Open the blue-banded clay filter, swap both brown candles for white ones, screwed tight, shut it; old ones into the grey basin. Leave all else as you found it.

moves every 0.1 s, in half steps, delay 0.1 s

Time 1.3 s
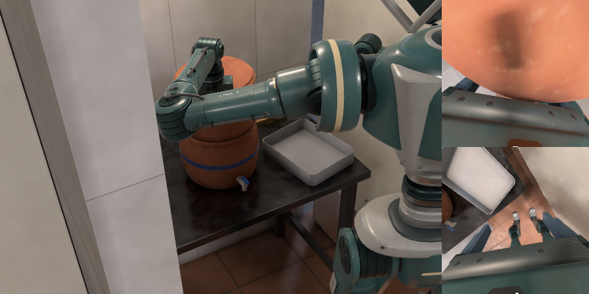C538 R585739583501600500600499505110e643712545 L483728572500600500600500504110e468672498

hold
L507494492
L518482482
L539476470495494498500
L565478460489488496500
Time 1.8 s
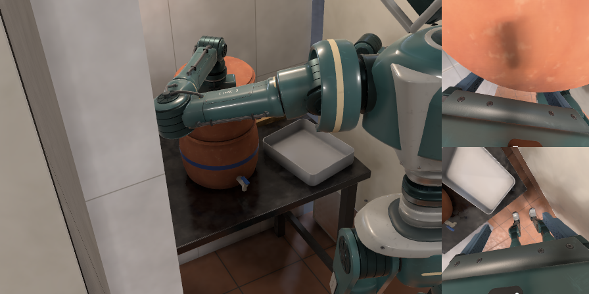C538 R585739583501600500600499505110e643712545 L488725568500600498600500506110e467669497

L587490459486482493500
L601504461480476492500
L606512463476472491500
L607514464477472493500e522548542
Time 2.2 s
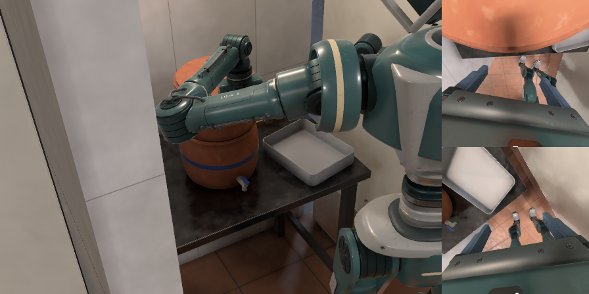C538 R585739583501600500600499505110e643712545 L509725559507599485597497523110e470678502

L608514462480472494500e517526541
L607514460482470495500e521532534
L604516457487470495500
L603518455489468496500
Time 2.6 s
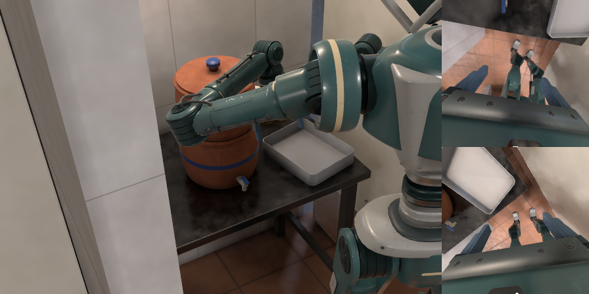C538 R585739583501600500600499505110e643712545 L532729551515596475590498544110e475686509

L603518455492466497500
L602520454496466495500
L596520454498466496500
L588518458498468496500
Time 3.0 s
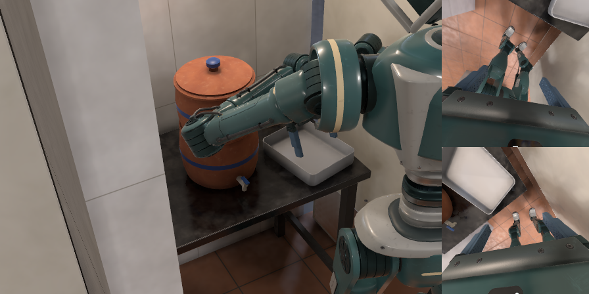C538 R585739583501600500600499505110e643712545 L555733541523594476576498565110e483698512

L570514466498474496500
L549508477499482498500
L527504487499490498500
L511502495
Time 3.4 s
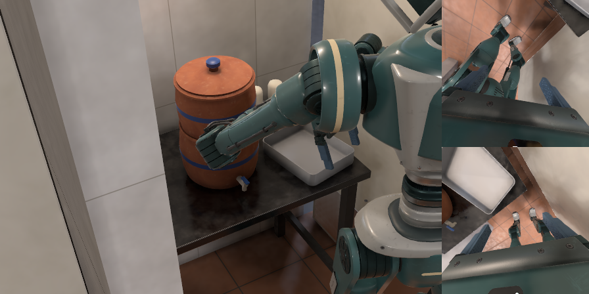C538 R585739583501600500600499505110e643712545 L566735536528594479565498576110e489705512

L502502499500498500500
hold
hold
B500500502
B501500507
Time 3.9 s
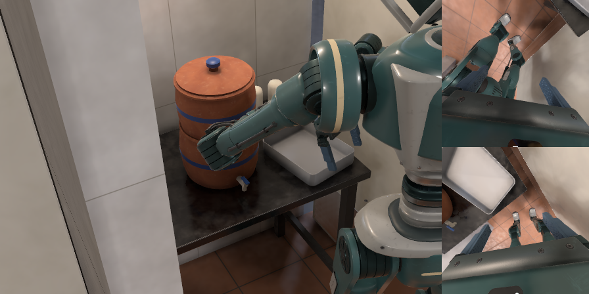C538 R585739583501600500600499505110e643712545 L567735536528594479565498576110e489705512

B502500514
B503500521
B504501528
B504501535
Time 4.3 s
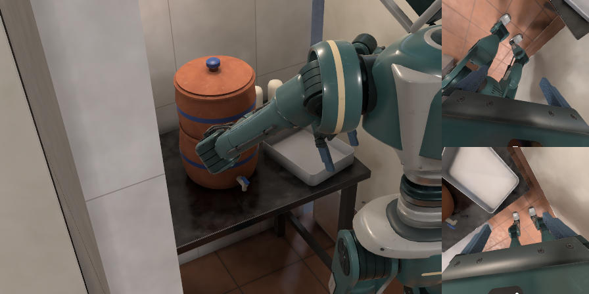C538 R580739583501600500600499510110e639712549 L564735535529594481561498579110e487705506

B505501541
B506500546
B507501552
L500500500 B507501557
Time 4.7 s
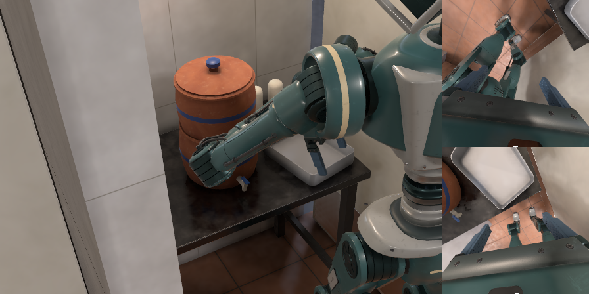C538 R566739582501600500597499523110e628712556 L557735532531594485550498587110e484705492

B508501562
B508501567
B509502571
B510502574
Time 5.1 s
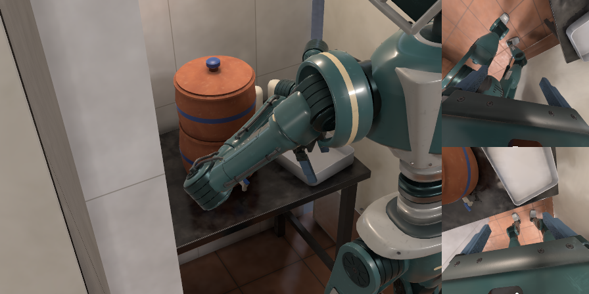C538 R546739577501600500591499541110e612712563 L547735526534594491532498595110e483705472

B510501577
B510501580
B510502582
B511502582
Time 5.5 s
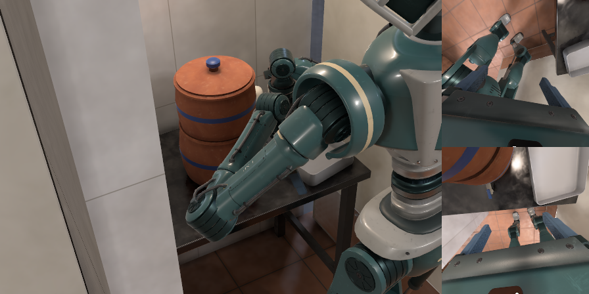C538 R524739565501600500579499562110e590712568 L537735516535594499508498600110e488705448

B511502583
B510502583
B510502583
B510501581
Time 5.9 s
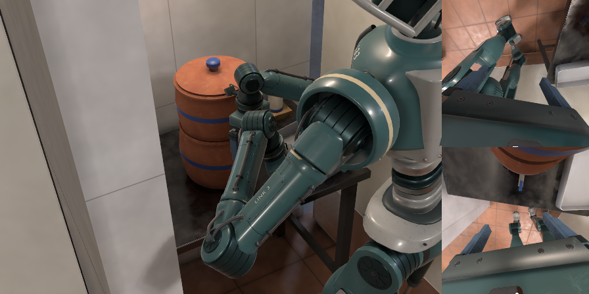C538 R503739547501600500560499580110e567712567 L528735503534594508483498598110e499705425

B510501579
B510502576
B510502574
B509501571
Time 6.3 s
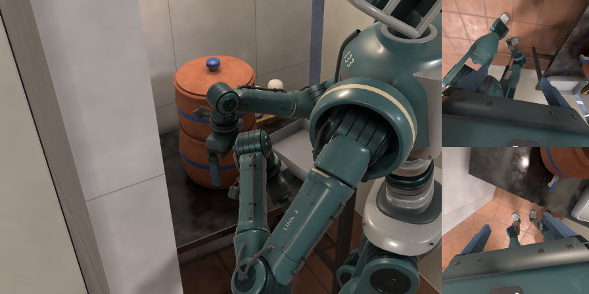C538 R489739527500600501539499592110e547712561 L524735489531594516460498591110e514705407

B508501566
B508501562
B508501557
B507501552
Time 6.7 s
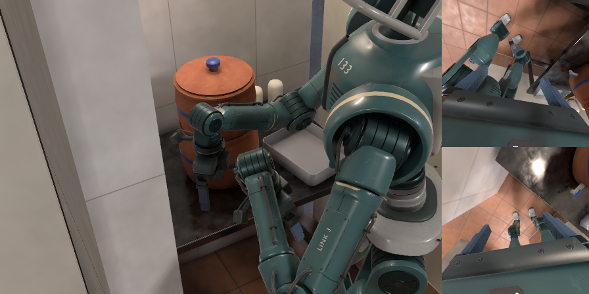C538 R481739507500600501520499598110e531712553 L523735477527594522442498582110e529705395

B506501547
B505501540
B504501534
B503500528
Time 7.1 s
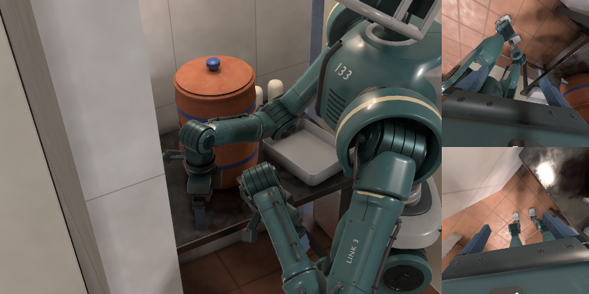C538 R478739493500600501507499600110e522712545 L524735469524594525432498573110e540705389

B502500521
B502500514
B501500506
hold
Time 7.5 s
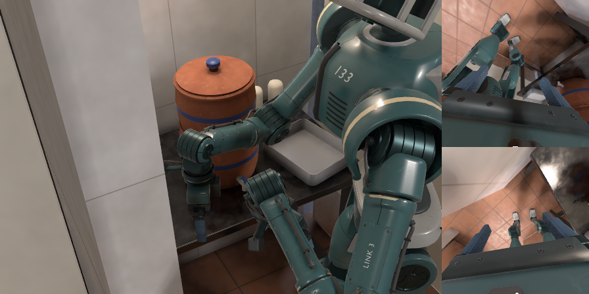C538 R478739487500600501501499600110e519712542 L525735466522594527427498569110e544705387

hold
hold
hold
R502486508505502497496e465472528
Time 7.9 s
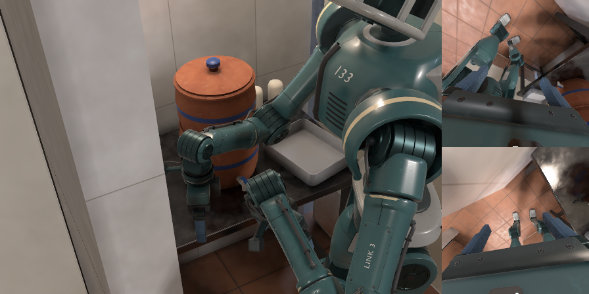C538 R478739487500600501501499600110e520712543 L525735466522594527428498569110e544705387

R507470519511504495487e436444551
R510450535519508493500e416410560
R514436549526510490487e413382559
R517426563531514490500e424366554
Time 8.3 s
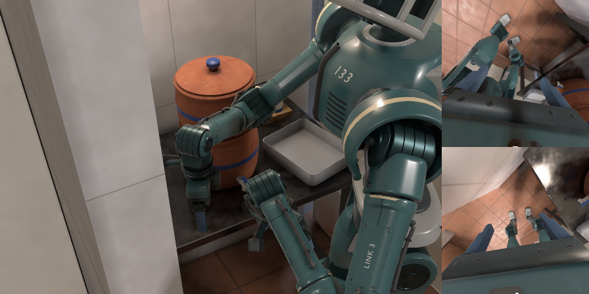C538 R479732492504599512505488599092e503693554 L525735466522594527428498569110e544705387

R517422574531516492493e443366552
R516422585528518498500e461378554
R515430592524518504496e481394562
R513440598520518508500e496396575
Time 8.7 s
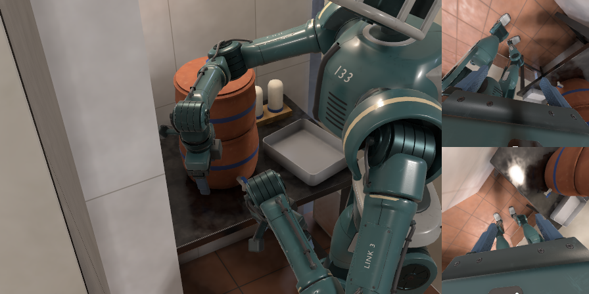C538 R482715509508594532517467593077e494667567 L525735466522594527428498569110e544705387

R512448600515518513500e509402580
R510458604509516518500e526406592
R508468605503516521500e540408594
R507472607500516524500e555412593
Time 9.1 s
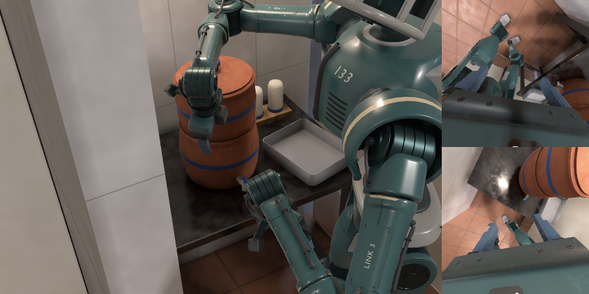C538 R484705532502592539532463587077e499646586 L525735466522594527428498569110e544705387

R506476606499516525500e568424592
R506476606496516524500e579456595
R506476606496514524500e586490596
R506478606496514524500e595508592
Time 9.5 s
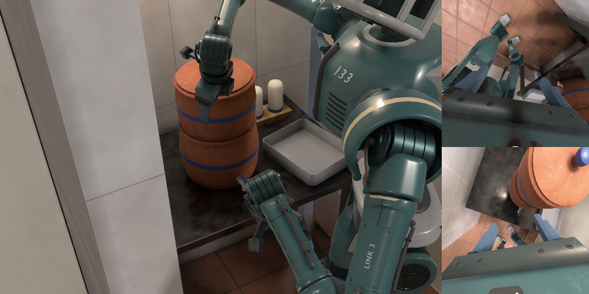C538 R485700555489592537549472583077e516637608 L525735466522594527428498569110e544705387

R504478607496514524500e605516585
R504478607497514526500e614524576
R506478606496516524500
R505478599495514522500
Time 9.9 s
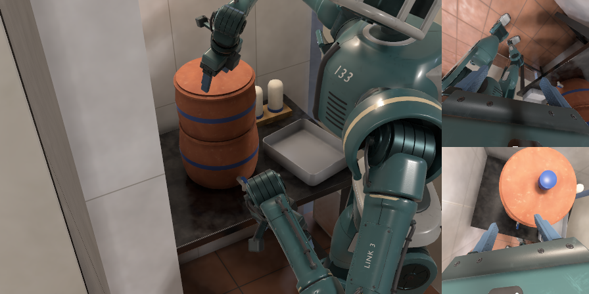C538 R486695578475590535561487578077e541642626 L525735466522594527428498569110e544705387

R504480587494512520500
R504484564496510515500
R503490543498506510500
R500494522
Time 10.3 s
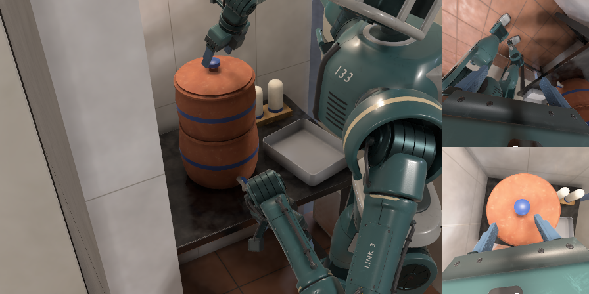C538 R487691595466588534569498573077e558649631 L525735466522594527428498569110e544705387

R499498507501502502500
hold
R499502498500500500500
R500500500
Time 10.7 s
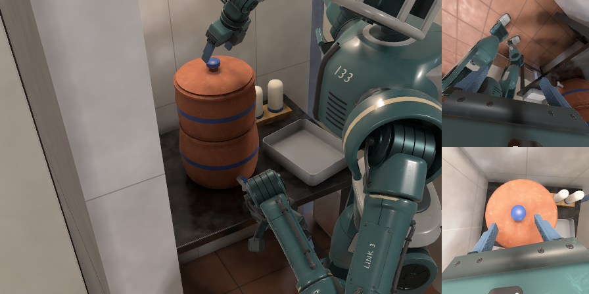C538 R487691597465587534569500572077e559649631 L525735466522594527428498569110e544705387

hold
R501502502500500500497
R498514510500500500497
R495526518500500500489
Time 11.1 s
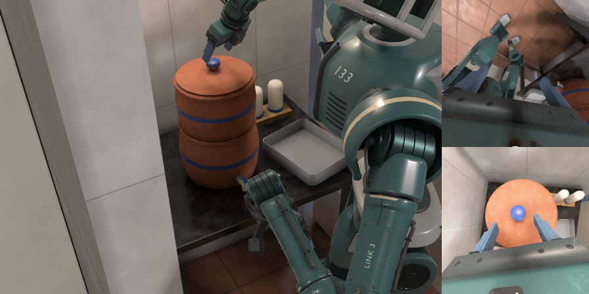C538 R487692598465587534569500572074e560650632 L525735466522594527428498569110e544705387

R490542525
R484552527500500500491
R483546521
R488532512
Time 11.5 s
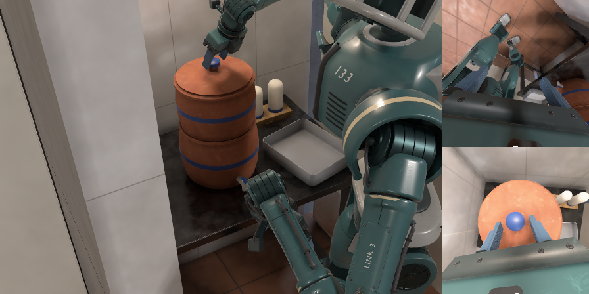C538 R484702603465587534569500572056e561652632 L525735466522594527428498569110e544705387

R494516505
R496504502
hold
R500500500500500500477
hold
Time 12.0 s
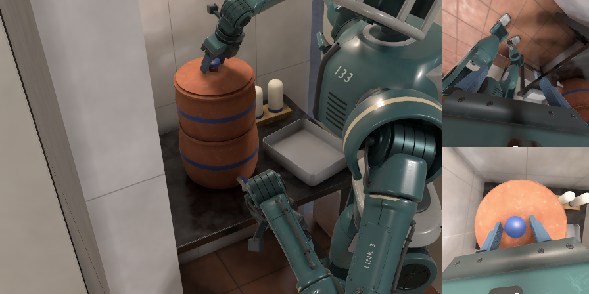C538 R483704604465587534569500572056e561652632 L525735466522594527428498569110e544705387

hold
hold
hold
hold
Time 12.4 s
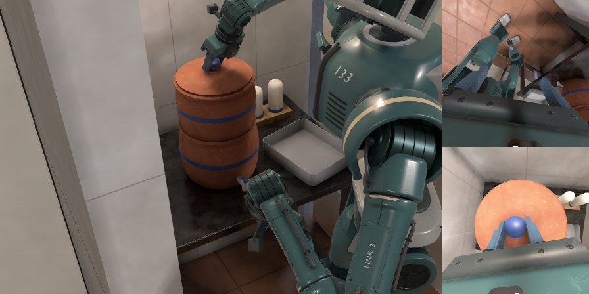C538 R483704604465587534569500572039e561652632 L525735466522594527428498569110e544705387

R500500500501500502492
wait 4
R500482500498500501500
R500466496
R488454475501504502500
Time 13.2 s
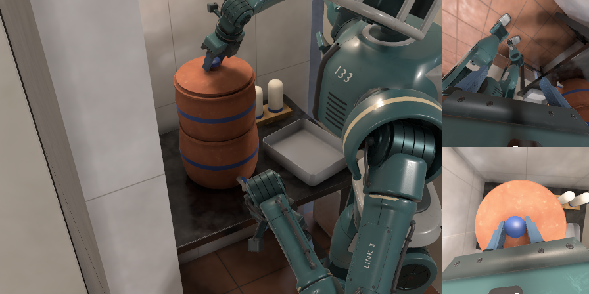C538 R483701604465588533569501572039e561652632 L525735466522594527428498569110e544705387

R478456449501510502500
R464472424500516500500
R458490412500518500500e382456461
R457498405500518500500e380460448
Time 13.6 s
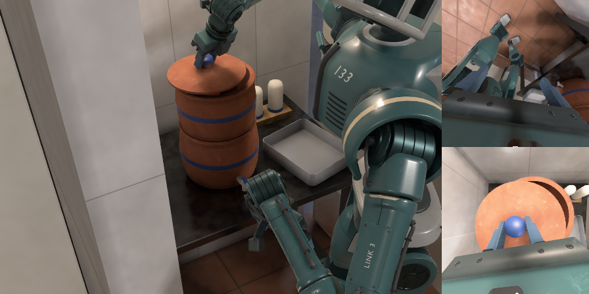C538 R476696589469588537577500564039e541644626 L525735466522594527428498569110e544705387

R457496405501518502500e386466437
R459498404500518500500
R457498405500518500500
R457498405498518501500
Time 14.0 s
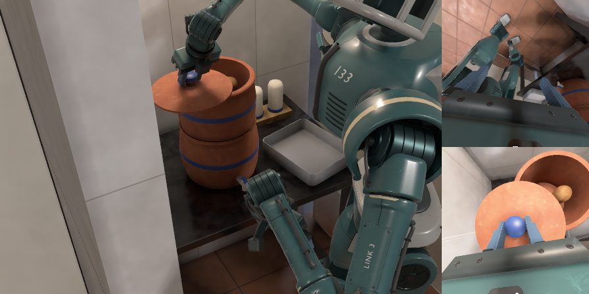C538 R467696568475587542586499552039e517639610 L525735466522594527428498569110e544705387

R461500408498518501500
R464520415500518500500e434504416
R469548431500516500500e447518426
R484576461501512502500e467532454
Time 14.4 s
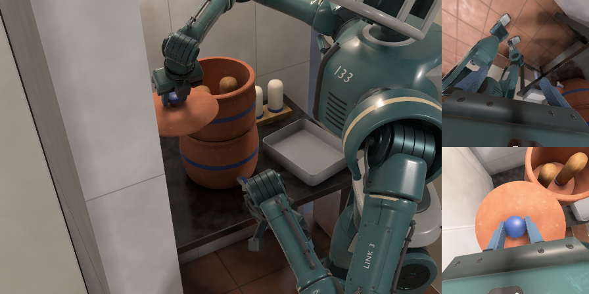C538 R459701550481587545592500539039e502641592 L525735466522594527428498569110e544705387

R495592489501506502500e482548480
R501600502500504500500e489554490
R503602501500506500500e490554487
R502604499500506500500e491552482
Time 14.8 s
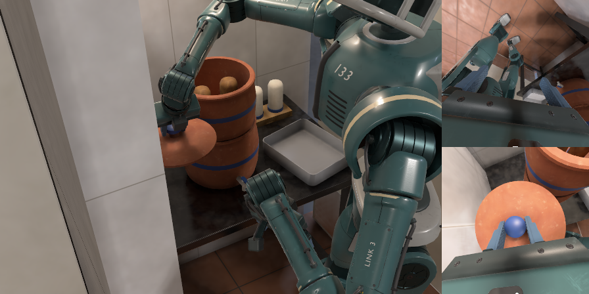C538 R458723548483587546594500534039e499652587 L525735466522594527428498569110e545704387

R500602500500504500500e494554483
R501600502500504500500e495552480
R503600501499506498500e498558477
R502600499500506500500e497556470
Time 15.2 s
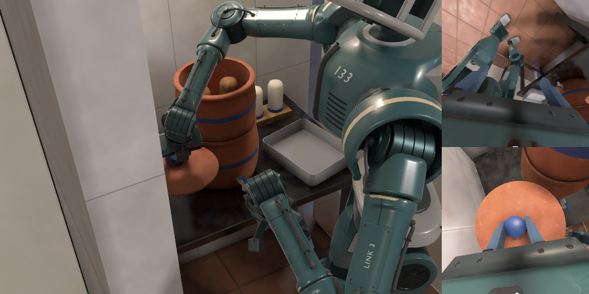C538 R458747548485587546595500530039e498665582 L525735466522594527428498569110e544705387

R502600499500506500500
R502600499500506500500
R502598499500506500500
R502588499500504500500e509554463
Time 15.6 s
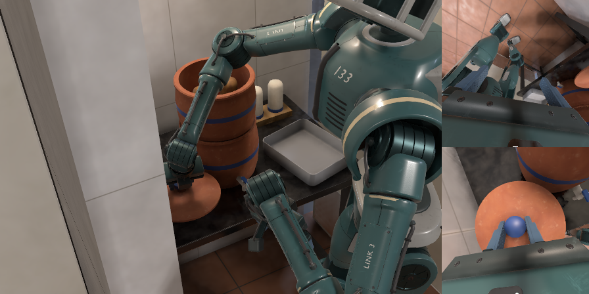C538 R458770549488587547597500525039e499679575 L525735466522594527428498569110e544705387

R500576500500502500500e509546463
R499556498500502500500e511536472
R502540499e508528479
R502528499e505520482
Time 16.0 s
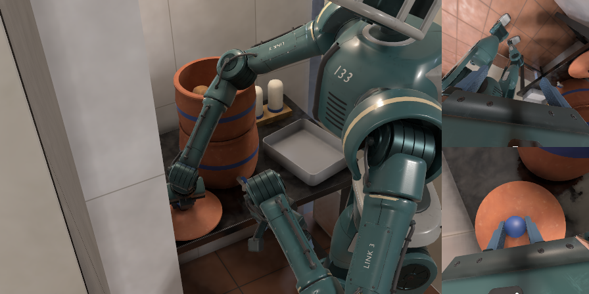C538 R458784549488587547597500524039e501688568 L525735466522594527428498569110e544705387

R502522499e504516485
R499512498e502510490
Re501504497
hold
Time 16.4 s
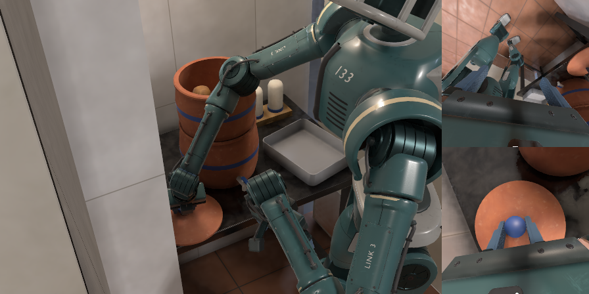C538 R459787548488587548597500524039e502690566 L525735466522594527428498569110e544705387

hold
R500498500500500500500
hold
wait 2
R500496500
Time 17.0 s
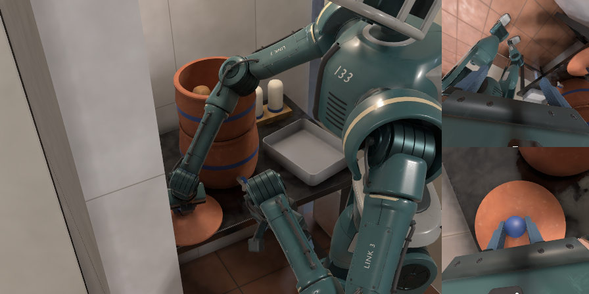C538 R459787548488587548597500524039e502690566 L525735466522594527428498569110e544705387

hold
hold
hold
R501496497500500500517
R500500500
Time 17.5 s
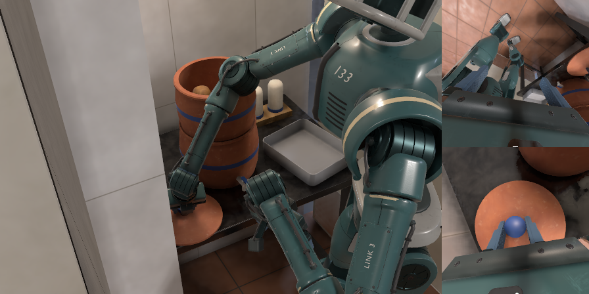C538 R458786549488587548597500524042e502690566 L525735466522594527428498569110e544705387

hold
hold
R502502499500500500504
R504492494
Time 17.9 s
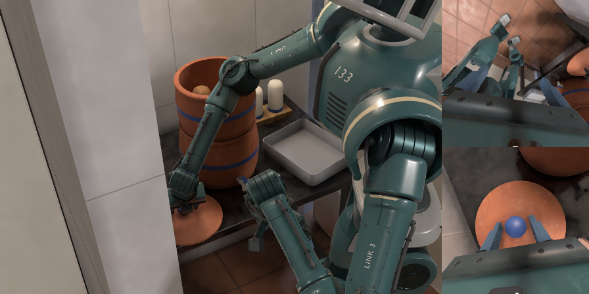C538 R459787549488587548597500524060e502690566 L525735466522594527428498569110e544705387

R504480485500500500507
R505456478498502501500
R508428474496504502500
R509408487490508502500e486442549
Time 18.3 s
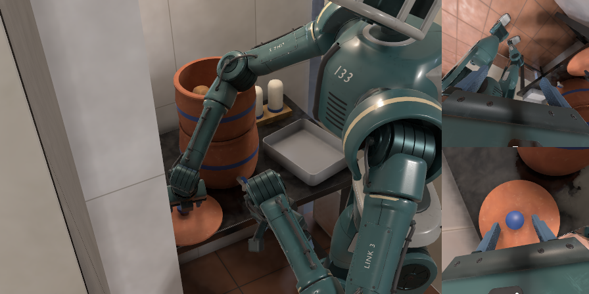C538 R460777544488588546597501522067e500684569 L525735466522594527428498569110e544705387

R512400507484514503500e495434573
R512398525479520503500e509434589
R511398532478524504500e521438590
R511398532477524502500e530444586
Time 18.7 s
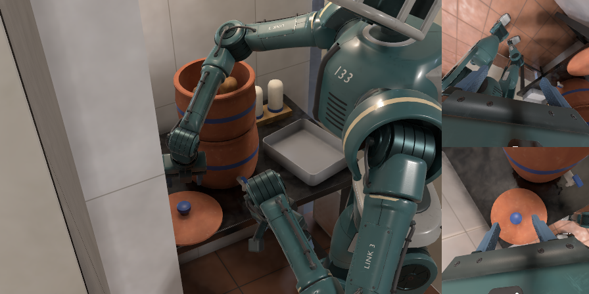C538 R462755548491593535599507508067e501670587 L525735466522594527428498569110e544705387

R511398532477524502500e535446579
R512398534479524501500
R512400534478524500500
R511400532477524498500
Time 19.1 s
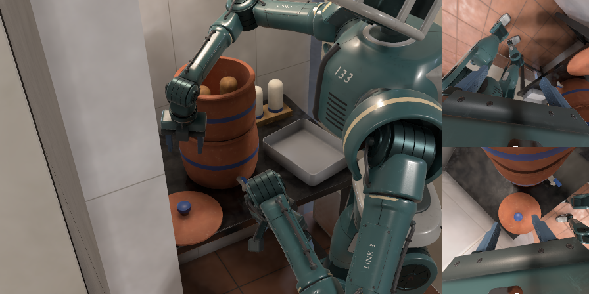C538 R465732555495598519599508489067e510659604 L525735466522594527428498569110e544705387

R512398534479526497500
R516402543481526498500
R522414556483526497500e562468550
R530438572486526498500e568478550
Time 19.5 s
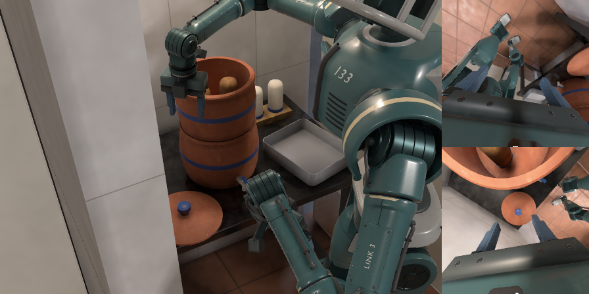C538 R468711565498600504595503469067e522652616 L525735466522594527428498569110e544705387

R537464587490526498500e579488549
R542486597495524498500
R544500601499522498500
R542506597502520499500
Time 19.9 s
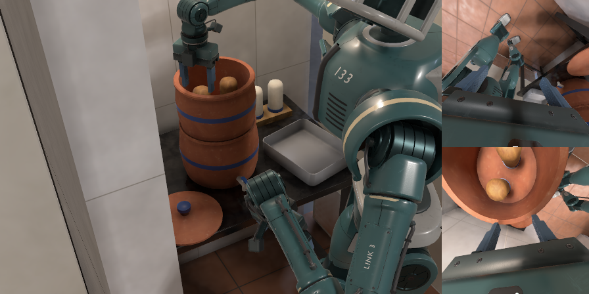C538 R477706585500600499588500452067e540652626 L525735466522594527428498569110e544705387

R539508592502518499500
R533506573500514500500
R522504551500512500500
R511502528
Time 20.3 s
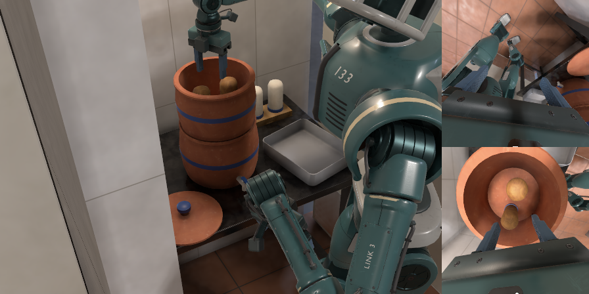C538 R484708601499600499581500442067e553653631 L525735466522594527428498569110e544705387

R502500510502502499500
hold
R500500500
hold
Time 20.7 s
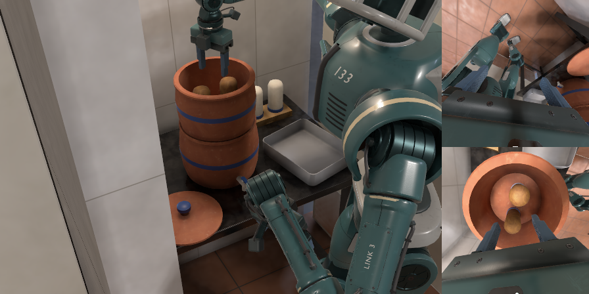C538 R484708603500600500581500441067e554653631 L525735466522594527428498569110e544705387

R508506503
R520516508
R535532519
R548546526
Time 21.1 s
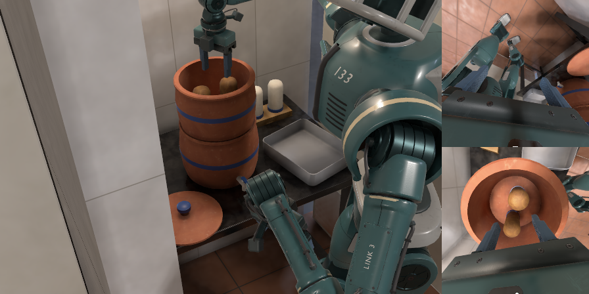C538 R489711605500600500581500441067e559654631 L525735466522594527428498569110e544705387

R539560521
R518570509500500500497
R504566503
R500548500
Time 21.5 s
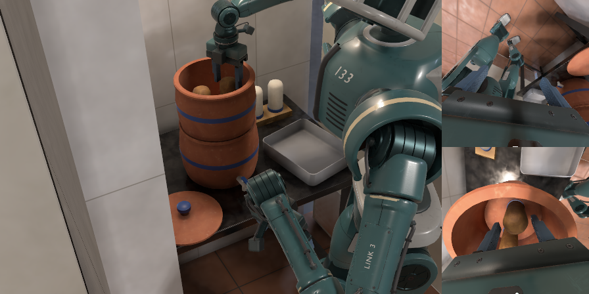C538 R494725608500600500581500441064e563655632 L525735466522594527428498569110e544705387

R500526500
R500510500
hold
R500500500500500500478
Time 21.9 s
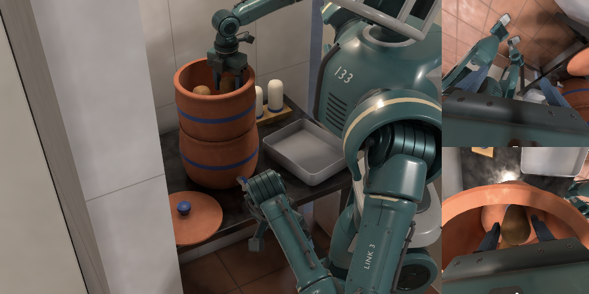C538 R494729608500600500581500441064e563655632 L525735466522594527428498569110e544705387

hold
hold
hold
hold
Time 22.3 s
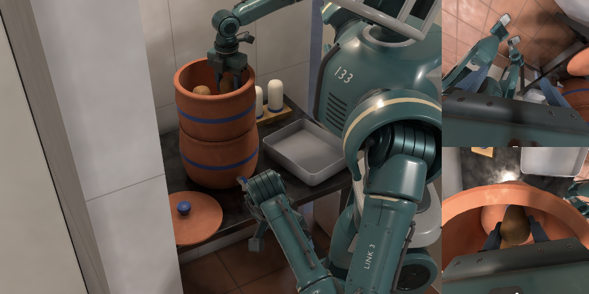C538 R494729608500600500581500441051e563655632 L525735466522594527428498569110e544705387

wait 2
R498500501500498500500
R498500501500486500500
R498500501500470500500
R498500501500450500500
R498498501500430500500
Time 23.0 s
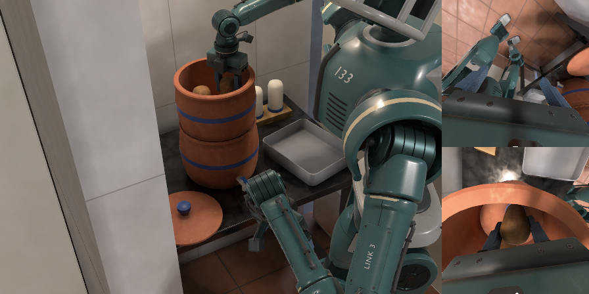C538 R494729608500600500588500453051e563655632 L525735466522594527428498569110e544705387

R498498501500412500500
R498498501501402502500
R498498501501398502500
R498498501503396501500
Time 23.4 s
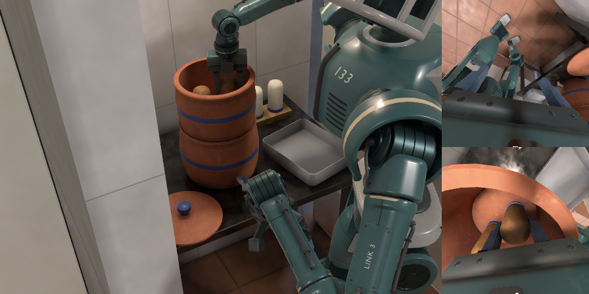C538 R494729608500600499598500518051e563655632 L525735466522594527428498569110e544705387

R496498502503396501500
R496498502501398502500
R496498502501398502500
R496498500502398504500
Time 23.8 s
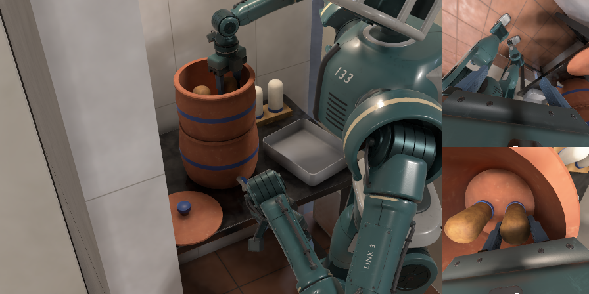C538 R494729608501600499558500582051e563655632 L525735466522594527428498569110e544705387

R496498500502398504500
R496498500502398504500
R496498500502396504500
R496498500502398504500
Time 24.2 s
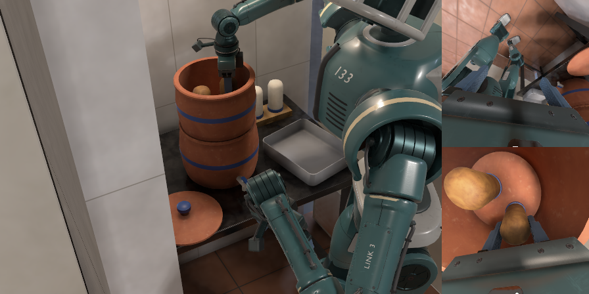C538 R494729608501600500484501599051e563656632 L525735466522594527428498569110e544705387

R496498500502398504500
R496498500502396504500
R496498500502398504500
R496498497500398504500
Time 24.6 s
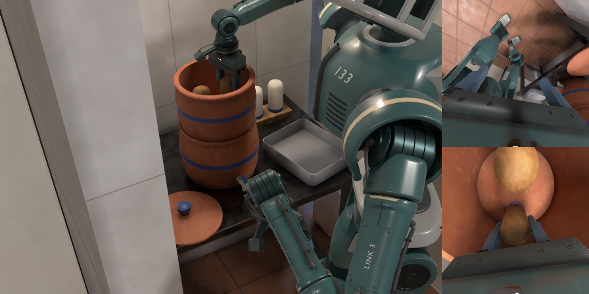C538 R494729608501600500419501559051e562656632 L525735466522594527428498569110e544705387

R496498497500398504500
R496498497500398504500e501494502
R496498497500396504500
R496498497499398503500
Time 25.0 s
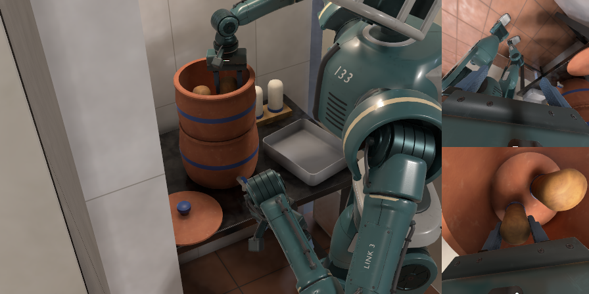C538 R494728608501600500401501486051e562655632 L525735466522594527428498569110e544704387

R497498499499398503500
R497498499499396503500
R497498499499398503500
R497498499499398503500
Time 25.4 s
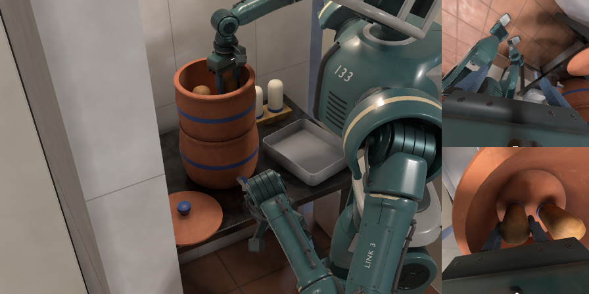C538 R494728608501600501440501420051e562655632 L525735466522594527428498569110e544705387

R497498499499398503500
R497498499499404503500
R499498498499440503500
hold
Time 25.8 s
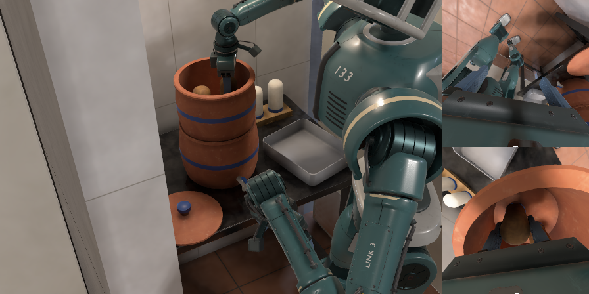C538 R494728608501600501507501400051e562655632 L525735466522594527428498569110e544705387

hold
hold
R497500499498502501510
R497500499498512501500
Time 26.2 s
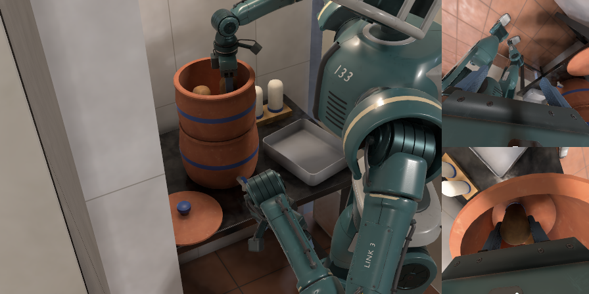C538 R494728608501600500510500400054e562655632 L525735466522594527428498569110e544705387

R500500500498548501500
R503500501498586501500
R503500501498602501500
R500500500500604500500
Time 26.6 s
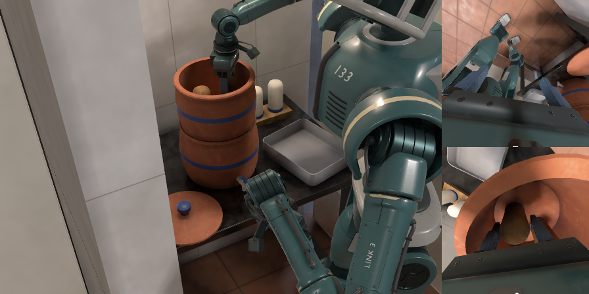C538 R494728608500600500457500410061e563655632 L525735466522594527428498569110e544705387

R500500500500604500500
R500500500500604500500
R500500500497604499500
R500500500497604499500
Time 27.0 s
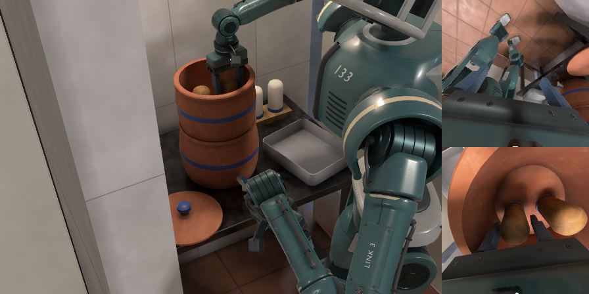C538 R494728608500600500406500467061e563655632 L525735466522594527428498569110e544705387

R500500500500604500500
R500500500500604500500
R500500500499604498500
R500500500499604498500
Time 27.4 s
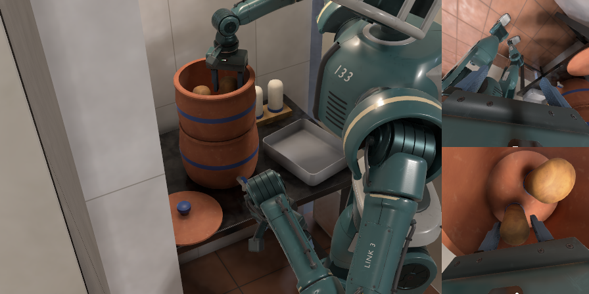C538 R494728608500600500410500544061e563655632 L525735466522594527428498569110e544705387

R500500500498604501500
R500500500498604501500
R500500500500604500500
R500502500499604498500
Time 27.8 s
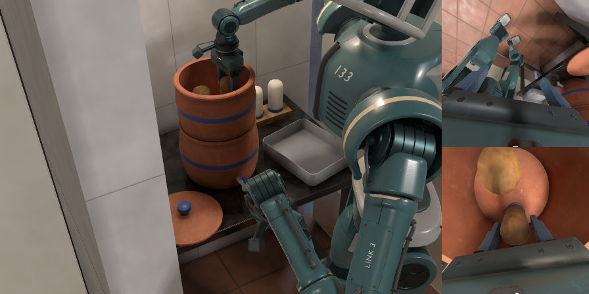C538 R494728608500600500468500595061e563655632 L525735466522594527428498569110e544705387

R500500500497604499500
R500500500498604501500
R500500500500604500500
R500500500500604500500
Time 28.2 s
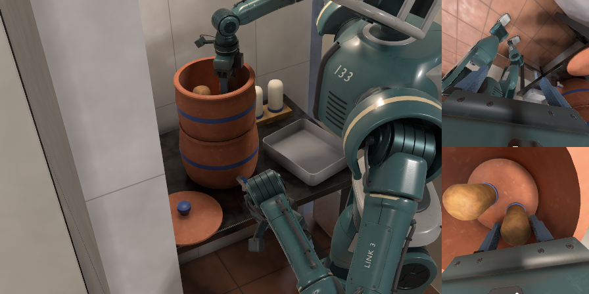C538 R494728608500600500545500589061e563656632 L525735466522594527428498569110e544705387

R500500500500604500500
R500500500497604499500
R500500500497604499500
R500500500500604500500
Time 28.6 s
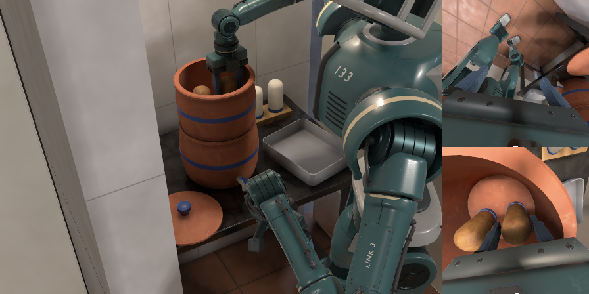C538 R494728608500600500595500531061e563656632 L525735466522594527428498569110e544705387

R500500500500604500500
R500500500498604501500
R500500500498604501500
R500500500500598500500
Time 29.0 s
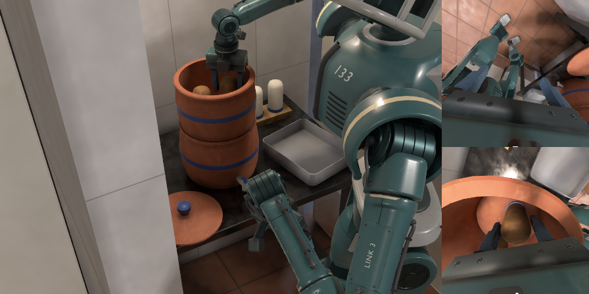C538 R494728608500600500589500454061e563656632 L525735466522594527428498569110e544705387

R500500500500574500500
R500500500500542500481
hold
R500498500500494500500
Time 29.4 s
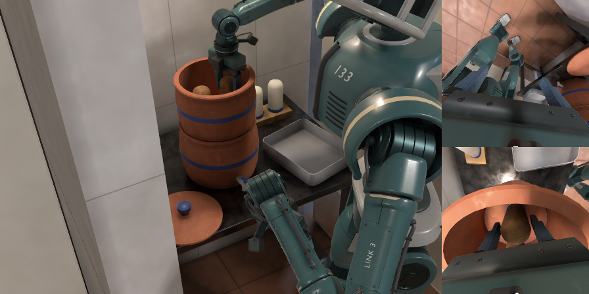C538 R494728608500600500566500425052e563656632 L525735466522594527428498569110e544705387

R500498500500456500500
R498496501500420500500
R498496501500402500500
R498496501500396500500
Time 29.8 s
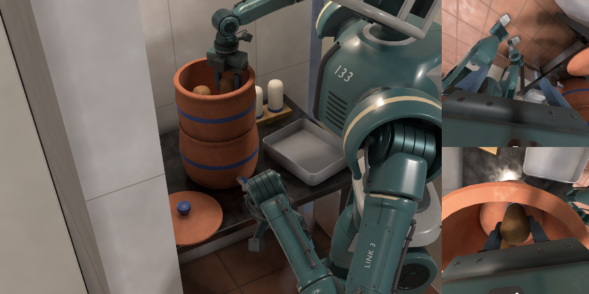C538 R494728608500600500594500466051e563656632 L525735466522594527428498569110e544705387

R498494501503394501500
R498494501503394501500
R496494502503394501500
R496494502503394501500
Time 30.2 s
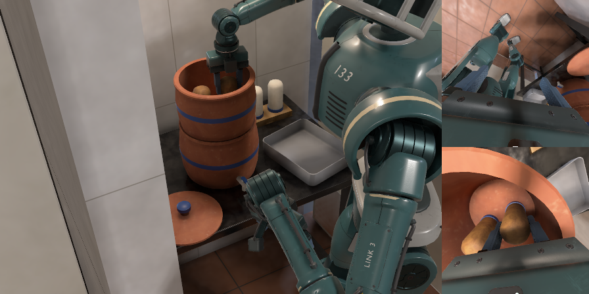C538 R494728608501600499590500544051e563656632 L525735466522594527428498569110e544705387

R496494502501396502500
R496494502502394504500
R496494500502396504500
R496494500502396504500
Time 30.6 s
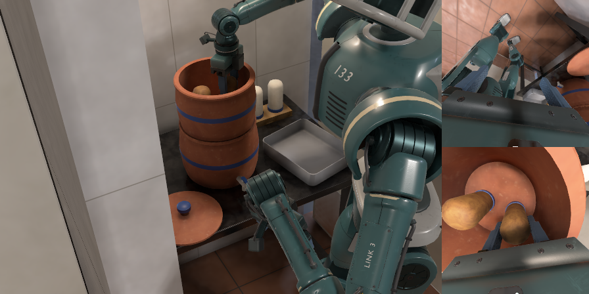C538 R494728608501600499531500595051e563656632 L525735466522594527428498569110e544705387

R496494500502394504500
R496494500502394504500
R495494498502396504500
R495494498502396504500
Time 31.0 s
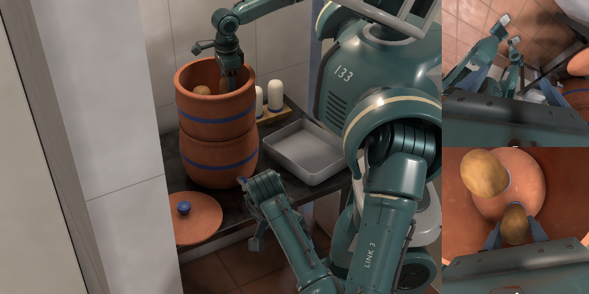C538 R494728608501600500454501589051e563656632 L525735466522594527428498569110e544705387

R495494498500394504500
R495494498500394504500
R495494498500394504500
R496494497500394504500e503494501
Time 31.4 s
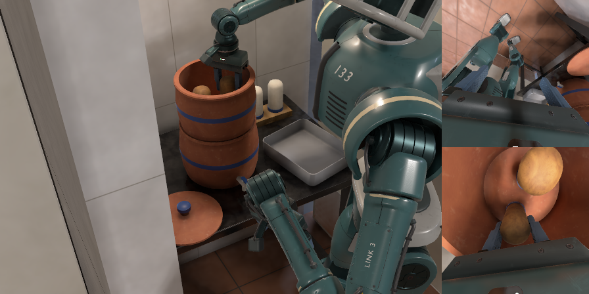C538 R494728608502600500404501529051e563656632 L525735466522594527428498569110e544705387

R496494497500396504500
R496494497500396504500
R496494497499396503500
R496494497499394503500
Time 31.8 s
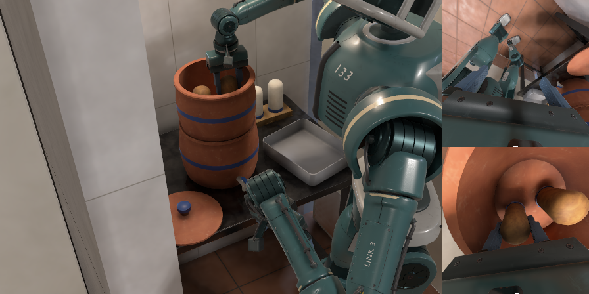C538 R494728608501600501412501452051e563656632 L525735466522594527428498569110e545704387

R498494496499394503500
R498494496499396503500
R499494498499396503500
R499494498499402503500
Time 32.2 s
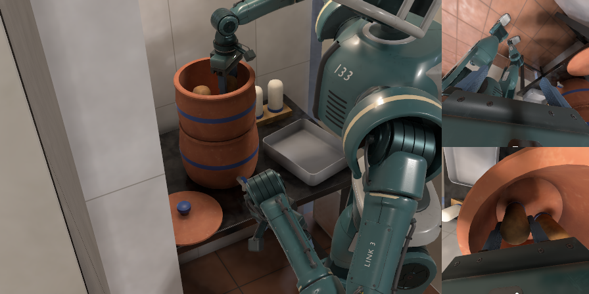C538 R494728608501600501473501404051e563656632 L525735466522594527428498569110e545704387

R499494498499440503500
R499494498499478503500
hold
hold
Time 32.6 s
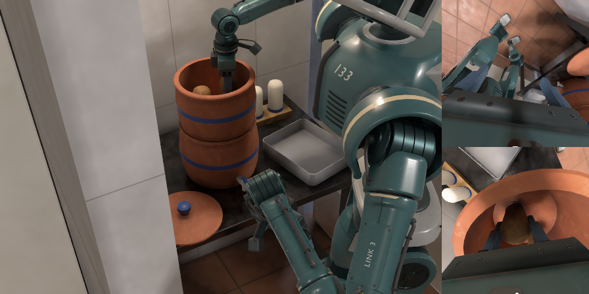C538 R494728608501600501501501400051e563656632 L525735466522594527428498569110e545704387

R500500500500500500500
hold
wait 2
R499498498500504500510
R499496498498514501500
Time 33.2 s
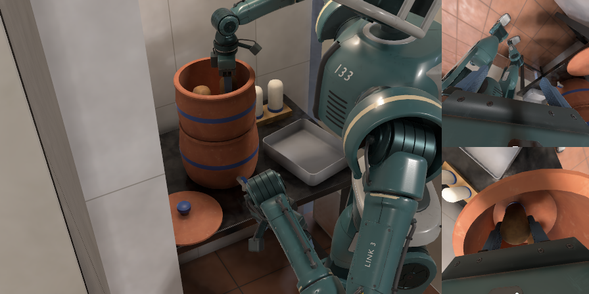C538 R494728608501600501500501400051e563656632 L525735466522594527428498569110e545704387

R500498500498548501500
R501502502498584501500
R500502500500598500500
R500502500499602498500
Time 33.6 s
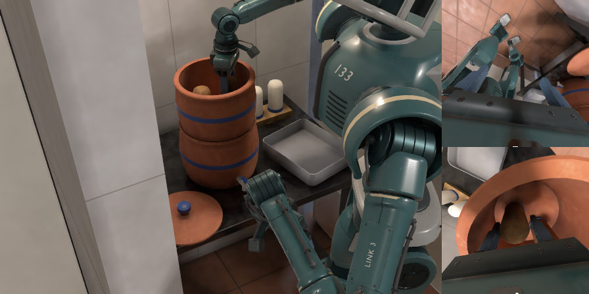C538 R494727608500600500457500410061e563656632 L525735466522594527428498569110e545704387

R500502500499602498500
R500502500500602500500
R500500500500602500500
R502500499498604501500
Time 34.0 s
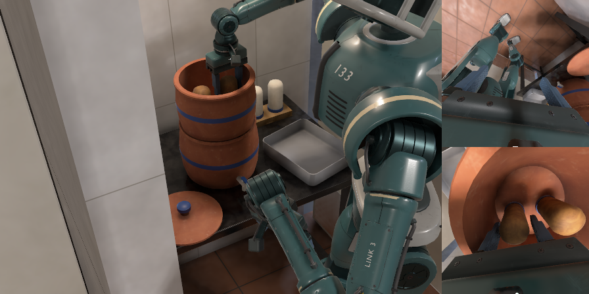C538 R494728608500600500406500465061e563656632 L525735466522594527428498569110e545704387

R500500500498602501500
R500500500500602500500
R500500500499602498500
R500500500497602499500
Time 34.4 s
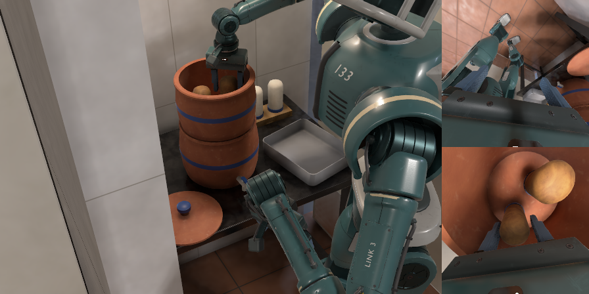C538 R494728608500600500409500541061e563656632 L525735466522594527428498569110e545704387

R500500500498602501500
R500500500500602500500
R500500500499602498500
R500500500499602498500
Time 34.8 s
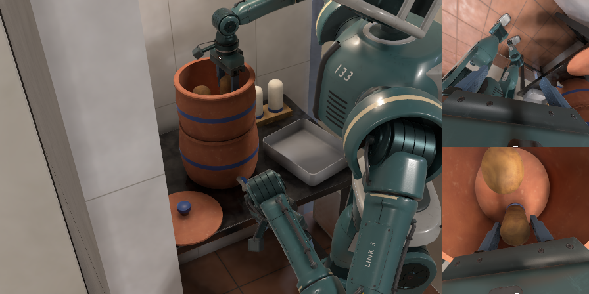C538 R494728608500600500464500593061e563656632 L525735466522594527428498569110e545704387

R500500500500602500500
R500500500498602501500
R500500500498602501500
R500500500500602500500
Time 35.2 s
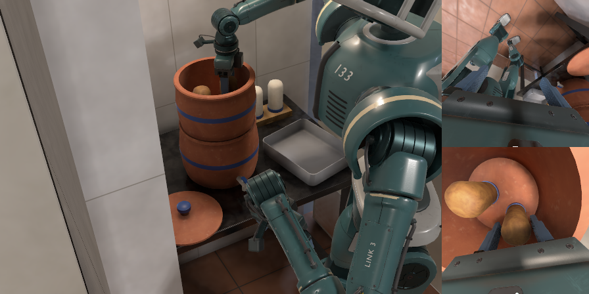C538 R494728608500600500540500592061e563656632 L525735466522594527428498569110e545704387

R500500500500602500500
R500500500498602501500
R500500500498602501500
R500500500497602499500
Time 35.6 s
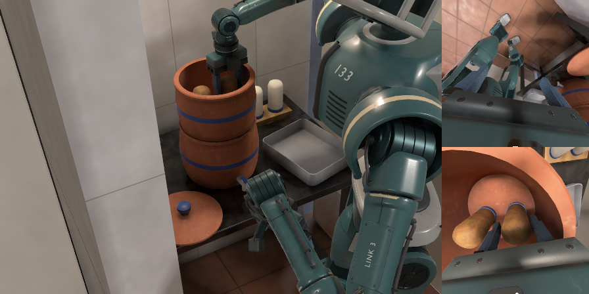C538 R494728608500600500593500538061e563656632 L525735466522594527428498569110e545704387

R500500500499602498500
R500500500500602500500
R500500500500602500500
R500498500498598501500
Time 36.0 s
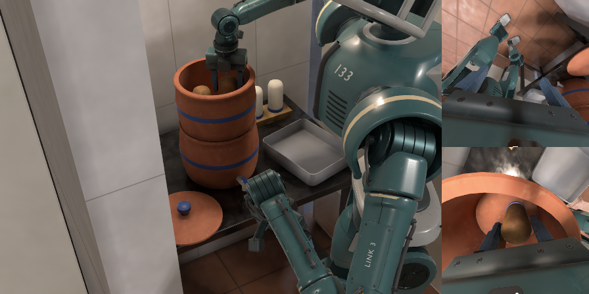C538 R494728608500600500593500462061e563657632 L525735466522594527428498569110e545704387

R500500500498572501500
R500500500500544500481
hold
R500498500500494500500
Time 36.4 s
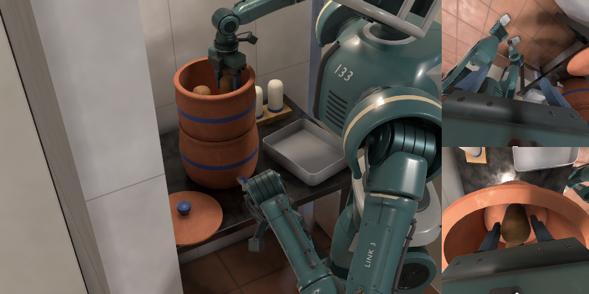C538 R494728608500600500565500424053e563656632 L525735466522594527428498569110e545704387

R498498501500454500500
R500496500500420500500
R498496501500402500500
R498494501503396501500
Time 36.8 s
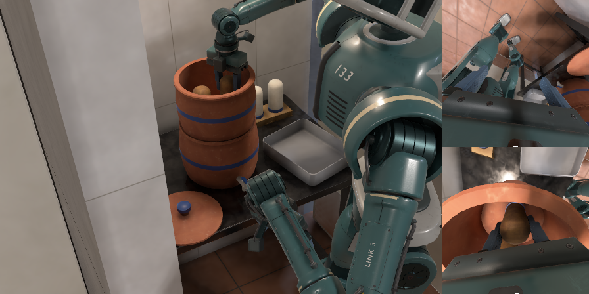C538 R494728608500600500590500457050e563656632 L525735466522594527428498569110e545704387

R498494501503394501500
R496494502503394501500
R496494502503394501500
R496494502501396502500
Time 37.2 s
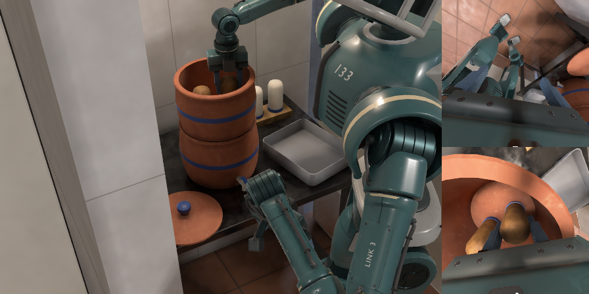C538 R494728608501600499594499535050e563657632 L525735466522594527428498569110e545704387

R496494502502396504500
R496494502502396504500
R494494501502394504500
R494494501502394504500
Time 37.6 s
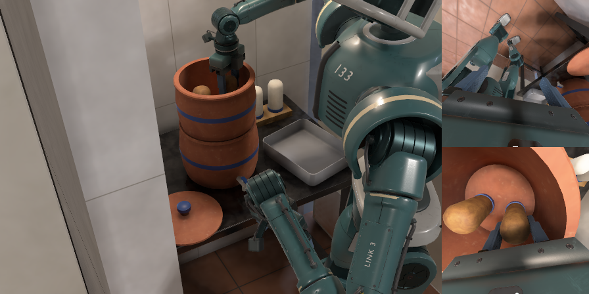C538 R495727608501600499541500591050e563657632 L525735466522594527428498569110e545704387

R494494501502396504500
R495494498500394504500
R495494498500394504500
R495494498500394504500
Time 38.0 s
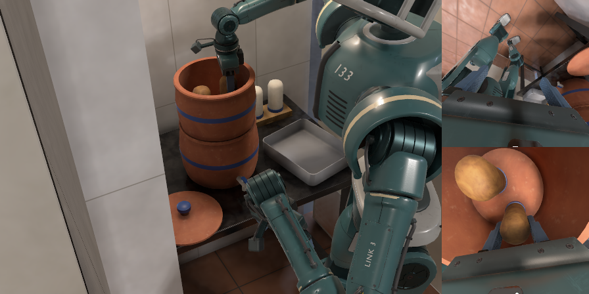C538 R495727608502600500463501593050e563657632 L525735466522594527428498569110e545704387

R495494498500396504500
R494494496500396504500
R496494495500394504500
R496494495499394503500
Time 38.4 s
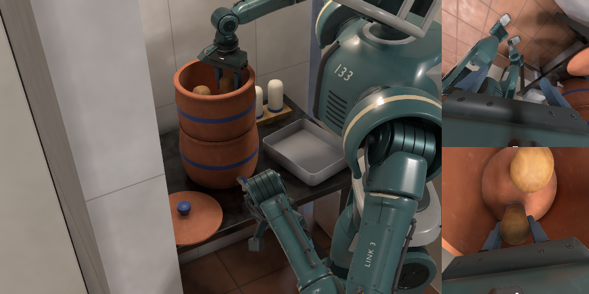C538 R494727608502600501408501539050e563657632 L525735466522594527428498569110e545704387

R496494495499394503500
R497494495499394503500
R497494495499394503500
R498494496499394503500
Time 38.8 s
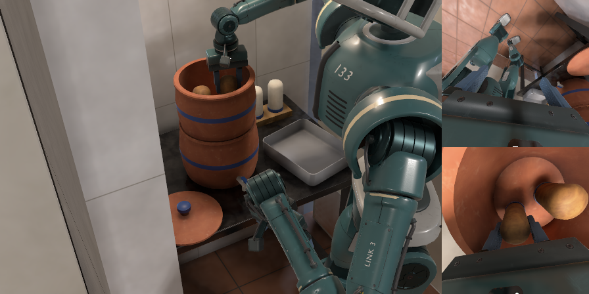C538 R494727608501600501408501461050e563657632 L525735466522594527428498569110e545704387

R498494496498396501500
R498494496498396501500
R500494496498394501500
R501494497498402501500
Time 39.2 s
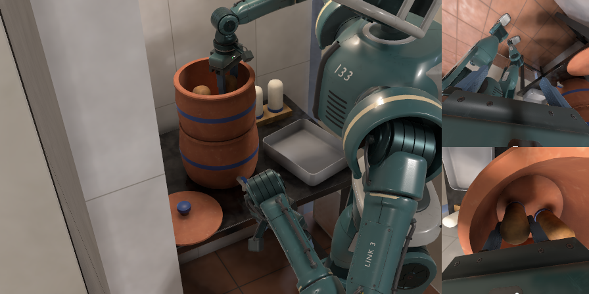C538 R494727608500600501463501407050e563657632 L525735466522594527428498569110e545704387

R501494497498440501500
R501494497498478501500
hold
hold
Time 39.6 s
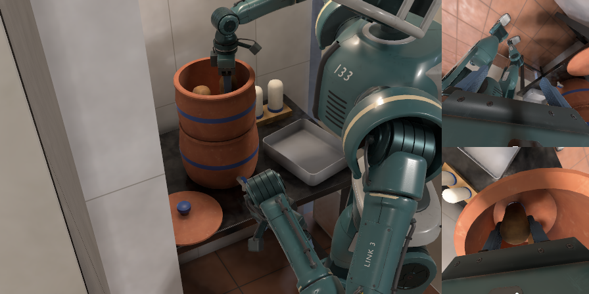C538 R494727608500600501499501400050e563657632 L524735466522594527428498569110e545704387

R502498499500500500500
hold
hold
hold
R500500500
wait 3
R500500500500500500510
R502498499500504500500
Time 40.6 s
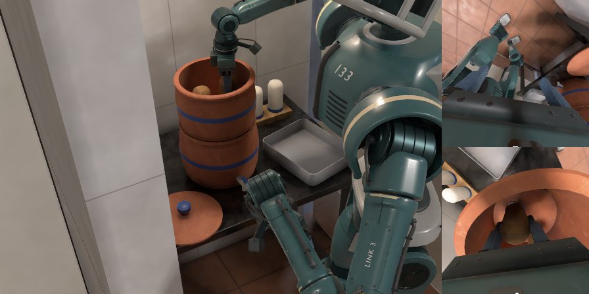C538 R494727608500600501500501400051e563657632 L525735466522594527428498569110e545704387

R501496497498514501500
R499498498498550501500
R500500500498590501500
R501502502499608498500
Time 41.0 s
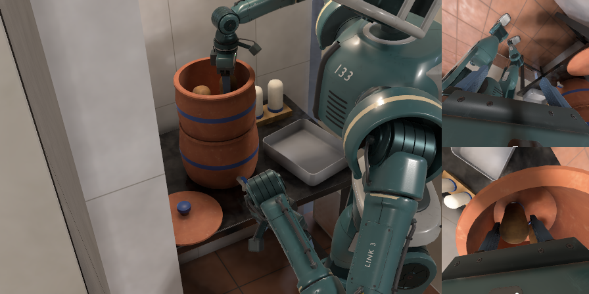C538 R494727608500600500472500404060e564656632 L525735466522594527428498569110e545704387

R501502502499608498500
R500502500500608500500
R500502500500610500500
R500500500498610501500
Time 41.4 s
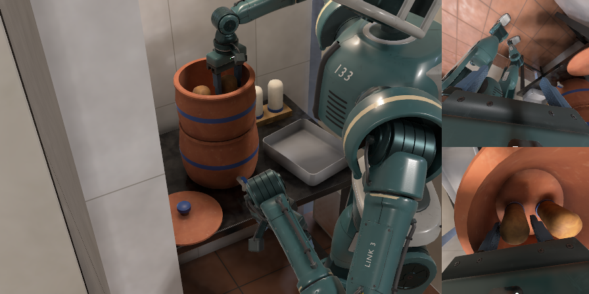C538 R494727608500600500411500455060e563657632 L525735466522594527428498569110e545704387

R500500500498610501500
R500500500499610498500
R500500500499610498500
R500500500498610501500
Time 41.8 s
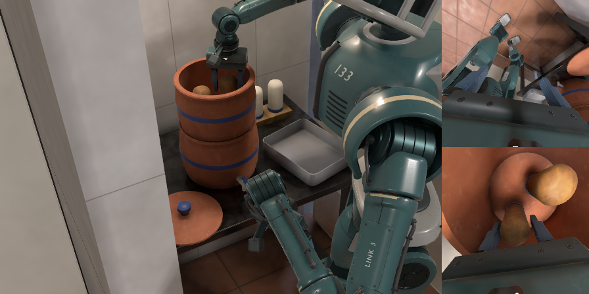C538 R494727608500600500407500536060e563657632 L525735466522594527428498569110e545704387

R500500500498610501500
R500500500499612498500
R500500500499612498500
R500500500498610501500
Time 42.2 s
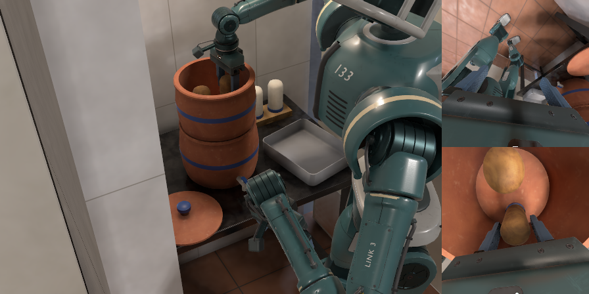C538 R494727608500600500465500594060e563657632 L525735466522594527428498569110e545704387

R500500500498608501500
R500500500499610498500
R500500500499610498500
R500500500500612500500
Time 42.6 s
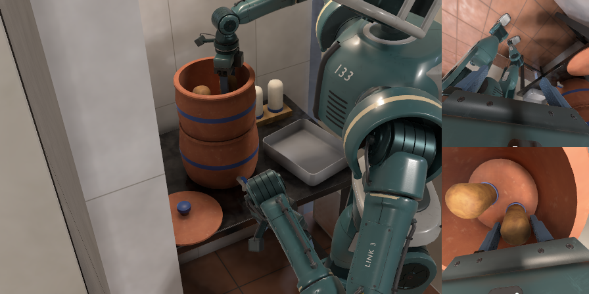C538 R494727608500600500546500589060e563657632 L525735466522594527428498569110e545704387

R500500500498610501500
R500500500498610501500
R500500500500610500500
R500500500500610500500
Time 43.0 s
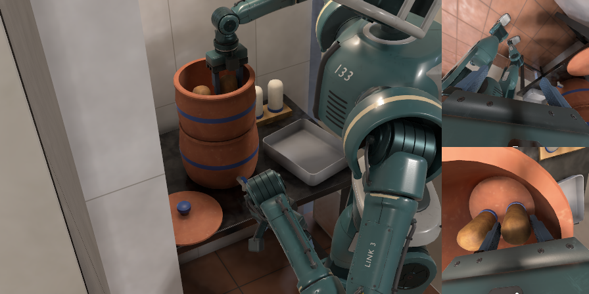C538 R494727608500600500597500526060e563657632 L525735466522594527428498569110e545704387

R499500498498610501500
R500500500498610501500
R500500500499604498500
R500500500499578498500
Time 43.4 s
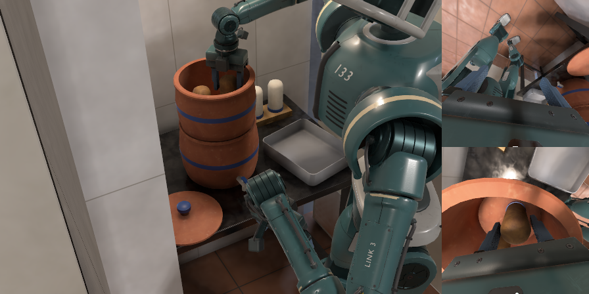C538 R494727608500600500584500446060e563657632 L525735466522594527428498569110e545704387

R500500500500546500482
hold
R500498500500492500500
R500498500500454500500
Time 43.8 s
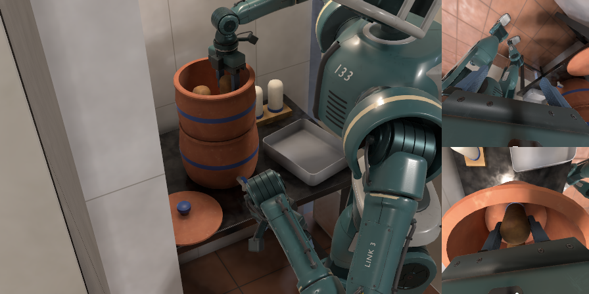C538 R494727608500600500565500424051e563657632 L525735466522594527428498569110e545704387

R500496500501420502500
R500496500501402502500
R498494501501396502500
R498494501501394502500
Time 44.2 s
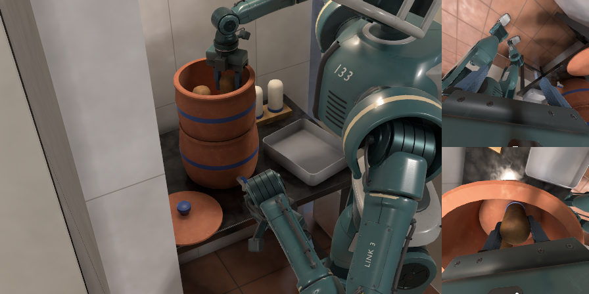C538 R494727608500600500597499476051e564657632 L525735466522594527428498569110e545704387

R498494501501396502500
R498494501501396502500
R496494502501394502500
R496494502501396502500
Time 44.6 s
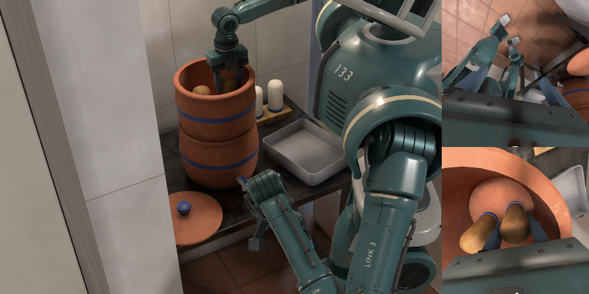C538 R494727608501600500585499552051e564657632 L525735466522594527428498569110e545704387

R496494502502394504500
R496494500502394504500
R496494500502394504500
R496494500502396504500
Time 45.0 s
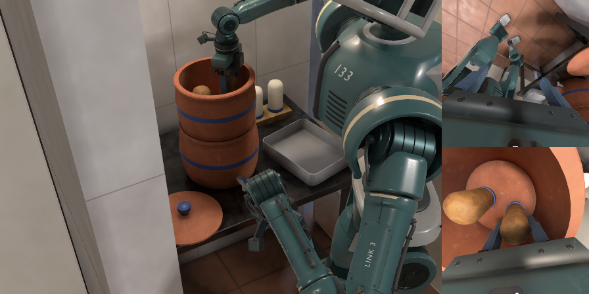C538 R494727608501600500522500598051e564657632 L525735466522594527428498569110e545704387

R496494500501396502500
R495494498501394502500
R495494498501394502500
R496494497499396503500
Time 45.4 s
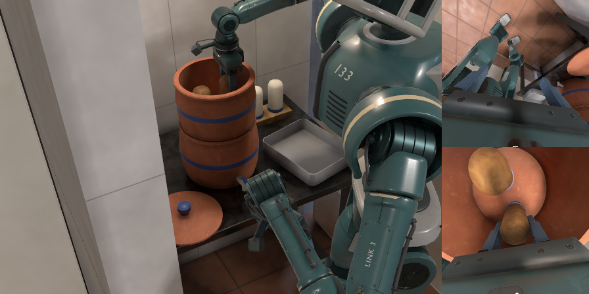C538 R494727608501600500446501584051e563658632 L525735466522594527428498569110e545704387

R496494497499396503500
R496494497499394503500
R496494497499394503500
R496494497499394503500
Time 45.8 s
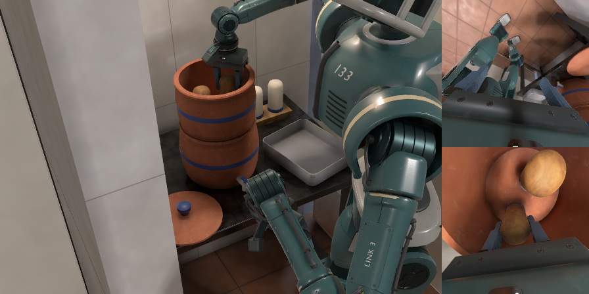C538 R494727608501600500402501520051e563658632 L525735466522594527428498569110e545704387

R498494496499394503500
R498494496499394503500
R498494496499396503500
R498494496499394503500
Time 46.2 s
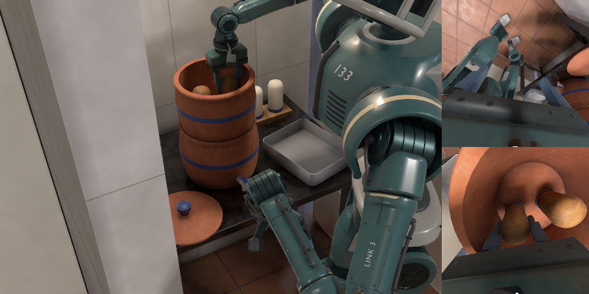C538 R494727608501600500418501443051e563658632 L525735466522594527428498569110e545704387

R498494496499394503500
R498494496499396503500
R499494498499404503500
R499494498499438503500
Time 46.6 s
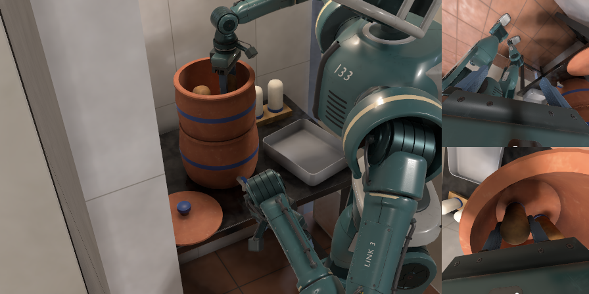C538 R494727608501600500482501402051e563658632 L525735466522594527428498569110e545704387

hold
hold
hold
R500500500500500500500
hold
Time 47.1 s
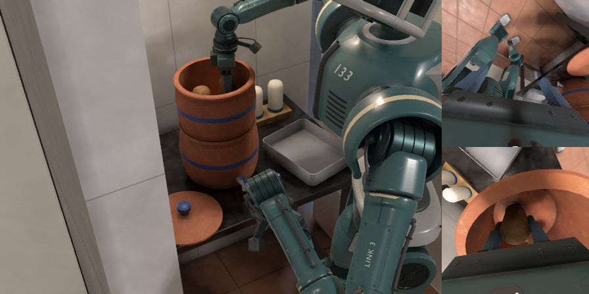C538 R494727608501600500500500400051e563658632 L525735466522594527428498569110e545704387

hold
hold
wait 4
R500498500500504500510
R499496498498514501500
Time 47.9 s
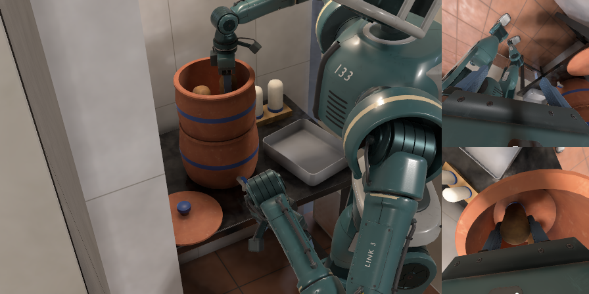C538 R494727608501600500500500400051e563658632 L525735466522594527428498569110e545704387

R499496498498548501500
R502500499500582500500
R502502499500598500500
R500502500498602501500
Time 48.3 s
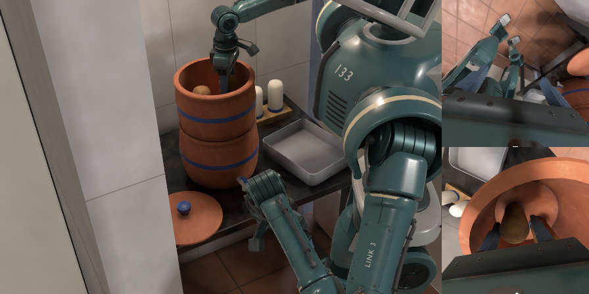C538 R494726608500600500457500410061e564657632 L525735466522594527428498569110e545704387

R500502500498604501500
R500502500500604500500
R500502500499602498500
R500500500499602498500
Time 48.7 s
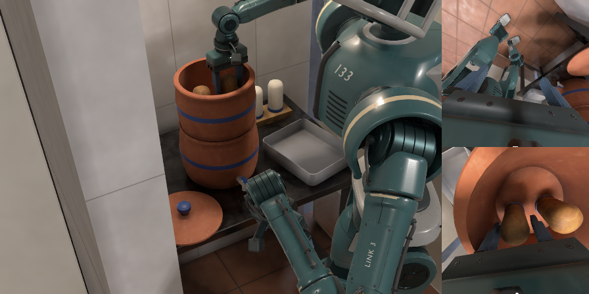C538 R494727608500600500406500466061e564657632 L525735466522594527428498569110e545704387

R500500500500602500500
R500500500500604500500
R500500500498602501500
R500500500498602501500
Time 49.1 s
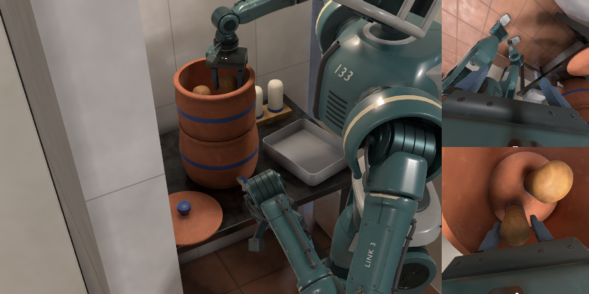C538 R494727608500600500409500542061e564657632 L525735466522594527428498569110e545704387

R500500500497604499500
R500500500499602498500
R500500500500602500500
R500500500500602500500
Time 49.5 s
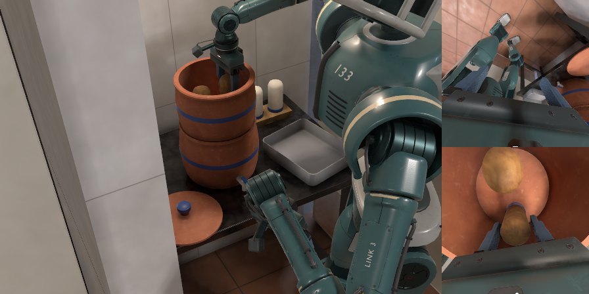C538 R494727608500600500465500594061e564658632 L525735466522594527428498569110e545704387

R500500500498604501500
R500500500498602501500
R500500500499602498500
R500500500499602498500
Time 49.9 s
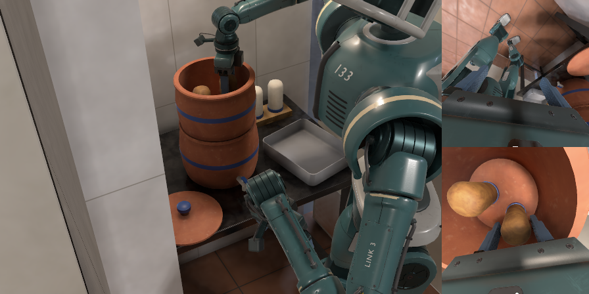C538 R494727608500600500541500591061e564658632 L525735466522594527428498569110e545704387

R500500500498604501500
R500500500498604501500
R500500500500602500500
R500500500500602500500
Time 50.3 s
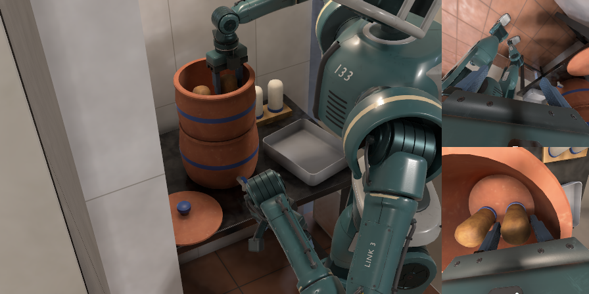C538 R494727608500600500593500536061e564658632 L525735466522594527428498569110e545704387

R500500500498602501500
R500500500498602501500
R500500500499602498500
R500500500499598498500
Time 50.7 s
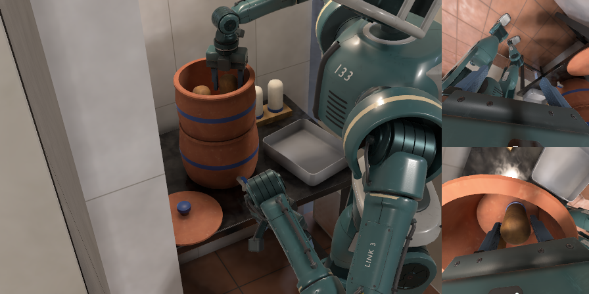C538 R494727608500600500592500461061e564658632 L525735466522594527428498569110e545704387

R500500500500574500500
R500500500500542500481
R500498500
R500498500500494500500
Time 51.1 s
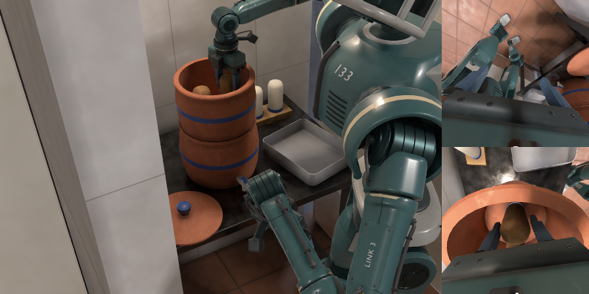C538 R494727608500600500564500423051e564658632 L525735466522594527428498569110e545704387

R500496500500458500500
R500496500501424502500
R500496500501406502500
R498494501501402502500
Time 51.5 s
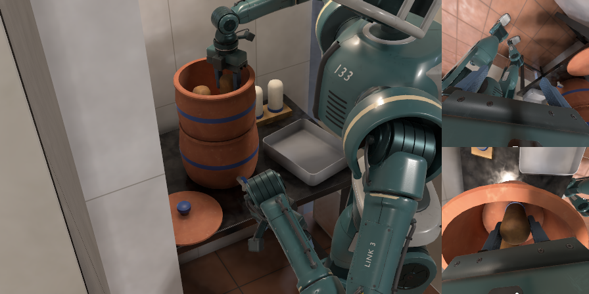C538 R494727608500600500589500454051e564658632 L525735466522594527428498569110e545704387

R498494501501400502500
R498494501501398502500
R498494501501400502500
R498494501501400502500
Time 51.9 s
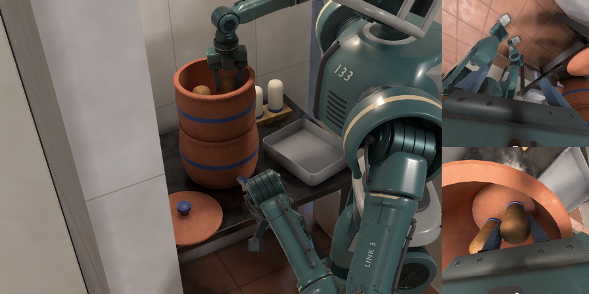C538 R494727608501600500596499528051e564658632 L525735466522594527428498569110e545704387

R496494502501400502500
R496494502501398502500
R496494500502398504500
R496494500502400504500
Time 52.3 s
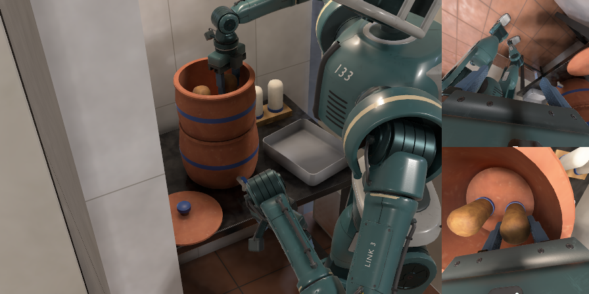C538 R494726608501600500550500586051e564658632 L525735466522594527428498569110e545704387

R496494500502400504500
R496494500502400504500
R495494498500400504500
R495494498500400504500
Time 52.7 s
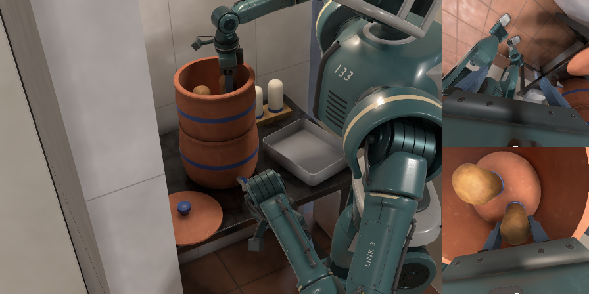C538 R494726608501600500478500597051e564658632 L525735466522594527428498569110e545704387

R495494498500398504500
R495494498499406503500
R496494497499442503500
R496498497499480503500
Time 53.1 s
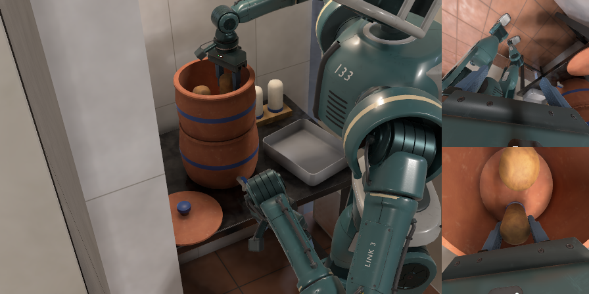C538 R494726608501600500420501560051e564658632 L525735466522594527428498569110e545704387

hold
hold
R502480499500504500500
R502458499500510500500
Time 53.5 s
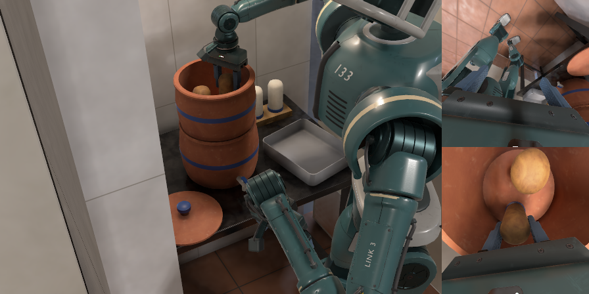C538 R494725608500600500418500557051e564657632 L525735466522594527428498569110e545704387

R500430500500518500500
R502410499500524500500
R500396500500526500500
R503394501499528498500
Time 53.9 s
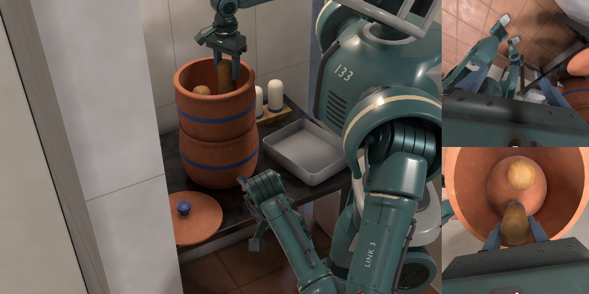C538 R494709608500600500427500569051e565653632 L525735466522594527428498569110e545704387

R515398499498530496500
R534412497496532495500
R564448496492530493500e564420496
R593484496489528490500e600388481
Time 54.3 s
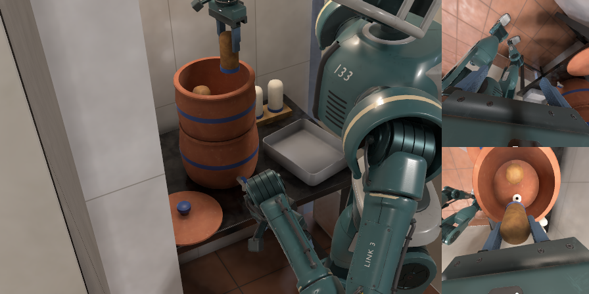C538 R499688607502600497445503583051e571645632 L524735466522594527428498569110e545704387

R607504496488530488500
R608514495487530486500
R598530496485530483500
R582546496484530481500
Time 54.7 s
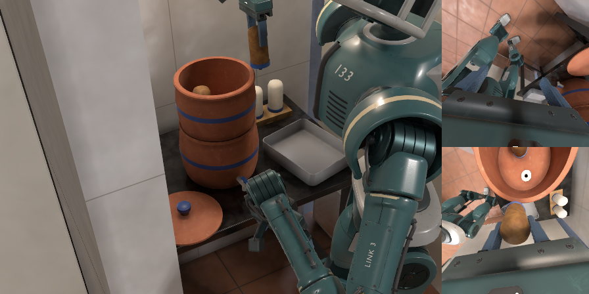C538 R522690607510599487466516593051e592626624 L525735466522594527428498569110e545704387

R563566497486530480500
R547584497487528477500
R537596498489526477500
R528602498489526477500
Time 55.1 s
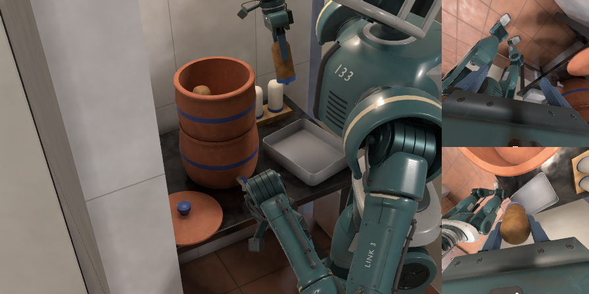C538 R535706606521594473491529595051e592625624 L525735466522594527428498569110e545704387

R524602500491526476500
R524602500491524476500
R525602497491522476500
R525604497492524473500
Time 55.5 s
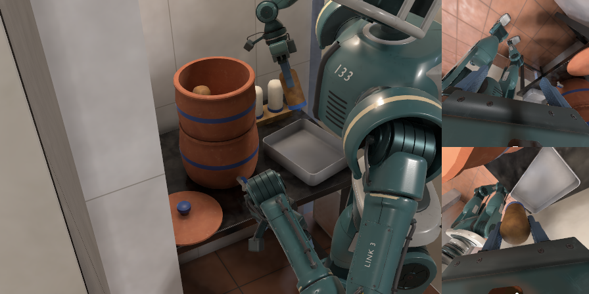C538 R541729606532586461516536592051e580636630 L525735466522594527428498569110e545704387

R523602498492522473500
R523598498492520473500
R521588497491518471500
R516574497487516468500
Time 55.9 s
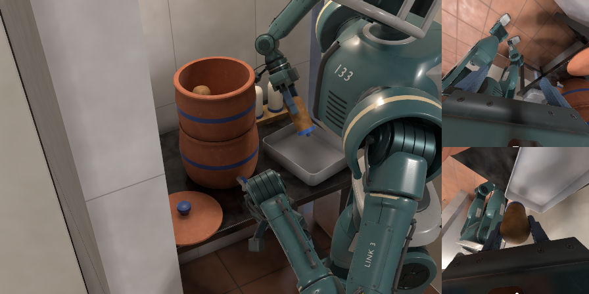C538 R547752605542575450538536585051e569654632 L525735466522594527428498569110e545704387

R510558498483512468500
R508546498480508472500
R506538499481508474500
R504534498483506473500
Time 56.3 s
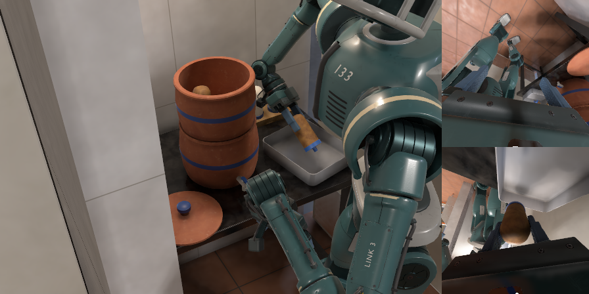C538 R549764605552557437554536577051e560673629 L525735466522594527428498569110e545704387

R504526498486504480500
R502516499491502486500
hold
R500502500499500498500
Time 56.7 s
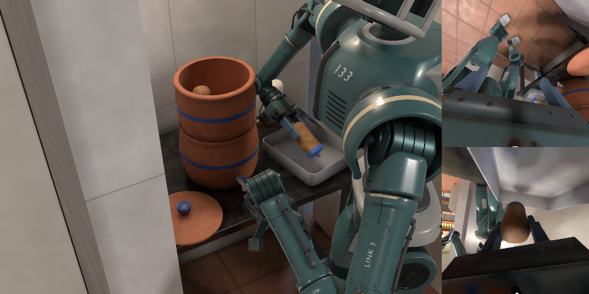C538 R549769604558543431561534572051e556683625 L525735466522594527428498569110e545704387

hold
hold
R499516498
R500532496
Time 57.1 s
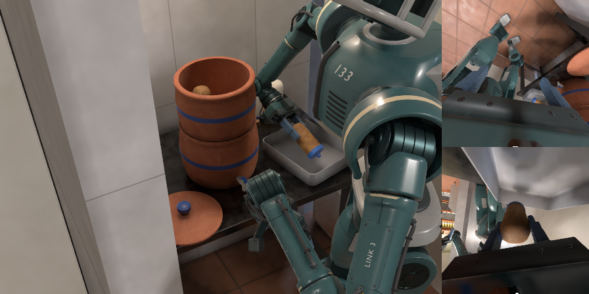C538 R550770605558543431561534572051e555684624 L525735466522594527428498569110e545704387

R503542492
R503546492
R502540495
R499528498
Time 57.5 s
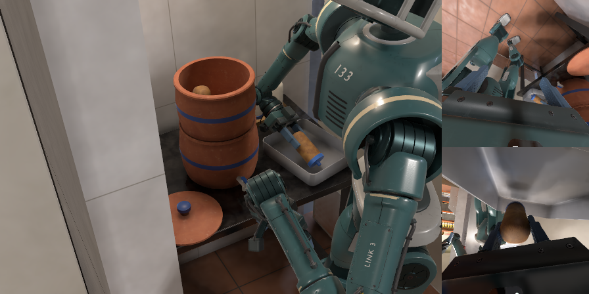C538 R550779603558543431561534572051e552693618 L525735466522594527428498569110e545704387

R498514501
R500508500500500500517
hold
hold
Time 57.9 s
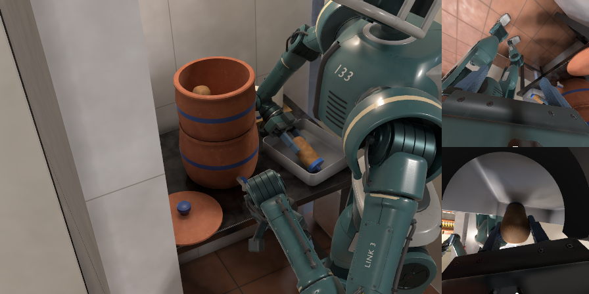C538 R550782603558542430561534571060e551696616 L525735466522594527428498569110e545704387

hold
hold
hold
hold
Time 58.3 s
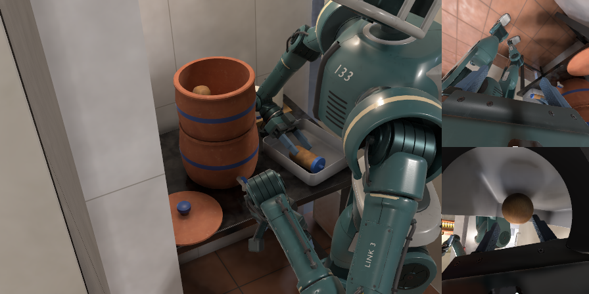C538 R550782603558543430561534572068e551696616 L525735466522594527428498569110e545704387

R496486506504500505500e502470519
R490472511510498511500
R485458520516498515500
R480448527518498520500
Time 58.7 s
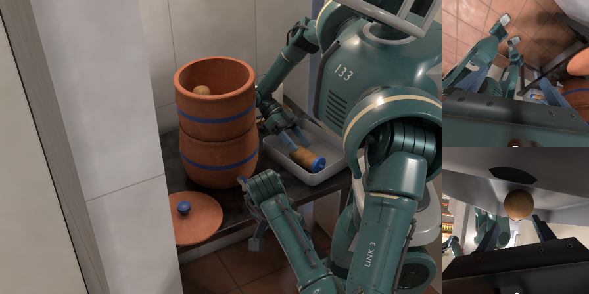C538 R548778605556549433558534574068e554685623 L525735466522594527428498569110e545704387

R475444541522498523500
R470448550525498524500
R468458558525498524500
R464464564525498526500
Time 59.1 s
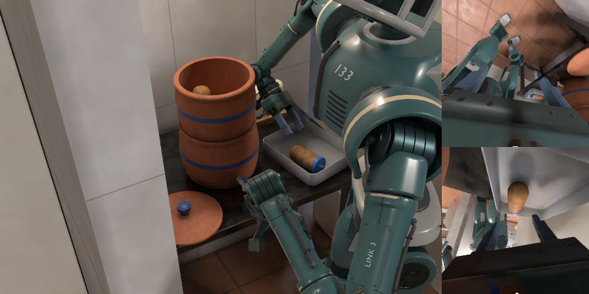C538 R543766614547569444551530580068e561667630 L525735466522594527428498569110e545704387

R466468567525496524500
R464468568525496524500
R463470571525496526500
R462474574525496526500
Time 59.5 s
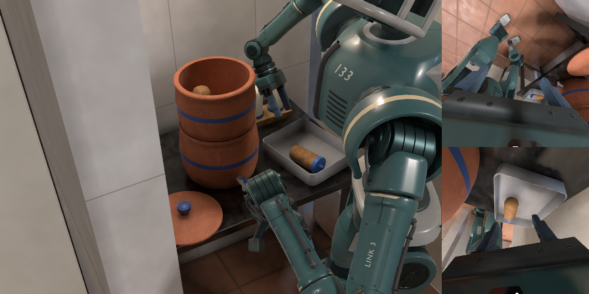C538 R534759629533586460544523587068e566657632 L525735466522594527428498569110e545704387

R461482576526496523500
R459488582526496523500
R456492585526496523500
R455496588526496523500
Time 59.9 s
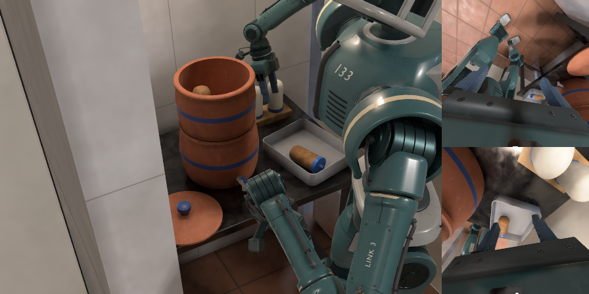C538 R525755646517596479537513592068e568654632 L525735466522594527428498569110e545704387

R457500582526494521500
R463502571522496518500
R470500554518498514500
R481500535511498510500
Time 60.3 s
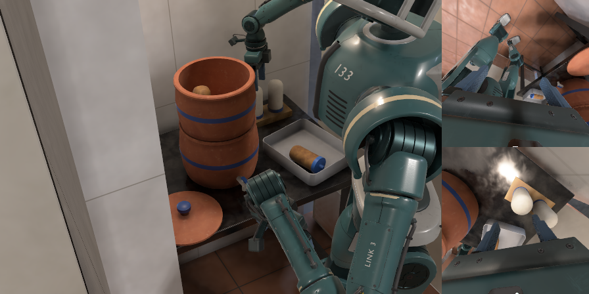C538 R516755663503600496533503594068e566656632 L525735466522594527428498569110e545704387

R491500518
R498500505503500501500
hold
hold
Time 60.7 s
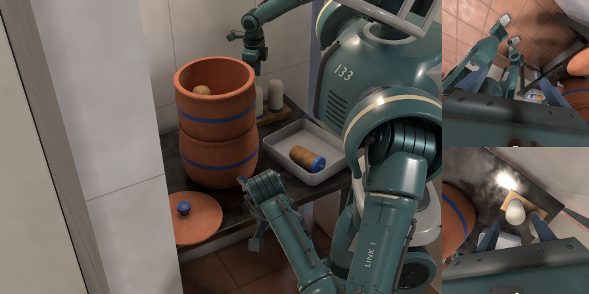C538 R514755666500600500532500595068e566657632 L525735466522594527428498569110e545704387

R504520498
R505540497499500498497
R504562498
R502572499
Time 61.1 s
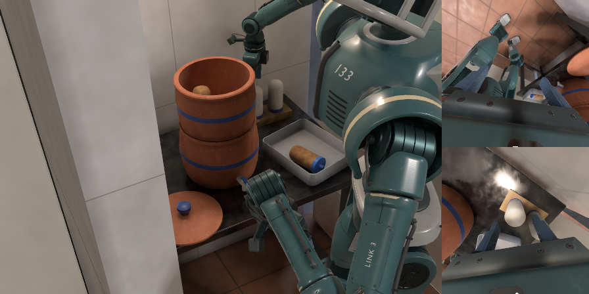C538 R515761666500600500532500595065e563662631 L525735466522594527428498569110e545704387

R502562499
R502542499
R500522500
hold
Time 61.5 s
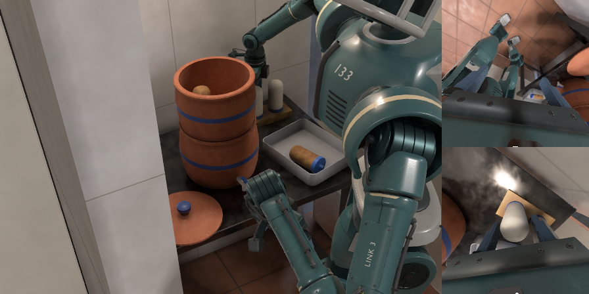C538 R515773666500600500532500595065e559669630 L525735466522594527428498569110e545704387

hold
R500498500500500500481
hold
R500500500
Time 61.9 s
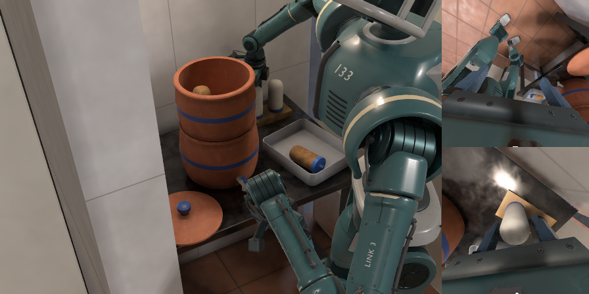C538 R515773666500600500532500595058e559669630 L525735466522594527428498569110e545704387

hold
hold
hold
R500500500500500500493
R500500500500500500504
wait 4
R500482500500498500500
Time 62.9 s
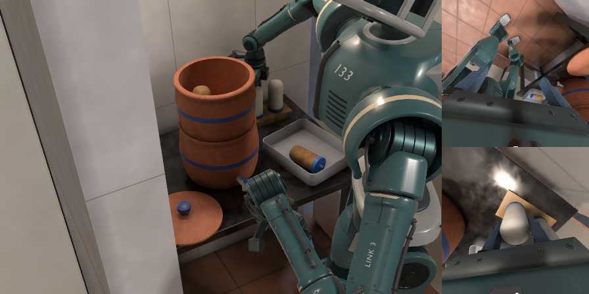C538 R515773666500600500532500595051e559669630 L525735466522594527428498569110e545704387

R500462500500494500500
R498436496500490500500
R495416489500484500500
R490402483500476500500
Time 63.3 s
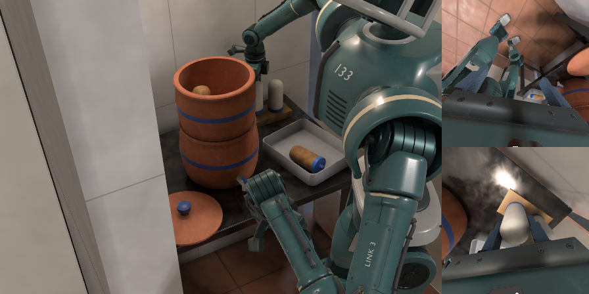C538 R515763665501600500527500596051e564660632 L525735466522594527428498569110e545704387

R487398473500468500500
R485400467498466501500
R485402467498466501500e537458498
R485400469500466500500
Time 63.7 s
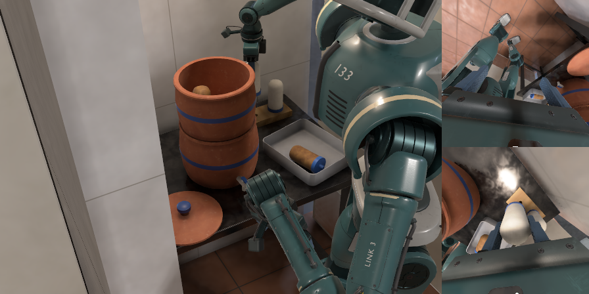C538 R512741659500600500503500600051e572647632 L525735466522594527428498569110e545704387

R485400469500466500500
R485400467500466500500
R485400467500466500500
R485400467500466500500
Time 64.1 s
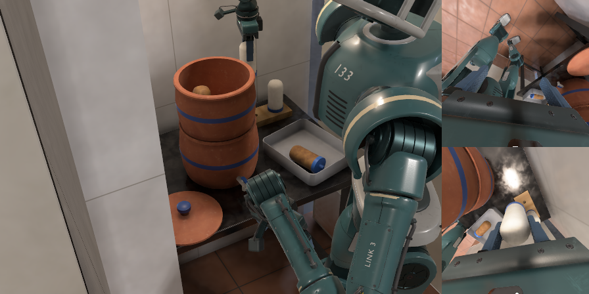C538 R509719652500600500477500597051e578641631 L525735466522594527428498569110e545704387

R485402467500466500500
R483404464500466500500
R482410458500466500500
R478426444500464500500
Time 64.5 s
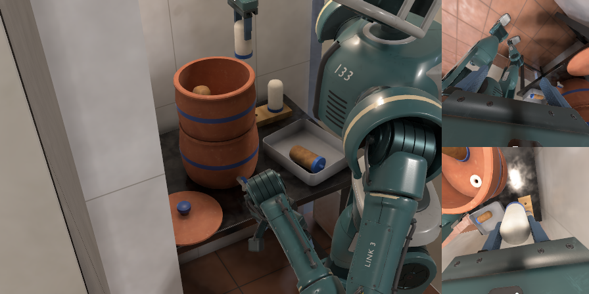C538 R505698644500600500453500588051e579641631 L525735466522594527428498569110e545704387

R475444430500464500500
R473468415500466500500
R470484404500466500500
R470498399498468501500
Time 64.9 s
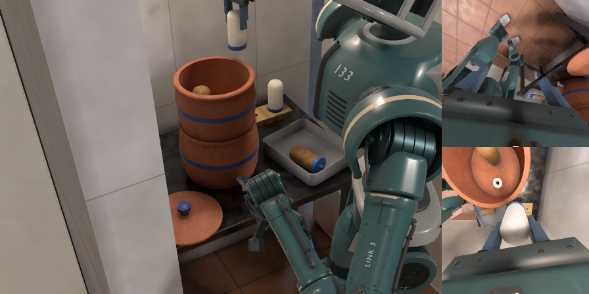C538 R500688628500600501431499572051e573645632 L525735466522594527428498569110e545704387

R470510404498468501500
R477538429500466500500
R486568456499466498500
R494590478497468499500
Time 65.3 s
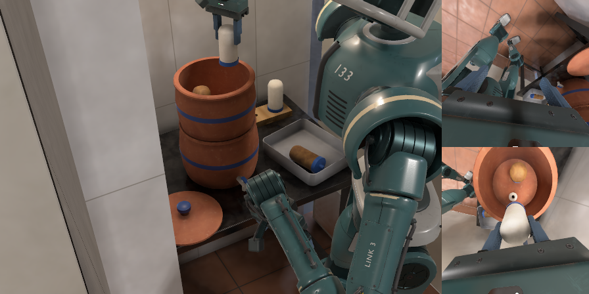C538 R495693610500600501415500552051e565652632 L525735466522594527428498569110e545704387

R499600494498468501500
R500596500501470502500
R498584501501474502500
R500562500500482500500
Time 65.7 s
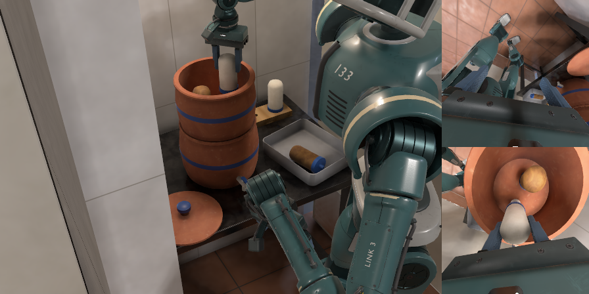C538 R494714608500600500405500531051e565653632 L525735466522594527428498569110e545704387

R501540502500488500500
R500518500
hold
R500498500
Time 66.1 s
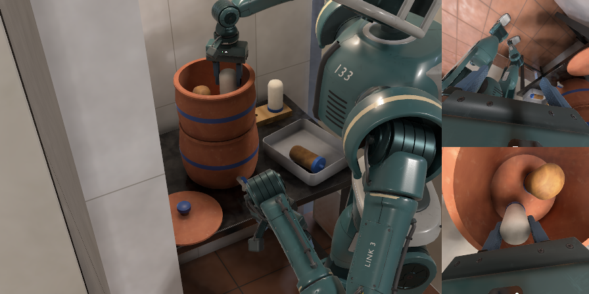C538 R494722608500600500403500523051e564655632 L525735466522594527428498569110e545704387

hold
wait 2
R498506501
R497516499502500499500
R499518498
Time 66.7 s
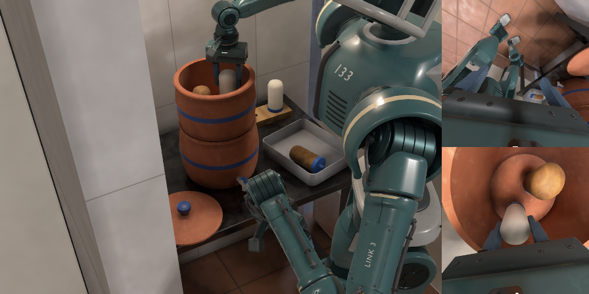C538 R494724608500600500403500523051e564656632 L525735466522594527428498569110e545704387

R499514498
R500508500
R500506500
R500504500
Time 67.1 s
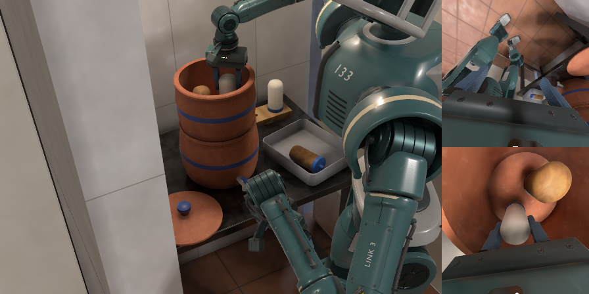C538 R494726608500600500403500524051e563656632 L525735466522594527428498569110e545704387

hold
hold
R497502499501522502500
R497502499499548503500
R497502499498572501500
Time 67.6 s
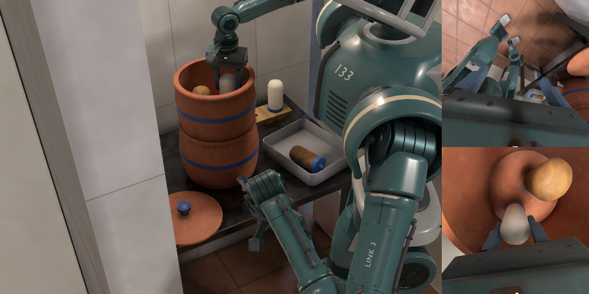C538 R494726608500600500406500534051e563656632 L525735466522594527428498569110e545704387

R497502499498592501500
R497502499499602503500
R497502499499604503500
R497502499499604503500
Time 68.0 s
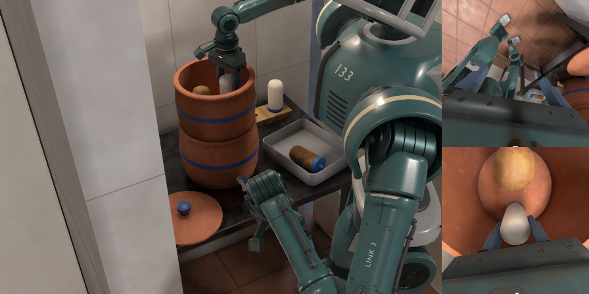C538 R494726608501600501449500586051e563657632 L525735466522594527428498569110e545704387

R497502499499604503500
R496502500499602503500
R496502500499602503500
R496502500499604503500
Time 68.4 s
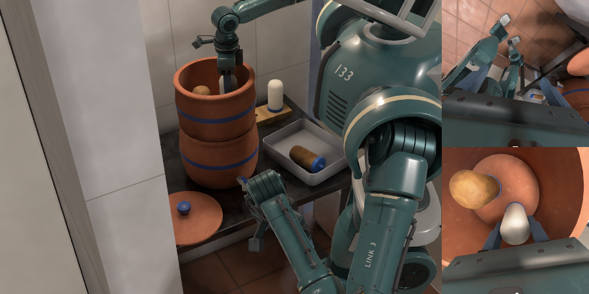C538 R494726608501600501524499597051e563657632 L525735466522594527428498569110e545704387

R496502500499604503500
R496502500499604503500
R496502500499604503500
R496502502499604503500
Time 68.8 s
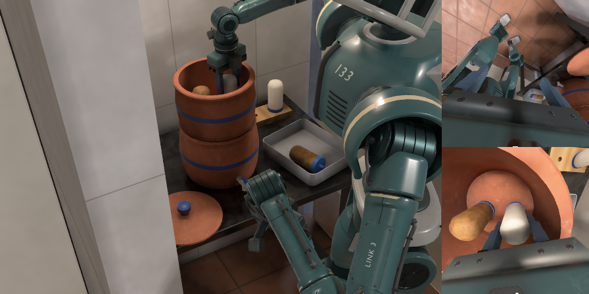C538 R494726608501600501585499552051e563657632 L525735466522594527428498569110e545704387

R496502502499604503500
R496502502499602503500
R496502502499602503500
R498502501500604504500
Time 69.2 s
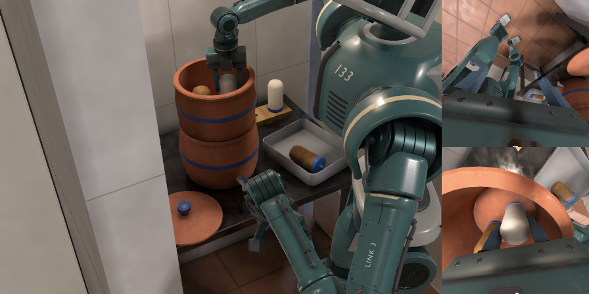C538 R494727608501600500598499478051e563658632 L525735466522594527428498569110e545704387

R498502501500596504500
R498502501499560503500
hold
hold
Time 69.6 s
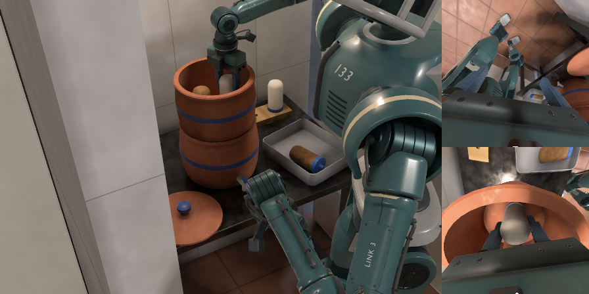C538 R494727608501600500571499429051e563657632 L525735466522594527428498569110e545704387

R498502501501500502500
hold
hold
R500500500500500500500
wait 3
R498500501501496502510
R498502501501486502500
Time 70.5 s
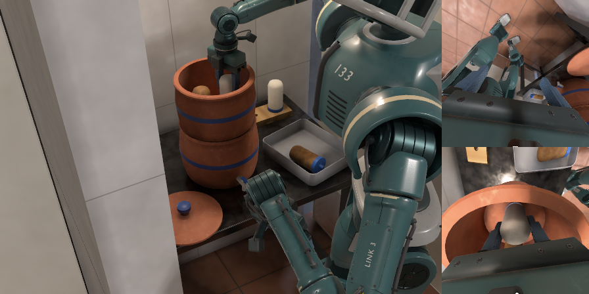C538 R494727608501600500571500430054e563657632 L525735466522594527428498569110e545704387

R500502500501450502500
R500500500501412502500
R500498500500394500500
R500498500502390499500
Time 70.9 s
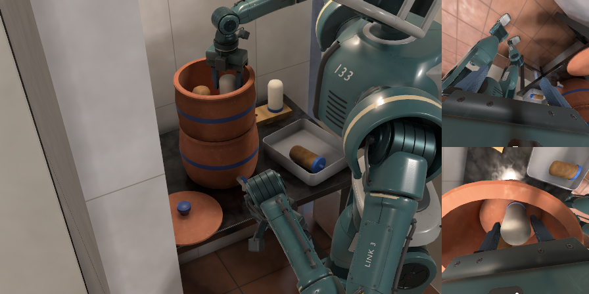C538 R494727608500600500598500479061e563657632 L525735466522594527428498569110e545704387

R500500500502390499500
R500500500500390500500
R500500500500390500500
R500500500502390499500
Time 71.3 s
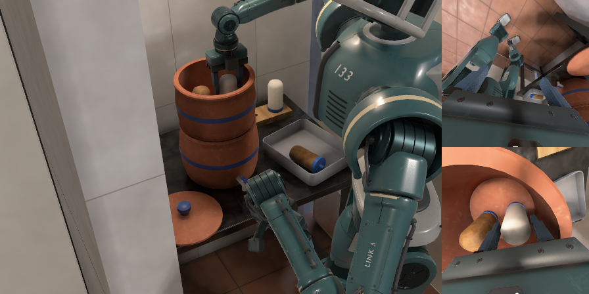C538 R494727608500600500581500558061e563657632 L525735466522594527428498569110e545704387

R500500500502390499500
R500500500500390500500
R500500500500392500500
R500500500502392499500
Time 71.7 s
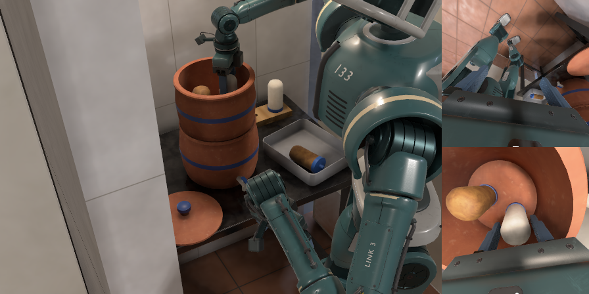C538 R494727608500600500512500599061e563657632 L525735466522594527428498569110e545704387

R500500500502390499500
R500500500500390500500
R500500500500390500500
R500500500503392501500
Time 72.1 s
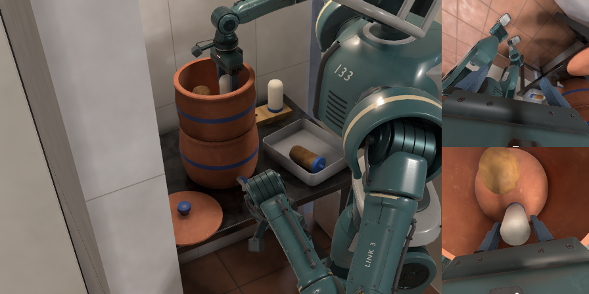C538 R494727608500600500434500576061e563657632 L525735466522594527428498569110e545704387

R500500500503390501500
R500500500500390500500
R500500500500392500500
R500500500502392499500
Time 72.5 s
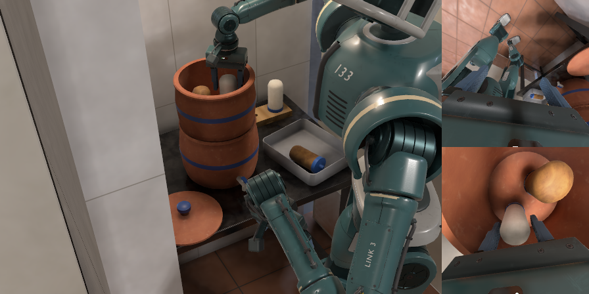C538 R494727608500600500400500502061e564657632 L525735466522594527428498569110e545704387

R500500500502392499500
R500500500500390500500
R500500500500390500500
R500500500503390501500
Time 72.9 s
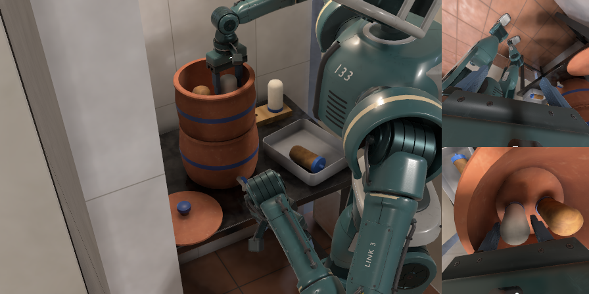C538 R494727608500600500430500428061e563657632 L525735466522594527428498569110e545704387

R500500500503390501500
R500500500500396500500
R500500500500424500500
R500500500500456500485
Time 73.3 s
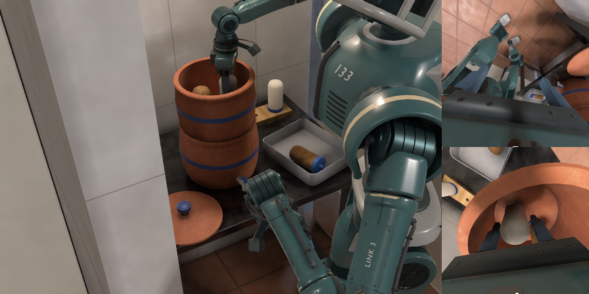C538 R494727608500600500496500400061e564657632 L525735466522594527428498569110e545704387

hold
R500500500500506500500
R500500500500544500500
R500500500500578500500
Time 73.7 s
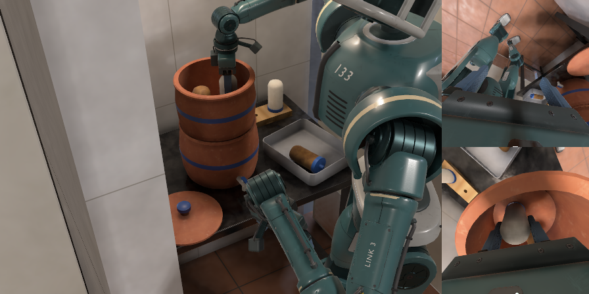C538 R494727608500600500490500401051e564657632 L525735466522594527428498569110e545704387

R500500500500596500493
R500500500498602501504
R499500498498602501500
R499500498498604501500
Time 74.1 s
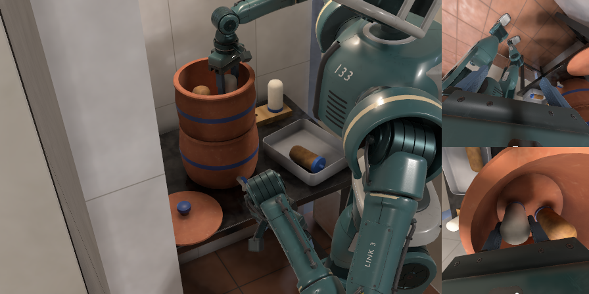C538 R494727608500600501425501434051e563657632 L525735466522594527428498569110e545704387

R499500498498604501500
R499500498496604502500
R499500498496602502500
R497500499497602504500
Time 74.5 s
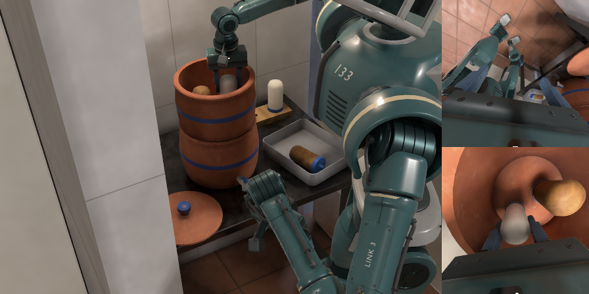C538 R494727608501600501400501506051e563658632 L525735466522594527428498569110e545704387

R497500499499604503500
R496500497499604503500
R497500499499602503500
R497500499499602503500
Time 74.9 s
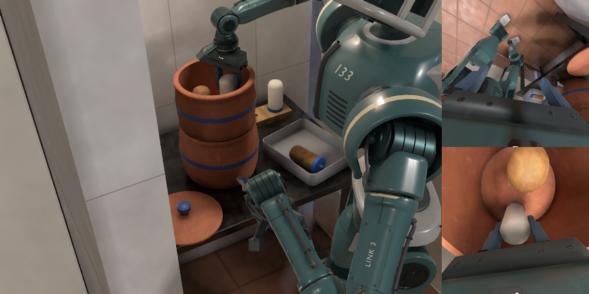C538 R494727608501600501434500575051e563658632 L525735466522594527428498569110e545704387

R497500499499602503500
R496500500499604503500
R496500500499604503500
R496500500499604503500
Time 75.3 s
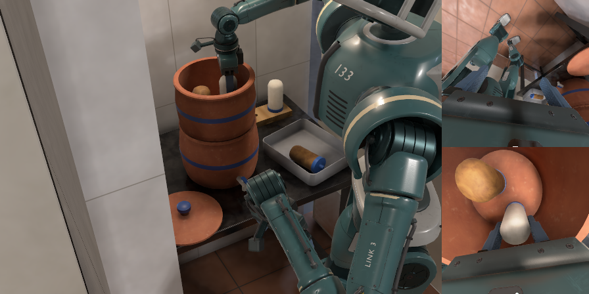C538 R494727608501600500506500600051e563658632 L525735466522594527428498569110e545704387

R496500500499604503500
R496500500499604503500
R496500500499602503500
R496500500501604502500
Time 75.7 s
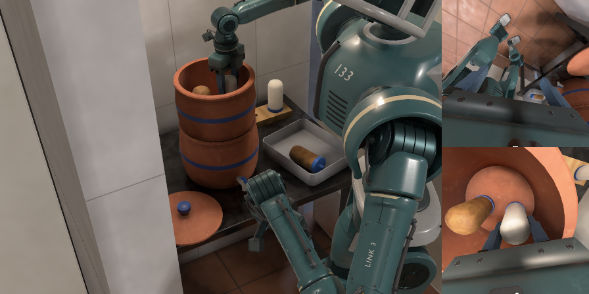C538 R494727608501600500575499567051e563658632 L525735466522594527428498569110e545704387

R496500502501604502500
R496500502501602502500
R496500502501604502500
R496500502501604502500
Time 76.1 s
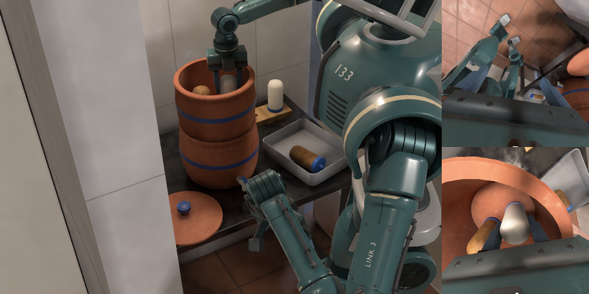C538 R494727608501600500600499494051e563658632 L525735466522594527428498569110e545704387

R498500501501602502500
R498500501501596502500
R498500501501560502500
R498500501501522502500
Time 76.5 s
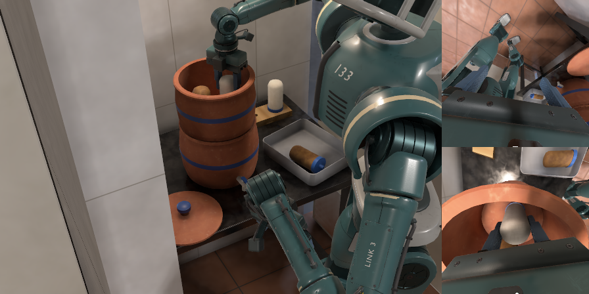C538 R494727608501600500576499436051e563658632 L525735466522594527428498569110e545704387

hold
hold
R498500501501496502510
R498500501501486502500
R498500501501450502500
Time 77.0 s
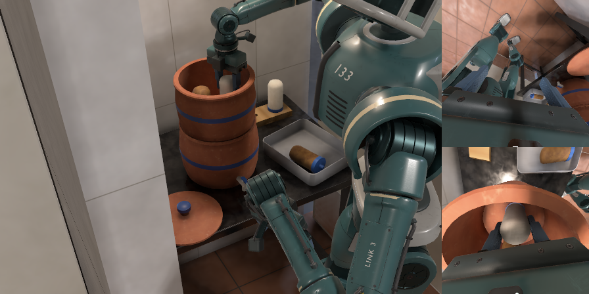C538 R494727608500600500577500436058e563658632 L525735466522594527428498569110e545704387

R500500500503412501500
R502500499502396499500
R502500499500392500500
R500500500500392500500
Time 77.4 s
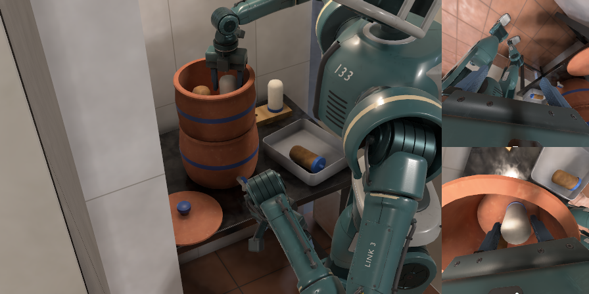C538 R494727608500600500600500496061e564658632 L525735466522594527428498569110e545704387

R501500502502392499500
R500500500502392499500
R500500500500392500500
R500500500500392500500
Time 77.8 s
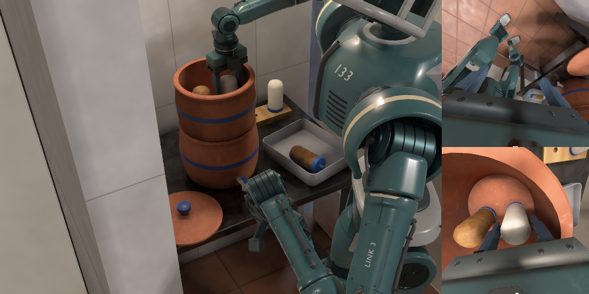C538 R494727608500600500571500570061e564658632 L525735466522594527428498569110e545704387

R500500500502392499500
R500502500502392499500
R500500500500392500500
R500500500500392500500
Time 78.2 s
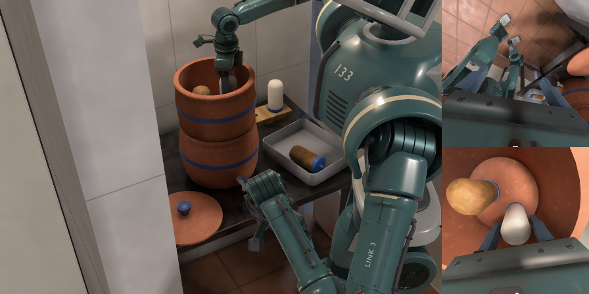C538 R494727608500600500497500600061e564658632 L525735466522594527428498569110e545704387

R500500500502392499500
R500500500502392499500
R500500500500392500500
R500500500500392500500
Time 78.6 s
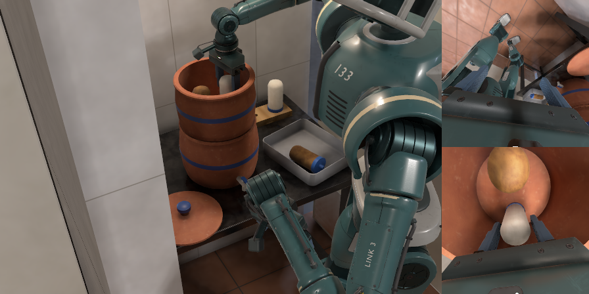C538 R494727608500600500425500566061e563658632 L525735466522594527428498569110e545704387

R500500500503392501500
R500500500503392501500
R500500500500392500500
R500500500500392500500
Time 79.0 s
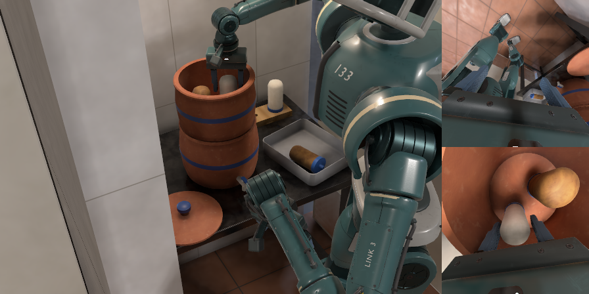C538 R494727608500600501400500490061e564658632 L525735466522594527428498569110e545704387

R500500500502392499500
R500500500502392499500
R498500501500392500500
R500500500500392500500
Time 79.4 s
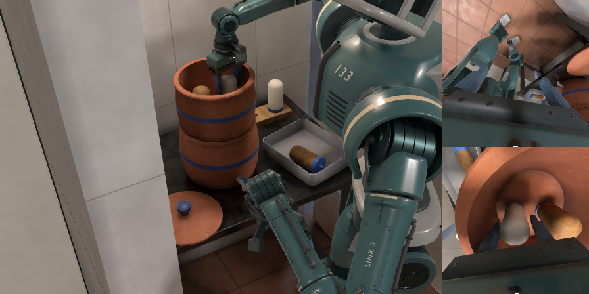C538 R494727608500600500440500420061e563658632 L525735466522594527428498569110e545704387

R500500500502398499500
R500500500500424500500
R500500500500456500485
hold
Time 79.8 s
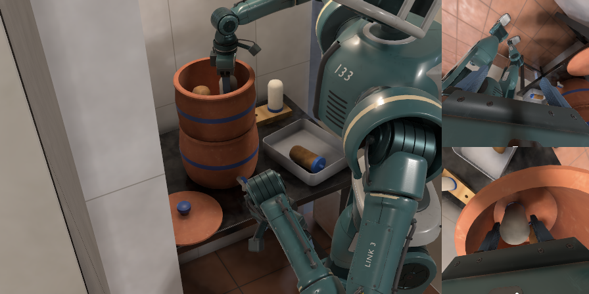C538 R494727608500600500500500400061e563658632 L525735466522594527428498569110e545704387

R500500500500506500500
R500500500500544500500
R500500500498580501500
R500500500498596501493
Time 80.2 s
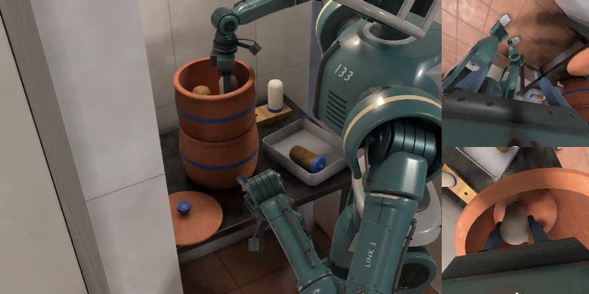C538 R494727608500600500482501402051e563658632 L525735466522594527428498569110e545704387

R499500498498602501504
R499500498498604501500
R499500498498604501500
R499500498499604503500
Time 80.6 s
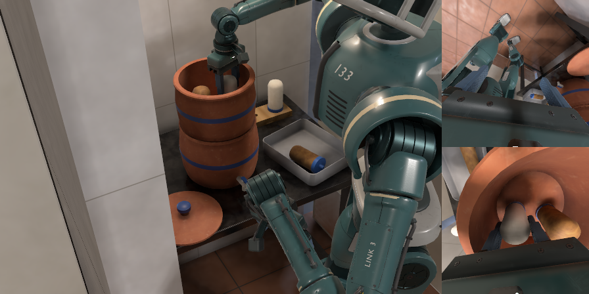C538 R494727608501600501418501442051e563659632 L525735466522594527428498569110e545704387

R499500498499602503500
R499500498499602503500
R496500497499602503500
R496500497499604503500
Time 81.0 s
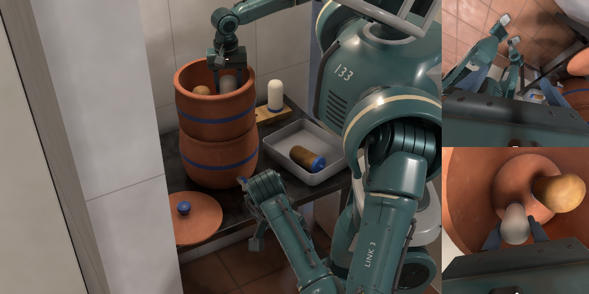C538 R494727608501600501401501516051e563659632 L525735466522594527428498569110e545704387

R496500497499604503500
R496500497499602503500
R496500497500604504500
R495500498500604504500
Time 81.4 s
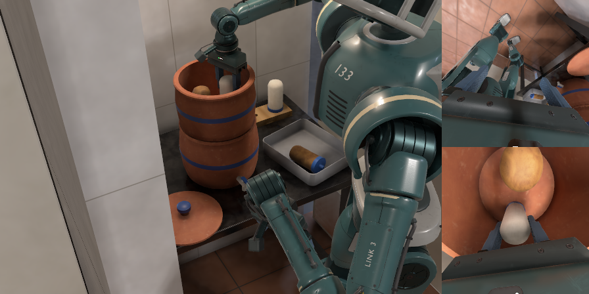C538 R494727608502600500442501581051e563659632 L525735466522594527428498569110e545704387

R496500500500602504500
R496500500499604503500
R496500500501604502500
R496500500501602502500
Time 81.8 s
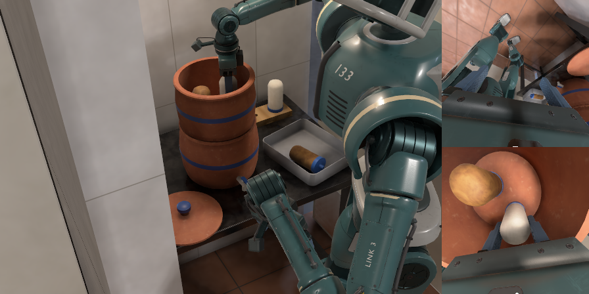C538 R494727608501600500516500599051e563659632 L525735466522594527428498569110e545704387

R496500500501604502500
R496500500499604503500
R496500502499602503500
R496500502501604502500
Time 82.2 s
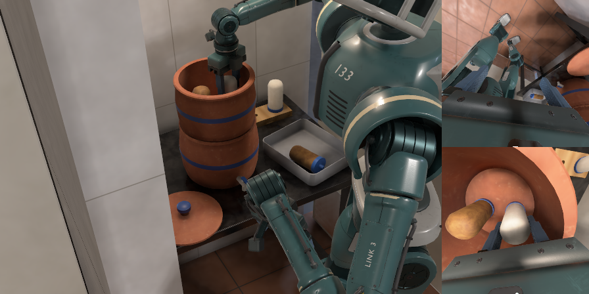C538 R494728608501600500581499559051e563659632 L525735466522594527428498569110e545704387

R496500502501604502500
R496500502499604503500
R496500502499604503500
R498500501499602503500
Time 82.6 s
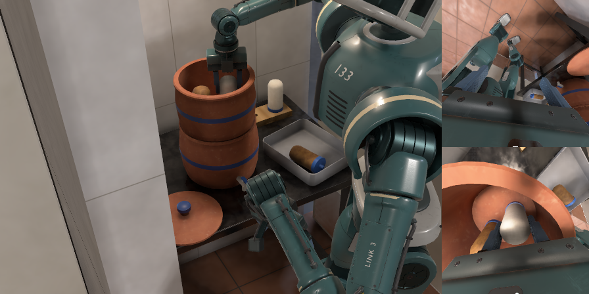C538 R494728608501600500599499484051e563659632 L525735466522594527428498569110e545704387

R498500501499596503500
R498500501501560502500
R498500501501520502500
R498500501501504502500
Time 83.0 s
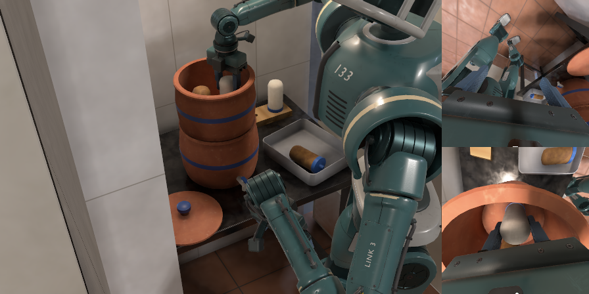C538 R494728608501600500576499434051e563660632 L525735466522594527428498569110e545704387

hold
hold
R498500501501496502510
R498500501501486502500
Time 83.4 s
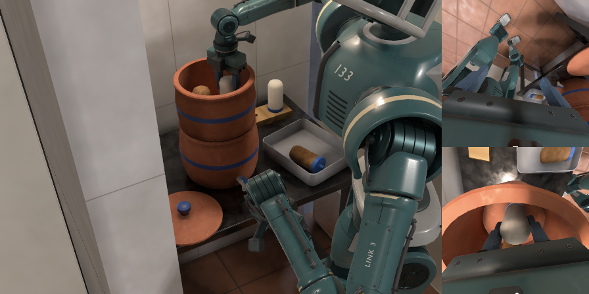C538 R494728608501600500576500435053e563660632 L525735466522594527428498569110e545704387

R498500501501450502500
R502500499500412500500
R502500499500396500500
R500500500502392499500
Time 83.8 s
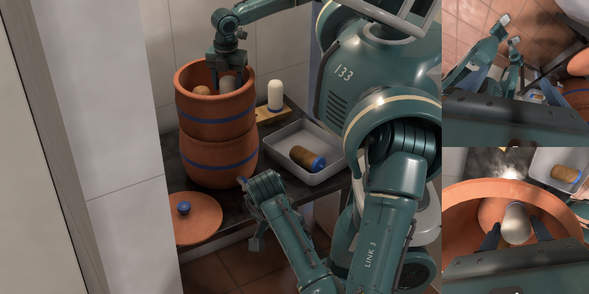C538 R494728608500600500599500485061e564659632 L525735466522594527428498569110e545704387

R500500500502392499500
R500500500500392500500
R500500500500392500500
R501500502502392499500
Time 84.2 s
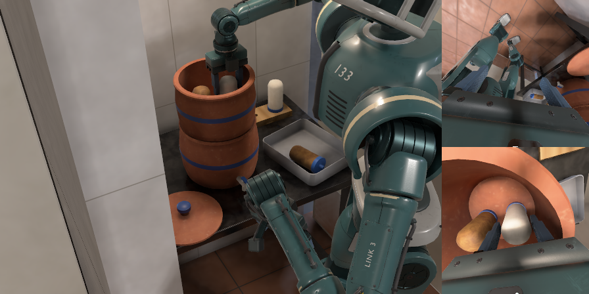C538 R494728608500600500578500563061e563659632 L525735466522594527428498569110e545704387

R500500500502392499500
R500500500500392500500
R500500500500392500500
R500500500502392499500
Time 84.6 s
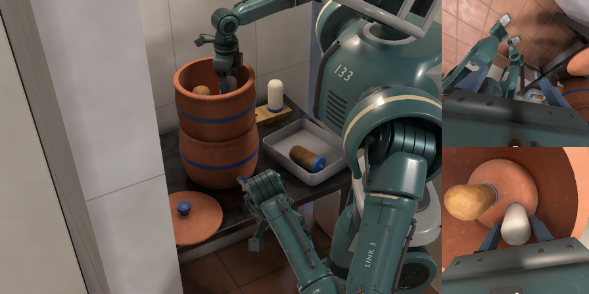C538 R494728608500600500508500600061e564659632 L525735466522594527428498569110e545704387

R500500500502392499500
R500500500500392500500
R500500500500392500500
R500500500502392499500
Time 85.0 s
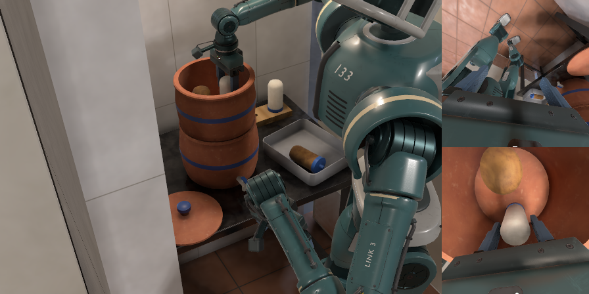C538 R494728608500600500432500573061e564659632 L525735466522594527428498569110e545704387

R500500500502392499500
R500500500500392500500
R500500500500394500500
R500500500501394502500
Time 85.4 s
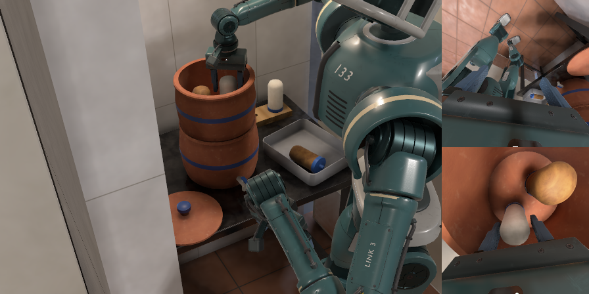C538 R494728608500600500400500500061e563659632 L525735466522594527428498569110e545704387

R500500500501392502500
R500500500502392499500
R500500500502390499500
R500500500502390499500
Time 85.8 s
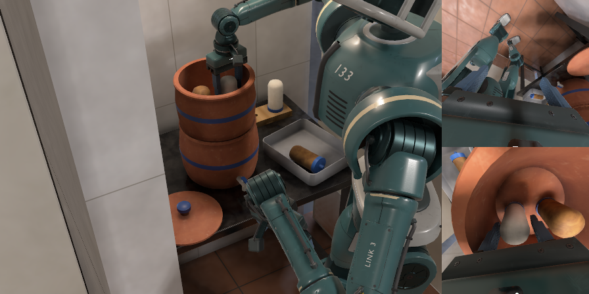C538 R494728608500600500432500427061e563659632 L525735466522594527428498569110e545704387

R500500500500392500500
R500500500500398500500
R501500502500424500500
R500500500500454500485
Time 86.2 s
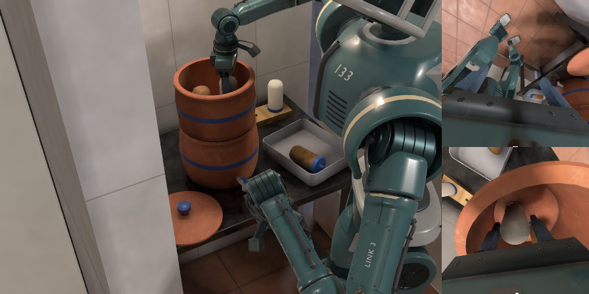C538 R494728608500600500497500400061e564659632 L525735466522594527428498569110e545704387

hold
R500500500500506500500
R500500500500544500500
R500500500500580500500
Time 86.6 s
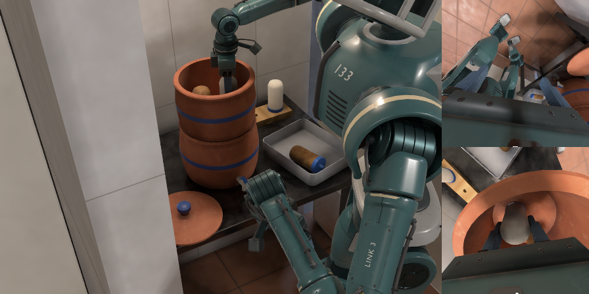C538 R494728608500600500491500400051e564659632 L525735466522594527428498569110e545704387

R500500500500598500493
R500500500500602500504
R499500498498602501500
R499500498498604501500
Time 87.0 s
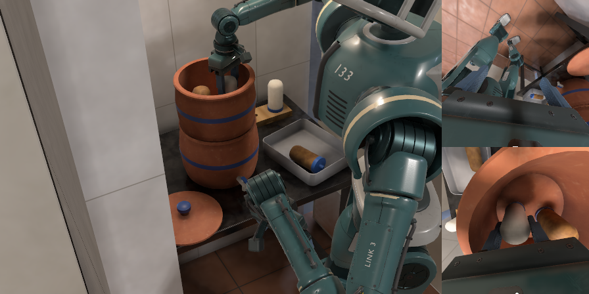C538 R494728608500600501425501434051e564659632 L525735466522594527428498569110e545704387

R499500498498604501500
R499500498498604501500
R499500498498604501500e498494501
R497500499499604503500
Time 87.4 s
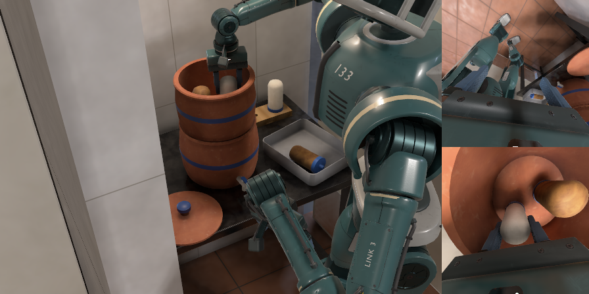C538 R494728608501600501400501507051e563659632 L525735466522594527428498569110e545704387

R496500497499602503500
R496500497499604503500
R496500497499604503500
R496500497499602503500
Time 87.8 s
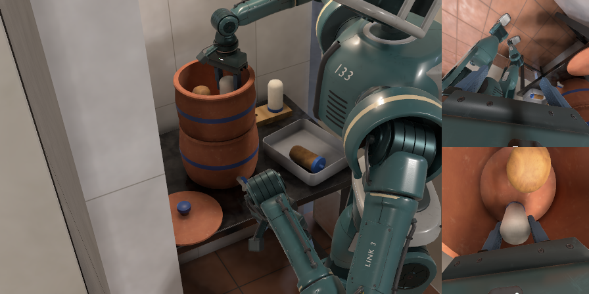C538 R494728608501600501434500575051e563659632 L525735466522594527428498569110e545704387

R497500499499604503500
R496500500500604504500
R496500500500604504500
R496500500499604503500
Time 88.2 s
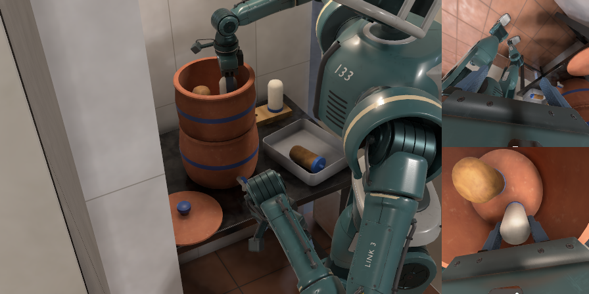C538 R494728608501600500507500600051e563659632 L525735466522594527428498569110e545704387

R496500500499602503500
R496500500499602503500
R496500500499604503500
R496500500499604503500
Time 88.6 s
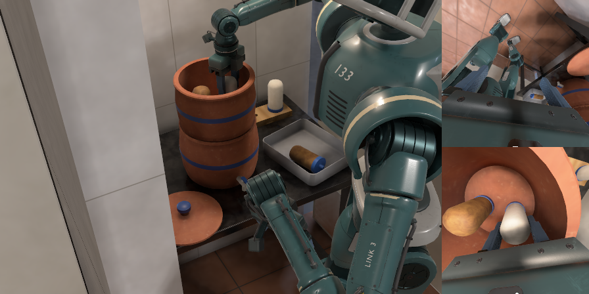C538 R494728608501600500575499567051e563659632 L525735466522594527428498569110e545704387

R496500502499604503500
R496500502499604503500
R496500502499604503500
R496500502499604503500
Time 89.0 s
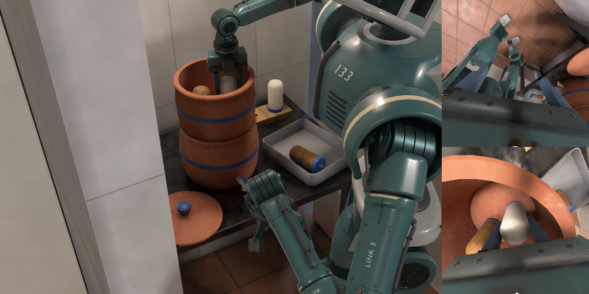C538 R494728608501600500600499494051e563659632 L525735466522594527428498569110e545704387

R496500502499604503500
R498500501499596503500
R498500501501560502500
R498500501501522502500
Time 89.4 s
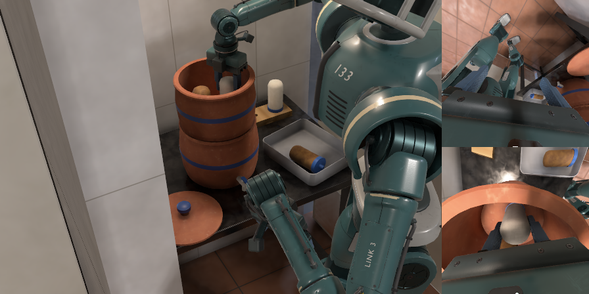C538 R494728608501600500576499435051e563660632 L525735466522594527428498569110e545704387

hold
hold
R498500501501496502510
R498500501501486502500
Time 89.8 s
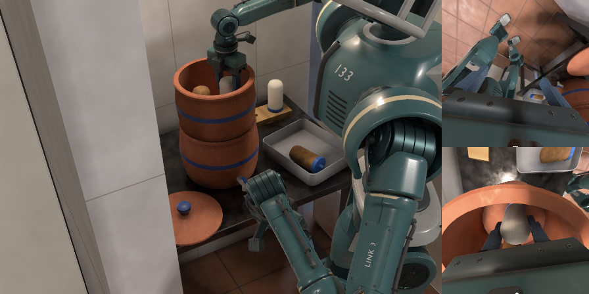C538 R494728608501600500575500434055e563660632 L525735466522594527428498569110e545704387

R500500500501450502500
R502500499501412502500
R500500500500394500500
R500502500502392499500
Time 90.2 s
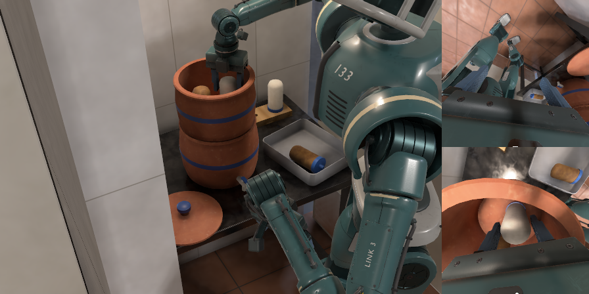C538 R494728608500600500599500485061e564659632 L525735466522594527428498569110e545704387

R500502500502390499500
R500500500502390499500
R500498500500392500500
R500500500500390500500
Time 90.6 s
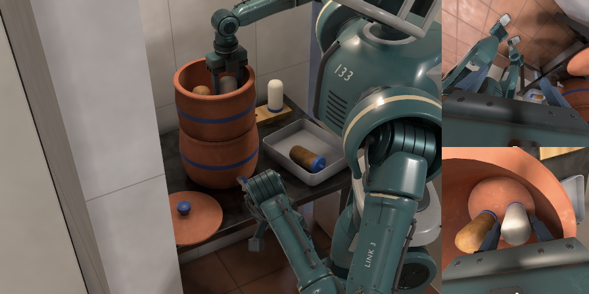C538 R494728608500600500578500562061e563659632 L525735466522594527428498569110e545704387

R500500500502390499500
R500500500502392499500
R500500500500392500500
R500500500500392500500
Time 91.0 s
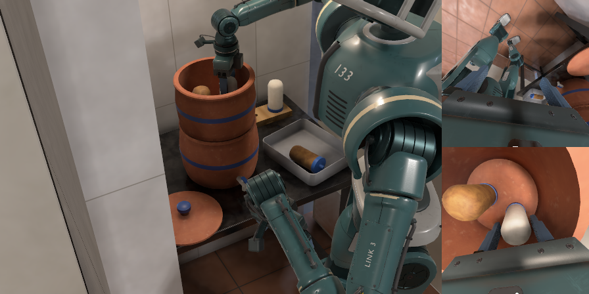C538 R494728608500600500507500600061e563659632 L525735466522594527428498569110e545704387

R500500500502392499500
R500500500502390499500
R500500500500390500500
R500500500500392500500
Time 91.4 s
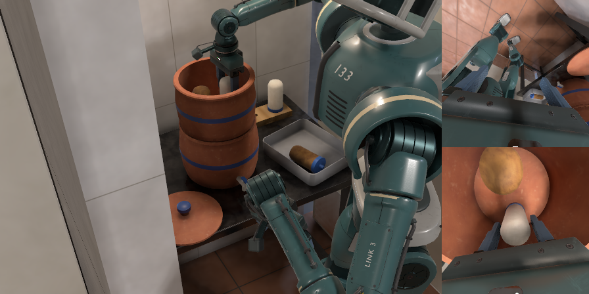C538 R494728608500600500431500573061e563659632 L525735466522594527428498569110e545704387

R500500500503392501500
R500500500503392501500
R500500500502392499500
R500500500500392500500
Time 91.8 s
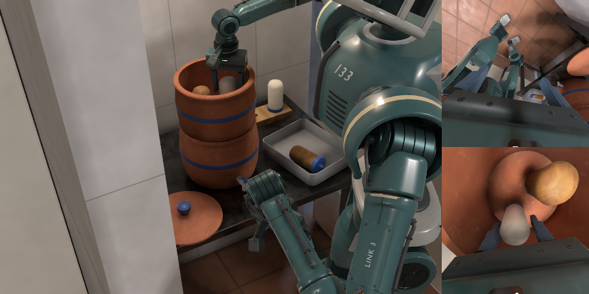C538 R494728608500600501400500500061e563659632 L525735466522594527428498569110e545704387

R500500500500392500500
R501500502502392499500
R500500500502390499500
R500500500500390500500
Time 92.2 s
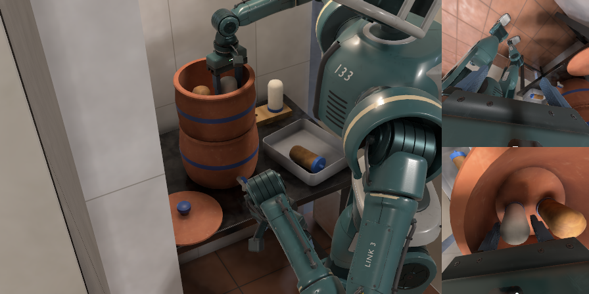C538 R494728608500600501432500426061e563659632 L525735466522594527428498569110e545704387

R500500500500390500500
R500500500502398499500
R500500500502424499500
R500500500500456500485
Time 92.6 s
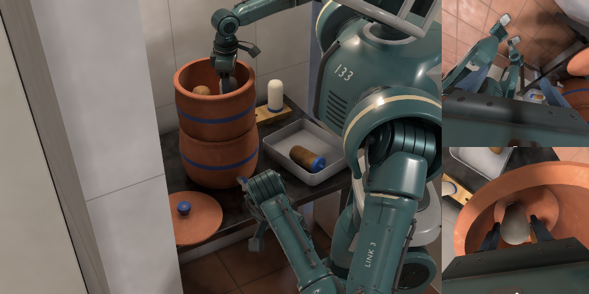C538 R494728608500600501498501400061e563659632 L525735466522594527428498569110e545704387

hold
R500500500500506500500
R500500500500546500500
R500502500498582501500
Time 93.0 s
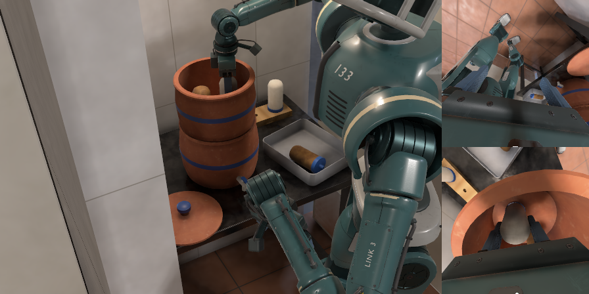C538 R494728608500600500491500400051e563659632 L525735466522594527428498569110e545704387

R500502500498600501493
R499502498498606501504
R499502498498608501500
R499502498498608501500
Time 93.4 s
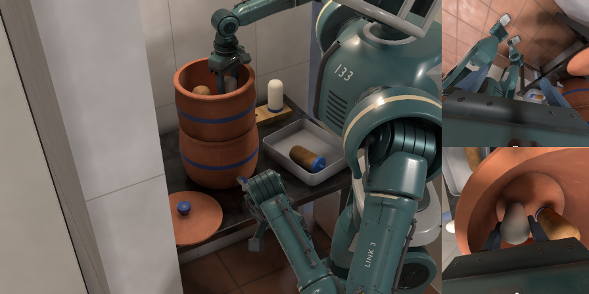C538 R494728608500600501423501436051e563659632 L525735466522594527428498569110e545704387

R499502498498608501500
R499502498499608503500
R498502496499608503500
R496502497497608504500
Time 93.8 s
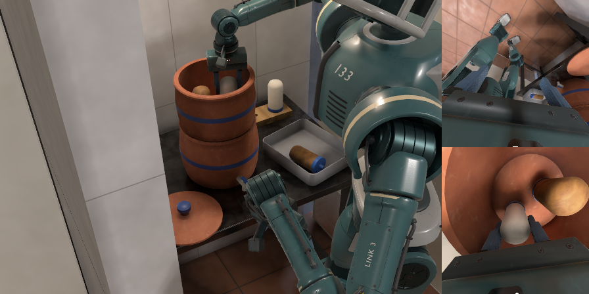C538 R494728608501600501401501512051e563660632 L525735466522594527428498569110e545704387

R496502497497608504500
R496502497499608503500
R496502497499608503500
R496500497499608503500e501490502
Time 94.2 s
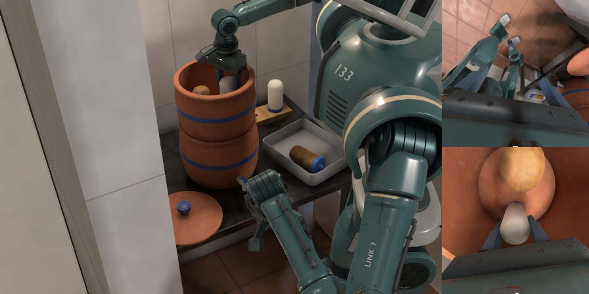C538 R494728608501600500441500581051e563660632 L525735466522594527428498569110e545704387

R495500498500608504500
R496502500500608504500
R496502500499608503500
R496502500501608502500
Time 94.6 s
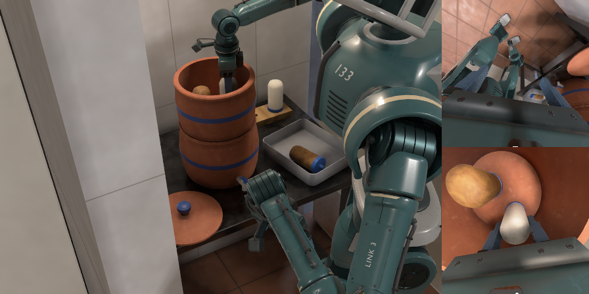C538 R494728608501600500519500598051e563659632 L525735466522594527428498569110e545704387

R496502500501608502500
R496500500499608503500
R496500502499608503500
R496502502499604503500
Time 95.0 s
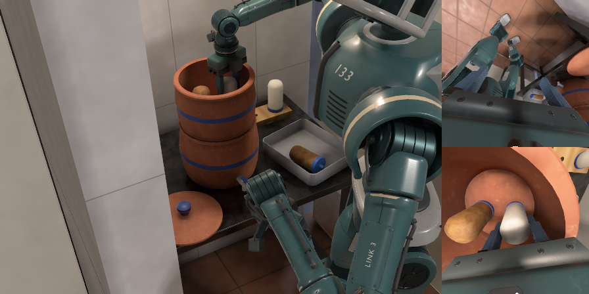C538 R494729608501600500585499553051e563659632 L525735466522594527428498569110e545704387

R496500502499590503500
R496500502499576503500
R496500502501558502500
R496500502501544502500
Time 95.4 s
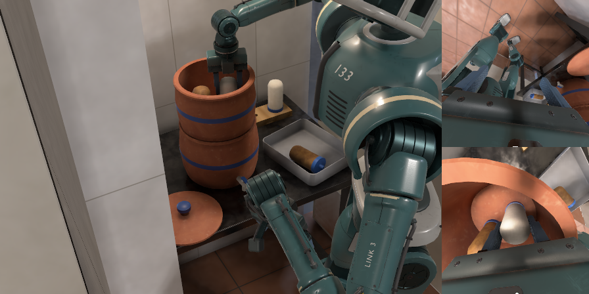C538 R494729608501600500600499498051e563659632 L525735466522594527428498569110e545704387

R496500502499536503500
R498500501501530502500
R498500501501524502500
R498500501501520502500
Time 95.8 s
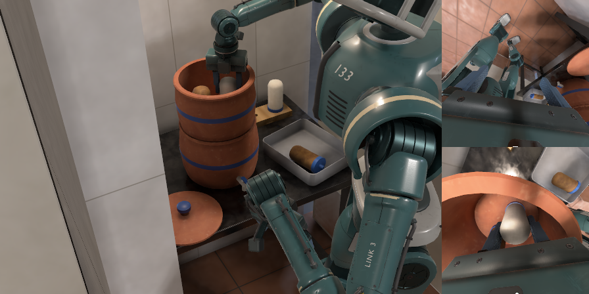C538 R494729608501600500597499476051e563659632 L525735466522594527428498569110e545704387

R498500501501512502500
R498500501
R498500501499506503500
hold
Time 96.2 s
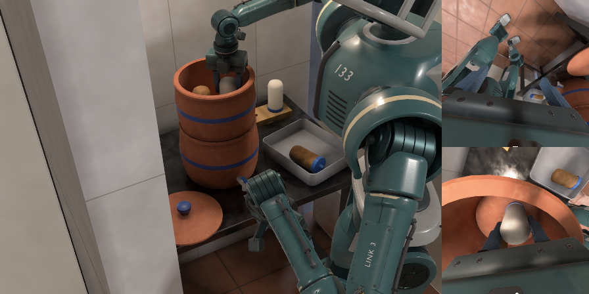C538 R494729608501600501596499472051e563659632 L525735466522594527428498569110e545704387

hold
R498500501501504502510
hold
hold
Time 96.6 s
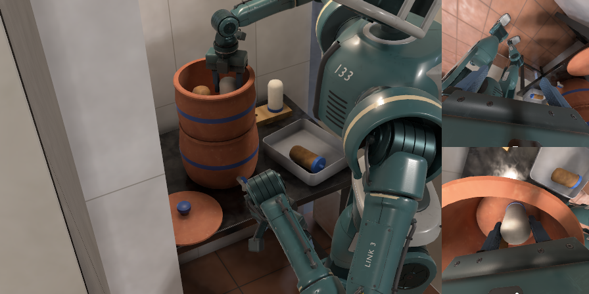C538 R494729608500600501596500471061e563659632 L525735466522594527428498569110e545704387

hold
R500498500
R500484500
R500466500
R502444499
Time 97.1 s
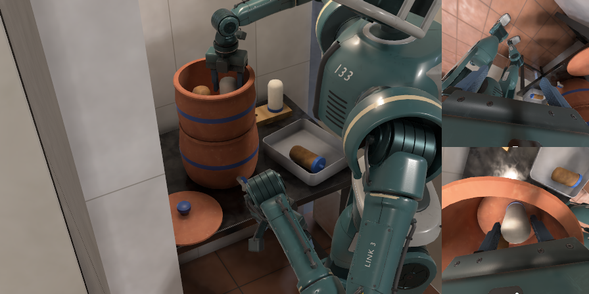C538 R494726608500600501595500470061e564657632 L525735466522594527428498569110e545704387

R496428495498500501503
R468436484
R440456471e432584483
R428478466e415582474
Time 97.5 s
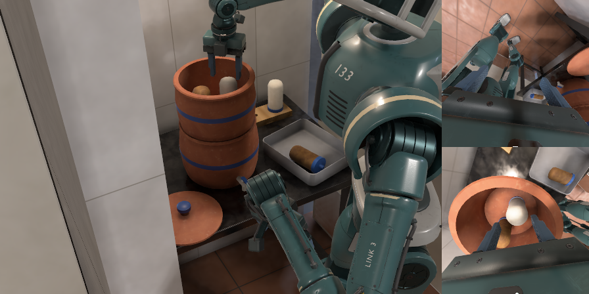C538 R489713605499600500595501470064e557664630 L525735466522594527428498569110e545704387

R432490464500500500503e416566467
R449494471e435542471
R465496481
R482498491
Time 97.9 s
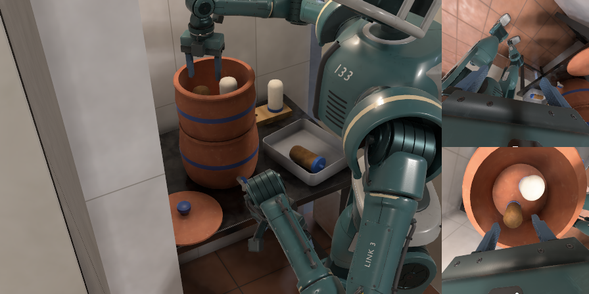C538 R476710598500600500595500470067e543674624 L525735466522594527428498569110e545704387

hold
hold
hold
R500512500
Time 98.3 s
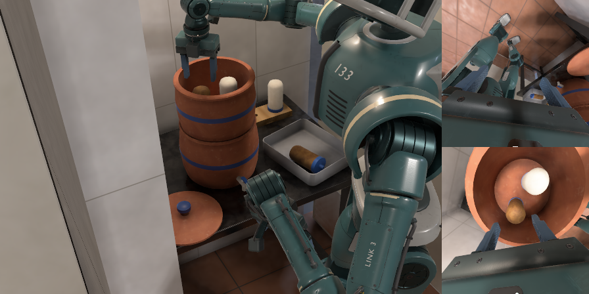C538 R475710598499600500596501470067e543675624 L525735466522594527428498569110e545704387

R499528498
R498544496
R498554496499500498497
R499558498
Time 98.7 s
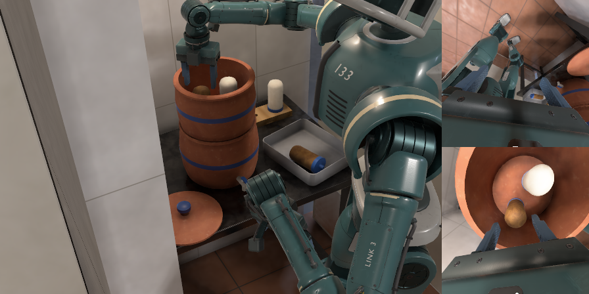C538 R474719597500600500595500470065e544677623 L525735466522594527428498569110e545704387

R500556500
R500544500
R500528500
R500514500
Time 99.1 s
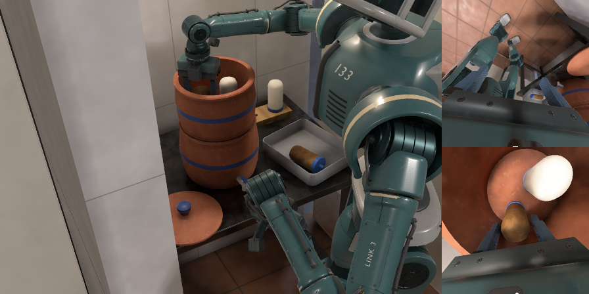C538 R474728597500600500596500470064e545680623 L525735466522594527428498569110e545704387

hold
hold
R500498500500500500478
hold
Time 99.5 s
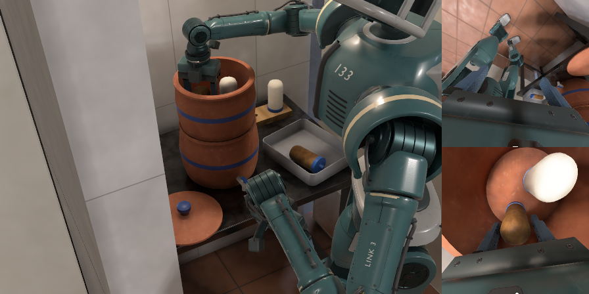C538 R475729597500600500596500470061e545680623 L525735466522594527428498569110e545704387

hold
hold
hold
hold
R500500500500486500500
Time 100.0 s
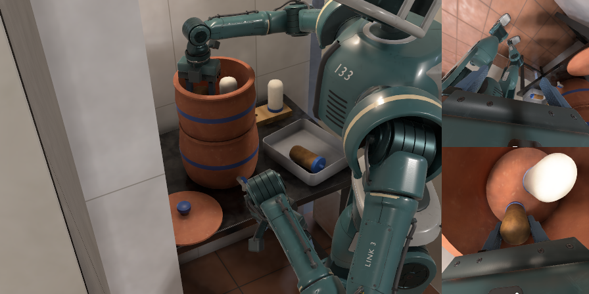C538 R475729597500600500596500470051e545680623 L525735466522594527428498569110e545704387

R500500500501470502500
R500500500501450502500
R500500500501430502500
R500500500501412502500
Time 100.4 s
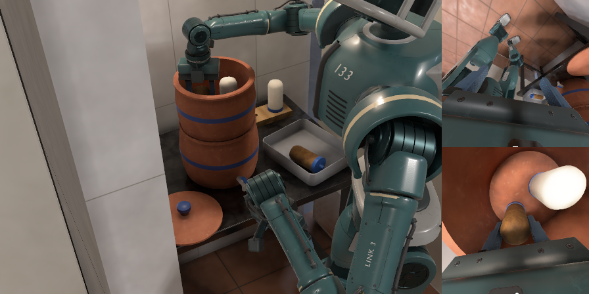C538 R475729597500600500600500506051e545679623 L525735466522594527428498569110e545704387

R499500498501402502500
R499500498501396502500
R499500498502394504500
R497500499502396504500
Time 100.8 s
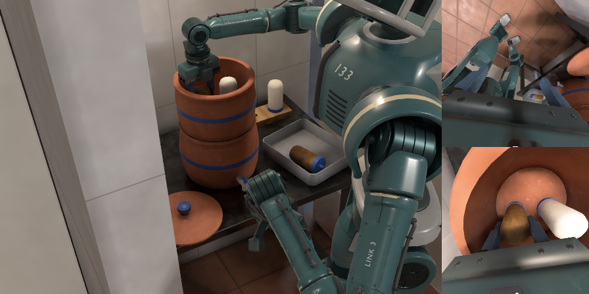C538 R475729597501600500568500573051e544678623 L525735466522594527428498569110e545704387

R497500499502396504500
R499500498502396504500
R499500498501394502500
R499500498501396502500
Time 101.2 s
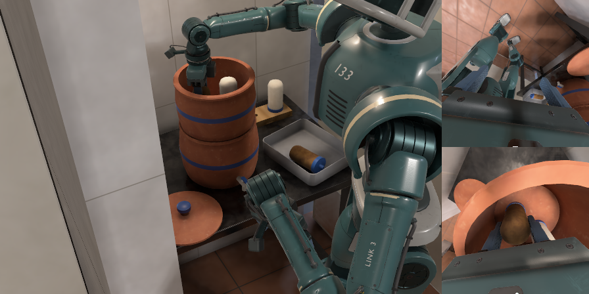C538 R475729597501600500495500600051e544676624 L525735466522594527428498569110e545704387

R499500498501396502500
R499500498501394502500e501484506
R499500498501394502500
R499500498501396502500
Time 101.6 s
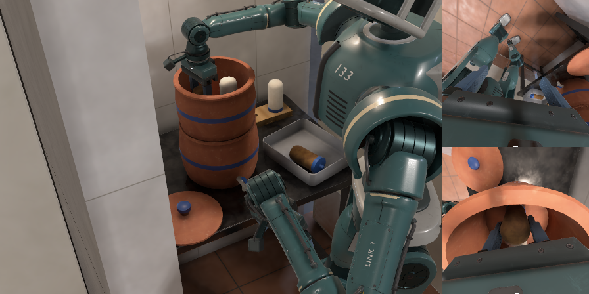C538 R475728597501600500426501567051e544674625 L525735466522594527428498569110e545704387

R499500498502396504500
R499500498500396504500
R499500498500396504500
R497500499500394504500
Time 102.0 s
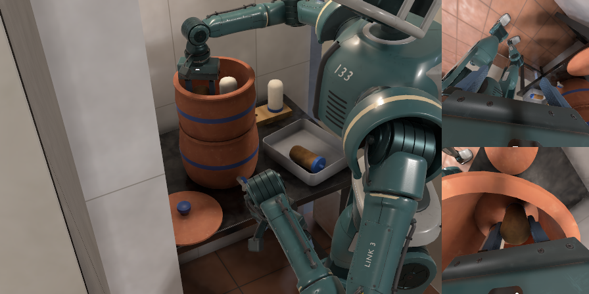C538 R475728597501600500400501494051e544673625 L525735466522594527428498569110e545704387

R499500498499394503500
R499500498499396503500
R499500498499396503500
R499500498499396503500
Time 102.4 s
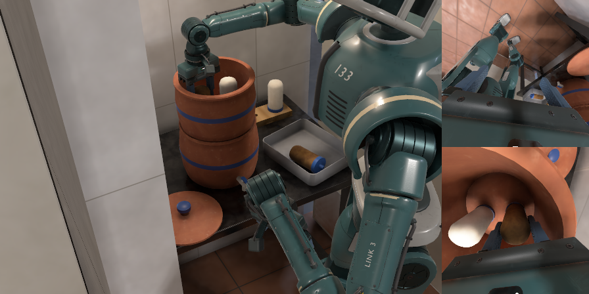C538 R475728597501600501434501425051e544672625 L525735466522594527428498569110e545704387

R499500498499394503500
R499500498499396503500
R499500498499402503500
R499500498499440503500
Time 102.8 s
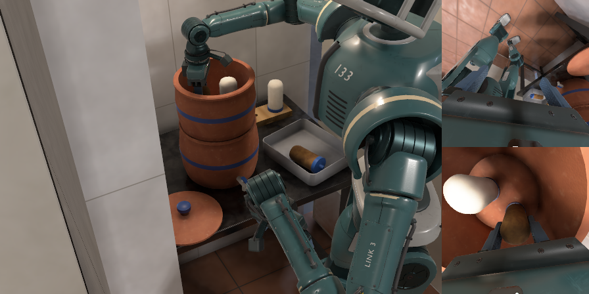C538 R475728597501600501505501400051e544672625 L525735466522594527428498569110e545704387

hold
R499500498499496503500
hold
hold
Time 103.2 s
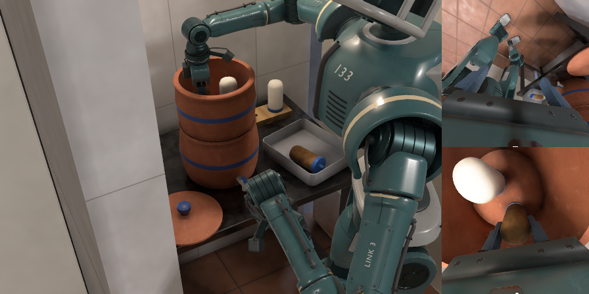C538 R475728597501600501515501401051e544671625 L525735466522594527428498569110e545704387

R499500498499504503510
R499500498499516503500
R499500498498550501500
R498500501498586501500
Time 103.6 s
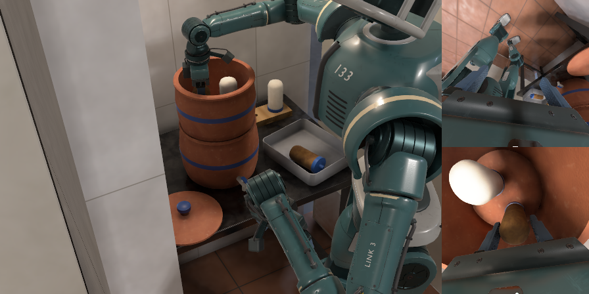C538 R475728597500600500498500400061e544672625 L525735466522594527428498569110e545704387

R498500501498602501500
R500500500498606501500e504494503
R500500500500604500500
R501500502500606500500
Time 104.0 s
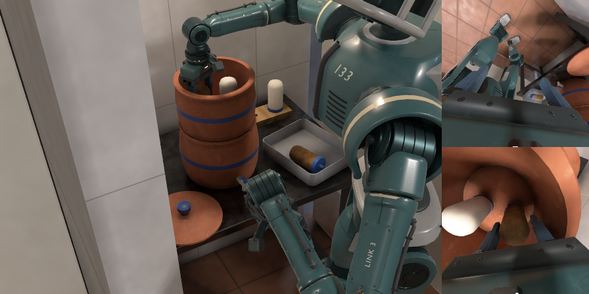C538 R474728597500600500428500431061e544671625 L525735466522594527428498569110e545704387

R500502500499606498500
R500500500499604498500
R500500500500604500500
R501500502500604500500
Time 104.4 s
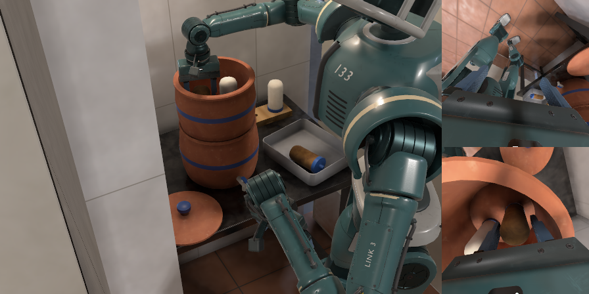C538 R474728597500600500400500504061e544673625 L525735466522594527428498569110e545704387

R500500500498604501500
R500500500498604501500
R500500500499604498500
R500500500499604498500
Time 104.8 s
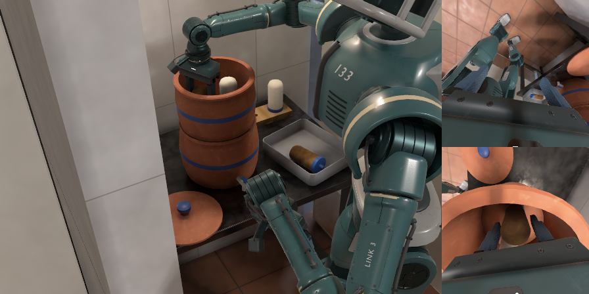C538 R475728597500600500432500574061e544674625 L525735466522594527428498569110e545704387

R500500500498606501500
R500500500498604501500
R500500500499604498500
R500500500499604498500e497500499
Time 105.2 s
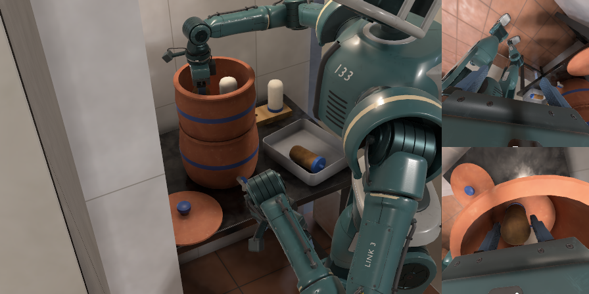C538 R474728597500600500505500600061e544676624 L525735466522594527428498569110e545704387

R500500500500606500500
R500500500498606501500
R500500500498604501500
R500500500500606500500
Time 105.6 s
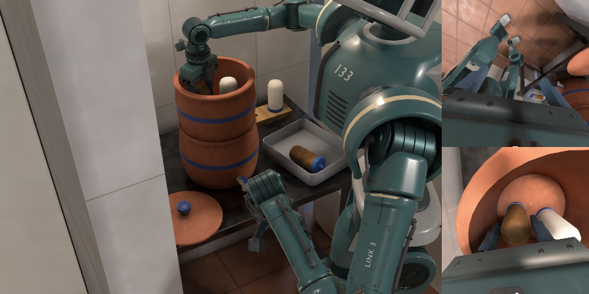C538 R474728597500600500575500566061e545677624 L525735466522594527428498569110e545704387

R500500500499604498500
R500500500497604499500
R500500500498606501500
R500500500500604500500
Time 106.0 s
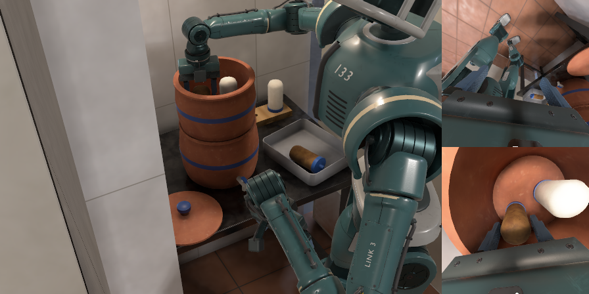C538 R474728597500600500600500492061e545679623 L525735466522594527428498569110e545704387

R500500500500604500500
R500500500500600500500
R500500500498574501500e500500500
R500500500498544501481
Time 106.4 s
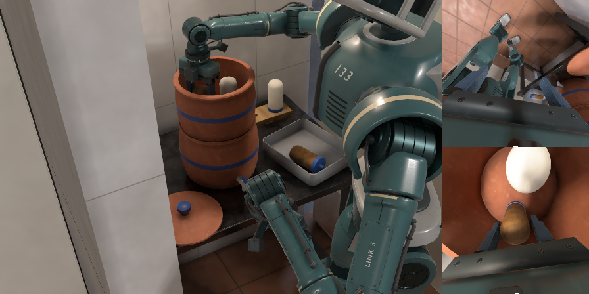C538 R474728597500600500572500430061e545681622 L525735466522594527428498569110e545704387

hold
R500500500500492500500
R500498500502454499500
R500496500502418499500
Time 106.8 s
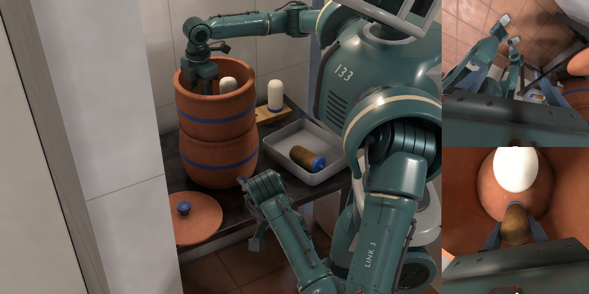C538 R475728597500600500576500435050e545681623 L525735466522594527428498569110e545704387

R500496500502400499500
R500496500503396501500
R500494500503394501500
R500494500503394501500
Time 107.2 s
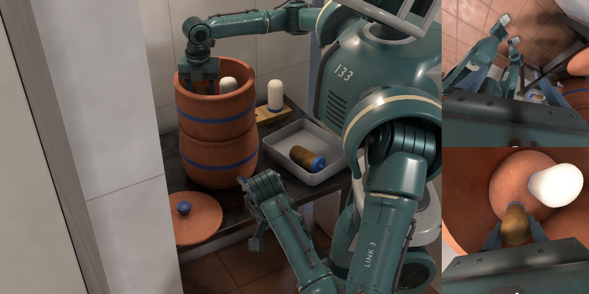C538 R475728597500600499600500507050e545679623 L525735466522594527428498569110e545704387

R500494500503394501500
R498494501504394503500
R498494501502392504500
R497494499502392504500
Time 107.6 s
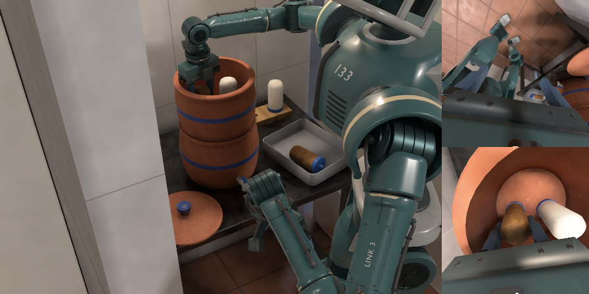C538 R475728597501600500564500577050e544677624 L525735466522594527428498569110e545704387

R497494499502394504500
R497494499502394504500
R497494499501394502500
R497494499501392502500
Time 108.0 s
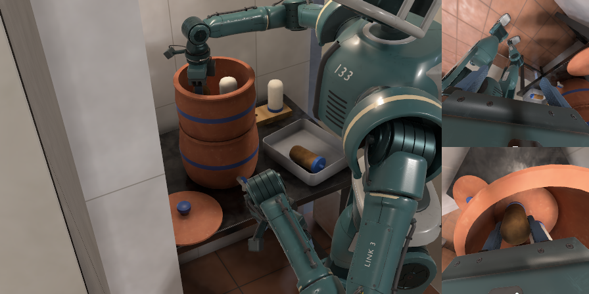C538 R475728597501600500489500599050e544676624 L525735466522594527428498569110e545704387

R499494498501392502500
R499494498499394503500
R499494498499394503500e503484505
R499494498499394503500
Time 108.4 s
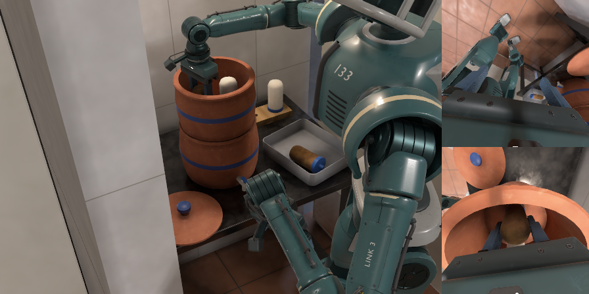C538 R475728597501600500420501560050e544674625 L525735466522594527428498569110e545704387

R499494498499394503500
R499494498499392503500
R499494498499394503500
R499494498499392503500
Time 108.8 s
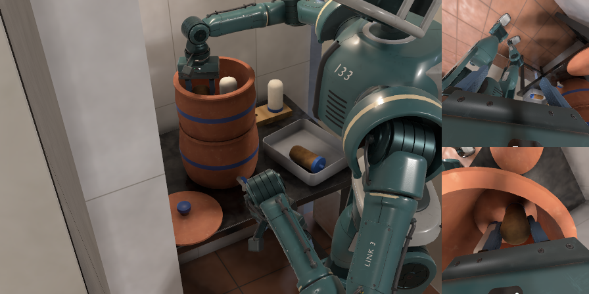C538 R475728597501600500401501485050e544673625 L525735466522594527428498569110e545704387

R499494498499392503500
R499494498499394503500
R499494498499394503500
R499494498499394503500
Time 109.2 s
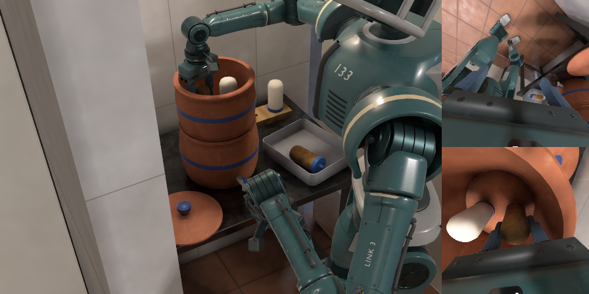C538 R475728597501600500444501417050e544672625 L525735466522594527428498569110e545704387

R499494498499394503500
R499494498499400503500
R499494498499438503500
hold
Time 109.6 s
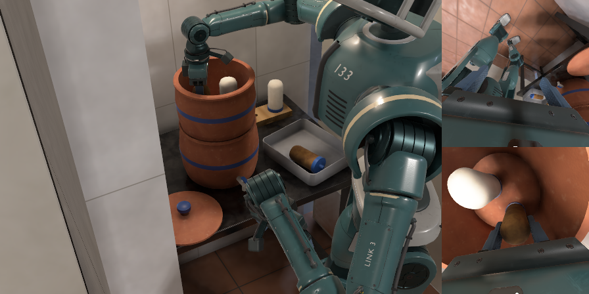C538 R475728597501600501507500400050e544671625 L525735466522594527428498569110e545704387

hold
hold
R500500500500500500500
hold
hold
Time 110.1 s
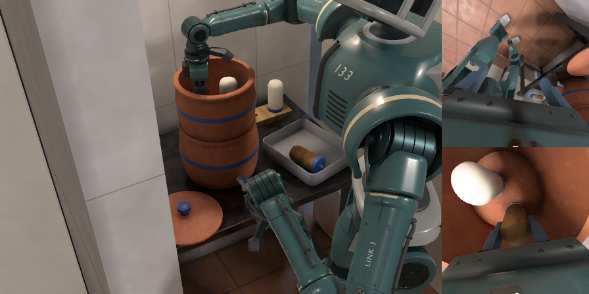C538 R475728597501600501508500400050e544671625 L525735466522594527428498569110e545704387

hold
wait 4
R499498498498504501510
R499496498499514503500
R500498500499548503500
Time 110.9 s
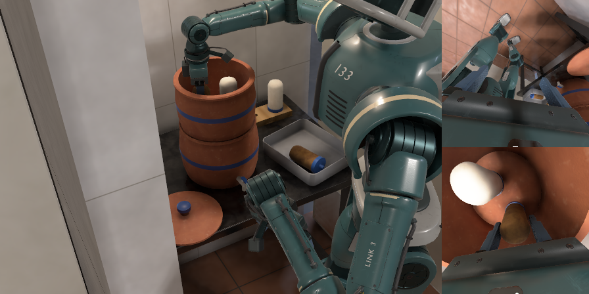C538 R474727597500600500503500400060e544671625 L525735466522594527428498569110e545704387

R500502500500584500500
R500502500499600498500
R500502500497602499500
R501502502500604500500
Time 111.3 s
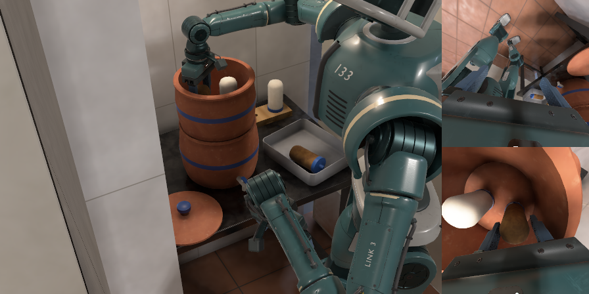C538 R474727597500600500438500421060e544672625 L525735466522594527428498569110e545704387

R500502500500604500500
R500500500500602500500
R500500500497604499500
R500500500497604499500
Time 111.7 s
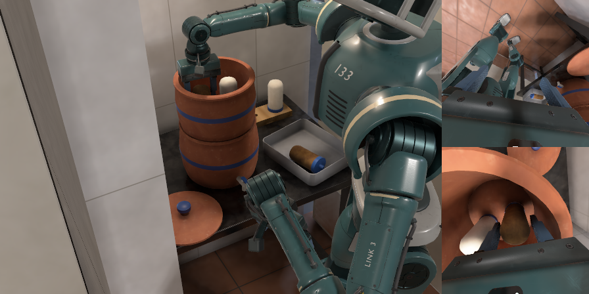C538 R474728597500600500401500489060e544674625 L525735466522594527428498569110e545704387

R500500500500602500500
R500500500500602500500
R502500499499602498500e500500500
R500500500497604499500
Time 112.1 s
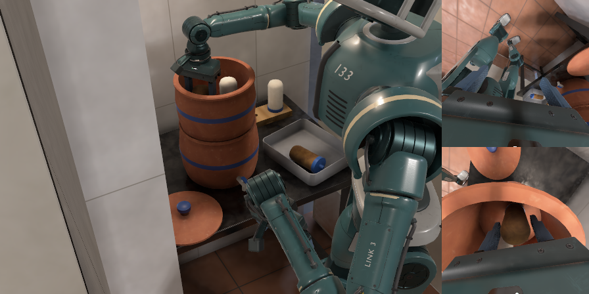C538 R475728597500600500421500562060e544675624 L525735466522594527428498569110e545704387

R498500501498604501500
R500500500500604500500
R500500500499604498500
R500500500499604498500
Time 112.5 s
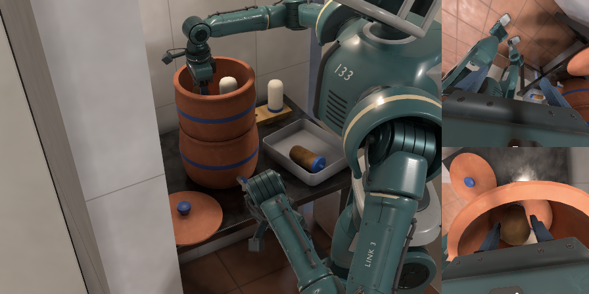C538 R474728597500600500489500599060e544676624 L525735466522594527428498569110e545704387

R500500500500602500500
R502500499498604501500
R502500499498604501500
R500500500500602500500
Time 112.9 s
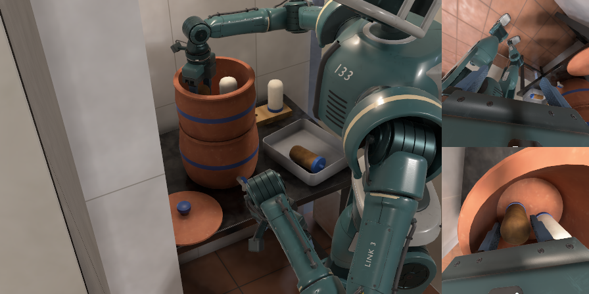C538 R475728597500600500562500578060e545678623 L525735466522594527428498569110e545704387

R500500500499604498500e499504498
R498500501497604499500
R498500501498604501500
R500500500500604500500
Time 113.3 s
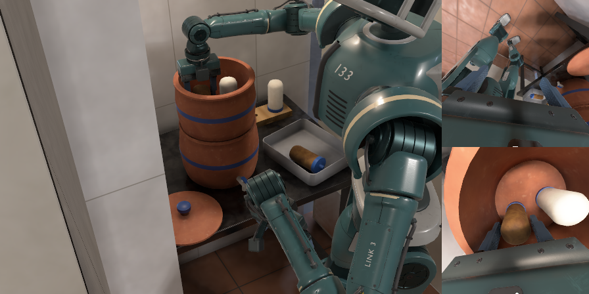C538 R474728597500600500599500511060e545680623 L525735466522594527428498569110e545704387

R500500500500602500500
R500500500498604501500
R500500500497598499500
R502500499499572498500
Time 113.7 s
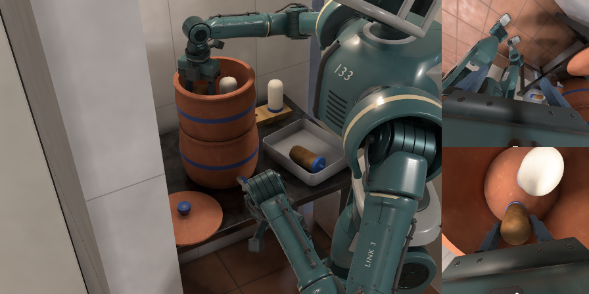C538 R474728597500600500579500439060e545683621 L525735466522594527428498569110e545704387

R500500500500544500482
hold
R500500500500494500500
R500498500502454499500
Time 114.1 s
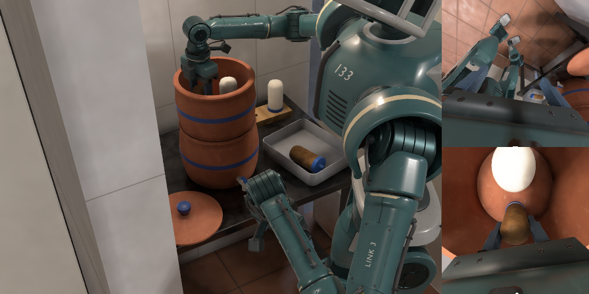C538 R474728597500600500568500426051e545684621 L525735466522594527428498569110e545704387

R500498500502418499500
R500496500503400501500
R500496500503396501500
R500496500503394501500
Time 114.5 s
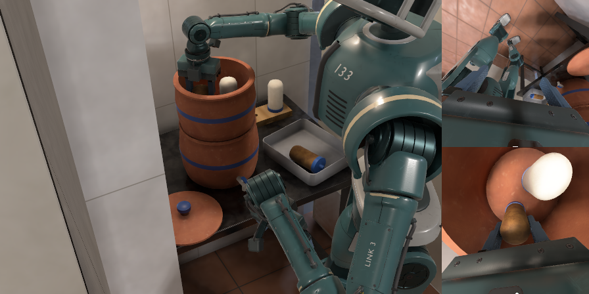C538 R475728597500600499599499487051e545681622 L525735466522594527428498569110e545704387

R500494500503394501500
R498494501502392504500
R498494501502394504500e502482508
R498494501502394504500
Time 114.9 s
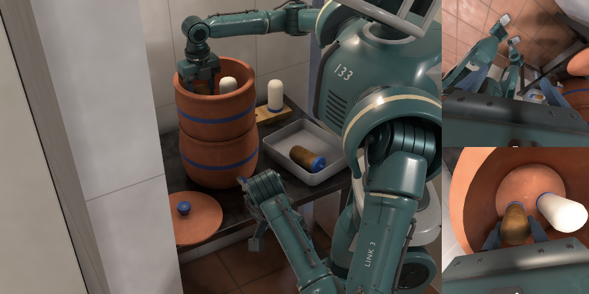C538 R475727597501600499578499563051e544679623 L525735466522594527428498569110e545704387

R498494501502392504500
R497494499502394504500
R497494499500394504500
R497494499500392504500
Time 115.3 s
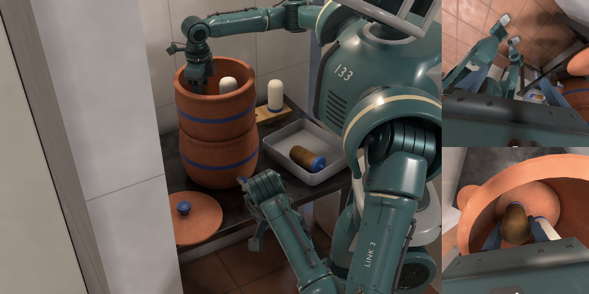C538 R475727597501600500508500600051e544677624 L525735466522594527428498569110e545704387

R497494499500394504500
R497494499499394503500
R499494498501394502500
R499494498499394503500
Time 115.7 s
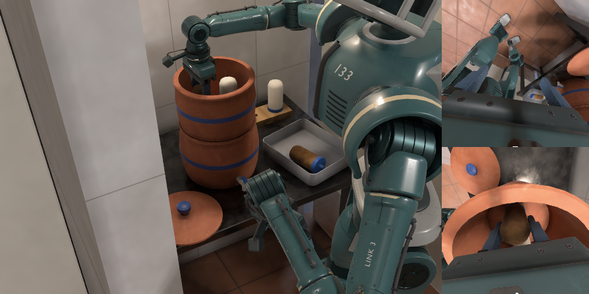C538 R475727597501600500434501575051e544676624 L525735466522594527428498569110e545704387

R499494498499394503500
R499494498499392503500
R499494498499394503500
R499494498499394503500
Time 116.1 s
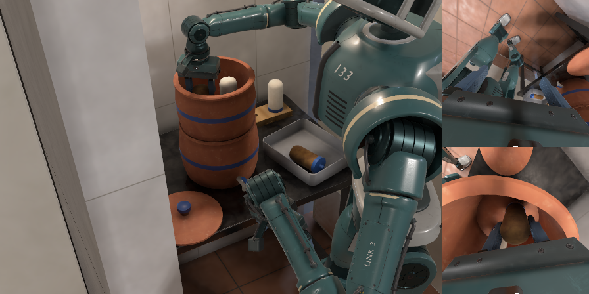C538 R475727597501600500400501504051e544674625 L525735466522594527428498569110e545704387

R499494498499394503500
R499494498499392503500e502488504
R499494498499392503500
R499494498499394503500
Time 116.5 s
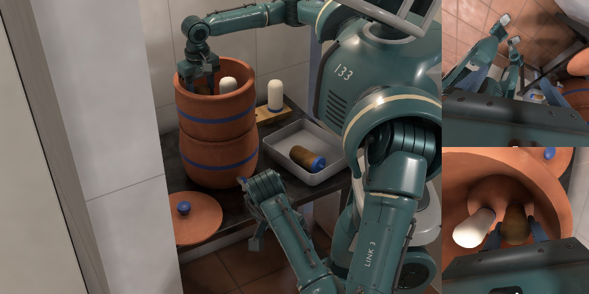C538 R475727597501600500429501430051e544673625 L525735466522594527428498569110e545704387

R499494498499394503500
R499494498499394503500
R499494498499400503500
R499494498499438503500
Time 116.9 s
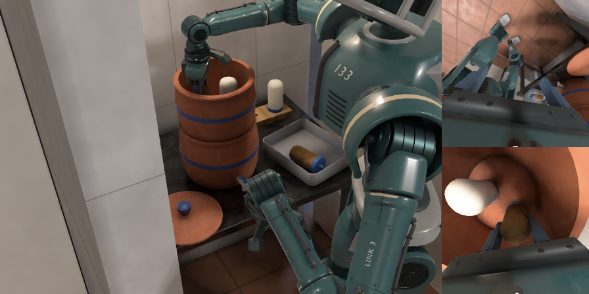C538 R475727597501600501499501400051e544672625 L525735466522594527428498569110e545704387

R499494498499478503500
hold
hold
R500500500500500500500
hold
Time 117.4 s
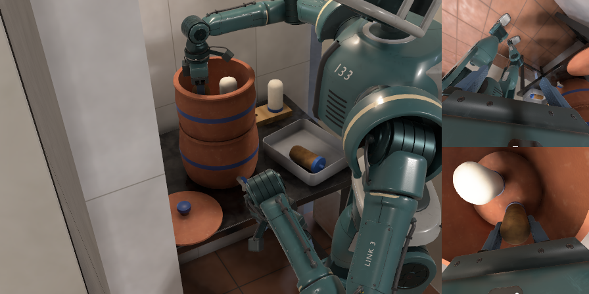C538 R475727597501600501509500400051e544672625 L525735466522594527428498569110e545704387

hold
hold
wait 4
R500500500500500500510
R500498500498504501500
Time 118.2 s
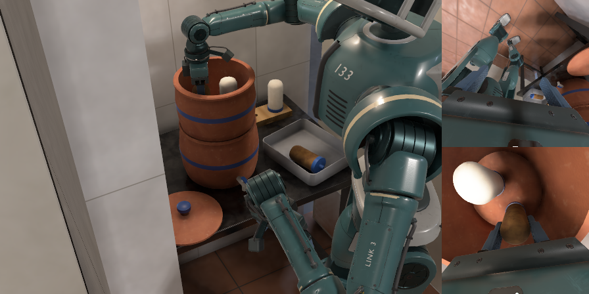C538 R475727597501600501509500400054e544672625 L525735466522594527428498569110e545704387

R499496498499514503500
R499498498501548502500
R500502500500584500500
R500504500497600499500
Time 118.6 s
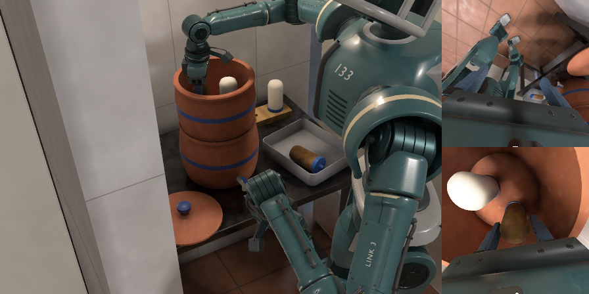C538 R474727597500600500474500403061e544672625 L525735466522594527428498569110e545704387

R501502502497604499500
R500502500500604500500
R500502500500604500500
R502500499497604499500
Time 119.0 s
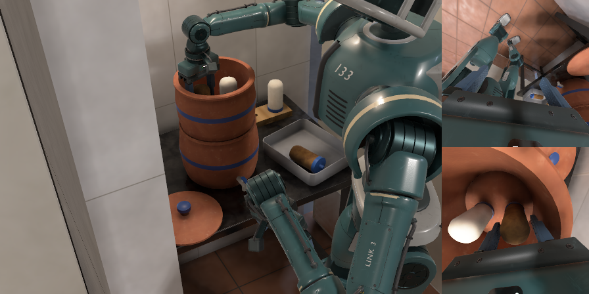C538 R474727597500600500413500450061e544674625 L525735466522594527428498569110e545704387

R500500500497604499500
R500500500500604500500
R500500500500604500500
R500500500499604498500
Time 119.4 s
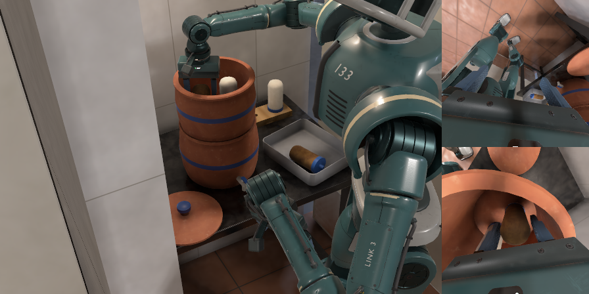C538 R474727597499600500404499527061e545675624 L525735466522594527428498569110e545704387

R500500500499602498500e499504498
R500500500500604500500
R500500500498604501500
R500500500498604501500
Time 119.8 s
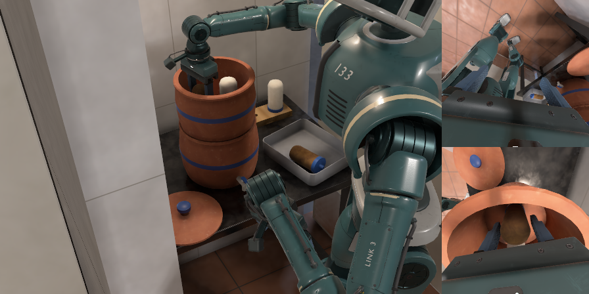C538 R475727597500600500451500587061e545677624 L525735466522594527428498569110e545704387

R500500500499604498500
R502500499499604498500
R500500500498604501500
R500500500498604501500e502504499
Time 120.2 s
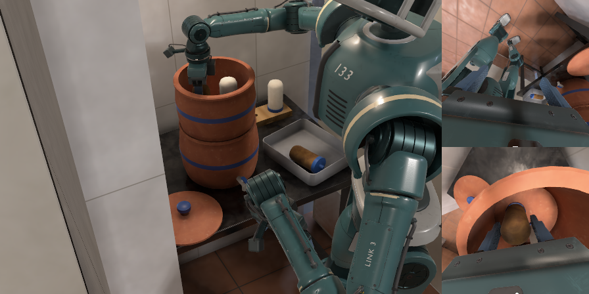C538 R475727597500600500527500596061e545679623 L525735466522594527428498569110e545704387

R500500500499604498500
R500500500499604498500
R500500500500604500500
R500500500498604501500
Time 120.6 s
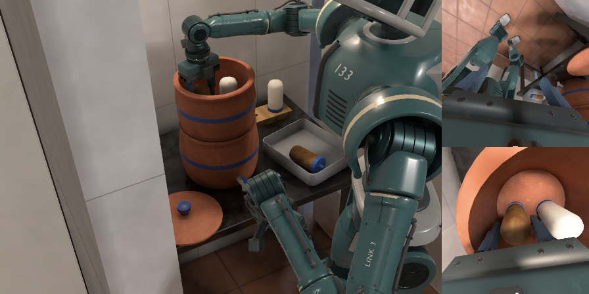C538 R474727597500600500588500548061e545681622 L525735466522594527428498569110e545704387

R500500500498604501500
R500500500500604500500
R500500500499604498500e498508496
R500500500499602498500
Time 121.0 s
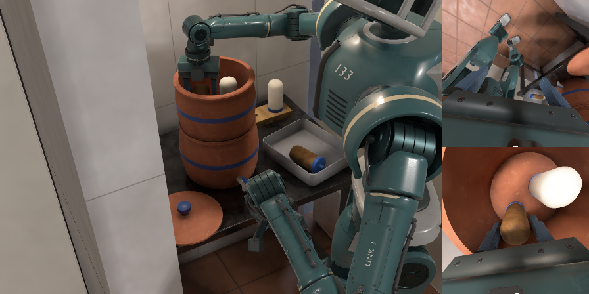C538 R475727597500600500596500471061e545683621 L525735466522594527428498569110e545704387

R500500500500598500500
R500500500500574500500
R500500500500544500481
hold
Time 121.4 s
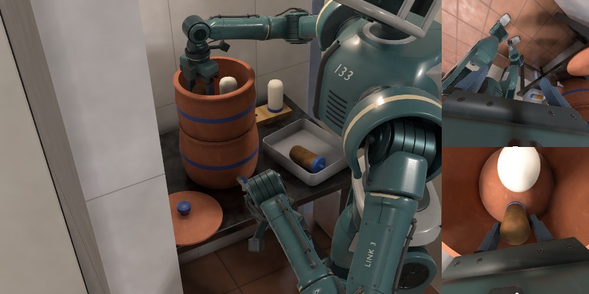C538 R475727597500600500566500425060e545685620 L525735466522594527428498569110e545704387

R500498500500492500500
R500498500500454500500
R500496500500418500500
R500496500501400502500
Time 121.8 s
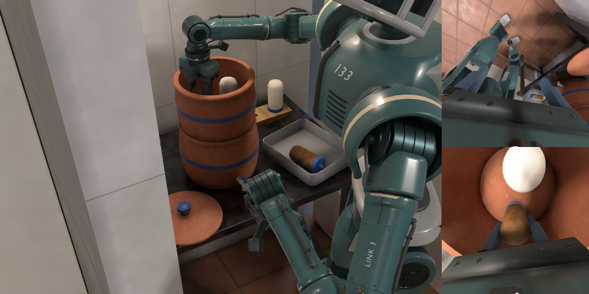C538 R475727597500600500586500449050e545684621 L525735466522594527428498569110e545704387

R500494500501396502500
R500494500501394502500
R500494500501392502500
R500494500501394502500
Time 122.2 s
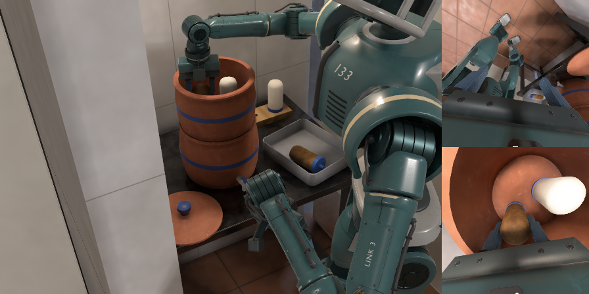C538 R475727597501600500596499527050e545681622 L525735466522594527428498569110e545704387

R498494501501394502500
R498494501501394502500
R498494501502392504500
R498494501502392504500
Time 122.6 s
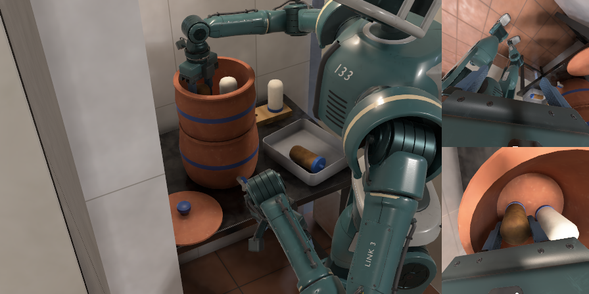C538 R475727597501600500547500588050e544679623 L525735466522594527428498569110e545704387

R497494499502392504500
R497494499501394502500
R497494499501394502500
R497494499501394502500
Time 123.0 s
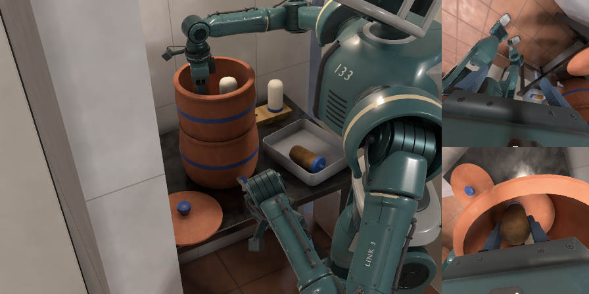C538 R475727597501600500469500595050e544677624 L525735466522594527428498569110e545704387

R497494499501392502500
R497494499500392504500
R499494498500394504500
R499494498501394502500e503486505
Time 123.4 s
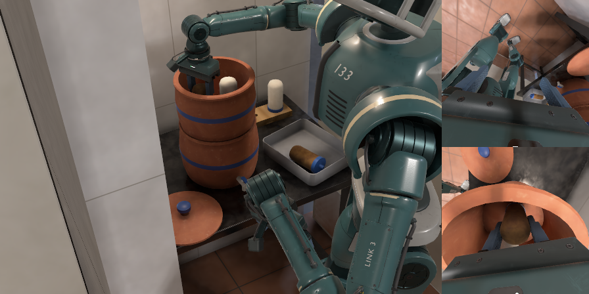C538 R475727597501600500410501543050e544676624 L525735466522594527428498569110e545704387

R499494498502394504500
R499494498502392504500
R499494498502392504500
R499494498500392504500
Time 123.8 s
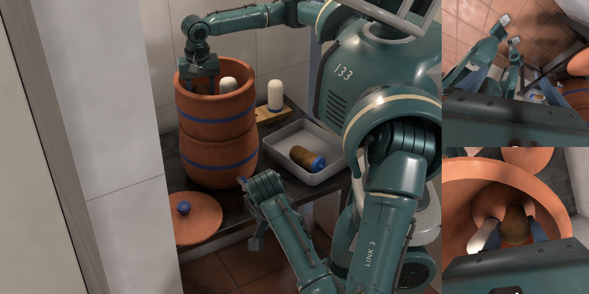C538 R475727597501600500407501464050e544674625 L524735466522594527428498569110e545704387

R499494498499392503500
R499494498499392503500
R499494498499394503500
R499494498499394503500
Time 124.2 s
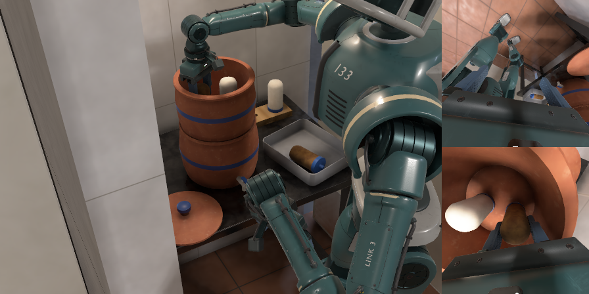C538 R475727597501600500462501408050e544673625 L525735466522594527428498569110e545704387

R499494498499400503500
R499494498499438503500
hold
hold
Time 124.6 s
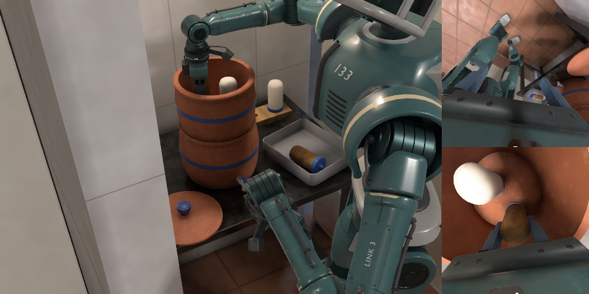C538 R475727597501600500509500400050e544672625 L525735466522594527428498569110e545704387

R499494498499500503500
R500500500500500500500
hold
hold
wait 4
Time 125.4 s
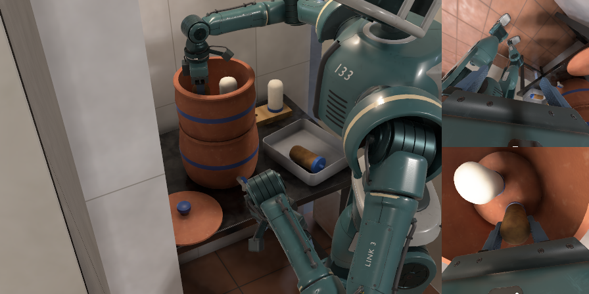C538 R475727597501600500509500400050e544672625 L525735466522594527428498569110e545704387

hold
R500500500500500500510
R500498500500504500500
R500496500499514503500
R500498500499548503500
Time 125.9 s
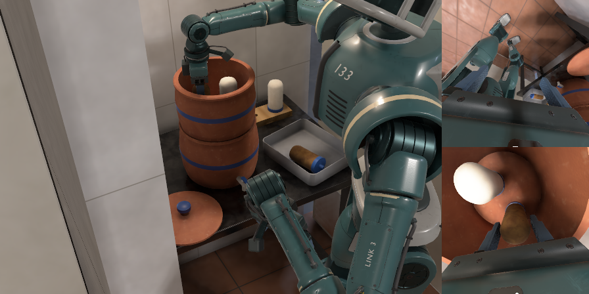C538 R474726597500600500504500400060e544672625 L525735466522594527428498569110e545704387

R502500499498584501500
R500502500499600498500
R500502500499604498500
R500502500499604498500
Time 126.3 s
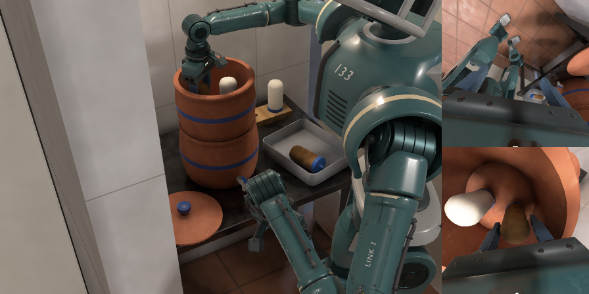C538 R474726597500600500439500421060e544674625 L525735466522594527428498569110e545704387

R500502500500604500500
R500500500498604501500
R501500497498604501500
R500500500499604498500
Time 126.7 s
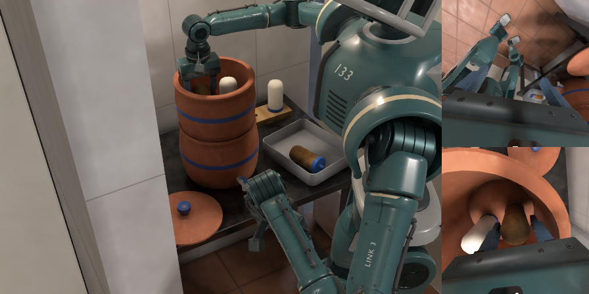C538 R475726597500600500401499488060e545675624 L525735466522594527428498569110e545704387

R500500500499604498500
R500500500500604500500
R500500500500604500500
R500500500498604501500e500500500
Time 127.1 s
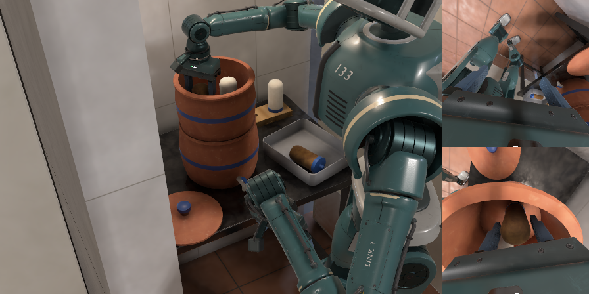C538 R474726597500600500422500562060e544677624 L525735466522594527428498569110e545704387

R500502500497604499500
R500500500497604499500
R500500500499604498500
R500500500500606500500
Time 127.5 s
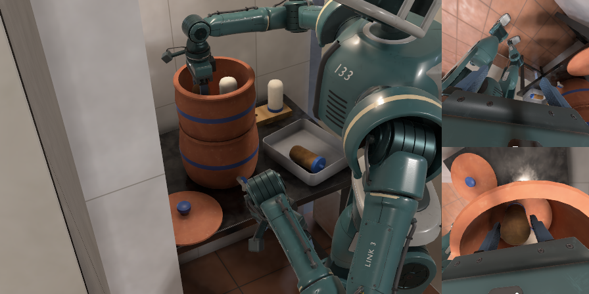C538 R474727597500600500489500599060e544678623 L525735466522594527428498569110e545704387

R500500500500606500500
R500500500500604500500
R500500500498604501500
R500500500498604501500
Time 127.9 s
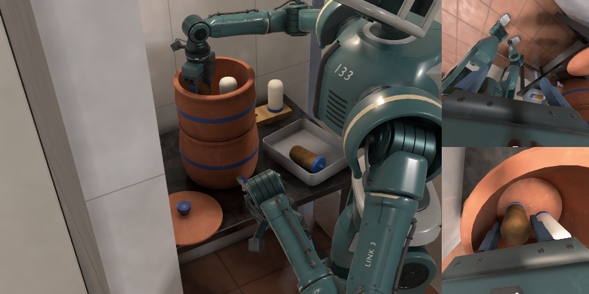C538 R474727597499600500563500577060e545681622 L525735466522594527428498569110e545704387

R500500500499604498500
R500500500499602498500
R500500500498604501500
R501500502498604501500
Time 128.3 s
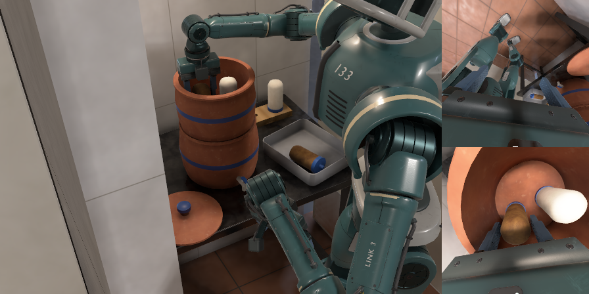C538 R474727597500600500600500509060e545684621 L525735466522594527428498569110e545704387

R501500502500604500500e500508496
R500500500499604498500
R499500498499598498500
R500500500500574500500
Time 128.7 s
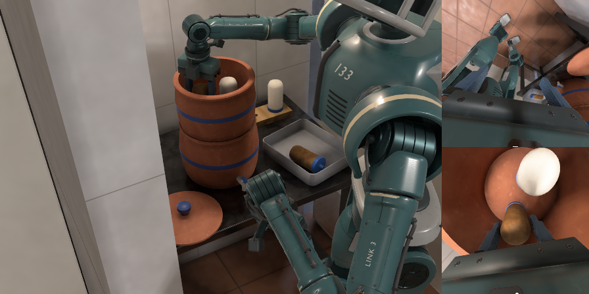C538 R474726597500600500578500437060e544687619 L525735466522594527428498569110e545704387

R500500500500544500482
R500500500500516500500
R500498500500492500500
R500498500501456502500
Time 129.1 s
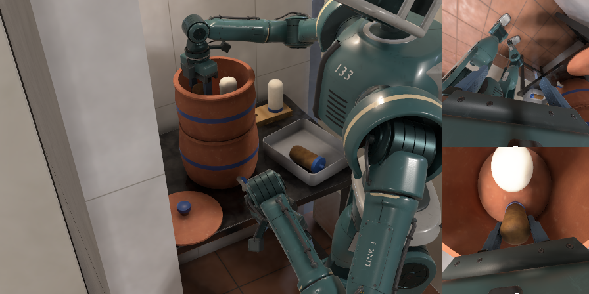C538 R474727597500600500567500425051e544688619 L525735466522594527428498569110e545704387

R500496500501424502500
R500496500501406502500
R500494500501400502500
R500494500501398502500
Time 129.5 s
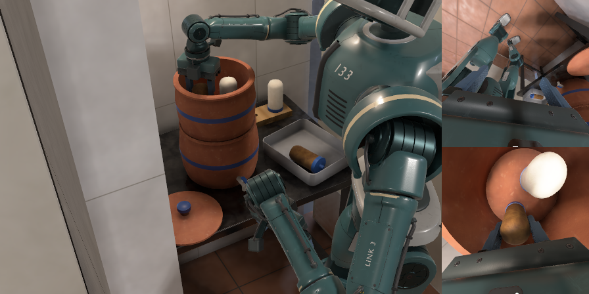C538 R475726597501600500598499482051e544685620 L525735466522594527428498569110e545704387

R500494500501398502500
R500494500501398502500
R500494500502398504500
R500494500502398504500
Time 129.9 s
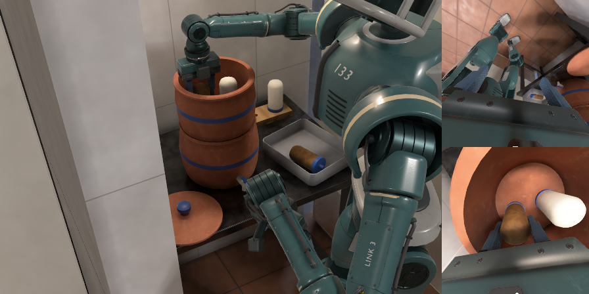C538 R475726597501600500583499556051e544682622 L525735466522594527428498569110e545704387

R500494500502398504500
R500494500502398504500
R500494500500400504500
R500494500499398503500
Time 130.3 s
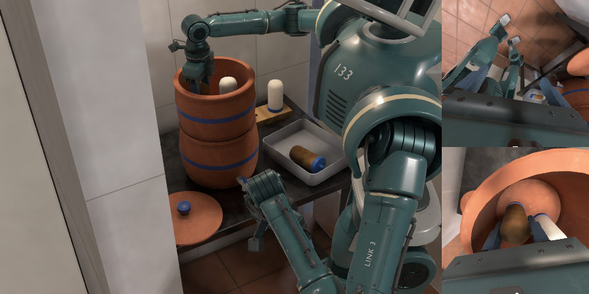C538 R475726597501600500521500598051e544679623 L524735466522594527428498569110e545704387

R499494498499398503500
R499494498499400503500
R499494498499398503500
R500494500499398503500
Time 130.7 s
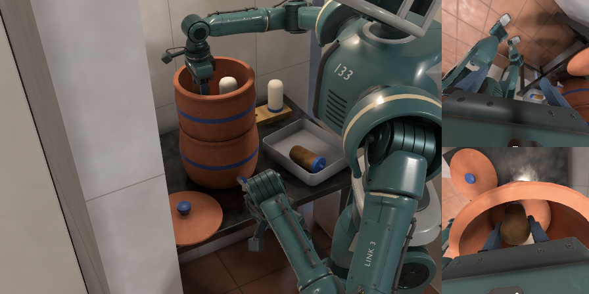C538 R475726597501600500447500585051e544678623 L525735466522594527428498569110e545704387

R500494500499406503500
R500498500501440502500
hold
hold
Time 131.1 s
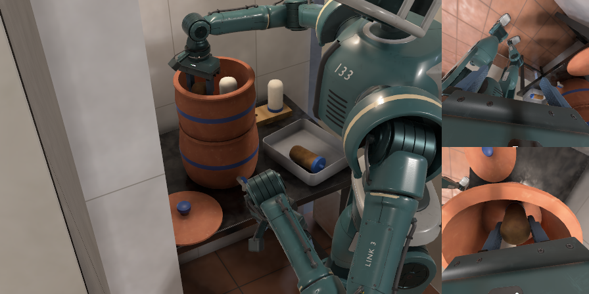C538 R474726597499600500415500553051e545676624 L525735466522594527428498569110e545704387

hold
R502480499500504500500
R502458499500508500500
R500432500500514500500
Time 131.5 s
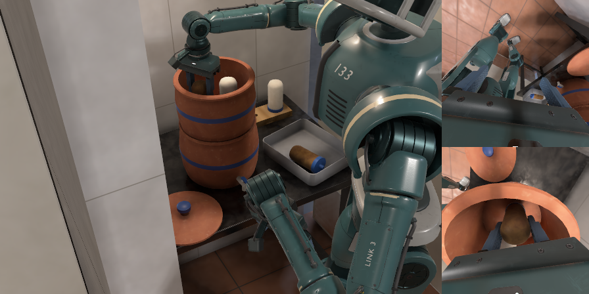C538 R475721597499600500417500555051e544675624 L525735466522594527428498569110e545704387

R500412500499520498500
R500398500499524498500e479464503
R502392499500526500500e480452505
R514400502499528498500e489458505
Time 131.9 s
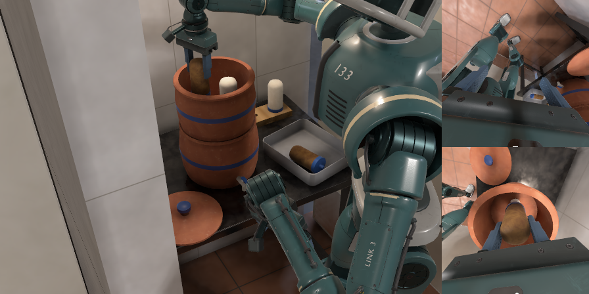C538 R475700597500600500427500569051e540668625 L525735466522594527428498569110e545704387

R533414504498530496500e501466506
R564448514499532494500
R592482521500534491500
R608498522500536491500
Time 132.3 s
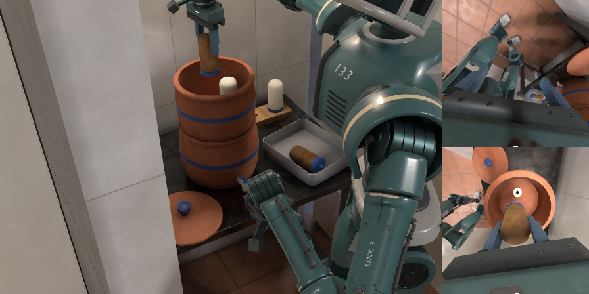C538 R487688600504600499446503584051e549661629 L525735466522594527428498569110e545704387

R610500521500538491500
R610502521499536489500
R610504521499536489500e625410492
R608510522499536489500
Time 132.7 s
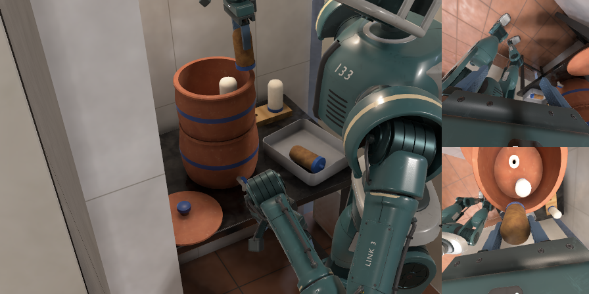C538 R511688605511599498472505596051e576643631 L525735466522594527428498569110e545704387

R605520521498534487500
R599538517492532484500
R590556517488530484500
R574572516485524483500
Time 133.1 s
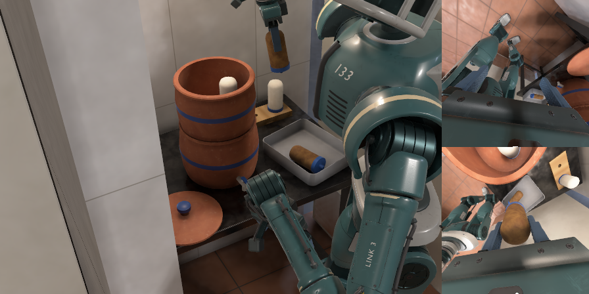C538 R533697609519597489498512599051e596629624 L525735466522594527428498569110e545704387

R563584512482520480500
R555590509479518479500
R553592508478516482500
R553592508480516481500
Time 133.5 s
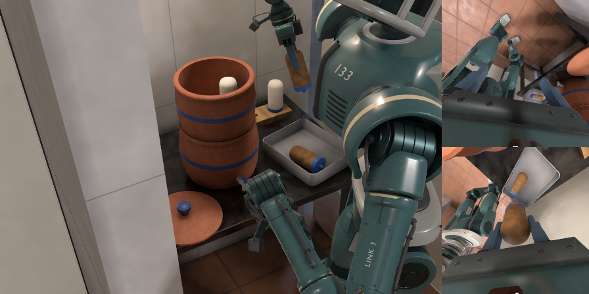C538 R546716612531590470515526595051e595629624 L525735466522594527428498569110e545704387

R553590510481516478500
R552588511481514478500
R551588509481514478500
R551590509481514478500
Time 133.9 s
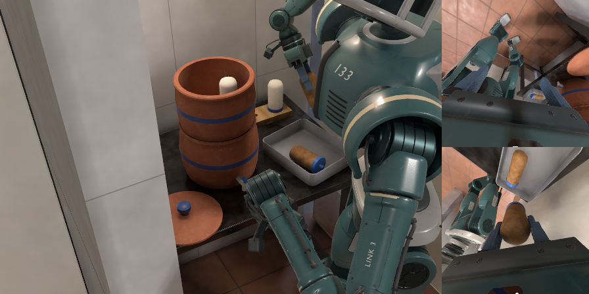C538 R558737614541579453532536588051e585637629 L525735466522594527428498569110e545704387

R548590508482514475500
R538590506483514473500
R523588502482512471500
R508580498484510472500
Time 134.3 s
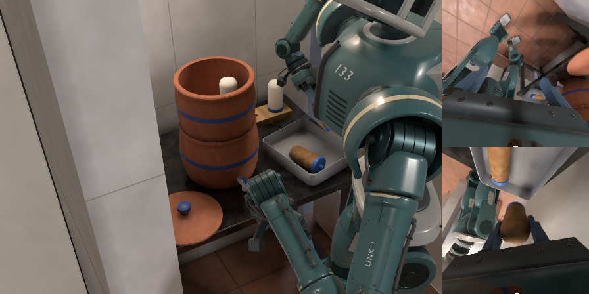C538 R567757615549561438549540578051e569656632 L525735466522594527428498569110e545704387

R496566497488510475500
R492548497491508480500
R492532497494504487500
R495514498
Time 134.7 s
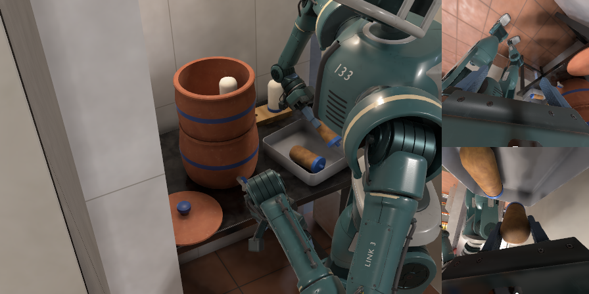C538 R566768614554548431559537572051e558674628 L525735466522594527428498569110e545704387

R500502500501500497500
hold
hold
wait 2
R500516500e483518493
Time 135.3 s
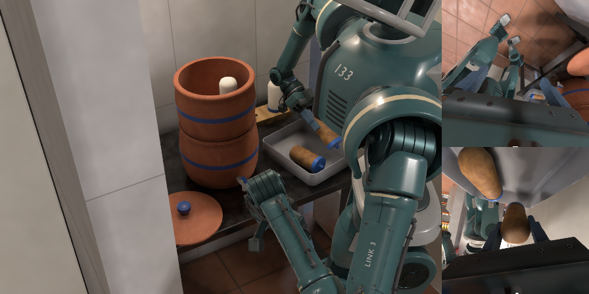C538 R566768614554548431559536572051e558674628 L525735466522594527428498569110e545704387

R501534502
R498544501
R501546502
R501538502
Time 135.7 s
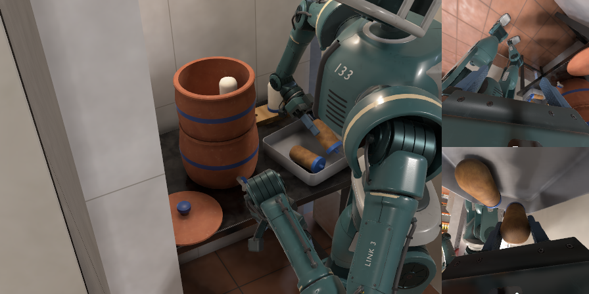C538 R566776615554548431559536572051e554684624 L525735466522594527428498569110e545704387

R500528500
R500514500
R500508500500500500517
hold
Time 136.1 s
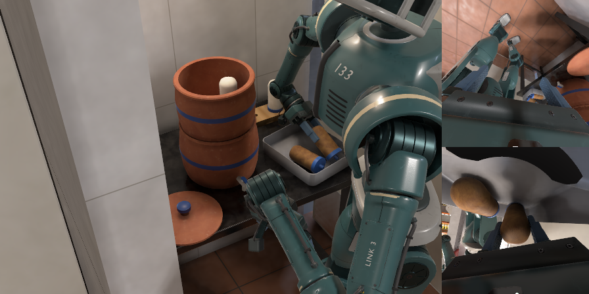C538 R566780615555547431559536572052e553690620 L525735466522594527428498569110e545704387

hold
hold
hold
R500500500
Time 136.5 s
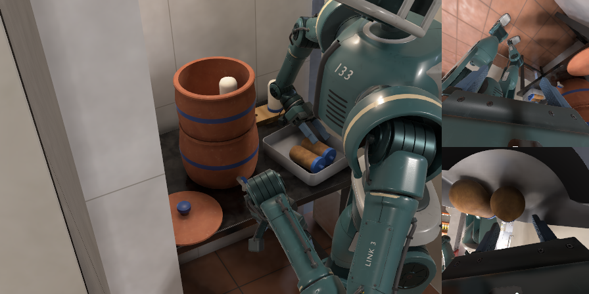C538 R566781615555548431559536572068e553689620 L525735466522594527428498569110e545704387

hold
hold
hold
hold
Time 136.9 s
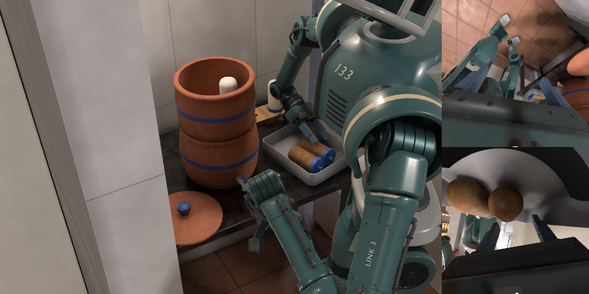C538 R566781615555548431559536572068e553689621 L525735466522594527428498569110e545704387

R496484506504500505500
R489468514511500508500
R483450524518498514500
R478440533523498520500
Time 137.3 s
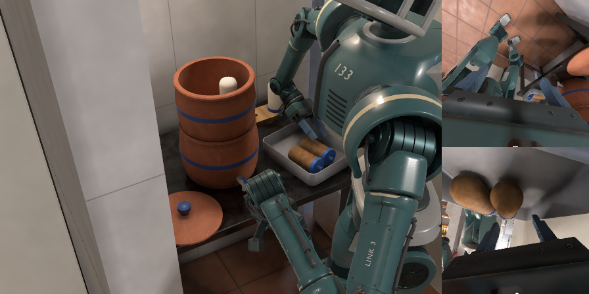C538 R564777617553554434557535574068e556677627 L525735466522594527428498569110e545704387

R471440547526500523500
R468450558526500523500
R465458566527498525500
R465464570529498524500
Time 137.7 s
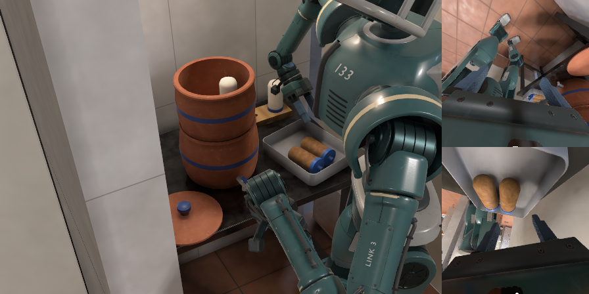C538 R558765628542574448551529581068e566658632 L525735466522594527428498569110e545704387

R464468573529500524500
R463470575529500524500
R462476578529498524500
R459482582529498524500
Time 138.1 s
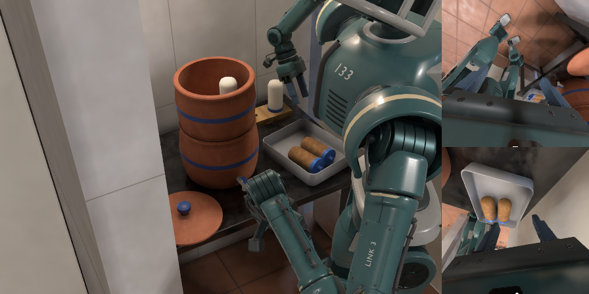C538 R549758644527590466545519587068e573650632 L525735466522594527428498569110e545704387

R455488586529498524500
R454494590528498522500
R456498585527498520500
R460500579526498518500
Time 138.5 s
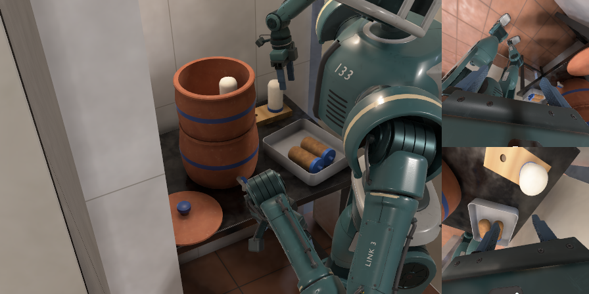C538 R539755663510599487541508591068e573650632 L525735466522594527428498569110e545704387

R471502560520500515500
R481502540512500512500
R492500520507500506500
hold
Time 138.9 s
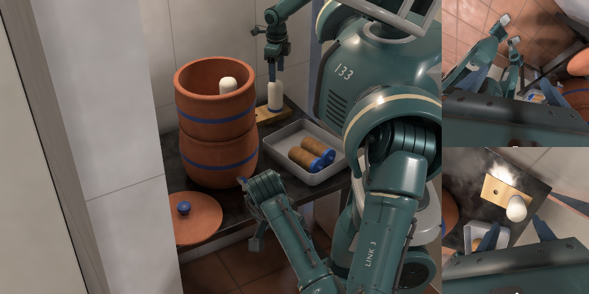C538 R533756675500600500540500592068e571652632 L525735466522594527428498569110e545704387

hold
hold
R500520500
R500540500500500500497
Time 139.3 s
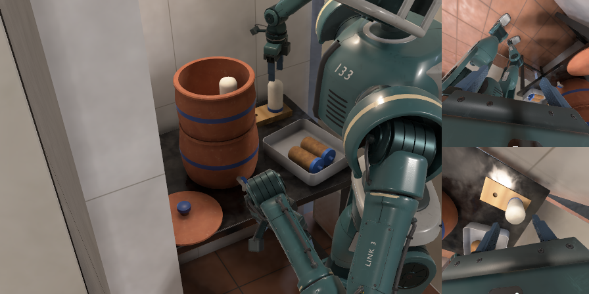C538 R533756675500600500540500591068e571653632 L525735466522594527428498569110e545704387

R499560498
R500568500
R502562499
R502544499
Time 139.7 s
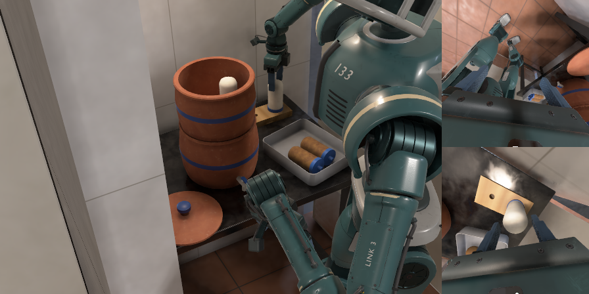C538 R533769675500600500540500592065e563662631 L525735466522594527428498569110e545704387

R500520500500500500500
R500506500
R500500500
R500500500500500500481
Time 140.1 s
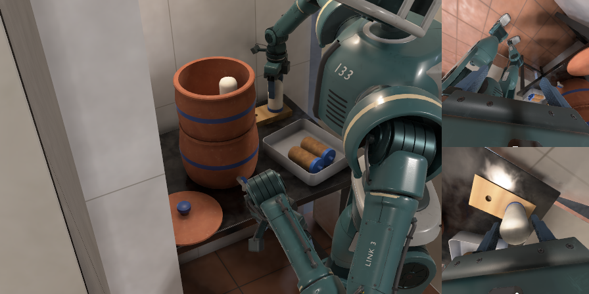C538 R533773675500600500540500592065e562664631 L525735466522594527428498569110e545704387

hold
hold
hold
hold
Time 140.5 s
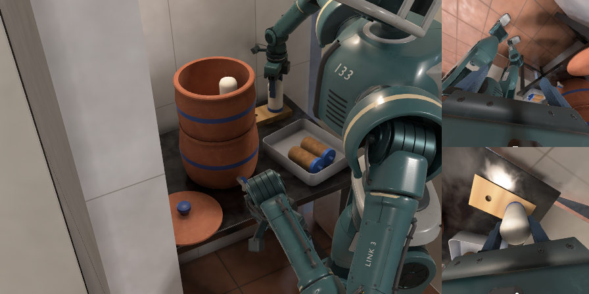C538 R533773675500600500540500592051e562664631 L525735466522594527428498569110e545704387

R500500500500500500493
R500500500500500500504
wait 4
R500482500500498500500
R499460498500496500500
R496434495500490500500
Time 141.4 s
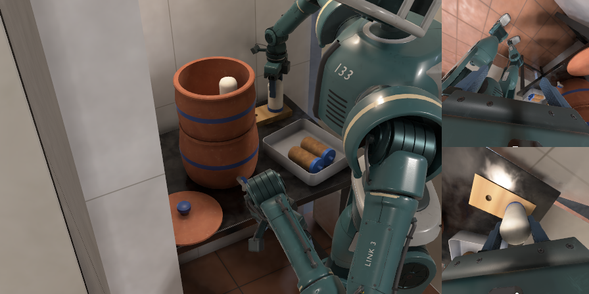C538 R533771675500600500539500592051e564661632 L525735466522594527428498569110e545704387

R490416487500484500500
R481408474500476500500
R472408460500470500500
R470408455500468500500
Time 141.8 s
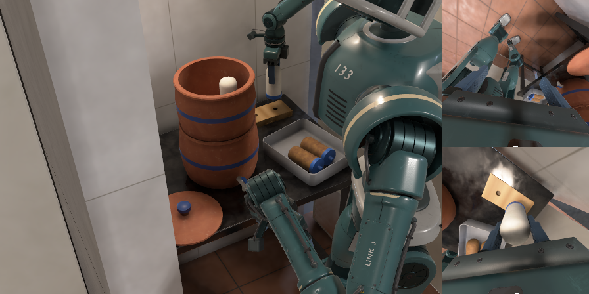C538 R530753670500600500525500597051e575648632 L525735466522594527428498569110e545704387

R470408455498468501500e543468493
R470408455498468501500
R468408456500468500500
R468410456500468500500
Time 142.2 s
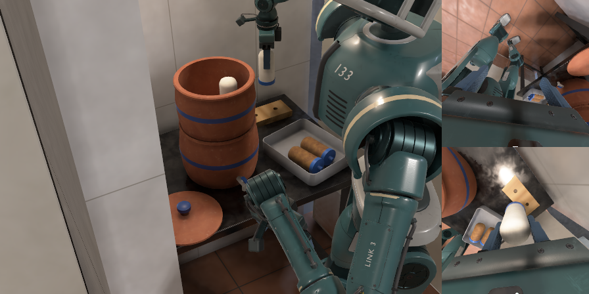C538 R523732660500600500501500600051e583641630 L525735466522594527428498569110e545704387

R468410456500468500500
R470408455500468500500
R470410455500468500500
R470410456500468500500
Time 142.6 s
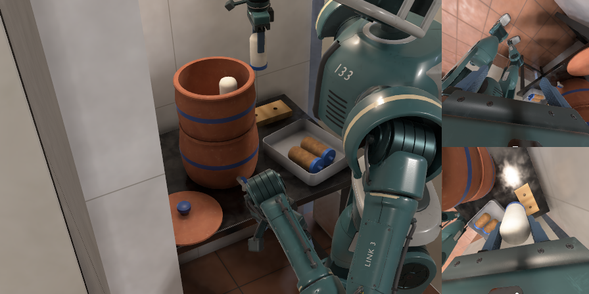C538 R517712650500600501476499597051e586638629 L525735466522594527428498569110e545704387

R468412456498468501500
R463420449498466501500
R456428441500466500500
R446446433500466500500
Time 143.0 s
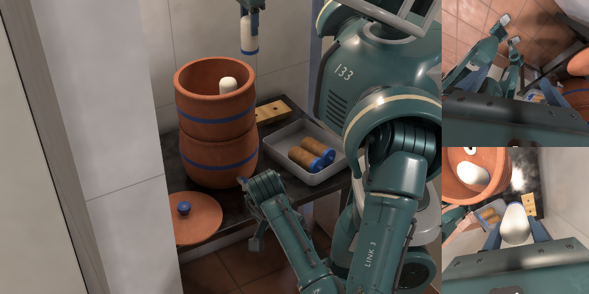C538 R509694639500600500452500588051e582640630 L525735466522594527428498569110e545704387

R438466425499466498500
R434484421500468500500
R433496419500470500500
R433500419500470500500
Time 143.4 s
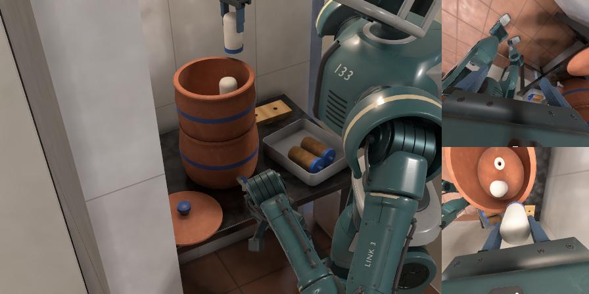C538 R495687622500600500432500573051e565651632 L525735466522594527428498569110e545704387

R431500420498470501500e404544488
R431502420498470501500e404534479
R434508423500470500500e413528475
R451536439500468500500e444522480
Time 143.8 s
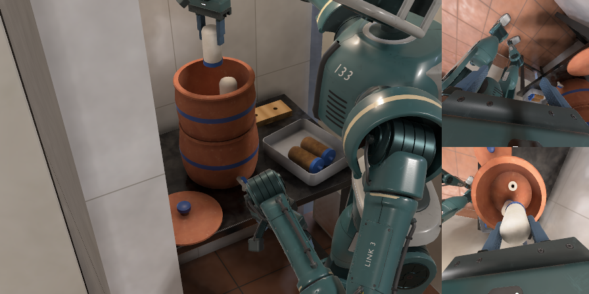C538 R480688604500600500417500555051e544660627 L525735466522594527428498569110e545704387

R468566460501466502500e477520489
R484592481498468501500e501522497
R496600495498470501500e514520502
R501598502500472500500e517518503
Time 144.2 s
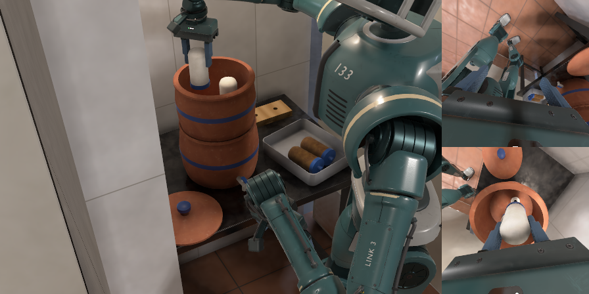C538 R474704597500600500406501533051e542665626 L525735466522594527428498569110e545704387

R501584502500476500500
R501564502500482500500
R500540500501488502500
R500518500
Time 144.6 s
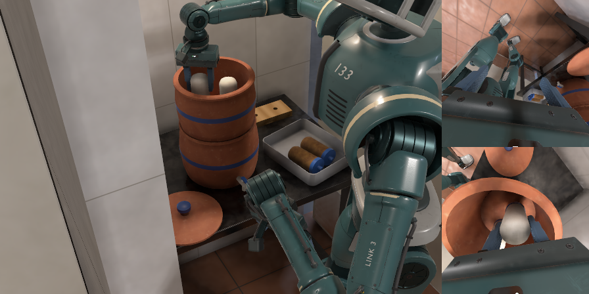C538 R474721597500600500401500517051e544668626 L525735466522594527428498569110e545704387

hold
hold
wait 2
R502506499
R502516499
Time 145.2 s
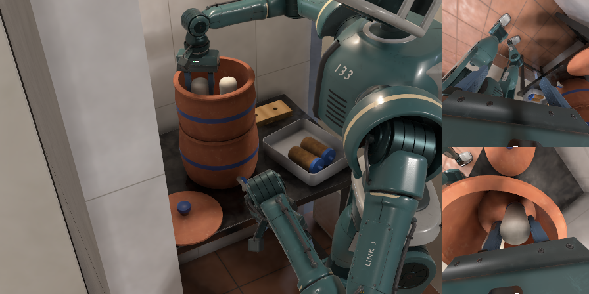C538 R474722597500600500401500516051e544668626 L525735466522594527428498569110e545704387

R501518502
R500512500
R500510500
R500508500
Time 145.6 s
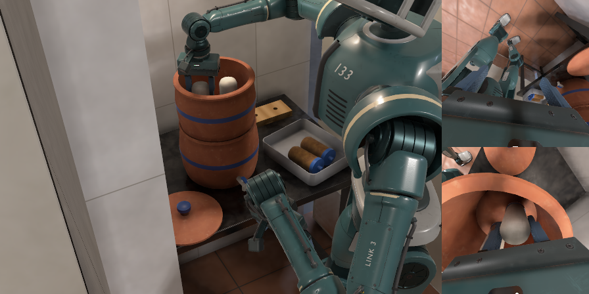C538 R475726597500600500401500516051e544669626 L525735466522594527428498569110e545704387

R500504500
R499500498500500500500
hold
hold
R499502498500522500500
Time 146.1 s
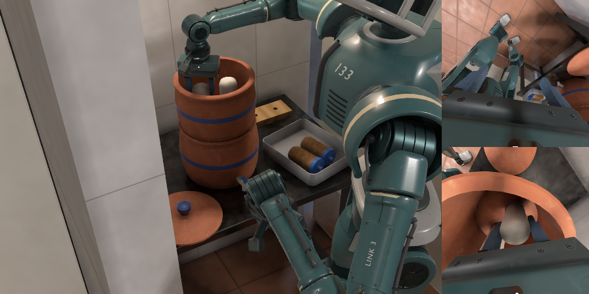C538 R475726597500600500401501516051e544669626 L525735466522594527428498569110e545704387

R499502498500548500500
R499502498500572500500
R499502498500592500500
R499502498500602500500
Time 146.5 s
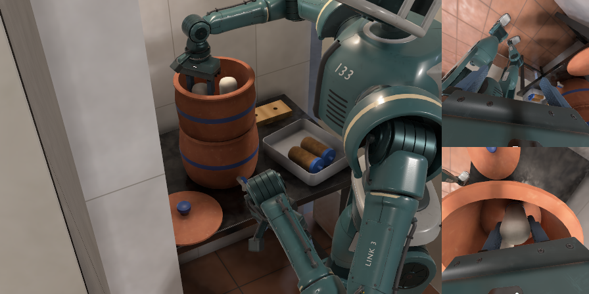C538 R475727597500600500422500562051e544670626 L525735466522594527428498569110e545704387

R497502499500604500500
R497502499499604498500e497502499
R498502501497604499500
R498502501497604499500
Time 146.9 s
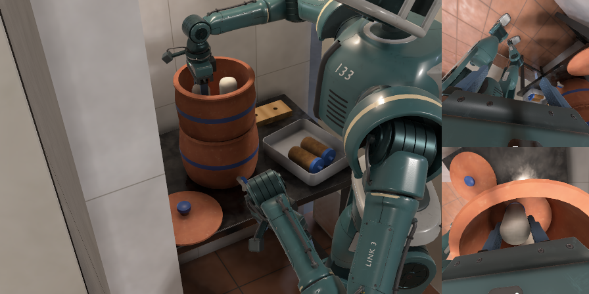C538 R475727597500600500488500599051e544670626 L525735466522594527428498569110e545704387

R498502501497604499500
R498502501498604501500
R498502501498604501500
R496502502498604501500
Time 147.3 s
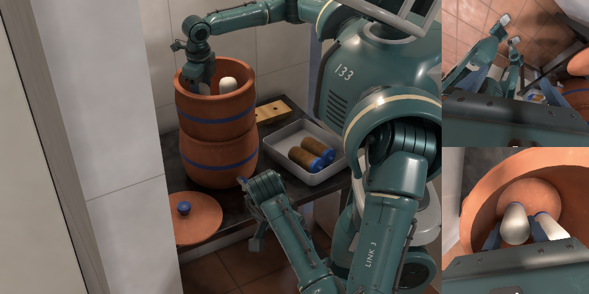C538 R475727597501600501561499579051e544672625 L525735466522594527428498569110e545704387

R496502502498604501500e500500500
R499502503498604501500
R499502503498604501500
R499502503498604501500
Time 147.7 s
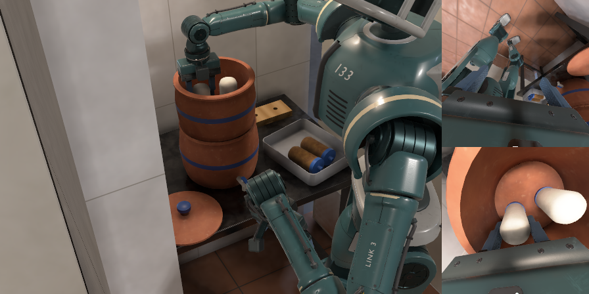C538 R475727597501600501599499512051e544672625 L525735466522594527428498569110e545704387

R499502503498604501500
R499502503498604501500
R499502503499596503500
R500502504499560503500
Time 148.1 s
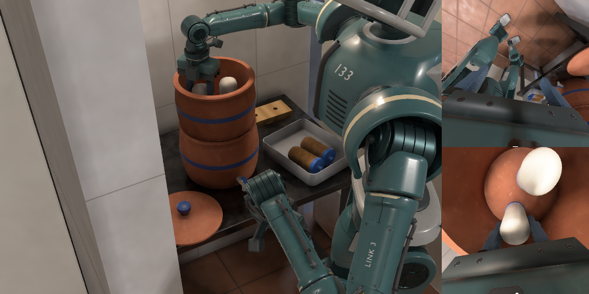C538 R474727597501600500580499440051e544674624 L525735466522594527428498569110e545704387

hold
R502502504501504502500
hold
hold
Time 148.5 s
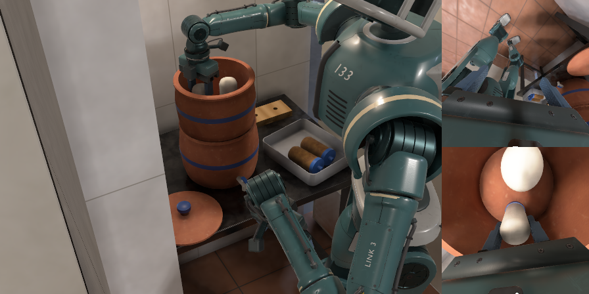C538 R474727597501600500574499433051e544674624 L525735466522594527428498569110e545704387

R500498500500500500500
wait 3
R501500502500496500510
R502500504500486500500
R501500502501448502500
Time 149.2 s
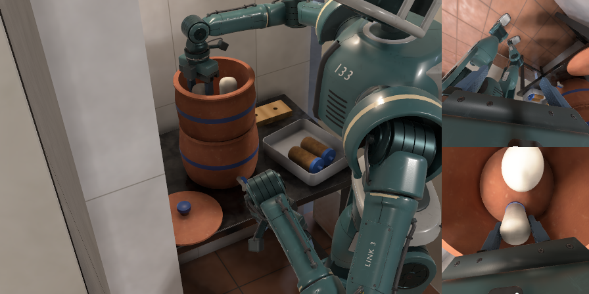C538 R475727597501600500577499436061e544674625 L525735466522594527428498569110e545704387

R500500500501410502500
R500500500500394500500
R500500500500392500500
R500500500500392500500
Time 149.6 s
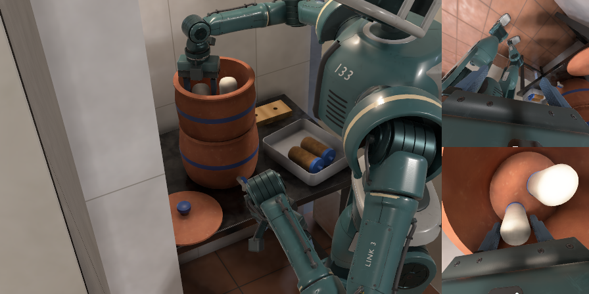C538 R475727597500600500600500505061e544673625 L525735466522594527428498569110e545704387

R500498500501390502500
R500498500501390502500
R500500500502390499500
R500500500502392499500
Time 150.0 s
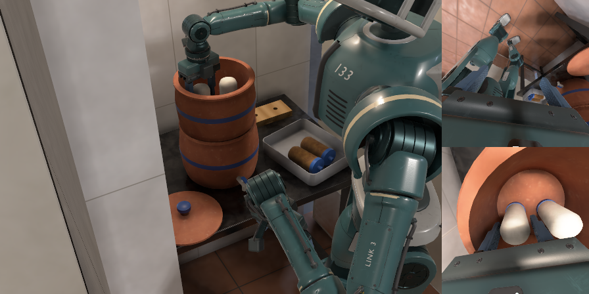C538 R475727597500600500563500577061e544672625 L525735466522594527428498569110e545704387

R500500500500392500500e499488503
R500500500500390500500
R500500500501390502500
R500502500500390500500
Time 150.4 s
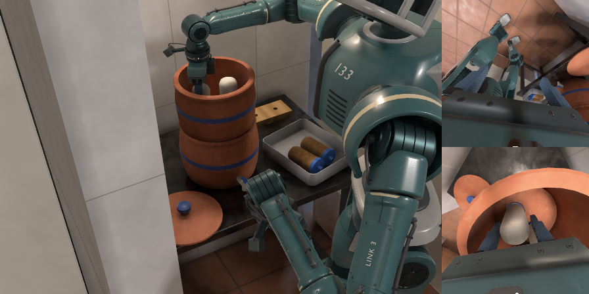C538 R475727597500600500486500599061e544671625 L525735466522594527428498569110e545704387

R500500500500392500500
R500500500500390500500
R500500500501390502500
R500500500501390502500
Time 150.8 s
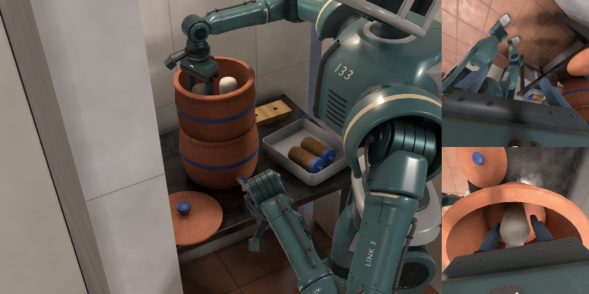C538 R475727597500600500418501557061e544670626 L525735466522594527428498569110e545704387

R500500500501392502500
R500500500502392499500
R500500500502392499500
R500500500500390500500
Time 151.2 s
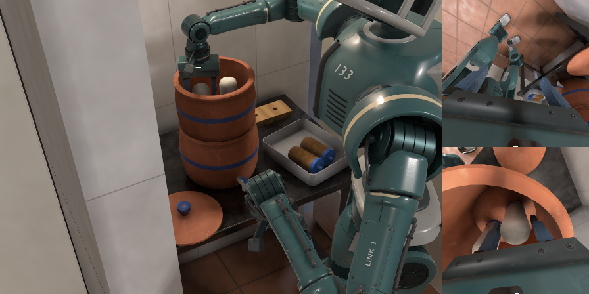C538 R475727597501600500402501478061e544670626 L525735466522594527428498569110e545704387

R500500500501390502500e499490503
R500500500501392502500
R500498500500392500500
R500500500500390500500
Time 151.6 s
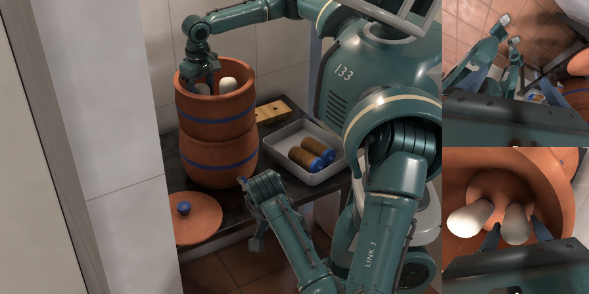C538 R475727597500600500450500413061e544668626 L525735466522594527428498569110e545704387

R500500500500396500500
R500500500500424500500
R500500500500456500485
hold
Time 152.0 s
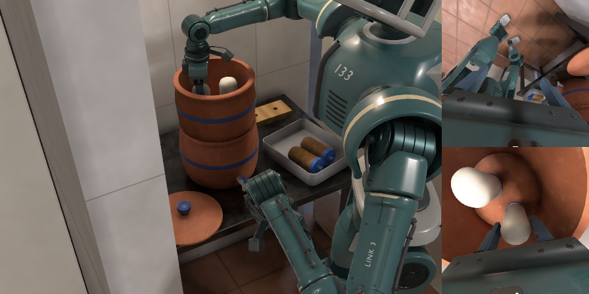C538 R475727597501600500507500400056e544668626 L525735466522594527428498569110e545704387

R500500500500506500500
R500500500500544500500
R500500500500578500500
R500500500500596500493
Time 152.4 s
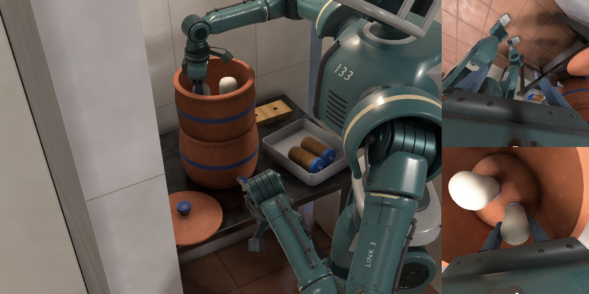C538 R475727597500600500477500403051e544669626 L525735466522594527428498569110e545704387

R500500500500602500504
R500500500500604500500e501494502
R500500500500602500500
R500500500500604500500
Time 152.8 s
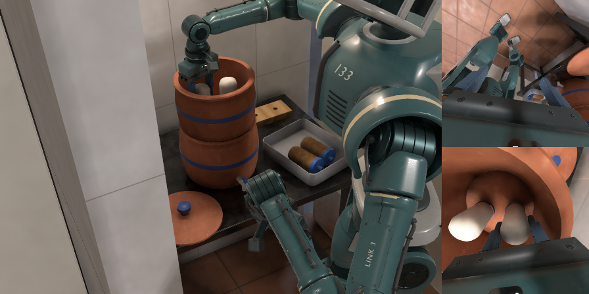C538 R475727597500600500416500446051e544668626 L525735466522594527428498569110e545704387

R500500500498604501500
R500500500497602499500
R500500500497602499500
R500500500498604501500
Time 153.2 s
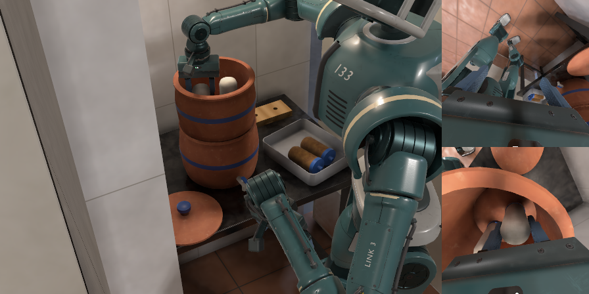C538 R475727597500600500402500522051e544670626 L525735466522594527428498569110e545704387

R500500500500604500500
R500500500498604501500
R500500500498602501500
R500500500497602499500
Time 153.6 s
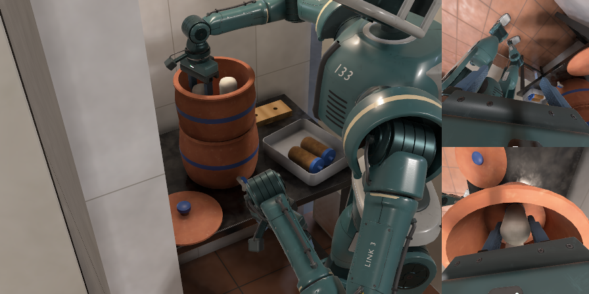C538 R475727597500600500446500584051e544671626 L525735466522594527428498569110e545704387

R500500500497602499500
R500500500497604499500
R500500500498604501500e500498500
R500500500498604501500
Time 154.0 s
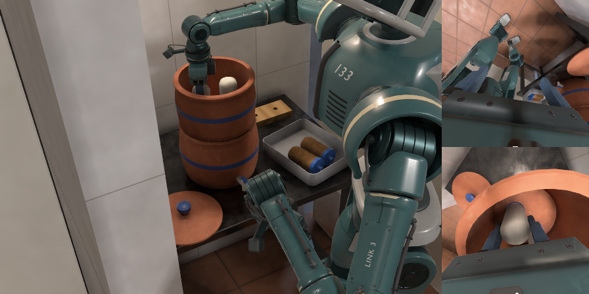C538 R475727597500600501521499598051e544672625 L525735466522594527428498569110e545704387

R500500500498602501500
R500500500498604501500
R500500500498602501500
R500500500498602501500
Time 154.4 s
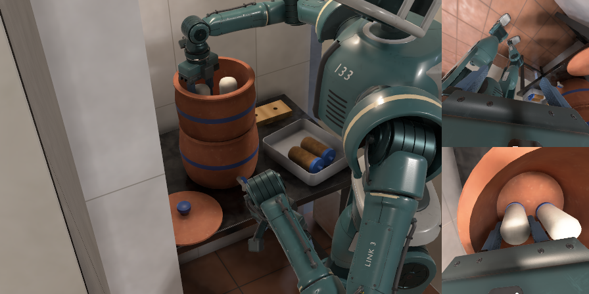C538 R475727597501600501584499554051e544673625 L525735466522594527428498569110e545704387

R500500500498602501500
R500500500498604501500
R500500500498604501500e504496503
R500500500499602503500
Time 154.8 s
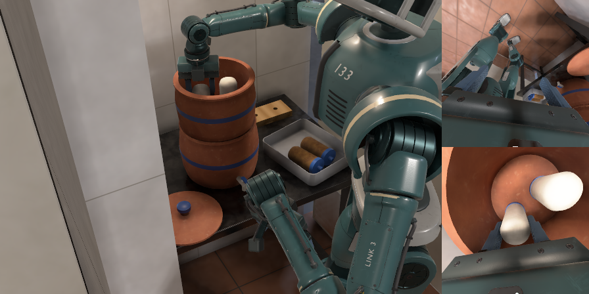C538 R475727597501600501598499480051e544674625 L525735466522594527428498569110e545704387

R500500500499596503500
R498500501499560503500
R499500503499522503500
hold
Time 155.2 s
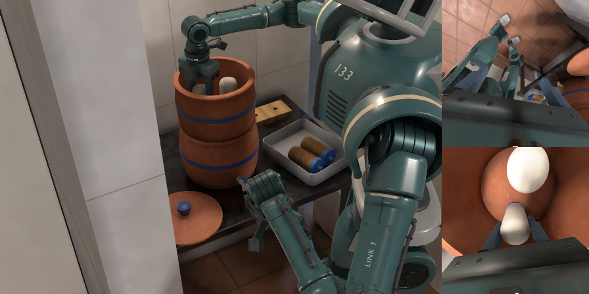C538 R475727597501600500578499438051e544674624 L525735466522594527428498569110e545704387

hold
R501500502501496502510
R501500502501486502500
R500500500499448503500
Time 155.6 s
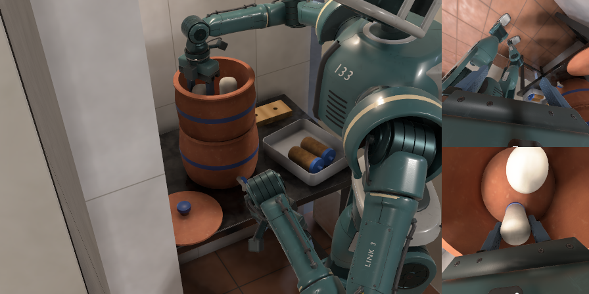C538 R475727597501600500581500441061e544674625 L525735466522594527428498569110e545704387

R499500498498412501500
R499500498500394500500
R500500500501392502500
R500500500501392502500
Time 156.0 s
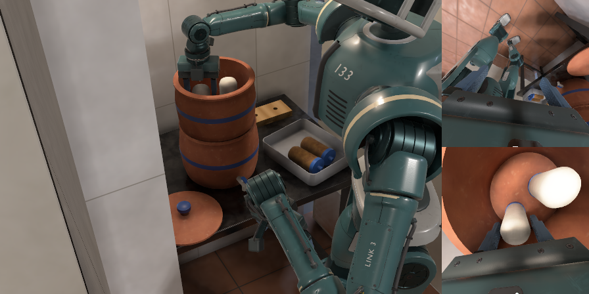C538 R475727597500600500599500511061e544673625 L525735466522594527428498569110e545704387

R500500500500392500500
R498500501502392499500
R498500501502394499500
R500500500500392500500
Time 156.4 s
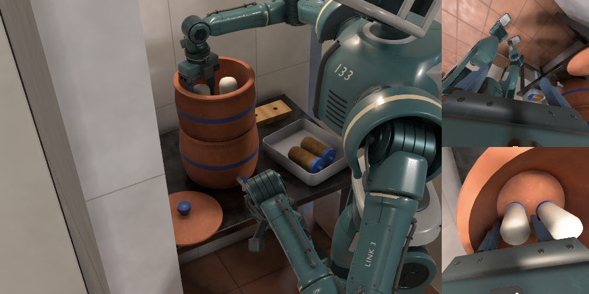C538 R474727597501600500560499580061e544673625 L525735466522594527428498569110e545704387

R502500499500392500500e502488504
R500500500501392502500
R500500500500392500500
R500500500500392500500
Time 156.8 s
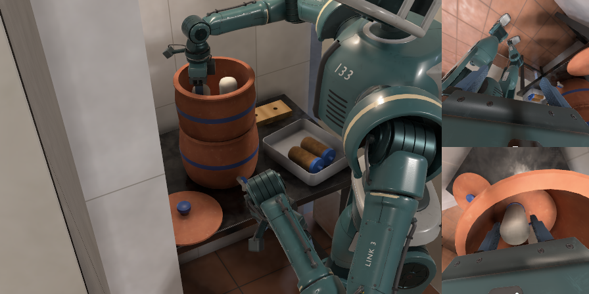C538 R475727597501600500482500598061e544671625 L525735466522594527428498569110e545704387

R500500500500392500500
R500500500501392502500
R500500500501392502500
R500500500500392500500
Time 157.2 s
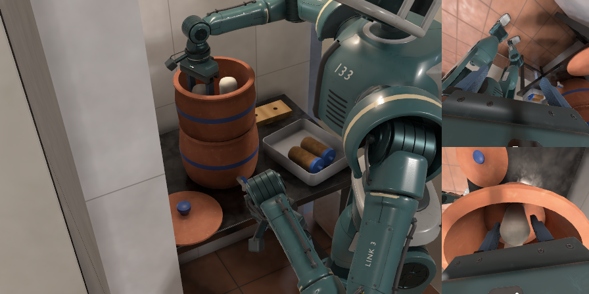C538 R475727597500600500416500554061e544670626 L525735466522594527428498569110e545704387

R500500500502392499500
R500500500503394501500
R500500500500394500500
R500500500500392500500
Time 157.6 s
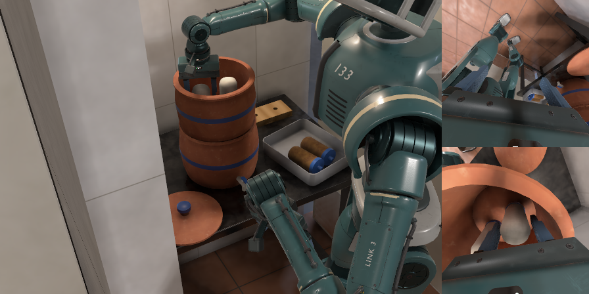C538 R475727597500600500403500476061e544670626 L525735466522594527428498569110e545704387

R500500500500392500500e499490503
R500500500501392502500
R500500500501392502500
R500500500500392500500
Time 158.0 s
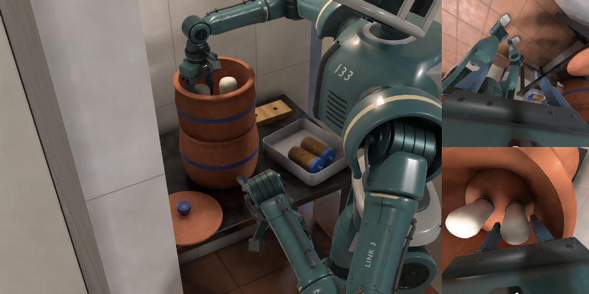C538 R475727597500600500451500413061e544668626 L525735466522594527428498569110e545704387

R500500500500396500500
R500500500500422500500
R500500500500456500485
hold
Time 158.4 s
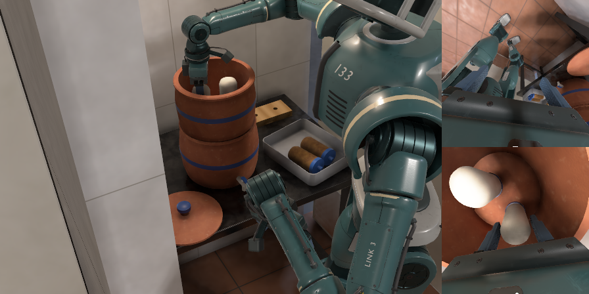C538 R475727597501600500507500400059e544668626 L525735466522594527428498569110e545704387

R500500500500506500500
R501500502500544500500
R501500502500580500500
R500500500500596500494
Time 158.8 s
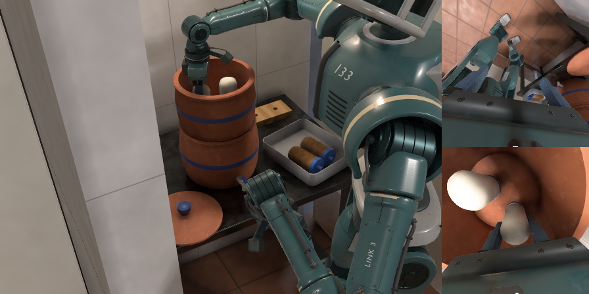C538 R475727597500600500477500403051e544669626 L525735466522594527428498569110e545704387

R500500500500602500500
R500500500500602500500
R500500500499602498500e500498500
R500500500499602498500
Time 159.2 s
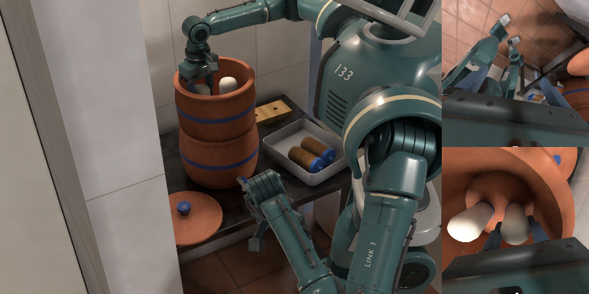C538 R475727597500600500416500446051e544669626 L525735466522594527428498569110e545704387

R500500500499604498500
R500500500500604500500
R500500500498604501500
R500500500497602499500
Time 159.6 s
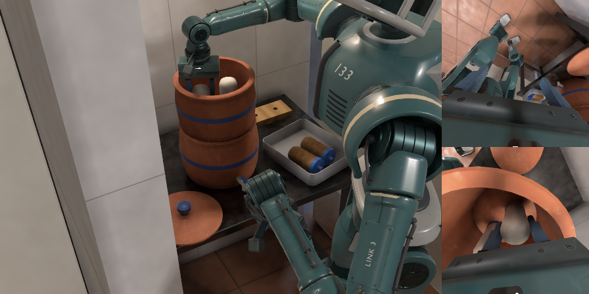C538 R475727597500600500402500522051e544670626 L525735466522594527428498569110e545704387

R500500500497604499500
R500500500500604500500
R500500500500602500500e500500500
R500500500497602499500
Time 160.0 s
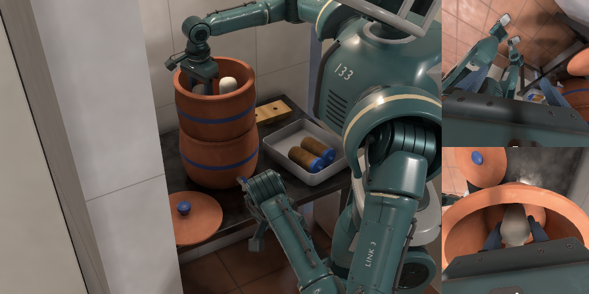C538 R475727597500600500446500584051e544671625 L525735466522594527428498569110e545704387

R500500500497604499500
R500500500497604499500
R500500500497602499500
R500500500498604501500
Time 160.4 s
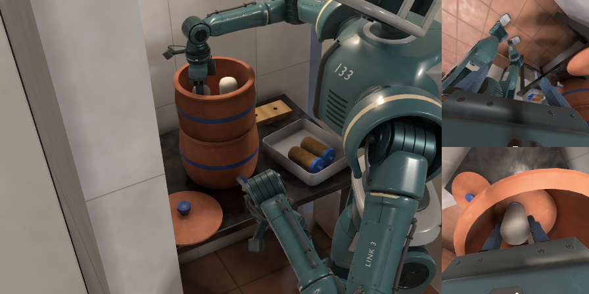C538 R475727597500600501521499598051e544672625 L525735466522594527428498569110e545704387

R500500500498604501500e501496502
R500500500498604501500
R498500501498604501500
R498500501498602501500
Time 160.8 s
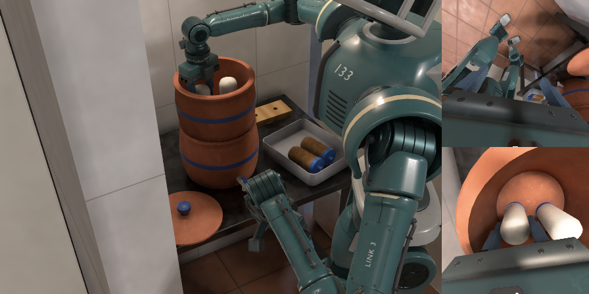C538 R475728597501600501584499554051e544672625 L525735466522594527428498569110e545704387

R500500500498602501500
R501500502498604501500
R500500500498604501500
R498500501499604503500
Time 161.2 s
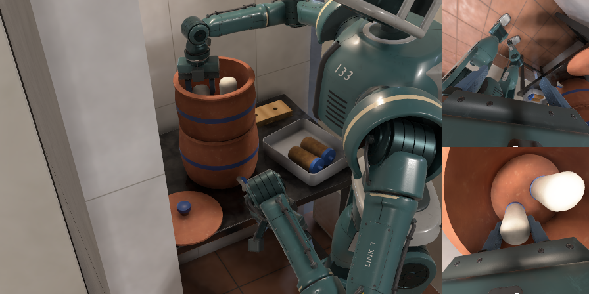C538 R475728597501600501598499479051e544674624 L525735466522594527428498569110e545704387

R499500503499596503500
R499500503499560503500
hold
hold
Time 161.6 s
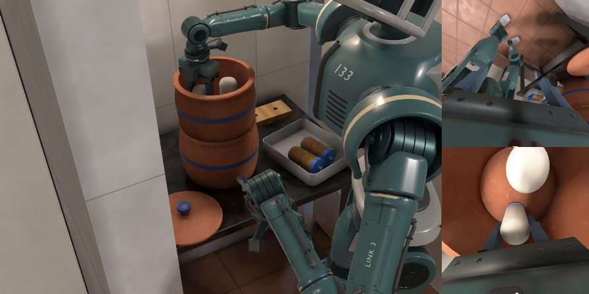C538 R475728597501600500578499438051e544675624 L525735466522594527428498569110e545704387

hold
R501500502501496502510
R501500502501486502500
R500500500501450502500
R499500498500412500500
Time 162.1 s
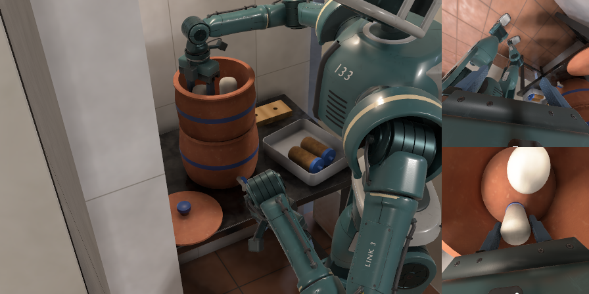C538 R475728597501600500584500445061e544675624 L525735466522594527428498569110e545704387

R500500500500394500500e499488503
R500500500500392500500
R500500500501392502500
R500502500500392500500
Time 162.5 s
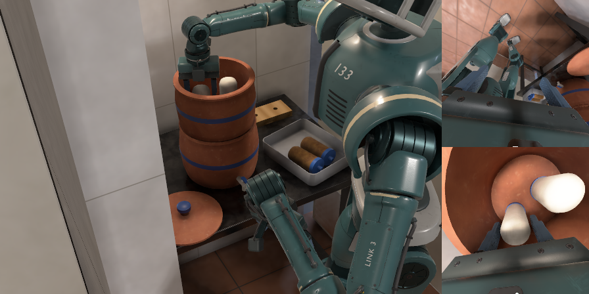C538 R475728597501600500598499520061e544673625 L525735466522594527428498569110e545704387

R500500500500392500500
R500500500500392500500
R500498500500392500500
R500498500500392500500
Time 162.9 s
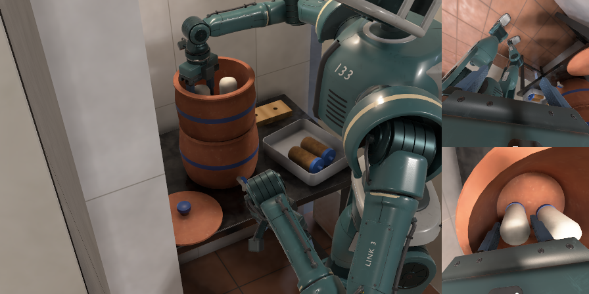C538 R475728597501600500552500585061e544672625 L525735466522594527428498569110e545704387

R500500500501392502500
R500502500501392502500
R500500500500392500500
R500500500500392500500e496490502
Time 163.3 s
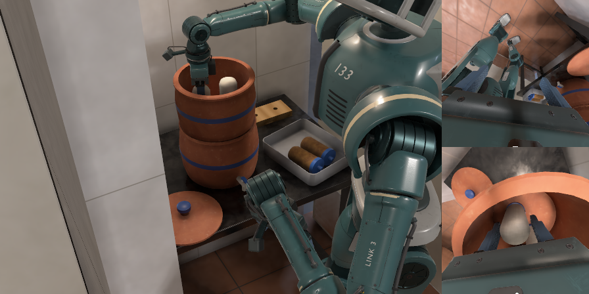C538 R475728597500600500473500596061e544671625 L525735466522594527428498569110e545704387

R500500500501392502500
R500500500503392501500
R500500500502392499500
R500500500500392500500
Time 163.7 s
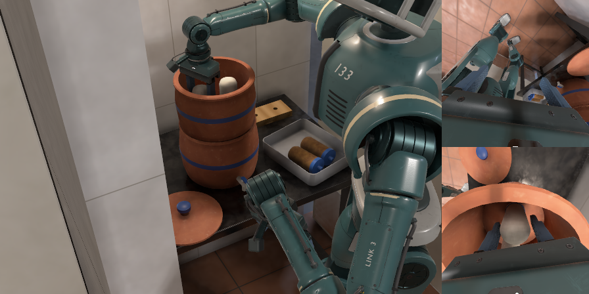C538 R475728597500600500411500546061e544670626 L525735466522594527428498569110e545704387

R500500500500392500500
R500500500501392502500
R500500500501392502500
R500500500500392500500
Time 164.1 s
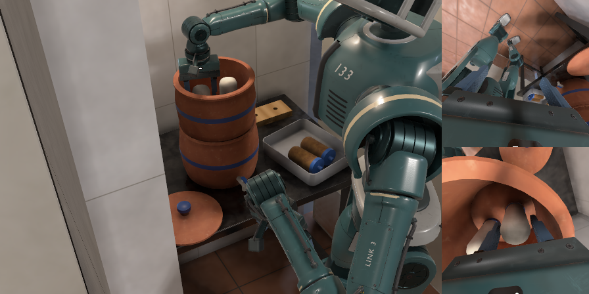C538 R475728597500600500406500466061e544670626 L525735466522594527428498569110e545704387

R500500500500392500500
R500500500501392502500
R500500500501392502500e499488503
R500500500500398500500
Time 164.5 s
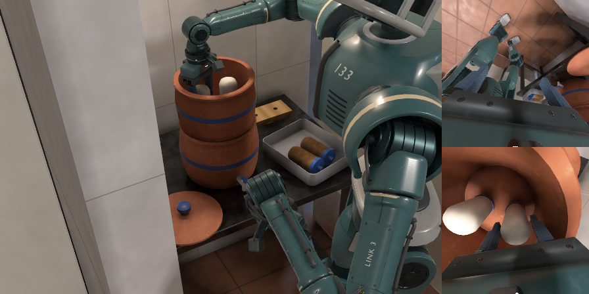C538 R475728597500600500461500408061e544668626 L525735466522594527428498569110e545704387

R500498500500426500500
R500500500500456500485
hold
R500500500500506500500
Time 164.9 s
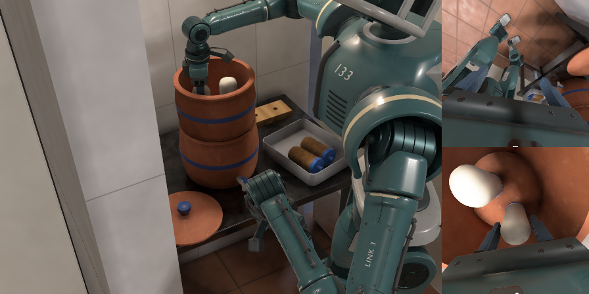C538 R475728597501600500508499400055e544668626 L525735466522594527428498569110e545704387

R498500501500544500500
R498500501500580500500
R498500501500598500494
R498500501500602500500
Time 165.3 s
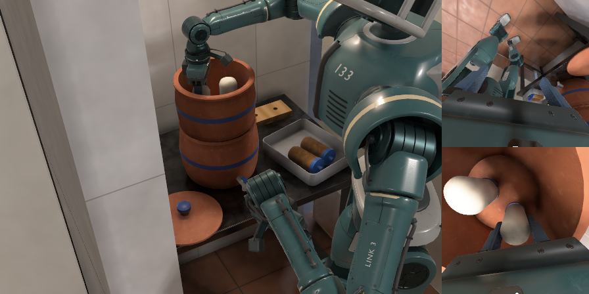C538 R475728597500600500468500405051e544669626 L525735466522594527428498569110e545704387

R501500502500602500500
R501500502499604498500
R498500501499604498500
R498500501499604498500
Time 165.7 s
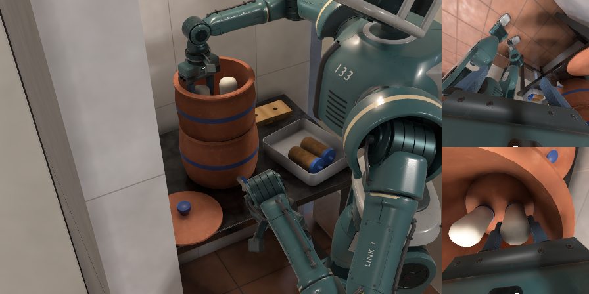C538 R475728597500600500411500455050e544670626 L525735466522594527428498569110e545704387

R501500502500604500500
R501500502500604500500e500498500
R501500502499604498500
R501500502497604499500
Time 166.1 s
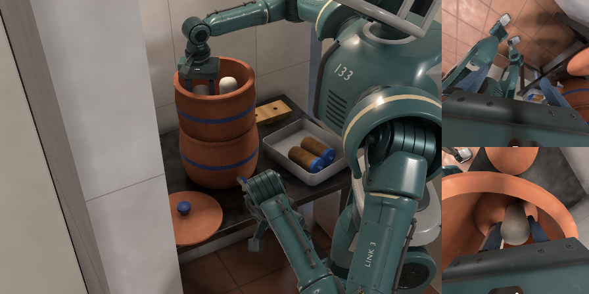C538 R475728597500600500405500532050e544670626 L525735466522594527428498569110e545704387

R501500502497604499500
R501500502499604498500
R501500502499604498500
R501500502497604499500
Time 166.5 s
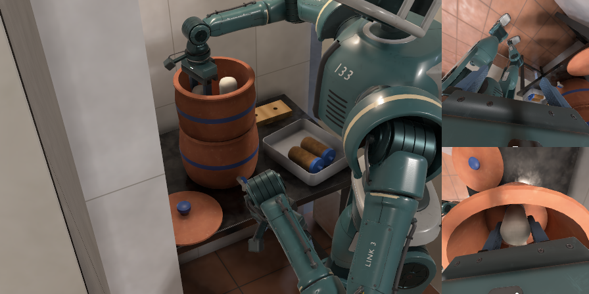C538 R475728597500600500455500589050e544671625 L525735466522594527428498569110e545704387

R501500502497604499500
R500500500497604499500e501496502
R500500500497602499500
R500500500497604499500
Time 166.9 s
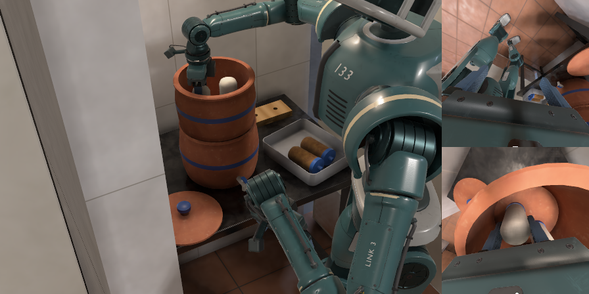C538 R475728597500600501532499595050e544671625 L525735466522594527428498569110e545704387

R500500500498604501500
R500500500498604501500
R500500500498602501500
R500500500498602501500
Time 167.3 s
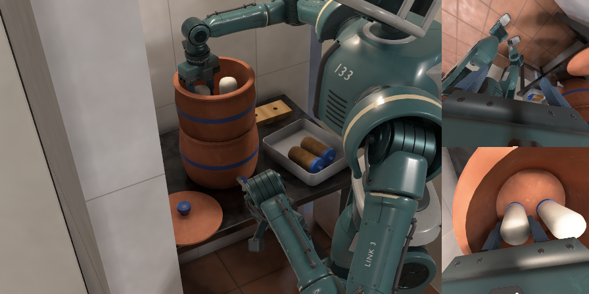C538 R475728597501600501590499544050e544673625 L525735466522594527428498569110e545704387

R500500500498602501500
R500500500498602501500
R500500500498604501500
R500500500499598503500
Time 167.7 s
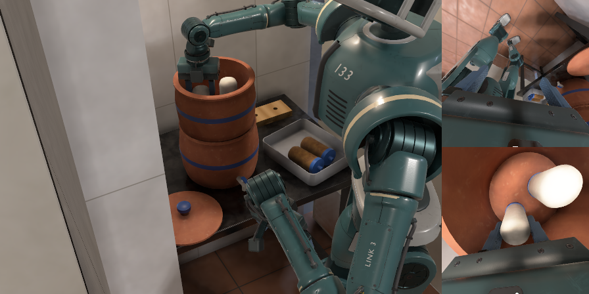C538 R475728597501600501595499469050e544675624 L525735466522594527428498569110e545704387

R500500500499560503500e504496503
R498500501499520503500
hold
hold
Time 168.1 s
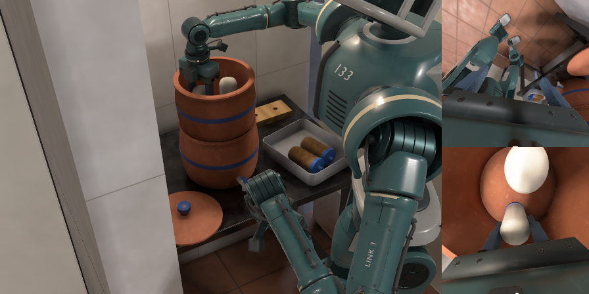C538 R475728597501600500577499437050e544675624 L525735466522594527428498569110e545704387

R500500500501498502510
R500500500501486502500
R500500500499448503500
R500500500498412501500
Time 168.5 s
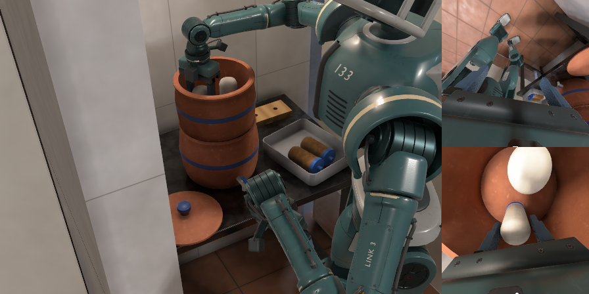C538 R475728597500600500587500451060e544674625 L525735466522594527428498569110e545704387

R500500500500396500500
R500500500501392502500
R500500500501390502500
R500500500502392499500
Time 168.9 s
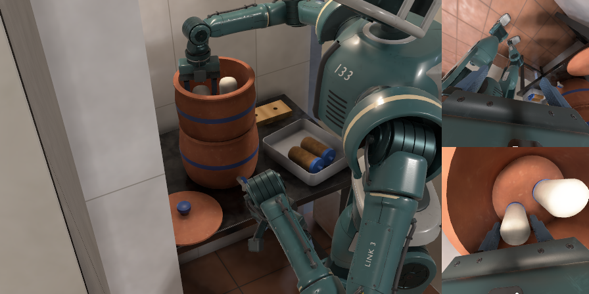C538 R475728597500600500596500530060e545673625 L525735466522594527428498569110e545704387

R500500500502392499500
R500500500500392500500
R500500500500390500500e499488503
R500500500501390502500
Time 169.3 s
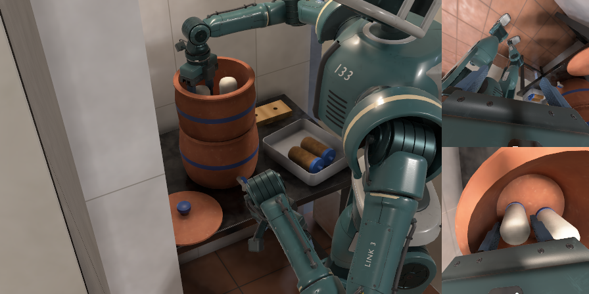C538 R475728597501600500543500590060e544672625 L525735466522594527428498569110e545704387

R500500500501392502500
R500500500500392500500
R500500500502390499500
R500500500502392499500
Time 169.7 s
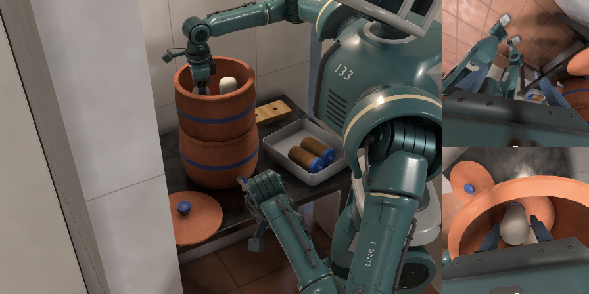C538 R475728597500600500463500593060e544671625 L525735466522594527428498569110e545704387

R499500498500392500500
R500500500500392500500
R500500500500392500500
R500500500501392502500
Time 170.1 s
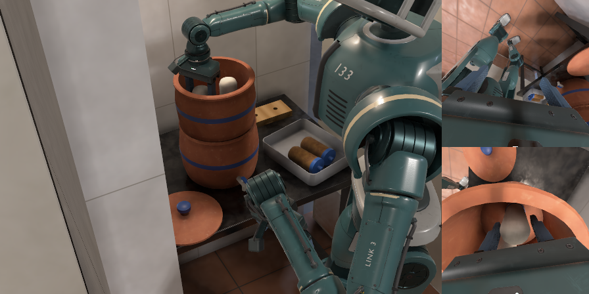C538 R475728597501600500407501536060e544671625 L525735466522594527428498569110e545704387

R500500500501392502500
R500500500500392500500
R500500500500392500500e496488502
R500500500501390502500
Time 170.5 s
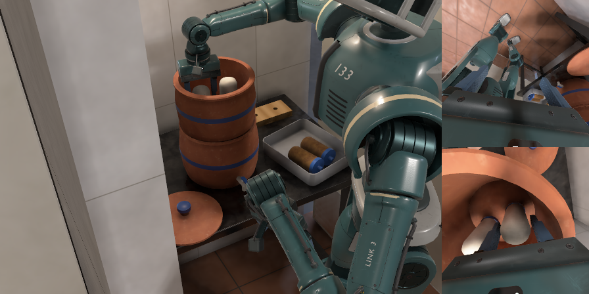C538 R475728597501600500410501456060e544669626 L525735466522594527428498569110e545704387

R500498500501390502500
R500500500500392500500
R500500500500392500500
R500500500501396502500
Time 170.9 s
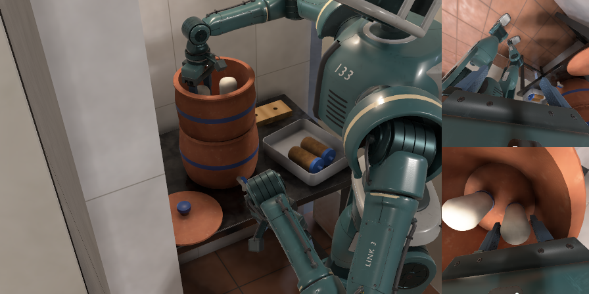C538 R475728597501600500472500404060e544668626 L525735466522594527428498569110e545704387

R500500500501424502500
R500500500500456500485
hold
R500500500500506500500
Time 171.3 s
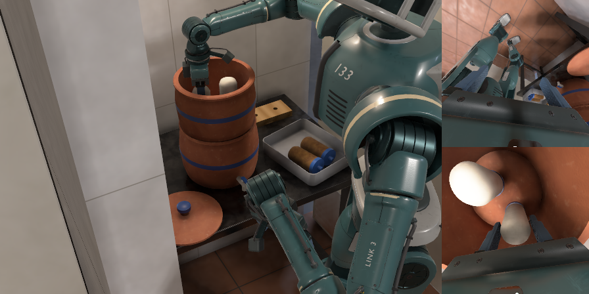C538 R475728597500600499510499400051e544668626 L525735466522594527428498569110e545704387

R500500500500546500500
R501500502500582500500
R500500500500602500494
R500500500499606498500
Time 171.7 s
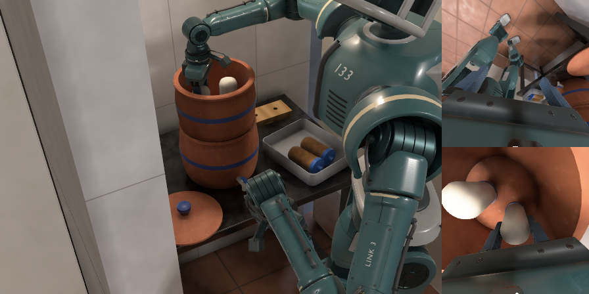C538 R475728597500600500458500409050e544669626 L525735466522594527428498569110e545704387

R500500500499608498500
R500500500499608498500
R500500500499608498500e500500500
R500500500499608498500
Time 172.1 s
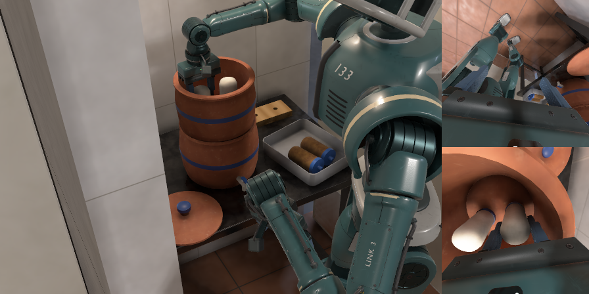C538 R475728597500600500405500468050e544670626 L525735466522594527428498569110e545704387

R500500500497608499500
R500500500498608501500
R500500500500608500500
R500500500498608501500
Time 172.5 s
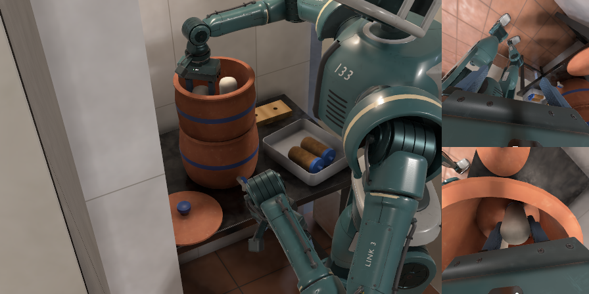C538 R475728597500600500412500548050e544671625 L525735466522594527428498569110e545704387

R500500500498608501500e500500500
R500500500497608499500
R500500500497608499500
R500500500497608499500
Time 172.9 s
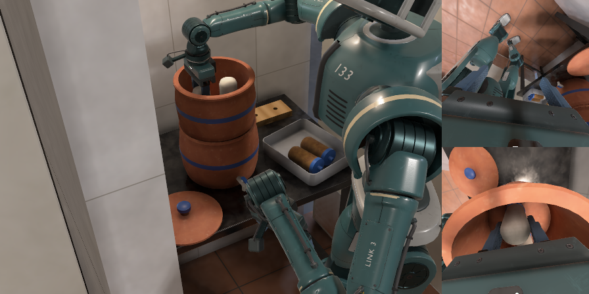C538 R475728597500600500475500597050e544671625 L525735466522594527428498569110e545704387

R500500500497608499500
R500500500498608501500
R500500500498608501500e500500500
R500500500498610501500
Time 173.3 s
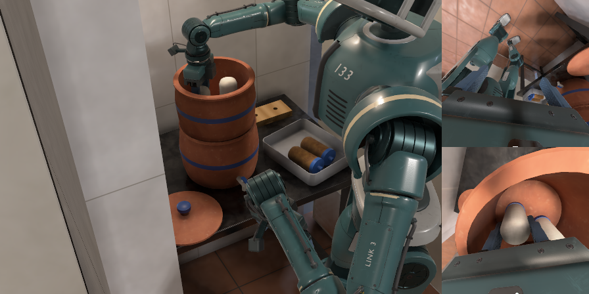C538 R475729597501600501553499585050e544672625 L525735466522594527428498569110e545704387

R500500500498608501500
R500500500498606501500
R500500500498592501500
R500500500498576501500
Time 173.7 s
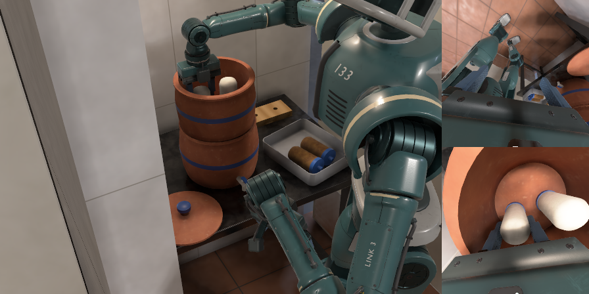C538 R475729597501600501597499524050e544674625 L525735466522594527428498569110e545704387

R500500500498558501500
R500500500498544501500
R500500500499534503500e504494503
R501500502499530503500
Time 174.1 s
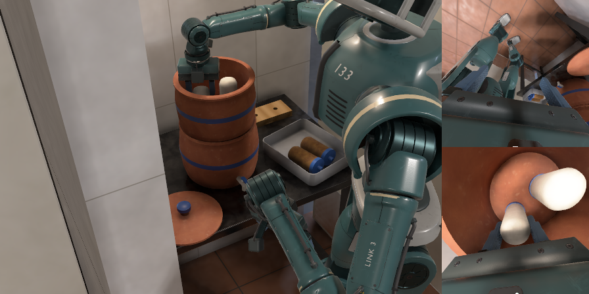C538 R475729597501600500599499488050e544674624 L525735466522594527428498569110e545704387

R499500503499526503500
R499500503501520502500
R499500503501512502500
hold
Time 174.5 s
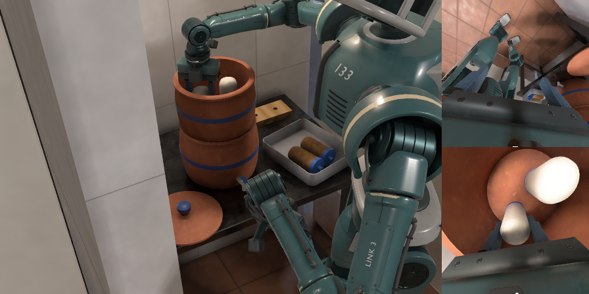C538 R475729597501600500597499475050e544674625 L525735466522594527428498569110e545704387

R500500500
hold
R500500500500504500513
hold
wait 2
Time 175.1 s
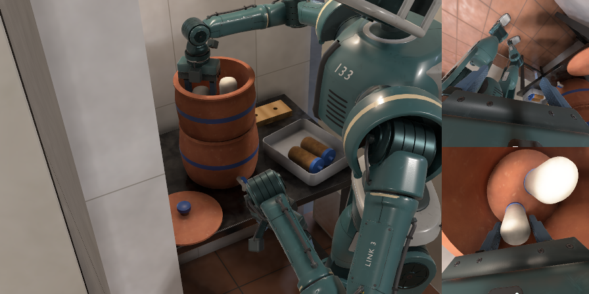C538 R475729597501600500597499474063e544674625 L525735466522594527428498569110e545704387

R500498500
R500482500500498500500
R500462500501496502500
R500438500501494502500
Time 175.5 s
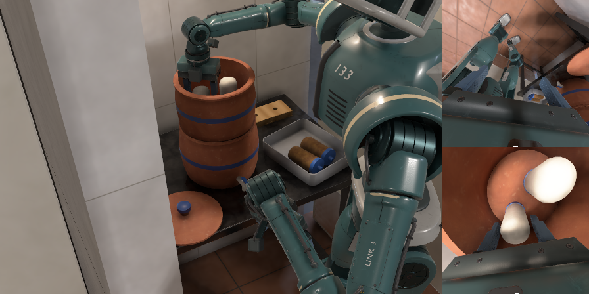C538 R475726597500600500597500475063e544673625 L525735466522594527428498569110e545704387

R501418497500492500500
R494416478505488502500
R488430457512488503504
R480460430521490503500e436498473
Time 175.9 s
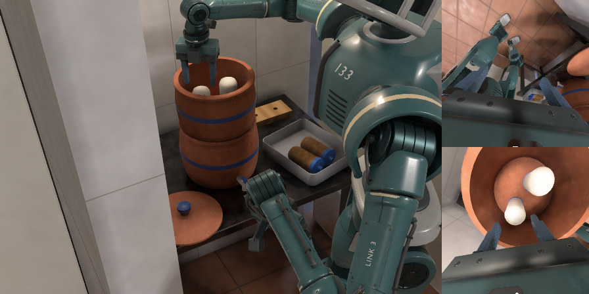C538 R474709594499600503598502482064e539670624 L525735466522594527428498569110e545704387

R475488410526490503503e419492461
R472498400529490504500e413486453
R473500402529490504503e412474445
R473504402528490502500e411466434
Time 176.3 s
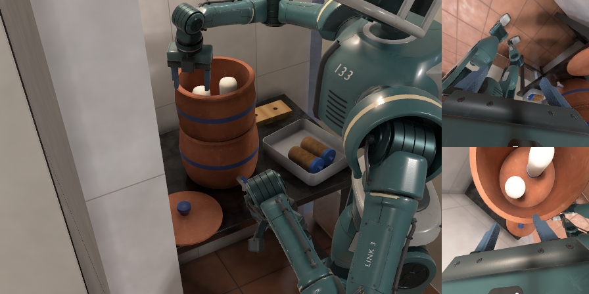C538 R469706574494597523599508491073e520667613 L525735466522594527428498569110e545704387

R474512404527490501500e416464425
R477534414524488500500e425464421
R478556426520488499500e439474423
R483580446514488498500e458504436
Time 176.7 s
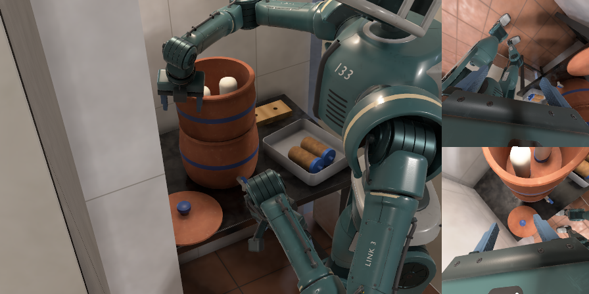C538 R463711554491591541600510501073e504660595 L525735466522594527428498569110e545704387

R490596465507488497503
R494606478503490496500
R495606485503490496500
R496606486503490496500
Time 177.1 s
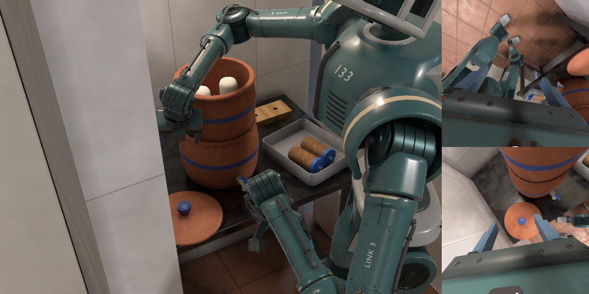C538 R461732547490588546599507509076e500669586 L525735466522594527428498569110e545704387

R496606486500490496500
R494608487500490496500
R494606487503492496500
R496598486503492496500
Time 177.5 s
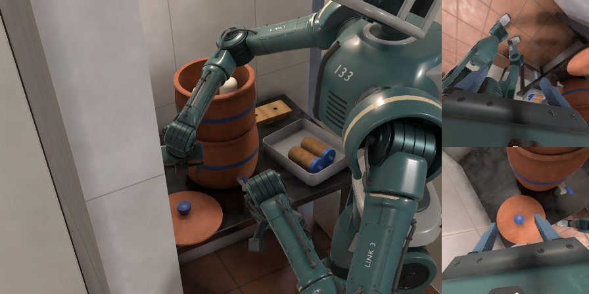C538 R460756544489588547599503517076e501682578 L525735466522594527428498569110e545704387

R497586488501492497500e506538457
R498564492499494498500
R499542494499496498500
R498522496
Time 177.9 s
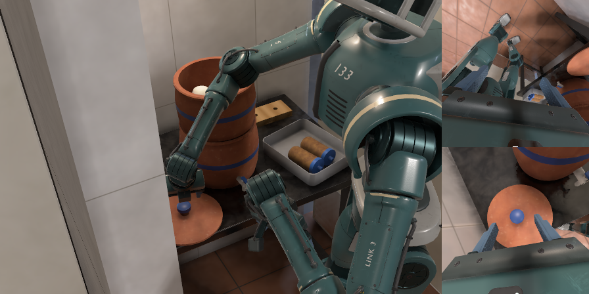C538 R460772542489587547598501521076e503688570 L525735466522594527428498569110e545704387

hold
hold
hold
R502512508500498500497
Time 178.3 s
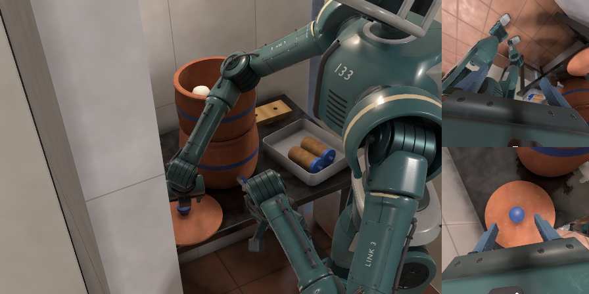C538 R459774542489587547598500522076e503689569 L525735466522594527428498569110e545704387

R503528516500496500486
R502542523
R498548528500500500491
R495544522
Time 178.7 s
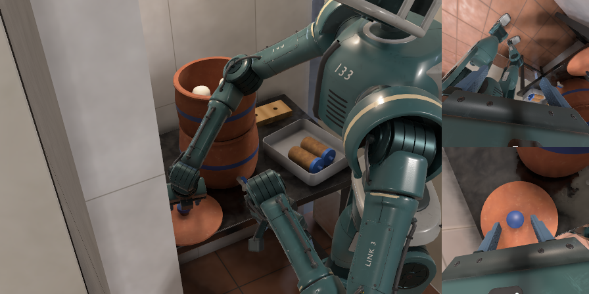C538 R459782547488587547597500523055e505693569 L525735466522594527428498569110e545704387

R496530515
R499514507
R499504503
hold
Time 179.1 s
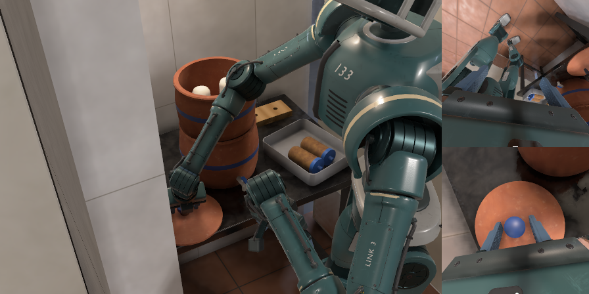C538 R459786549488587547597500523055e506695568 L525735466522594527428498569110e545704387

R500500500500500500477
hold
hold
hold
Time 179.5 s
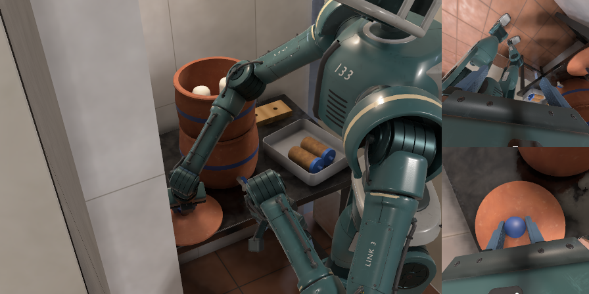C538 R459786549488587547597500523039e506695568 L525735466522594527428498569110e545704387

hold
hold
R500480500500500500492
R500458500e489474523
R496428500500498500500e484458536
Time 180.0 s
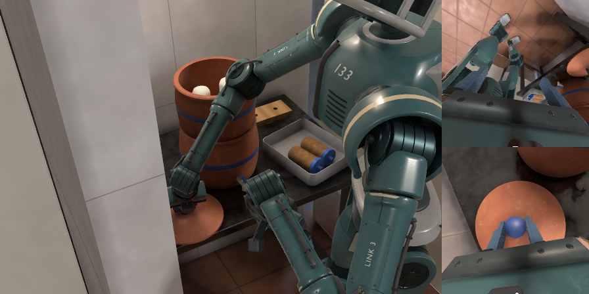C538 R459783549488587547597500524039e505692571 L525735466522594527428498569110e545704387

R499406498500496500500e483450544
R497390499500494500500e487446548
R499386498502494499500e488442541
R499384498503494501500e490442536
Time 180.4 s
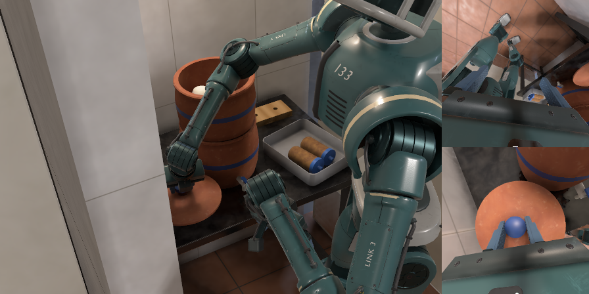C538 R459761549487588546596500528039e502681581 L525735466522594527428498569110e545704387

R499384498501494502500e491440533
R498384501500494500500
R498386501500494500500
R497384499500494500500
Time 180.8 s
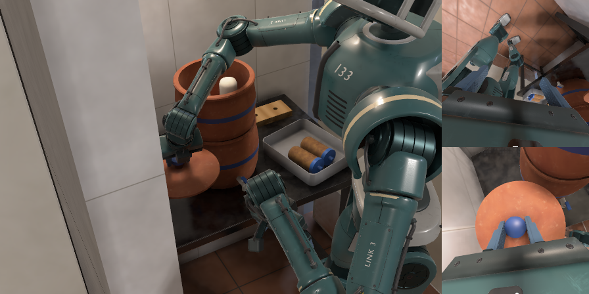C538 R459737549485588546595500532039e501669587 L525735466522594527428498569110e545704387

R499384498500494500500e496442515
R499386498501494502500e496436511
R500386500501494502500e497420508
R502388504500492500500e505400511
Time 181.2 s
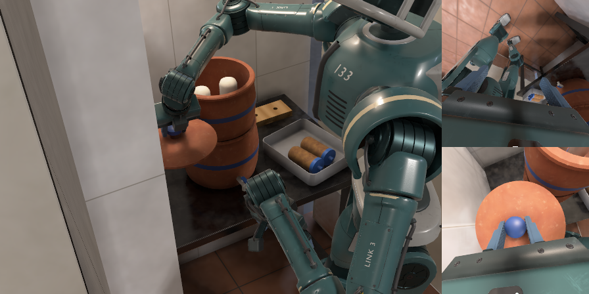C538 R458712548482588545593500536039e501654591 L524735466522594527428498569110e545704387

R507396514502490499500e513402514
R520424546503488501500e536434547
R535460579501482502500e559470578
R543486595500480500500e577492592
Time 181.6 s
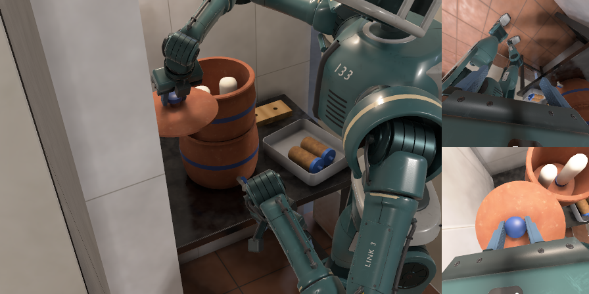C538 R462696558477587543589500546039e509640601 L525735466522594527428498569110e545704387

R545494598500482500500e586504588
R546496596500482500500e598508584
R546496596502480499500
R546496596502480499500
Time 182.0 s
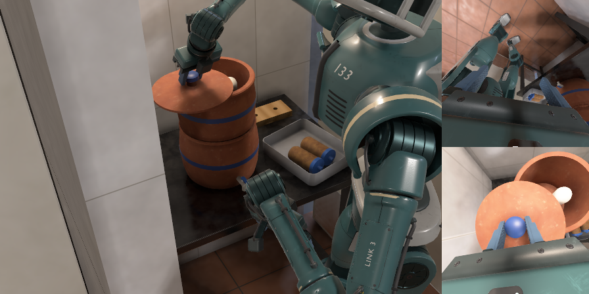C538 R472696580471588539580500560039e530642621 L525735466522594527428498569110e545704387

R546496596503482501500
R543498590501482502500
R538500579500484500500
R527506556502490499500
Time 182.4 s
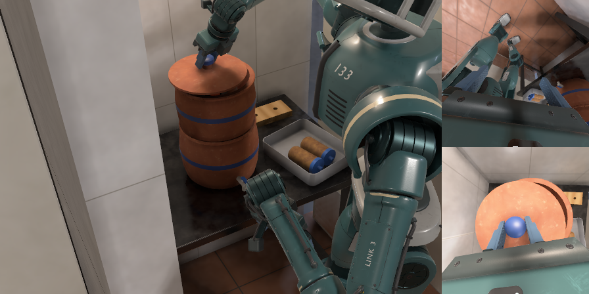C538 R481697600465588534571501571039e556649631 L525735466522594527428498569110e545704387

R515512531502494499500
R505510511
hold
hold
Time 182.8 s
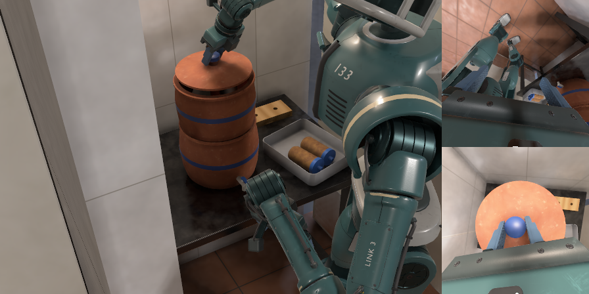C538 R483699604465587533569500573039e561651632 L525735466522594527428498569110e545704387

hold
R502500499
R501504497
R501510497
R501514497
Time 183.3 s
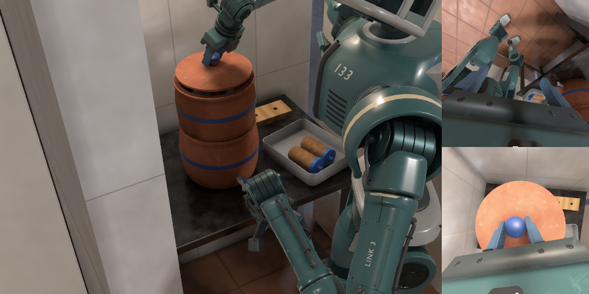C538 R483700604465587533569500572039e561651632 L525735466522594527428498569110e545704387

R502514499
R502510499
R502508499
R502504499
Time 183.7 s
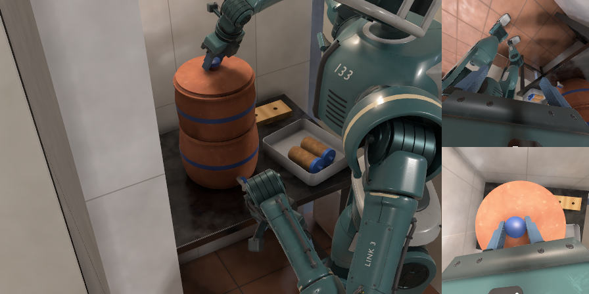C538 R483704604465587533569500572039e561651632 L525735466522594527428498569110e545704387

R500502500
hold
hold
R500498500
hold
hold
hold
R502496499
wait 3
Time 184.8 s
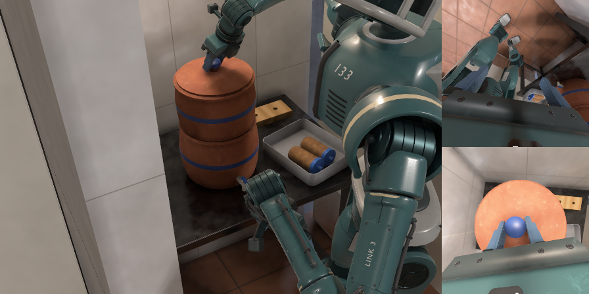C538 R483704604465587533569500572039e561651632 L525735466522594527428498569110e545704387

R500500500500500500521
hold
hold
hold
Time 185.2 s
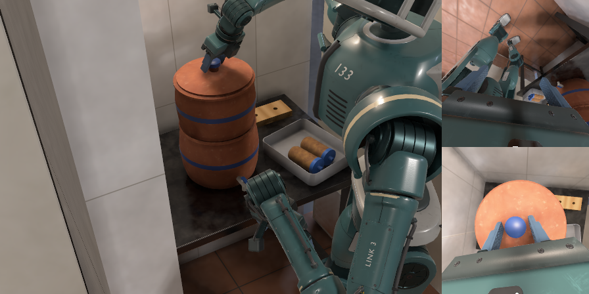C538 R483704604465587533569500572060e561651632 L525735466522594527428498569110e545704387

R501498497500500500505
R506490493
R510476489502500499510
R519458484
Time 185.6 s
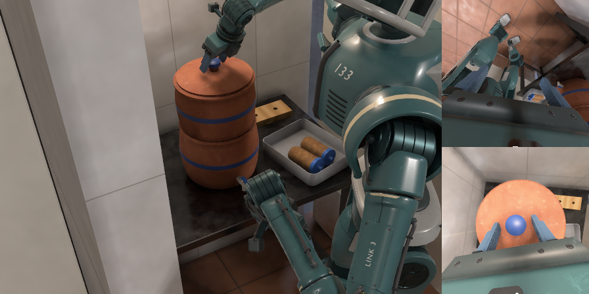C538 R484701602465587534569500572074e561651632 L525735466522594527428498569110e545704387

R523444478500500500511
R525440477
R523444478500500500506
R518458482
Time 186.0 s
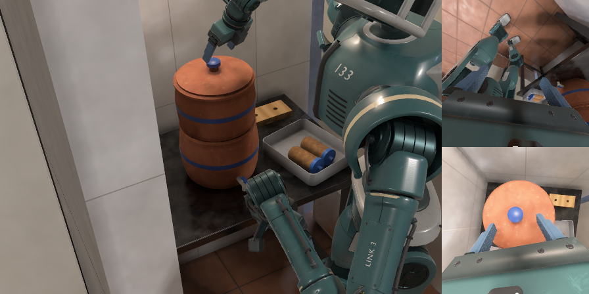C538 R489688598464587534569500573090e562650632 L525735466522594527428498569110e545704387

R512472488
hold
hold
R500500500
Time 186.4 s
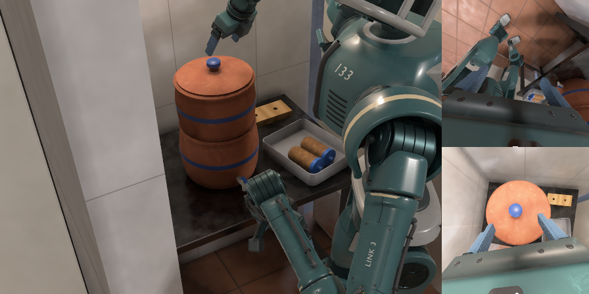C538 R491685596465587534569500572090e561649632 L525735466522594527428498569110e545704387

hold
hold
hold
hold
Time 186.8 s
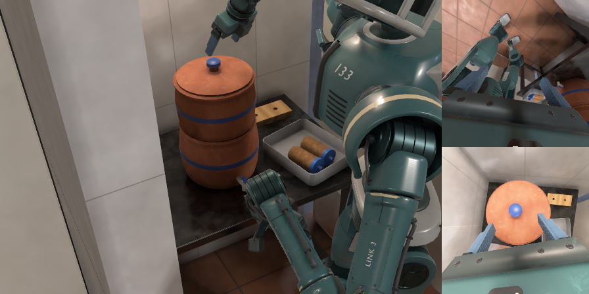C538 R491685596465587534569500572090e561649632 L525735466522594527428498569110e545704387

hold
hold
hold
hold
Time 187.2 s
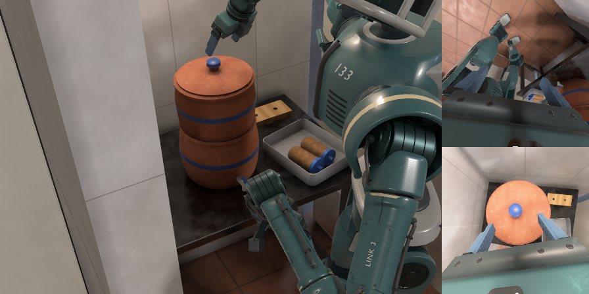C538 R491685596465587534569500572090e561649632 L525735466522594527428498569110e545704387

done
